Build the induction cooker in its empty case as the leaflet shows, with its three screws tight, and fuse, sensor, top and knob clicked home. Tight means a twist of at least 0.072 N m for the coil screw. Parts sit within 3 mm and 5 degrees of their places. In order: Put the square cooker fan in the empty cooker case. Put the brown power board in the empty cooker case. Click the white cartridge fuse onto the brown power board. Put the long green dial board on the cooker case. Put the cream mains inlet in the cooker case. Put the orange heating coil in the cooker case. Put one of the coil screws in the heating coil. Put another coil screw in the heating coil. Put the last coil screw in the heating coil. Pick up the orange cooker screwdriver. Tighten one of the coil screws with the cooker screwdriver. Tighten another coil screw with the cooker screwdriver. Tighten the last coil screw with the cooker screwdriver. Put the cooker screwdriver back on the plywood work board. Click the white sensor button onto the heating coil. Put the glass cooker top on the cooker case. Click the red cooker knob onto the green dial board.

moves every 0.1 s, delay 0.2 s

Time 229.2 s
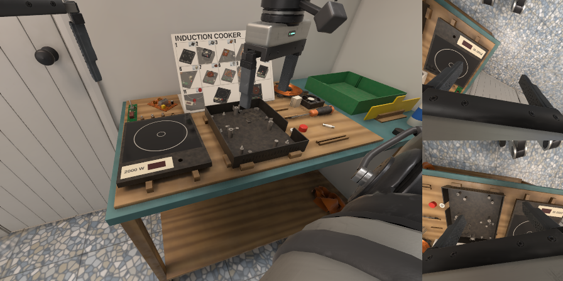C540 R530539334500600500421500438110e595498307 L446523308500600500421500438110e422482241 E462540

hold
B500500502
B500500508
B500500516
B500500524
R499500500 B500500532
B500500540
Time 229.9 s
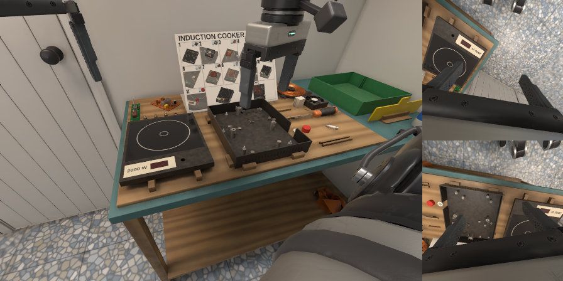C540 R529539334500600500421500438110e594498308 L446523308500600500421500438110e422482240 E462540

L499500499 B500500547
B500500554
B500500560
R499500500 B500500566
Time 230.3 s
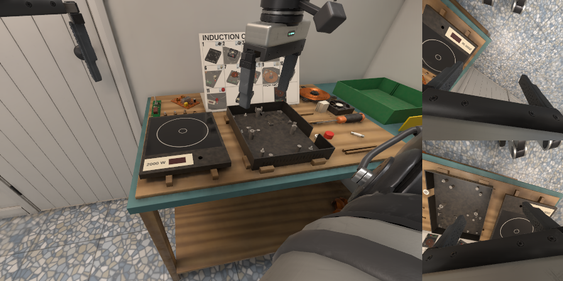C540 R529539334500600500421500438110e595498307 L446523308500600500421500438110e422482241 E462540

B500500571
L499500500 B500500575
B500500578
B500500581
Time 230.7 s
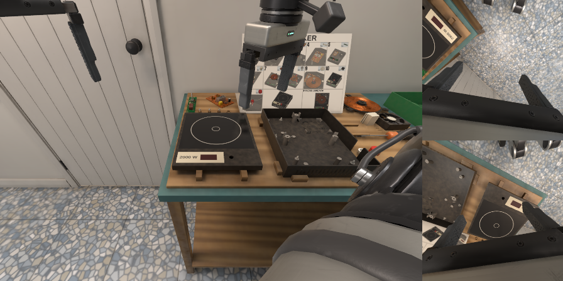C540 R529539334500600500421500438110e592498310 L446523308500600500421500438110e421482238 E462540

B500500583
B500500585
B500500585
B500500585
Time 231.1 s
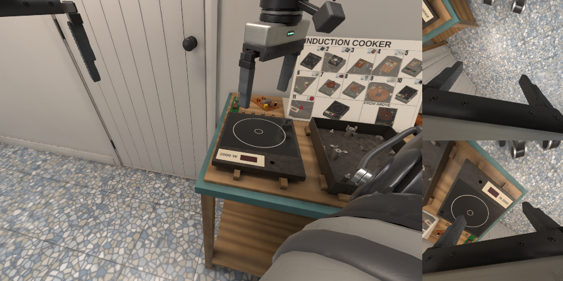C540 R529539334500600500421500438110e595498307 L445523308500600500421500438110e422482241 E462540

B500500583
B500500582
B500500579
B500500576
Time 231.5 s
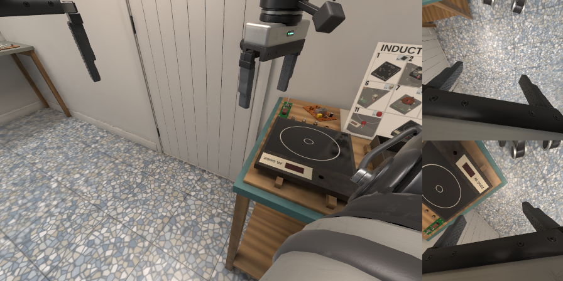C540 R529539334500600500421500438110e595498307 L445523308500600500421500438110e422482241 E462540

B500500571
B500500566
B500500560
B500500555
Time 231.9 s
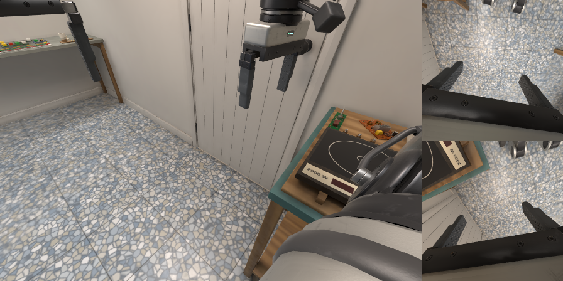C540 R529539334500600500421500438110e593498309 L445523308500600500421500438110e421482239 E462540

B500500548
L501500500 B500500541
R501500500 B500500533
B500500526
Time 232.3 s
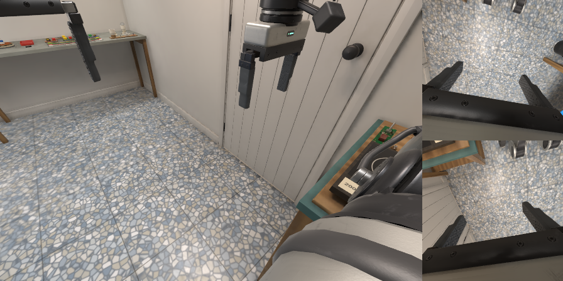C540 R529539334500600500421500438110e595498307 L446523308500600500421500438110e422482241 E462540

B500500518
R501500500 L501500501 B500500509
B497500503
B490500500
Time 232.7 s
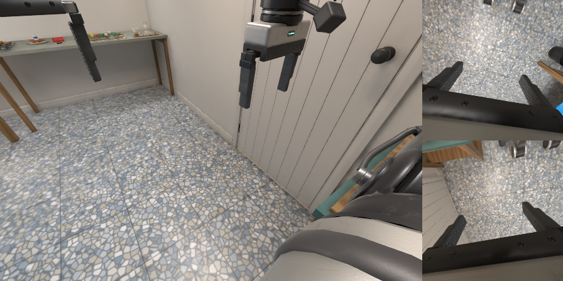C540 R529539334500600500421500438110e595498307 L446523308500600500421500438110e422482241 E462540

B478500499
B466500499
B456500500
B447500500
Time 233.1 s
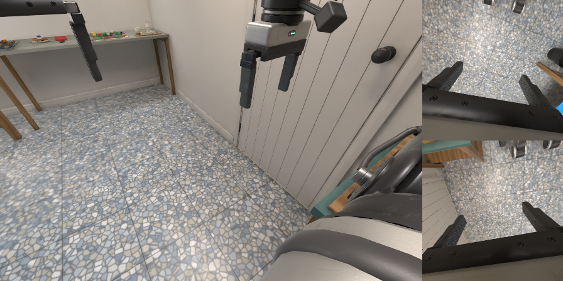C540 R530539334500600500421500438110e597498305 L446523308500600500421500438110e424482239 E462540

B440500500
B435500499
B433500499
B433500500
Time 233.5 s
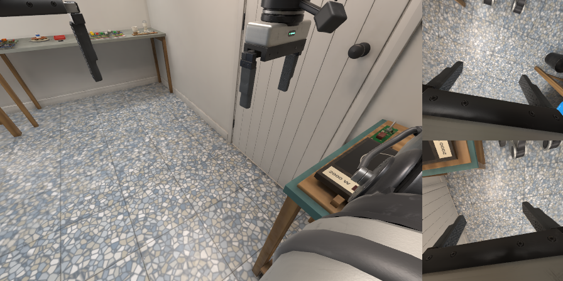C540 R530539334500600500421500438110e597498304 L446523308500600500421500438110e424482238 E462540

B434500500
B438500499
B443500499
B451500500
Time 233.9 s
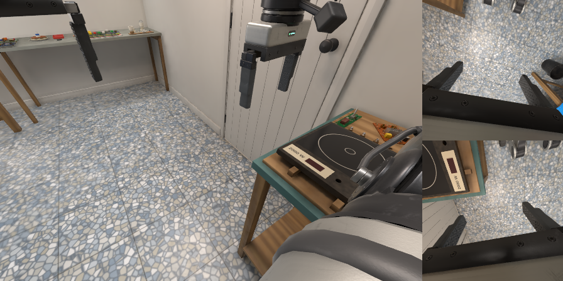C540 R529539334500600501421500438110e595498307 L446523308500600500421500438110e422482241 E462540

B460500500
B471500500
B482500500
B493500499
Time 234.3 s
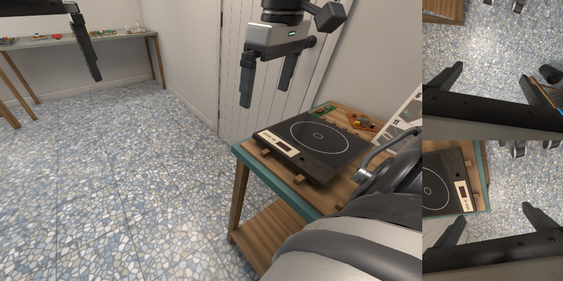C540 R529539334500600501421500438110e596498306 L446523308500600500421500438110e423482240 E462540

B500500496
B502500490
B502500482
B502500475
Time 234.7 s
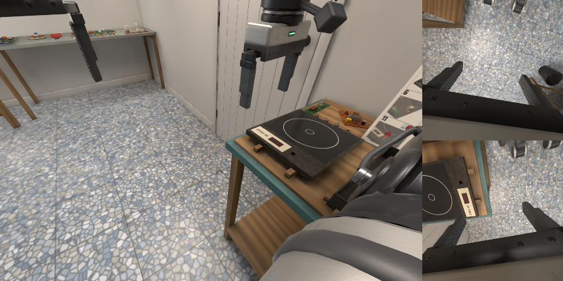C540 R530539334500600500421500438110e596498307 L446523308500600500421500438110e422482242 E462540

R501500500 B503500468
B503500462
B504500455
L501500500 B505500449
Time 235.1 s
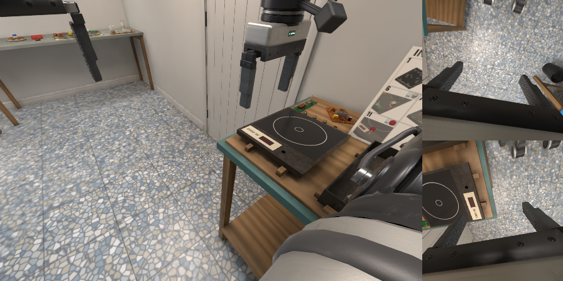C540 R530539334500600500421500438110e595499307 L446523308500600500421500438110e422482241 E462540

B506500443
B506499438
R501500499 B506499433
B507499429
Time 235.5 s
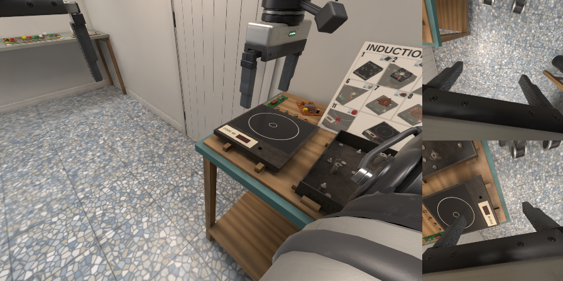C540 R530539334500600500421500438110e597499305 L446523308500600500421500438110e423482244 E462540

B507500425
L500500501 B508500422
B508500419
B508499417
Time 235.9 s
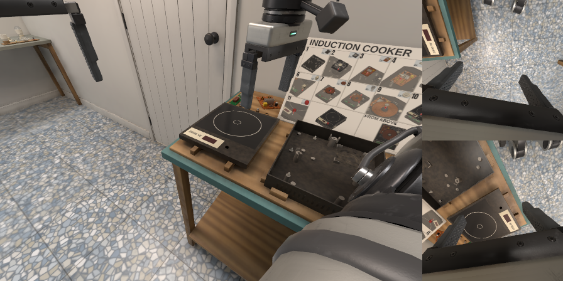C540 R530539334500600500421500438110e596499307 L446523308500600500421500438110e422482241 E462540

B508499415
R501500500 B509499414
B509499413
L500500500 B508499414
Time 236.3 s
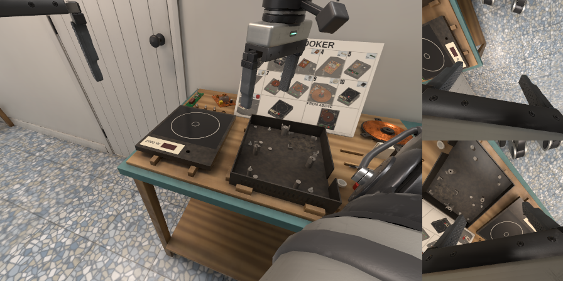C540 R530539334500600500421500438110e598499305 L446523308500600500421500438110e423482245 E462540

B508500415
B508500416
B508499418
B508499420
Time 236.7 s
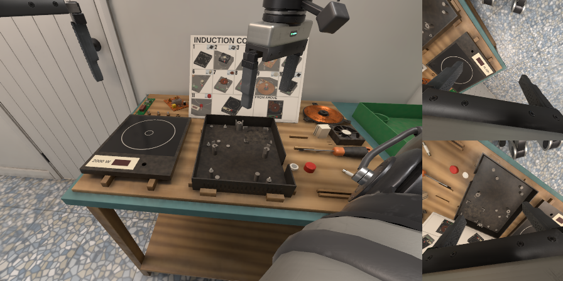C540 R530539334500600500421500438110e596499307 L446523308500600500421500438110e422482242 E462540

B508500424
B507500427
B506499432
R500500500 B506499436
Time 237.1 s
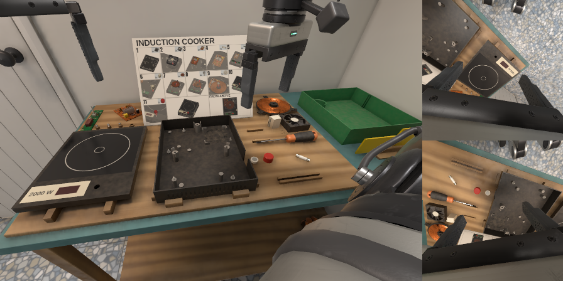C540 R530539334500600500421500438110e596499307 L446523308500600500421500438110e423482241 E462540

B506500442
L499500499 B506500447
R499500500 B505500453
B504500459
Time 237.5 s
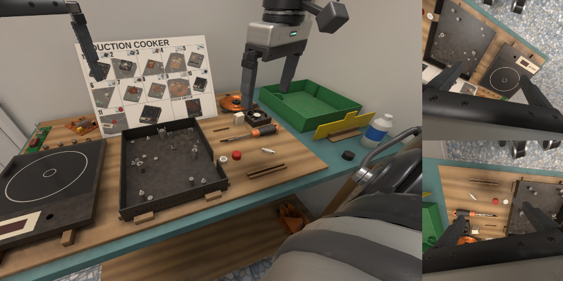C540 R530539334500600500421500438110e597499306 L446523308500600500421500438110e423482243 E462540

B503500466
B502500473
L499500500 B502500480
R499500500 B501500487
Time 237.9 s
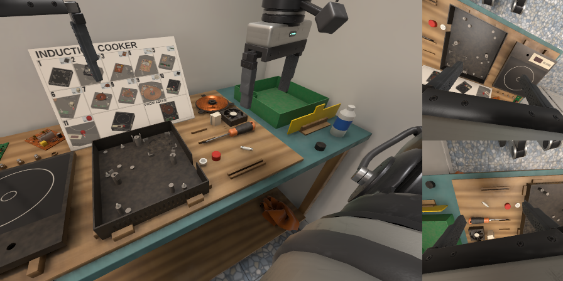C540 R530539334500600500421500438110e596499306 L446523308500600500421500438110e422482242 E462540

B501500494
hold
hold
hold
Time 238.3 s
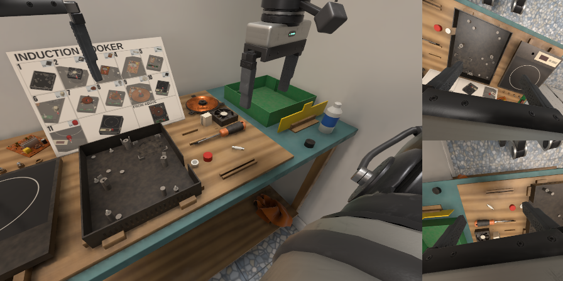C540 R530539334500600500421500438110e595499307 L446523308500600500421500438110e422482241 E462540

L500500499
hold
hold
hold
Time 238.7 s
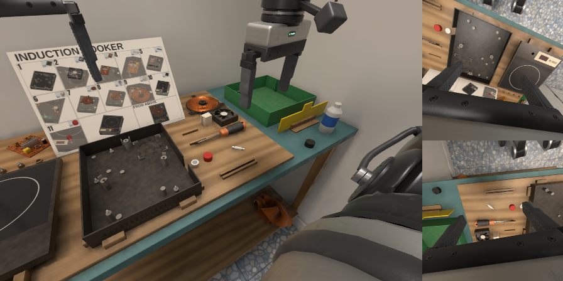C540 R530539334500600500421500438110e595499307 L446523308500600500421500438110e422482241 E462540

E506501
E526505
E557511
E584516
E595517
E582515
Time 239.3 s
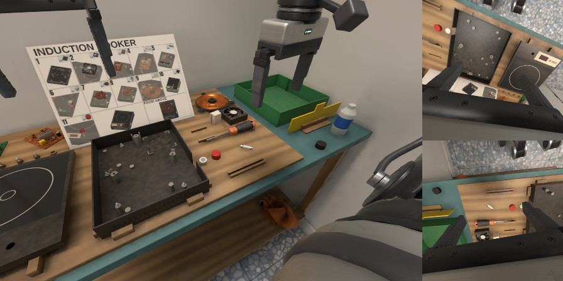C542 R548539327500600500411500454110e608498289 L461522317500600500411500453110e426481256 E472542

E553510
hold
hold
hold
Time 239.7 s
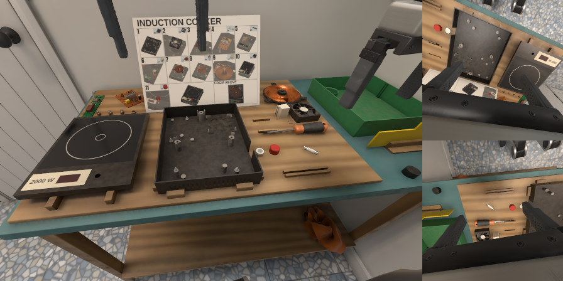C545 R574537311500600500402500480110e621497258 L488521325500600500402500480110e436480276 E488545

hold
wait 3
R501500501500501500500
R503500503501503501500
R507500505501506503500
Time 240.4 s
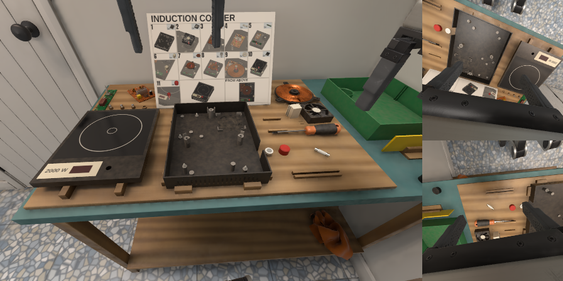C545 R575537310500600501402500482110e621497256 L489521325500600500402500481110e437480277 E489545

R511500507501509505500e505510496
R514501510501512506500e506511495
R516502512502514507500e507516496
R519504514502516508500e508520496
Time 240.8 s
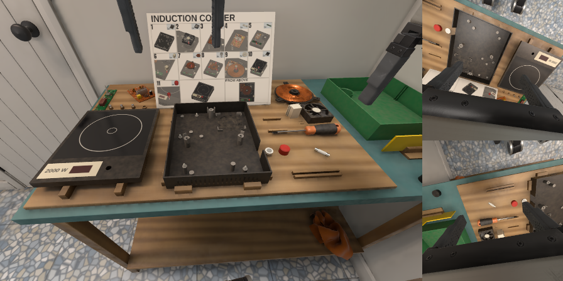C545 R580538314493600503400493497110e623501255 L489521325500600500402500481110e437480277 E489545

R521507516501518509500e508523497
R522510518500520510500e507524500
R522513519499521511500
R521517521498521512500e505530504
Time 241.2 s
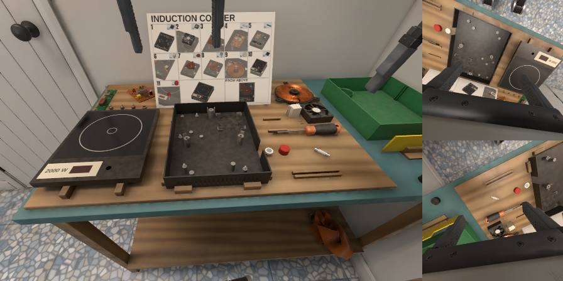C545 R588540320481598507404480519110e627510254 L489521325500600500402500481110e437480277 E489545

R519522522496521512500e503530509
R515525524494520511500e500530514
R510527526493519510500e497531518
R505530528492519509500e494528523 Le501500500
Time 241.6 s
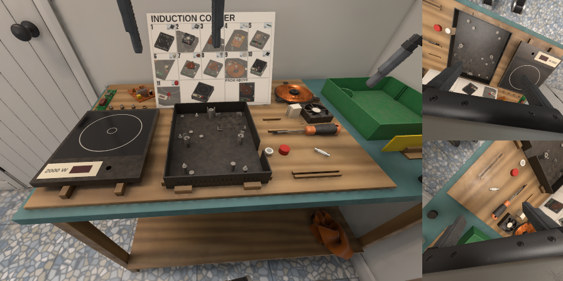C545 R596550331465593510422466552110e628523258 L489521325500600500402500481110e437480277 E489545

R500531530491517507500e492524525
R494529532491516505500e488520531
R489528532490515503500e485516533
R486523531490513500500e483508533
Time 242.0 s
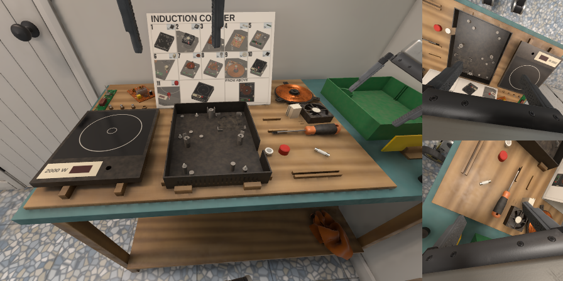C545 R596561342458591507439466571110e624534269 L489521325500600500402500481110e437480277 E489545

R484518531491512497500e481502534
R484513531492512494500e479498534
R485508531493511492500e477493532
R488502528494511491500e477488530
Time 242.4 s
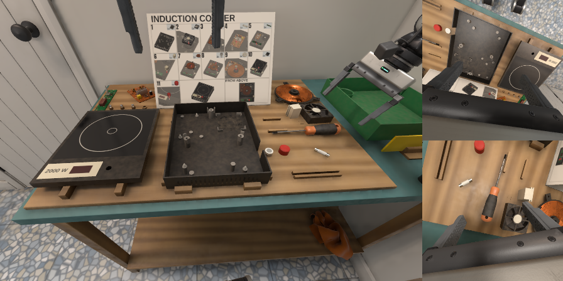C545 R589570357463593501454481587110e616535284 L489521325500600500402500481110e437480277 E489545

R492499524495510490500e478485526
R496498520495510490500e480483521
R500495517496510490500e480482519 Le500500500
R503491515497510490500e482481514
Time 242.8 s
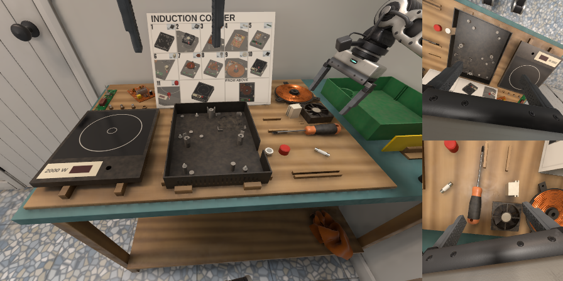C545 R586570366475597498464492593110e606529296 L489521325500600500402500481110e437480277 E489545

R505488514499509490500e483483514
R506486512500509490500e486483509
R507485510500508491500e486484509
R507485509501507492500e488485507
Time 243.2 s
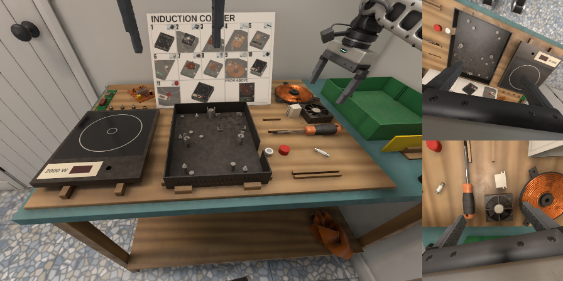C545 R588565371489599498477500597110e599522302 L489521325500600500402500481110e437480277 E489545

R506487507501506494500e491489503
R505489505501505495500e493491503
R504492503501503497500e496493502
R502496502501501498500
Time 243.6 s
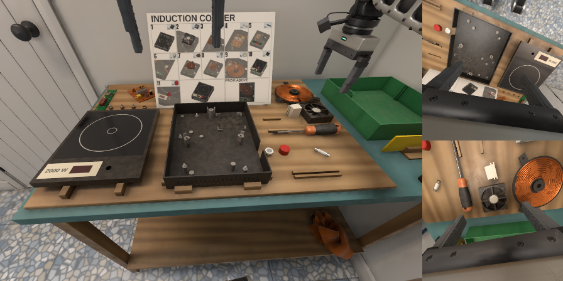C545 R591559375498600500487500599110e595517304 L489521325500600500402500481110e437480277 E489545

hold
hold
R500506499500500500484
R500513499
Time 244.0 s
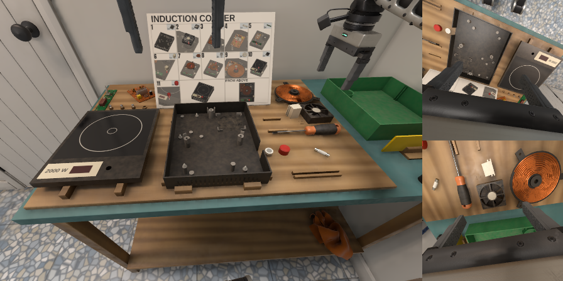C545 R591558375500600500488500599110e594516304 L489521325500600500402500481110e437480277 E489545

R500526500
R500536500499500500500
R500541500
R500539500
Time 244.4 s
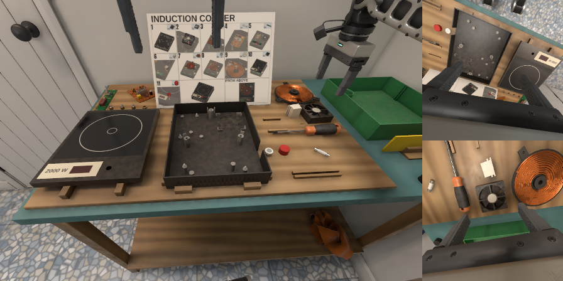C545 R591568375500600500488500599094e596520303 L489521325500600500402500481110e437480277 E489545

R500530499
R500519499
R500508500
hold
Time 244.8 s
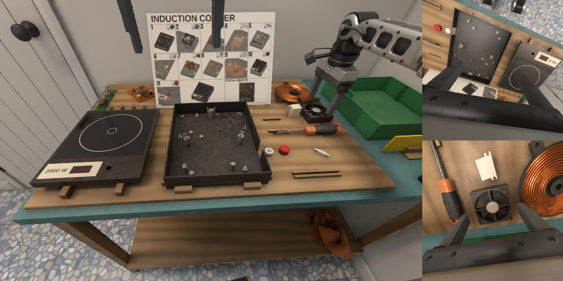C545 R591582375500600499488501599094e597526303 L489521325500600500402500481110e437480277 E489545

hold
R499505500500501500500
R499511500501502500500
R499514500
R500512499
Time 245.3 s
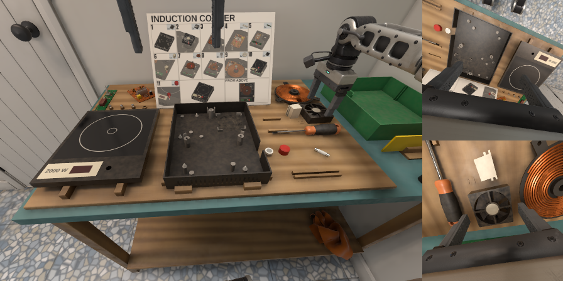C545 R591584375500600500489500599094e598527303 L489521325500600500402500481110e437480277 E489545

R500507500
hold
hold
R500500500500500500460
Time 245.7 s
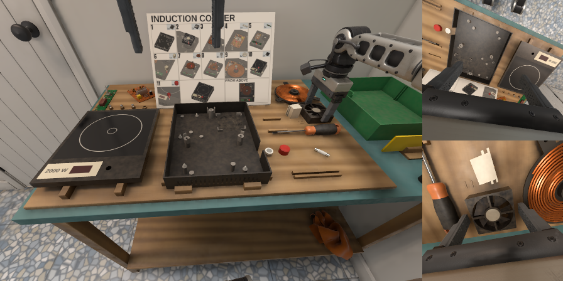C545 R591587375500600500489500599094e598528303 L489521325500600500402500481110e437480277 E489545

R500500500500500500460
R500500500500500500460
R500500500500500500490
R500500500500500500490
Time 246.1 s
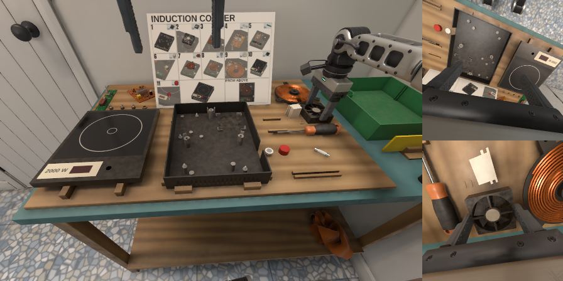C545 R591587375500600500489500599079e598528303 L489521325500600500402500481110e437480277 E489545

R501500500500500500490
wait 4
R499493500
R499484500
R497469500
R491459498
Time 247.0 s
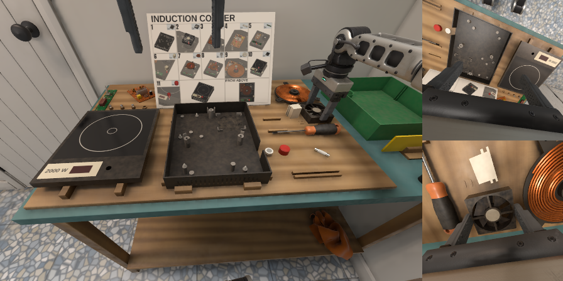C545 R591586375500600500489500599079e598527303 L489521325500600500402500481110e437480277 E489545

R471463495500501500500
R450475492
R439486491499501500500
R437491491
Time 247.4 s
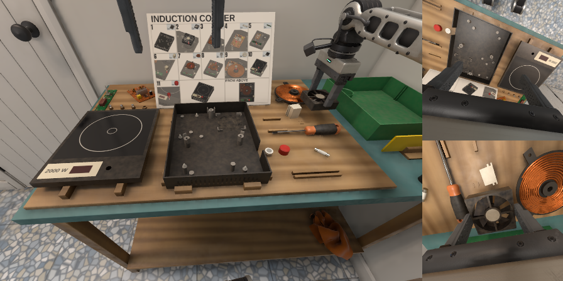C545 R583571373500600501490499600079e597521303 L489521325500600500402500481110e437480277 E489545

R436495490e482494509
R436497490500501500500
R436500490
R436502490500501501500
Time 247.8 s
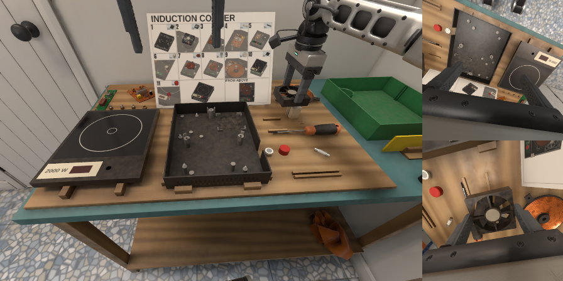C545 R556567369500600500491500600079e589519307 L489521325500600500402500481110e437480277 E489545

R437505490500501501500
R440509490500501500500
R452518492500501500500
R467526495
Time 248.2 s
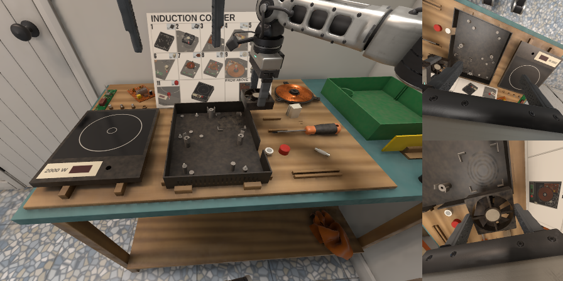C545 R529569365500600500493500600079e576519313 L489521325500600500402500481110e437480277 E489545

R484526498
R495520499
R500510500
hold
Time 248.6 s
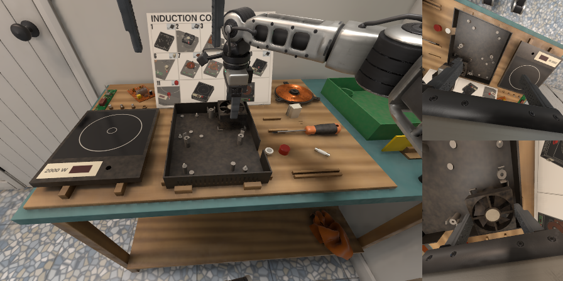C545 R517579363500600500494500600079e570524314 L489521325500600500402500481110e437480277 E489545

hold
R501500500
R501502500
R500504500
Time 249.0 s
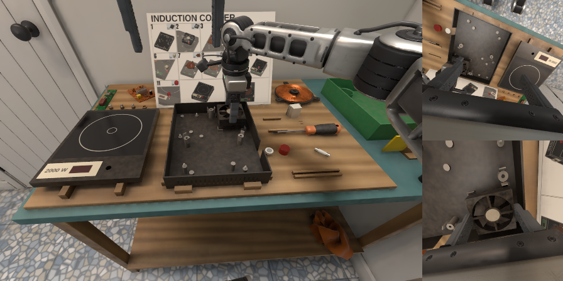C545 R517580363500600500494500600079e570524314 L489521325500600500402500481110e437480277 E489545

R500505500
R500504500
R500504500
R500505500
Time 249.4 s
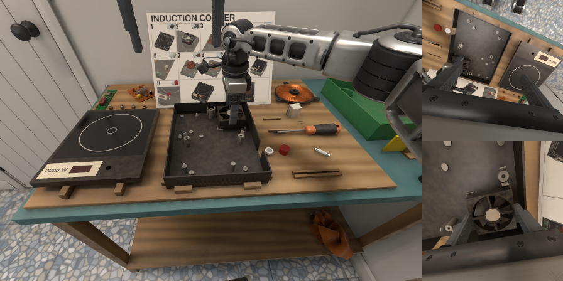C545 R517582363500600500494500600079e570525314 L489521325500600500402500481110e437480277 E489545

R500506500
R500505500
R500505500
R500504500
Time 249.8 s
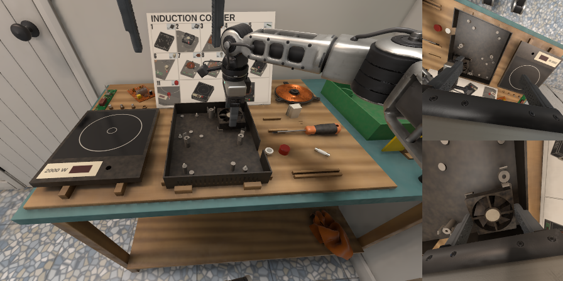C545 R517585363500600500494500600079e570526314 L489521325500600500402500481110e437480277 E489545

R500503500
hold
hold
R500502500500501500510
R500501500500501500507
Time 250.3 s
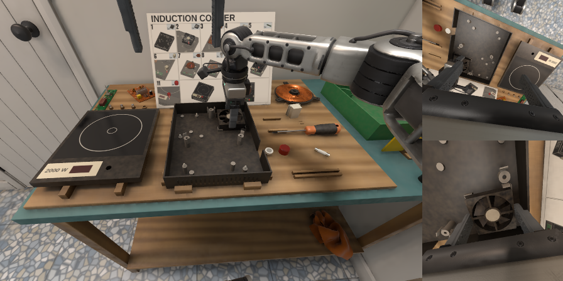C545 R517585363500600500494500600079e570527315 L489521325500600500402500481110e437480277 E489545

R500499500500500500500
hold
hold
hold
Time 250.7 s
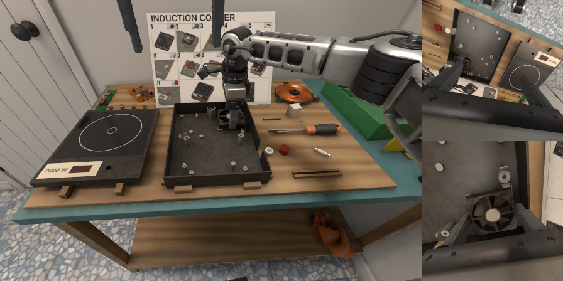C545 R517585363500600500494500600086e570527315 L489521325500600500402500481110e437480277 E489545

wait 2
R500494500
R501486501
R505473501
R513463501
R526458501
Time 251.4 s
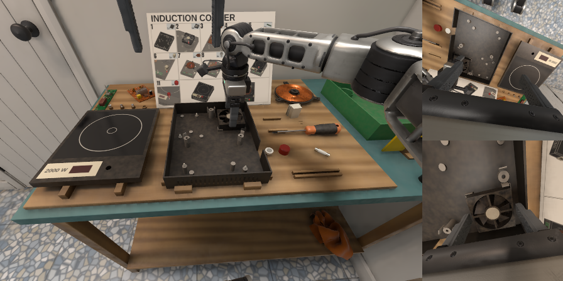C545 R517581363500600500494500600086e571524314 L489521325500600500402500481110e437480277 E489545

R539459502
R548461503
R549464503499500500500e526483488
R545468503e522486488
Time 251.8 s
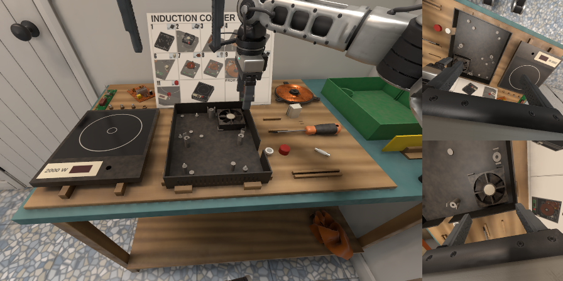C545 R533562364500600501494499600086e580517311 L489521325500600500402500481110e437480277 E489545

R539474502e517489490
R529482502
R518489501
R508495501
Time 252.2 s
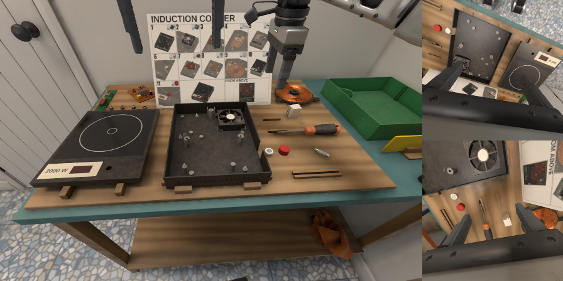C545 R548551365500600500494500600086e588512307 L489521325500600500402500481110e437480277 E489545

R503499501500500500500
hold
hold
R499500500
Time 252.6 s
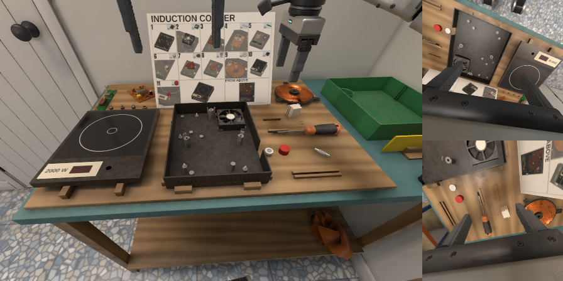C545 R552549365500600500494500600086e589512306 L489521325500600500402500481110e437480277 E489545

hold
R499500500
R499500500
hold
hold
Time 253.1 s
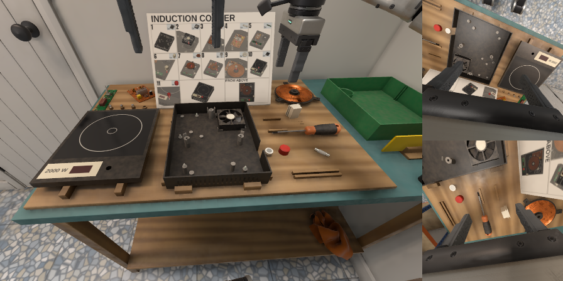C545 R551549365500600500494500600086e589512306 L489521325500600500402500481110e437480277 E489545

hold
B500500497
B500500490
B500500478
R501500500 L501500500 B500500466
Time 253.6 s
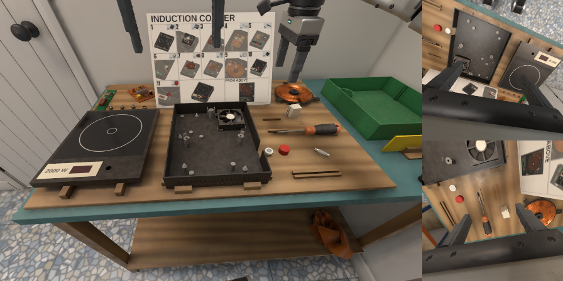C545 R551549365500600500494500600086e589512306 L489521325500600500402500481110e437480277 E489545

R502500499 B500500455
B500500446
L501500500 B500500438
B500500431
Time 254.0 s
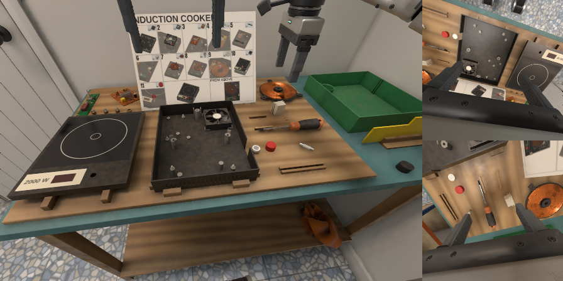C545 R552550365500600500494500600086e589512306 L489521325500600500402500481110e437480277 E489545

R501500500 B500500425
B500500421
B500500420
B500500421
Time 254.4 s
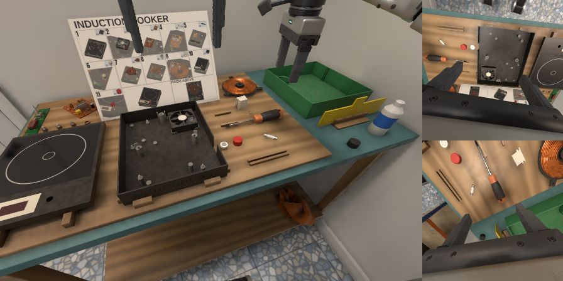C545 R552549365500600500494500600086e589512306 L489521325500600500402500481110e437480277 E489545

L500500500 B500500423
B500500426
B500500431
B500500439
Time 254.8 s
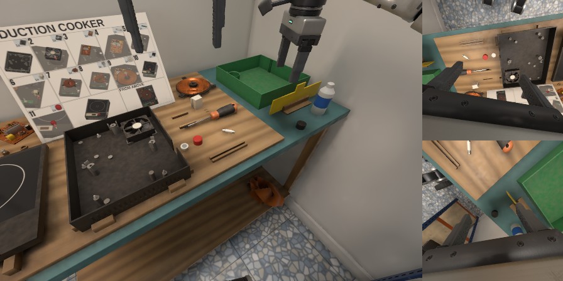C545 R552549365500600500494500600086e591512304 L489521325500600500402500481110e439480279 E489545

B500500447
R499500500 B500500457
L499500500 B500500468
B500500479
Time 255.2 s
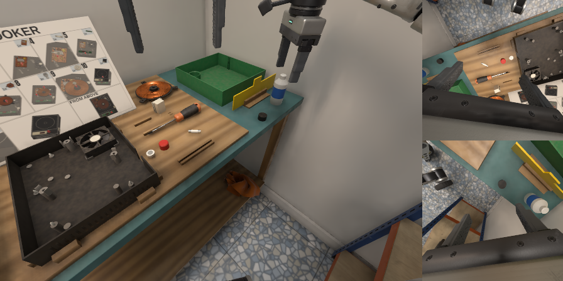C545 R552549365500600500494500600086e590512305 L489521325500600500402500481110e438480278 E489545

R498500501
L499500500
hold
hold
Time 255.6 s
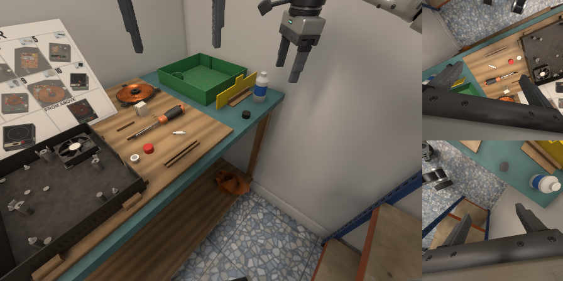C545 R551550365500600500494500600086e589512306 L489521325500600500402500481110e437480277 E489545

hold
hold
E502500
E516500
E541500
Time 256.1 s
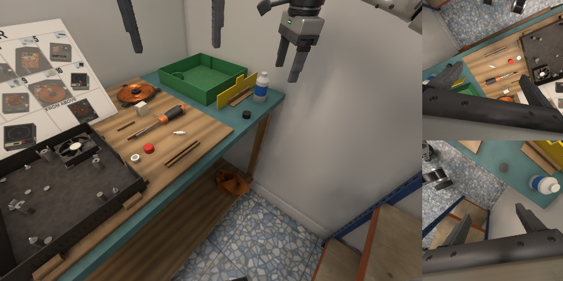C545 R551550365500600500494500600086e589512306 L489521325500600500402500481110e437480277 E489545

E565500
E571500
E554500
hold
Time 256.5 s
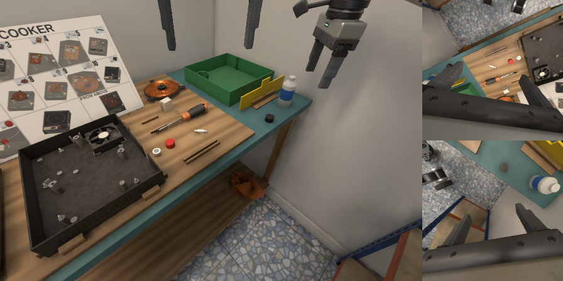C545 R579550352500600500515500599086e603512286 L510521326500600500400500502110e449480289 E501545

hold
hold
hold
hold
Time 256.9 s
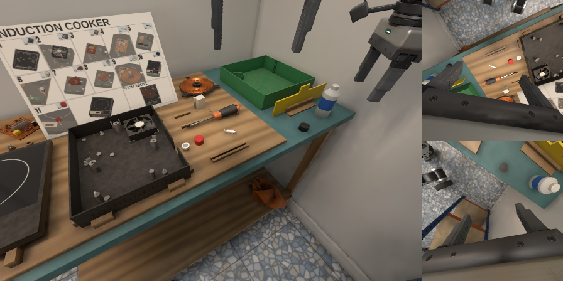C545 R592550343500600500526500597086e609512275 L520521324500600500401500513110e455480295 E507545

hold
L495500500500495500500
L489500499501488500500
L479500498502478499500
L470500497502469498460
L462500498502461498460e461488487
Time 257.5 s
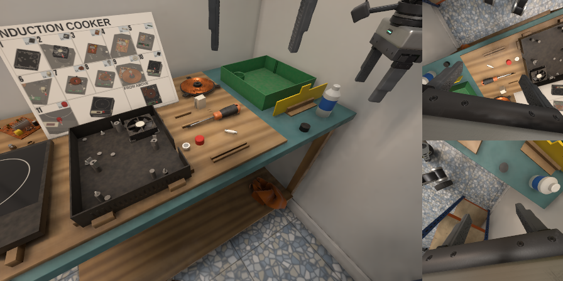C545 R592550343500600500526500597086e608512275 L515522324500600502400501495110e450478294 E507545

L458501499502456498460e460487483
L457501499501454497464e460489481
L456501499501454496500e461492479
L456502500502454496500e463494478
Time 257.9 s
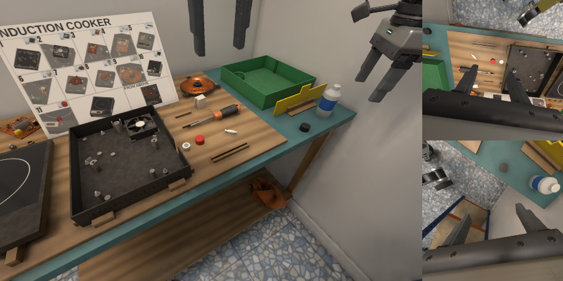C545 R592550343500600500526500597086e609512275 L498522324502600505421505439034e433474288 E507545

L457502501502454496500
L457502502501454495500e463506485
L456503502500454494500e460515490
L456504503500454494500e460521493
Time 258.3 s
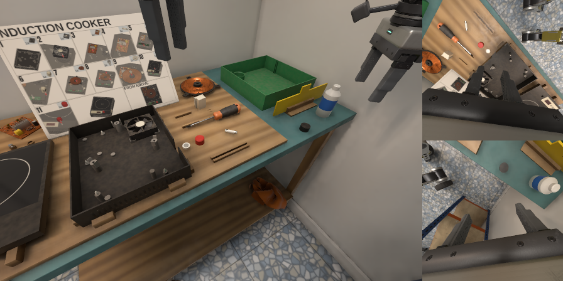C545 R592549343500600500526500597086e609512275 L482523324504599509469510405034e417473279 E507545

L456503504501454494500e462524493
L456504505501454494500e466523490
L456504505500455493500e469523488
L456504506500455492500e471523487
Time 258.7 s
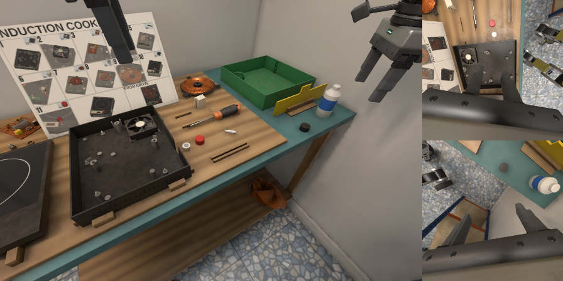C545 R592550343500600500526500597086e609512275 L461524326506599514544510411034e401483275 E507545

L456505507500455492500e473525488
L456506507499455492500e476526488
L456506508499455491500e479524487
L456506510499455490500e481525488
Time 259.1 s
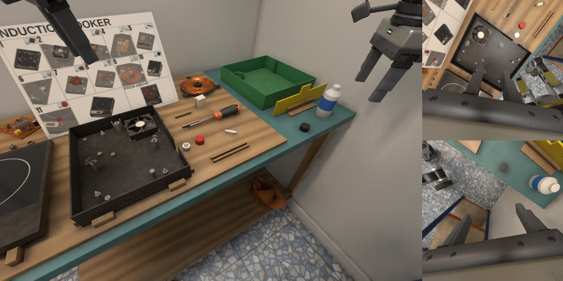C545 R592549343500600500526500597086e609512275 L442526328508598518590501456034e389493270 E507545

L456507510499455490500e483524488
L456508510499455490500
L455508511499455489500
L455509512499455488500
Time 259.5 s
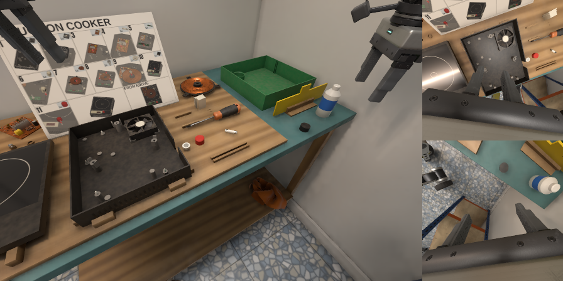C545 R592549343500600500526500597086e609512275 L426529332509597522598488512034e381503265 E507545

L455510513498456488500
L456511513498456488500
L455512514498456487500
L455513515498456487500
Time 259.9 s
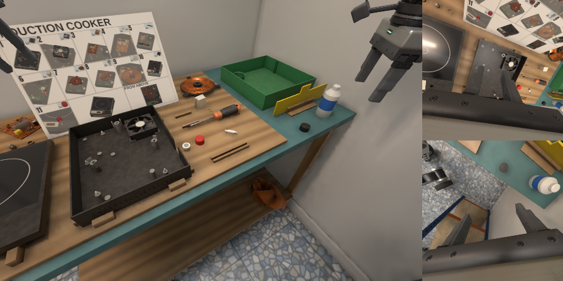C545 R592550343500600500526500597086e609512275 L404534338511596526560472575034e378511261 E507545

L455514516498457486500
L455516517498457486500
L455518517497457485500
L455521518497457485500
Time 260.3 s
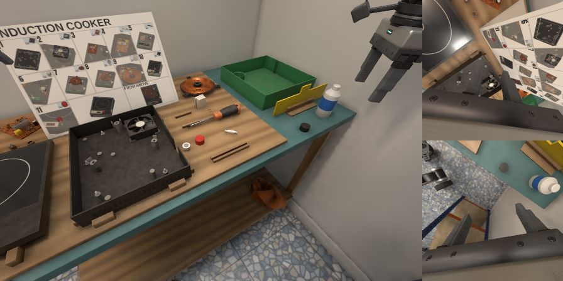C545 R592550343500600500526500597086e609512275 L387539344513595530506469595034e377515261 E507545

L455524518497457484500
L455529519497457484500
L456535520497459484500
L461543519497463485500
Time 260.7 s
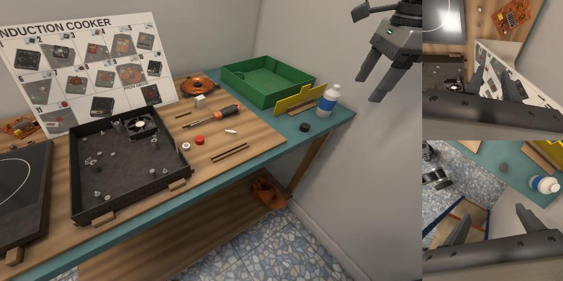C545 R592549343500600500526500597086e609512275 L366550352515593534435483574034e379515266 E507545

L467550516498469488500
L479553511499481493500
L490550506500491496500
L498538503
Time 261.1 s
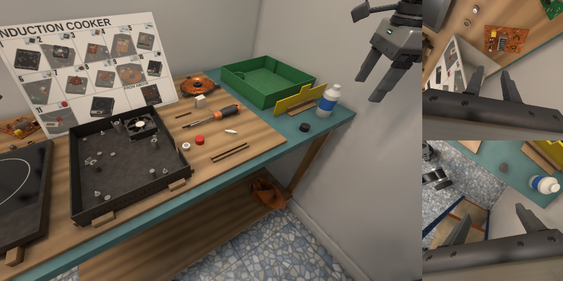C545 R592550343500600500526500597086e609512275 L352567358515592537409498541034e384520278 E507545

L500524501
L501510501
L500503500
hold
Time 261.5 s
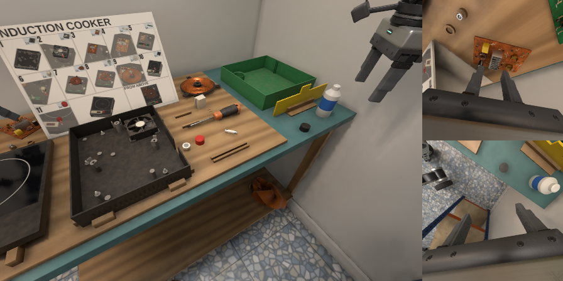C545 R592549343500600500526500597086e609512275 L351582359515591538407500537034e385525280 E507545

hold
L500506501
L499512502499500501500
L499515502
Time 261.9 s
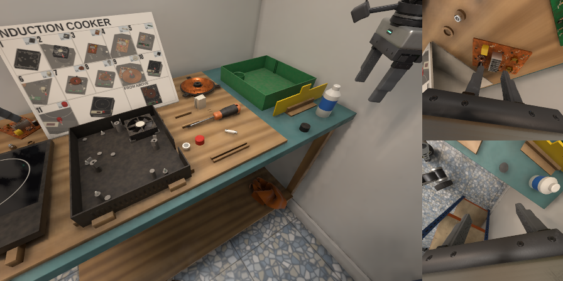C545 R592550343500600500526500597086e609512275 L351583359515591538407500537034e385525280 E507545

L500514501
L500509500
L500503500
hold
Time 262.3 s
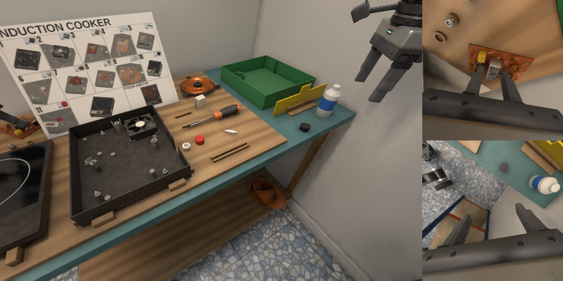C545 R592550343500600500526500597086e609512275 L351588359514592537407500537034e386528282 E507545

L500499500500500500466
L500500500
hold
hold
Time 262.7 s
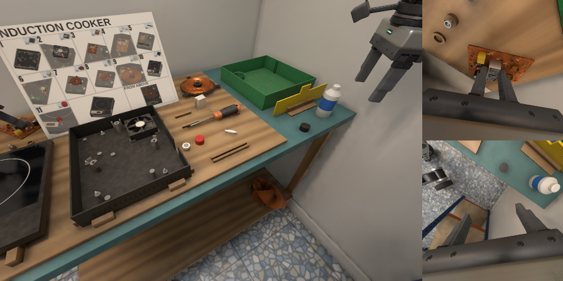C545 R592550343500600500526500597086e609512275 L351588360514592537407500537019e386528282 E507545

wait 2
L500493500
L500485498
L501473489500505503500
L503466478500512506500
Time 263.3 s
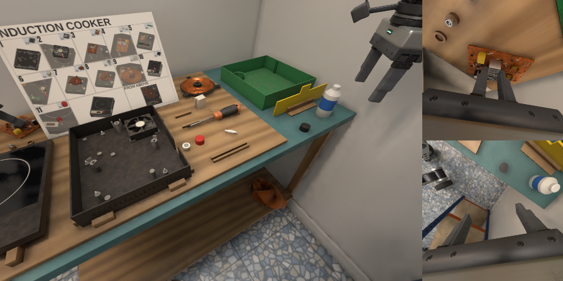C545 R592550343500600500526500597086e609512275 L351584359514592537407499538019e386527281 E507545

L507469464500520510500
L511478455499527513500
L514484452498534516500
L517485454497539517500
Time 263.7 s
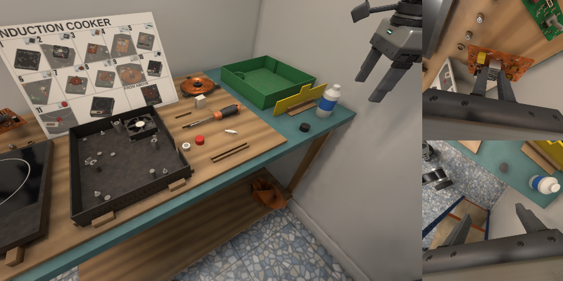C545 R592550343500600500526500597086e609512275 L354572343510594533425485565019e376523261 E507545

L521487460495541518500
L523489467494542517500
L525491475494543516500
L527493482493543515500
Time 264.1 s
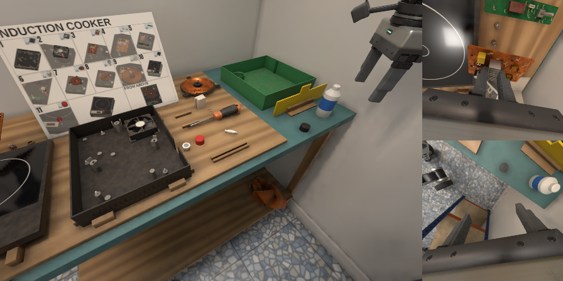C545 R592550343500600500526500597086e609512275 L363567327502597523480478595019e372531246 E507545

L528494489492543514500
L529494496491543512500
L531496501490543511500
L532497505489543510500
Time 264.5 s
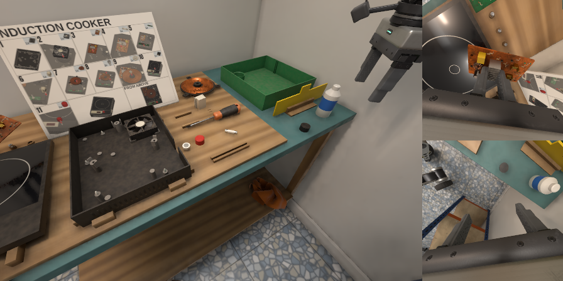C545 R592550343500600500526500597086e609512275 L373565323494599514536489592019e372531246 E507545

L532497508488543509500
Re500500499 L533498511488543508500e507480529
L533499514487543507500
L533498515487542506500
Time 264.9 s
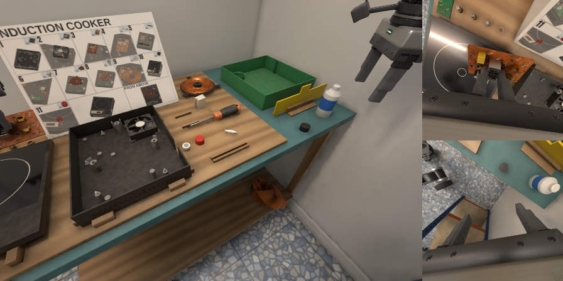C545 R592549343500600500526500597086e609512275 L387564326486599503584510553019e374524257 E507545

L534502515485542505500
L534502515484542504500
L533503514483542502500
L533505513483541501500e524485534
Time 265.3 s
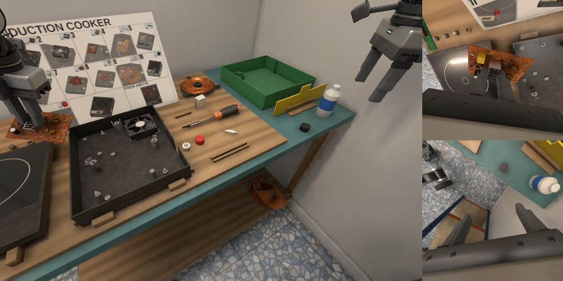C545 R592549343500600500526500597086e609511275 L403564333476597492596522482019e381515272 E507545

L533508510482541500500e526488533
L532511507481541499500e526492530
L527520504482536498500
L521529501486529498500
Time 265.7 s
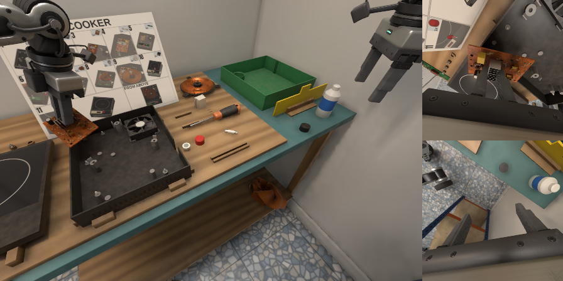C545 R592550343500600500526500597086e608511275 L416568337468593483568509427019e392510286 E507545

L513530499491518499500
L505523499496508499500
L501514500
hold
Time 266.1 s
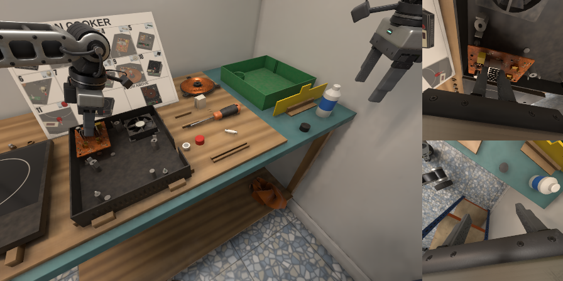C545 R592549343500600500526500597086e608511275 L421579337465592479549499413019e397513292 E507545

hold
hold
hold
hold
L500501500
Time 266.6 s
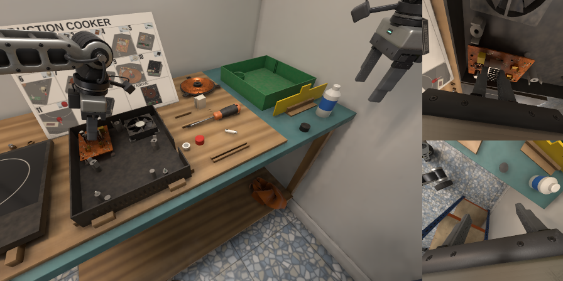C545 R592549343500600500526500597086e609511275 L421580337466592479550499413019e397514292 E507545

L501502500500499501500
L501503500
L500504500
L500505500
L500506500
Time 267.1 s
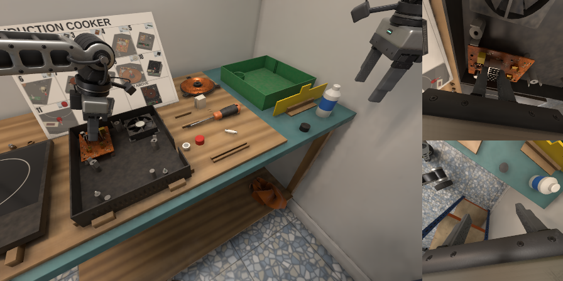C545 R592549343500600500526500597086e609511275 L421582337465591479550500414019e398514293 E507545

L500505500
L500505500
L500505500
L500505500
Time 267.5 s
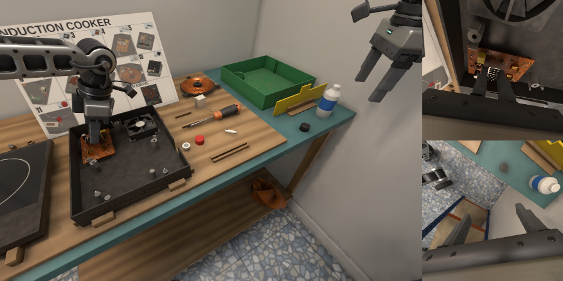C545 R592549343500600500526500597086e609511275 L421584337465591479550500414019e398515293 E507545

L500503500
L500503500
L500500500
hold
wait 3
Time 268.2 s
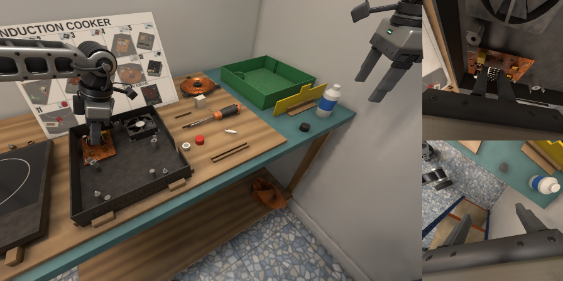C545 R592549343500600500526500597086e609512275 L421585337465591479550500414019e398516293 E507545

hold
L500500500500500500510
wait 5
L500494500
L502487500
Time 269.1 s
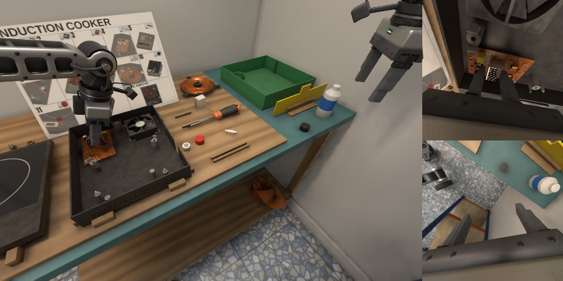C545 R592549343500600500526500597086e609511275 L421584337465591479550500414029e398516293 E507545

L514479502500503500500
L529477505501507499495
L545481508501511499500
L555487510500514499500
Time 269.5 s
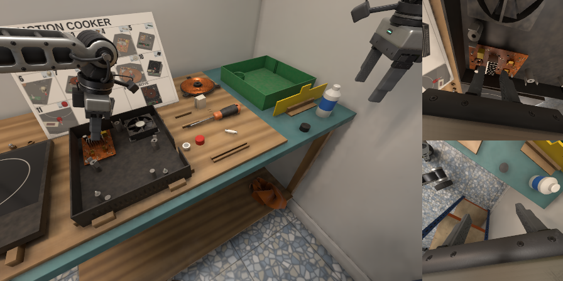C545 R592549343500600500526500597086e609511275 L429576339465592482545500411024e400513295 E507545

L560492511500515499500
L561496511500515498500e542494521
L561499510500515499500e546495519
L561500511501515499500
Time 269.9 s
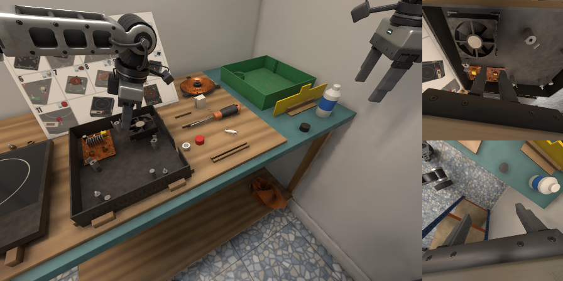C545 R592549343500600500526500597086e609511275 L451573343463592489527499404024e416510304 E507545

L562501511501515499500
L561502511501515500500
L561505511500515501500
L561507511500515501500
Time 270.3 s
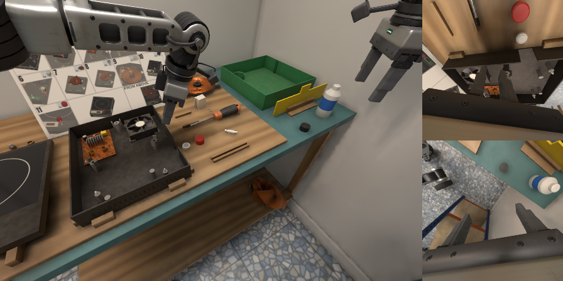C545 R592549343500600500526500597086e609511275 L478573347462593498505500400024e438510310 E507545

L560510511501515501500
L558512511501515501500
L552515509501513501500
L543518508501511501500
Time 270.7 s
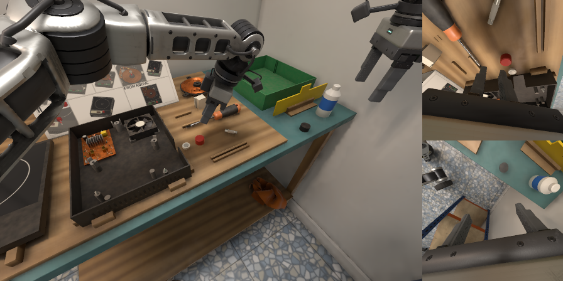C545 R592549343500600500526500597086e608511275 L506578352461592507481500402024e464516310 E507545

L526518506501507501500
L512515504
L503509502500501500500
hold
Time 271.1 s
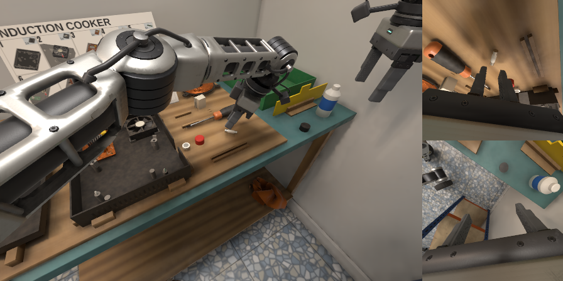C545 R592549343500600500526500597086e608511275 L516584353460591511473500404024e480524305 E507545

hold
hold
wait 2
L500505500501499500500
L500511500501497499500
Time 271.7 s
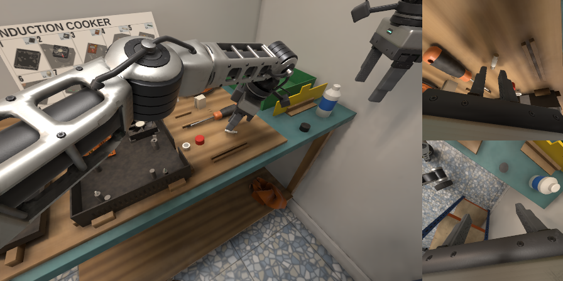C545 R592549343500600500526500597086e609511275 L516585353461591511472500404024e481525304 E507545

L501514500
L501512500
L500507500
L499503500
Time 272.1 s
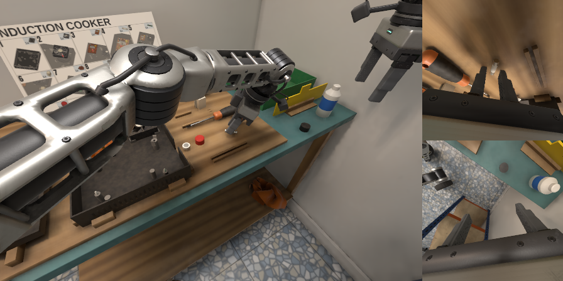C545 R592549343500600500526500597086e609511275 L516590353461592511475501403024e481527304 E507545

hold
L500500500500500500476
hold
hold
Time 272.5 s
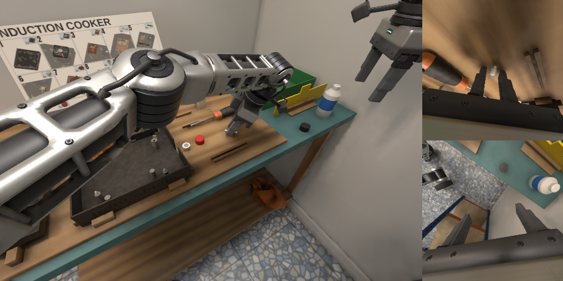C545 R592549343500600500526500597086e609511275 L516590353461591511475501403019e481528304 E507545

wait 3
L499494500
L496486499500499500500
L486477496500496500500
L475472493500494499500
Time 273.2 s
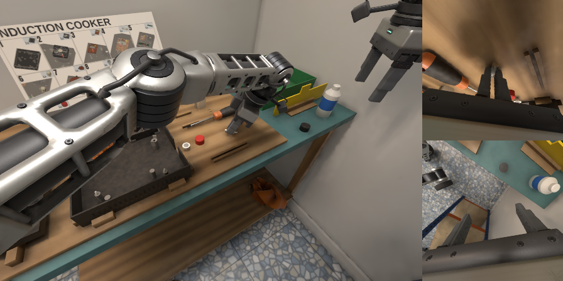C545 R592549343500600500526500597086e608511275 L516589353461591511475501403009e480526305 E507545

L460472489499490498500
L449476486499487499500
L443483484499486499500e438477506
L442488483499486499500
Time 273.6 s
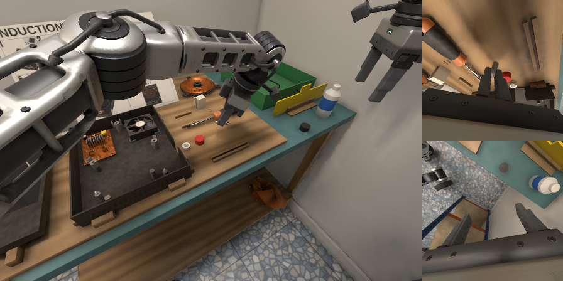C545 R592549343500600500526500597086e609511275 L500577349462592506488501401009e459515310 E507545

L441492483499485499500
L440495484499484500500
L440498483499484501500
L440500483499485501500
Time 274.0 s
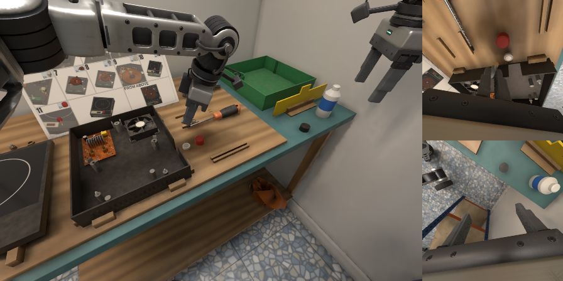C545 R592550343500600500526500597086e609512275 L476573342463593497509501400009e434509309 E507545

L440502483499485501500
L441503484499485501500
L441506484499486501500
L443509484500486501500e459506474
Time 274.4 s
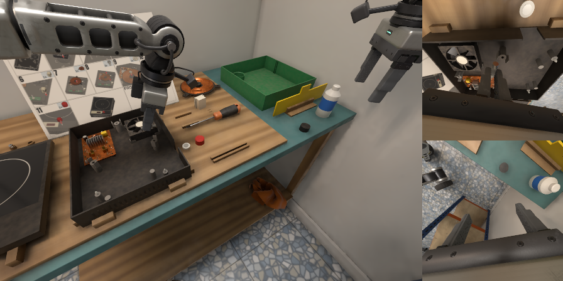C545 R592550343500600500526500597086e609512275 L450574335464592488531500405009e412510302 E507545

L449513486500487502500e466506475
L458515488499489502500e475507480
L472514492499494501500
L486511497500497501500
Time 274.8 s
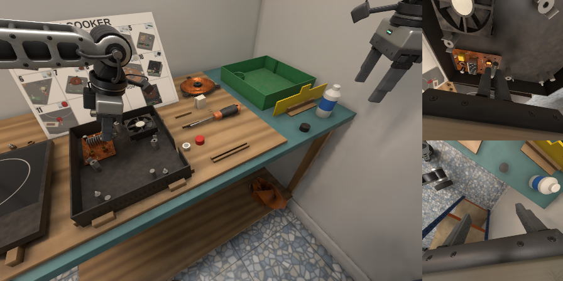C545 R592549343500600500526500597086e609511275 L429578329465592481548500412009e397513291 E507545

L495507499
hold
hold
hold
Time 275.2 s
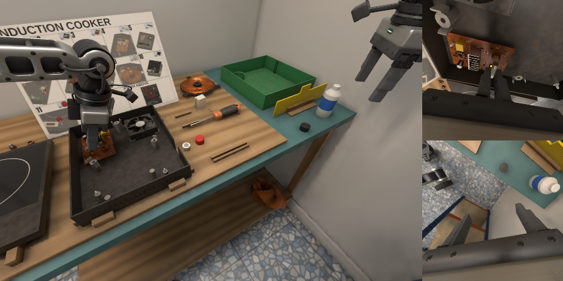C545 R592549343500600500526500597086e608511275 L425582328465591480551501414009e395514290 E507545

L500501500
L500502500
L500503500
L501504500
L501505501
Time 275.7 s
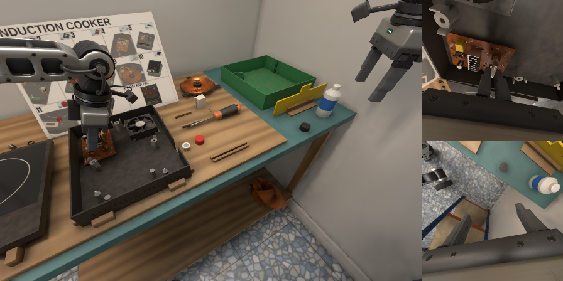C545 R592549343500600500526500597086e608511275 L425582328465591480550501414009e395514290 E507545

L500505501
L500505500
L500505500
L500504500
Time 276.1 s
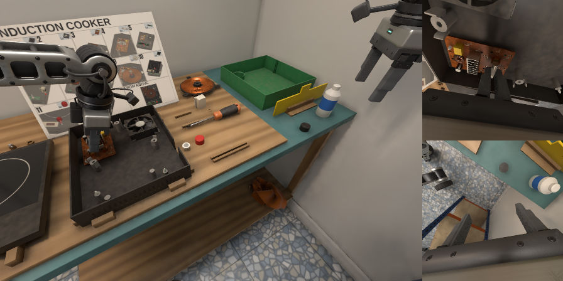C545 R592549343500600500526500597086e608511275 L425584329465591480550501414009e395515290 E507545

L500504500500500499500
L500500500
hold
L500500500500500500500
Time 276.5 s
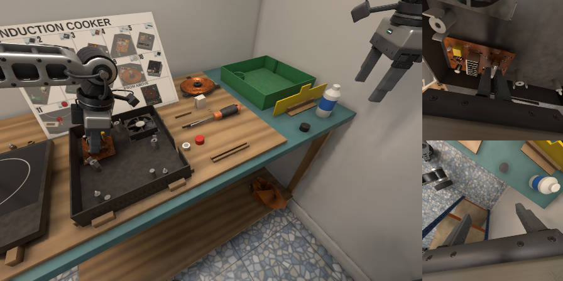C545 R592549343500600500526500597086e608511275 L425584329465592480550501414009e395515290 E507545

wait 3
L500504500
L500507500
L500510500
L500512499
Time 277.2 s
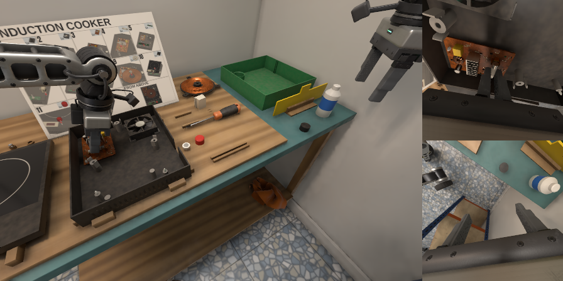C545 R592549343500600500526500597086e608511275 L425585329465591480550501414009e395515291 E507545

L499512499
L499510499
L499511499
hold
hold
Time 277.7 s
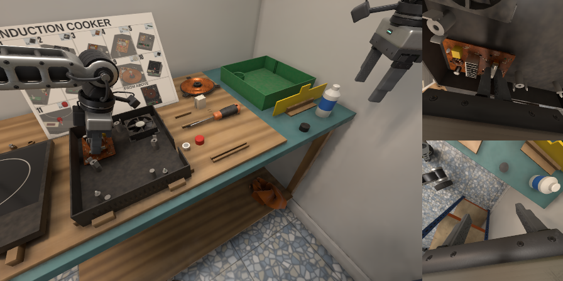C545 R592549343500600500526500597086e608512275 L425586329464591481550501414009e395516291 E507545

L499505499
L499501499499500499510
L499500499
hold
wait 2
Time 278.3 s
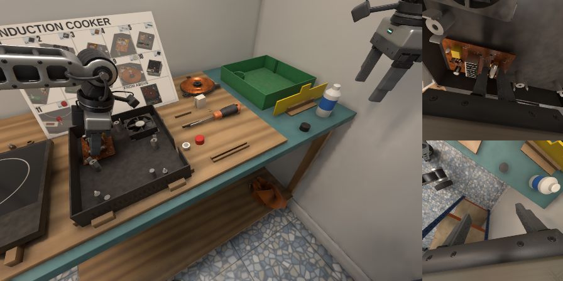C545 R592549343500600500526500597086e608511275 L425585328465591480550500414019e395516290 E507545

hold
L500493500
L498485500501500500500
L488476501504495500500
L474471501506489500511
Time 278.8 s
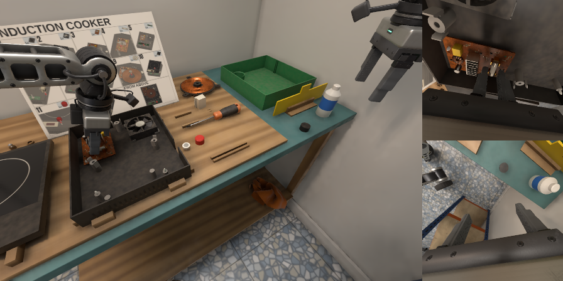C545 R592549343500600500526500597086e608511275 L424582328465592480550501414019e394515290 E507545

L458473501510482500500
L447480501513477499500
L440486501514474499500
L438490501514473499500
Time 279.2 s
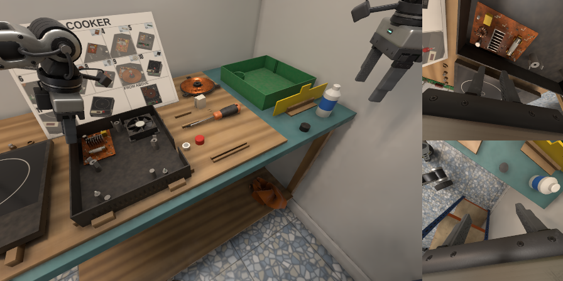C545 R592549343500600500526500597086e608511275 L405571329471595487573513433030e384515277 E507545

L438493501513473498500
L438495501513472497500
L438497501513472497500
L438498502512472497500
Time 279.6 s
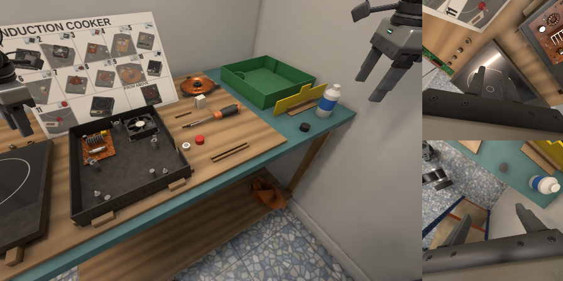C545 R592549343500600500526500597086e609511275 L382568330478597494592518466030e377521263 E507545

L438500502511472496500
L438502502511472495500
L438505502511472494500
L440508502510473494500e504494510
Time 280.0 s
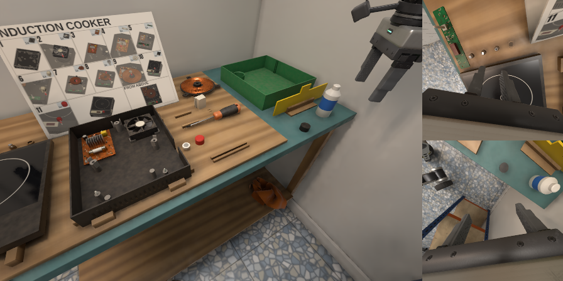C545 R592549343500600500526500597086e609511275 L352568330487599504598512514030e375524258 E507545

L446513503508475494500e507492518
L454515503507479495500e510493524
L471517502504487497500
L486514502502494500500
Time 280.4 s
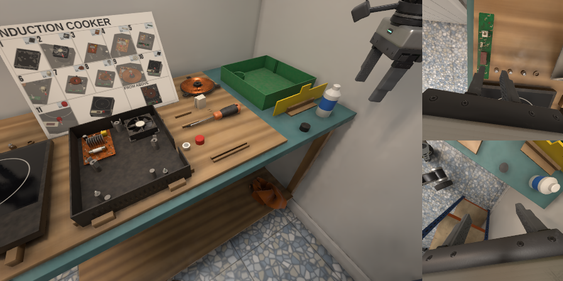C545 R592549343500600500526500597086e609511275 L331574330493599511588500548030e377522265 E507545

L495508502
hold
L500500501500500500500
L501500501
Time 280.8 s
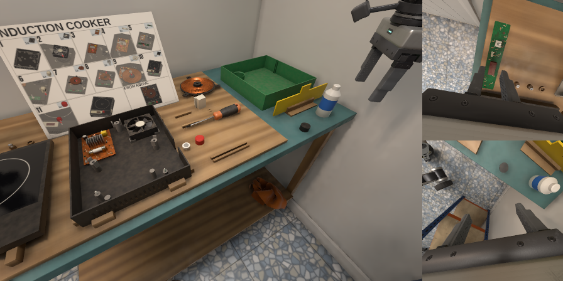C545 R592549343500600500526500597086e609511275 L329577331493599512587500550030e379522268 E507545

hold
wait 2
L501504501
L501509501
L501516501
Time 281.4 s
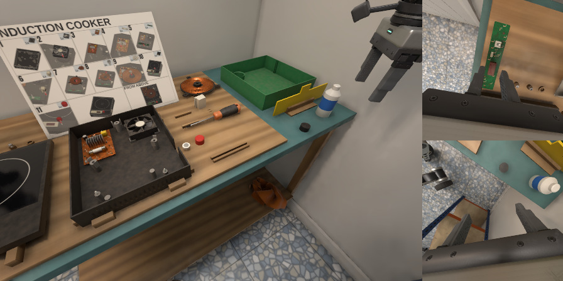C545 R592549343500600500526500597086e608511275 L329577331493599512587500550030e379522269 E507545

L501521501
L500522500
L500521500
L500516500
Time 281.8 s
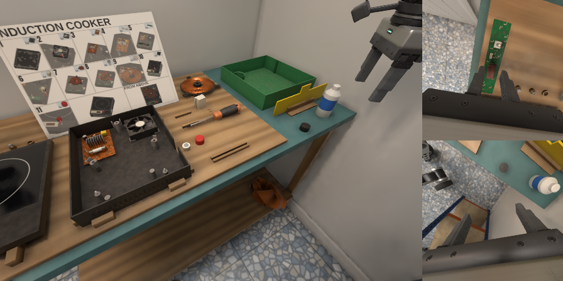C545 R592549343500600500526500597086e608511275 L329585331493599512587500550030e379525269 E507545

L500511501
L500505501
L500502500
hold
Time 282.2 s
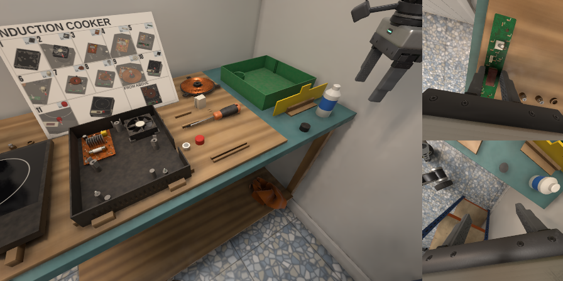C545 R592549343500600500526500597086e609511275 L329591331493599512587500550030e379527270 E507545

L500500500500501500470
hold
hold
hold
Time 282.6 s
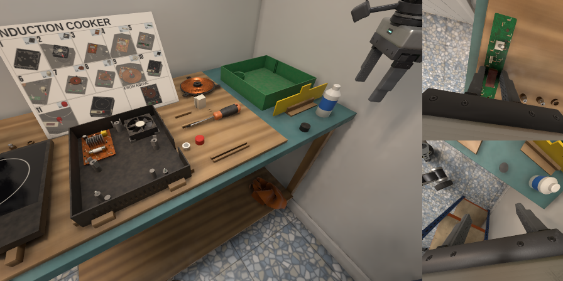C545 R592549343500600500526500597086e608511275 L329591331493599512587500549015e379527270 E507545

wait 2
R495500501 L500493500
R489500501 L501483500
R478500503 L504469499500501500500
R470500504 L509458499500503500500
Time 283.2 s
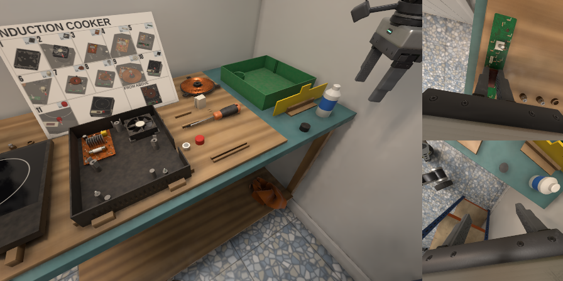C545 R590549343500600500526500597086e608511276 L329589331493599512587500549015e379526269 E507545

R465500504 L520451497499507500500
R466500504 L533450496498511500500
R474500503 L544456494498514500500
R484500502 L552464493497517500500
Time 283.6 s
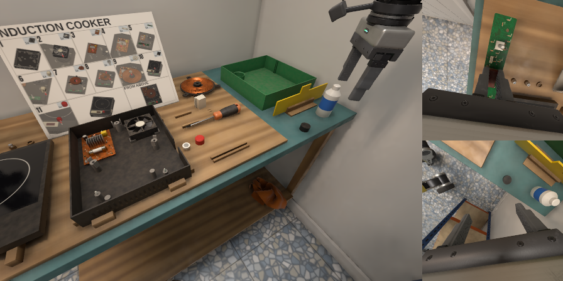C545 R576549345500600500526500597086e603511280 L338568330494599512591501541015e376522261 E507545

R493500501 L558472492497520500500
L562479492497521500500
L564485492497521499500
L565489492497522499500
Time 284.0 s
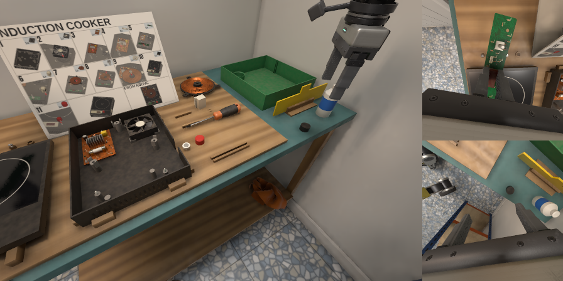C545 R572549346500600500526500597086e601511282 L361555327495599510599503515015e374525255 E507545

L566493492497522499500
L566496492497522499500
L566499492497523499500
L567501492498523499500e504489510
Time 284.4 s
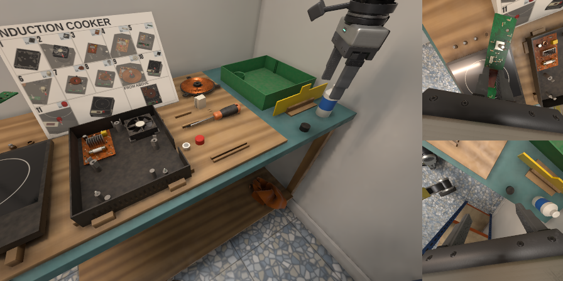C545 R572549346500600500526500597086e601511282 L384551324497600508599504488015e374524255 E507545

L567502491498522498500e505485513
R500500500 L567503491498522498500
L567505492497522498500
L567507492497523498500
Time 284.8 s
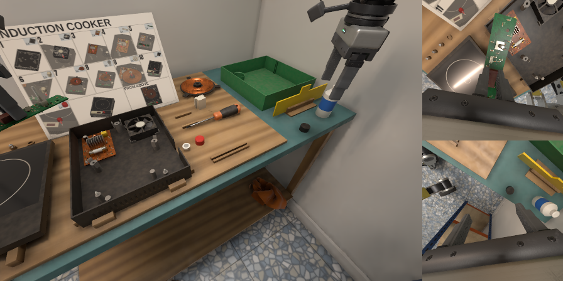C545 R572550346500600500526500597086e601511282 L411551321500600507590503457015e376519260 E507545

L567508491498523498500
L567508491499522498500e521477532
L567509491498522498500
L566510491498522498500
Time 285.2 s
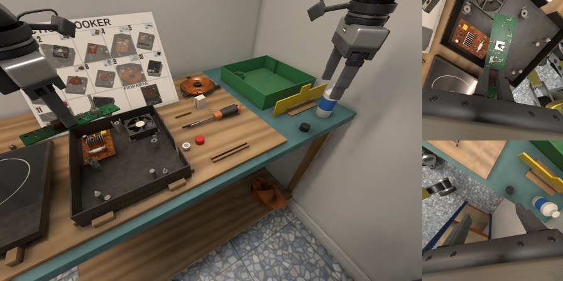C545 R572549346500600500526500597086e601511282 L442554317503600504569501427015e383510273 E507545

L566511491498522497500
L567511491499522497500e542485538
L567512491499522497500e547487537
L566513491499522497500e551492535
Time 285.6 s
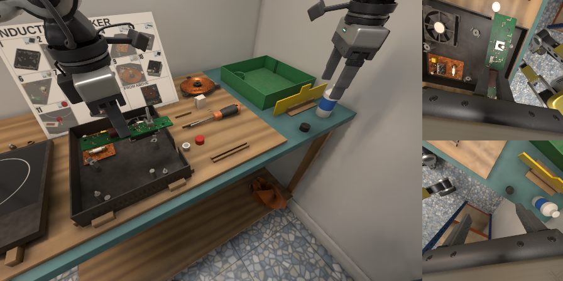C545 R572549346500600500526500597086e601511282 L466557314505600502546499411015e398502289 E507545

L566513491499522497500e553497532
L566514491499522497500e557501529
L566514491499522497500e558504525
L566515491500522497500e559508520
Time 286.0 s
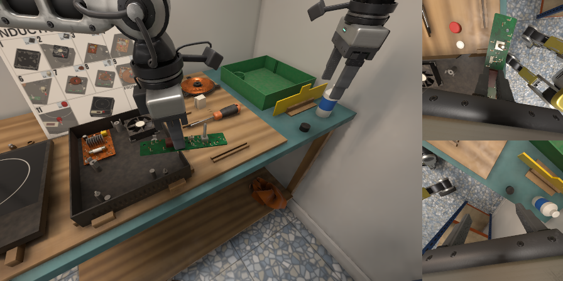C545 R572549346500600500526500597086e601511282 L496562310508600499512498401015e421500302 E507545

L566516491500522496500e560511515
L565516491500521496500
L560515491500519497500
L553514492500517497500
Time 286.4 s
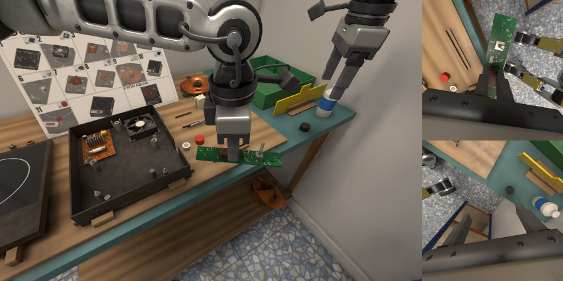C545 R572549346500600500526500597086e601511281 L523568307511599497481499402015e445503308 E507545

L539511494500513497500
L525507496500508498500
L512504497
hold
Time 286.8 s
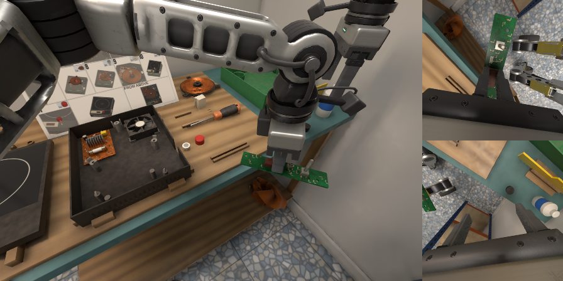C545 R572549346500600500526500597086e601511281 L538572304512599496463501407015e461508309 E507545

hold
hold
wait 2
R501500500
hold
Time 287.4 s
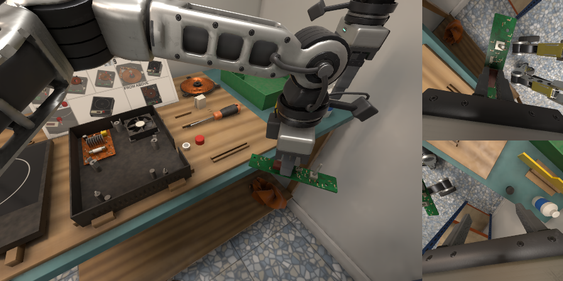C545 R572549346500600500526500597086e601511282 L540573304513599495462501408015e462509309 E507545

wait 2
B500500502
B500500509
B500500520
R499500500 B500500531
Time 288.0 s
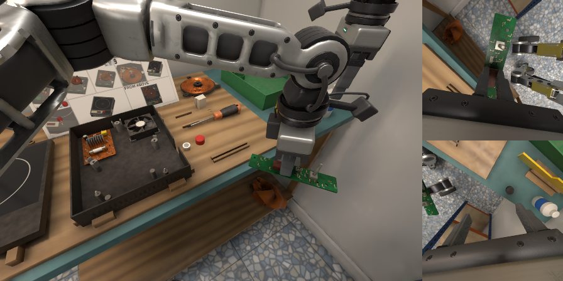C545 R572549346500600500526500597086e601511281 L540573304513599495462501408015e462509309 E507545

L499500501 B500500541
R499500500 B500500550
B500500559
R499500501 B500500566
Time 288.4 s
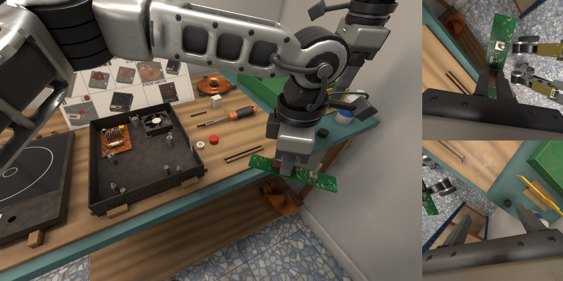C545 R572549346500600500526500597086e601511281 L540573304513599495462501408015e462509309 E507545

B500500571
R499500500 B500500576
B500500580
L499500500 B500500582
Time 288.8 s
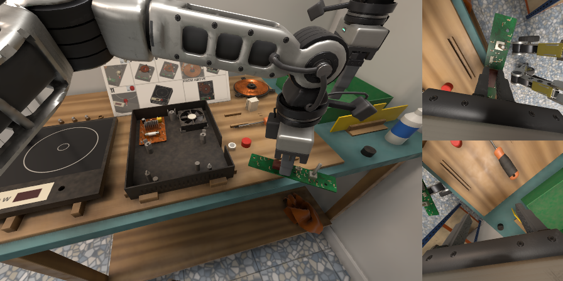C545 R571549346500600500526500597086e602511279 L540573304513599495462501408015e464509310 E507545

B500500581
B500500580
B500500578
B500500575
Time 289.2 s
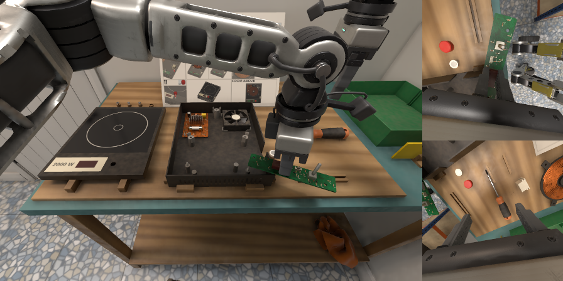C545 R571549346500600500526500597086e600511282 L540573304513599495462501408015e461509309 E507545

B500500569
B500500562
B500500554
B500500546
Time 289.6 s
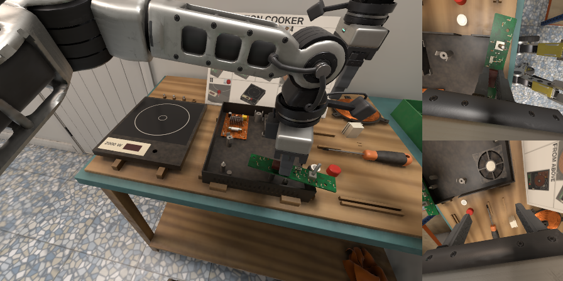C545 R571549346500600500526500597086e600511282 L540573304513599495462501408015e461509309 E507545

R501500500 L501499500 B500500537
B500500526
R501500499 L501500499 B500500515
R502500499 L501500499
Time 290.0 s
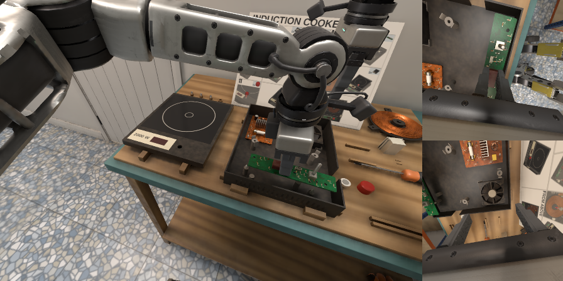C545 R572549346500600500526500597086e601511281 L540573304513599495462501408015e462509309 E507545

hold
hold
hold
L499504500
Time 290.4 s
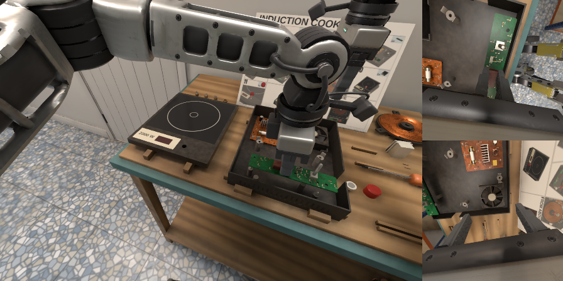C545 R572549346500600500526500597086e601511281 L540573304513599495462501408015e462509309 E507545

L498509501
L498511501500499500500
L499510501
L499506500
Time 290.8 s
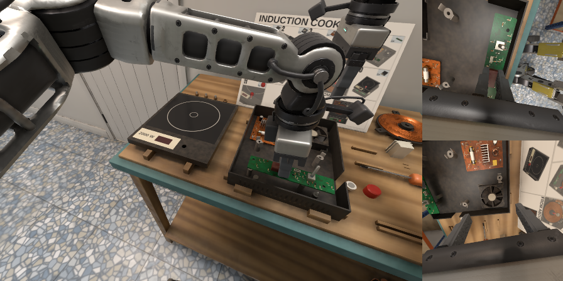C545 R572549346500600500526500597086e601511281 L540576304513599495463501407015e462510309 E507545

hold
L500500500
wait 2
L500501500
L501503499499501500500
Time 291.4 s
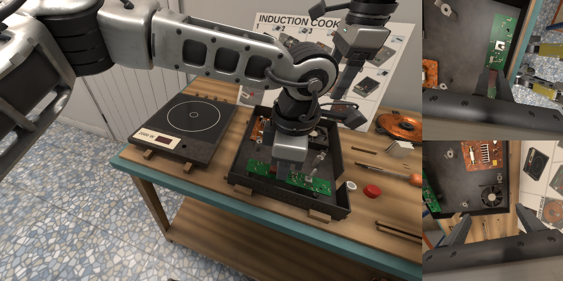C545 R572549346500600500526500597086e601511281 L540577304513599495463501407015e461511309 E507545

L501504499
L501505500
L500505501
L500505500
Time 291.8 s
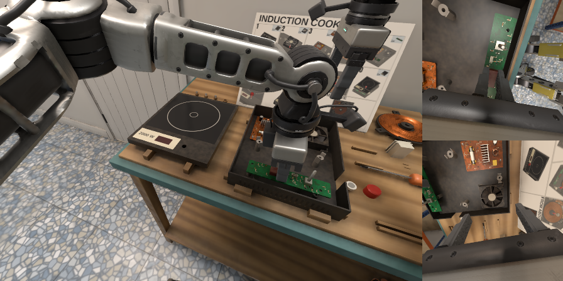C545 R572549346500600500526500597086e601511281 L540579304513599494462500408015e462512309 E507545

L500504500
L500504500
L500505500
L500506500
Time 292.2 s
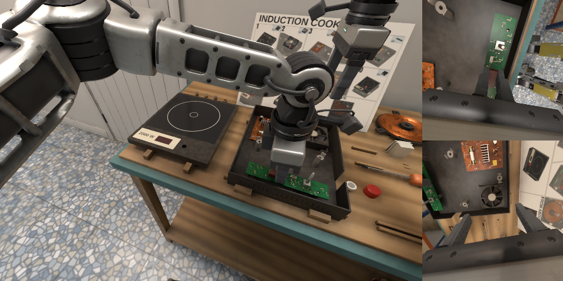C545 R572549346500600500526500597086e601511281 L540581304513599494462500408015e462513310 E507545

L500505500
L500504500
hold
L500500500
hold
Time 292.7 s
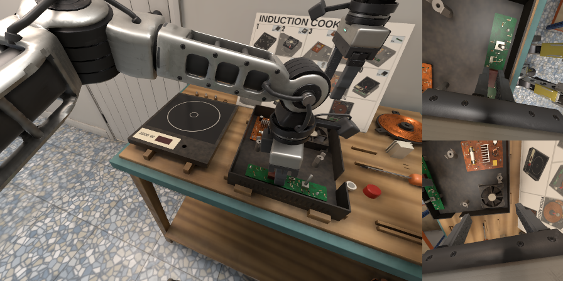C545 R572549346500600500526500597086e601511282 L540582304513599495462500408015e462514310 E507545

hold
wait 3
L501500500500500500510
L501500500500500500509
hold
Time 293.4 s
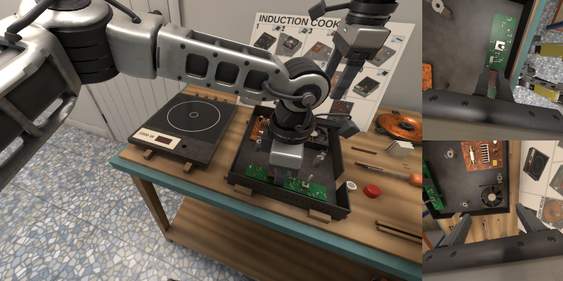C545 R572549346500600500526500597086e601511281 L540582304513599495462500408025e462514310 E507545

hold
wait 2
R506502498 L500493500
R514505496500500500460 L498484500
R527510493500500500460 L488472499501500501500
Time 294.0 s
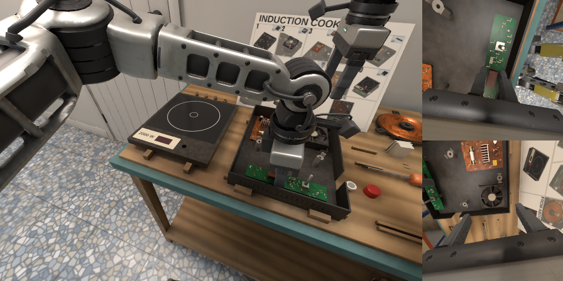C545 R573550345500600500526500597086e602511281 L540581304513599494462500408024e462513310 E507545

R538515490500500500471 L475465499501500502500
R548520487 L460462498501500503500
R553522486500499500500 L449464498502500505500
R555523485 L443467497502500505500
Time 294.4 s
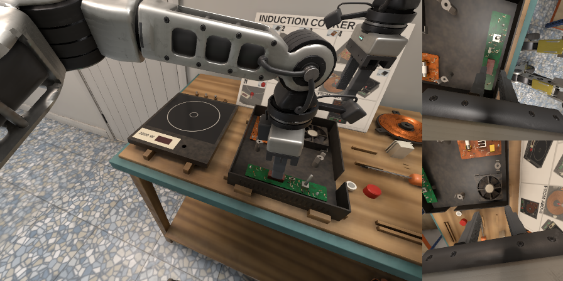C545 R588556341500600500526500597040e610515274 L530568304511599496462500408024e453505309 E507545

R555524485 L442469497502500505500
R555526486 L445472498501500505500e455483486
R554527486 L451476498501500505500
R548526487 L464483498501500504500
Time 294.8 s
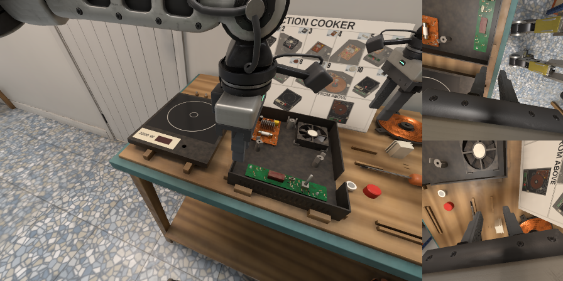C545 R611566335500600500525500597040e619520264 L507554303504600499462501408024e432497305 E507545

R540525489 L478490499500500503500
R526521493 L490496500500500502500
R514515497
R505507499
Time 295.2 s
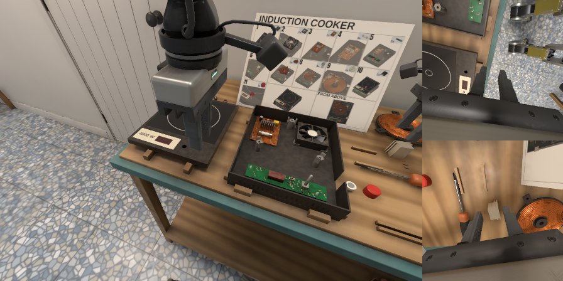C545 R628576330500600500525500597040e623525259 L496549302500600500462500408024e423495301 E507545

hold
hold
hold
hold
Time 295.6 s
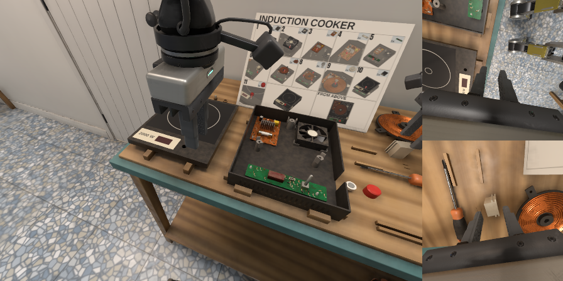C545 R629578330500600500525500597040e623525258 L496549302500600500462500408024e424495301 E507545

R499503500500499500500
R499507500
R499512499
R499515499
R499514500
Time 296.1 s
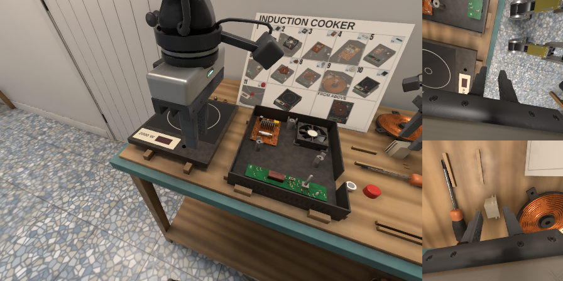C545 R629582330500600500524500597040e623526258 L496549302500600500462500407024e424495301 E507545

R500510500
hold
R500501500
R500500500500499500461
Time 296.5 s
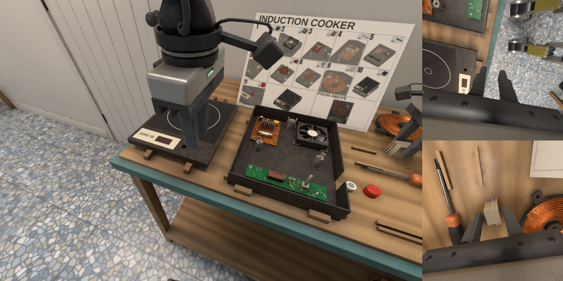C545 R629585330500600500524500597040e623528258 L496549302500600500462500407024e424495301 E507545

hold
R500500500500500500500
hold
hold
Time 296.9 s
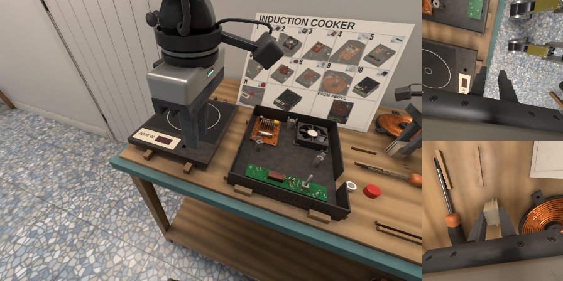C545 R629585330500600500524500597024e623528258 L496549302500600500462500407024e424495301 E507545

hold
R499494499500501500500
R495488498500504500500
R486480494500513500500
R475475489500522500500e505489488
R464475484500531500500e506490486
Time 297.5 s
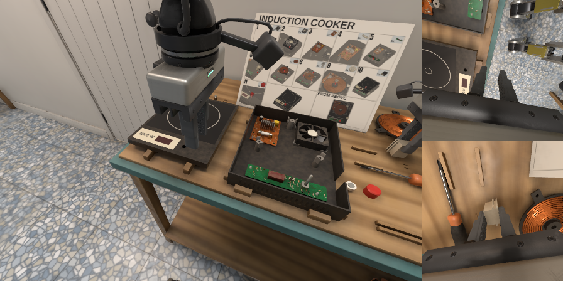C545 R626581329500600500532500595024e624526256 L496549302500600500462500407024e424495301 E507545

R456479481500538500500e505493488
R453483479499542500500e504494489
R452486478499542501500
R452490479500542501500
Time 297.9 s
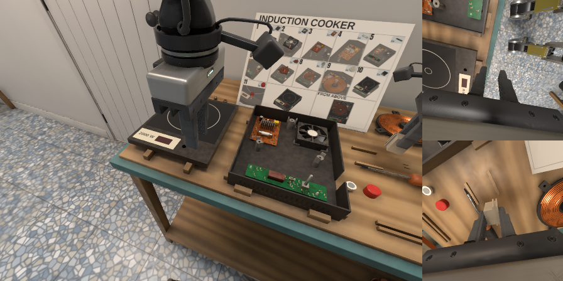C545 R611572322501600501569499572024e626523251 L496549302500600500462500407024e424495301 E507545

R452493479500542500500
R452494479499543500500
R453497480499542501500
R458501482500538501500
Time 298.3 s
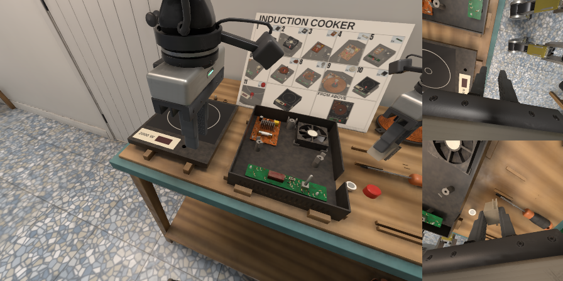C545 R591568313501600501598499520024e626521251 L496549302500600500462500407024e424495301 E507545

R465504484500532501500e495496509
R476507489499521500500e496497508
R487509495499512500500e498500505
R495506498e500501501
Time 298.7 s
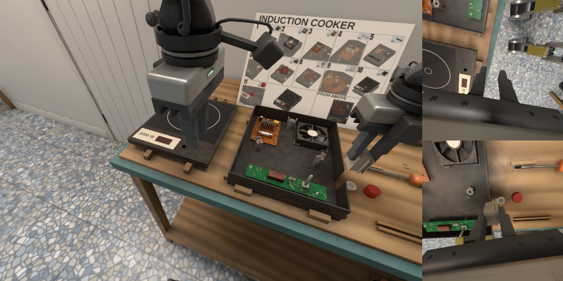C545 R574569306500600500595500467024e624520254 L496549302500600500462500407024e424495301 E507545

hold
hold
hold
R500501501
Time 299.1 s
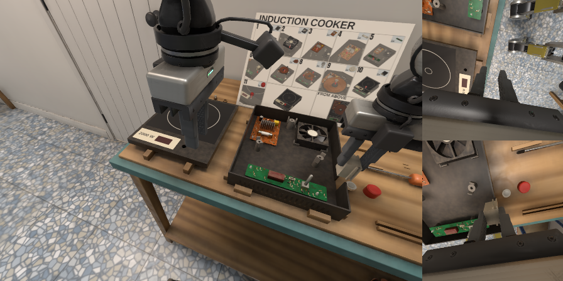C545 R572571305500600500593500463024e624520255 L496549302500600500462500408024e424495301 E507545

R500502501501501500500
R500504501
R500505500500501500500
R500506500
R500506500
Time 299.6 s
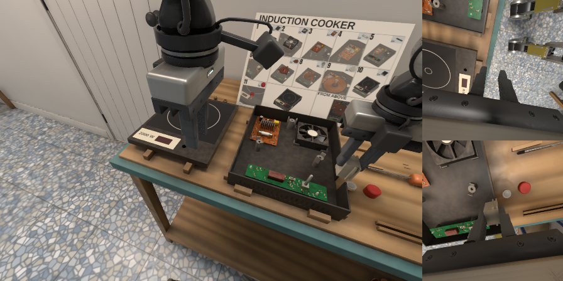C545 R572572305500600500593500462024e624521255 L496549302500600500462500407024e424495301 E507545

R500505500
R500505500
R500506501
R500505501
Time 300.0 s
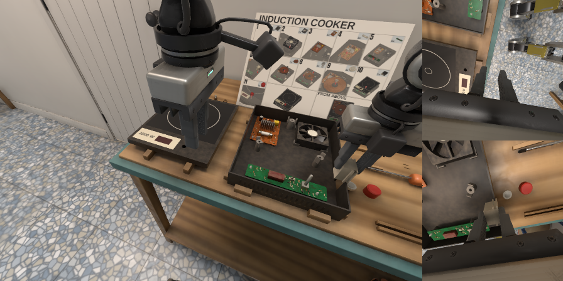C545 R572574305500600500593500462024e624522255 L496549302500600500462500407024e424495301 E507545

R500505501
R500506500
R500506500
R500505501
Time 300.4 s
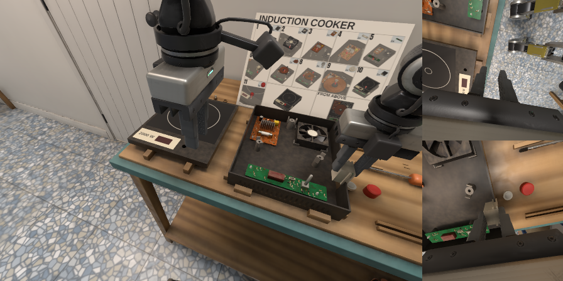C545 R572577305500600500593500462024e624523255 L496549302500600500462500407024e424495301 E507545

R500505501
R500505501
R500506500
R500506500
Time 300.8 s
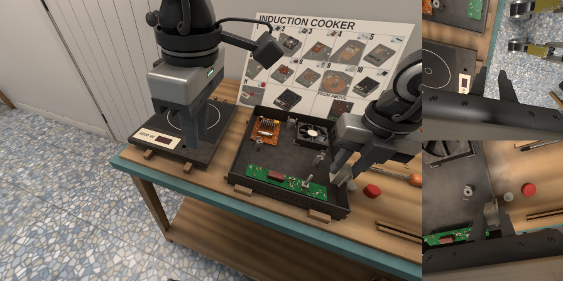C545 R572579305500600500593500462024e624523255 L496549302500600500462500407024e424495301 E507545

R500506500
R500505500
R500505501
R500505501
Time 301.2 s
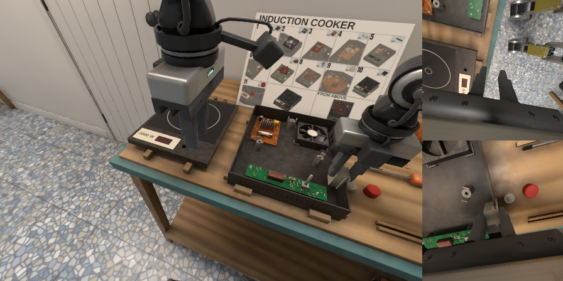C545 R572581305500600500593500462024e624524255 L496549302500600500462500407024e424495301 E507545

R500506501
R500506500
R500504500
R500500500
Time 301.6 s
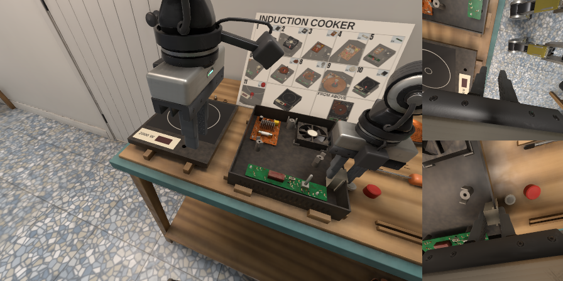C545 R572583305500600500593500462024e624525255 L496549302500600500462500407024e424495301 E507545

hold
hold
hold
hold
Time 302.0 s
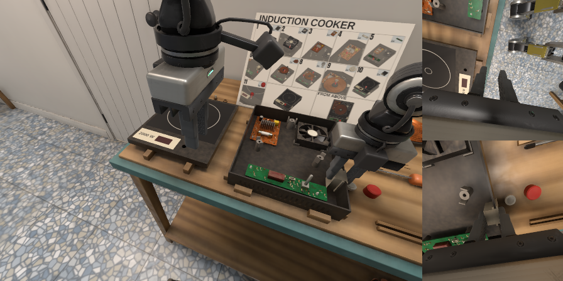C545 R572583305500600500593500462024e624525255 L496549302500600500462500407024e424495301 E507545

hold
R500500501500500500510
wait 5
R500493500
R502484501500500500510
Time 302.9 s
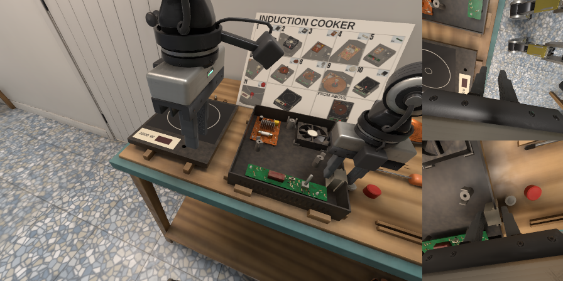C545 R572583305500600500593500462034e624525255 L496549302500600500462500407024e424495301 E507545

R515478506502502498500
R531477513504505496500
R547483522506507495500
R556492529507508494500
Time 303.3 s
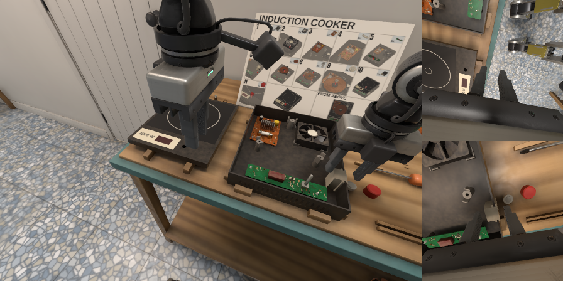C545 R577576307502600502592499460044e625523252 L496549302500600500462500407024e424495301 E507545

R561499532507509494500
R561502534507509494500
R560503536508508494500e499498502
R559504538508507494500e497499508
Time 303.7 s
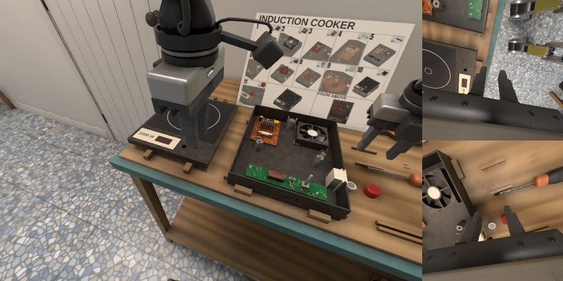C545 R603573321511599512585497448044e627524249 L496549302500600500462500407024e424495301 E507545

R558504539508507495500e495500513
R557506539508507496500e493503518
R557506540508507495500
R555508540508507495500
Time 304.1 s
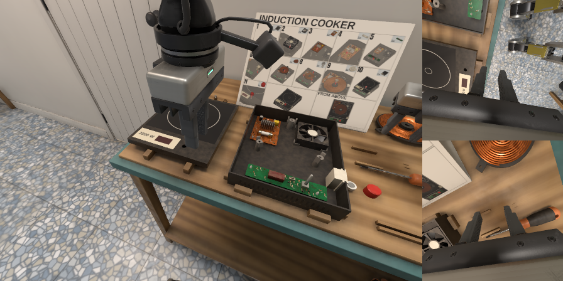C545 R625575335518596519580497440044e625523254 L496549302500600500462500407024e424495301 E507545

R550509538507506496500
R543510534506505497500
R530510525505503497500
R518510516503502498500
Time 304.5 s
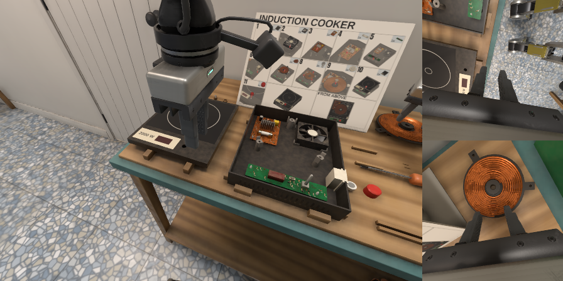C545 R647578350525593526573499432044e617526267 L496549302500600500462500407024e424495301 E507545

R508507508
R502503503501500499500
hold
hold
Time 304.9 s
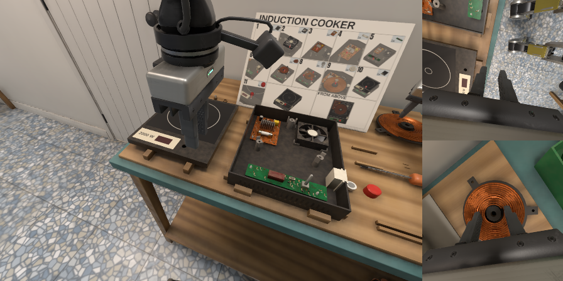C545 R654581356528592529572500430044e613528273 L496549302500600500462500408024e424495301 E507545

R500505501
R501511501
R501514501
R500512501
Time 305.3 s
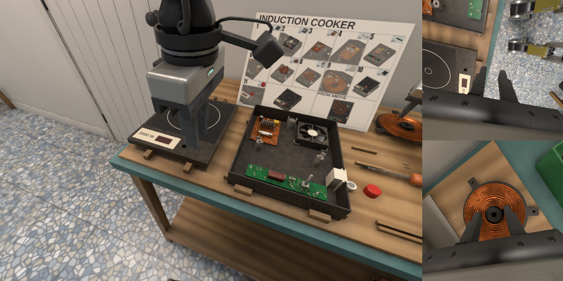C545 R655583356528591529572500430044e613529273 L496549302500600500462500408024e424495301 E507545

R499507501
hold
R500501500
R500501500500500500460
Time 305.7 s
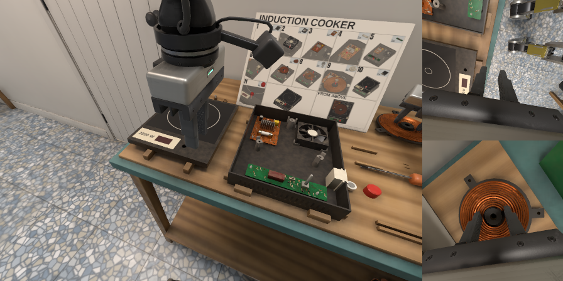C545 R655586356528591529572500430044e612531274 L496549302500600500462500407024e424495301 E507545

R500501500500500500460
R500501500500500500465
hold
hold
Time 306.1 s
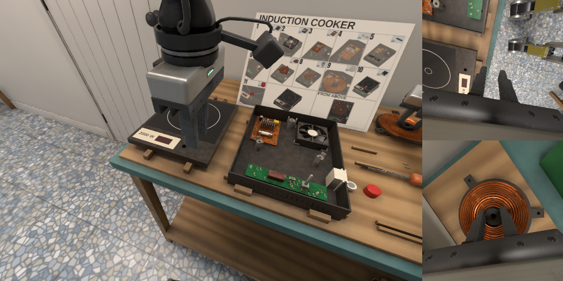C545 R655586356529591529572500430029e612531273 L496549302500600500462500407024e424495301 E507545

hold
R500494500
R500484500
R500466500
R498453499
R490454491
R481463482
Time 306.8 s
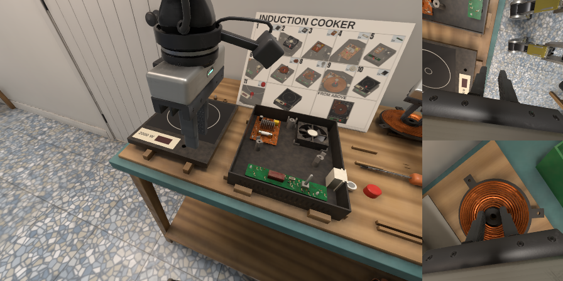C545 R654577356528591529572500430029e613525272 L496549302500600500462500407024e424495301 E507545

R474473474
R466481469
R459488465
R454493462
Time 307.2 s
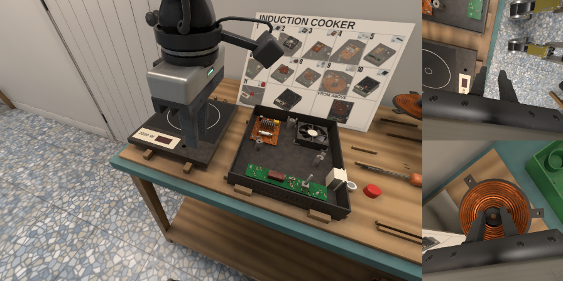C545 R644562346529591530572500430029e622520259 L496549302500600500462500407024e424495301 E507545

R449495460
R446497461e508498477
R444498463
R441500467
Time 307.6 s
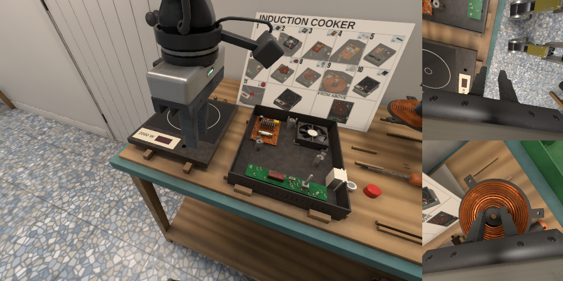C545 R623560330529591530572500430029e628520245 L496549302500600500462500407024e424495301 E507545

R439502471
R437504477
R435506484e489492528
R434509495e482490541
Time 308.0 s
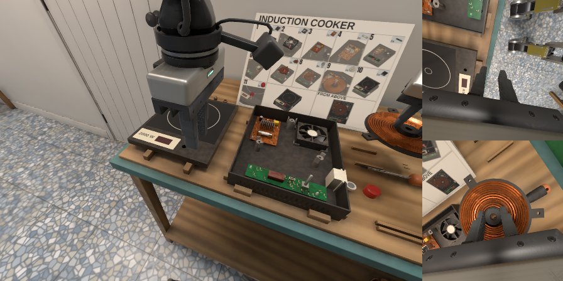C545 R601560319529591530572500430029e627520246 L496550302500600500462500407024e424495301 E507545

R435511507e474492551
R440513521e465495556
R447515532e462498552
R457516539e461502545
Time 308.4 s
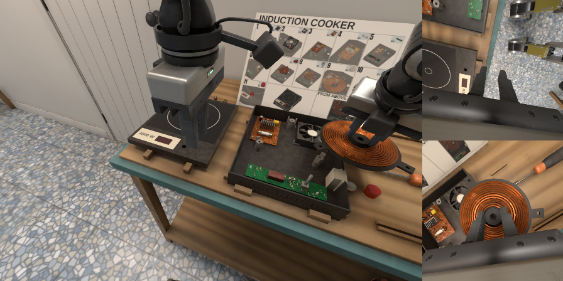C545 R575564319529591529572500430029e617516266 L496549302500600500462500407024e424495301 E507545

R467516539e464505536
R479514529
R490511517
R497505508
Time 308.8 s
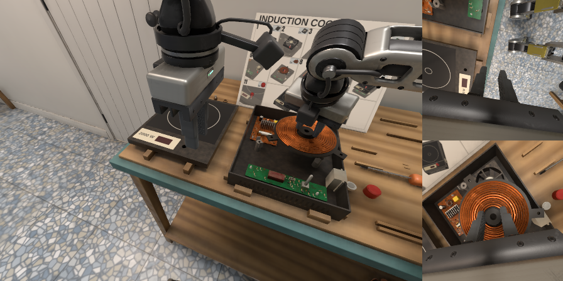C545 R558571334529591529571500430029e603518281 L496549302500600500462500407024e424495301 E507545

hold
hold
hold
R500500500
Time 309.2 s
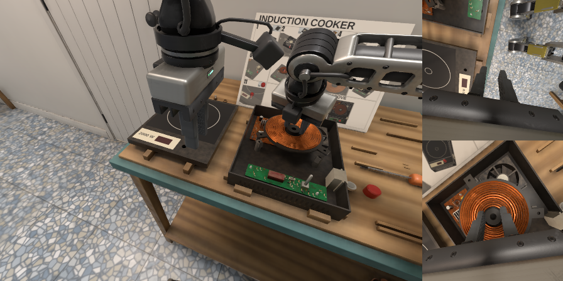C545 R556573337528591529572500430029e602519283 L496549302500600500462500408024e424495301 E507545

R500502500
R500503500
R500504500
R500504500
R500505500
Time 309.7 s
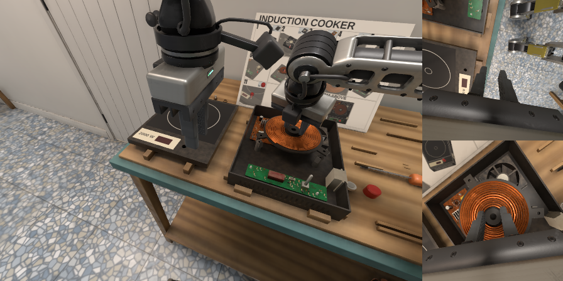C545 R556574337528591529572500430029e602519283 L496549302500600500462500407024e424495301 E507545

R500505500
R500505500
R500504500
R500504500
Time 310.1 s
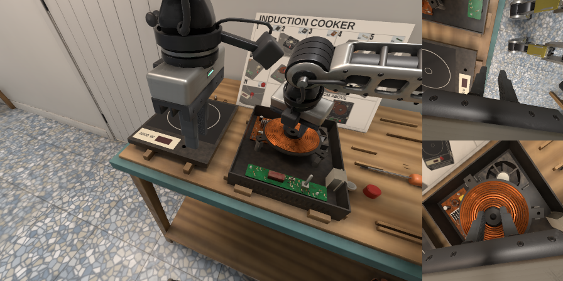C545 R556577338528591529572500430029e602521283 L496549302500600500462500407024e424495301 E507545

R500504500
R500504500
R500503500
hold
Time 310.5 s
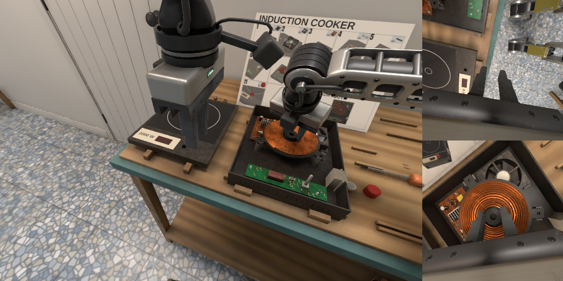C545 R556579338528591529572500430029e602522283 L496549302500600500462500407024e424495301 E507545

R500500500
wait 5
R500500500500500500513
hold
hold
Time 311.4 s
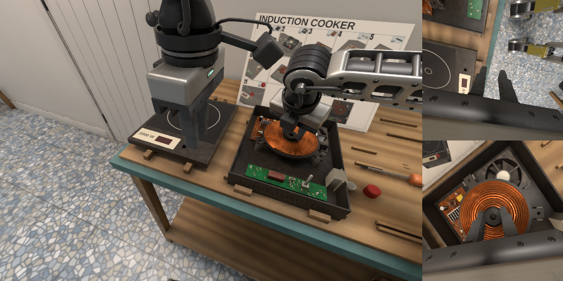C545 R556579338528591529572500430030e602522283 L496549302500600500462500407024e424495301 E507545

R500499500
hold
hold
R500500500
hold
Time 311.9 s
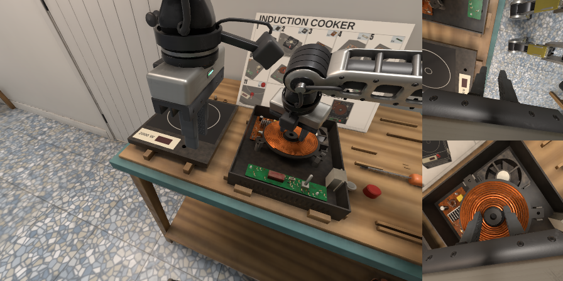C545 R556579338528591529572500430042e602521283 L496549302500600500462500407024e424495301 E507545

hold
R500495500
R500488500
R500478500
R500473500
R500476500
R500484500
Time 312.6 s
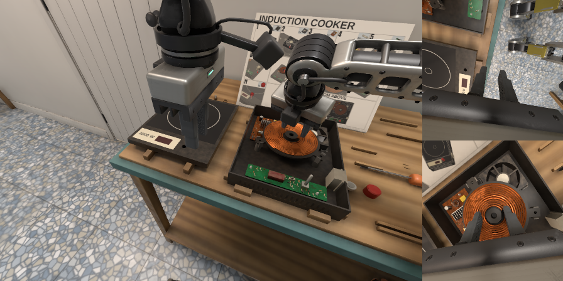C545 R556570338528591530572500430042e602518282 L496549302500600500462500407024e424495301 E507545

R500492500
hold
hold
hold
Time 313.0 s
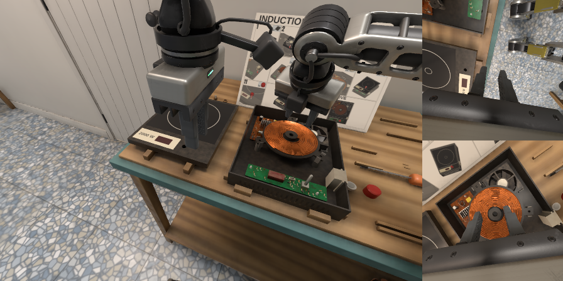C545 R556566338528591529572500430042e602516282 L496549302500600500462500407024e424495301 E507545

B500500497
B500500488
B500500475
L501500500 B500500462
R501500499 B500500450
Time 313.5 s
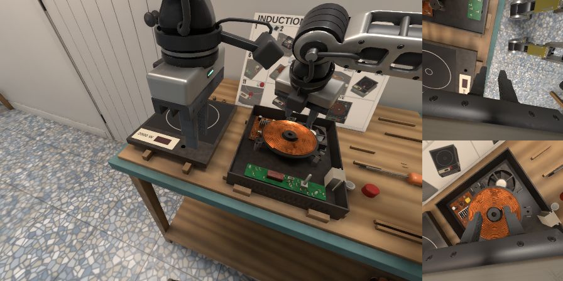C545 R556566338528591529572500430042e602516282 L496549302500600500462500408024e424495301 E507545

R501500499 B500500440
B500500432
R501500500 L501500500 B500500426
B500500423
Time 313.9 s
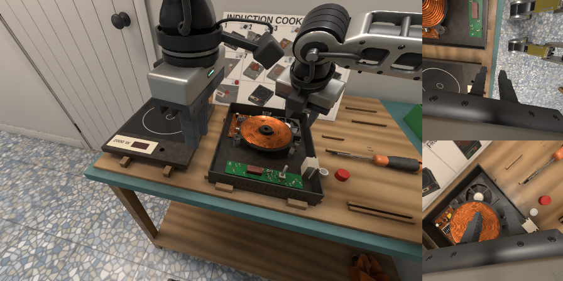C545 R557566337528591529572500430042e603516279 L496549302500600500462500408024e426495303 E507545

B500500422
B500500424
B500500428
B500500434
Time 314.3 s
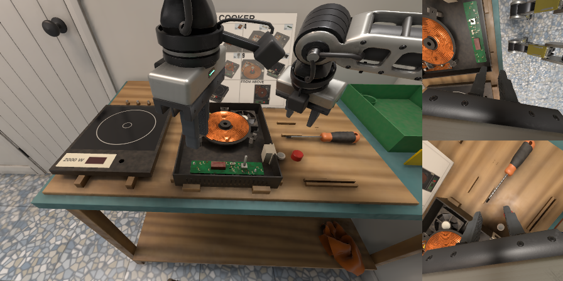C545 R557566337528591530572500430042e602516282 L496549302500600500462500407024e424495301 E507545

B500500442
B500500453
R499500500 L499500500 B500500465
B500500478
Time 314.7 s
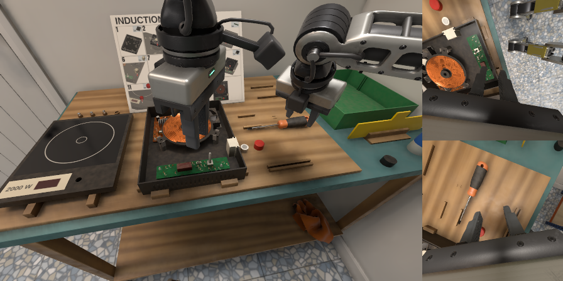C545 R557566337528591530572500430042e603516280 L496549302500600500462500407024e425495302 E507545

B500500490
R499500501 L499500500
hold
hold
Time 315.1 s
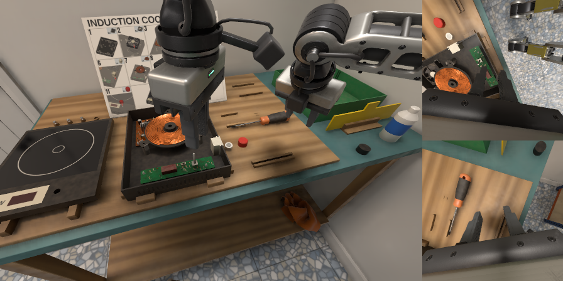C545 R556566337528591530572500430042e602516282 L496549302500600500462500407024e424495301 E507545

R500500500
hold
hold
L494502504500497500500
L486504509501493500500
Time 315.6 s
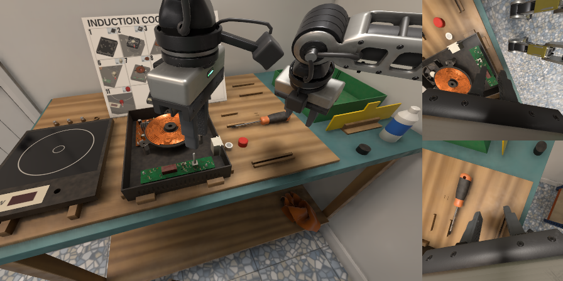C545 R556566338528591529572500430042e601516282 L496549303500600500462500407024e424495301 E507545

L474507517501488500500
L463509524501483499500
L454512530502478499500
L449514533502475499500
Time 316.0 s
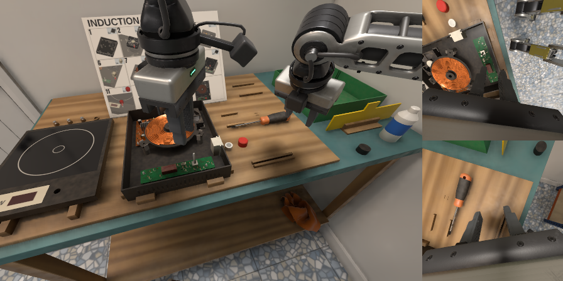C545 R556566338528591529572500430042e601516282 L486552309500600501478501402024e414499299 E507545

L447515535502474499500e463515479
L446515535502474499500
L446514535502475499500
L447515535502475498500
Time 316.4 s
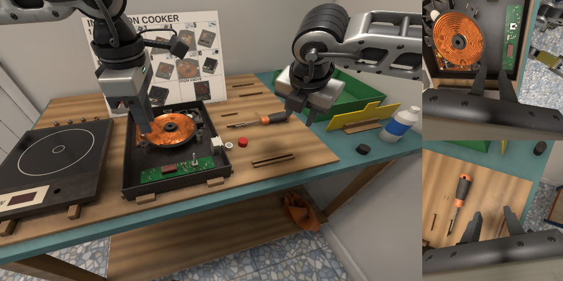C545 R556566338528591530572500430042e602516282 L461559325501600505520504402024e398506290 E507545

L447515535502474498500
L447515534502474498500
L447515535502475498500e489509489
L447516535502475498500e493507493
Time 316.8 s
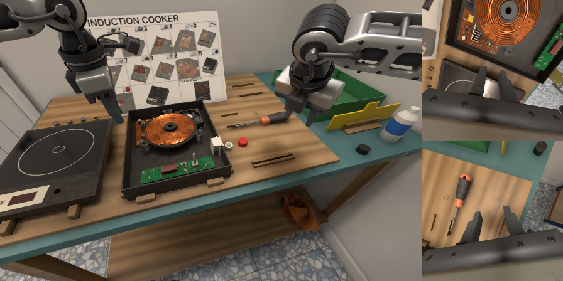C545 R556566338528591530572500430042e602516282 L438566340503600508555505417024e389513283 E507545

L448516535502475498500e497507498
L448517535502475498500e500508502
L448518535502475497500e503507506
L450518535502475497500
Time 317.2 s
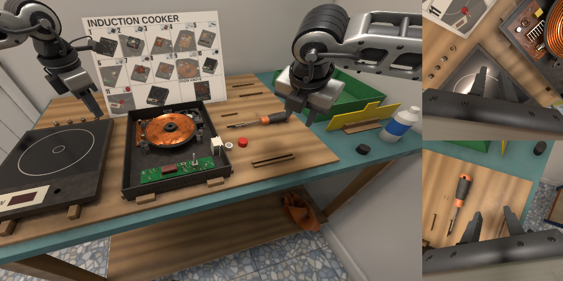C545 R556566338528591529572500430042e602516282 L415573355503599510582504442024e387516282 E507545

L454518532502477497500
L461518528502481497500
L474515520502487498500
L487511512501493499500
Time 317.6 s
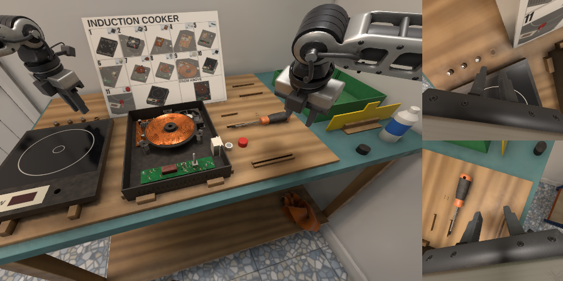C545 R556566338528591530572500430042e602516282 L396581367504599513596500470024e391520287 E507545

L495506506501497500500
hold
hold
hold
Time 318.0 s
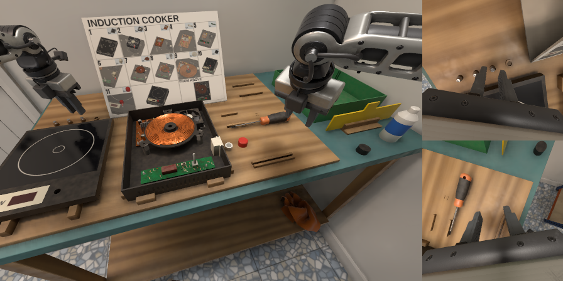C545 R556566338528591529572500430042e602516282 L394583369504599514597500475024e393522290 E507545

hold
L501505500
L502511500499500500500
L502514500
L501513501
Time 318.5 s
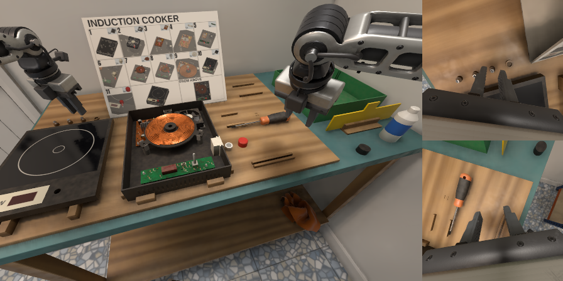C545 R556566338528591529572500430042e602516282 L395586369503599513597500475024e393523290 E507545

L500507500
L500503500
L500500500
L500500500500500500476
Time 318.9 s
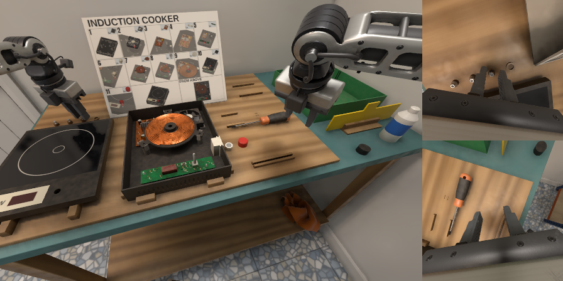C545 R556566338528591529572500430042e602516282 L395589369503599513597500475024e393524290 E507545

hold
hold
hold
hold
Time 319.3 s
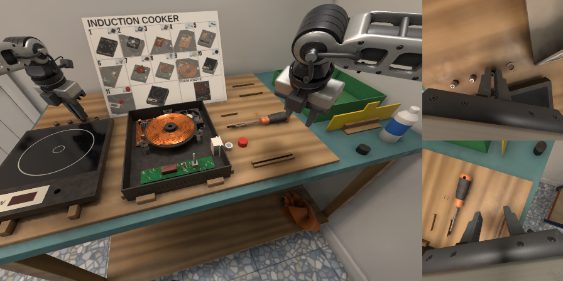C545 R556566338528591529572500430042e602516282 L395589369503599513597500475008e393524290 E507545

hold
L500493500
L502484499500499500500
L512474493500496500500
L524470486500492500500
L538472477499487500500
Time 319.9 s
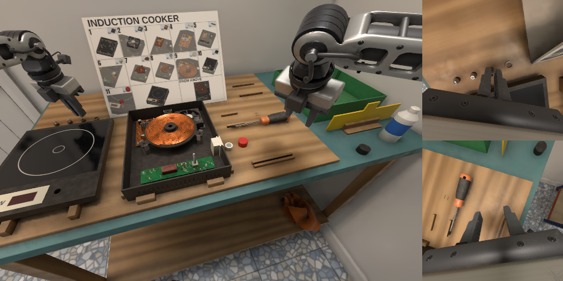C545 R556566338528591529572500430042e602516282 L398581367503599514598500479008e392522289 E507545

L548478471499483500500
L553484468499480500500e494487489
L554489467499480500500
L555493467499480499500
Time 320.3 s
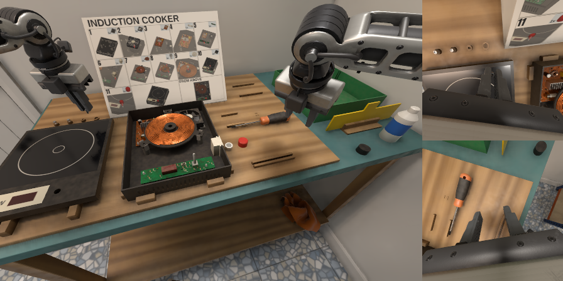C545 R556566338528591529572500430042e602516282 L418572355499599514600501504008e388516283 E507545

L556495467499480499500
L557497467500480500500
L556500467500480500500
L551505469500481499500e519489517
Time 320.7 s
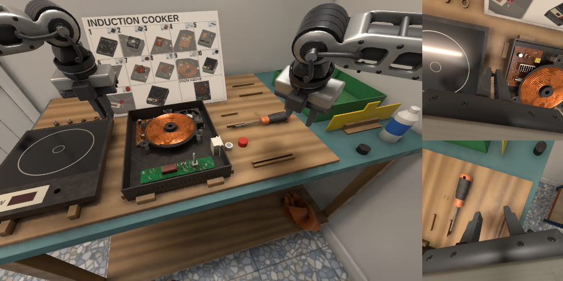C545 R556566338528591529572500430042e601516282 L439570343496599513596500528008e390513285 E507545

L543509474500484499500e520490517
L528511483500490500500
L514512492499495500500
L505509498
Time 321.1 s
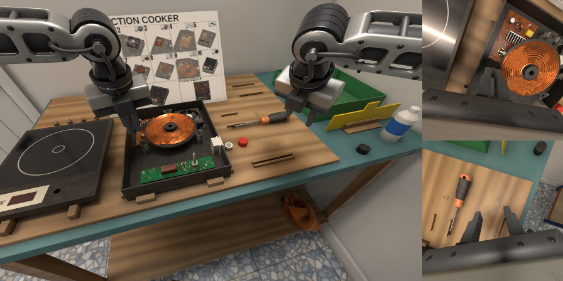C545 R556566338528591529572500430042e601516282 L456573332493599513587500549008e397509291 E507545

L501504500500499499500
L500500500
hold
hold
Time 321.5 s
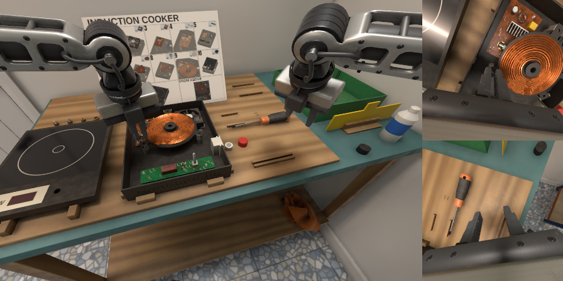C545 R556566338528591530572500430042e602516282 L457575331493599512586500551008e398510292 E507545

L500501500
L500503499
L500505499
L500506500
L500506501
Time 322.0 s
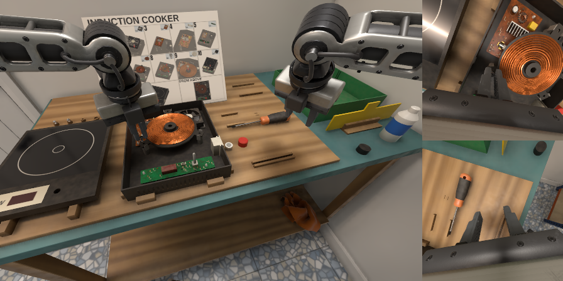C545 R556566338528591529572500430042e601516282 L458576331493599512586500551008e398510292 E507545

L500506500
L500506500
L500505500
L500503500
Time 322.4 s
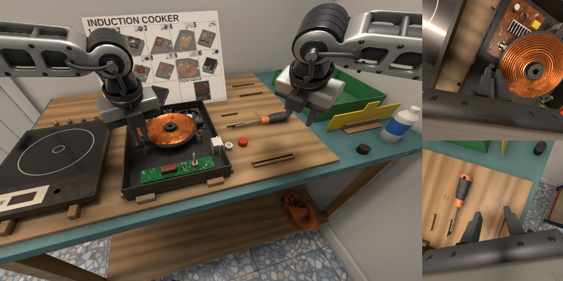C545 R556566338528591529572500430042e602516282 L458579331493599512586500551008e398511292 E507545

hold
hold
hold
L500500500500500500510
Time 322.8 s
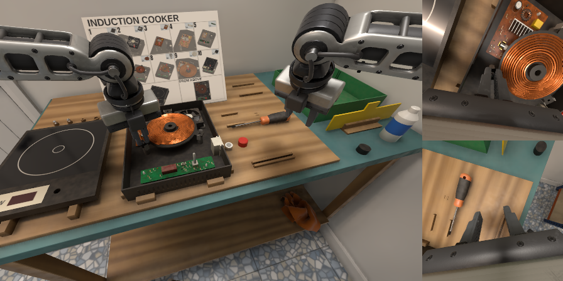C545 R556566338528591529572500430042e601516282 L458580331493599512586500551008e398511292 E507545

L500500500500500500509
hold
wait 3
L500493500
L496485501500499500506
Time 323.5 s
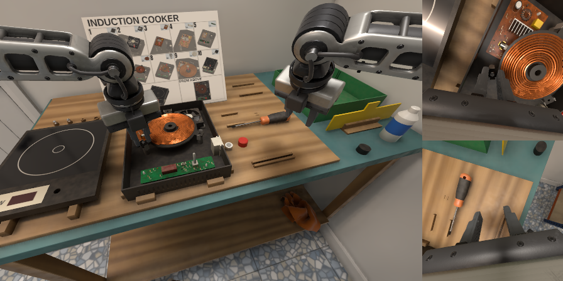C545 R556566338528591529572500430042e601516282 L458580331493599512586500551017e398511293 E507545

L481483509499493500500
L463486518499485500500
L449492524499479499500
L442498527500476499500e484504484
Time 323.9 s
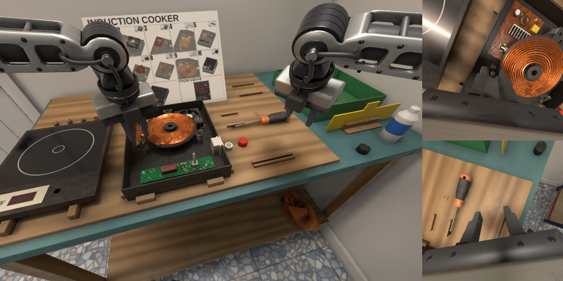C545 R556566338528591529572500430042e601516282 L450574335492599510580500559023e395511289 E507545

L439502528500475500500
L439503528500475500500
L439506528500476501500
L439507528500476501500
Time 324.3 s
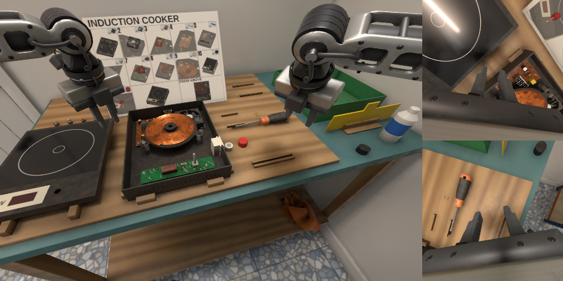C545 R556566338528591530572500430042e602516282 L425574347491599506554500584023e389514284 E507545

L440508529500475501500
L442510528501475501500
L446513526501478502500
L453514523501481502500
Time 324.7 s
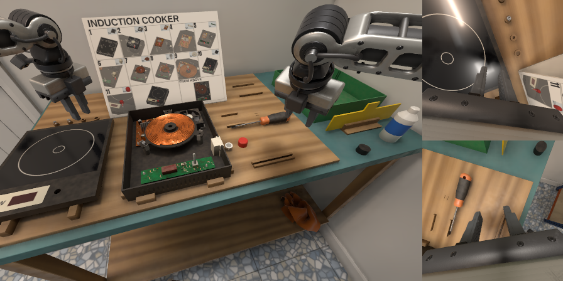C545 R556566338528591530572500430042e602516282 L399577358488599502521500598023e391517287 E507545

L468513517501487502500
L482511510501493501500
L494507505501497501500
L499503502
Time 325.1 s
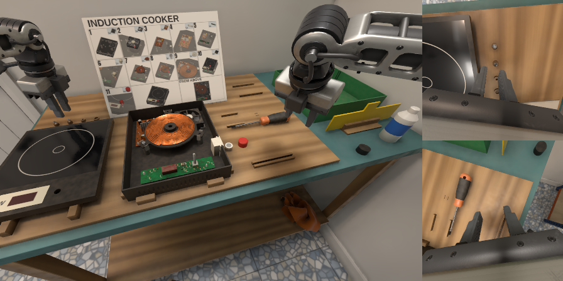C545 R556566338528591530572500430042e602516282 L384583365487599500500500600023e397521294 E507545

hold
hold
L500505500
L500511500499500500500
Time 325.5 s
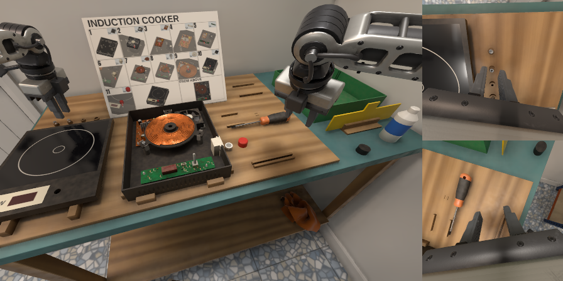C545 R556566338528591529572500430042e601516282 L384583366486599500499500600023e398521294 E507545

L500514500
L501513501
L500508500
hold
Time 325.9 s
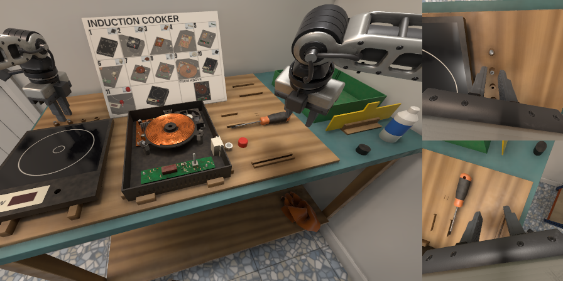C545 R556566338528591529572500430042e602516282 L384588366486599500499500600023e398523295 E507545

hold
L500500500500500500477
hold
hold
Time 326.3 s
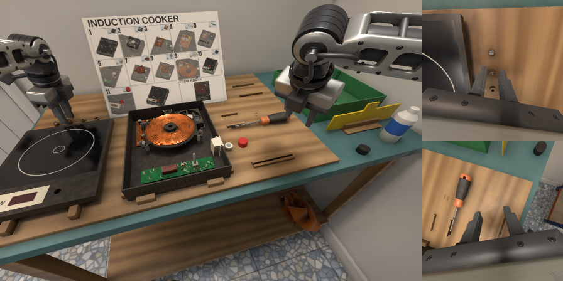C545 R556566338528591529572500430042e602516282 L384589366486599500499500600022e398524295 E507545

hold
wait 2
L500493500
L502486500500501500500
L515478497500506499500e495484493
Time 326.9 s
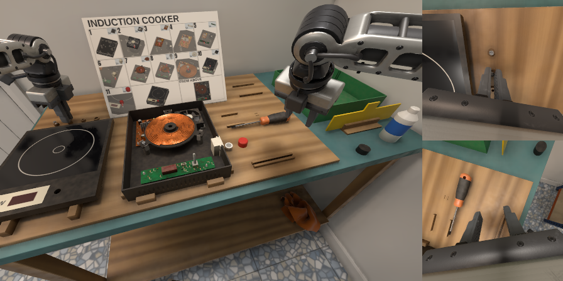C545 R556566338528591529572500430042e602516282 L384589366486599499499500600008e398523295 E507545

L530476493500512499500
L545477490499519499500
L555481488499523498500
L560485487499524498500
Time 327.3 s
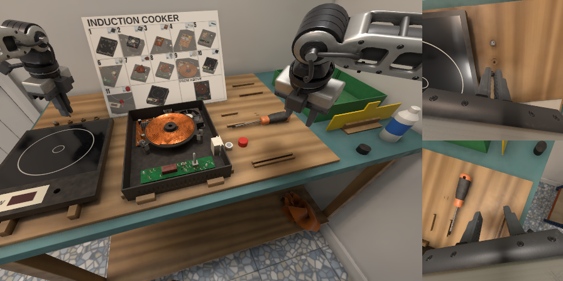C545 R556566338528591529572500430042e601516282 L392579364487599501512500599008e395516291 E507545

L561487486499524498500
L561489486499525498500
L561491486499526499500
L562492487500526499500e513491510
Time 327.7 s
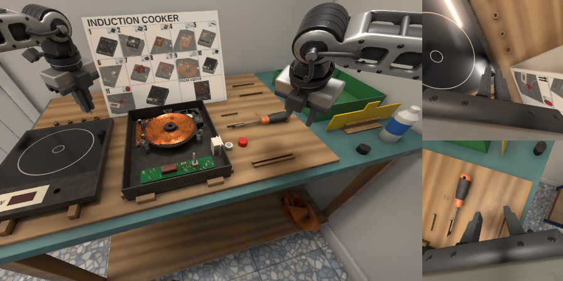C545 R556566338528591529572500430042e601516282 L418573358490599505546501589008e395513290 E507545

L562493487500525499500e516489511
L562494486500525499500
L562496486500525499500
L562497487501525499500
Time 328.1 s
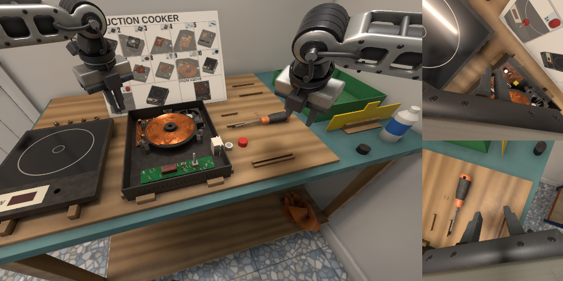C545 R556566338528591529572500430042e601516282 L447569352493599508578500562008e402509295 E507545

L562499487501525500500
L562501486501525500500
L561503486502525500500e536495517
L554508488502522501500e534497514
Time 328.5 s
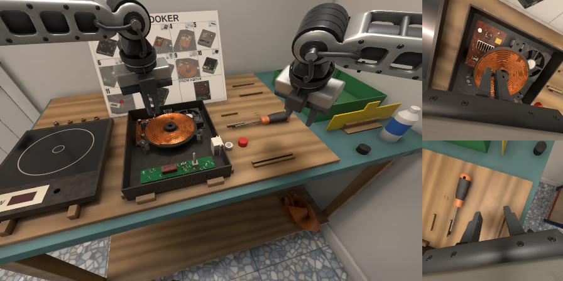C545 R556566338528591529572500430042e601516282 L470569347496599511594500534008e414508302 E507545

L545512490501519501500e531502512
L530514494501512500500
L515512498501506499500
L505508499
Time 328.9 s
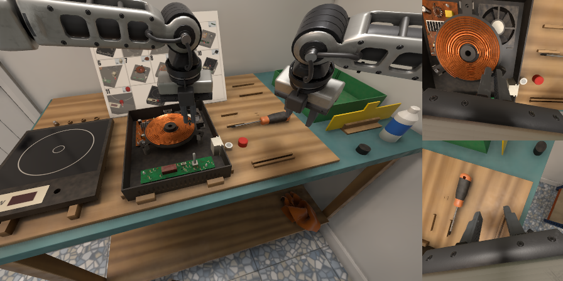C545 R556566338528591529572500430042e601516282 L492573341499599514600501502008e427508307 E507545

L501503500500501500500
hold
hold
hold
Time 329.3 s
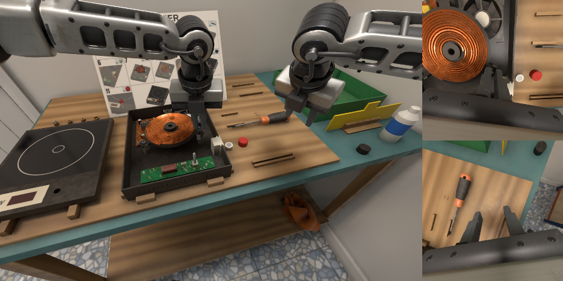C545 R556566338528591529572500430042e601516282 L494575341500599514600500500008e428509308 E507545

hold
L500500500
L500502499500499500500
L500504499
L500505500
L500504500
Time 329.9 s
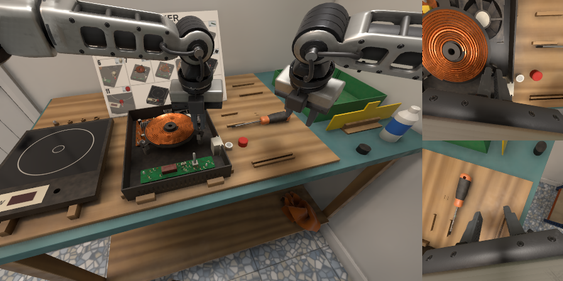C545 R556566338528591529572500430042e601516282 L494576341499599514600500501008e428509308 E507545

L500504500
L500505500
L500505500
L500504500
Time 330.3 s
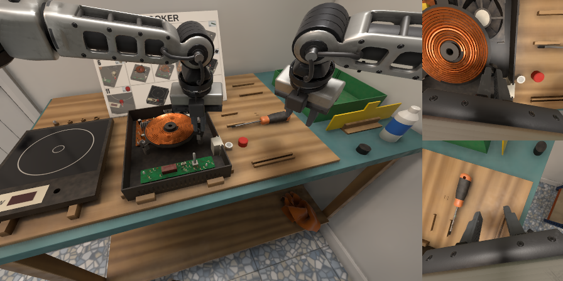C545 R556566338528591529572500430042e601516282 L494578341499599514600500501008e428510308 E507545

L500504500
L500504500
L500502500
hold
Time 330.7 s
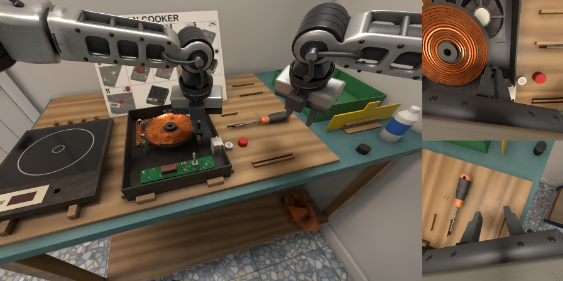C545 R556566338528591529572500430042e601516282 L494580341500599514600500501008e428511308 E507545

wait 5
L499498500500500500510
L499498500500500500509
L499499500
hold
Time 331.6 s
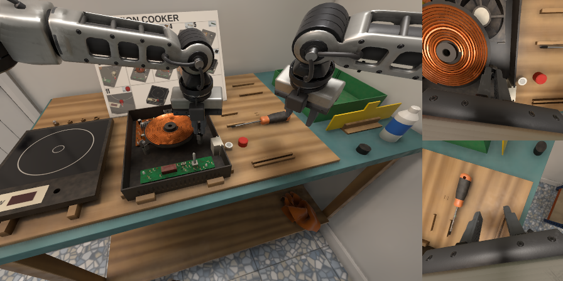C545 R556566338528591529572500430042e601516282 L494579341500599514600500501017e428511308 E507545

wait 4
L500501500
hold
hold
hold
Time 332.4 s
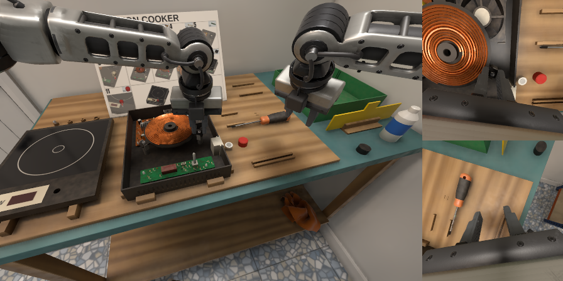C545 R556566338528591529572500430042e601516282 L494580341500599514600500501017e428511308 E507545

L500493500
L497486501500499500506
L481482504499494500500
L462484507499488499500
L446488510499483499500
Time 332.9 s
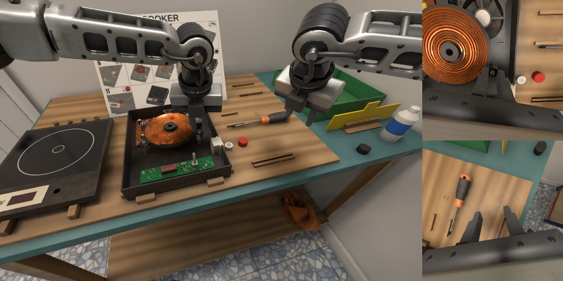C545 R556566338528591529572500430042e601516282 L491575342499599514600501504023e425509307 E507545

L438493511499481500500e460498481
L435498511499480500500e461501479
L435500511499480500500e465503479
L435502512499479500500
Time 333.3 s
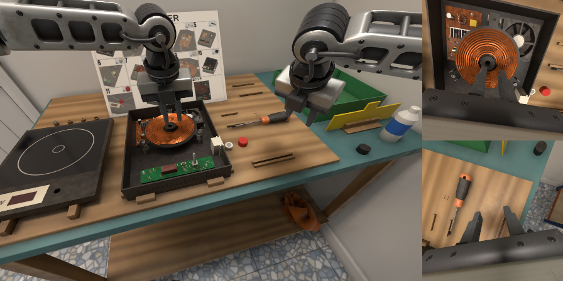C545 R556566338528591530572500430042e601516282 L466572346497599512595499531023e409509299 E507545

L436502512499479500500
L435504512499480500500
L435504512500480501500
L435505512500480501500
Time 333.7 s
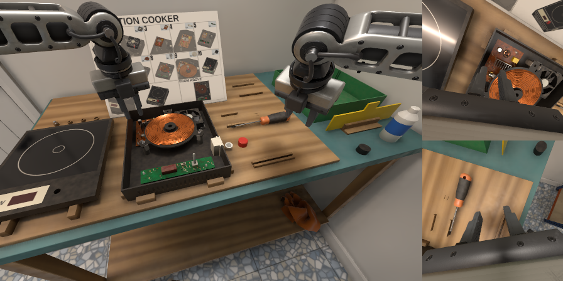C545 R556566338528591530572500430042e602516282 L442572351494599509584500555023e396512291 E507545

L436506512500480501500
L436507512500480501500e492503491
L436507512501480501500
L436507512501480501500
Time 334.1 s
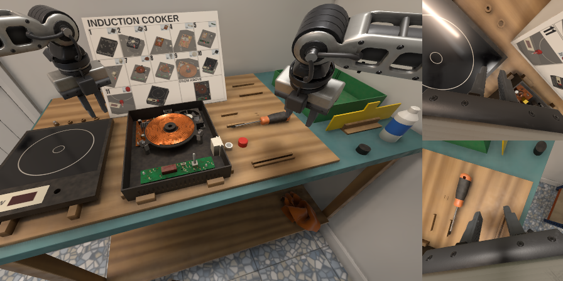C545 R556566338528591529572500430042e602516282 L411575356491599506561501579023e391515286 E507545

L437510511501480502500
L442512511501482502500
L451512510501485502500
L466511507501489501500
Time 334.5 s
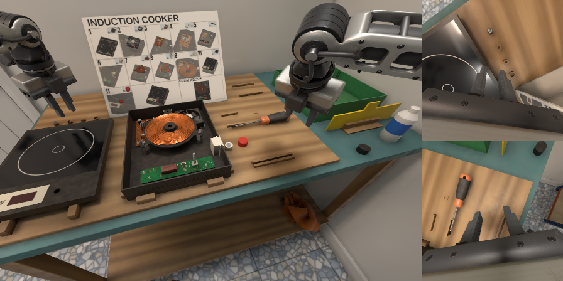C545 R556566338528591530572500430042e602516282 L384579361488599504536500593023e391518287 E507545

L481510505501494501500
L492506503
hold
L501500500500500500500
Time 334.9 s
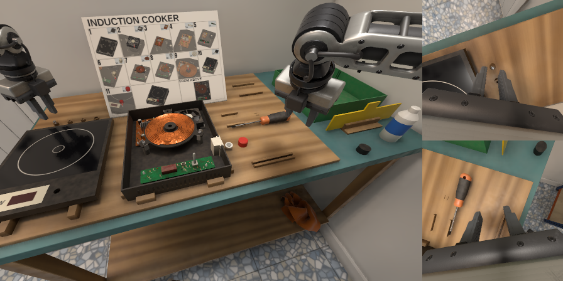C545 R556566338528591530572500430042e602516282 L374583363487599504526500597023e394521290 E507545

L501500500
hold
L501505500
L501511500500499500500
L500514500
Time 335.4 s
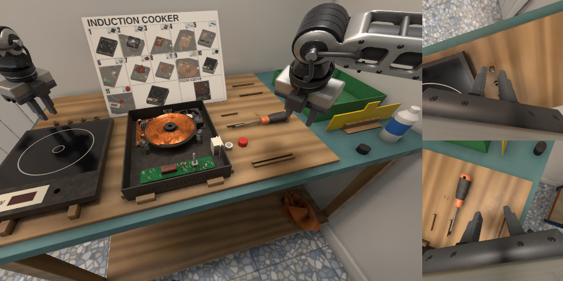C545 R556566338528591529572500430042e601516282 L374584363487599504525500597023e394521291 E507545

L500513500
L500508500
hold
hold
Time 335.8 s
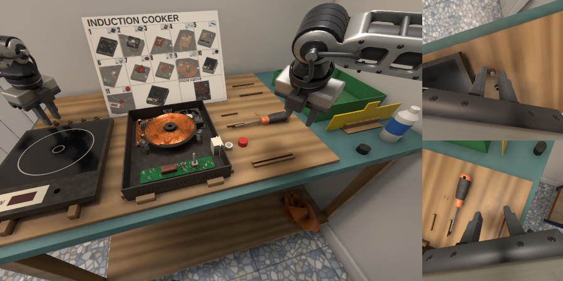C545 R556566338528591529572500430042e602516282 L374589363487599504525500597023e394524291 E507545

L500500500500500500477
hold
hold
hold
hold
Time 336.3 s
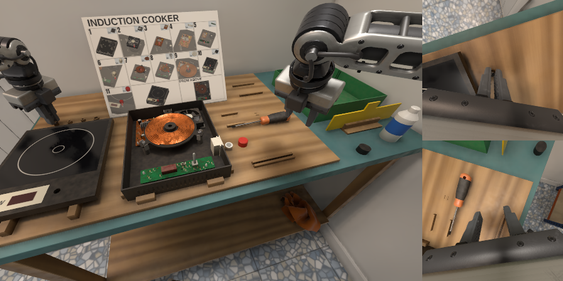C545 R556566338528591529572500430042e601516282 L374589363487599504525500597008e394524291 E507545

hold
L500493500
L503485500499502500500
L515476497498513499500
L530473494497525498500
L542476493496535498500
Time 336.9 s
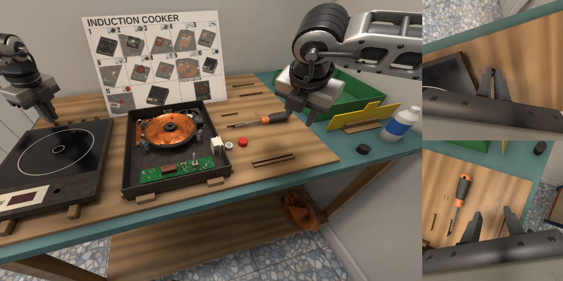C545 R556566338528591529572500430042e602516282 L377583363487599503532501595008e393521290 E507545

L549482493495542497500e497488494
L553487494495545497500
L553489494496545497500
L552492496497545496500
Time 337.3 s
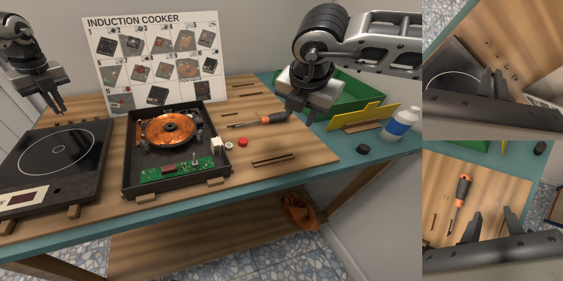C545 R556566338528591529572500430042e601516282 L394575360492600503573504568008e391516287 E507545

L552493498497546496500
L552495500498546496500
L552496502499545496500
L551497503500545496500e517495515
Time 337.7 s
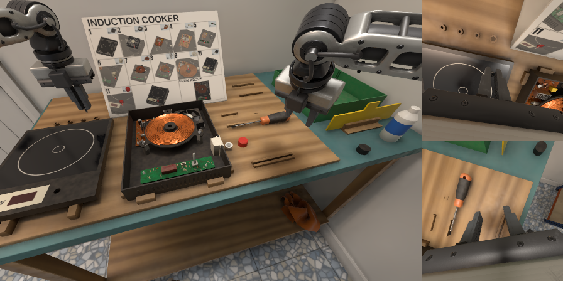C545 R556566338528591529572500430042e602516282 L416572359498600502600502507008e395515290 E507545

L551497504501546496500
L550497506502546496500
L550499508502545496500
L549501510503545496500
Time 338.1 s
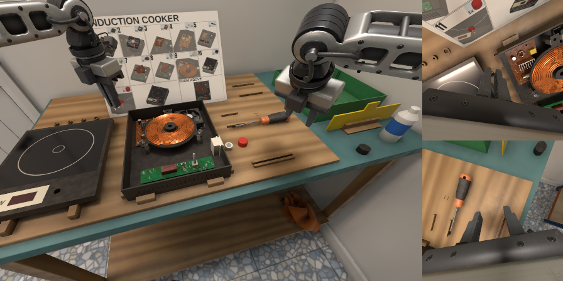C545 R556566338528591530572500430042e601516282 L440570360506600501578496437008e402514297 E507545

L548502511504545496500
L545505511504541496500
L539507510504536496500
L525510507503524498500
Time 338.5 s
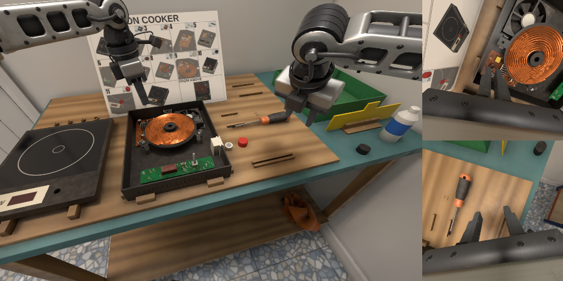C545 R556566338528591529572500430042e601516282 L461571365512599500524497403008e414516305 E507545

L512511504502512499500
L504508502501505499500
hold
L500500500500500500500
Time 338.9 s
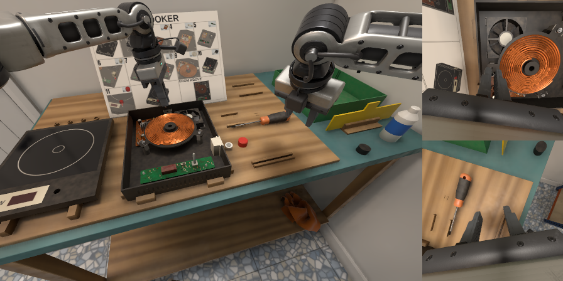C545 R556566338528591529572500430042e601516282 L468575367514599500501500400008e420519307 E507545

L500499500
hold
L500501500
L500503499500499500500
L500504499
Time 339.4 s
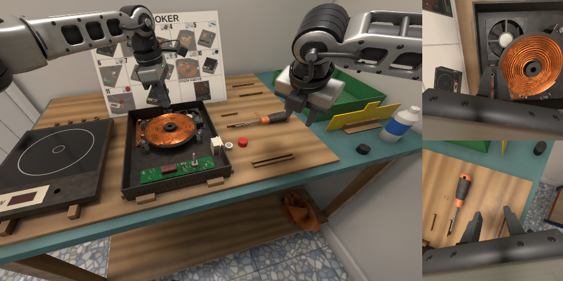C545 R556566338528591529572500430042e601516282 L468575367514599500501500400008e420519307 E507545

L499504500
L500505500
L500505500
L500505500
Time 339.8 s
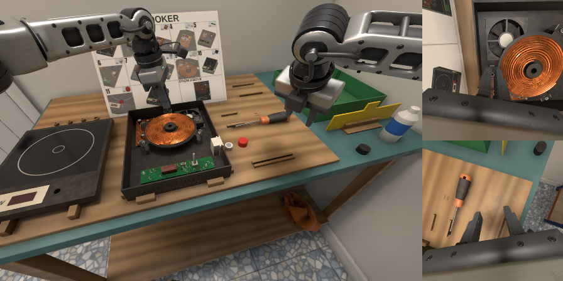C545 R556566338528591529572500430042e602516282 L468577367514599500501500400008e419520307 E507545

L500504500
L500504500
L500504500
L500503500
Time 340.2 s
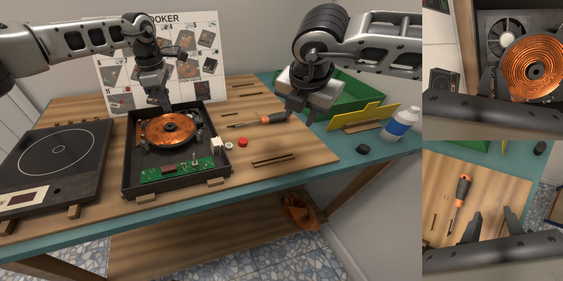C545 R556566338528591529572500430042e602516282 L468579367514599500501500400008e419521307 E507545

hold
hold
hold
L500500500500500500510
hold
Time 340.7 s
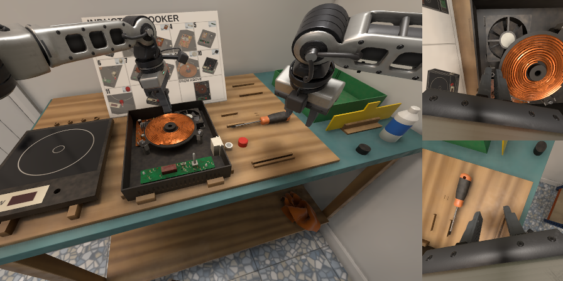C545 R556566338528591529572500430042e601516282 L468580367514599500501500400008e419521307 E507545

hold
hold
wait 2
R499501502498496499500 L500494500
R499501504496490498500 L500488500
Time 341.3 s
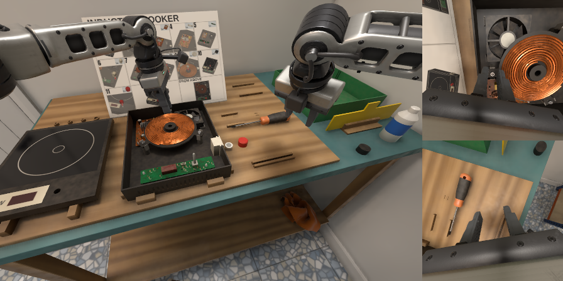C545 R556566338528591529572500430042e601516282 L468580367514599500501500400018e419521307 E507545

R498502508492481497500 L500478500
R496503511489473496500 L500473500
R495504514487466495500 L500475500
R494505516486461495500 L500484500
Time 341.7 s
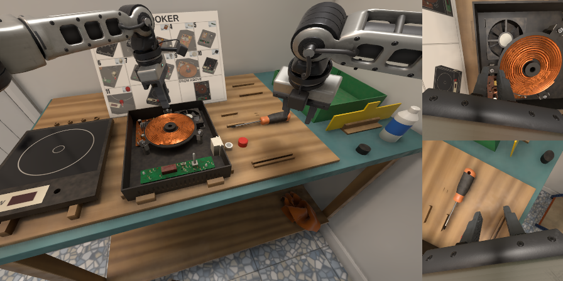C545 R555567341525593526587490451042e600516284 L468572367514599500501500400018e419518307 E507545

R494505517486459495500 L500492500e502493500
R494505517487458496500
R495505516487458496500
R495506516488457497500
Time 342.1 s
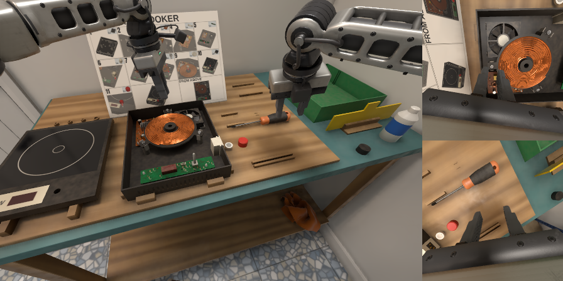C545 R553569348518597519596479517042e595517287 L468567367514599500501500400018e420515307 E507545

R494506517489457498500
R494506517490457499500
R494507517490456500500
R494508516491456501500
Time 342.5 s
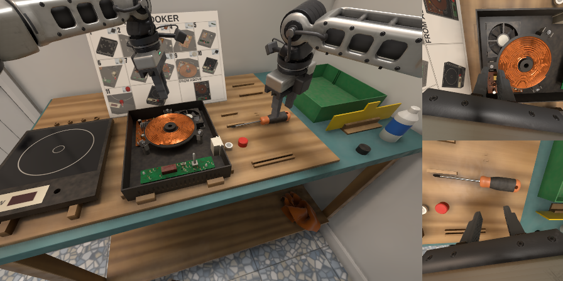C545 R551572355512599512572483567042e588519291 L468567367514599500501500400018e420515307 E507545

R494508516492456502500
R495509516493457502500
R495510515494460503500
R496511513496465503500
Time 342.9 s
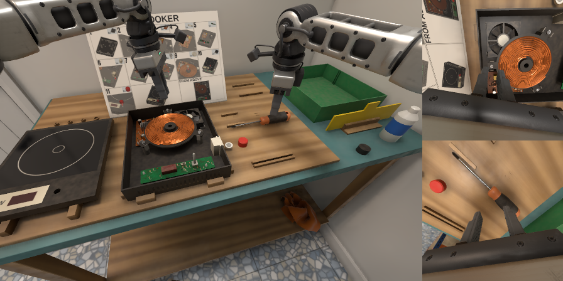C545 R548575362504600504518495598042e579523295 L468567367514599500501500400018e420515307 E507545

R497511509498476502500
R498510506499486501500
R499506503499493500500
hold
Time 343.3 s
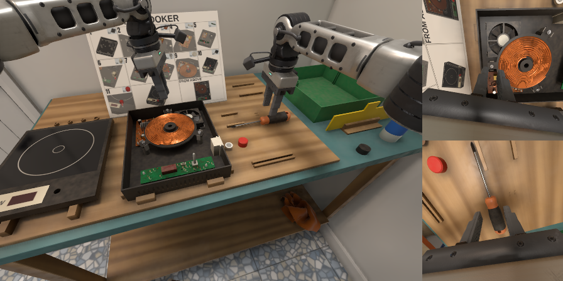C545 R547580366500600500481500598042e570526297 L468567367514599500501500400018e420515307 E507545

hold
hold
R501505499501500500500
R501511498501499500500
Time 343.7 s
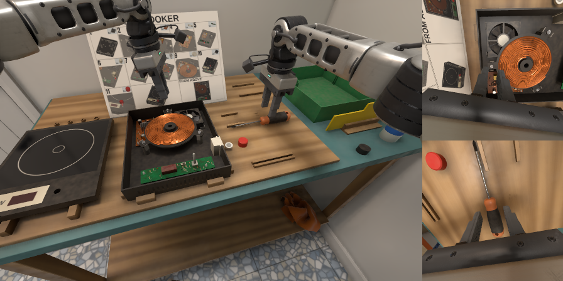C545 R547580366500600500478500598042e569526297 L468567367514599500501500400018e420515307 E507545

R501519498
R500522499500499500500
R500520499
R500514499
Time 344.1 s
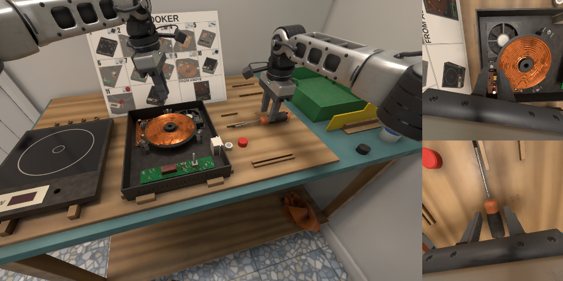C545 R547587365500600501477499597042e571529297 L468567367514599500501500400018e420515307 E507545

R500508500
hold
hold
R500500500500500500460
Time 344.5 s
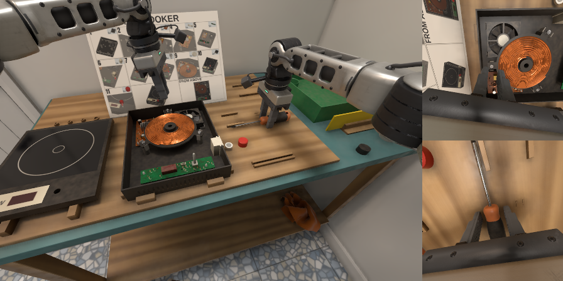C545 R547591365500600501477499597042e571531297 L468567367514599500501500400018e420515307 E507545

R500500500500500500460
R500500500500500500472
hold
hold
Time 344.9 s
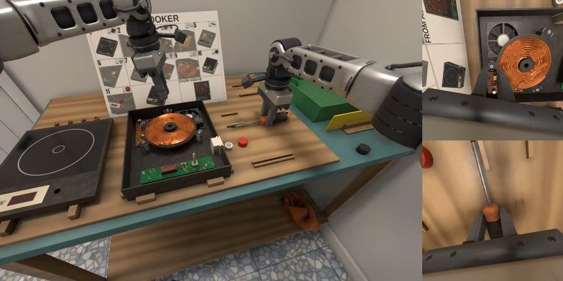C545 R547591365500600501477499597027e571531297 L468567367514599500501500400018e420515307 E507545

hold
R499493500 L504496497499496499500
R499485499500503501500 L509491492498491496532
R496477494500517504500 L516482484495483492500
R492474488499534507500 L523474478493475489500
R488474483498545510500 L530466472489469487500
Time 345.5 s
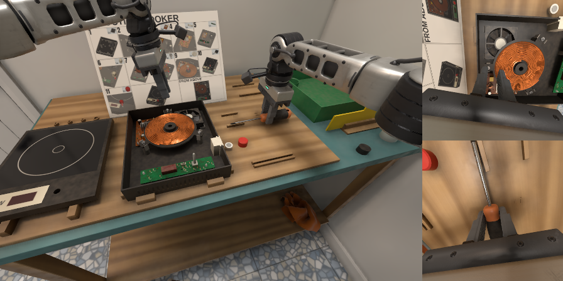C545 R546586364498600501487499599027e574529296 L472563363520598499515496401049e418514306 E507545

R487475481496551512500 L533462469486465485500
R487476481493554512500 L534461467483464484500
R486476481491554512500 L535460467481465484500e488488490
R486478481489553512500e522492489 L535459467478466484500e491487491
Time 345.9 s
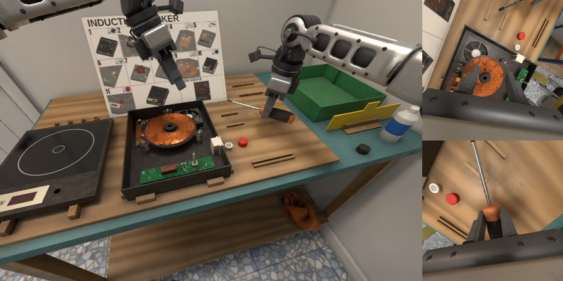C545 R540574356481598502562510578027e586526293 L487546349544590495559467426050e412510302 E507545

R487479481487553513500 L534459468476467485500
R487479481485553513500 L531463470476472487500
R487479481483552513500 L526469475479477489500
R487479481480551513500 L518478483484484492500
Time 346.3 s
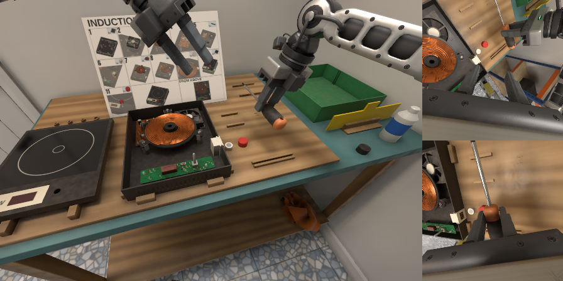C545 R535565348465594505594534510027e595523288 L500530336564576492572436473050e409505299 E507545

R487479481478550514500 L511486489490490495500
R487479482476548514500 L506494495495495497500
R487479481475547514500 L502498498
R487480481473547514500
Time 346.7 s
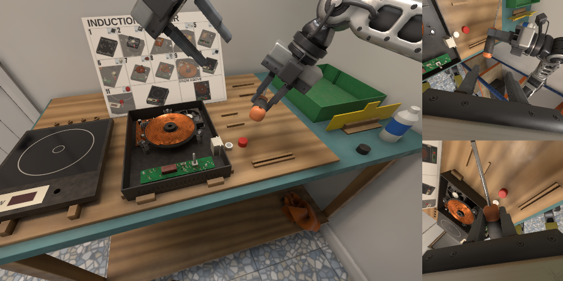C545 R529556340450587506565542436027e602521283 L505524331570571491570429491050e408503297 E507545

R487481481471545514500e513492488
R488482483471540514500e511492489
R490484486474534512500
R493489490481525508500
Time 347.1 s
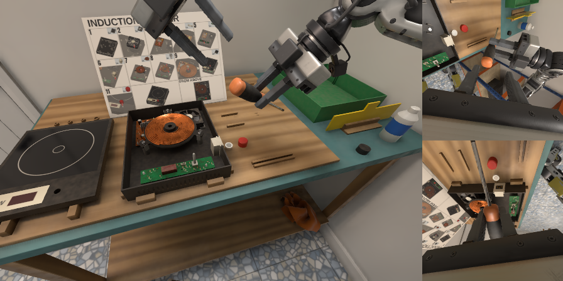C545 R524548332438578507506514401027e607519278 L505525331570571491570429491050e408503297 E507545

R495493493488515505500
R498497497494507503500
hold
hold
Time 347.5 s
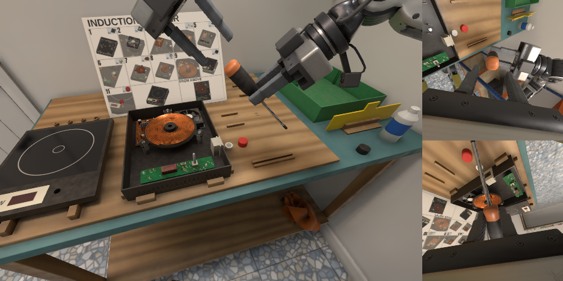C545 R522546330434575508486499401027e609517276 L505525331570571491570429491050e408503297 E507545

R500499500
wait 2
R500500500 L504504500
L509508499
L516517498500500501500
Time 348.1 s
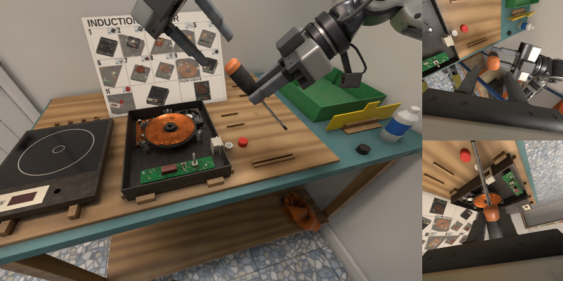C545 R522545330434575508486499401027e609517276 L505525332570571491570429491050e408504297 E507545

L522523498
L525527497
L525525497
L519519497
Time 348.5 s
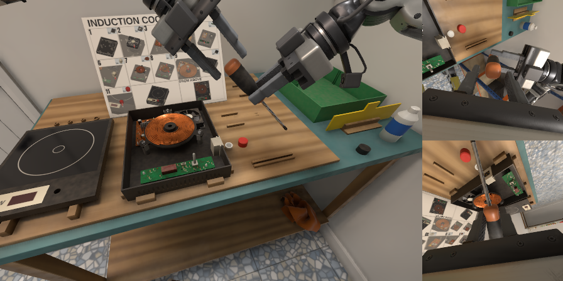C545 R522545330434575508486499401027e609517276 L515535330570571491571430491050e413505301 E507545

L512512499
L505506499
hold
L500500500500501500500
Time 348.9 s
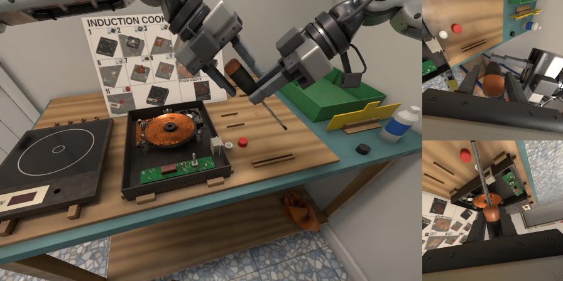C545 R522545330434575508486499401027e609517276 L520540330570571491571430491050e417507303 E507545

L499499500500501500460
L500500500500500500460
L500499500500500500468
hold
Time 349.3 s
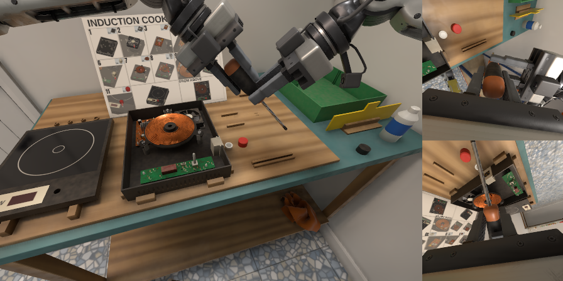C545 R522545330434575508486499401027e609517276 L520540330570571490571430490029e417507303 E507545

hold
hold
R500500500500500500519
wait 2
L500500500
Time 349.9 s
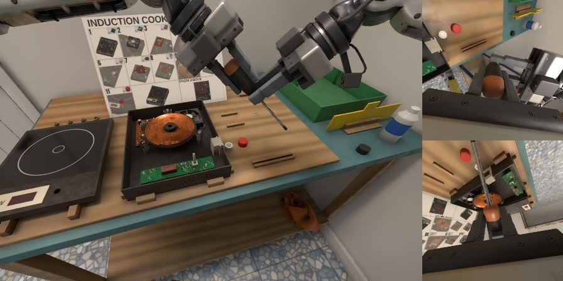C545 R522545330434574508486499401046e609517276 L519540330569571490571430491029e417507303 E507545

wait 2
R504495499
R510489498
R520478498
R529473496500500498500 L499499500500499500500
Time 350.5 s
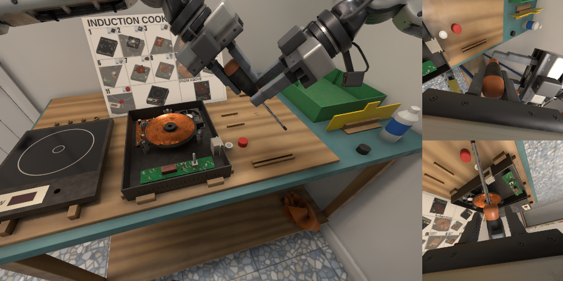C545 R524543329434574508486499401046e610517275 L519540330569571490571430490029e417507303 E507545

R540485488499500489500 L492499500497496503500
R549503479497500478500 L482499500493491507500e493487492
R555518474496500470500 L466498500487482514500
R557525472496500466500 L450497501482473521500
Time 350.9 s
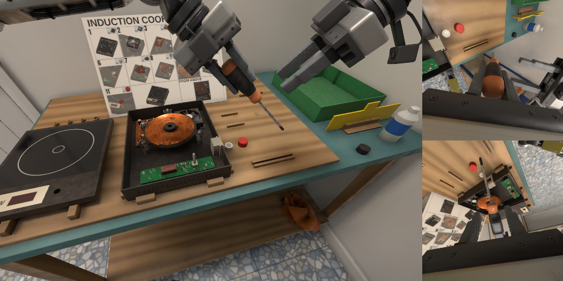C545 R543538323451587506486499401046e615512268 L514539330565575492576435502029e415505302 E507545

R553525473496500467500 L438496501481465525500
R546521476496500472500 L431496501481460527500
R534515483497500480500 L428497501484456528500
R522509490498500487500 L428499501488454528500e491476475
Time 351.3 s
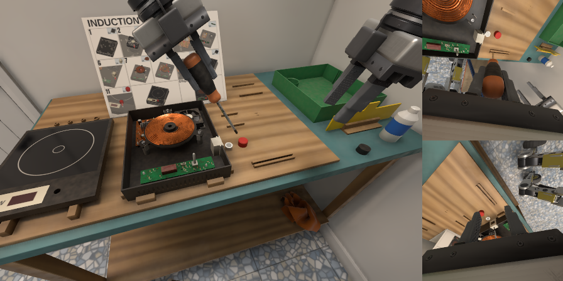C545 R564548312491600502485500401046e618509262 L488538330537593496577472558029e409494293 E507545

R510505495499500493500 L433501501493456525500e492479477
R503502498 L441504501496462522500
L459508500498474515500
L478510500500485509500
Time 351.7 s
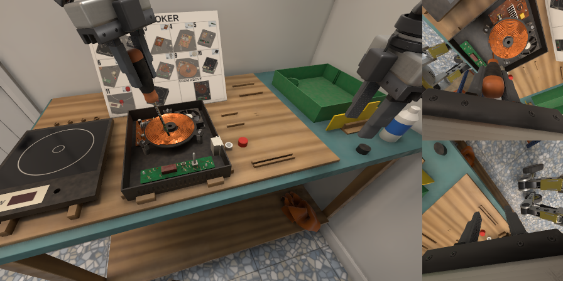C545 R567549310500600501485501401046e618508261 L464539331509600499540497592029e405486284 E507545

L491507500e497504501
hold
hold
hold
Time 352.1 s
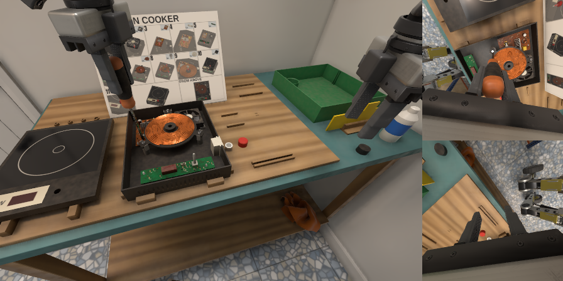C545 R567550311500600500485500401046e618508261 L458542331501600500527500596029e403487283 E507545

L500502500499492500500
L500505500498485499500
L501507500499488499500
L500508499500500500500
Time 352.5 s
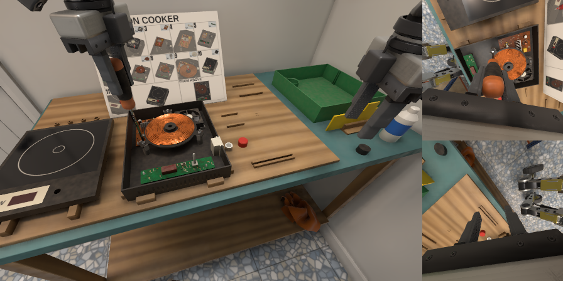C545 R567550311500600500485500401046e618508261 L458543331502600498514501599029e404487283 E507545

L500508499500524500500
L499508500499546500500
L499508501498557500500
L499508500499559500500e497511506
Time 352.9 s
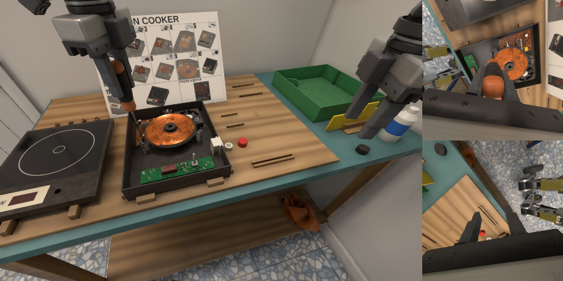C545 R567550311500600501486500401046e618509261 L458543331500600499544501590029e403489285 E507545

L499509500499559500500e497510504
L498509500499560500500e498510505
L498509500499560500500e497511505
L498509500499560500500e497511505
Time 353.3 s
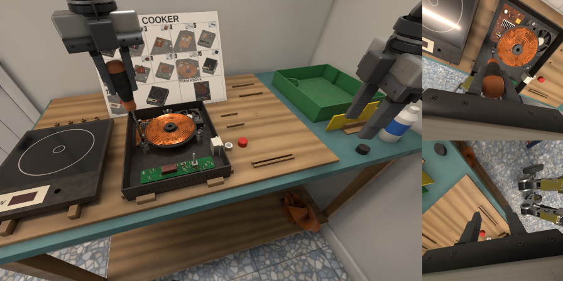C545 R567550311500600500485500401046e618508261 L458543331499600498597501526029e402492287 E507545

L498509501499560501500e497511505
L498509501499560501500e497511505
L498509501499560500500e497511504
L498509501500560500500e497510503
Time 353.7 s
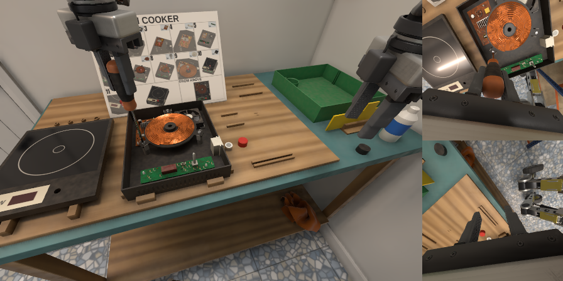C545 R567550311500600501486501401046e618508261 L458543331498600499583501444029e401495288 E507545

L499509501500559501500e497510503
L499509502500559501500e497510503
L499509502500560500500e496511503
L499509502500560500500e495511502
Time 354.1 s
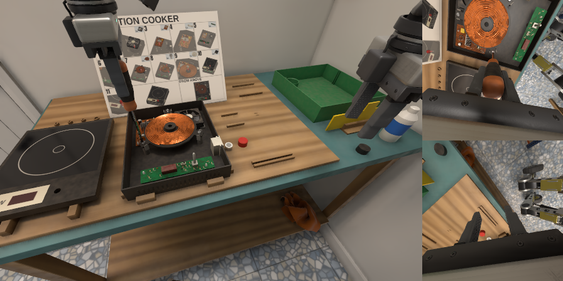C545 R567549311500600501485500401046e618508261 L458543331498600501501501400029e401498290 E507545

L499509502500560500500e496510502
L500509502500560500500e497510502
L500509502500560500500e497510502
L500509502500560499500e497510502
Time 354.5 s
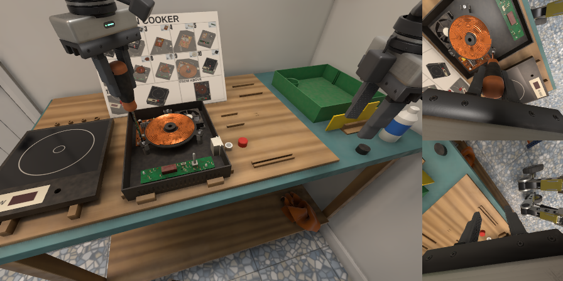C545 R567550311500600501486501401046e618508261 L458543331499600502433501426029e400501290 E507545

L500509501500560499500e496510501
L500509501500556499500
L500509501500536499500
hold
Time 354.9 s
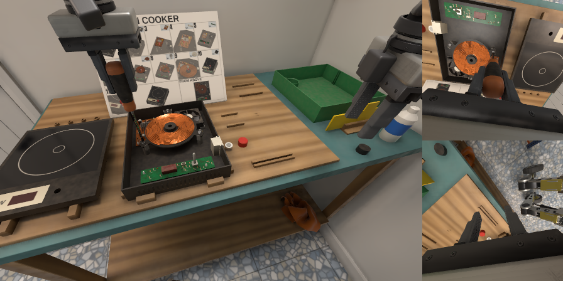C545 R567549311500600501485500401046e618508261 L458543331500600502400500507029e399504291 E507545

L500509501500503499500
hold
L501508501500499499500
L501504502500488499500
L501500502500474499500
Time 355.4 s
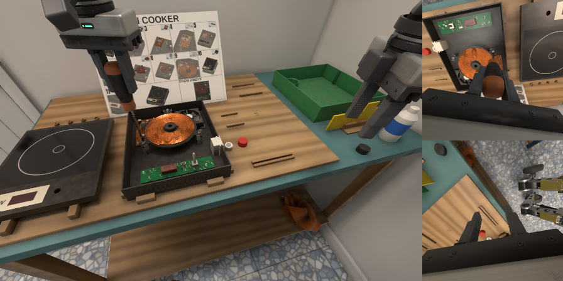C545 R567549311500600501485500401046e618508261 L458543331501600502401500512029e399505291 E507545

L500499501500457499500
L500498500501445499500e500491496
L500499500501440500500
R500500500 L499499500500439500500
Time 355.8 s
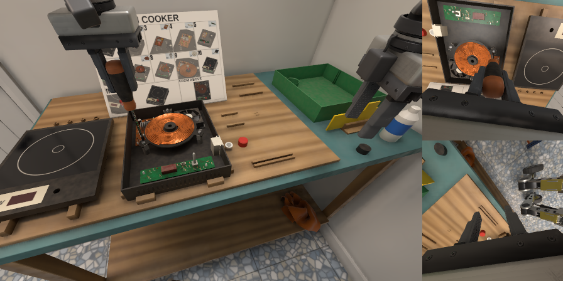C545 R567549311500600500486500401046e618508261 L458542331500600502406501466029e400503290 E507545

L499500500500439500500e502492498
L500500500500439500500
L500500499500439500500
L499500499500438500500e503491497
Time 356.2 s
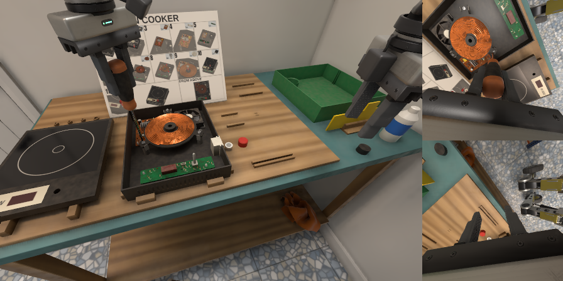C545 R567549311500600500485500401046e618508261 L458542331499600502466501406029e401499290 E507545

L499499500500438500500
L500499499500438500500
L500500499500439500500e502492497
L501500499500439500500
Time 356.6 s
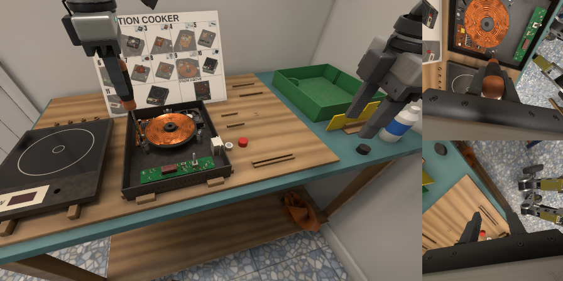C545 R567549311500600500486500401046e618508261 L458542331498600499562501422029e401496288 E507545

L501500500501439501500
L500500500500439501500e503490495
L500500500500438500500
L501500499500438500500
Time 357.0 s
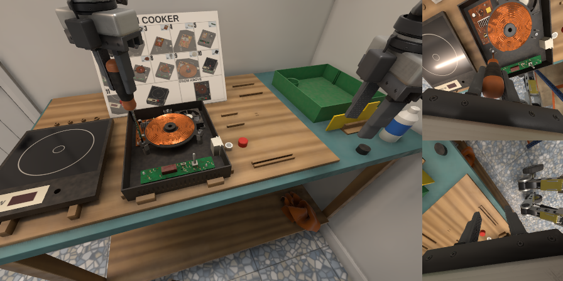C545 R567549311500600500486500401046e618508261 L458542330498600498600502499029e402493287 E507545

L501500500500439500500
L501500500500439500500e503489494
L500499500500439500500
L500500500500443500500e500496497
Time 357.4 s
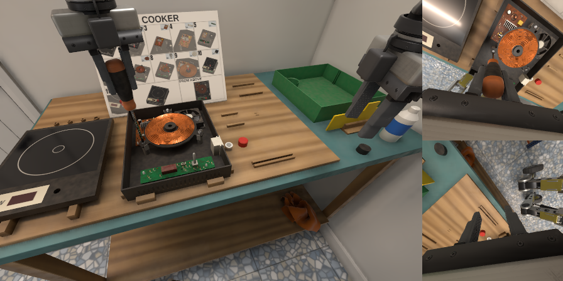C545 R567549311500600500485500401046e618508261 L458542330501600498563501577029e403489285 E507545

L500501500500463500500
L500502500500489500500
L499503500500521500500
L498504499500546500500
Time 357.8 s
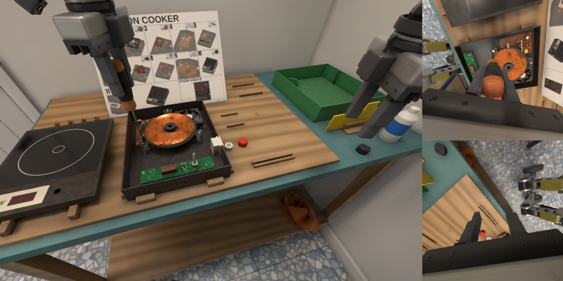C545 R567549311500600500486500401046e618508261 L458543330502600498515501599029e403488284 E507545

L498505499500557500500
L499505498500559501500
L500505499499559501500
L501505500499560501500e501507506
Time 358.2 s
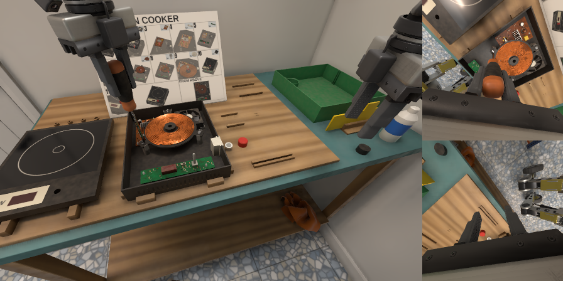C545 R567550311500600500486500401046e618508261 L458543330501600499577500563029e401492286 E507545

L500505501499560501500e502503504
L500505502499560500500e501504504
L499505503499559500500e499508504
L498505503500559500500e497510504
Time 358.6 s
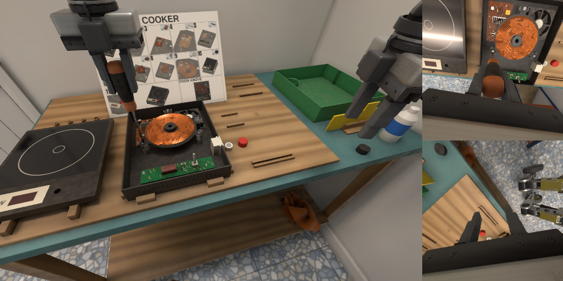C545 R567550311500600500486500401046e618508261 L458543330498600498599501483029e402494288 E507545

L497505503501560500500e496510502
L496505502501560500500e495510501
L497505501501559500500e495509501
L499502499500559500500e496508502
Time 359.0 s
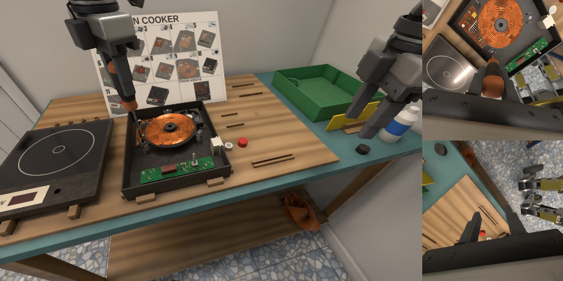C545 R567549311500600500485500401046e618508261 L458543331498600499560501420029e401497289 E507545

L500502499500559501500
L501503499500559501500
L501504500500559501500e499507502
L502505501500560500500e499506502
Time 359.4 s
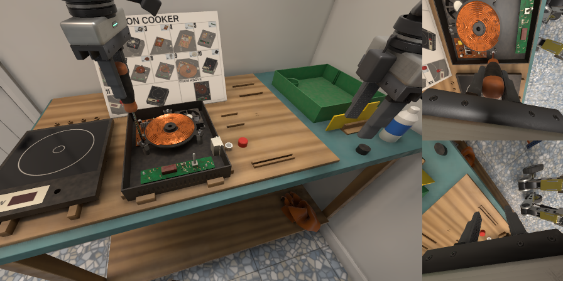C545 R567550311500600500486500401046e618508261 L458544331499600502469501405029e400501290 E507545

L501505502500559500500e498508502
L501506502500559499500e497510502
L500506502500559499500e497510502
L500506502500556499500e497508501
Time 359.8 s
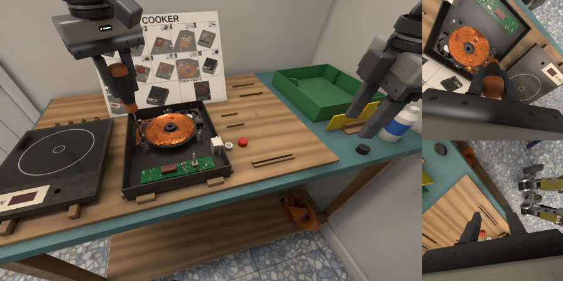C545 R567549311500600501485500401046e618508261 L458544331499600502413500451029e400503291 E507545

L500506502500536499500e497507500
hold
L501506501501502499500
hold
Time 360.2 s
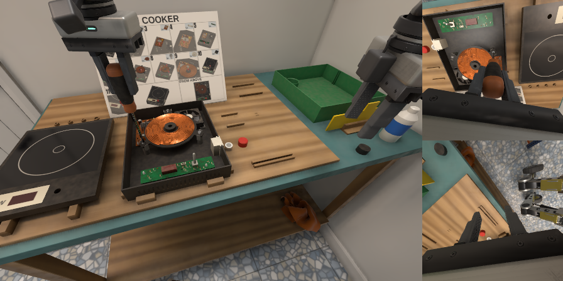C545 R567549311500600500485500401046e618508261 L458543331501600501401500513029e400505292 E507545

L500505501501498499500
L500501501501487499500
L500497500501473499500
L500496500501457499500
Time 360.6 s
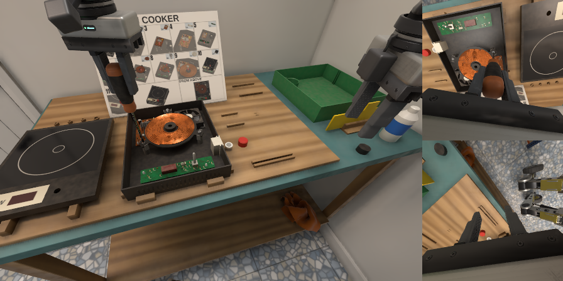C545 R567549311500600500485500401046e618508261 L458543331501600501400500506029e399505291 E507545

L500497500501445500500e501491497
L500499500500440500500
L501499500500439500500
L500499501500439500500e502492498
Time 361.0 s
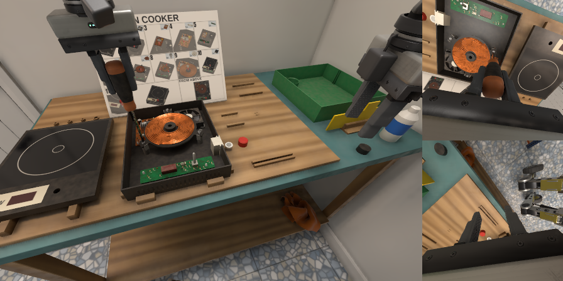C545 R567549311500600500486500401046e618508261 L458542330499600502422501438029e400502290 E507545

L500500501500438500500
L500500500500438500500
L500500500500439500500e502491497
L500500500501439500500
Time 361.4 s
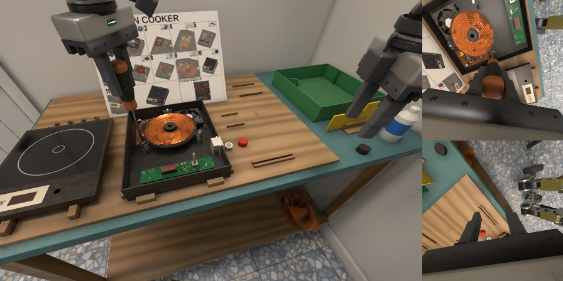C545 R567549311500600500486500401046e618508261 L458543331498600501489501401029e401499290 E507545

L500499500501438500500
L499500500500438500500e502492497
L499500500500439500500
L500499500500439500500
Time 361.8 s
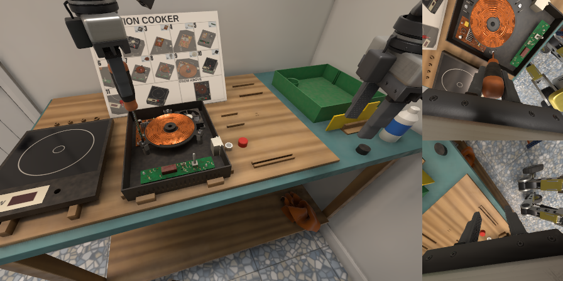C545 R567550311500600500486500401046e618508261 L458543331498600500570501429029e402496288 E507545

L500500500500439500500e503491495
L500500500500439500500
L500499499500438500500
L500499499500438500500
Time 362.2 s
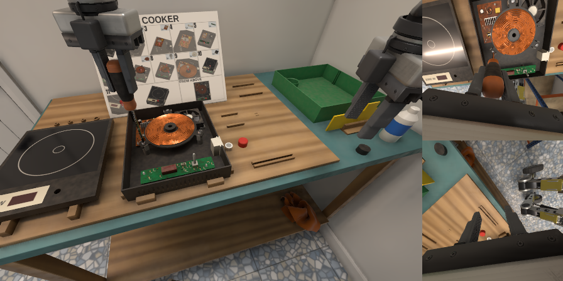C545 R567549311500600500485500401046e618508261 L458542331499600498598501521029e403492286 E507545

L500500499500439500500e502489494
L500500500500439500500
L500500500500443500500
L500501500500463500500
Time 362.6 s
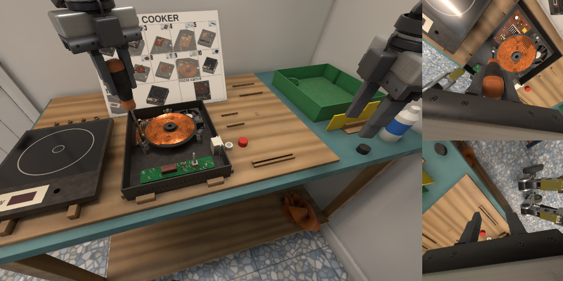C545 R567549311500600500486500401046e618508261 L458542330501600498554501584029e403488284 E507545

L500502500
L500505500
L500508500499504500500e498507504
L500508500499524500500e496513507
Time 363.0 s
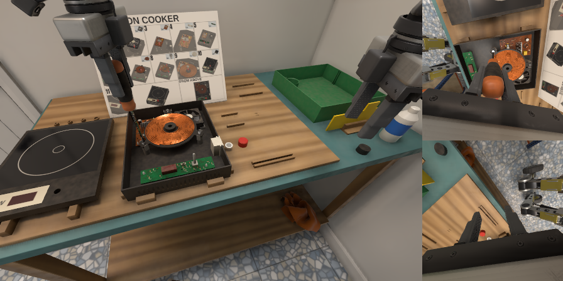C545 R567549311500600500486500401046e618508261 L458543331502600499513501599029e403487283 E507545

L500508500499545500500
L500507500499557499500
L500506500499560499500
L500506500499560499500
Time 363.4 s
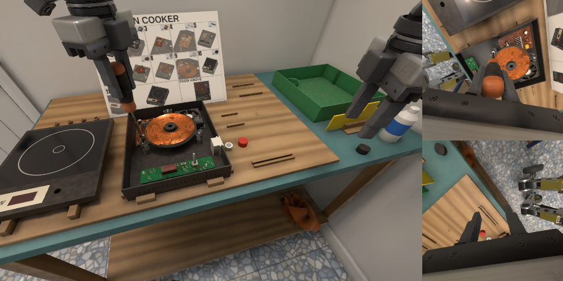C545 R567549311500600500485500401046e618508261 L458544331500600498553501585029e402491286 E507545

L500506501499559499500e498508504
L500506500499560499500e499504502
L500506500499560499500e499505502
L500506500499560500500e498508503
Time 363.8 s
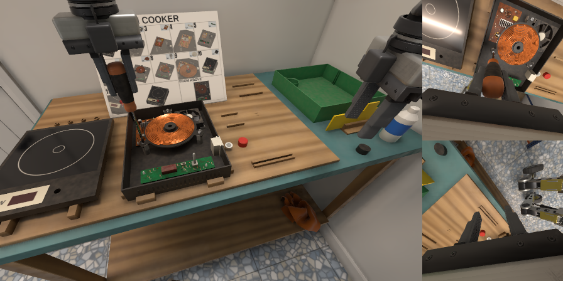C545 R567549311500600500485500401046e618508261 L458544331498600498599502516029e402494288 E507545

L500506500499560499500e497510504
L500506500499560499500e496511504
L500506500499560499500e496511503
L500506500499560500500e497510503
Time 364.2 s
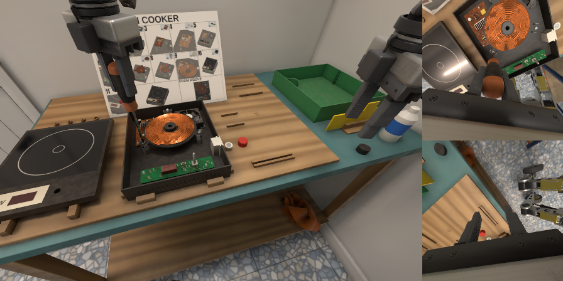C545 R567549311500600501486500401046e618508261 L458544331497600500569502428029e401497289 E507545

L500506500499560500500e496510502
L500506500499560500500e496510502
L500506500499560499500e496510502
L500506501499559499500e496509501
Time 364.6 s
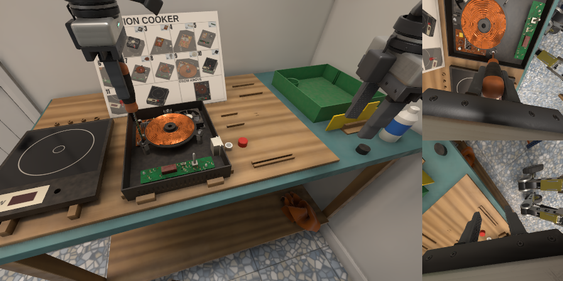C545 R567549311500600500486500401046e618508261 L458544331498600502490502401029e401500290 E507545

L500506500499559499500
L500506500499560500500
L500506500500560499500
L500506501499560499500e496509501
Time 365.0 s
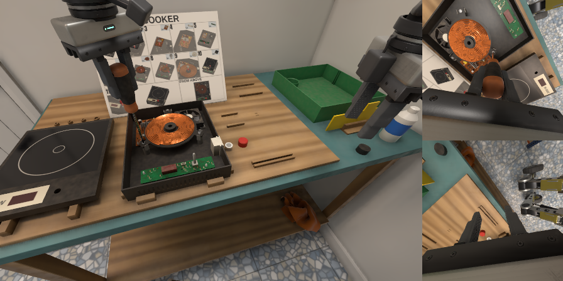C545 R567549311500600500485500401046e618508261 L458544330499600503419501442029e400503291 E507545

L500506501499554499500e497506500
L500501501500523499500
L500497500500488499500
L500496500500461499500
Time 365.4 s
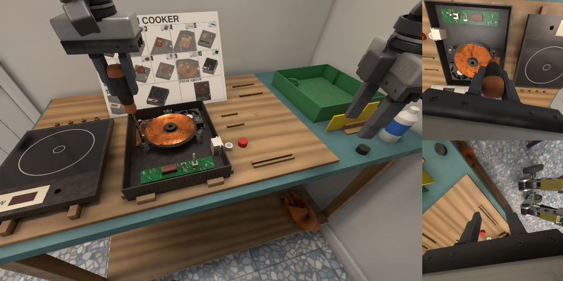C545 R567550311500600500486500401046e618508261 L458544330501600502400501503029e399505291 E507545

L501497500500446500500
L500499501500440500500e502491498
L500500501500439500500
L500500500501438500500
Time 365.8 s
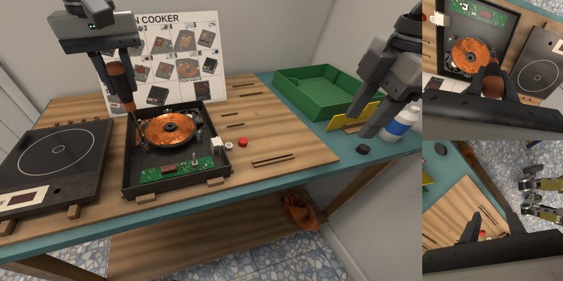C545 R567549311500600500485500401046e618508261 L458543330500600502422501438029e400502290 E507545

L500500500500438500500e503492498
L500500500500439500500
L500499500500439500500
L500499500500439500500e503491497
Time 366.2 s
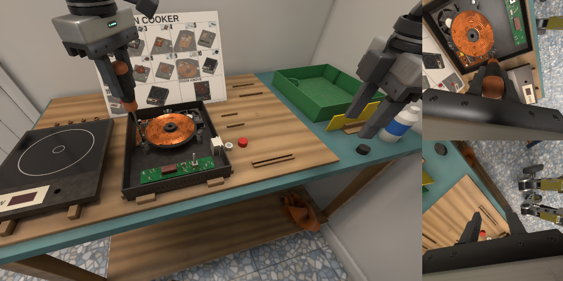C545 R567549311500600500485500401046e618508261 L458543331498600501500501400029e401499290 E507545

L500500500500438500500
L499500500500438500500
L499500500500439500500
L500500500500439501500e502490496
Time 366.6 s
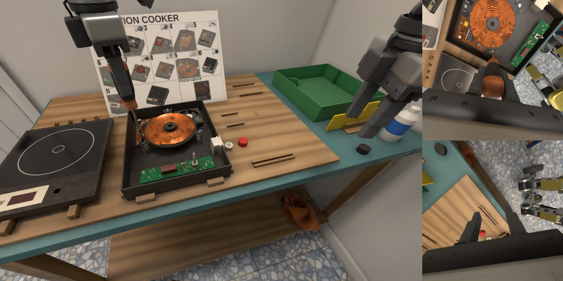C545 R567549311500600500485500401046e618508261 L458543331498600499578501437029e402496288 E507545

L500500500500439501500
L500499500500438500500
L500500500500438500500
L500500499500439500500
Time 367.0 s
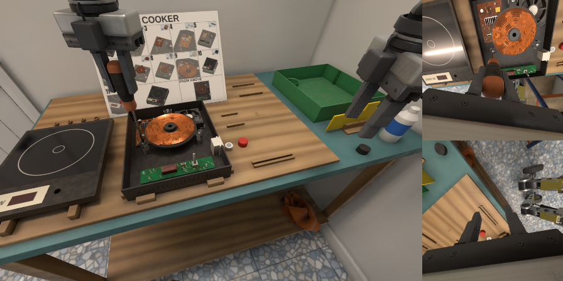C545 R567550311500600500486500401046e618508261 L458543331499600498599501510029e402493287 E507545

L500500499500439500500
L500500499500438500500
L500500500500442500500
L500499500500464501500
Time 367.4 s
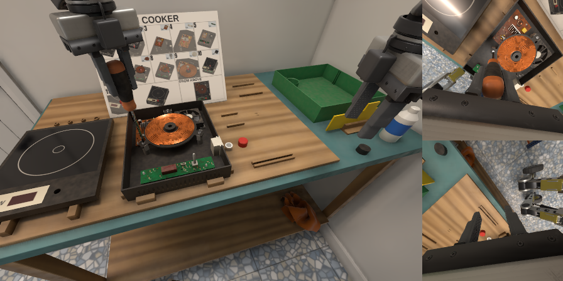C545 R567550311500600500486500401046e618508261 L458543330502600498544501590029e402490285 E507545

L500499500500486500500
hold
hold
L500500500499501500500
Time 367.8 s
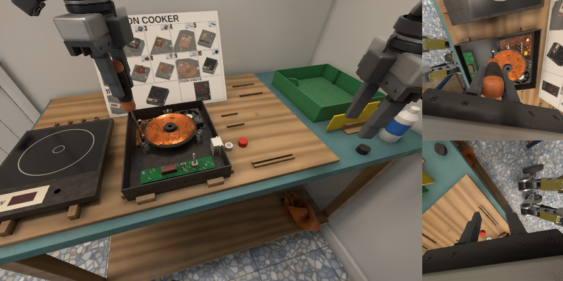C545 R567550311500600500486500401046e618508261 L458543330502600499513501599029e402489284 E507545

L500501500499501499500e500499499
L500505500e499500499
L500507499500504499500e498502500
L500508499499524500500e498506503
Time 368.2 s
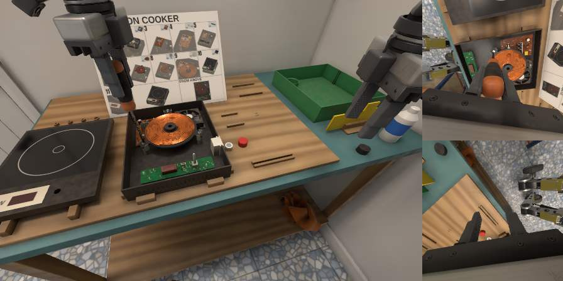C545 R567549311500600500485500401046e618508261 L458543330503600498513502599029e402489284 E507545

L499508500499545500500e499510506
L499508500499556500500e499512508
L498508500499559500500e499512508
L498508500499560500500e499511507
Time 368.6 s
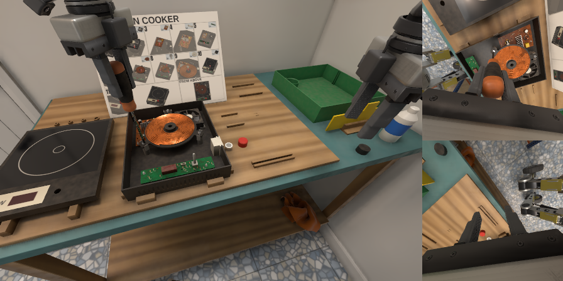C545 R567549311500600500485500401046e618508261 L458543331501600497562501579029e402491286 E507545

L498508500499560500500e499510506
L498508500499559501500e499509506
L498508501499559501500e499510506
L498508501499560501500e499510505
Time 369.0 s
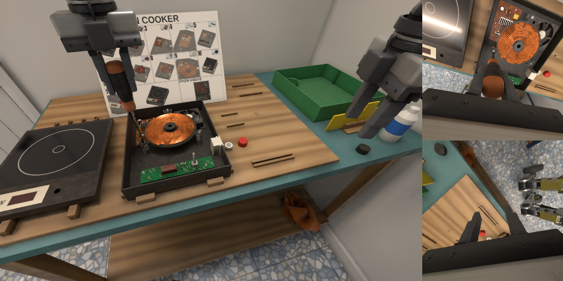C545 R567549311500600501486500401046e618508261 L458543330499600497600502504029e402494288 E507545

L498508501499560501500e498510504
L498508501499559501500e497509503
L498508501500559501500e497509503
L498508501500559501500e496509502
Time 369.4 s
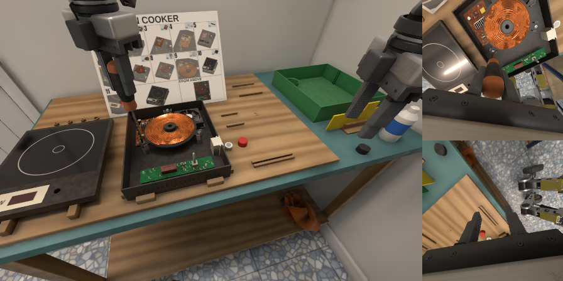C545 R567549311500600500485500401046e618508261 L458543331497600498576501435029e402497290 E507545

L498508502500560501500e496509502
L498508502500560501500e496509501
L498508502501559501500e496510501
L498508502501559501500e495510500
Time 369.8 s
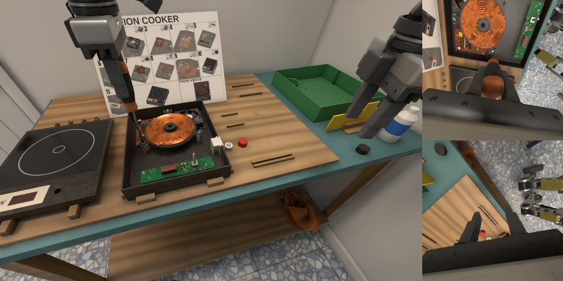C545 R567550311500600501486500401046e618508261 L458543331498600501490501401029e401500290 E507545

L499508502502559501500e495509500
L499508503502559500500e495509500
L499506502501560500500
L499506502501560500500
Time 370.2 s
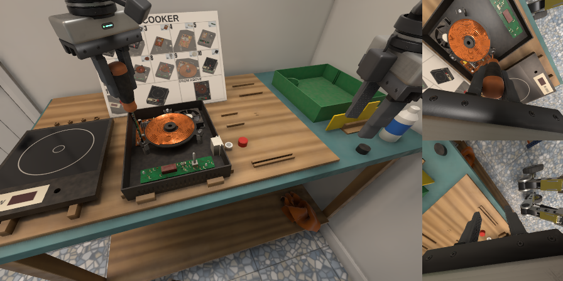C545 R567549311500600501485500401046e618508261 L458544330499600503418501442029e399503290 E507545

L500505502501553500500
L500501502501522500500
L500497502501487500500
L500496502501460500500e501491497
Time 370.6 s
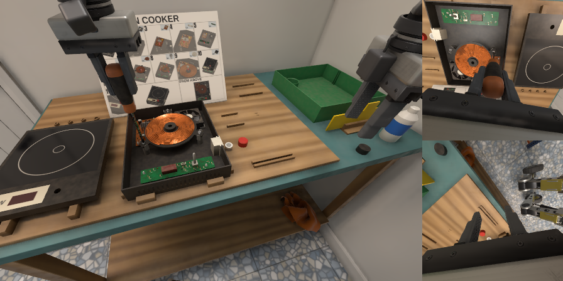C545 R567549311500600500486500401046e618508261 L458544330501600502400501503029e399506291 E507545

L500497501501446500500e502489497
L499499500501440500500
L499500500501439500500
L499500500500439500500e504491499
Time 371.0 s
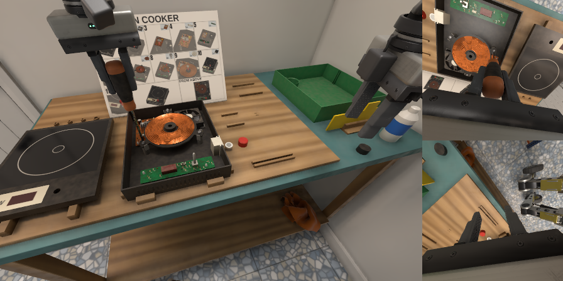C545 R567549311500600500485500401046e618508261 L458542331499600504415501447029e399503290 E507545

L500499500500439500500
L500499500500439500500
L500500499500439500500
L499500499500438500500e503491498
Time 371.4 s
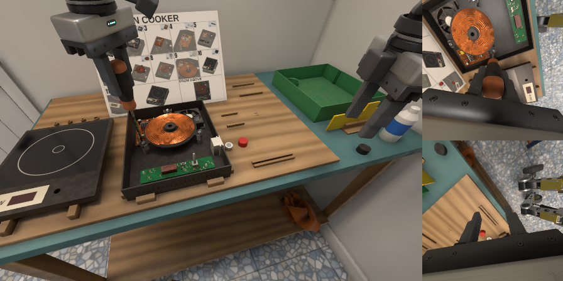C545 R567549311500600500486500401046e618508261 L458542331496600502499502400029e401499290 E507545

L500500500501438500500
L500500499501439500500
L500500499500439500500e503492497
L500500500500438500500
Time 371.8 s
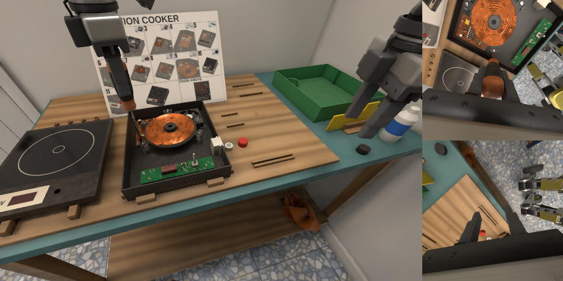C545 R567550311500600500486500401046e618508261 L458543331496600499577502437029e402497289 E507545

L500499500500438501500
L500500499500439500500
L500500499500439500500e500491494
L500500499500439500500
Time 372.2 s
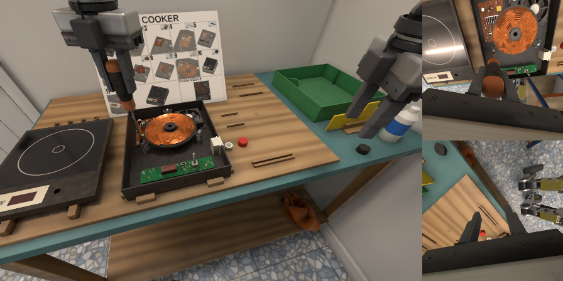C545 R567549311500600500485500401046e618508261 L458542330499600496598502521029e402494287 E507545

L501499500500439501500
L501500500500438500500e501490493
L501500500500442500500
L500499500500464500500
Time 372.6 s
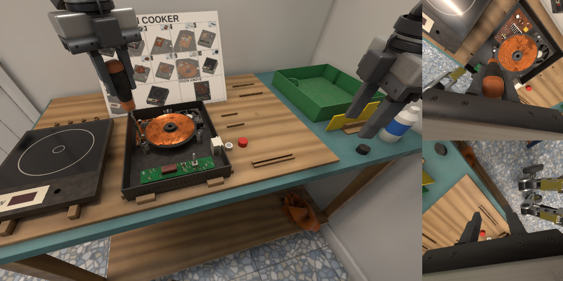C545 R567550311500600500486500401046e618508261 L458543330502600496555502584029e402490285 E507545

L500500500500486500500
hold
hold
L500500500500501502500
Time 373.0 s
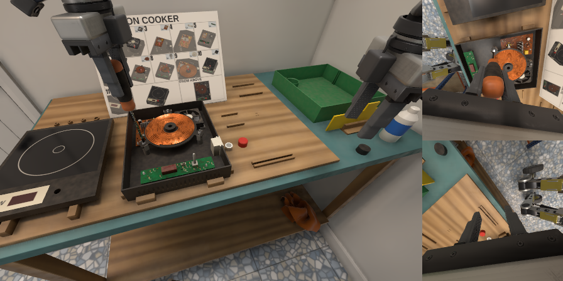C545 R567550311500600500486500401046e618508261 L458543330504600498513502599029e402488283 E507545

L501502500501500503500
L501505500
L500507500500504501500
L499506499499524500500
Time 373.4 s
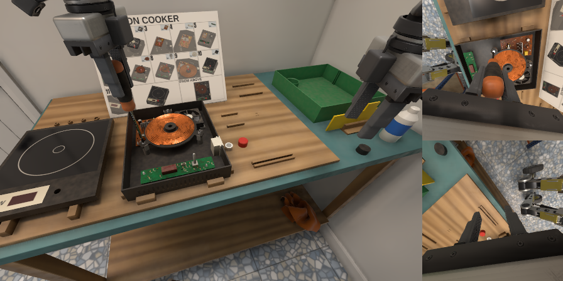C545 R567550311500600500486500401046e618508261 L458544330501600499513501599029e403488284 E507545

L499506499499546500500
L499506499499557500500e497510505
L499506499498559500500e498509505
L498506500498559500500e498510505
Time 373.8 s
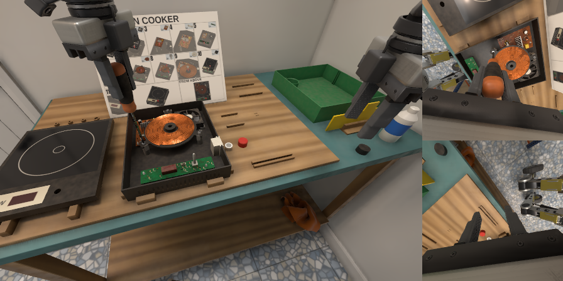C545 R567550311500600500486500401046e618508261 L458544330500600499562501578029e402490285 E507545

L498506500498559500500e497511505
L498506500499560500500e497511505
L498506500499560500500e496511504
L498506500499559500500e497510504
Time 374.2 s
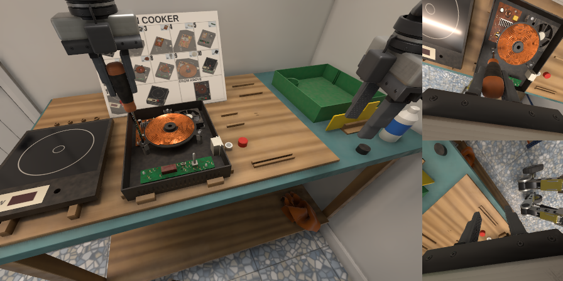C545 R567549311500600500485500401046e618508261 L458544330499600499600501504029e402494287 E507545

L498506500499559501500e497510504
L499506501499560501500e497510504
L498506501499560501500e497510503
L498506501499559500500e497509502
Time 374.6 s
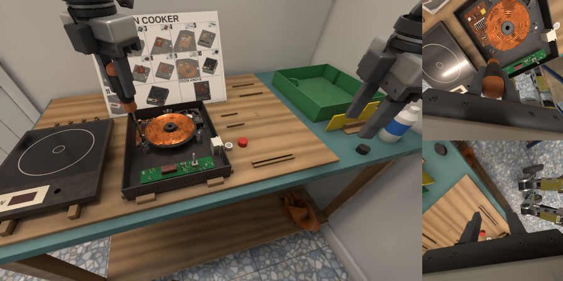C545 R567550311500600501486500401046e618508261 L458544330498600501569502427029e400497289 E507545

L499506501499559500500e497509502
L499506501500560501500e498509503
L500506501500560501500e497510503
L499506501500560500500e497509502
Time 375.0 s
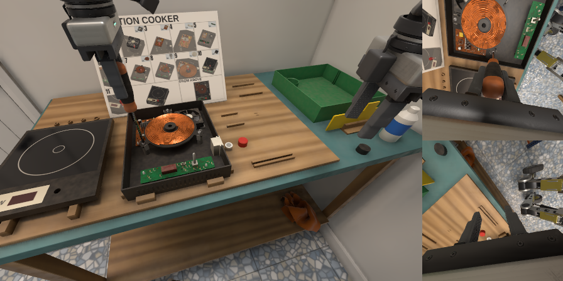C545 R567549311500600500485500401046e618508261 L458544331499600502501502400029e400500289 E507545

L500506502499559500500
L500506501499559500500
L500506501500560500500
L500505500500560500500e498507501
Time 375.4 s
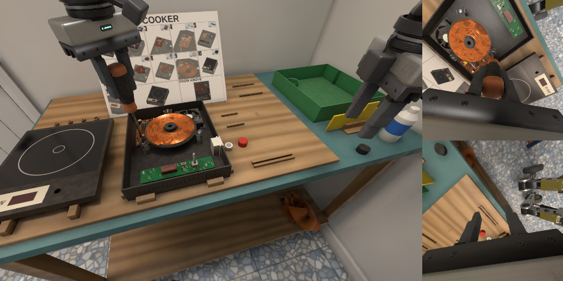C545 R567549311500600501486500401046e618508261 L458544331500600502425501434029e399503291 E507545

L500504501500553500500e499505501
L500500501500522500500e500501501
L500496501500487500500
L500495500500460500500
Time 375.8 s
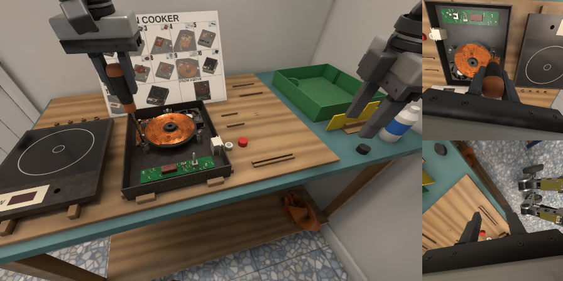C545 R567549311500600500485500401046e618508261 L458544331501600501400501504029e399505291 E507545

L499497500500446500500
L499500500500441500500e501491496
L499500500500439500500
L500499499501439500500
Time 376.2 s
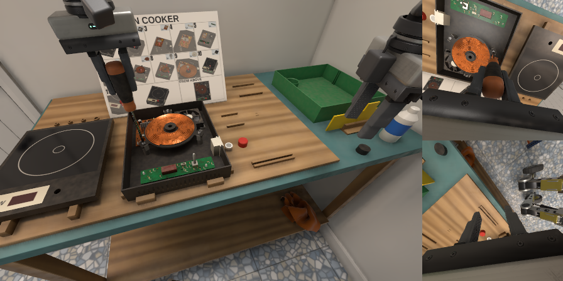C545 R567550311500600500486500401046e618508261 L458543331501600501415501447029e399503290 E507545

L499499499501439500500
L499500499500439500500e502491497
L500500499500438500500
L500500500500438500500
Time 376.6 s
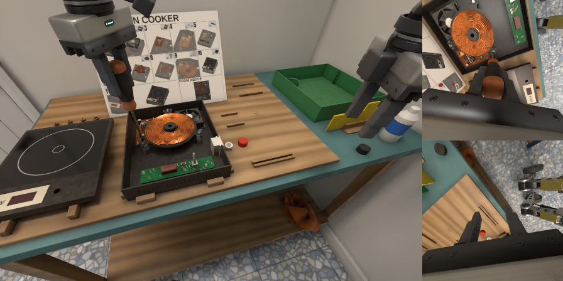C545 R567549311500600500485500401046e618508261 L457543331499600502488502401029e400500289 E507545

L500500499500439500500e503491497
L500499499500439500500
L501499499501438500500
L501500500500438500500
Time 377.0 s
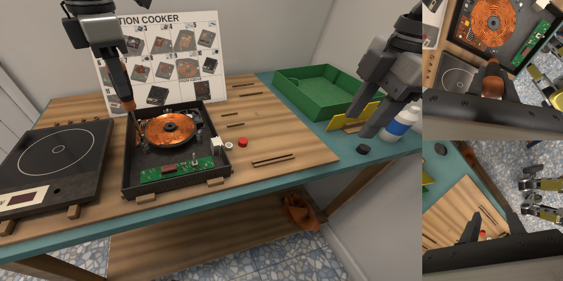C545 R567549311500600500486500401046e618508261 L457543330498600500570502428029e401496288 E507545

L500500500500439500500e503490496
L501500500500439500500
L501500499500439501500
L501500500500438500500
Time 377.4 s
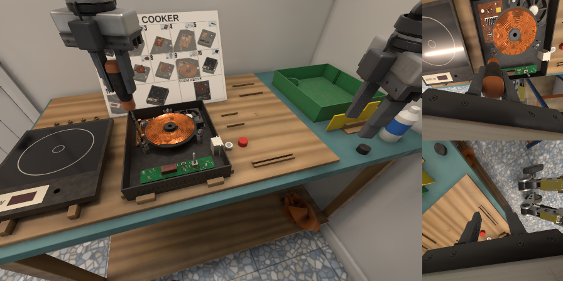C545 R567549311500600500486500401046e618508261 L458543330499600499600501510029e402492286 E507545

L501499500500438500500e503489494
L501499500500439500500
L501500501500443501500
L500501501500463500500
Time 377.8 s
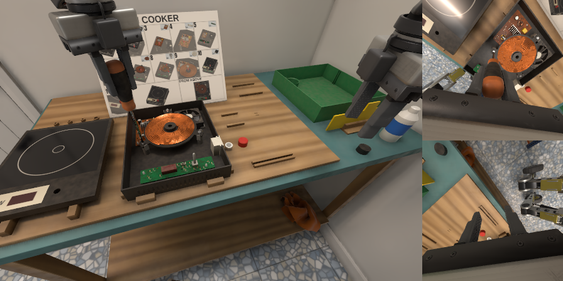C545 R567549311500600500486500401046e618508261 L458543330500600498554502584029e403488284 E507545

L500500500500486500500
hold
hold
L500500500500500500500
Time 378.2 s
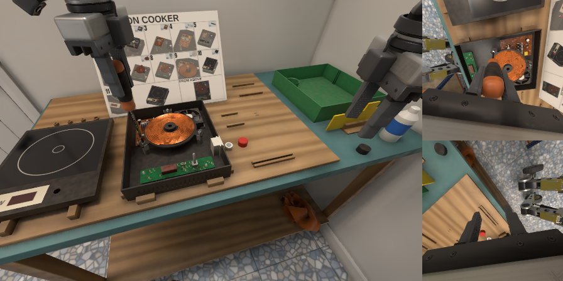C545 R567549311500600500486500401046e618508261 L458543330501600498513502599029e404487284 E507545

L500501500
L500505500
L500508500500504500500
L500506499500523500500
L500505499499543500500e498506504
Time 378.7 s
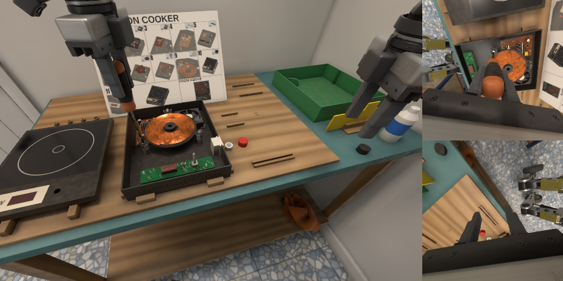C545 R567549311500600500485500401046e618508261 L458544330501600499514501599029e403488284 E507545

L499505500499554500500e498508505
L499505499499557500500e497510505
L498505499499557500500e496511505
L498505500499557500500e497510505
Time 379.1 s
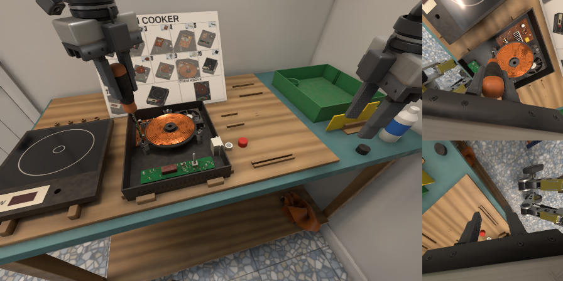C545 R567550311500600500486500401046e618508261 L458544330499600499575501566029e403490286 E507545

L498505500499557500500e497510504
L498505500499556501500
L499505500499553501500
L498505500499549500500
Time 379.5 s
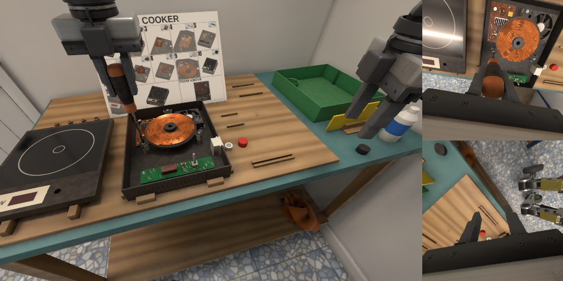C545 R567550311500600500485500401046e618508261 L458544330498600500600502500029e401494287 E507545

L498505500499548500500
L498505500500548500500e497506501
L499505501500547501500
L499505501499547501500
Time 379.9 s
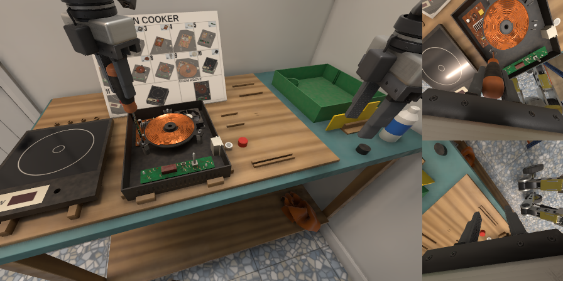C545 R567549311500600500485500401046e618508261 L458544330498600501575502434029e400497288 E507545

L499505502499547501500
L498505501500547500500
L499505501500548500500e497506500
L499505502500548500500e498505501
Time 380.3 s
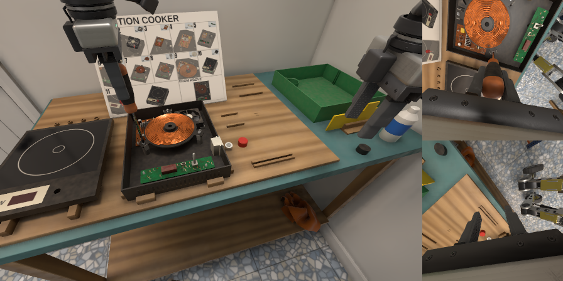C545 R567549311500600500486500401046e618508261 L458544330498600502517502402029e399500289 E507545

L500505502500547500500e498507502
L500505501500547500500e498507502
L500505501500547500500e498507501
L500505501500548500500e498508502
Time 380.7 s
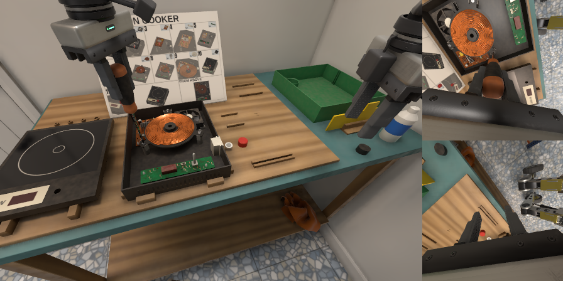C545 R567549311500600501486500401046e618508261 L458544331500600503451502413029e399502289 E507545

L500505502499548500500e498508502
L500505501499547500500e499508503
L500505501500547500500e499507502
L500505500500544500500e499506502
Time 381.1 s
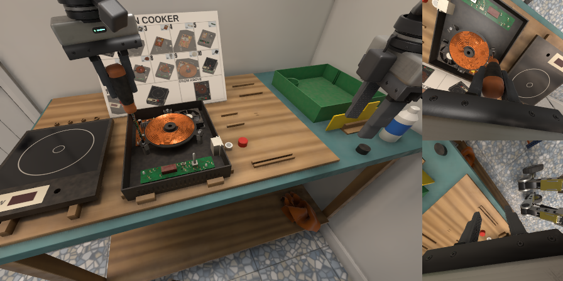C545 R567549311500600500485500401046e618508261 L458544331501600502407502463029e399504290 E507545

L500505501500529500500e499504501
hold
hold
hold
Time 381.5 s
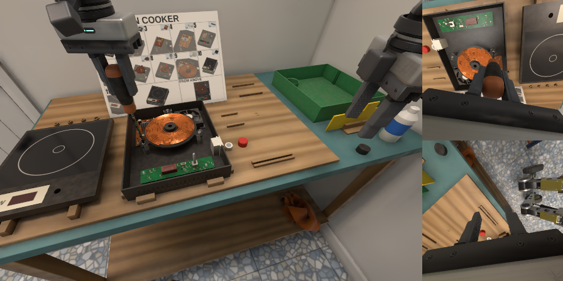C545 R567549311500600501486500401046e618508261 L458544331502600501401502513029e399505291 E507545

L501501501500487500500
L501497501500472500500
L501496501500456500500
L500496500500445500500e501491497
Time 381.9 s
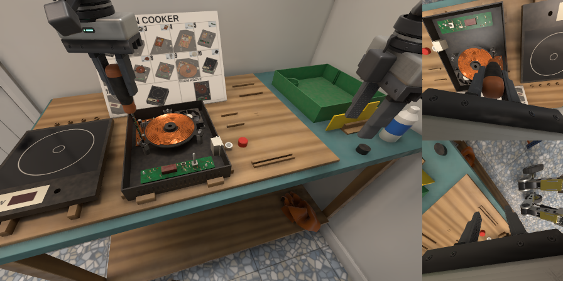C545 R567549311500600500486500401046e618508261 L458544331501600501400501494029e399504291 E507545

L499499500500440500500e501490496
L499500500500439500500
L499500499500439500500
L500499499501439500500
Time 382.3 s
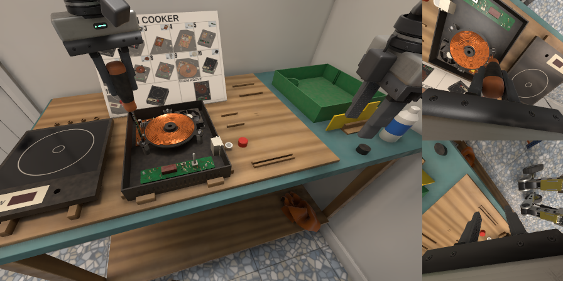C545 R567549311500600500485500401046e618508261 L458543331500600502429501429029e400501290 E507545

L500499499501439500500e502490497
L500500499500438500500
L500500500500438500500
L500500500500439500500e503492497
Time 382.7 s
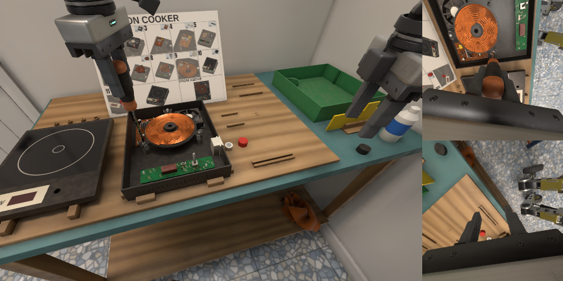C545 R567550311500600500486500401046e618508261 L458543331498600501522502402029e400498289 E507545

L500500499500439500500
L500500499500438500500
L500500499500438500500e503490496
L501499500500439500500
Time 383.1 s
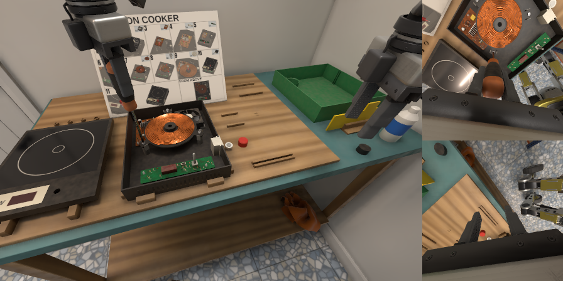C545 R567549311500600500485500401046e618508261 L458543330498600500584501446029e401495288 E507545

L501499500500439500500
L501500500500439500500e503490496
L501500500500438500500
L501500499500438501500
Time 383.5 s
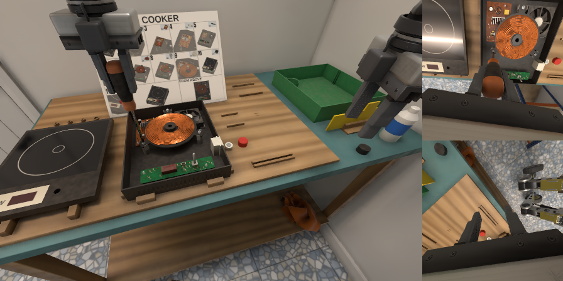C545 R567549311500600500486500401046e618508261 L458543330499600498595501532029e403491286 E507545

L501500500500439501500
L501500501500443500500
L500500500500463500500e499501499
L499500500500486500500
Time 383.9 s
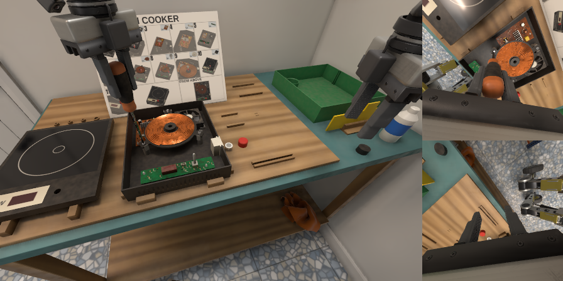C545 R567550311500600500486500401046e618508261 L459543330501600498525502597029e404487284 E507545

L500500500
hold
L500499500500500500500
hold
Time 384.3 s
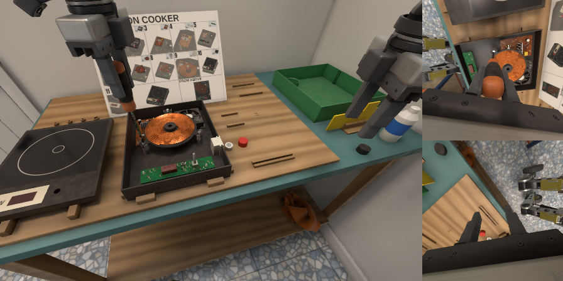C545 R567549311500600500485500401046e618508261 L458543330501600498513502599029e403488284 E507545

hold
L500503499
L500507499500503500500
L499506500500517500500
L500504499499532500500
L499503499499539500500
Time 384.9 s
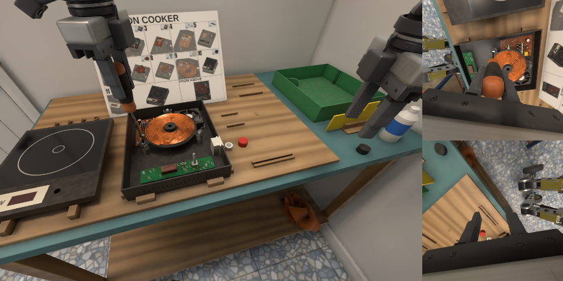C545 R567549311500600500486500401046e618508261 L458544330501600499522501597029e403489285 E507545

L499503499499540500500
L499503499499541500500
L499503499499541500500e499505503
L499503500499541500500
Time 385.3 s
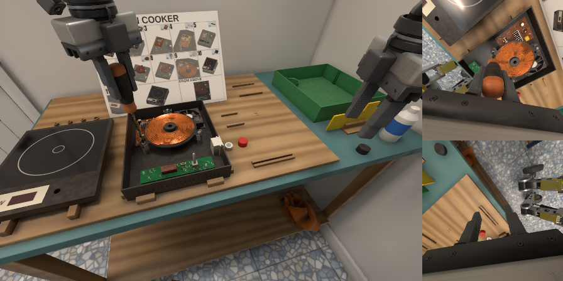C545 R567549311500600500486500401046e618508261 L458544330500600499572501570029e402492286 E507545

L499503500499541500500
L499503500499541500500
L499503500499541500500
L499503500499541500500e498505501
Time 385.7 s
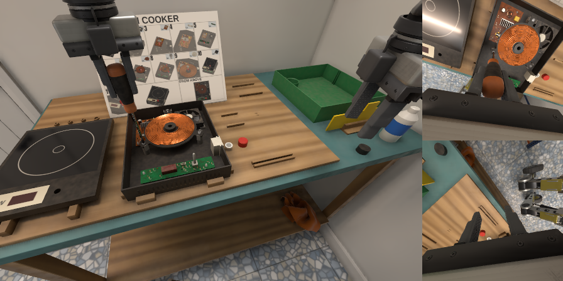C545 R567549311500600500486500401046e618508261 L458544330499600499597501525029e401495287 E507545

L499503500500540500500
L499503500500540500500
L499503500499541500500
L499503500499541500500
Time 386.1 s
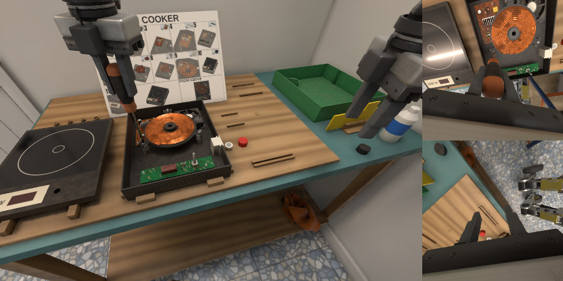C545 R567549311500600500485500401046e618508261 L458544330498600500592501461029e401497288 E507545

L499503500500541500500e498504501
L499503500500541500500
L500503501500541500500
L500503501499541500500
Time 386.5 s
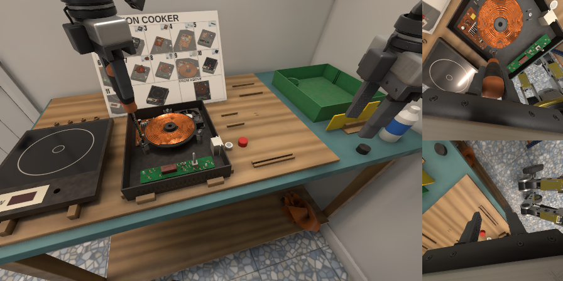C545 R567549311500600501486500401046e618508261 L457544330499600501555502417029e400499289 E507545

L500503501499542500500
L500503501500542500500e499504501
L500503501500540500500
L500500500500495500500
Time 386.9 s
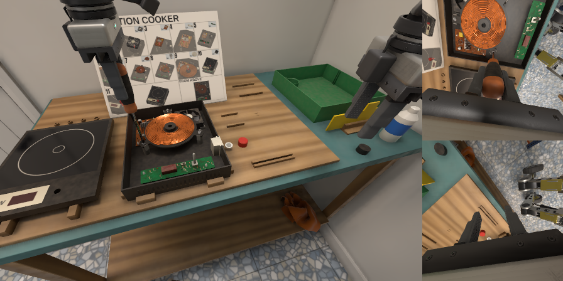C545 R567549311500600500486500401046e618508261 L457544331499600501500501400029e399501290 E507545

hold
hold
hold
hold
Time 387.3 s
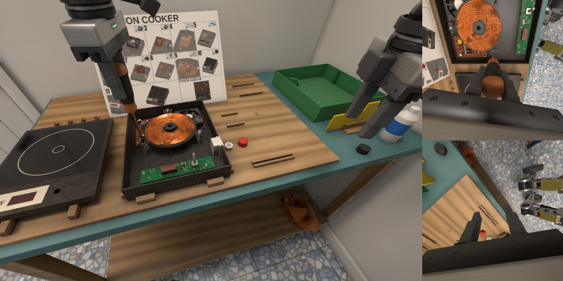C545 R567549311500600500485500401046e618508261 L457544331499600501504501400029e399501289 E507545

L500502500
L500504500500501500500
L500504500500506500500
L500504501500512500500
L500504501499516500500
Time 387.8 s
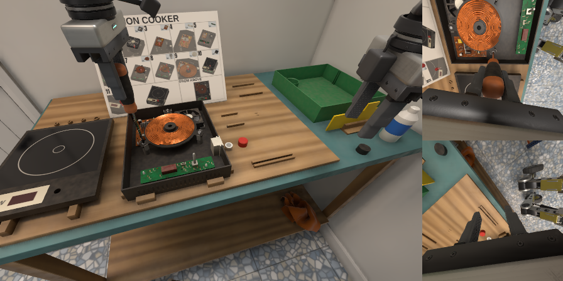C545 R567549311500600501486500401046e618508261 L458544331499600502501502400029e399501290 E507545

L500504501499517500500
L500504501500517500500
L500504500500517500500
L500500500500495500500
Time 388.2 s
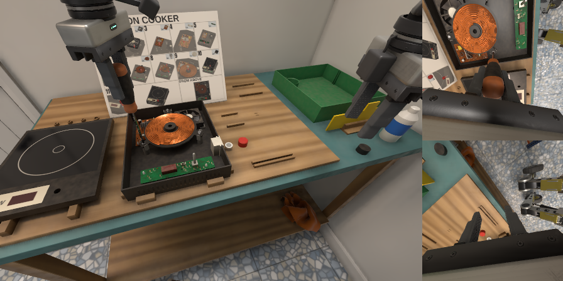C545 R567549311500600500486500401046e618508261 L458544331499600501477501403029e399502290 E507545

hold
hold
hold
hold
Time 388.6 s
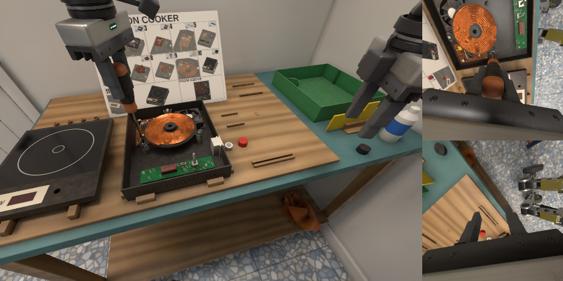C545 R567549311500600500485500401046e618508261 L458544331499600501484501401029e400502290 E507545

L500497500500497500500
L501493501500491500500
L507485502500479500500
L514480503500467499500
L521483505500455499500e519481505
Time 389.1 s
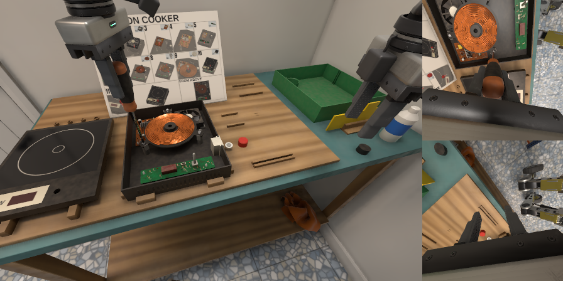C545 R567549311500600500485500401046e618508261 L458542331499600501494501400029e401501291 E507545

L524489506500447499500e522481506
L525494507500443500500e523483506
L525497507500441500500e524486507
L526498507500441500500e524486506
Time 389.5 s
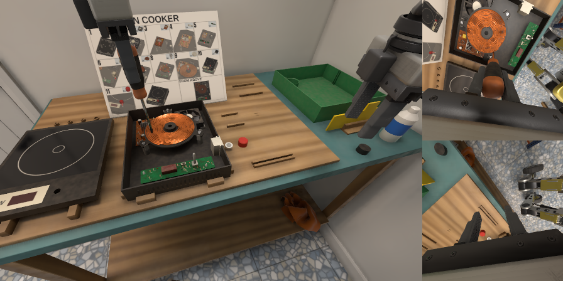C545 R567549311500600500486500401046e618508261 L467536333500600500558500418029e410493293 E507545

L526500506500442500500e524487505
L525501506500442500500e525488504
L525502507500441500500e526489503
L526503507500441500500e527489503
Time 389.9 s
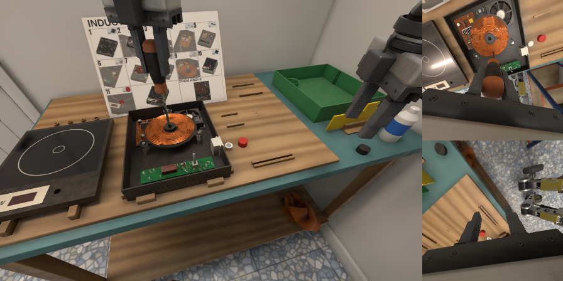C545 R567550311500600500486500401046e618508261 L479536336499600499600501500029e421488295 E507545

L526504506500442500500e527490503
L523506506499446500500e525493502
L520508505499453500500
L515510504500466500500
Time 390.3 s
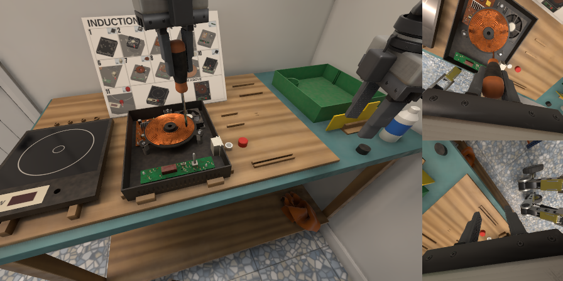C545 R567549311500600500486500401046e618508261 L489537339500600499574501568029e432484297 E507545

L509509502500479500500
L503506501500490500500
hold
L500500500
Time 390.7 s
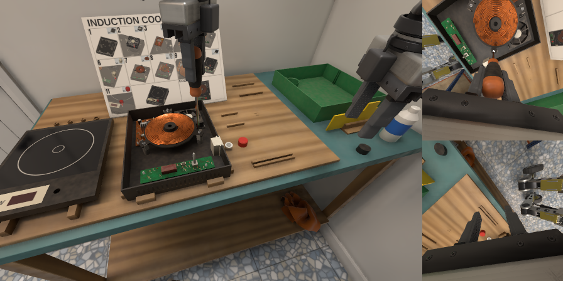C545 R567549311500600500485500401046e618508261 L494541340501600498538502593029e436483297 E507545

hold
L500500500500499500500
L500503500500490500500
L501505500500482500500
L501507500500486500500
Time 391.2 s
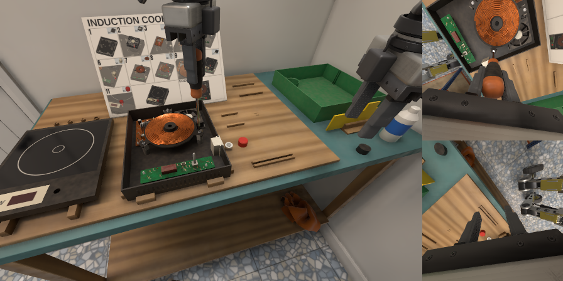C545 R567549311500600500486500401046e618508261 L494541340501600498535501594029e436483297 E507545

L500508500500499500500
L500506500499523500500
L500506500499545500500
L499506499499557500500
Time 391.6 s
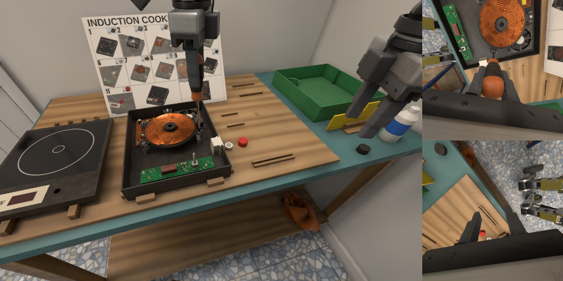C545 R567549311500600501486500401046e618508261 L494543340501600499525501597029e437484298 E507545

L498506499499560500500
L498506500499560500500e496511506
L498506500499560500500e497510506
L498506500499560500500e496511506
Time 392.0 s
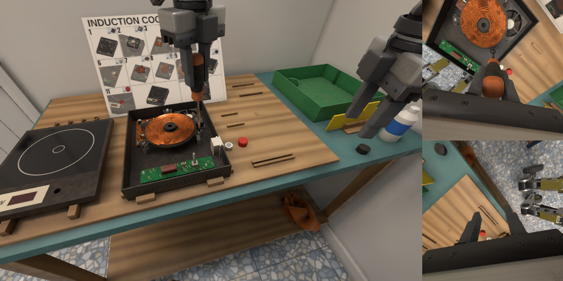C545 R567549311500600500486500401046e618508261 L494543340499600499592501540029e435488300 E507545

L499506501499560500500
L499506501499560500500
L499506501499560500500
L499506501500560500500
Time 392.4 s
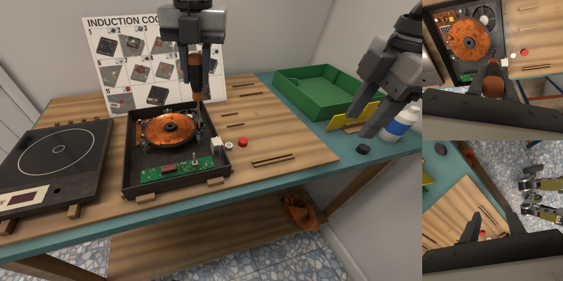C545 R567549311500600500485500401046e618508261 L494543340498600500590502457029e434492303 E507545

L499506501500560500500e496509504
L499506502499560500500e496509504
L499506502499560500500e496510504
L500506502500560500500e496511504
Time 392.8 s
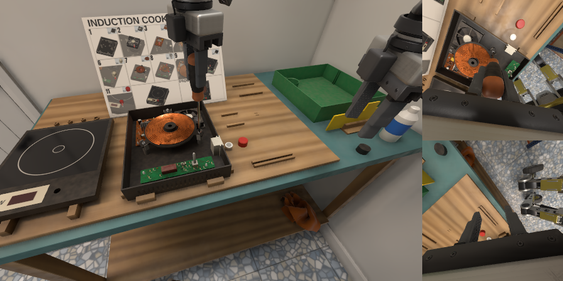C545 R567549311500600501485500401046e618508261 L494543340498600501537502407029e432496304 E507545

L500506502500559500500e496511504
L500506502500559500500e497511504
L500506502500560499500e497511504
L501506501500560499500e497511504
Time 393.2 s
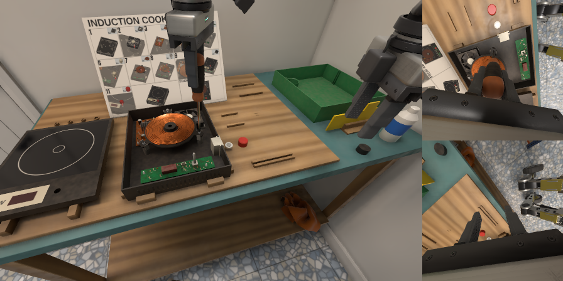C545 R567549311500600501486500401046e618508261 L494543341499600502445501416029e432499306 E507545

L501506501500560500500e498510504
L501506501500560500500e498510503
L501506501499556499500e498510503
L501506501499536499500
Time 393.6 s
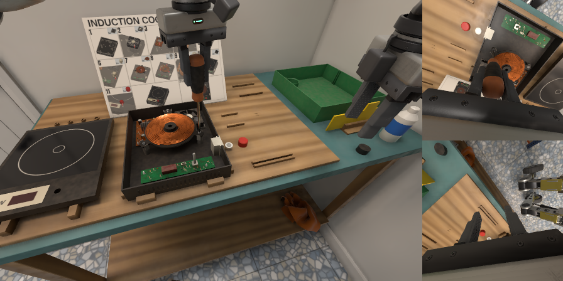C545 R567549311500600501486500401046e618509261 L494543341501600502403501477029e431503307 E507545

L501506500500515499500
hold
L500506501
L500505501499498499500
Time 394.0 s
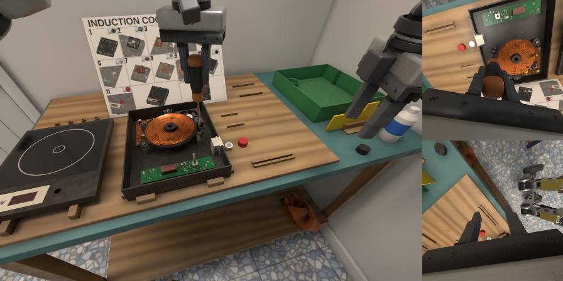C545 R567549311500600501486500401046e618508261 L494543341501600502402501519029e431504307 E507545

L500501501499487499500
L500497500500474499500
L499496500500458499500
L499497500500446500500
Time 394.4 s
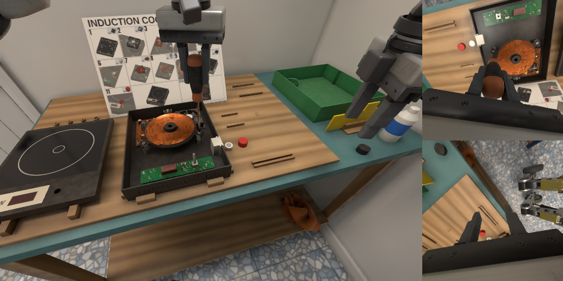C545 R567550311500600500485500401046e618508261 L494543341501600501400501500029e431503307 E507545

L499499500500440500500e501490496
L500500499500439500500
L499499499500439500500
L499499499500439500500
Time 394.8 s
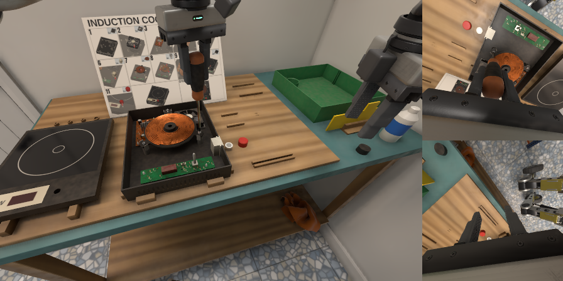C545 R567549311500600500485500401046e618508261 L494542341500600502425502434029e431499305 E507545

L499500500500438500500
L500500499500438500500e504489496
L500500500500439500500
L500499499500439500500
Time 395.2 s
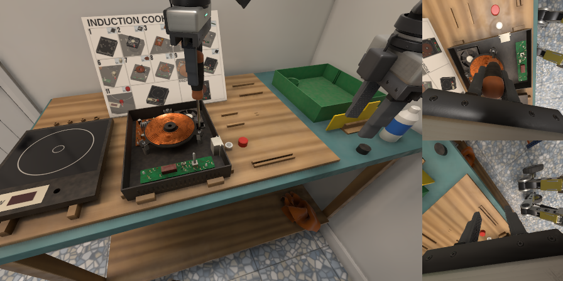C545 R567549311500600500485500401046e618508261 L493542340499600501516501401029e432496304 E507545

L500500499500438500500
L501500500500438501500e505489495
L501500500500439500500
L501500499500439500500
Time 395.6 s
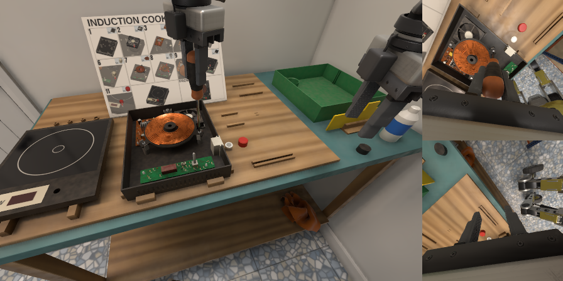C545 R567549311500600500486500401046e618508261 L494542340498600499587501450029e434492302 E507545

L500500499500439500500
L501499500500439501500
L501499500500438500500e505488493
L500500500500438500500
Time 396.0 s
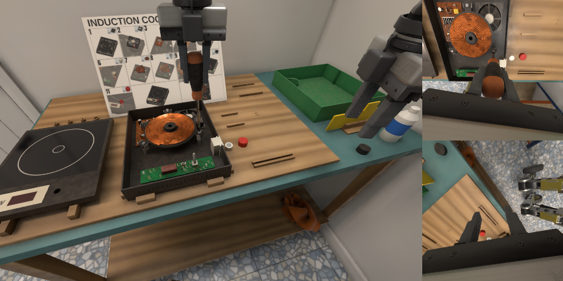C545 R567549311500600500486500401046e618508261 L494542340499600498593502536029e435488300 E507545

L500500500500439500500
L501500501500443500500
L501501500500463500500
L500501500
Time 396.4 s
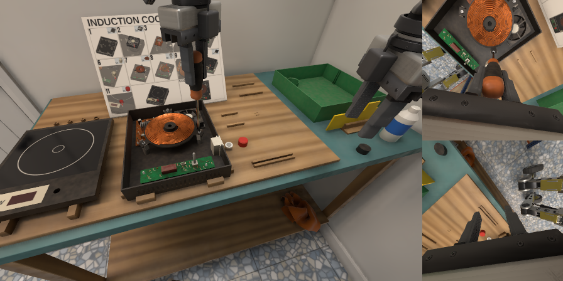C545 R567549311500600500485500401046e618508261 L494542340501600498541502591029e437483297 E507545

L500505500
L500508500500504500500
L500506499499524500500
L499506499499545500500
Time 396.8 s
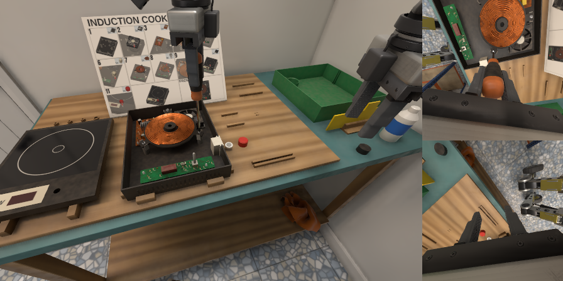C545 R567549311500600500485500401046e618508261 L494543340501600499521501598029e437483297 E507545

L499506500499557500500e496511507
L499506500499559500500e496511507
L499506500499560500500e497511507
L498506500499560500500
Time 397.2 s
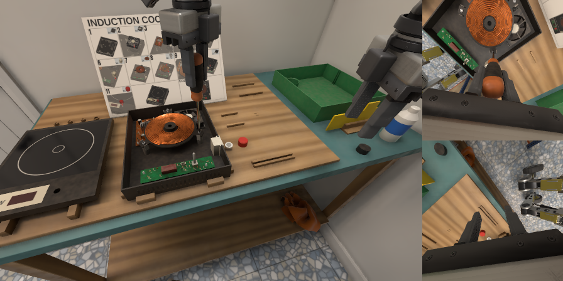C545 R567549311500600501486500401046e618508261 L494543340500600498581501559029e435487300 E507545

L498506500499560500500
L499506500499560500500
L499506500500560500500
L499506501500560500500
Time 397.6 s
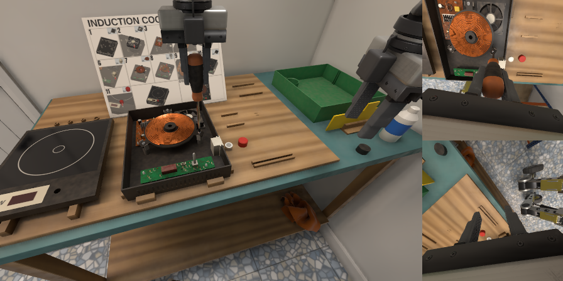C545 R567549311500600500486500401046e618508261 L494543340499600499599501488029e434491302 E507545

L499506501499560500500
L499506502499559500500e497509504
L499506501500559500500e496508503
L499507501500560500500e496510504
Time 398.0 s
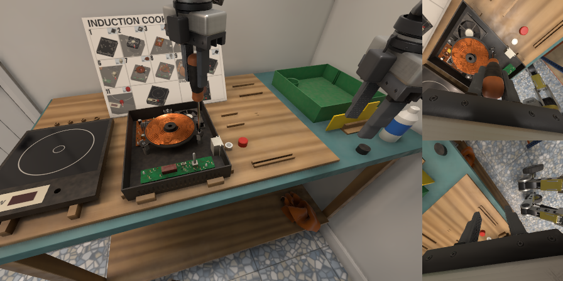C545 R567549311500600500485500401046e618508261 L494543340498600501546501411029e433495304 E507545

L500507501500560500500e496511504
L500507502499560500500e498511505
L500507502499560500500
L500507501499560500500
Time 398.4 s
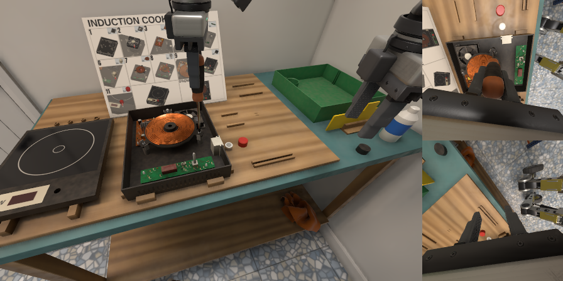C545 R567549311500600500485500401046e618508261 L494543341499600502463502407029e431498305 E507545

L501507501500560500500
L501506501499559499500
L500506501499559499500
L500505500499554499500e498507502
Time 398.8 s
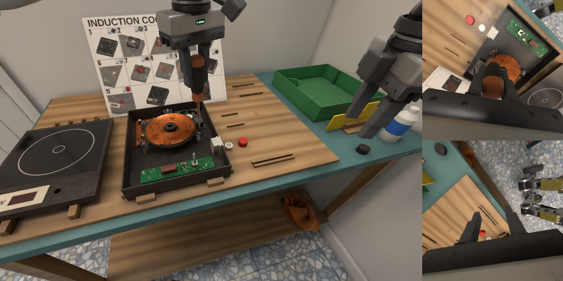C545 R567549311500600500486500401046e618508261 L494544341501600502406501467029e431502307 E507545

L500501500500523500500
L500497500499488500500
L500496500499460500500
L500496500500446500500
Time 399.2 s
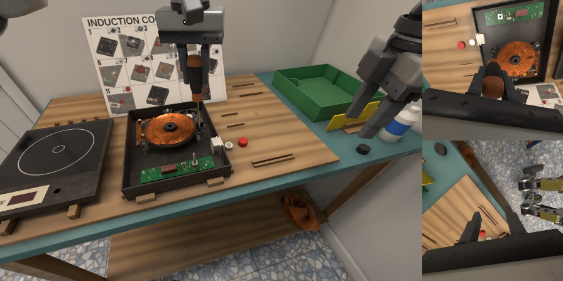C545 R567549311500600500485500401046e618508261 L494543341501600501400501500029e431503307 E507545

L500498500500440500500
L499500500500439500500e500490496
L499500500500439500500
L499499499501439500500
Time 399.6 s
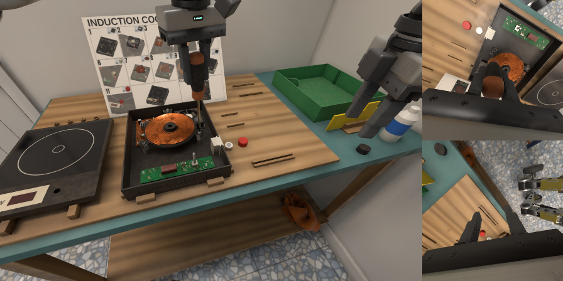C545 R567549311500600500485500401046e618508261 L494543341501600501425501434029e431500305 E507545

L499500499500438501500
L500500499500438500500
L501500499500439500500e504488495
L500499499500439500500
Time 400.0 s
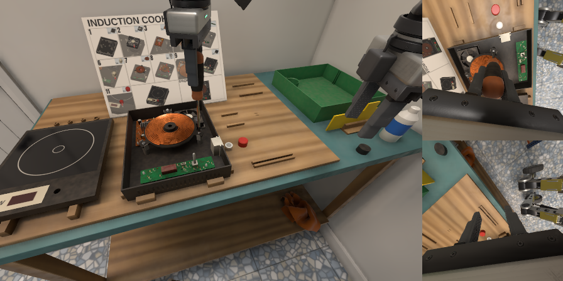C545 R567549311500600500486500401046e618508261 L493543340498600501504501400029e432496304 E507545

L500499500500438500500
L500500500500438500500
L500500499500439501500
L501500499500439501500
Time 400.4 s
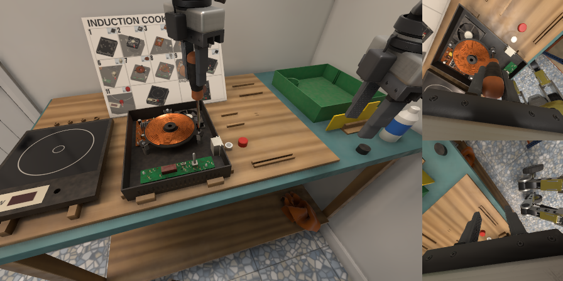C545 R567549311500600500486500401046e618508261 L493543340498600499587501451029e433492302 E507545

L501500500500439500500e504488494
L501500500500439500500
L500499500500438500500
L501500500500438501500
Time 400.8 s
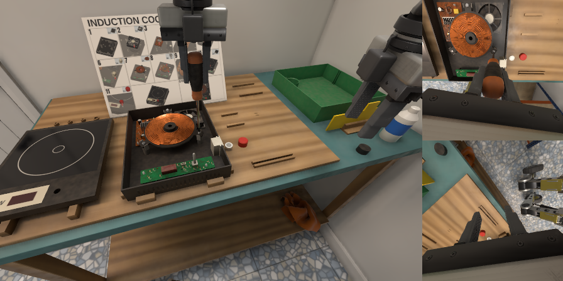C545 R567549311500600500486500401046e618508261 L494543340499600498597501526029e435488300 E507545

L501500500500439501500
L501500501500443500500
L500499500500463500500
hold
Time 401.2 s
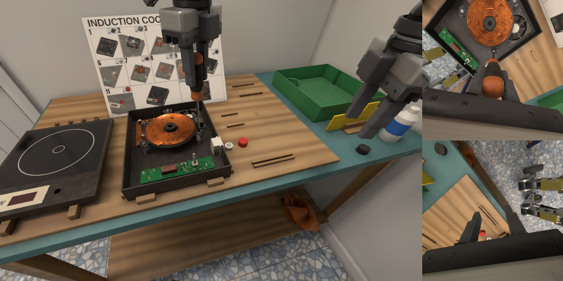C545 R567550311500600500486500401046e618508261 L494543340500600498541502591029e437484297 E507545

L500500500
L500500500500500500500
L500500500
hold
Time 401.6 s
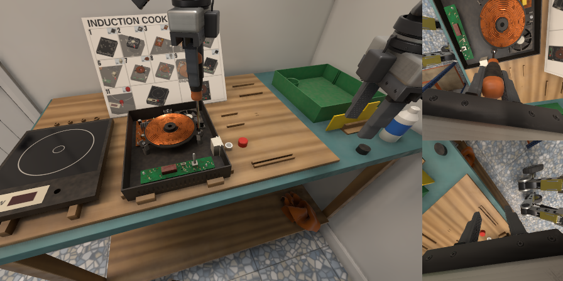C545 R567550311500600500485500401046e618508261 L494543340501600498519502598029e437483297 E507545

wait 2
L500501500
L500505500
L499508500501503500500
L499506500500523500500e499504502
L499505500499545500500e498508505
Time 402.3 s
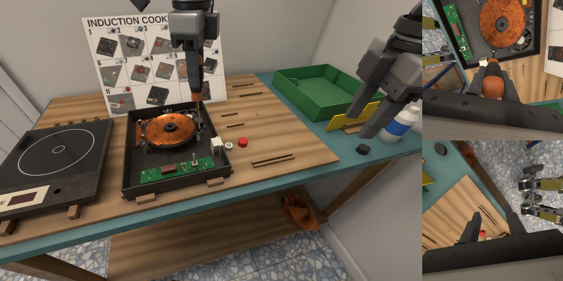C545 R567549311500600500486500401046e618508261 L494544340501600499524501597029e436483297 E507545

L499505500499557501500
L499505500500559501500
L498505500500559500500
L498505500500559500500
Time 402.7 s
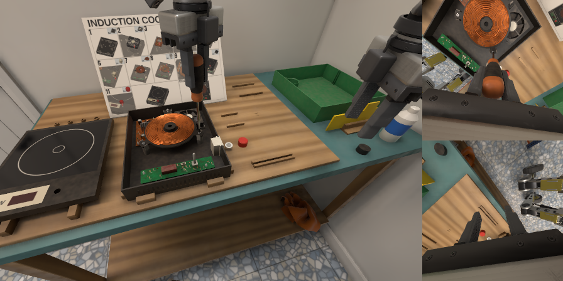C545 R567549311500600500485500401046e618508261 L494544340500600499581501559029e435487300 E507545

L499505501500560501500
L499505501500560501500
L498505502499559501500e497509504
L498505502500559500500
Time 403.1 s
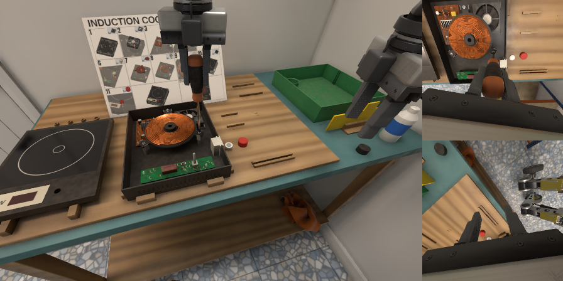C545 R567549311500600500486500401046e618508261 L494544340498600500597502477029e434492302 E507545

L499505501500559500500
L499505501500560501500
L499505502500560500500
L499505502500559500500
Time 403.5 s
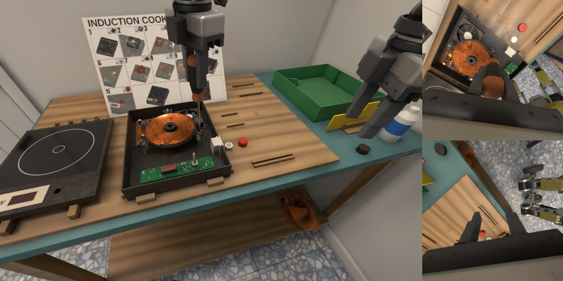C545 R567549311500600500485500401046e618508261 L494544340498600501537502407029e432495304 E507545

L500505502500559500500e497508503
L500505502500559500500e497507502
L500505502500560500500e497509503
L501505501500560500500e498510504
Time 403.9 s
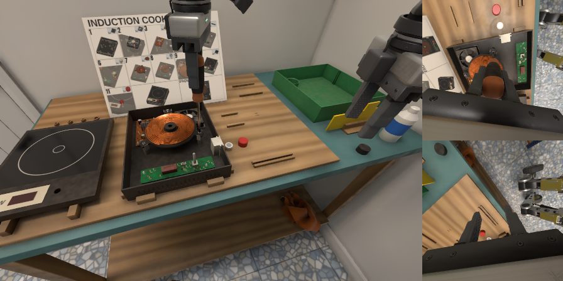C545 R567549311500600500485500401046e618508261 L493544341500600502454501411029e431498305 E507545

L501505501500559500500e497509503
L501505501500559500500
L500505501500559500500
L500504501500553499500
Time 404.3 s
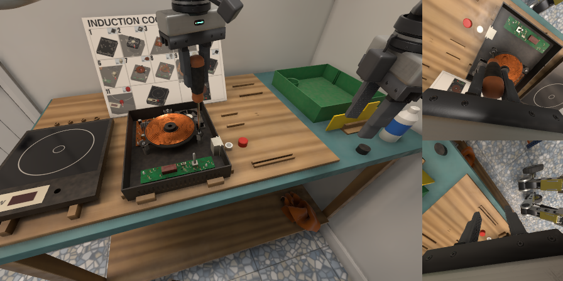C545 R567549311500600500486500401046e618508261 L494544341501600502403501477029e431501306 E507545

L500500501500523499500
L500496501500488500500
L500495500500460500500
L500496500501446500500e500489496
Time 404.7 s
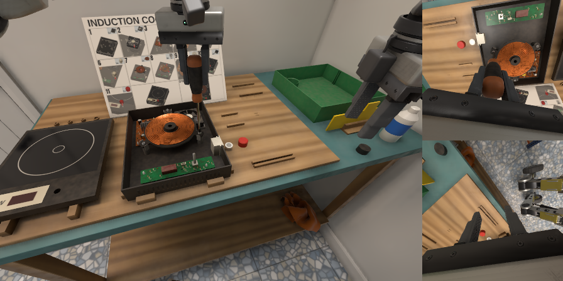C545 R567549311500600500486500401046e618508261 L494543341502600501400502500029e431503307 E507545

L499499500500440500500e501489496
L499500499500439500500
L499500500500439500500
L500500499500439500500
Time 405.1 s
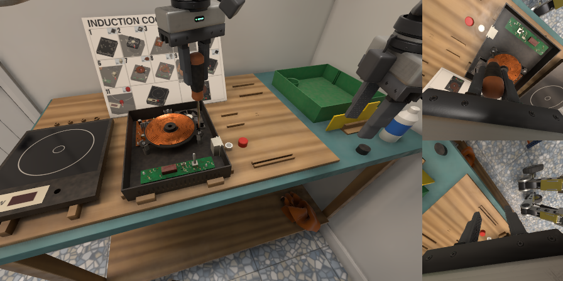C545 R567549311500600500486500401046e618508261 L494543341500600502441502419029e431499305 E507545

L500499499500438500500e503490496
L500500499500438500500
L500499500501439500500
L500500500501439500500
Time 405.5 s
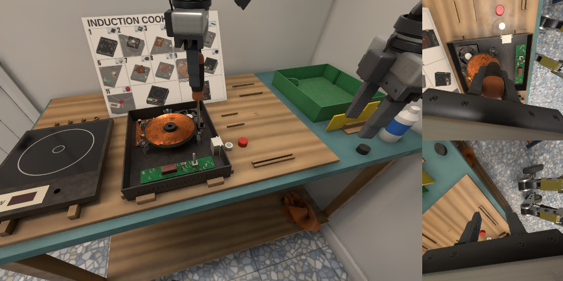C545 R567549311500600500485500401046e618508261 L493543340498600501527501404029e432496304 E507545

L500499499500438500500e503489495
L500500499500438500500
L500500499500439500500
L501500500500439500500
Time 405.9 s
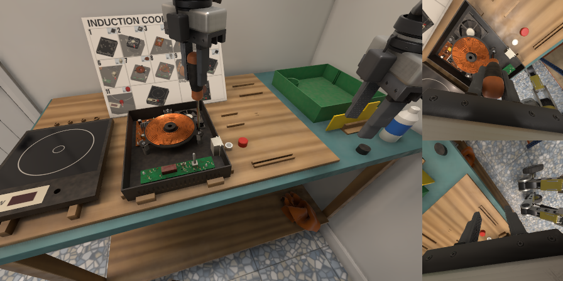C545 R567550311500600500486500401046e618508261 L493543340498600499592502461029e434492302 E507545

L501500500500439500500e504489494
L501500500500439500500
L500499500500438500500
L500499500500438500500
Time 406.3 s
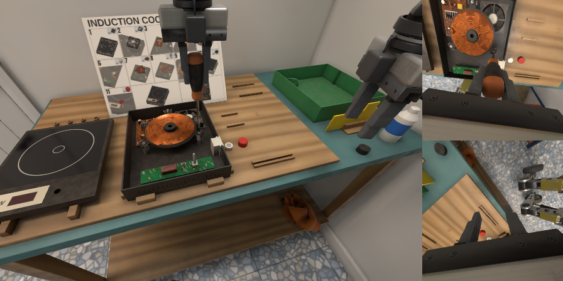C545 R567550311500600500486500401046e618508261 L494543340499600498588502547029e435488300 E507545

L501500500500439500500
L501500500500443501500e507487491
L500500500500463501500
hold
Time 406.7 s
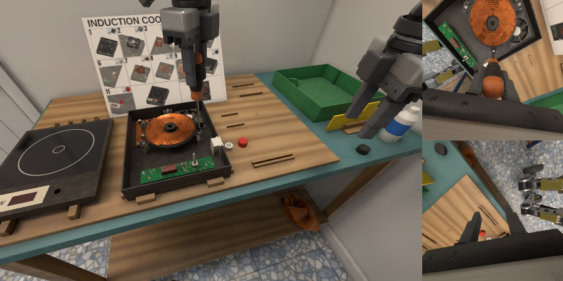C545 R567550311500600500486500401046e618508261 L494543340501600498531502595029e437483297 E507545

hold
L500500500500500500500
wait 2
L500500501500500499500
L501501501
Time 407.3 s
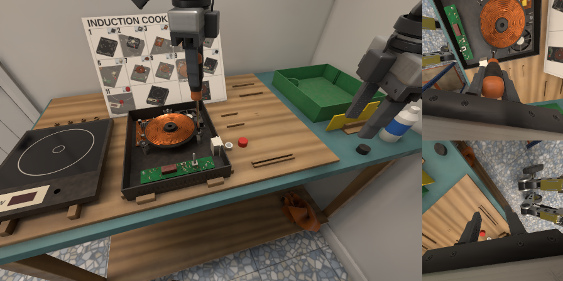C545 R567549311500600500485500401046e618508261 L494543340501600498519502598029e438482296 E507545

L501505500
L500507499500504500500
L499506499500524500500
L500504500500545500500
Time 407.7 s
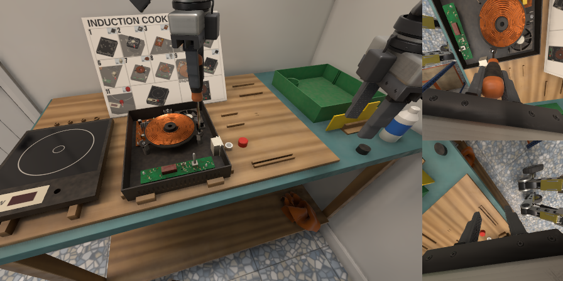C545 R567549311500600500486500401046e618508261 L494544340501600498521501598029e437483297 E507545

L499504500500556500500
L499504500500559500500
L499504500500560500500
L499504501500560500500
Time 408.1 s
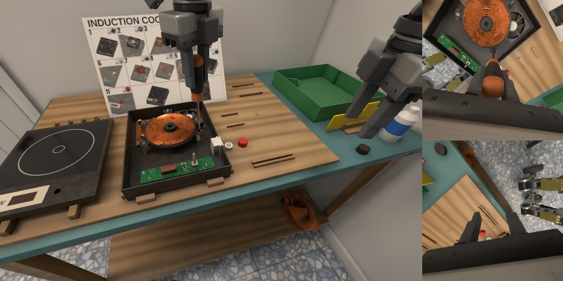C545 R567549311500600500486500401046e618508261 L494544340500600499587501550029e435487300 E507545

L499504501500559500500e496510505
L499505501500559500500e496509504
L499505501500559500500e496509504
L499505502500560500500
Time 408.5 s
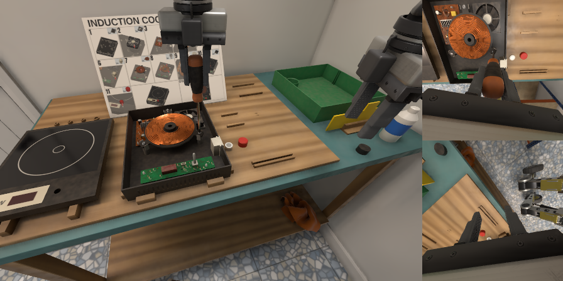C545 R567549311500600500485500401046e618508261 L494544340498600499597501478029e434491302 E507545

L499505502500560500500
L499505502500559500500
L500505502500559499500
L500505502500559499500
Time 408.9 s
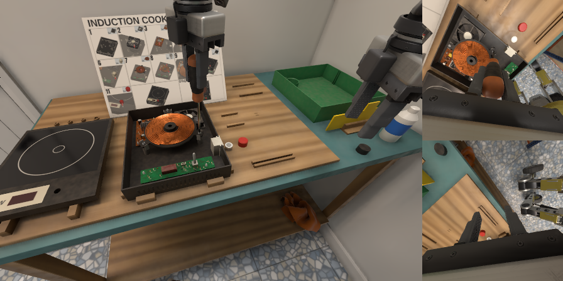C545 R567549311500600500485500401046e618508261 L494544340498600501537501407029e433495304 E507545

L500505502501560499500e495508503
L501505502501560499500e495507502
L501505502500559499500
L501505502500559499500
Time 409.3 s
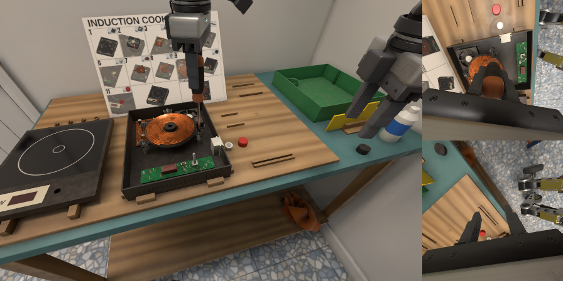C545 R567549311500600501486500401046e618508261 L494544341499600502454501411029e431498305 E507545

L501505501500560499500
L501505501501560499500
L502505501500559499500
L502504501500553499500e499506502
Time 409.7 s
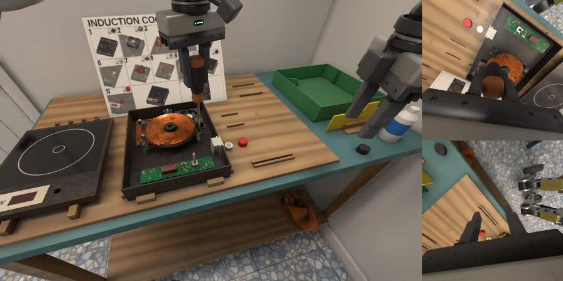C545 R567549311500600500486500401046e618508261 L494544341501600502406502467029e431502306 E507545

L501500501500523499500
L500496500500488499500
L500495500500460499500
L500496500500446499500
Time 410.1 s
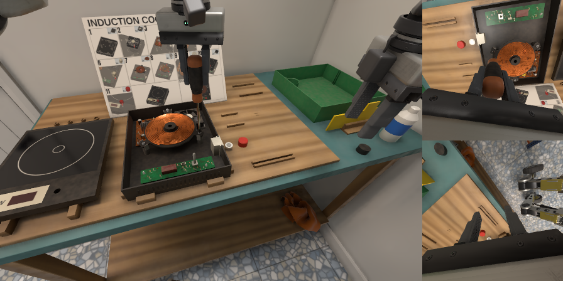C545 R567549311500600500485500401046e618508261 L494544341502600501400502500029e431503306 E507545

L499499500500440500500
L499500500500439500500e501490496
L500500500500439500500
L500499499500439500500
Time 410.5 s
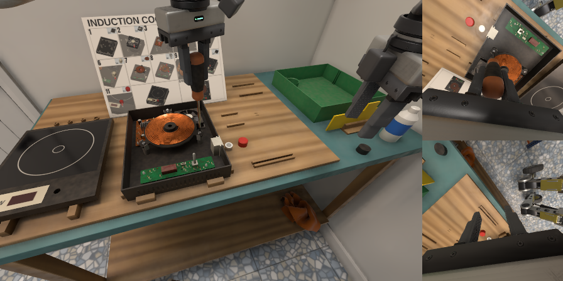C545 R567549311500600500485500401046e618508261 L494543341500600502442502419029e431499305 E507545

L500499499500438500500
L500500499500438500500e503490496
L500500500500439500500
L500500499500439500500
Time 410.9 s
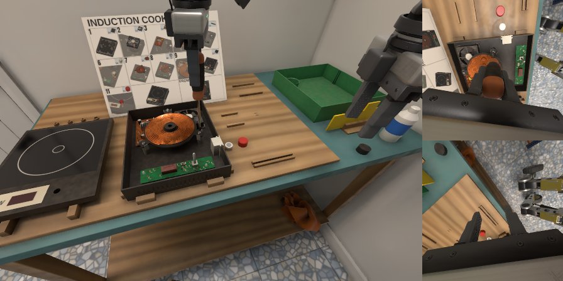C545 R567549311500600500486500401046e618508261 L494543340498600501527502404029e432496304 E507545

L500500499500438499500e503490495
L500500500500438499500
L500499500500439500500
L501499499499439500500
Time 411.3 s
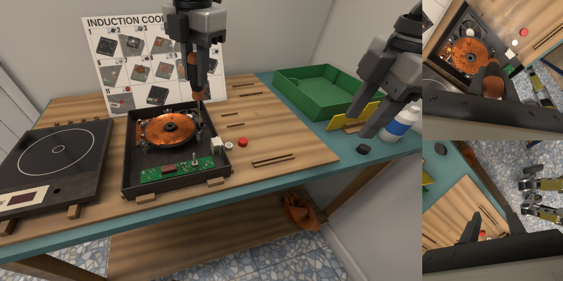C545 R567549311500600500485500401046e618508261 L494543340499600500592501461029e433491302 E507545

L501500499500439500500e504489494
L500500500500438500500
L500500500500438500500
L501500500499439500500
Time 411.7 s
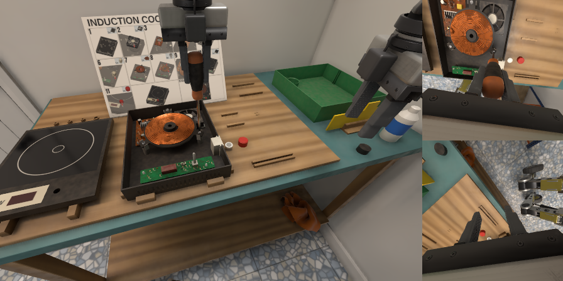C545 R567549311500600500485500401046e618508261 L494542340500600499588501548029e435487300 E507545

L501500500499439500500e506487492
L500499501500443500500
L500499501500463500500
L500500500500486500500
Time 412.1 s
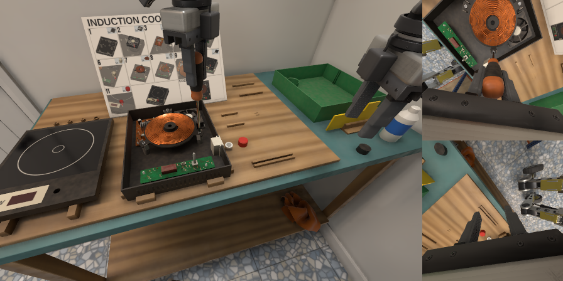C545 R567549311500600500486500401046e618508261 L494543340501600498531501595029e437482297 E507545

hold
hold
hold
L500502499500500501500
L500505499
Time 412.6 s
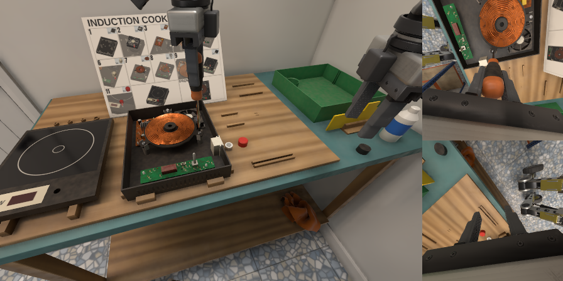C545 R567549311500600500486500401046e618508261 L494543340502600498519501598029e437482296 E507545

L500508500500504500500
L499506500499524500500
L499504500499545501500
L499504499499556501500
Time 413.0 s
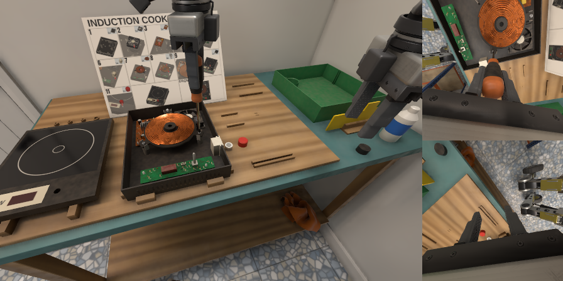C545 R567549311500600500486500401046e618508261 L494544340501600499532501595029e437483297 E507545

L499504499499559500500
L498504500499560500500
L498504500499560501500e497510506
L498504500500559501500e497509505
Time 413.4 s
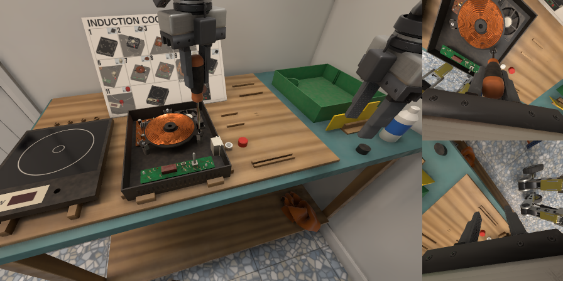C545 R567549311500600500486500401046e618508261 L494544340499600498592501540029e435488300 E507545

L498504500500559500500e496510505
L498504501499559500500e496511505
L499504502499560501500e497510505
L499504501500560501500
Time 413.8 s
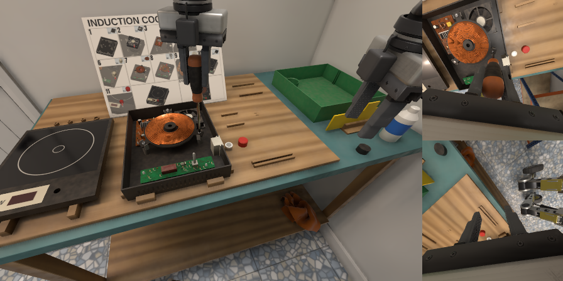C545 R567549311500600500485500401046e618508261 L494544340499600500591501458029e433491302 E507545

L499504501500559500500
L499504502500559500500
L500504502500560500500
L500504502500560500500e497509503
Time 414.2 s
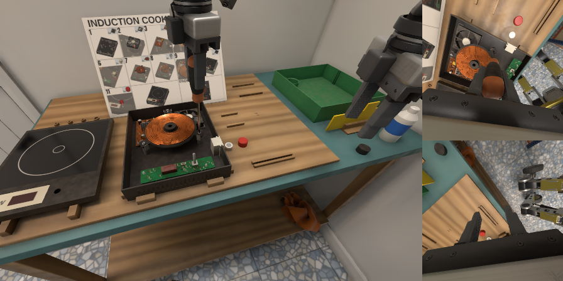C545 R567549311500600500486500401046e618508261 L494544340498600501527502404029e432496304 E507545

L500504501500559500500e497508503
L500505501500559500500e496509503
L501505501500560500500e497510504
L501505501499560500500e499510504
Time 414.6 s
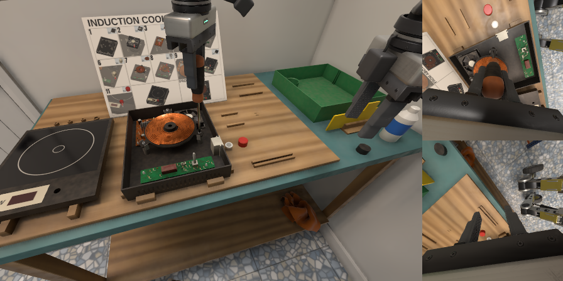C545 R567549311500600500485500401046e618508261 L494544341499600502445502416029e431499305 E507545

L501505501499559500500e498510503
L501505501499559500500e498510503
L500504500499554499500
L500500500499523499500
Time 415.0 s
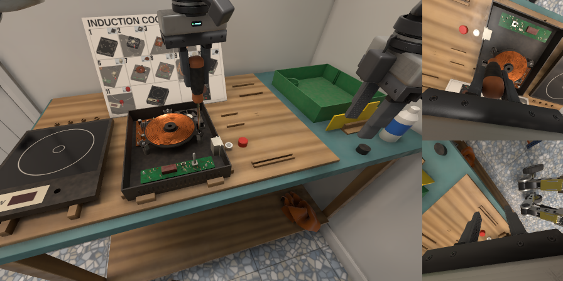C545 R567549311500600500486500401046e618508261 L494544341501600502401501487029e431502307 E507545

L500496500500487500500
L500495500500460500500
L500496500500446500500
L499499500500440500500e501490496
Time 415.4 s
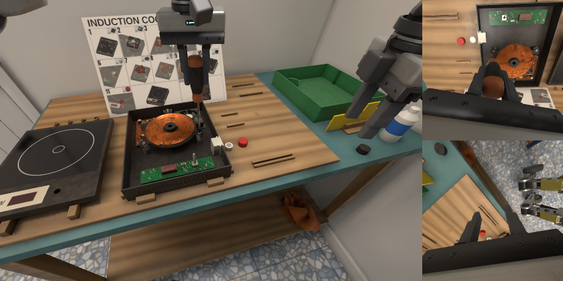C545 R567550311500600500486500401046e618508261 L494543341501600502404501472029e431502306 E507545

L499500500500439500500
L499499500501439500500
L499499499501439500500
L500500499500439500500e503490496
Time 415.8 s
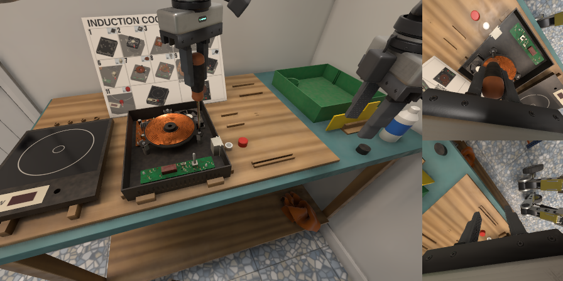C545 R567549311500600500485500401046e618508261 L494543341499600502451501413029e432498305 E507545

L500500499500439499500
L500499500501438500500
L500500499500438500500
L501500499500439500500e504490495
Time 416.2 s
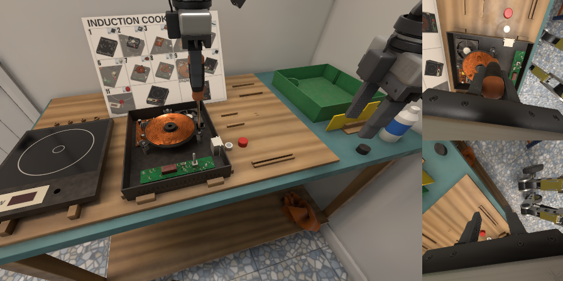C545 R567549311500600500486500401046e618508261 L493543340498600501538502407029e433494303 E507545

L500500500500439500500
L500499500501438500500
L501500499500438500500
L501500499500439500500e505488494
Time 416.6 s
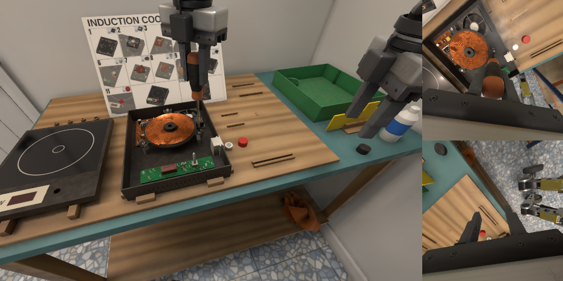C545 R567549311500600500486500401046e618508261 L494543340498600499596502472029e434491301 E507545

L501500500500439500500
L501499500500439500500
L501500500500439500500
L500500501500438500500
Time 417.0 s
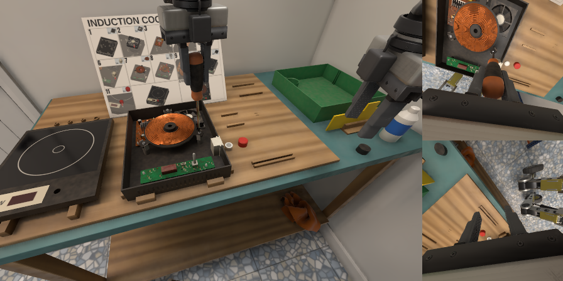C545 R567549311500600500486500401046e618508261 L494543340500600498575501566029e436486299 E507545

L500499500500442500500
L500499500500464500500
L500500500500486500500
hold
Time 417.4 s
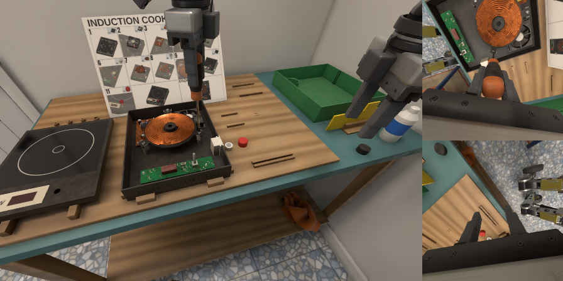C545 R567549311500600500486500401046e618508261 L494543340501600498519501598029e437482297 E507545

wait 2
L500501499
L500505499
L500507500500504500500e502500500
L500506500499523501500
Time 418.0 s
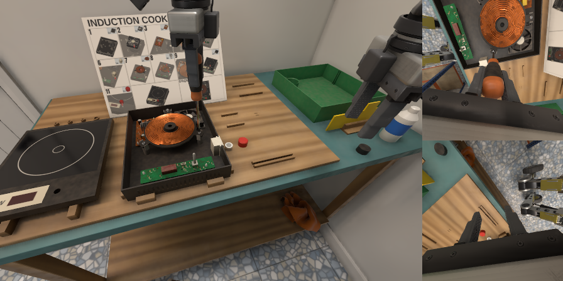C545 R567549311500600500485500401046e618508261 L494544340501600499519501598029e437483297 E507545

L500504499499543501500
L499504499499554500500
L498504500499557500500
L498504500499557500500
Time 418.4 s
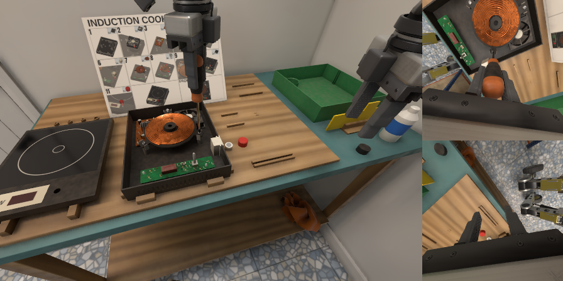C545 R567549311500600500485500401046e618508261 L494544340500600499556501583029e436485298 E507545

L498504500499557501500
L499504500499557501500e498509506
L499504501499556501500e498509505
L498504501499553500500e498509505
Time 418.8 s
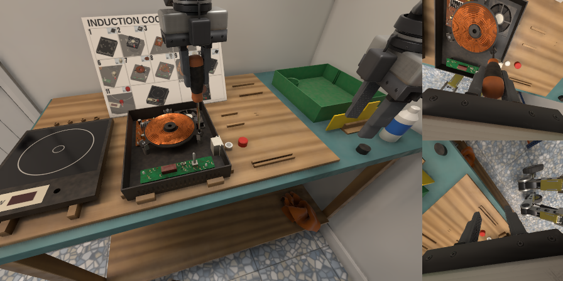C545 R567549311500600500485500401046e618508261 L494544340499600499599501515029e435489301 E507545

L498504501499549500500
L499504501499548500500
L500504501500548501500
L499504501500547500500
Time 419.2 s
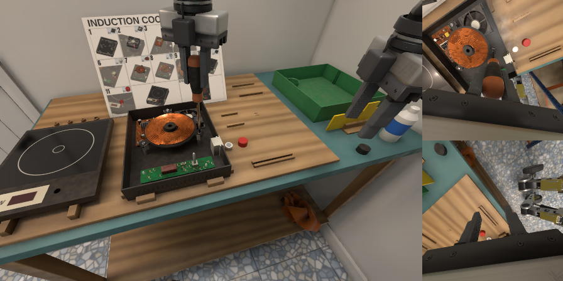C545 R567549311500600500486500401046e618508261 L494544340498600499583501444029e434493303 E507545

L499504501499547500500
L500504501499547500500
L500504501499547500500e498506503
L500504501500548500500e497505502
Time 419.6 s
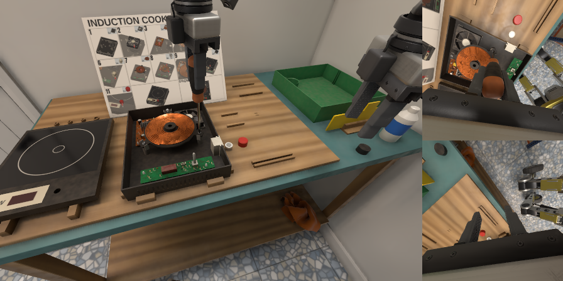C545 R567549311500600500485500401046e618508261 L494544340498600501528501404029e433496304 E507545

L500504501500548500500
L500504501499548500500
L500504501499546500500
L500504500500535500500
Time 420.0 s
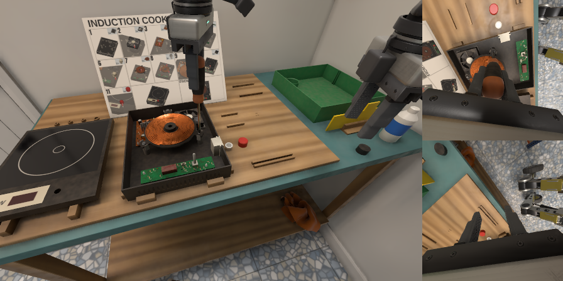C545 R567550311500600500486500401046e618508261 L494544341499600502454501411029e432499305 E507545

L500504500500524500500
L500500501500496500500
hold
hold
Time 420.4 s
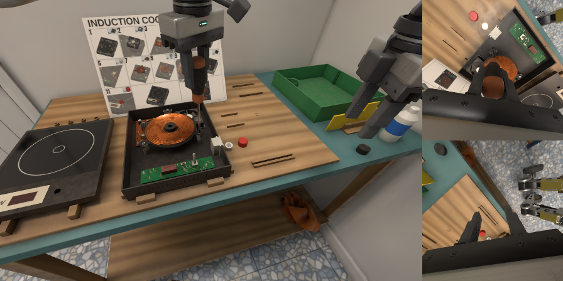C545 R567549311500600500485500401046e618508261 L494544341499600502432501427029e432500306 E507545

L500500500
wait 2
L500502500
L500504500500502500500
L500504500500507500500
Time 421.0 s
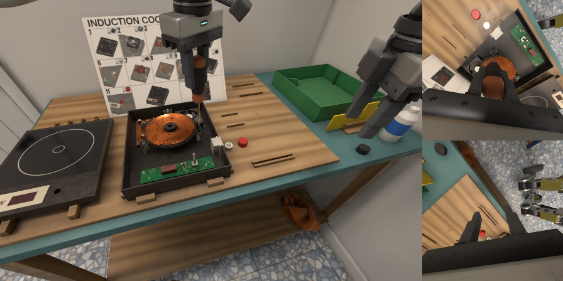C545 R567549311500600500485500401046e618508261 L494544341499600502435501424029e432500306 E507545

L500504500500513500500
L500504500500516500500
L500504501500517500500
L500504501500517500500
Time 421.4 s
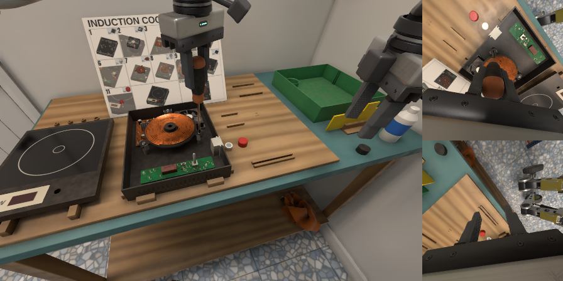C545 R567550311500600500486500401046e618508261 L494544341499600503427501432029e431501306 E507545

L500500500500496500500
hold
hold
hold
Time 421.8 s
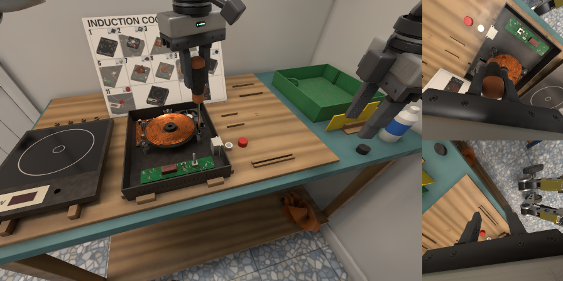C545 R567550311500600500486500401046e618508261 L494544340499600502424501435029e431501306 E507545

hold
L500497501500496500500
L499493501500490500500
L497486504500479499500
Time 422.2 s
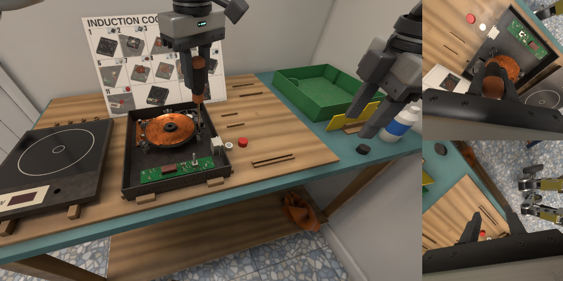C545 R567549311500600500485500401046e618508261 L494544341499600502426501432029e431501306 E507545

L494481506500468499500
L490483509500456499500
L488489512500448499500
L487494513500443499500e498491495
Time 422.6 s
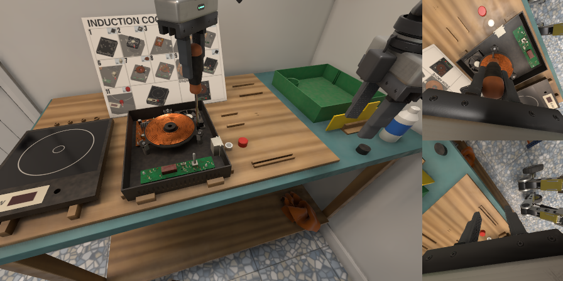C545 R567549311500600500486500401046e618508261 L491537344500600502470502405029e432497305 E507545

L487496513500442499500e498491495
L487497513500442499500e499493496
L487498513500442499500
L487499513500442499500
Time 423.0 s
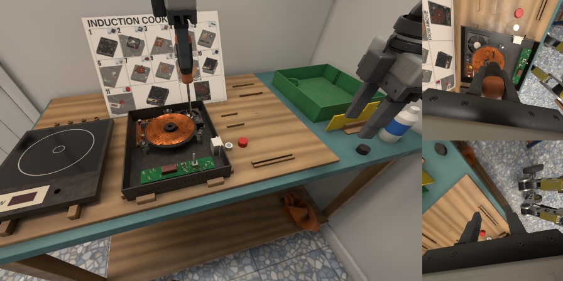C545 R567550311500600500486500401046e618508261 L486536349500600501542501409029e431494303 E507545

L488499512500442499500
L487499512500442499500
L487500513499442500500
L487501513499442500500
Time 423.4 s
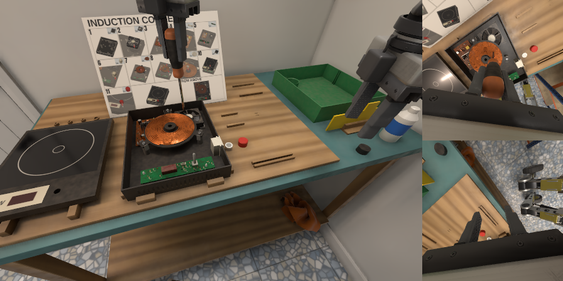C545 R567549311500600500485500401046e618508261 L480535355501600501598500482029e431493302 E507545

L488501512499442500500e504496499
L488501512500442500500e504496499
L488502512499442500500e504498500
L487504513499442500500e504501501
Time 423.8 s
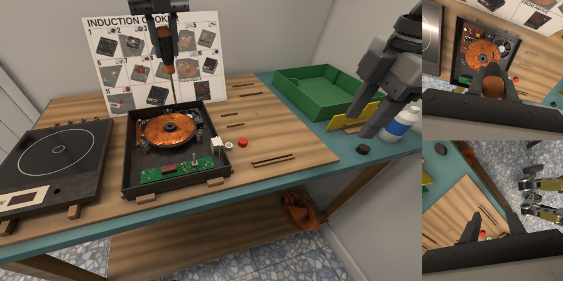C545 R567549311500600500486500401046e618508261 L475536360501600500578500562029e433492302 E507545

L487505513499443500500e504502502
L488506512499447500500e504503502
L490507510499454500500e504503502
L493510507499467500500
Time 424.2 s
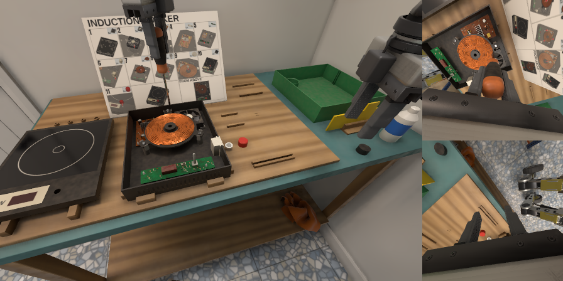C545 R567550311500600500486500401046e618508261 L470538365501600499518501598029e434493303 E507545

L496510504500481500500
L498506501500491500500
L499502500
hold
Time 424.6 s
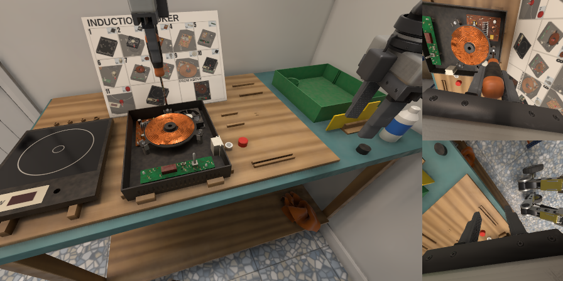C545 R567549311500600500485500401046e618508261 L468541367502600499484501599029e434494303 E507545

hold
L501501500500495501500
L501504500500491501500
L500507500500493500500
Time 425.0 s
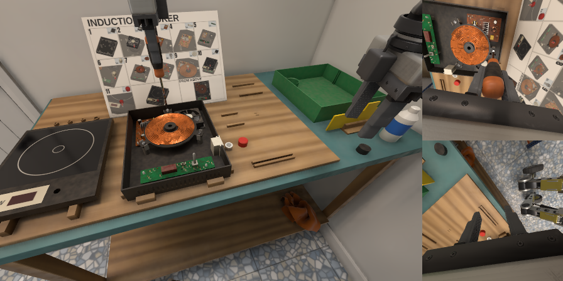C545 R567549311500600500485500401046e618508261 L468542367501600499479501598029e434494303 E507545

L500508500500501500500
L500505500500523500500
L500503499500546500500
L500503499500557500500
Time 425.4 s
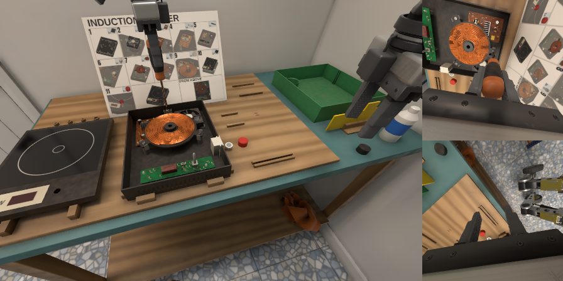C545 R567549311500600500486500401046e618508261 L468543367501600499488501599029e434495304 E507545

L499504499500559500500
L499504500499560500500
L499504500499560500500
L499504500499560500500
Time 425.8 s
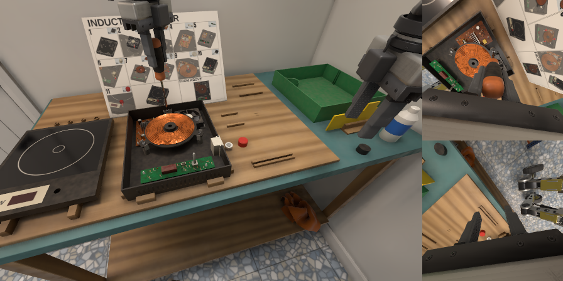C545 R567549311500600500486500401046e618508261 L468543366500600498573501568029e433497305 E507545

L499504500499560500500
L499504500499560500500e498502501
L499504500499559500500e497501499
L499504500499559500500
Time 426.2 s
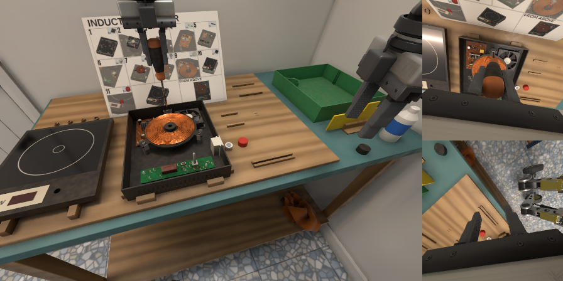C545 R567550311500600500486500401046e618509261 L467544366498600499599502489029e432499305 E507545

L499504501499560500500
L499504501499560500500
L499504501499560500500
L499504501499560500500
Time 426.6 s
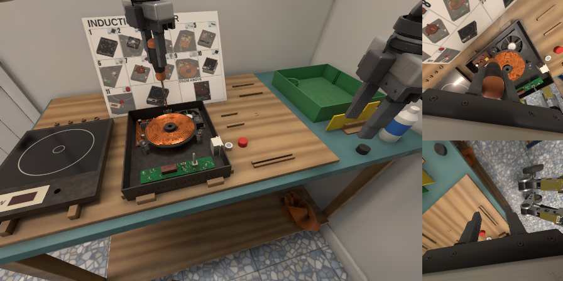C545 R567550311500600500486500401046e618508261 L467544367498600500565501424029e431500306 E507545

L499504501499560500500
L499504501499559500500
L500504501500559500500
L500504501500560500500
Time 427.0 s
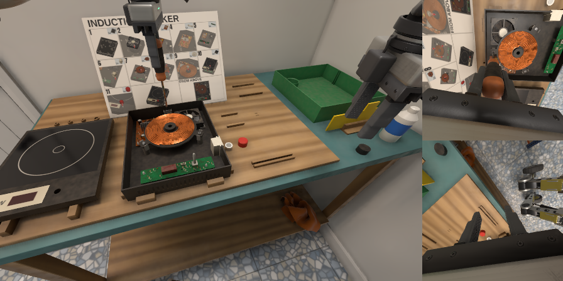C545 R567550311500600500485500401046e618508261 L467544367498600501486501401029e430502306 E507545

L500504501499560500500e498502499
L500504501499560500500
L501504501500556500500
L500504501500536500500
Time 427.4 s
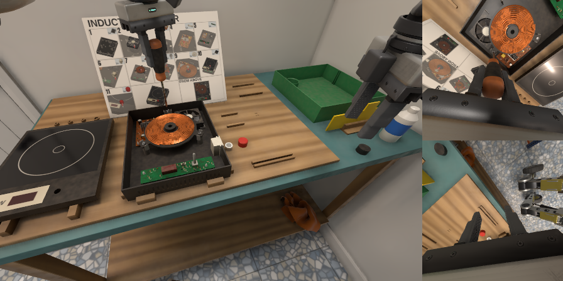C545 R567550311500600500485500401046e618508261 L467544367500600502411501455029e429503306 E507545

L500504501500514500500
hold
hold
L500499501500487500500
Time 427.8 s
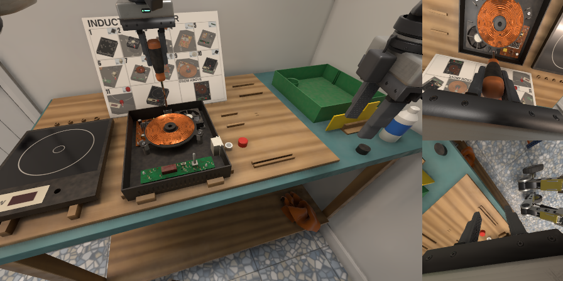C545 R567549311500600500485500401046e618508261 L467544367501600502403501475029e429503307 E507545

L499496501500472500500
L499495500500457500500
L499496499501446500500
L500499499500440500500
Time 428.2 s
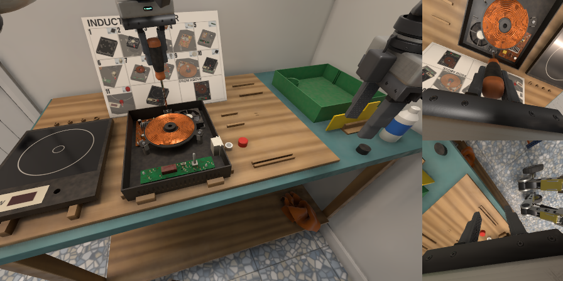C545 R567549311500600500486500401046e618508261 L467543367500600502419501442029e430502306 E507545

L500500500500439500500
L500500500500439500500e504494499
L500499499500439500500
L500499499500438500500
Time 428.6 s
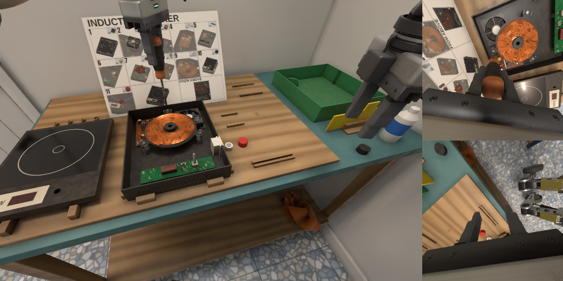C545 R567549311500600500486500401046e618508261 L467543367498600501504501400029e431501306 E507545

L500500499500438500500
L500500499500439500500
L501500499500439500500
L501500500500438500500
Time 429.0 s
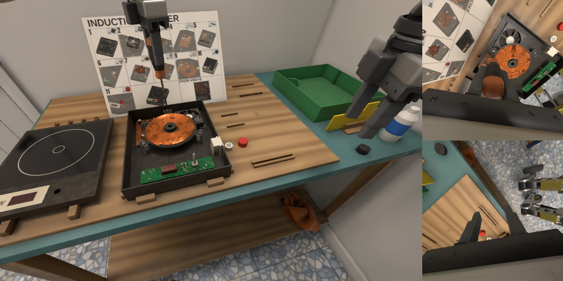C545 R567550311500600500486500401046e618508261 L467542366499600499580501440029e432500306 E507545

L501500500500438501500e504494498
L501499500500439500500
L501499500500439500500
L500500500500439500500
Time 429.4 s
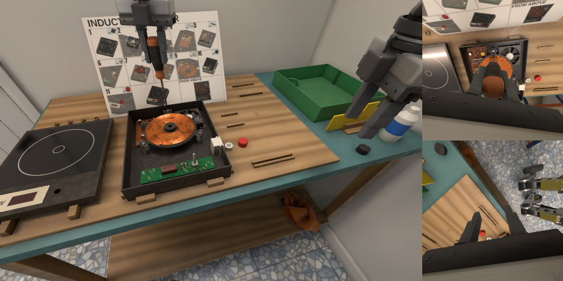C545 R567550311500600500486500401046e618508261 L468543366500600498597501525029e433498305 E507545

L500500500500438500500
L501500500500438500500
L500500501500439500500
L501500501500439500500e503493497
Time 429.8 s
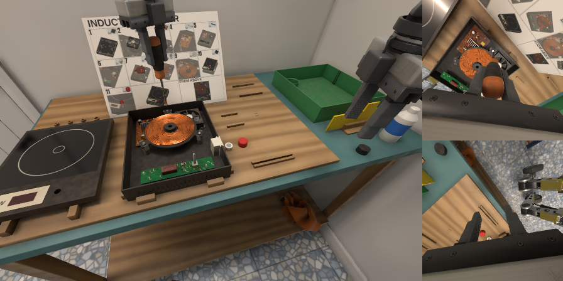C545 R567550311500600500486500401046e618508261 L468543367501600498550501587029e433497304 E507545

L500499501500443500500
L500500500500463500500
L500502500
L500505500
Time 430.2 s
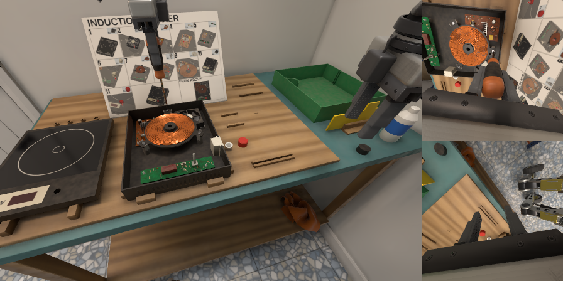C545 R567549311500600500485500401046e618508261 L468543367502600500476501597029e433494303 E507545

L500507500500504500500
L500506500500523500500
L500505500500545500500
L500505500500557500500
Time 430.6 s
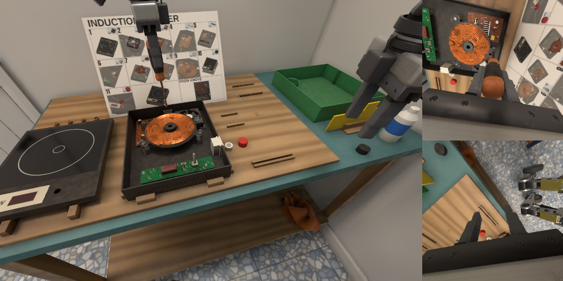C545 R567549311500600501486500401046e618508261 L468544367502600499488501599029e433495304 E507545

L500505500500560500500
L499505500500560500500
L499505500499559499500
L499505500499559499500
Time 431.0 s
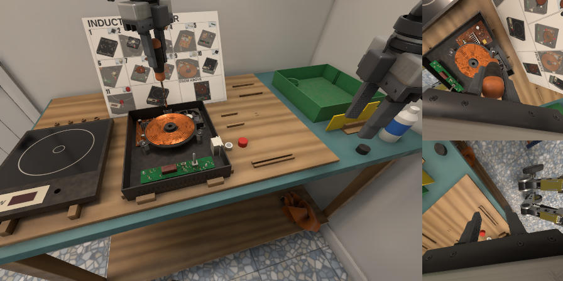C545 R567550311500600500486500401046e618508261 L468544366500600498573501568029e433497305 E507545

L499505500500560500500e498503502
L499505500500560500500e498502501
L499505501499560500500
L499505501499560500500
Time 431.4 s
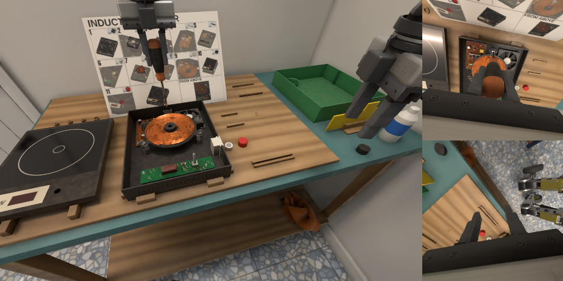C545 R567549311500600500486500401046e618508261 L467544366499600499600501500029e432498305 E507545

L499505501500560500500
L499505501500560499500
L499505501499560500500
L499505502499559500500
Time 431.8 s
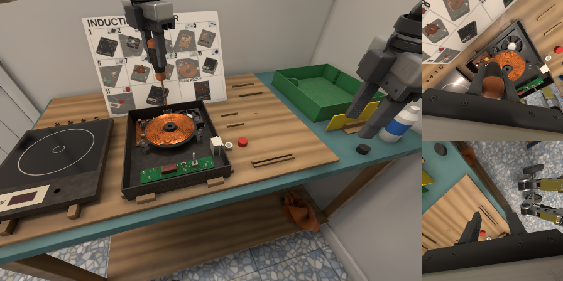C545 R567549311500600500485500401046e618508261 L467544367498600500557501418029e431500306 E507545

L499505501500559500500
L499505501500560499500
L500505502500560500500e497503501
L500505502499560500500e499502501
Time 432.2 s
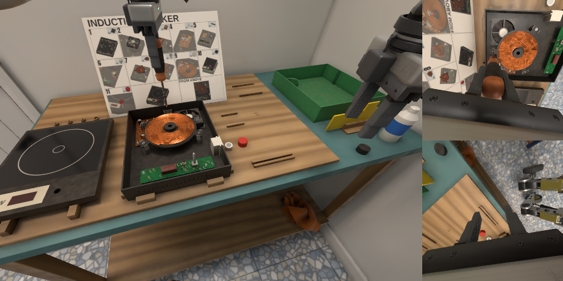C545 R567549311500600500486500401046e618508261 L467544367499600502475501403029e429502306 E507545

L500505502500560500500
L500505501500560500500
L501504501500553500500
L500500501500522500500
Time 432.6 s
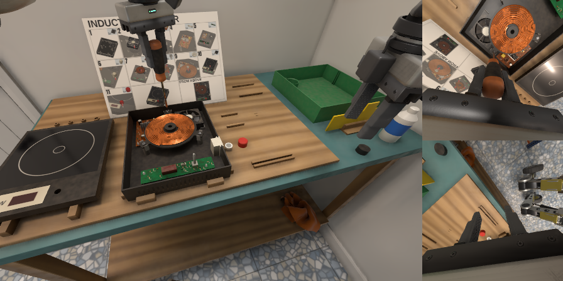C545 R567550311500600500486500401046e618508261 L467544367500600502411501455029e429503307 E507545

L500496501500488500500
L499495500500461500500
L499496500500446500500
L499499499500440500500
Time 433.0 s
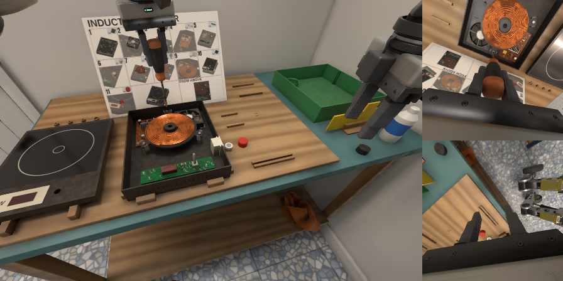C545 R567550311500600500485500401046e618508261 L467543367500600502425501434029e430503306 E507545

L500500499500439500500e502494498
L500500499500438500500
L500500499500438500500
L500500499500439500500
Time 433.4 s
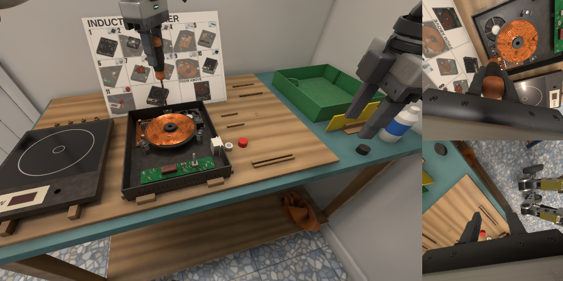C545 R567550311500600500485500401046e618508261 L467543367499600501504501400029e431501306 E507545

L500500499500439500500
L500500500500438501500
L500500500500438501500
L501499499500439500500e503494498
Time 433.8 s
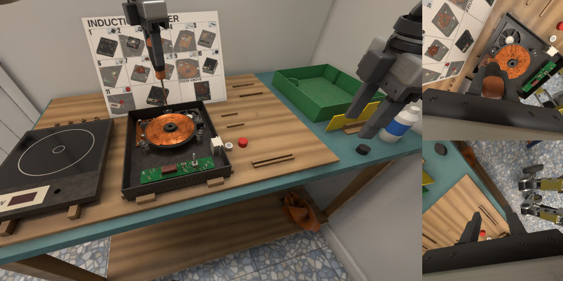C545 R567550311500600500485500401046e618508261 L467543367498600499581501441029e432500306 E507545

L501499499500439500500
L501499500500439500500
L501500501500438500500
L501500500500438500500
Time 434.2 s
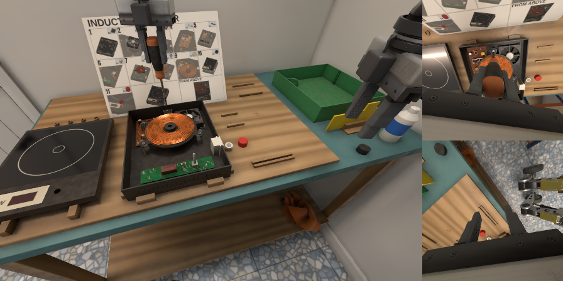C545 R567550311500600500485500401046e618508261 L467543366499600498599501514029e433498305 E507545

L501500500500439501500
L501500500500439501500
L501500501500438500500e502493497
L500500501500438500500
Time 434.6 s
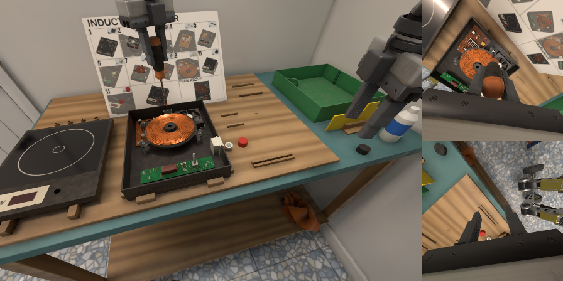C545 R567550311500600500486500401046e618508261 L468543366501600498540501591029e433497305 E507545

L500499501500443500500
L500500500500464500500
L500500500500486500500
hold
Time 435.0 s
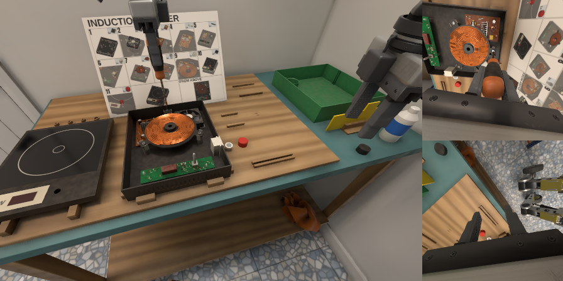C545 R567550311500600500486500401046e618508261 L468543367502600499476501597029e434494304 E507545

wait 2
L500500499
L500504499
L499507500500503500500
L499506500500523500500
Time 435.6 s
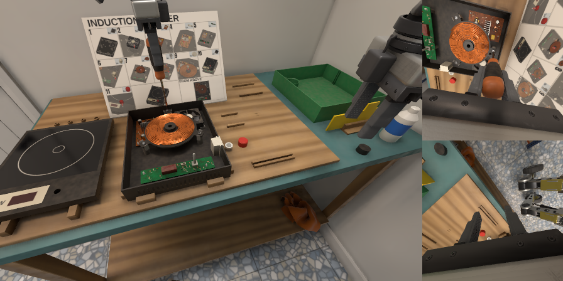C545 R567550311500600500486500401046e618508261 L468543367502600499475501597029e433495303 E507545

L500505499500545500500
L500504499500557500500
L500504500499559500500
L499504500499559500500
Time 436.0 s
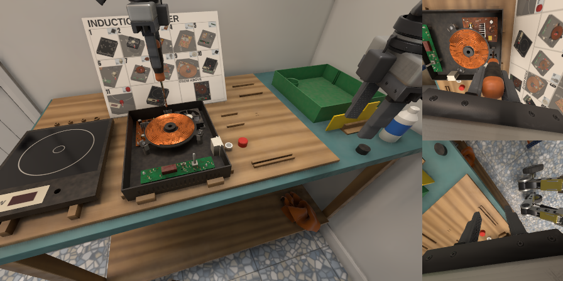C545 R567550311500600500486500401046e618508261 L468544366501600499528501596029e432496304 E507545

L499504500500559500500
L499504499500560500500
L499504500499560500500e499503501
L499504500499559500500e499502501
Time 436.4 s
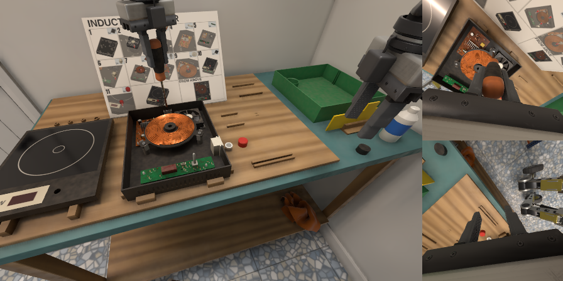C545 R567550311500600500486500401046e618508261 L468544366500600499586501551029e432498305 E507545

L499504500499559500500
L499504500499559500500
L499504501499559500500
L499504501499560500500
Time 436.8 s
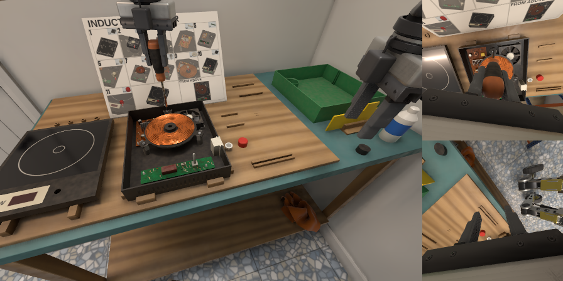C545 R567550311500600500486500401046e618508261 L467544366498600499591502459029e431500306 E507545

L499504501499560500500
L499504501500559500500
L499504501500559500500
L499504501499559500500
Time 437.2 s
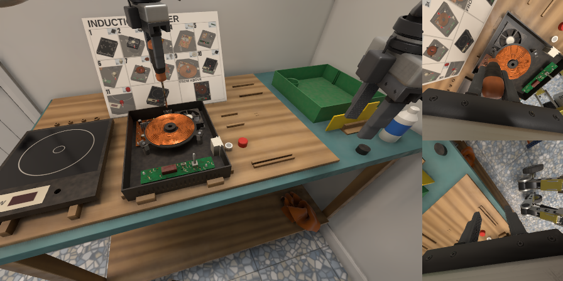C545 R567550311500600500485500401046e618508261 L467544367498600501538501408029e430501306 E507545

L500504501499559500500e498502500
L500504501499560500500
L500504501500560500500
L500504501499559500500
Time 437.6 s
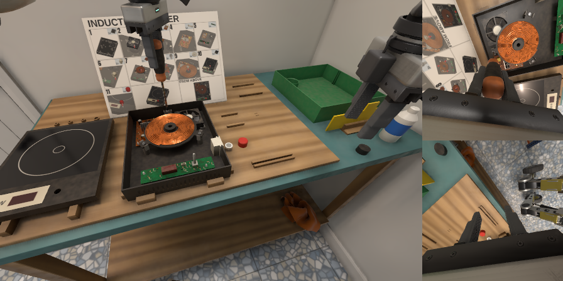C545 R567550311500600500485500401046e618508261 L467544367499600502446501416029e429502306 E507545

L500503501499553500500
L500499500500523500500
L499495500500487500500
L499494500500460500500
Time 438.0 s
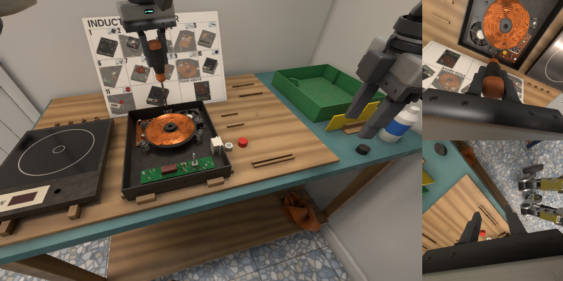C545 R567550311500600500485500401046e618508261 L467544367500600502406501466029e429504306 E507545

L500496500500446500500
L500499499500440500500
L500500499500439500500e502494498
L500500499500439500500
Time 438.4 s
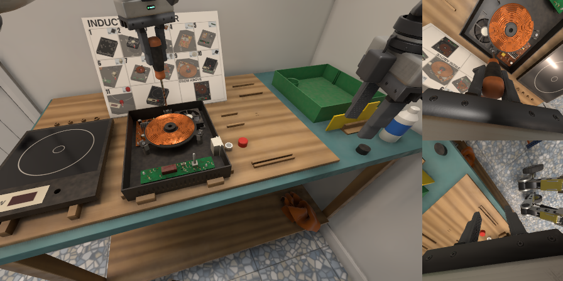C545 R567550311500600500486500401046e618508261 L467543367499600502451501413029e430502306 E507545

L500500499501439500500
L500500499501438500500
L500500499500438500500
L501499499500439500500
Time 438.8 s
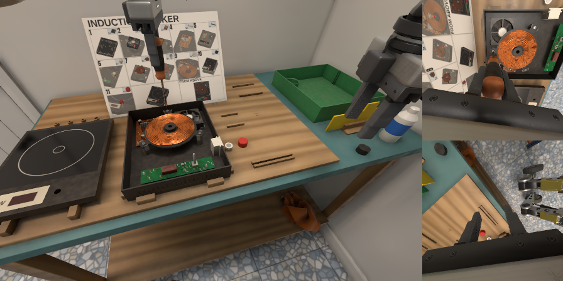C545 R567550311500600500486500401046e618508261 L467543366498600501526501403029e430501306 E507545

L500500500500439500500e504495498
L500500500500438500500
L501499500500438500500
L501500500500439500500
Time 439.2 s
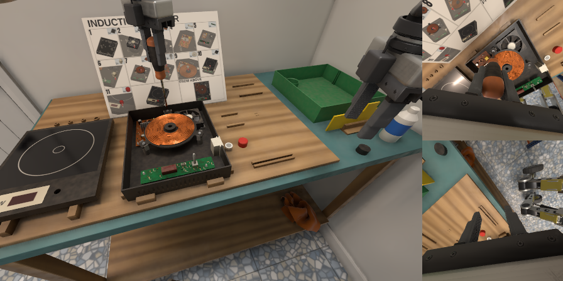C545 R567549311500600500485500401046e618508261 L467543366499600499596501471029e432499305 E507545

L501500500500439500500
L500500500500438500500
L501499500500438500500
L500499500500439501500e502493497
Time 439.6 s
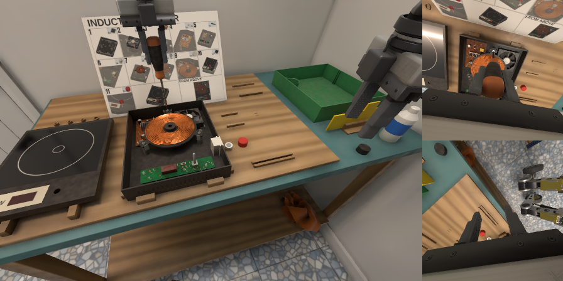C545 R567549311500600500485500401046e618508261 L468543366500600498583501556029e433498305 E507545

L501500501500439501500
L501500501500439500500
L500500501500443500500
L499500500500463500500
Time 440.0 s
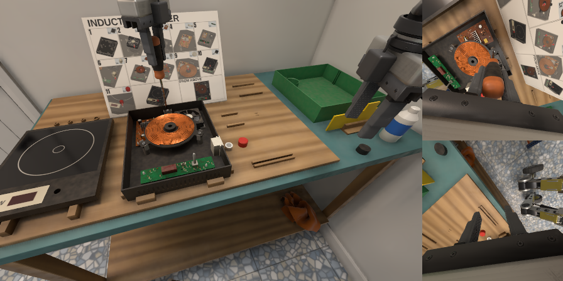C545 R567549311500600500486500401046e618508261 L468543367501600499508501600029e433495304 E507545

hold
L500500500500498500500
hold
L501499500500500500500
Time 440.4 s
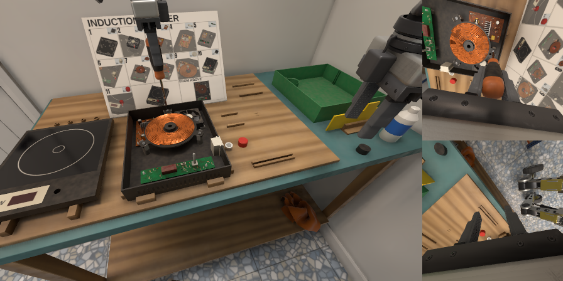C545 R567549311500600500486500401046e618508261 L468543367502600499475501597029e433495304 E507545

L501500500
L500501500501499500500
L500505500
L500507500500504500500
L500505500500524500500
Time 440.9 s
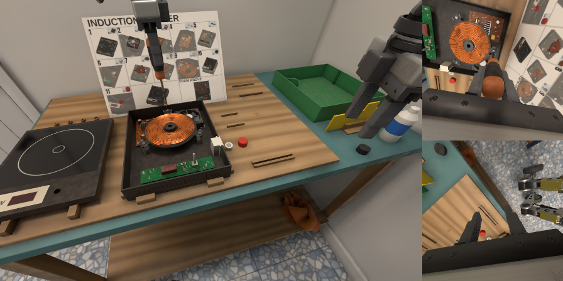C545 R567549311500600500486500401046e618508261 L468543367502600500475500597029e433495304 E507545

L500503500500545500500
L500503500500557500500
L499503500500559500500
L499503500500559500500e499503501
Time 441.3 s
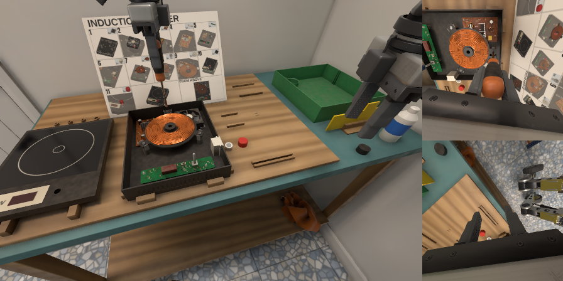C545 R567549311500600500486500401046e618508261 L468544367501600499517501598029e432497305 E507545

L499503500500559500500
L499503500500560500500
L499503501500560500500
L499503501500559500500
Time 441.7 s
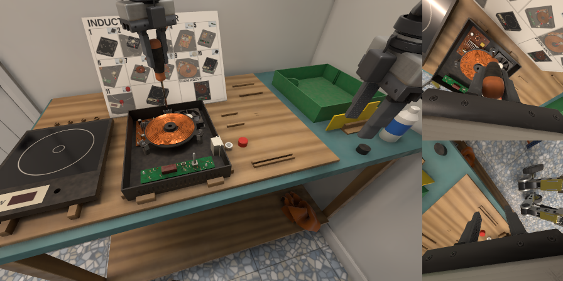C545 R567549311500600500485500401046e618508261 L468544366500600499586501551029e432498305 E507545

L499503501500559500500
L499503501500560500500
L499503501500560500500
L499503501500559500500e496502500
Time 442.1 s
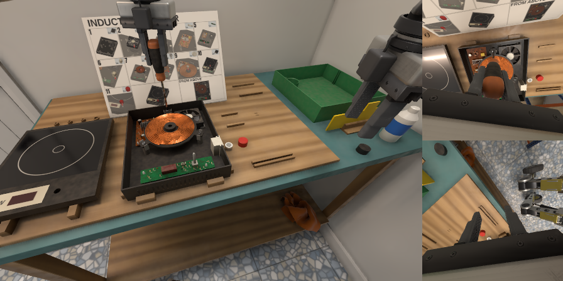C545 R567549311500600500485500401046e618508261 L467544366498600499595501469029e431500306 E507545

L499503501500559500500
L500503502500559500500
L500504502500560500500
L500504502500560500500
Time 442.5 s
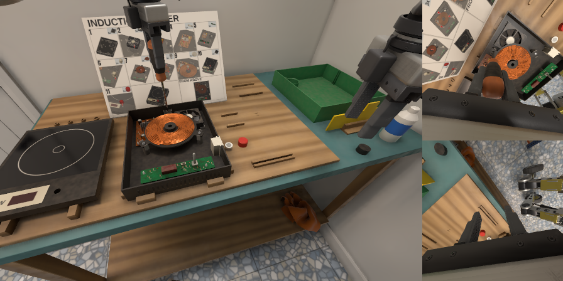C545 R567549311500600500486500401046e618508261 L467544366498600501529502404029e430501306 E507545

L500504502500559500500
L500504502500559500500
L500504501500560500500
L501504501500560500500e497502500
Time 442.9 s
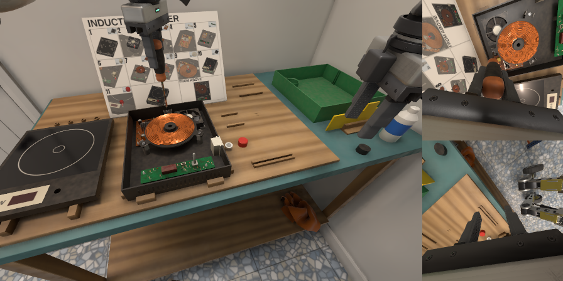C545 R567549311500600500486500401046e618508261 L467544367499600502446501416029e429503306 E507545

L501503501500553500500
L500499501500522500500
L500495501500487499500
L499494500500460499500
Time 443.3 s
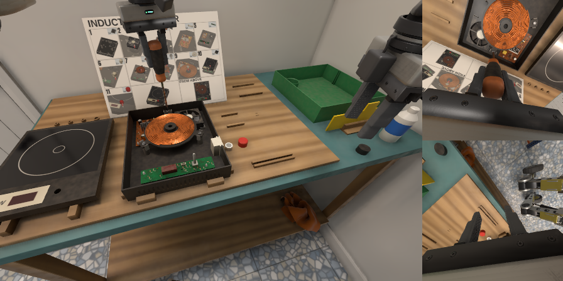C545 R567550311500600500486500401046e618508261 L467544367500600502406501466029e429504306 E507545

L500496500500446500500
L500499500500441500500
L500500499500439500500
L500500499500439500500
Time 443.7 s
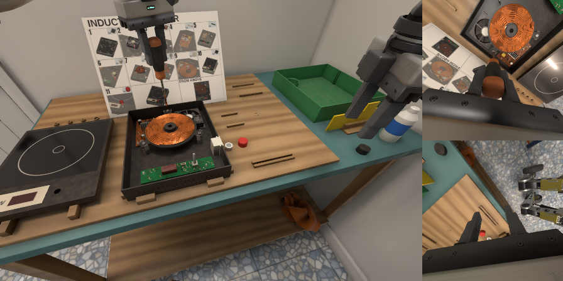C545 R567550311500600500485500401046e618508261 L467543367499600502451501413029e430502306 E507545

L500499499500439500500e503494498
L500499499500439500500
L500499499501438500500
L500500499500438500500
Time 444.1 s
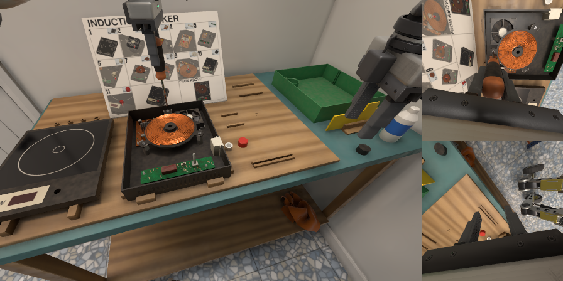C545 R567550311500600500485500401046e618508261 L467543367498600501526501404029e431500306 E507545

L500500499500439500500
L501500500500439500500
L501500500500438500500e504494498
L501500500500438500500
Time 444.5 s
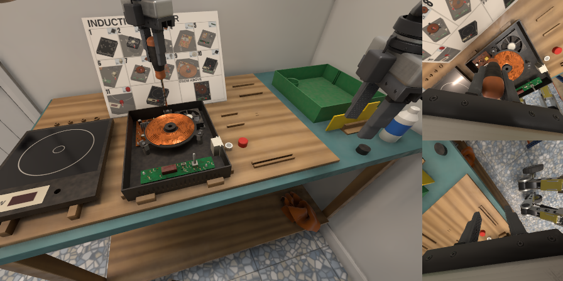C545 R567550311500600500486500401046e618508261 L467543366498600499596501471029e432499306 E507545

L501499500501439500500
L501499500500439500500
L500500500500439500500
L500500501500438500500
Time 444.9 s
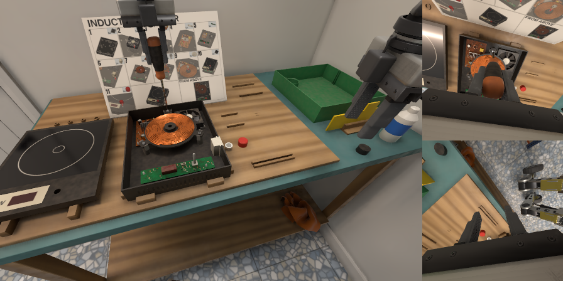C545 R567550311500600500485500401046e618508261 L468543366500600498583501556029e433497305 E507545

L500500501500438500500
L501500501500439500500
L500500500500443500500
L500499500500463500500
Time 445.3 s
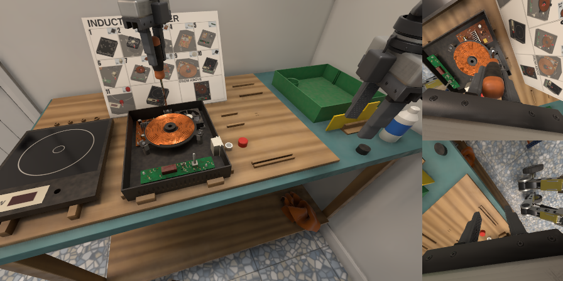C545 R567550311500600500485500401046e618508261 L468543367501600499508501600029e433496304 E507545

hold
L500500500500498500500
hold
L500500500
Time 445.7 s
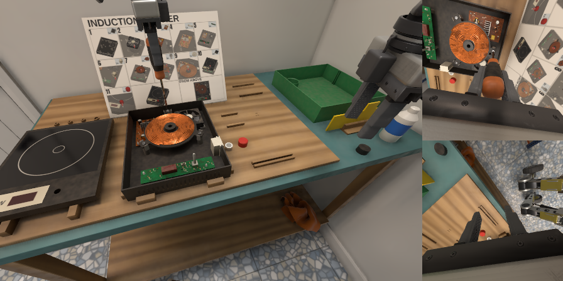C545 R567550311500600500486500401046e618508261 L468543367502600499475501597029e433495304 E507545

L500501500
L500502500
L500505500e499499498
L500508500500503500500e498500498
L500506500500523500500e498503500
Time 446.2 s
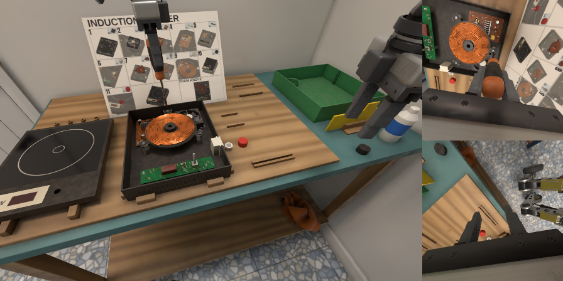C545 R567550311500600500486500401046e618508261 L468543367502600500475501597029e433495304 E507545

L500504500500546500500e498505502
L500504500500557500500
L499504500500559500500
L499504500500559500500
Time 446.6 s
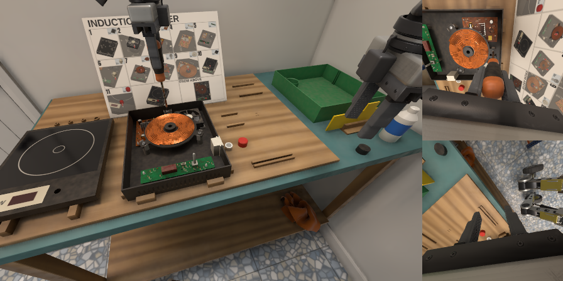C545 R567550311500600500486500401046e618508261 L468544367501600499518501598029e432496304 E507545

L499504500500559500500
L499504500500560500500
L499504501500560500500
L499504501500559500500
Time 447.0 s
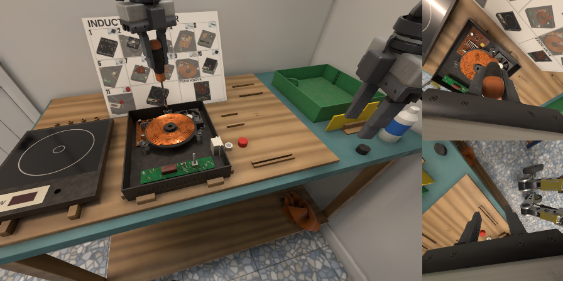C545 R567550311500600500486500401046e618508261 L468544366500600499591501542029e432499305 E507545

L499504501500559500500
L499504501500560500500e497503500
L499504501500560500500e497502500
L499504501500559500500
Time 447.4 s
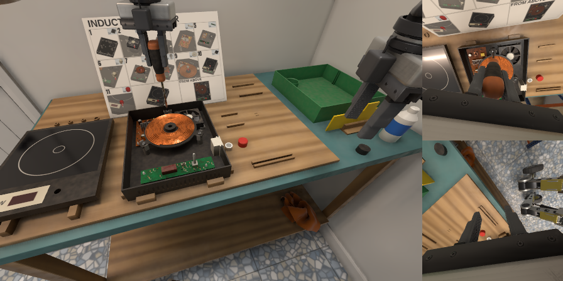C545 R567550311500600500485500401046e618509261 L467544366498600499595501469029e431500306 E507545

L500504502500559500500
L500504502500560500500
L500504502500560500500
L500504502500559500500
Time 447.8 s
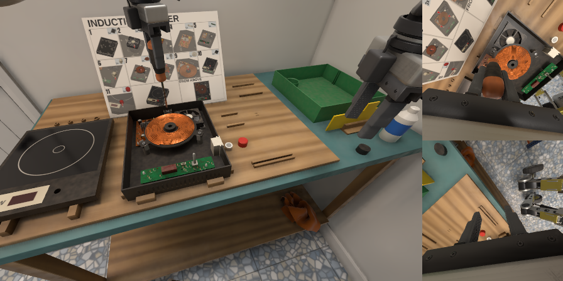C545 R567549311500600500485500401046e618508261 L467544366498600501528501404029e430501306 E507545

L500504502500559500500
L500504501500560500500
L500504501500560500500e496503500
L501504501500560500500e498502500
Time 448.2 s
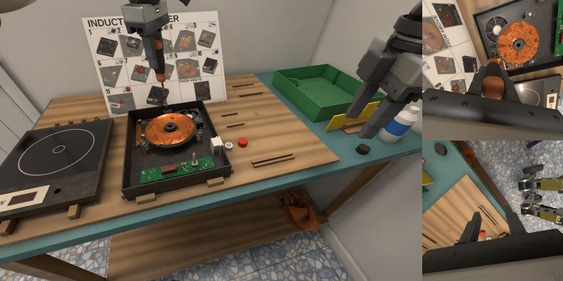C545 R567549311500600500486500401046e618508261 L467544367499600502456501410029e429503306 E507545

L501504501500553500500
L500500501500522500500
L500495501500487499500
L500495501500460499500
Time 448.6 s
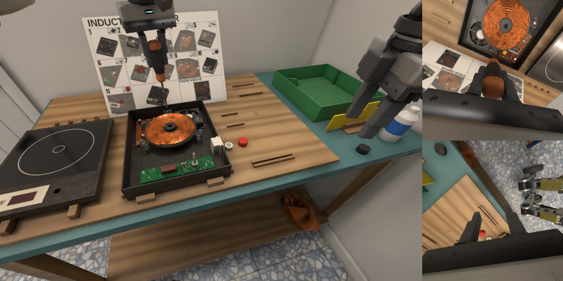C545 R567549311500600500485500401046e618508261 L467544367500600502406501466029e429503306 E507545

L500496500500446500500
L499499499500440500500
L499500499500439500500
L500500499500439500500
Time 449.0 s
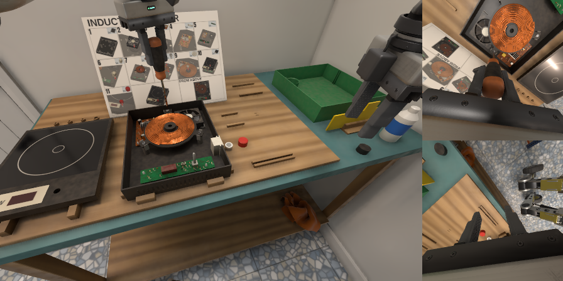C545 R567549311500600500485500401046e618508261 L467543367499600502451501413029e430502306 E507545

L500499499500439500500e503494499
L500499499500439500500
L500499499501439500500
L501501499500439500500
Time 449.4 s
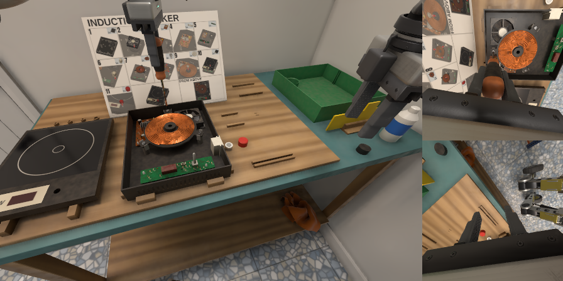C545 R567550311500600500486500401046e618508261 L467543366498600501537501407029e431501306 E507545

L501500499500438500500
L500500500500438500500
L501499500500439500500e504494498
L501500500500439500500
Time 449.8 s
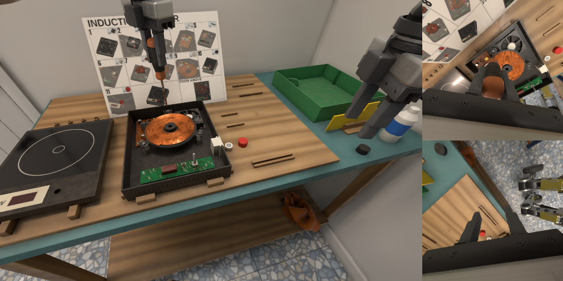C545 R567550311500600500486500401046e618508261 L467543366498600499596501471029e432500306 E507545

L501499500501439500500
L500500500501438500500
L500500500500438500500
L501500501500439499500
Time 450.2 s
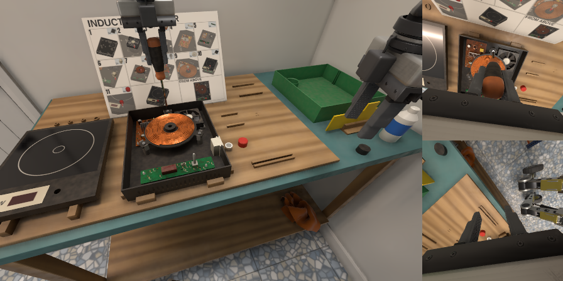C545 R567550311500600500486500401046e618508261 L468543366500600499583501556029e432498305 E507545

L501500501500439499500
L500500500500438500500e502493497
L500500501500442500500
L501499501500464500500
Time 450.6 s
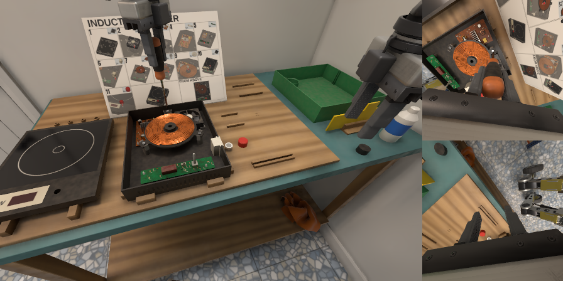C545 R567550311500600500486500401046e618508261 L468543366502600499519501598029e432496304 E507545

L500499500500486500500
hold
hold
L500501500
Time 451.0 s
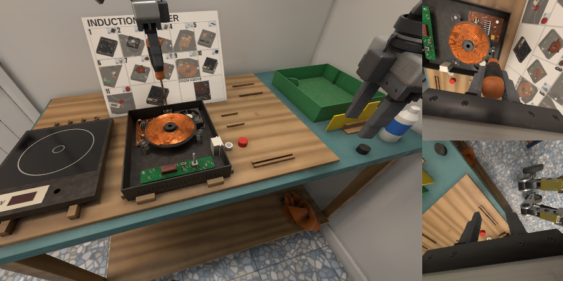C545 R567549311500600500485500401046e618508261 L468543367502600500475500597029e433494303 E507545

hold
L499505499
L499507499500504500500
L500506499500523500500
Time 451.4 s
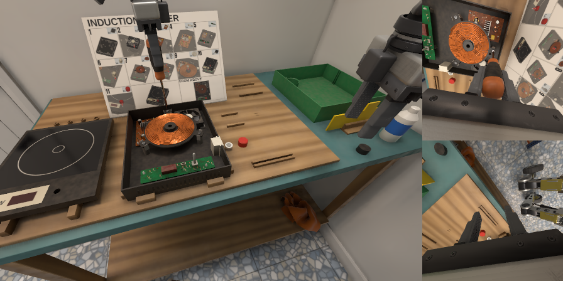C545 R567549311500600500486500401046e618508261 L468544367502600500475500597029e432495303 E507545

L500504500499543500500
L500504500499554500500
L499504499499557500500
L499504499500557500500
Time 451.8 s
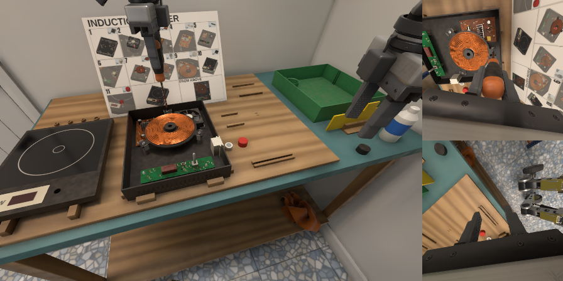C545 R567549311500600500486500401046e618508261 L468544366501600499535500594029e432497304 E507545

L499504500499557500500
L499504500499557500500
L499504500500556500500e499502501
L499504500500553500500
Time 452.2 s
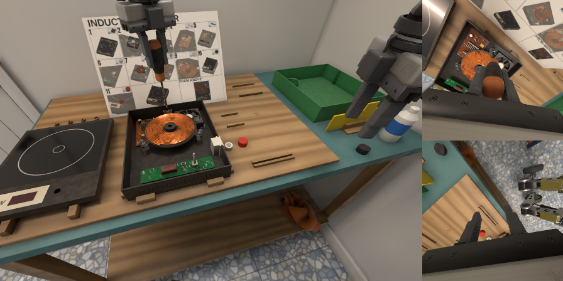C545 R567549311500600500486500401046e618508261 L467544366500600498592500538029e431499305 E507545

L499503500499550500500
L499503501499548500500
L499503500500548500500
L499503500500549500500
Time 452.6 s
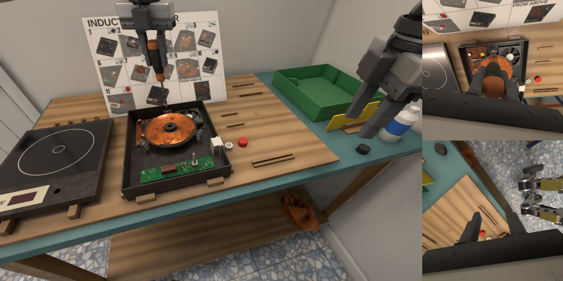C545 R567549311500600500485500401046e618508261 L467544366499600499595500469029e431500306 E507545

L500503501500547500500
L500503501499536500500
L500500500500486500500
hold
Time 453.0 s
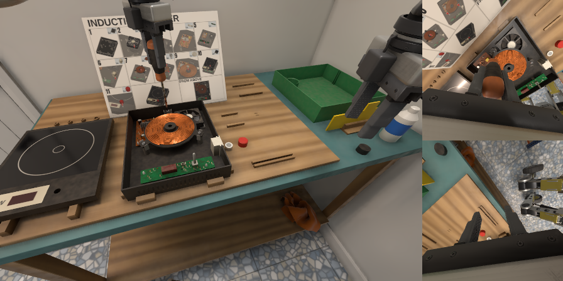C545 R567549311500600500485500401046e618508261 L467544367499600499568500427029e431501306 E507545

hold
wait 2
L500502500500498500500
L500504500500499500500
L500504500500505500500
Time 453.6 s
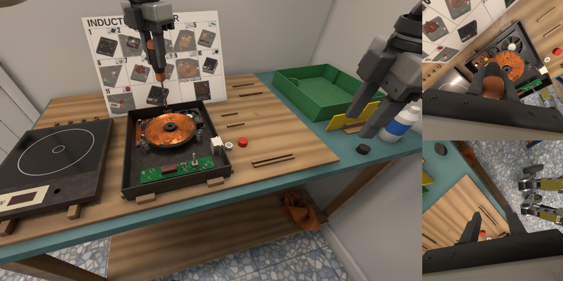C545 R567549311500600500485500401046e618508261 L467544366499600499582500442029e431501306 E507545

L500504501500512500500
L500504501500516500500
L500504501500517500500
L500504501500517500500
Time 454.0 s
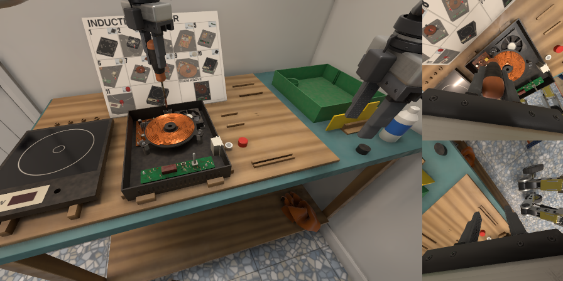C545 R567549311500600500486500401046e618508261 L467544366499600500574501432029e430501306 E507545

L500504501500518500500
L500500500500494500500
hold
hold
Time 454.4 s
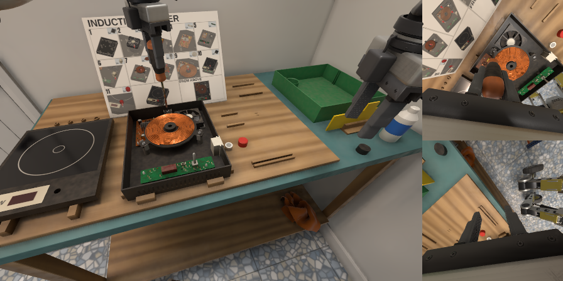C545 R567549311500600500486500401046e618508261 L467544366499600500566500425029e430502306 E507545

hold
hold
R494498503500500503500 L500498500500497500500
R487495507501500508500 L502495499500493499500
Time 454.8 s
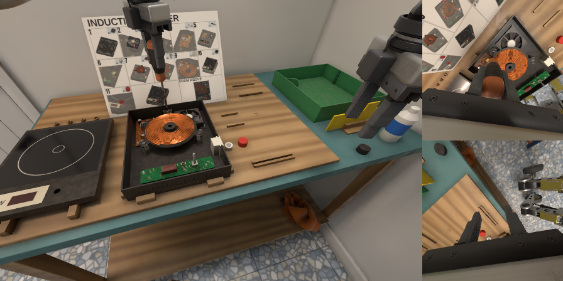C545 R567549311499600500485500401046e618508261 L467544366499600500570500429029e430501306 E507545

R475490512502500515500 L512487492499491495500
R464485518503500521500 L524481483498491490500
R453479523503500527500 L538485472496488485500
R448476526503500531500 L549493465494484480500
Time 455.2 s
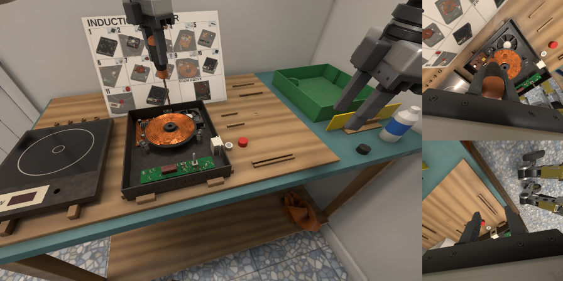C545 R558545316480598503486500401046e617509263 L472540363506600498578494437029e429500305 E507545

R451477525504500530500 L554499461492483477500
R459480521504500526500 L555501460491483477500e480508496
R471485515503500518500 L555502460489484477500e484508497
R482490509501500511500 L554503461488484478500
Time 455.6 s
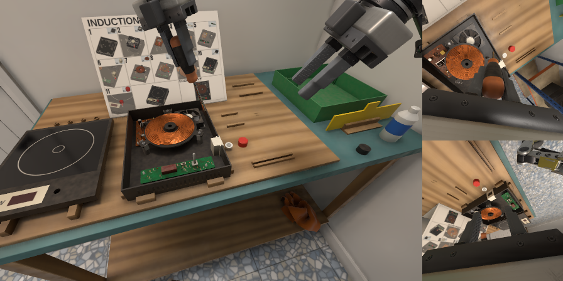C545 R538536326442581507486499401046e614513269 L493538347537593494584464459029e421502303 E507545

R492495504501500506500 L549503465488486480500
R498499501 L542503469489489482500
L531502478492492487500
L519501487495495492500
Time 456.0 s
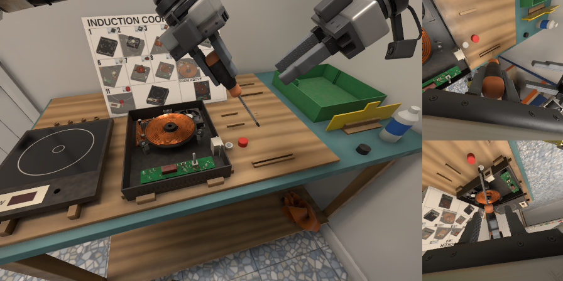C545 R533533328434575508486499401046e613515271 L514539332563577490575436483029e417506303 E507545

L509500495497498496500
L503501498
hold
hold
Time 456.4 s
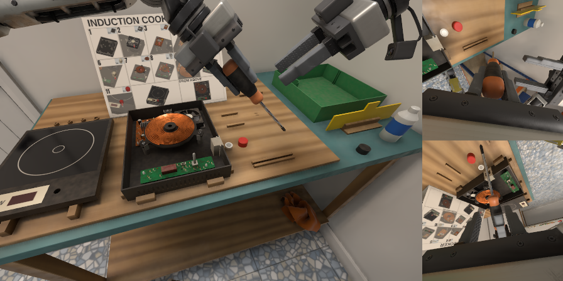C545 R533533328434575508486499401046e613515271 L519540328569571489571430490029e417508303 E507545

R497503500
R493507500499501500500
R487514500
R483519500499501499500
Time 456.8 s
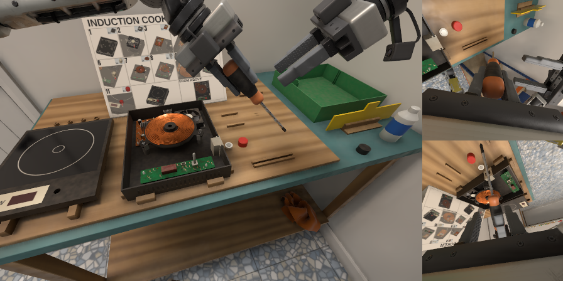C545 R531535328434575508485498401046e613515271 L519540328569572489571430490029e417508303 E507545

R480521500
R481521501500500500500
R486516501
R492510501
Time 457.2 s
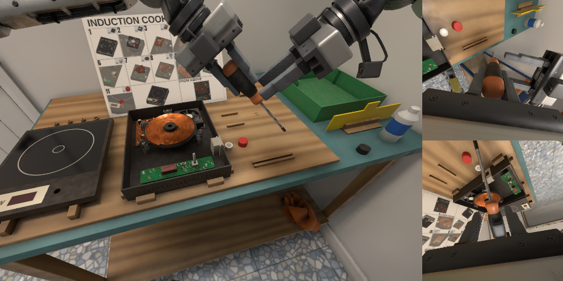C545 R524543328435575508485498401046e610518275 L519540329569572489571430490029e417508303 E507545

R496504501
hold
hold
R500500500500500500460
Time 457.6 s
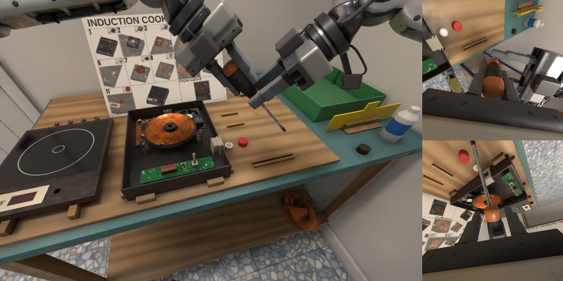C545 R522546329434575508485498401046e609518276 L519540329569572489571430490029e417508303 E507545

R500500500500500500460
R500500500500500500466
hold
hold
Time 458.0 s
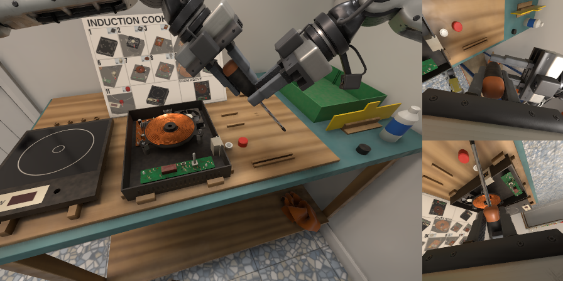C545 R522546329434575508485498401027e609518276 L519540329569572489571430490029e417508303 E507545

hold
L500500500500500500521
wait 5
L496496500
L491491501
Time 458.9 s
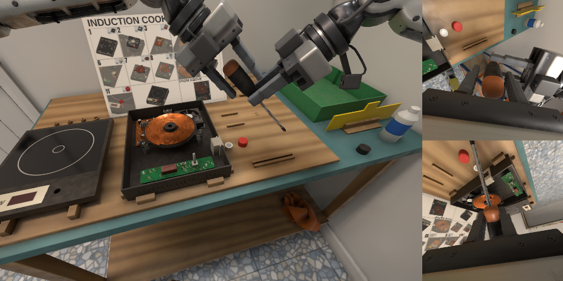C545 R522546329434575508485498401027e609518276 L519540329569572489571430490050e417508303 E507545

L484483503
L478477504
L475473504
L475474504
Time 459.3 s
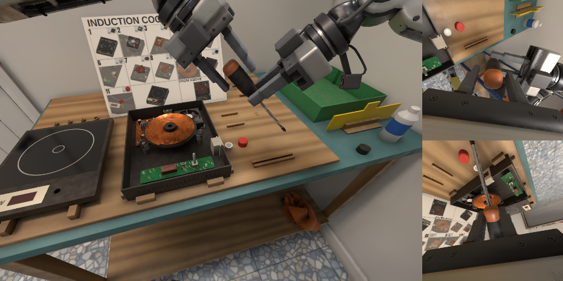C545 R522546329434575508485498401027e609518276 L513533330569572489571430490050e413507301 E507545

L481481503
L489488502
L495495501
hold
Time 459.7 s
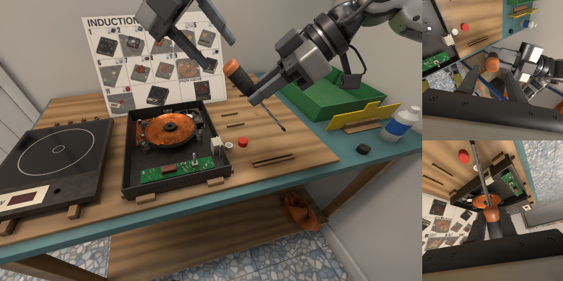C545 R522546329434575508485498401027e609518276 L505525331569571489571430490050e409505298 E507545

hold
hold
R506500499503496498500
R512500499507491496500
R523501498513484494500
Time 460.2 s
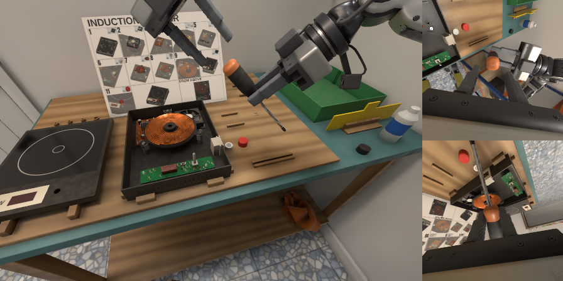C545 R522546329435575508486498401027e610518276 L504525331569572489571430490050e409505298 E507545

R533502497518476491500
R542503496521469488500e512499486
R546503497523465487500
R547503496523462487500
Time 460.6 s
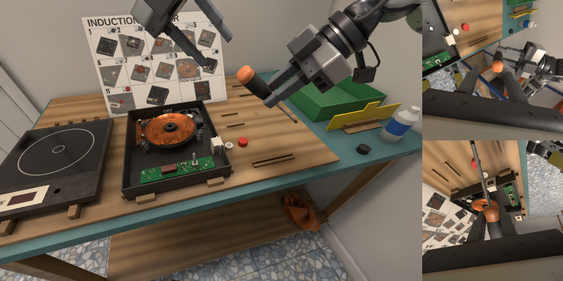C545 R533546328441580507514519403027e613519271 L504525331569572489571430490050e409505298 E507545

R548504495521461486500
R548504496520460486500
R547504496518460487500
R547504496516459487500
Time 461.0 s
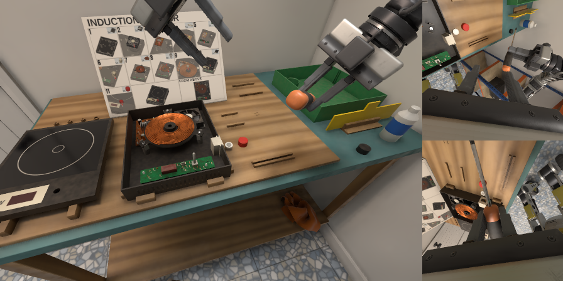C545 R553548326455589506566538436027e618520265 L504524331569572489571430490050e409505298 E507545

R548504496515458487500
R548504496513457488500
R548505496511457488500e507498487
R548505496510456488500
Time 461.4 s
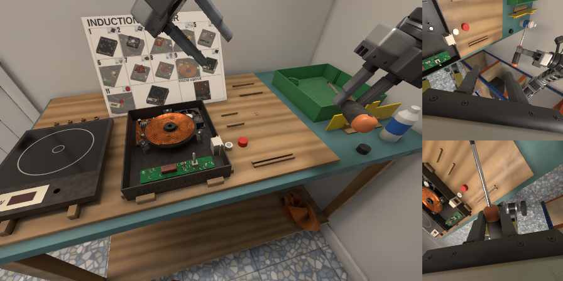C545 R576550324471596504596529503027e621521260 L504524331569572489571430490050e409505298 E507545

R548505496509455488500
R547506496506455488500
R547507496505456489500
R544508496503459490500
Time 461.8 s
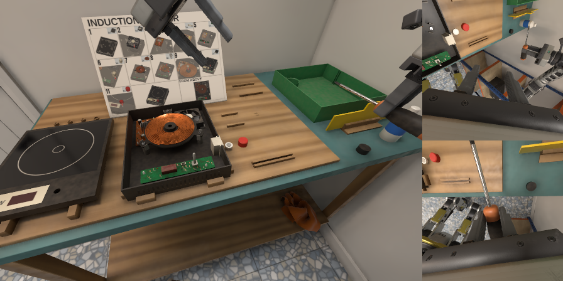C545 R594552322485599502582511557027e624521256 L504525331569572489571430490050e409505298 E507545

R538509497501464491500
R527509498500474493500
R516509499500484496500
R507505499500492498500
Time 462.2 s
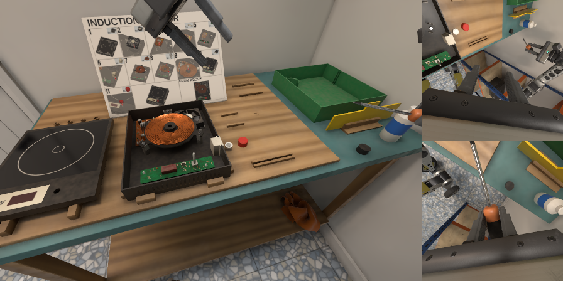C545 R611555321498600500540500592027e625522253 L504525331569572489571430490050e409505298 E507545

hold
hold
hold
hold
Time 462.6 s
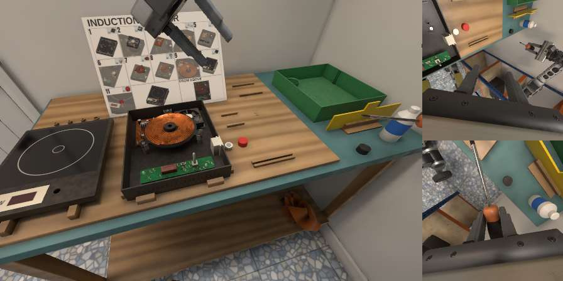C545 R614557320501600500530500595027e626523252 L504525331569572489571430490050e409505298 E507545

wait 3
B500500503
B500500513
B500500528
R498499501 L498500500 B500500543
B500500555
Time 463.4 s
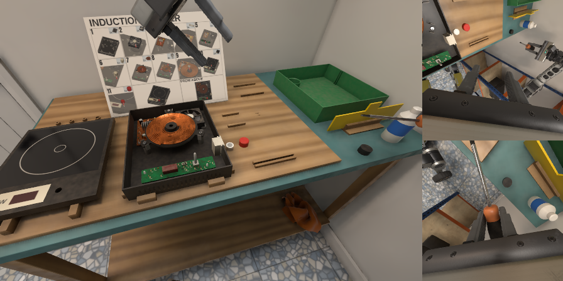C545 R614557320500600500530500595027e625523252 L504525331569572489571430490050e409505298 E507545

R499500501 B500500565
R499500501 B500500571
B500500574
L499500500 B500500574
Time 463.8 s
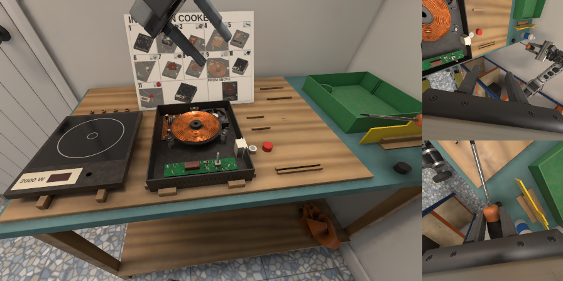C545 R614557321501600500530500595027e625523253 L504525331569572489571430490050e409505298 E507545

B500500571
B500500564
B500500554
B500500542
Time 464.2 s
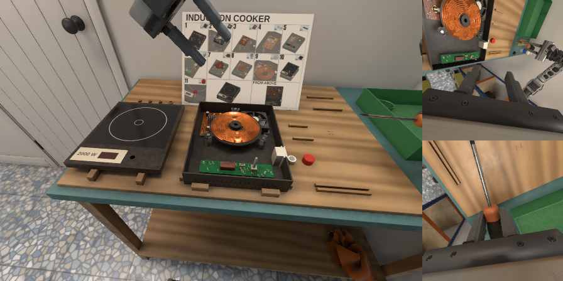C545 R613557321501600500530500595027e625523253 L504525331569571489571430490050e409505298 E507545

R501500499 L501500500 B500500528
L502500500 B500500513
R502500499
hold
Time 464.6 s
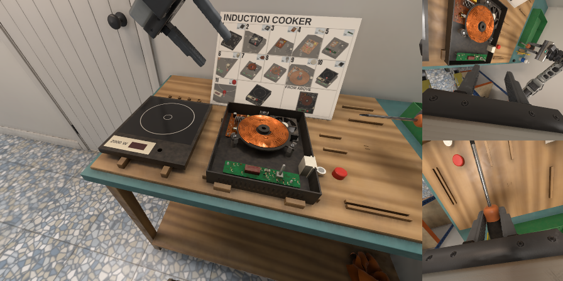C545 R614557321501600500530500595027e625523253 L504525331569571489571430490050e409505298 E507545

hold
L500500500
hold
hold
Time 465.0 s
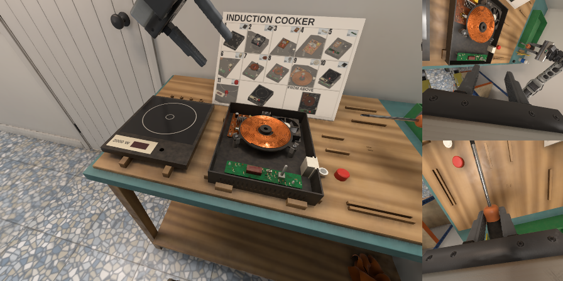C545 R614557321501600500530500595027e625523252 L504525331569572489571430490050e409505298 E507545

hold
R500507500
R500517500
R500534500
R499547501
R499553501
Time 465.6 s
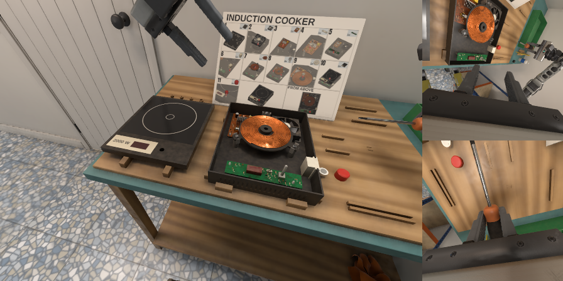C545 R614565321501600500530500595027e626525251 L504525331569572489571430490050e409505298 E507545

R499551500
R499539500
R500524500
R500510500
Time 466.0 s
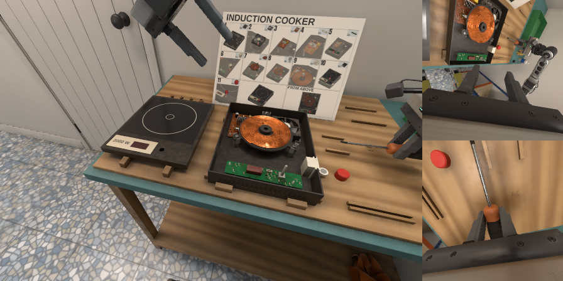C545 R613584321501600500530500595027e626531250 L504525331569572489571430490050e409505298 E507545

R500503500
hold
hold
R500500500500499500500
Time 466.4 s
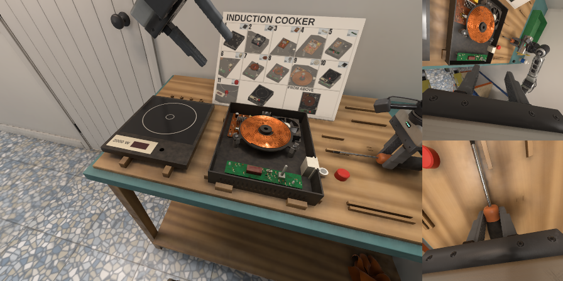C545 R613588321501600500530500595027e626532250 L504525331569572489571430490050e409505298 E507545

R500501501
R500503501
R500504500
R500504500
R500504500
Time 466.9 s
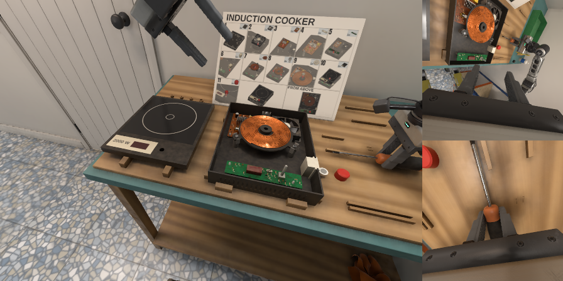C545 R613589321501600500529500596027e626532250 L504525331569572489571430490050e409505298 E507545

R500504500
R500504500
R500503500
R500503500
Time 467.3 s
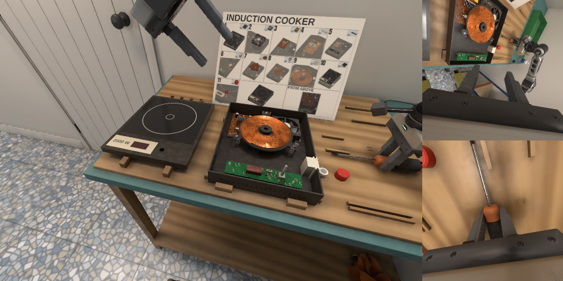C545 R614591321501600500529499596027e626533250 L504525331569572489571430490050e409505298 E507545

hold
R500500500
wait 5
R500500500500500500516
hold
hold
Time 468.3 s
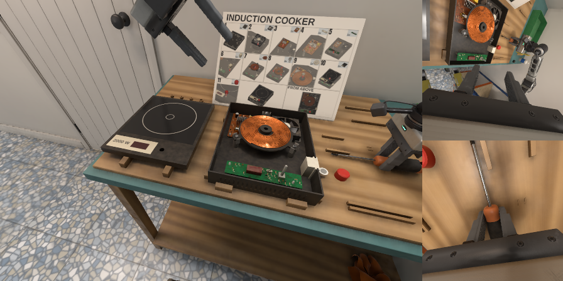C545 R614591321501600500529500596027e626533250 L504525331569572489571430490050e409505298 E507545

hold
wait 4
R500501500
hold
hold
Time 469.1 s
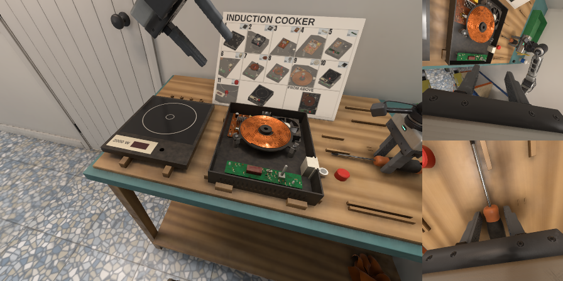C545 R614591321501600500529500596043e626533250 L504525331569572489571430490050e409505298 E507545

hold
R500493499
R499486499500500500494
R491476498500498500500
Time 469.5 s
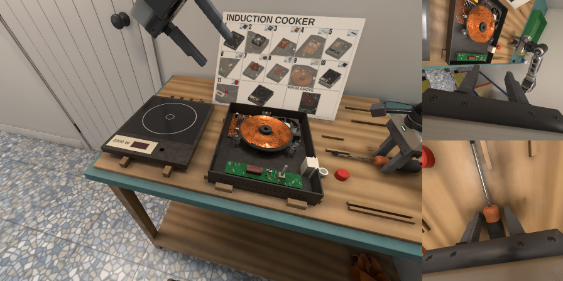C545 R613589321501600500529500596043e626533250 L504525331569572489571430490050e409505298 E507545

R480471497500496500500
R462476493500492500500
R447486490500489500500
R439496489499487500500
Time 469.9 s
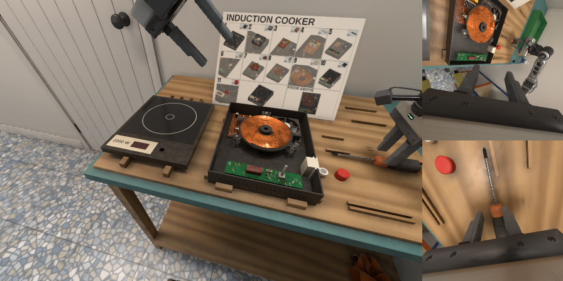C545 R605580320501600501524499597037e626530251 L504525331569572489571430490050e409505298 E507545

R439502489499487501500
R445507489499488501500
R454510491500490501500e492502516
R470512494500494501500
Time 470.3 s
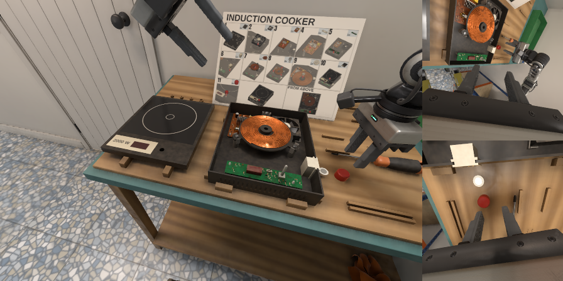C545 R578581314500600500503500600037e623531258 L504525331569572489571430490050e409505298 E507545

R484511497500497500500
R494508499
hold
hold
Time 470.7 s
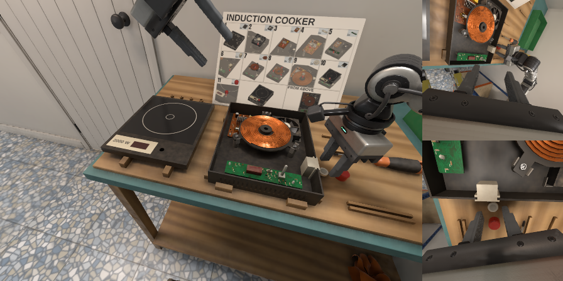C545 R571584313501600500499500600037e621532261 L504525331569572489571430490050e409505298 E507545

R500500500
R500501500
R500505501500500501500
R499510501
R499512501
R499511500
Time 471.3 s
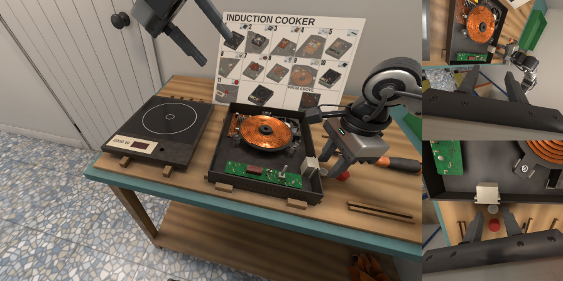C545 R571586314500600500499500600037e621533261 L504525331569572489571430490050e409505298 E507545

R500507500
hold
hold
R500500500500500500464
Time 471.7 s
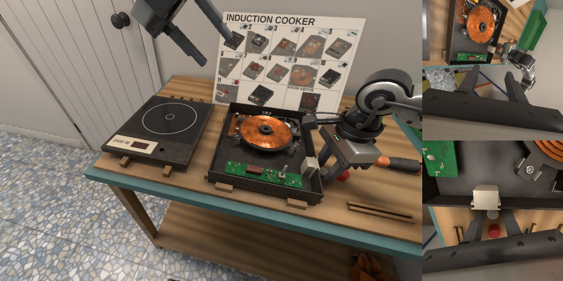C545 R571590314499600500499500600037e621534261 L504525331569572489571430490050e409505298 E507545

hold
hold
hold
hold
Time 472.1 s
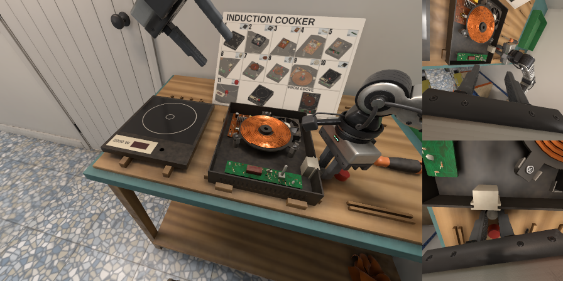C545 R571590314499600500499500600020e621534261 L504525331569572489571430490050e409505298 E507545

hold
R500493500
R500483501
R498468503
R492457507
R478461520
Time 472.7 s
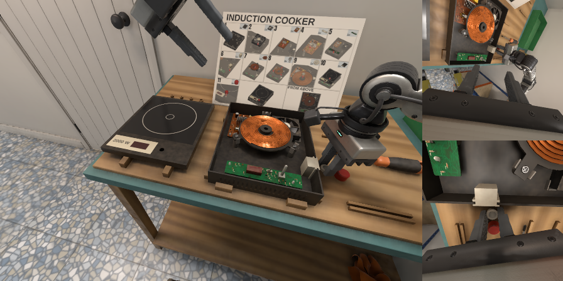C545 R570580314499600500499500600020e621532262 L504525331569572489571430490050e409505298 E507545

R463472534
R454484542
R452493543
R455502541
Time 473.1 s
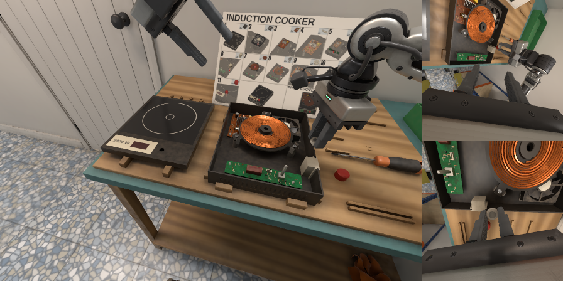C545 R555569329500600499499501600020e609527277 L504525331569572489571430490050e409505298 E507545

R461508536
R474512525
R486513513
R496509505
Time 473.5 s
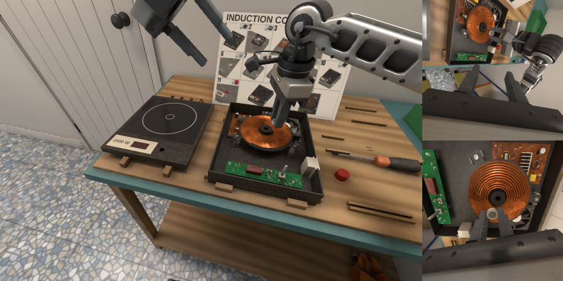C545 R541572341500600499499501600020e591527290 L504525331569572489571430490050e409505298 E507545

hold
hold
R500500500
hold
R500502501
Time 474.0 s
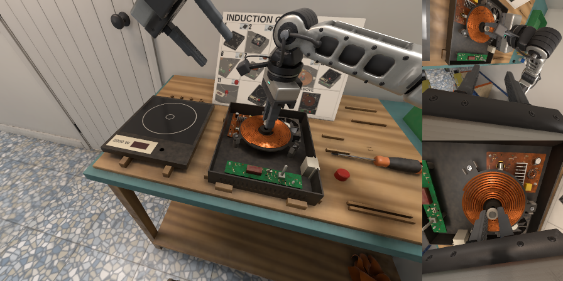C545 R540574342499600500499500600020e590528291 L504525331569572489571430490050e409505298 E507545

R500503501
R500504500
R500505500
R500505500
R500505500
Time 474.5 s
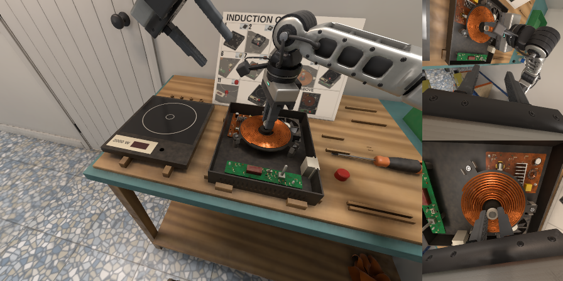C545 R540575342499600500499500600020e590529291 L504525331569572489571430490050e409505298 E507545

R500505500
R500505500
R500505500
R500504500
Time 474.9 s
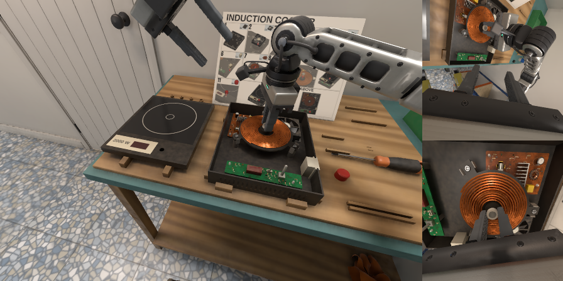C545 R540577342499600500499500600020e590530291 L504525331569572489571430490050e409505298 E507545

hold
R500504500
hold
R500500500
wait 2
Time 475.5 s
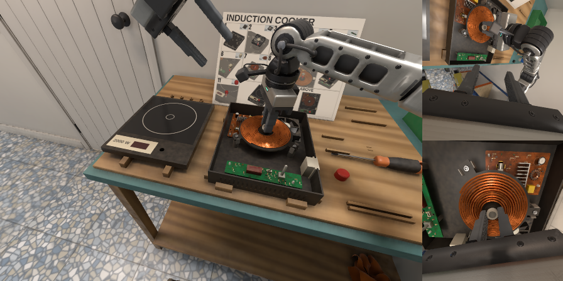C545 R540578343499600500499500600020e590530291 L504525331569572489571430490050e409505298 E507545

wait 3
R500501500
R500504500
R500507500
R500510500
R500512500
R501514500
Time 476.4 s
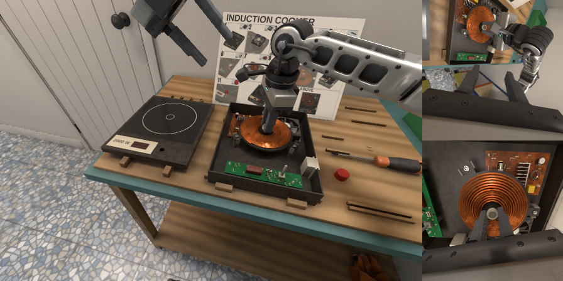C545 R540578343499600501499499600020e590530291 L504524331569572489571430490050e409505299 E507545

R500514500
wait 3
R500508500
R500504500499500500511
R500503500
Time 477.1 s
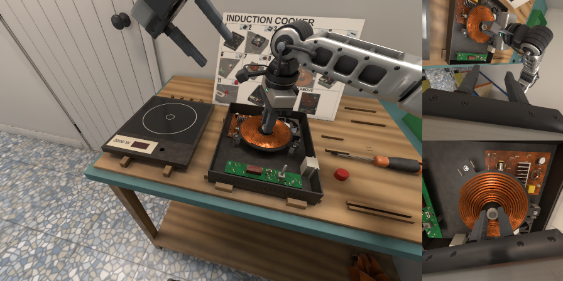C545 R540578343499600501499499600021e590530291 L504525331569572489571430490050e409505299 E507545

hold
hold
hold
hold
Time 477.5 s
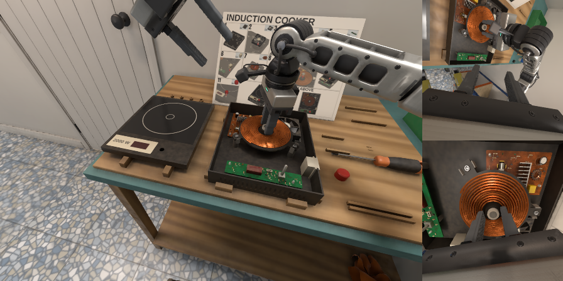C545 R540578342500600500499500600031e590530291 L504524331569572489571430490050e409505298 E507545

R500496501 L495504503498498502500
R499490501500502500500 L488509506496495504520
R495485501500512500500 L477517512492490508500
R490485501500525500539 L467524516488485512500
R486489502500535500500 L458530521486481516500
R483493503499541500500 L453534524486478517500
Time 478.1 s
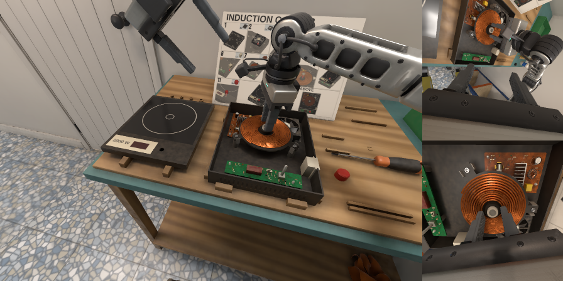C545 R538574343500600500511500599037e588528292 L497530335564576489577436504070e407505297 E507545

R482496502499543500500 L451536524487476518500
R482497502499543500500 L450537524488474518500
R483499502499543500500 L451536524489474518500e499500499
R483499503499544500500 L451536524490474518500e502499501
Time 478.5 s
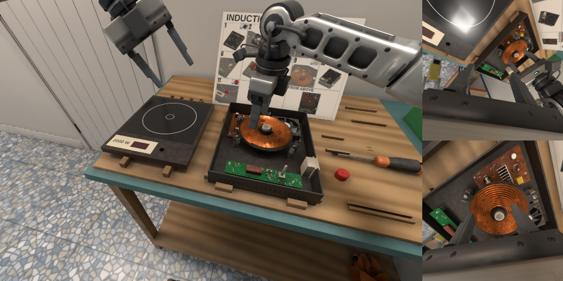C545 R530571344499600499570501571071e582527294 L475546346544589491581465546070e405506296 E507545

R483500503499544500500 L452536524492474517500
R482501502499544500500 L452536524494473517500
R482502502499543500500 L452537523496473517500
R483502502499543499500 L454537523497474517500
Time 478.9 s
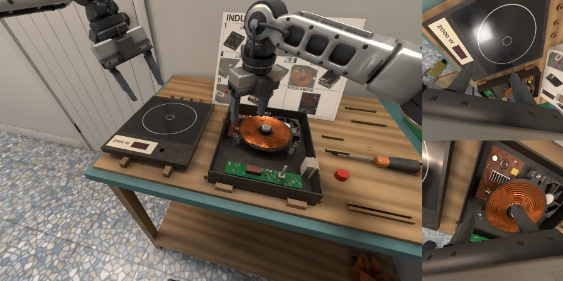C545 R524571345498600498597502523071e575527296 L457560355526596492566488574070e406507297 E507545

R483502503499544499500 L459535521499476514500
R482502503499544499500 L466532517500480512500
R482503502498544500500 L477524511500487508500
R483504502498543500500 L488516506500493504500
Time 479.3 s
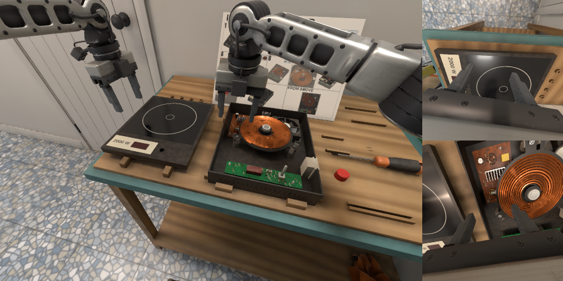C545 R515572346498600498588501453071e568527297 L437576364505600495532504595070e409512300 E507545

R483505502498543499500 L495508502
R482505502499544499500
R483507502499544499500
R484508502498543499500 L501500500500500501500
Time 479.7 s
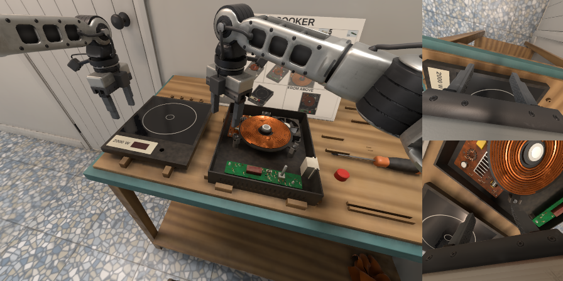C545 R509573347497600497550499414071e561527298 L433581366502600495526505597070e410514301 E507545

R484510502498539499500
R486512502499533499500
R491512502499523499500
R495511501499514500500
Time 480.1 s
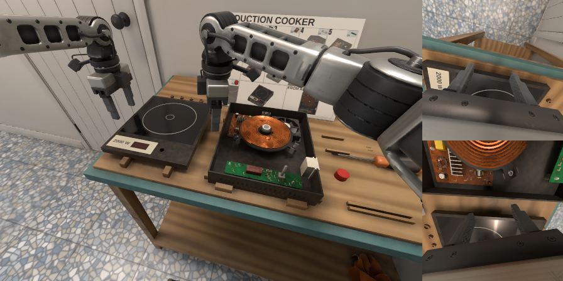C545 R501578348496600497488496401071e554529298 L433581366501600495526505597070e410513302 E507545

R498507500
hold
R500500500
hold
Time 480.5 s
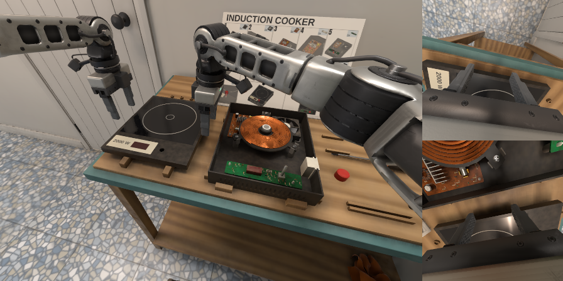C545 R500581348496600496475495403071e553531298 L434581366501600495526505597070e410513302 E507545

hold
R500503501 L500503500
R500507501501501500500 L500507500501500499500
R500513501 L500513500
R501516501 L499515500
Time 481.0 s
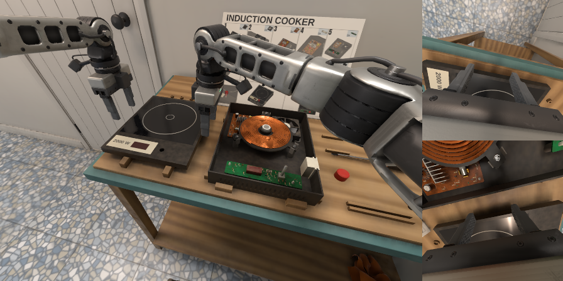C545 R500583348496600497475496403071e553531298 L433583366502600495526504597070e410514302 E507545

R501515501 L500514500
R500510500 L500510500
R496505501 L504505499
R493502502 L507501498
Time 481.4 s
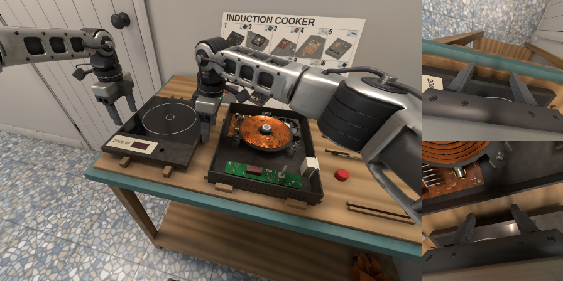C545 R500588348496600497475496403071e553534298 L434588366502600496526504597070e410516302 E507545

R491500502 L509500498
R492499502 L508500498
R491499502500500500500 L509500498
R489499501 L511499498
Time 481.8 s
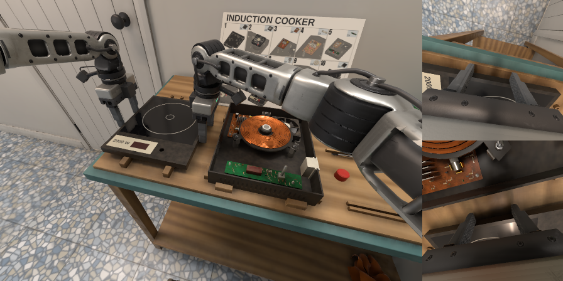C545 R498588350497600497475496403071e548534298 L435588365500600496525504597070e410516302 E507545

R488499500 L511499498
hold
hold
R488494500 L513494498
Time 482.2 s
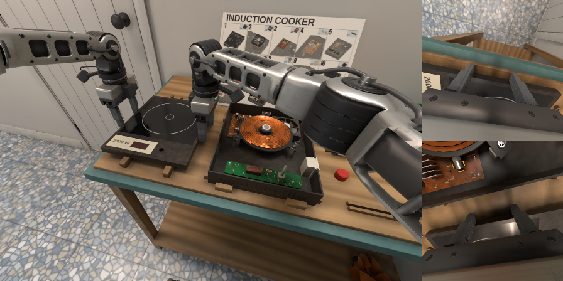C545 R498588350499600496475496403071e546533297 L435588365499600496525504597070e410516302 E507545

R488488500 L513488497
R489476499 L515477497e503487499
R493467498 L519468496
R506463494 L532464492
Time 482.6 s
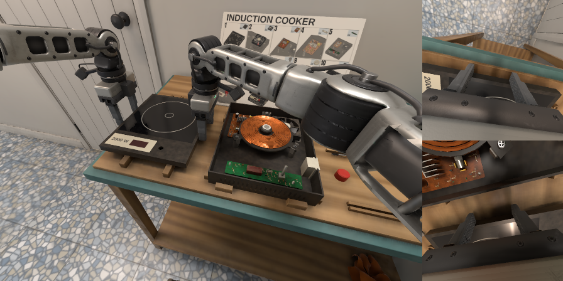C545 R498584350499600496475496403071e546531297 L435584365499600496525504597070e410514301 E507545

R520465490 L546465488500500496500
R531471487502500503500 L557471484
R535477485 L561477482
R537483484 L563484481500500496500
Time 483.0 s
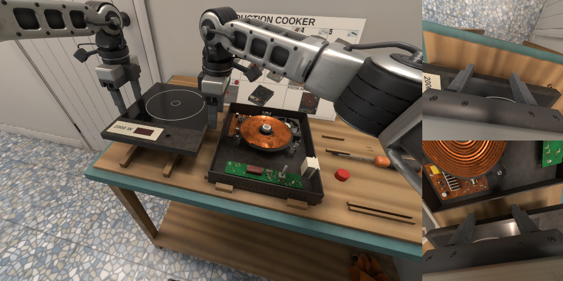C545 R510572346500600497475497403071e562526298 L447571362499600497525503597070e413506301 E507545

R539486484 L565487481
R540489484501500504500 L566490481501500496500
R540491484502500503500 L566491481e528489506
R540493484e541506480 L565493480e531490506
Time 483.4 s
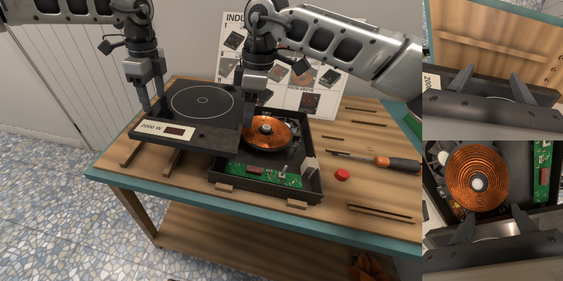C545 R534567339500600499475499403071e584525293 L471566354498600498525503597070e421502303 E507545

R540495484e539506478 L565495480501500495500e533492506
R540498485501500504500 L565498480
R538499486 L563499481
R532501488501500503500 L557501482
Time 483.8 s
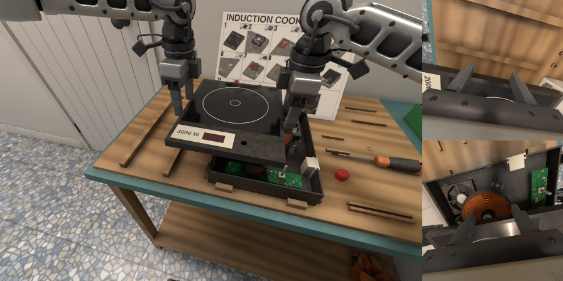C545 R555566332500600500475500403071e602527283 L492566348499600499525502597070e434499306 E507545

R523502490 L548503485501500495500
R511503493 L536504488
R502503497 L527503491
R495501500 L520501494
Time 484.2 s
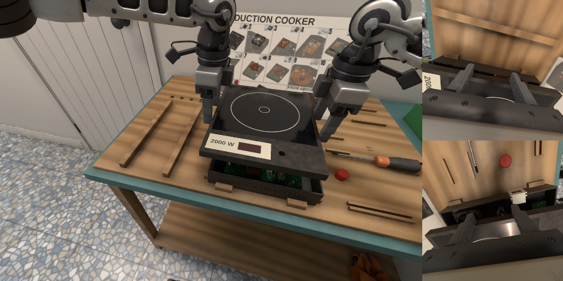C545 R568568328501600501475501403071e612529274 L505568344499600499525501597070e444499307 E507545

hold
hold
hold
R488499501 L513499496
R488501501 L513500496
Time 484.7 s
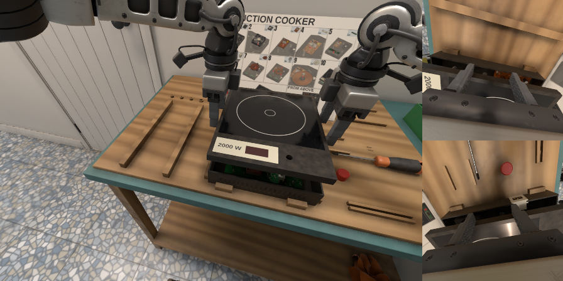C545 R569569328501600500475501403071e613529273 L506569343499600499525501597070e446500307 E507545

R489502501 L514500496
R489502501 L514501496
R489504501 L514504496
R488508501 L513507496
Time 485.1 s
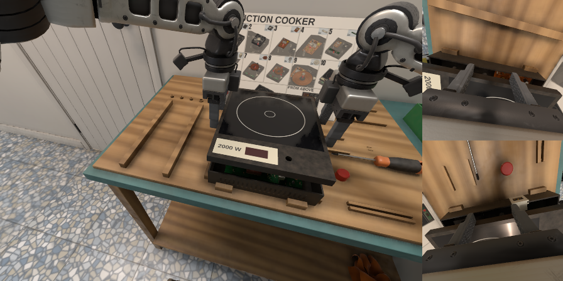C545 R569571328501600501475501403071e613530272 L506570343499600499525501597070e446501308 E507545

R488510502 L513509496
R488510502 L513509496
R488507501 L513508496
R488505501 L513505496
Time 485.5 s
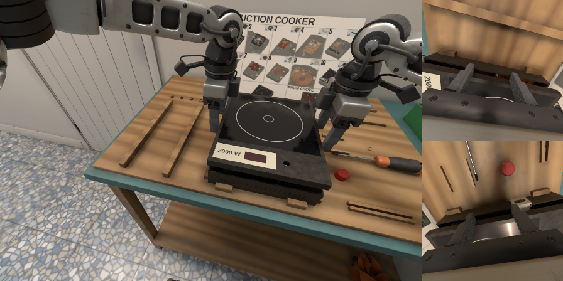C545 R569575328501600500475501403071e613532272 L506575343499600499525501597070e446503308 E507545

R488503501 L513503496
R488502501 L513502496
R489502501 L513501496
R488501501 L513501496
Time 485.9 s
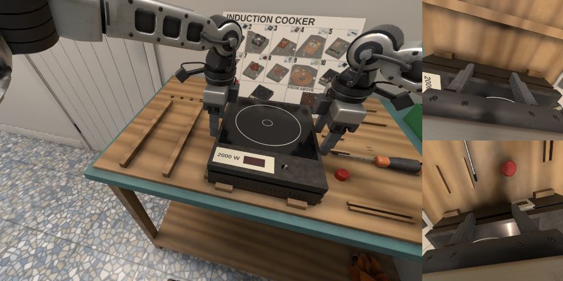C545 R569578328501600500475501403071e614533272 L506577343499600499525501597070e446504309 E507545

R488501502 L513501496
R488501502 L512501496
hold
R488500501500500504500 L513500496500500497500
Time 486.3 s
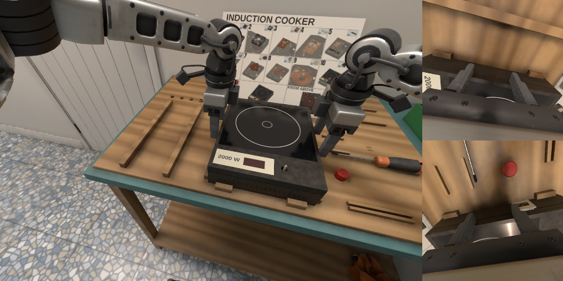C545 R569578328501600500475501403071e614533272 L506578343499600499525501597070e447504309 E507545

hold
hold
R487503501 L513502496
R486505502 L514505496
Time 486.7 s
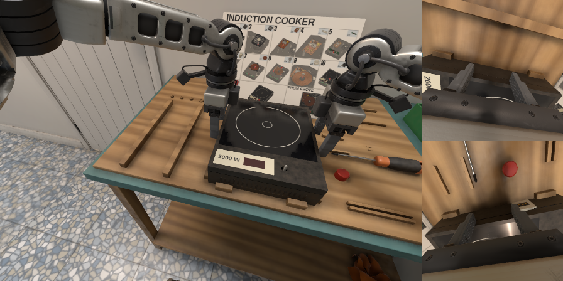C545 R570578328501600500475501403071e614533272 L506578343499600499525501597070e447504309 E507545

R486508502 L514507496
R486510502 L514509496
hold
L514509496
hold
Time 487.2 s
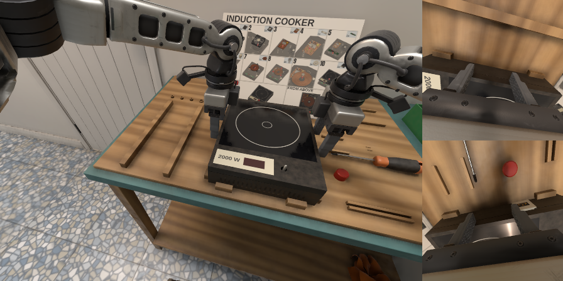C545 R570579329500600500475500403071e614534272 L507579344499600500525501597070e447505310 E507545

hold
R491507500 L509506497
R495503498 L503503498
R500495496 L498495499
R504483497 L494486500
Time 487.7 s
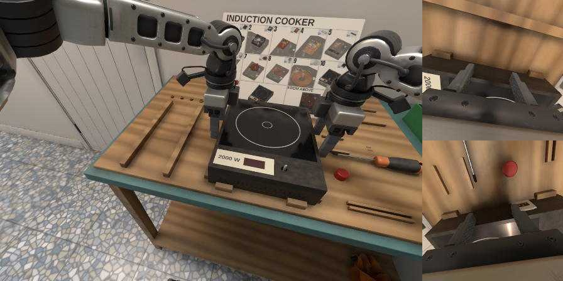C545 R569579328499600500475500403071e614534271 L507579343500600499525501597070e446505309 E507545

R505480498 L493481501500500498500
R503485499 L497484501
R501492500 L499492500
L500497500
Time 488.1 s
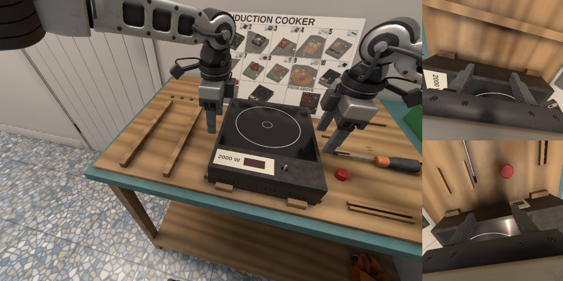C545 R571573327497600500475500403071e615531270 L505573343503600499526500597070e443502308 E507545

hold
hold
R503498496500500500472 L500495500
R507498491 L500488500
R514505482500500499500 L500479501
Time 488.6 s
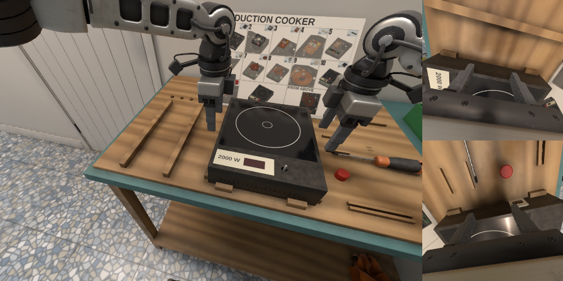C545 R571572327497600500475500403071e616531270 L505572343503600499525500597070e443501308 E507545

R520515475 L500473500
R522522472499500498500 L500476500
R520525475 L500484500
R513522483 L500493500
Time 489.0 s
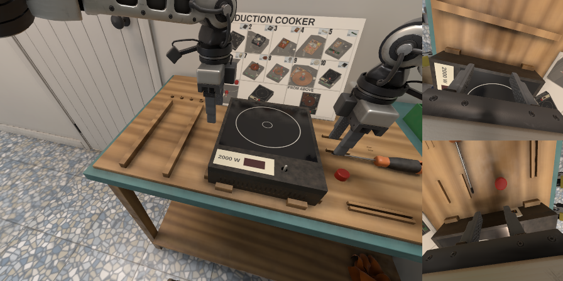C545 R578577317499600500475500403043e622533260 L505561344503600499525500597070e442497306 E507545

R506516491
R502508497
hold
hold
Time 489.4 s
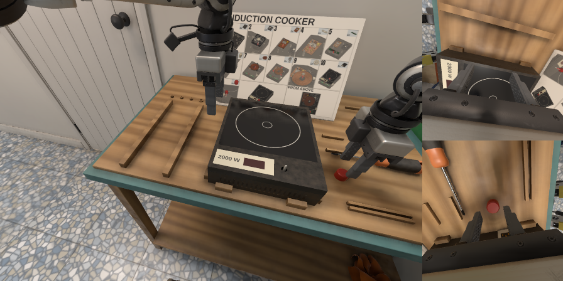C545 R582584312500600500475500403043e625535254 L505559343503600499525500597070e442497306 E507545

L500500500
R500500500
R500503500
R500507500
R500512500500500499500
R500515500
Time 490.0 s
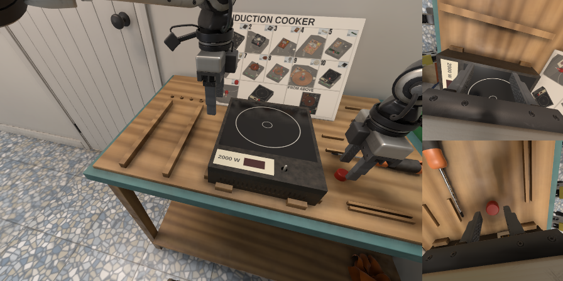C545 R582585312500600500475500403043e625535254 L505559343503600499525500597070e442497306 E507545

R500513500
R500509500
hold
R500502500
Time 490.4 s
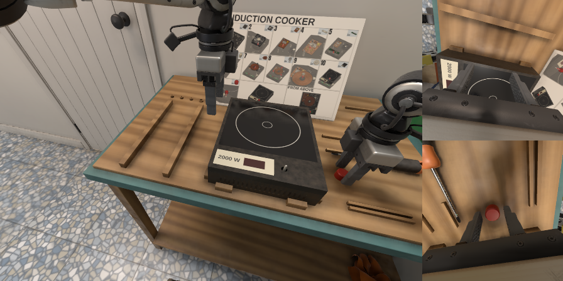C545 R582590312501600500475500403043e624537254 L505559343503600499525500597070e442497306 E507545

hold
R500500500500500500460
R500500500500500500460
R500500500500500500469
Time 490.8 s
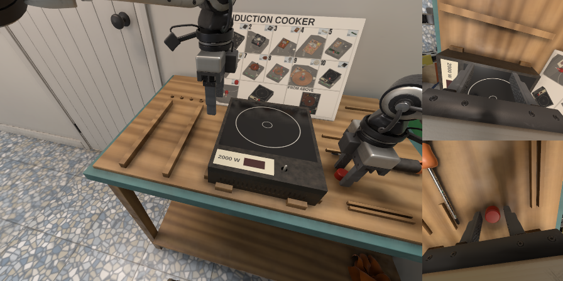C545 R582591312501600500475500403027e624537254 L505559343503600499525500597070e442497306 E507545

hold
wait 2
R499493500500499500500
R497484500
R490470499501496500500
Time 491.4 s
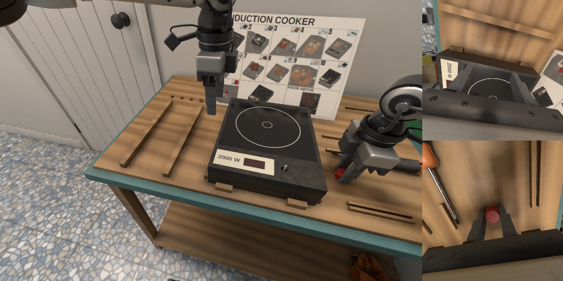C545 R582589312501600500476500403027e624537254 L505560343503600499525500597070e442497306 E507545

R481461497500493500500e497486510
R467458495500488500500
R454462493499484500500
R445471491499480500500
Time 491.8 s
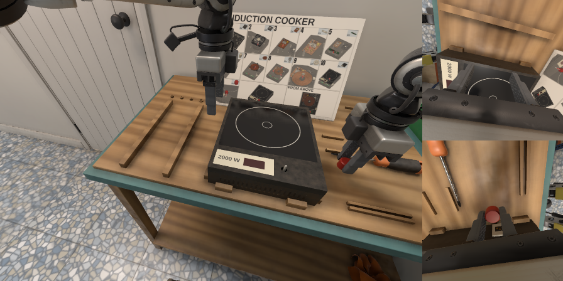C545 R571573310501600501488501401027e623532259 L505560343503600499525500597070e442497306 E507545

R442479491500479500500e475482536 Le501500500
R444490491500480500500e472483534
R450499492500482500500e474491529
R466507494499488501500
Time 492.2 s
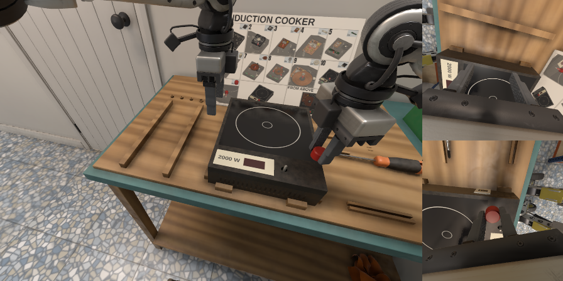C545 R548566307501600500518500402027e612525274 L505560343503600499525500597070e443497306 E507545

R482509497500493501500
R493507499
hold
hold
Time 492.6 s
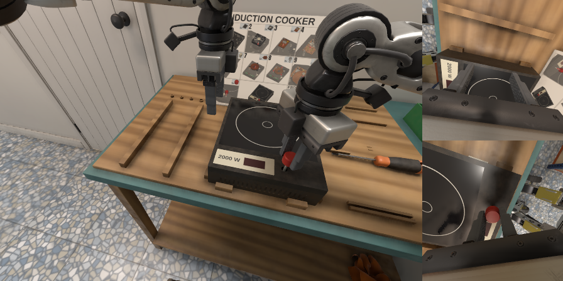C545 R540568305501600500527500404027e606526279 L505559343503600499525500597070e443496306 E507545

hold
R500501500
R500502501499501500500
R500504501
R500505500
R500505500
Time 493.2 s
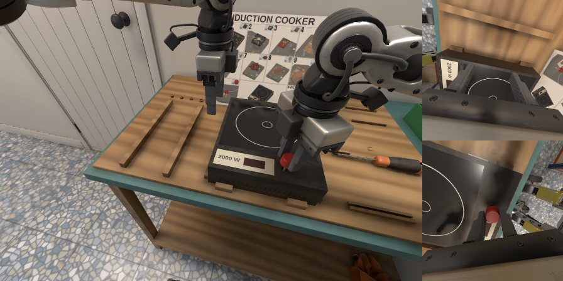C545 R540569306501600499526499404027e606526280 L505559343503600499525500597070e443496306 E507545

R500505500
R500506500
R500506500
R500505500
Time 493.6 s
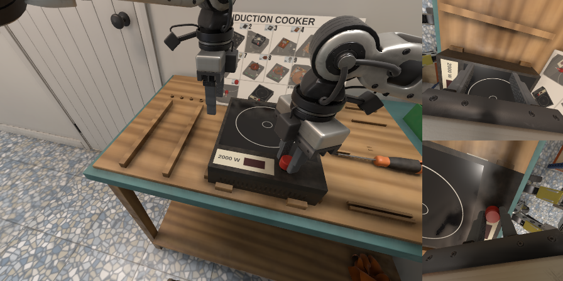C545 R540572306501600499526499404027e606528279 L505559343503600499525500597070e443496306 E507545

R500505500
R500504500
R500500500
hold
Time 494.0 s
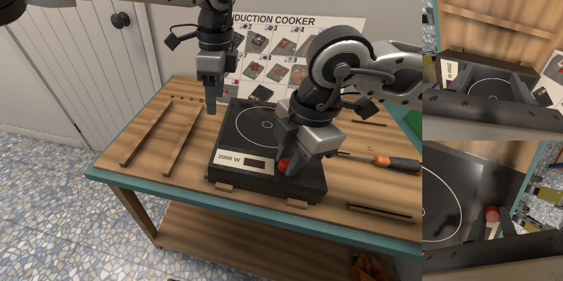C545 R540573306501600500526500404027e606528279 L505559343503600499525500597070e443496306 E507545

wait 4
R500505500
R500510500
R500513500
R500516500
R501518500
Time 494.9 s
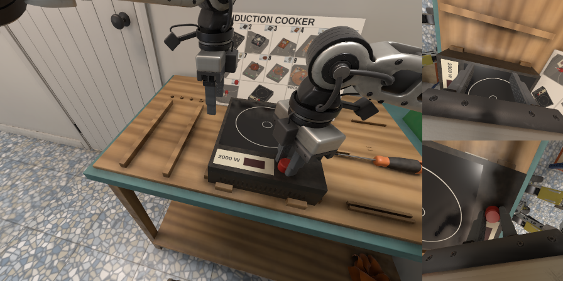C545 R540573306501600500526500404027e607529280 L505559344503600499525500597070e443497306 E507545

R501519500
hold
hold
R500515500
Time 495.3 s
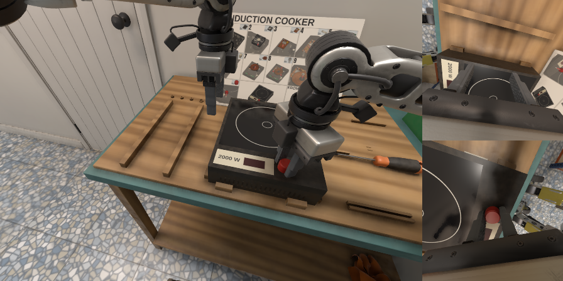C545 R540575306500600500526500403027e607529280 L505559344503600499525500597070e443497306 E507545

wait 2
R500507500
R500501500499500500510
R500499500
hold
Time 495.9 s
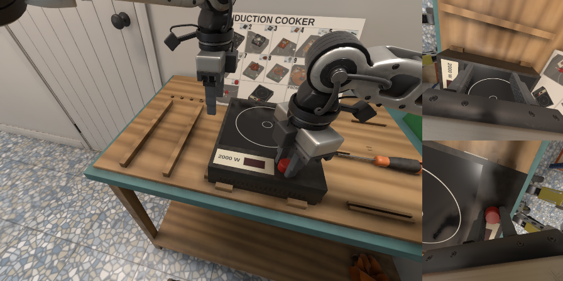C545 R540574306501600500526500403037e607529279 L505559343503600499525500597070e442496306 E507545

hold
hold
hold
R500494500 L496497500
R501487500500500500523 L490491501
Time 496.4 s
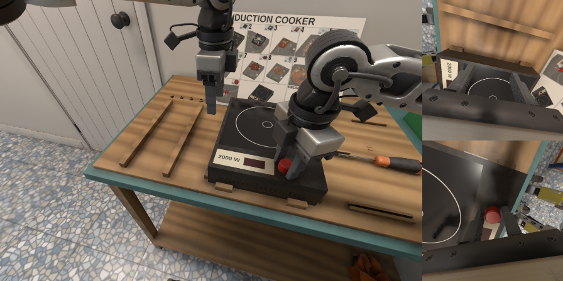C545 R540574306501600500526500404037e606529279 L505559343503600499525500597070e443496306 E507545

R505475499 L481482503
R510464499e507477493 L473476504
R520456498e513465484 L469472504
R528454497e517462476 L471473503
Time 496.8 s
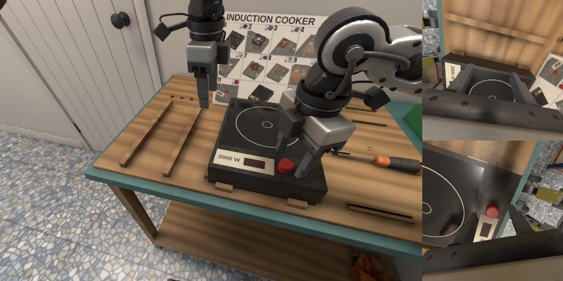C545 R542564305500600500526500403060e608523278 L497552345503600499525500597070e437494304 E507545

R531459496e517467473 L478479502
R528466496e514477476 L486487502
R520476497e509486483 L494495501
R512486499500500500500e505491489
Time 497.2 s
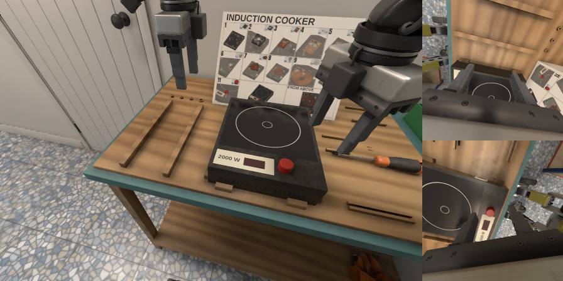C545 R555545304500600500526500403060e614510268 L487543346503600499526500597070e430491301 E507545

R506494499 L500500500
R502498500
hold
hold
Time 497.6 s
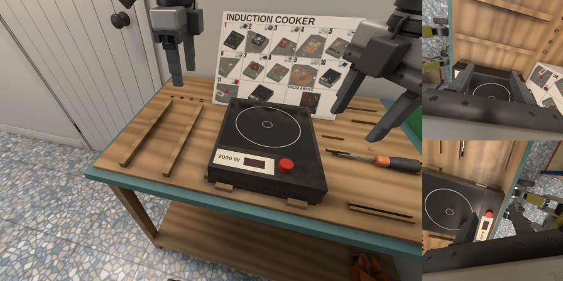C545 R558543303500600500526500404060e615507265 L487543346503600499525500597070e430491301 E507545

hold
hold
hold
hold
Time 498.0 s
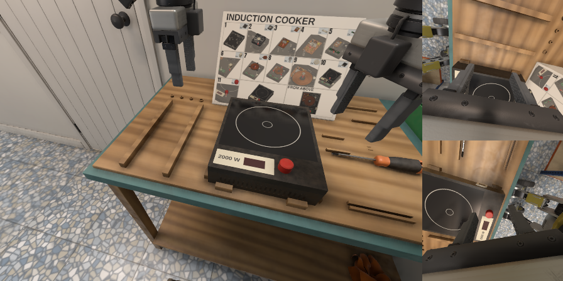C545 R558543303500600500526500404060e615507265 L487543346503600499525500597070e430491301 E507545

hold
hold
hold
hold
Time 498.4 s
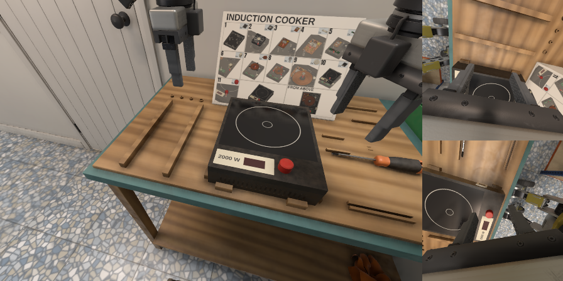C545 R558543303500600500526500404060e615507265 L487543346503600499525500597070e430491301 E507545

done
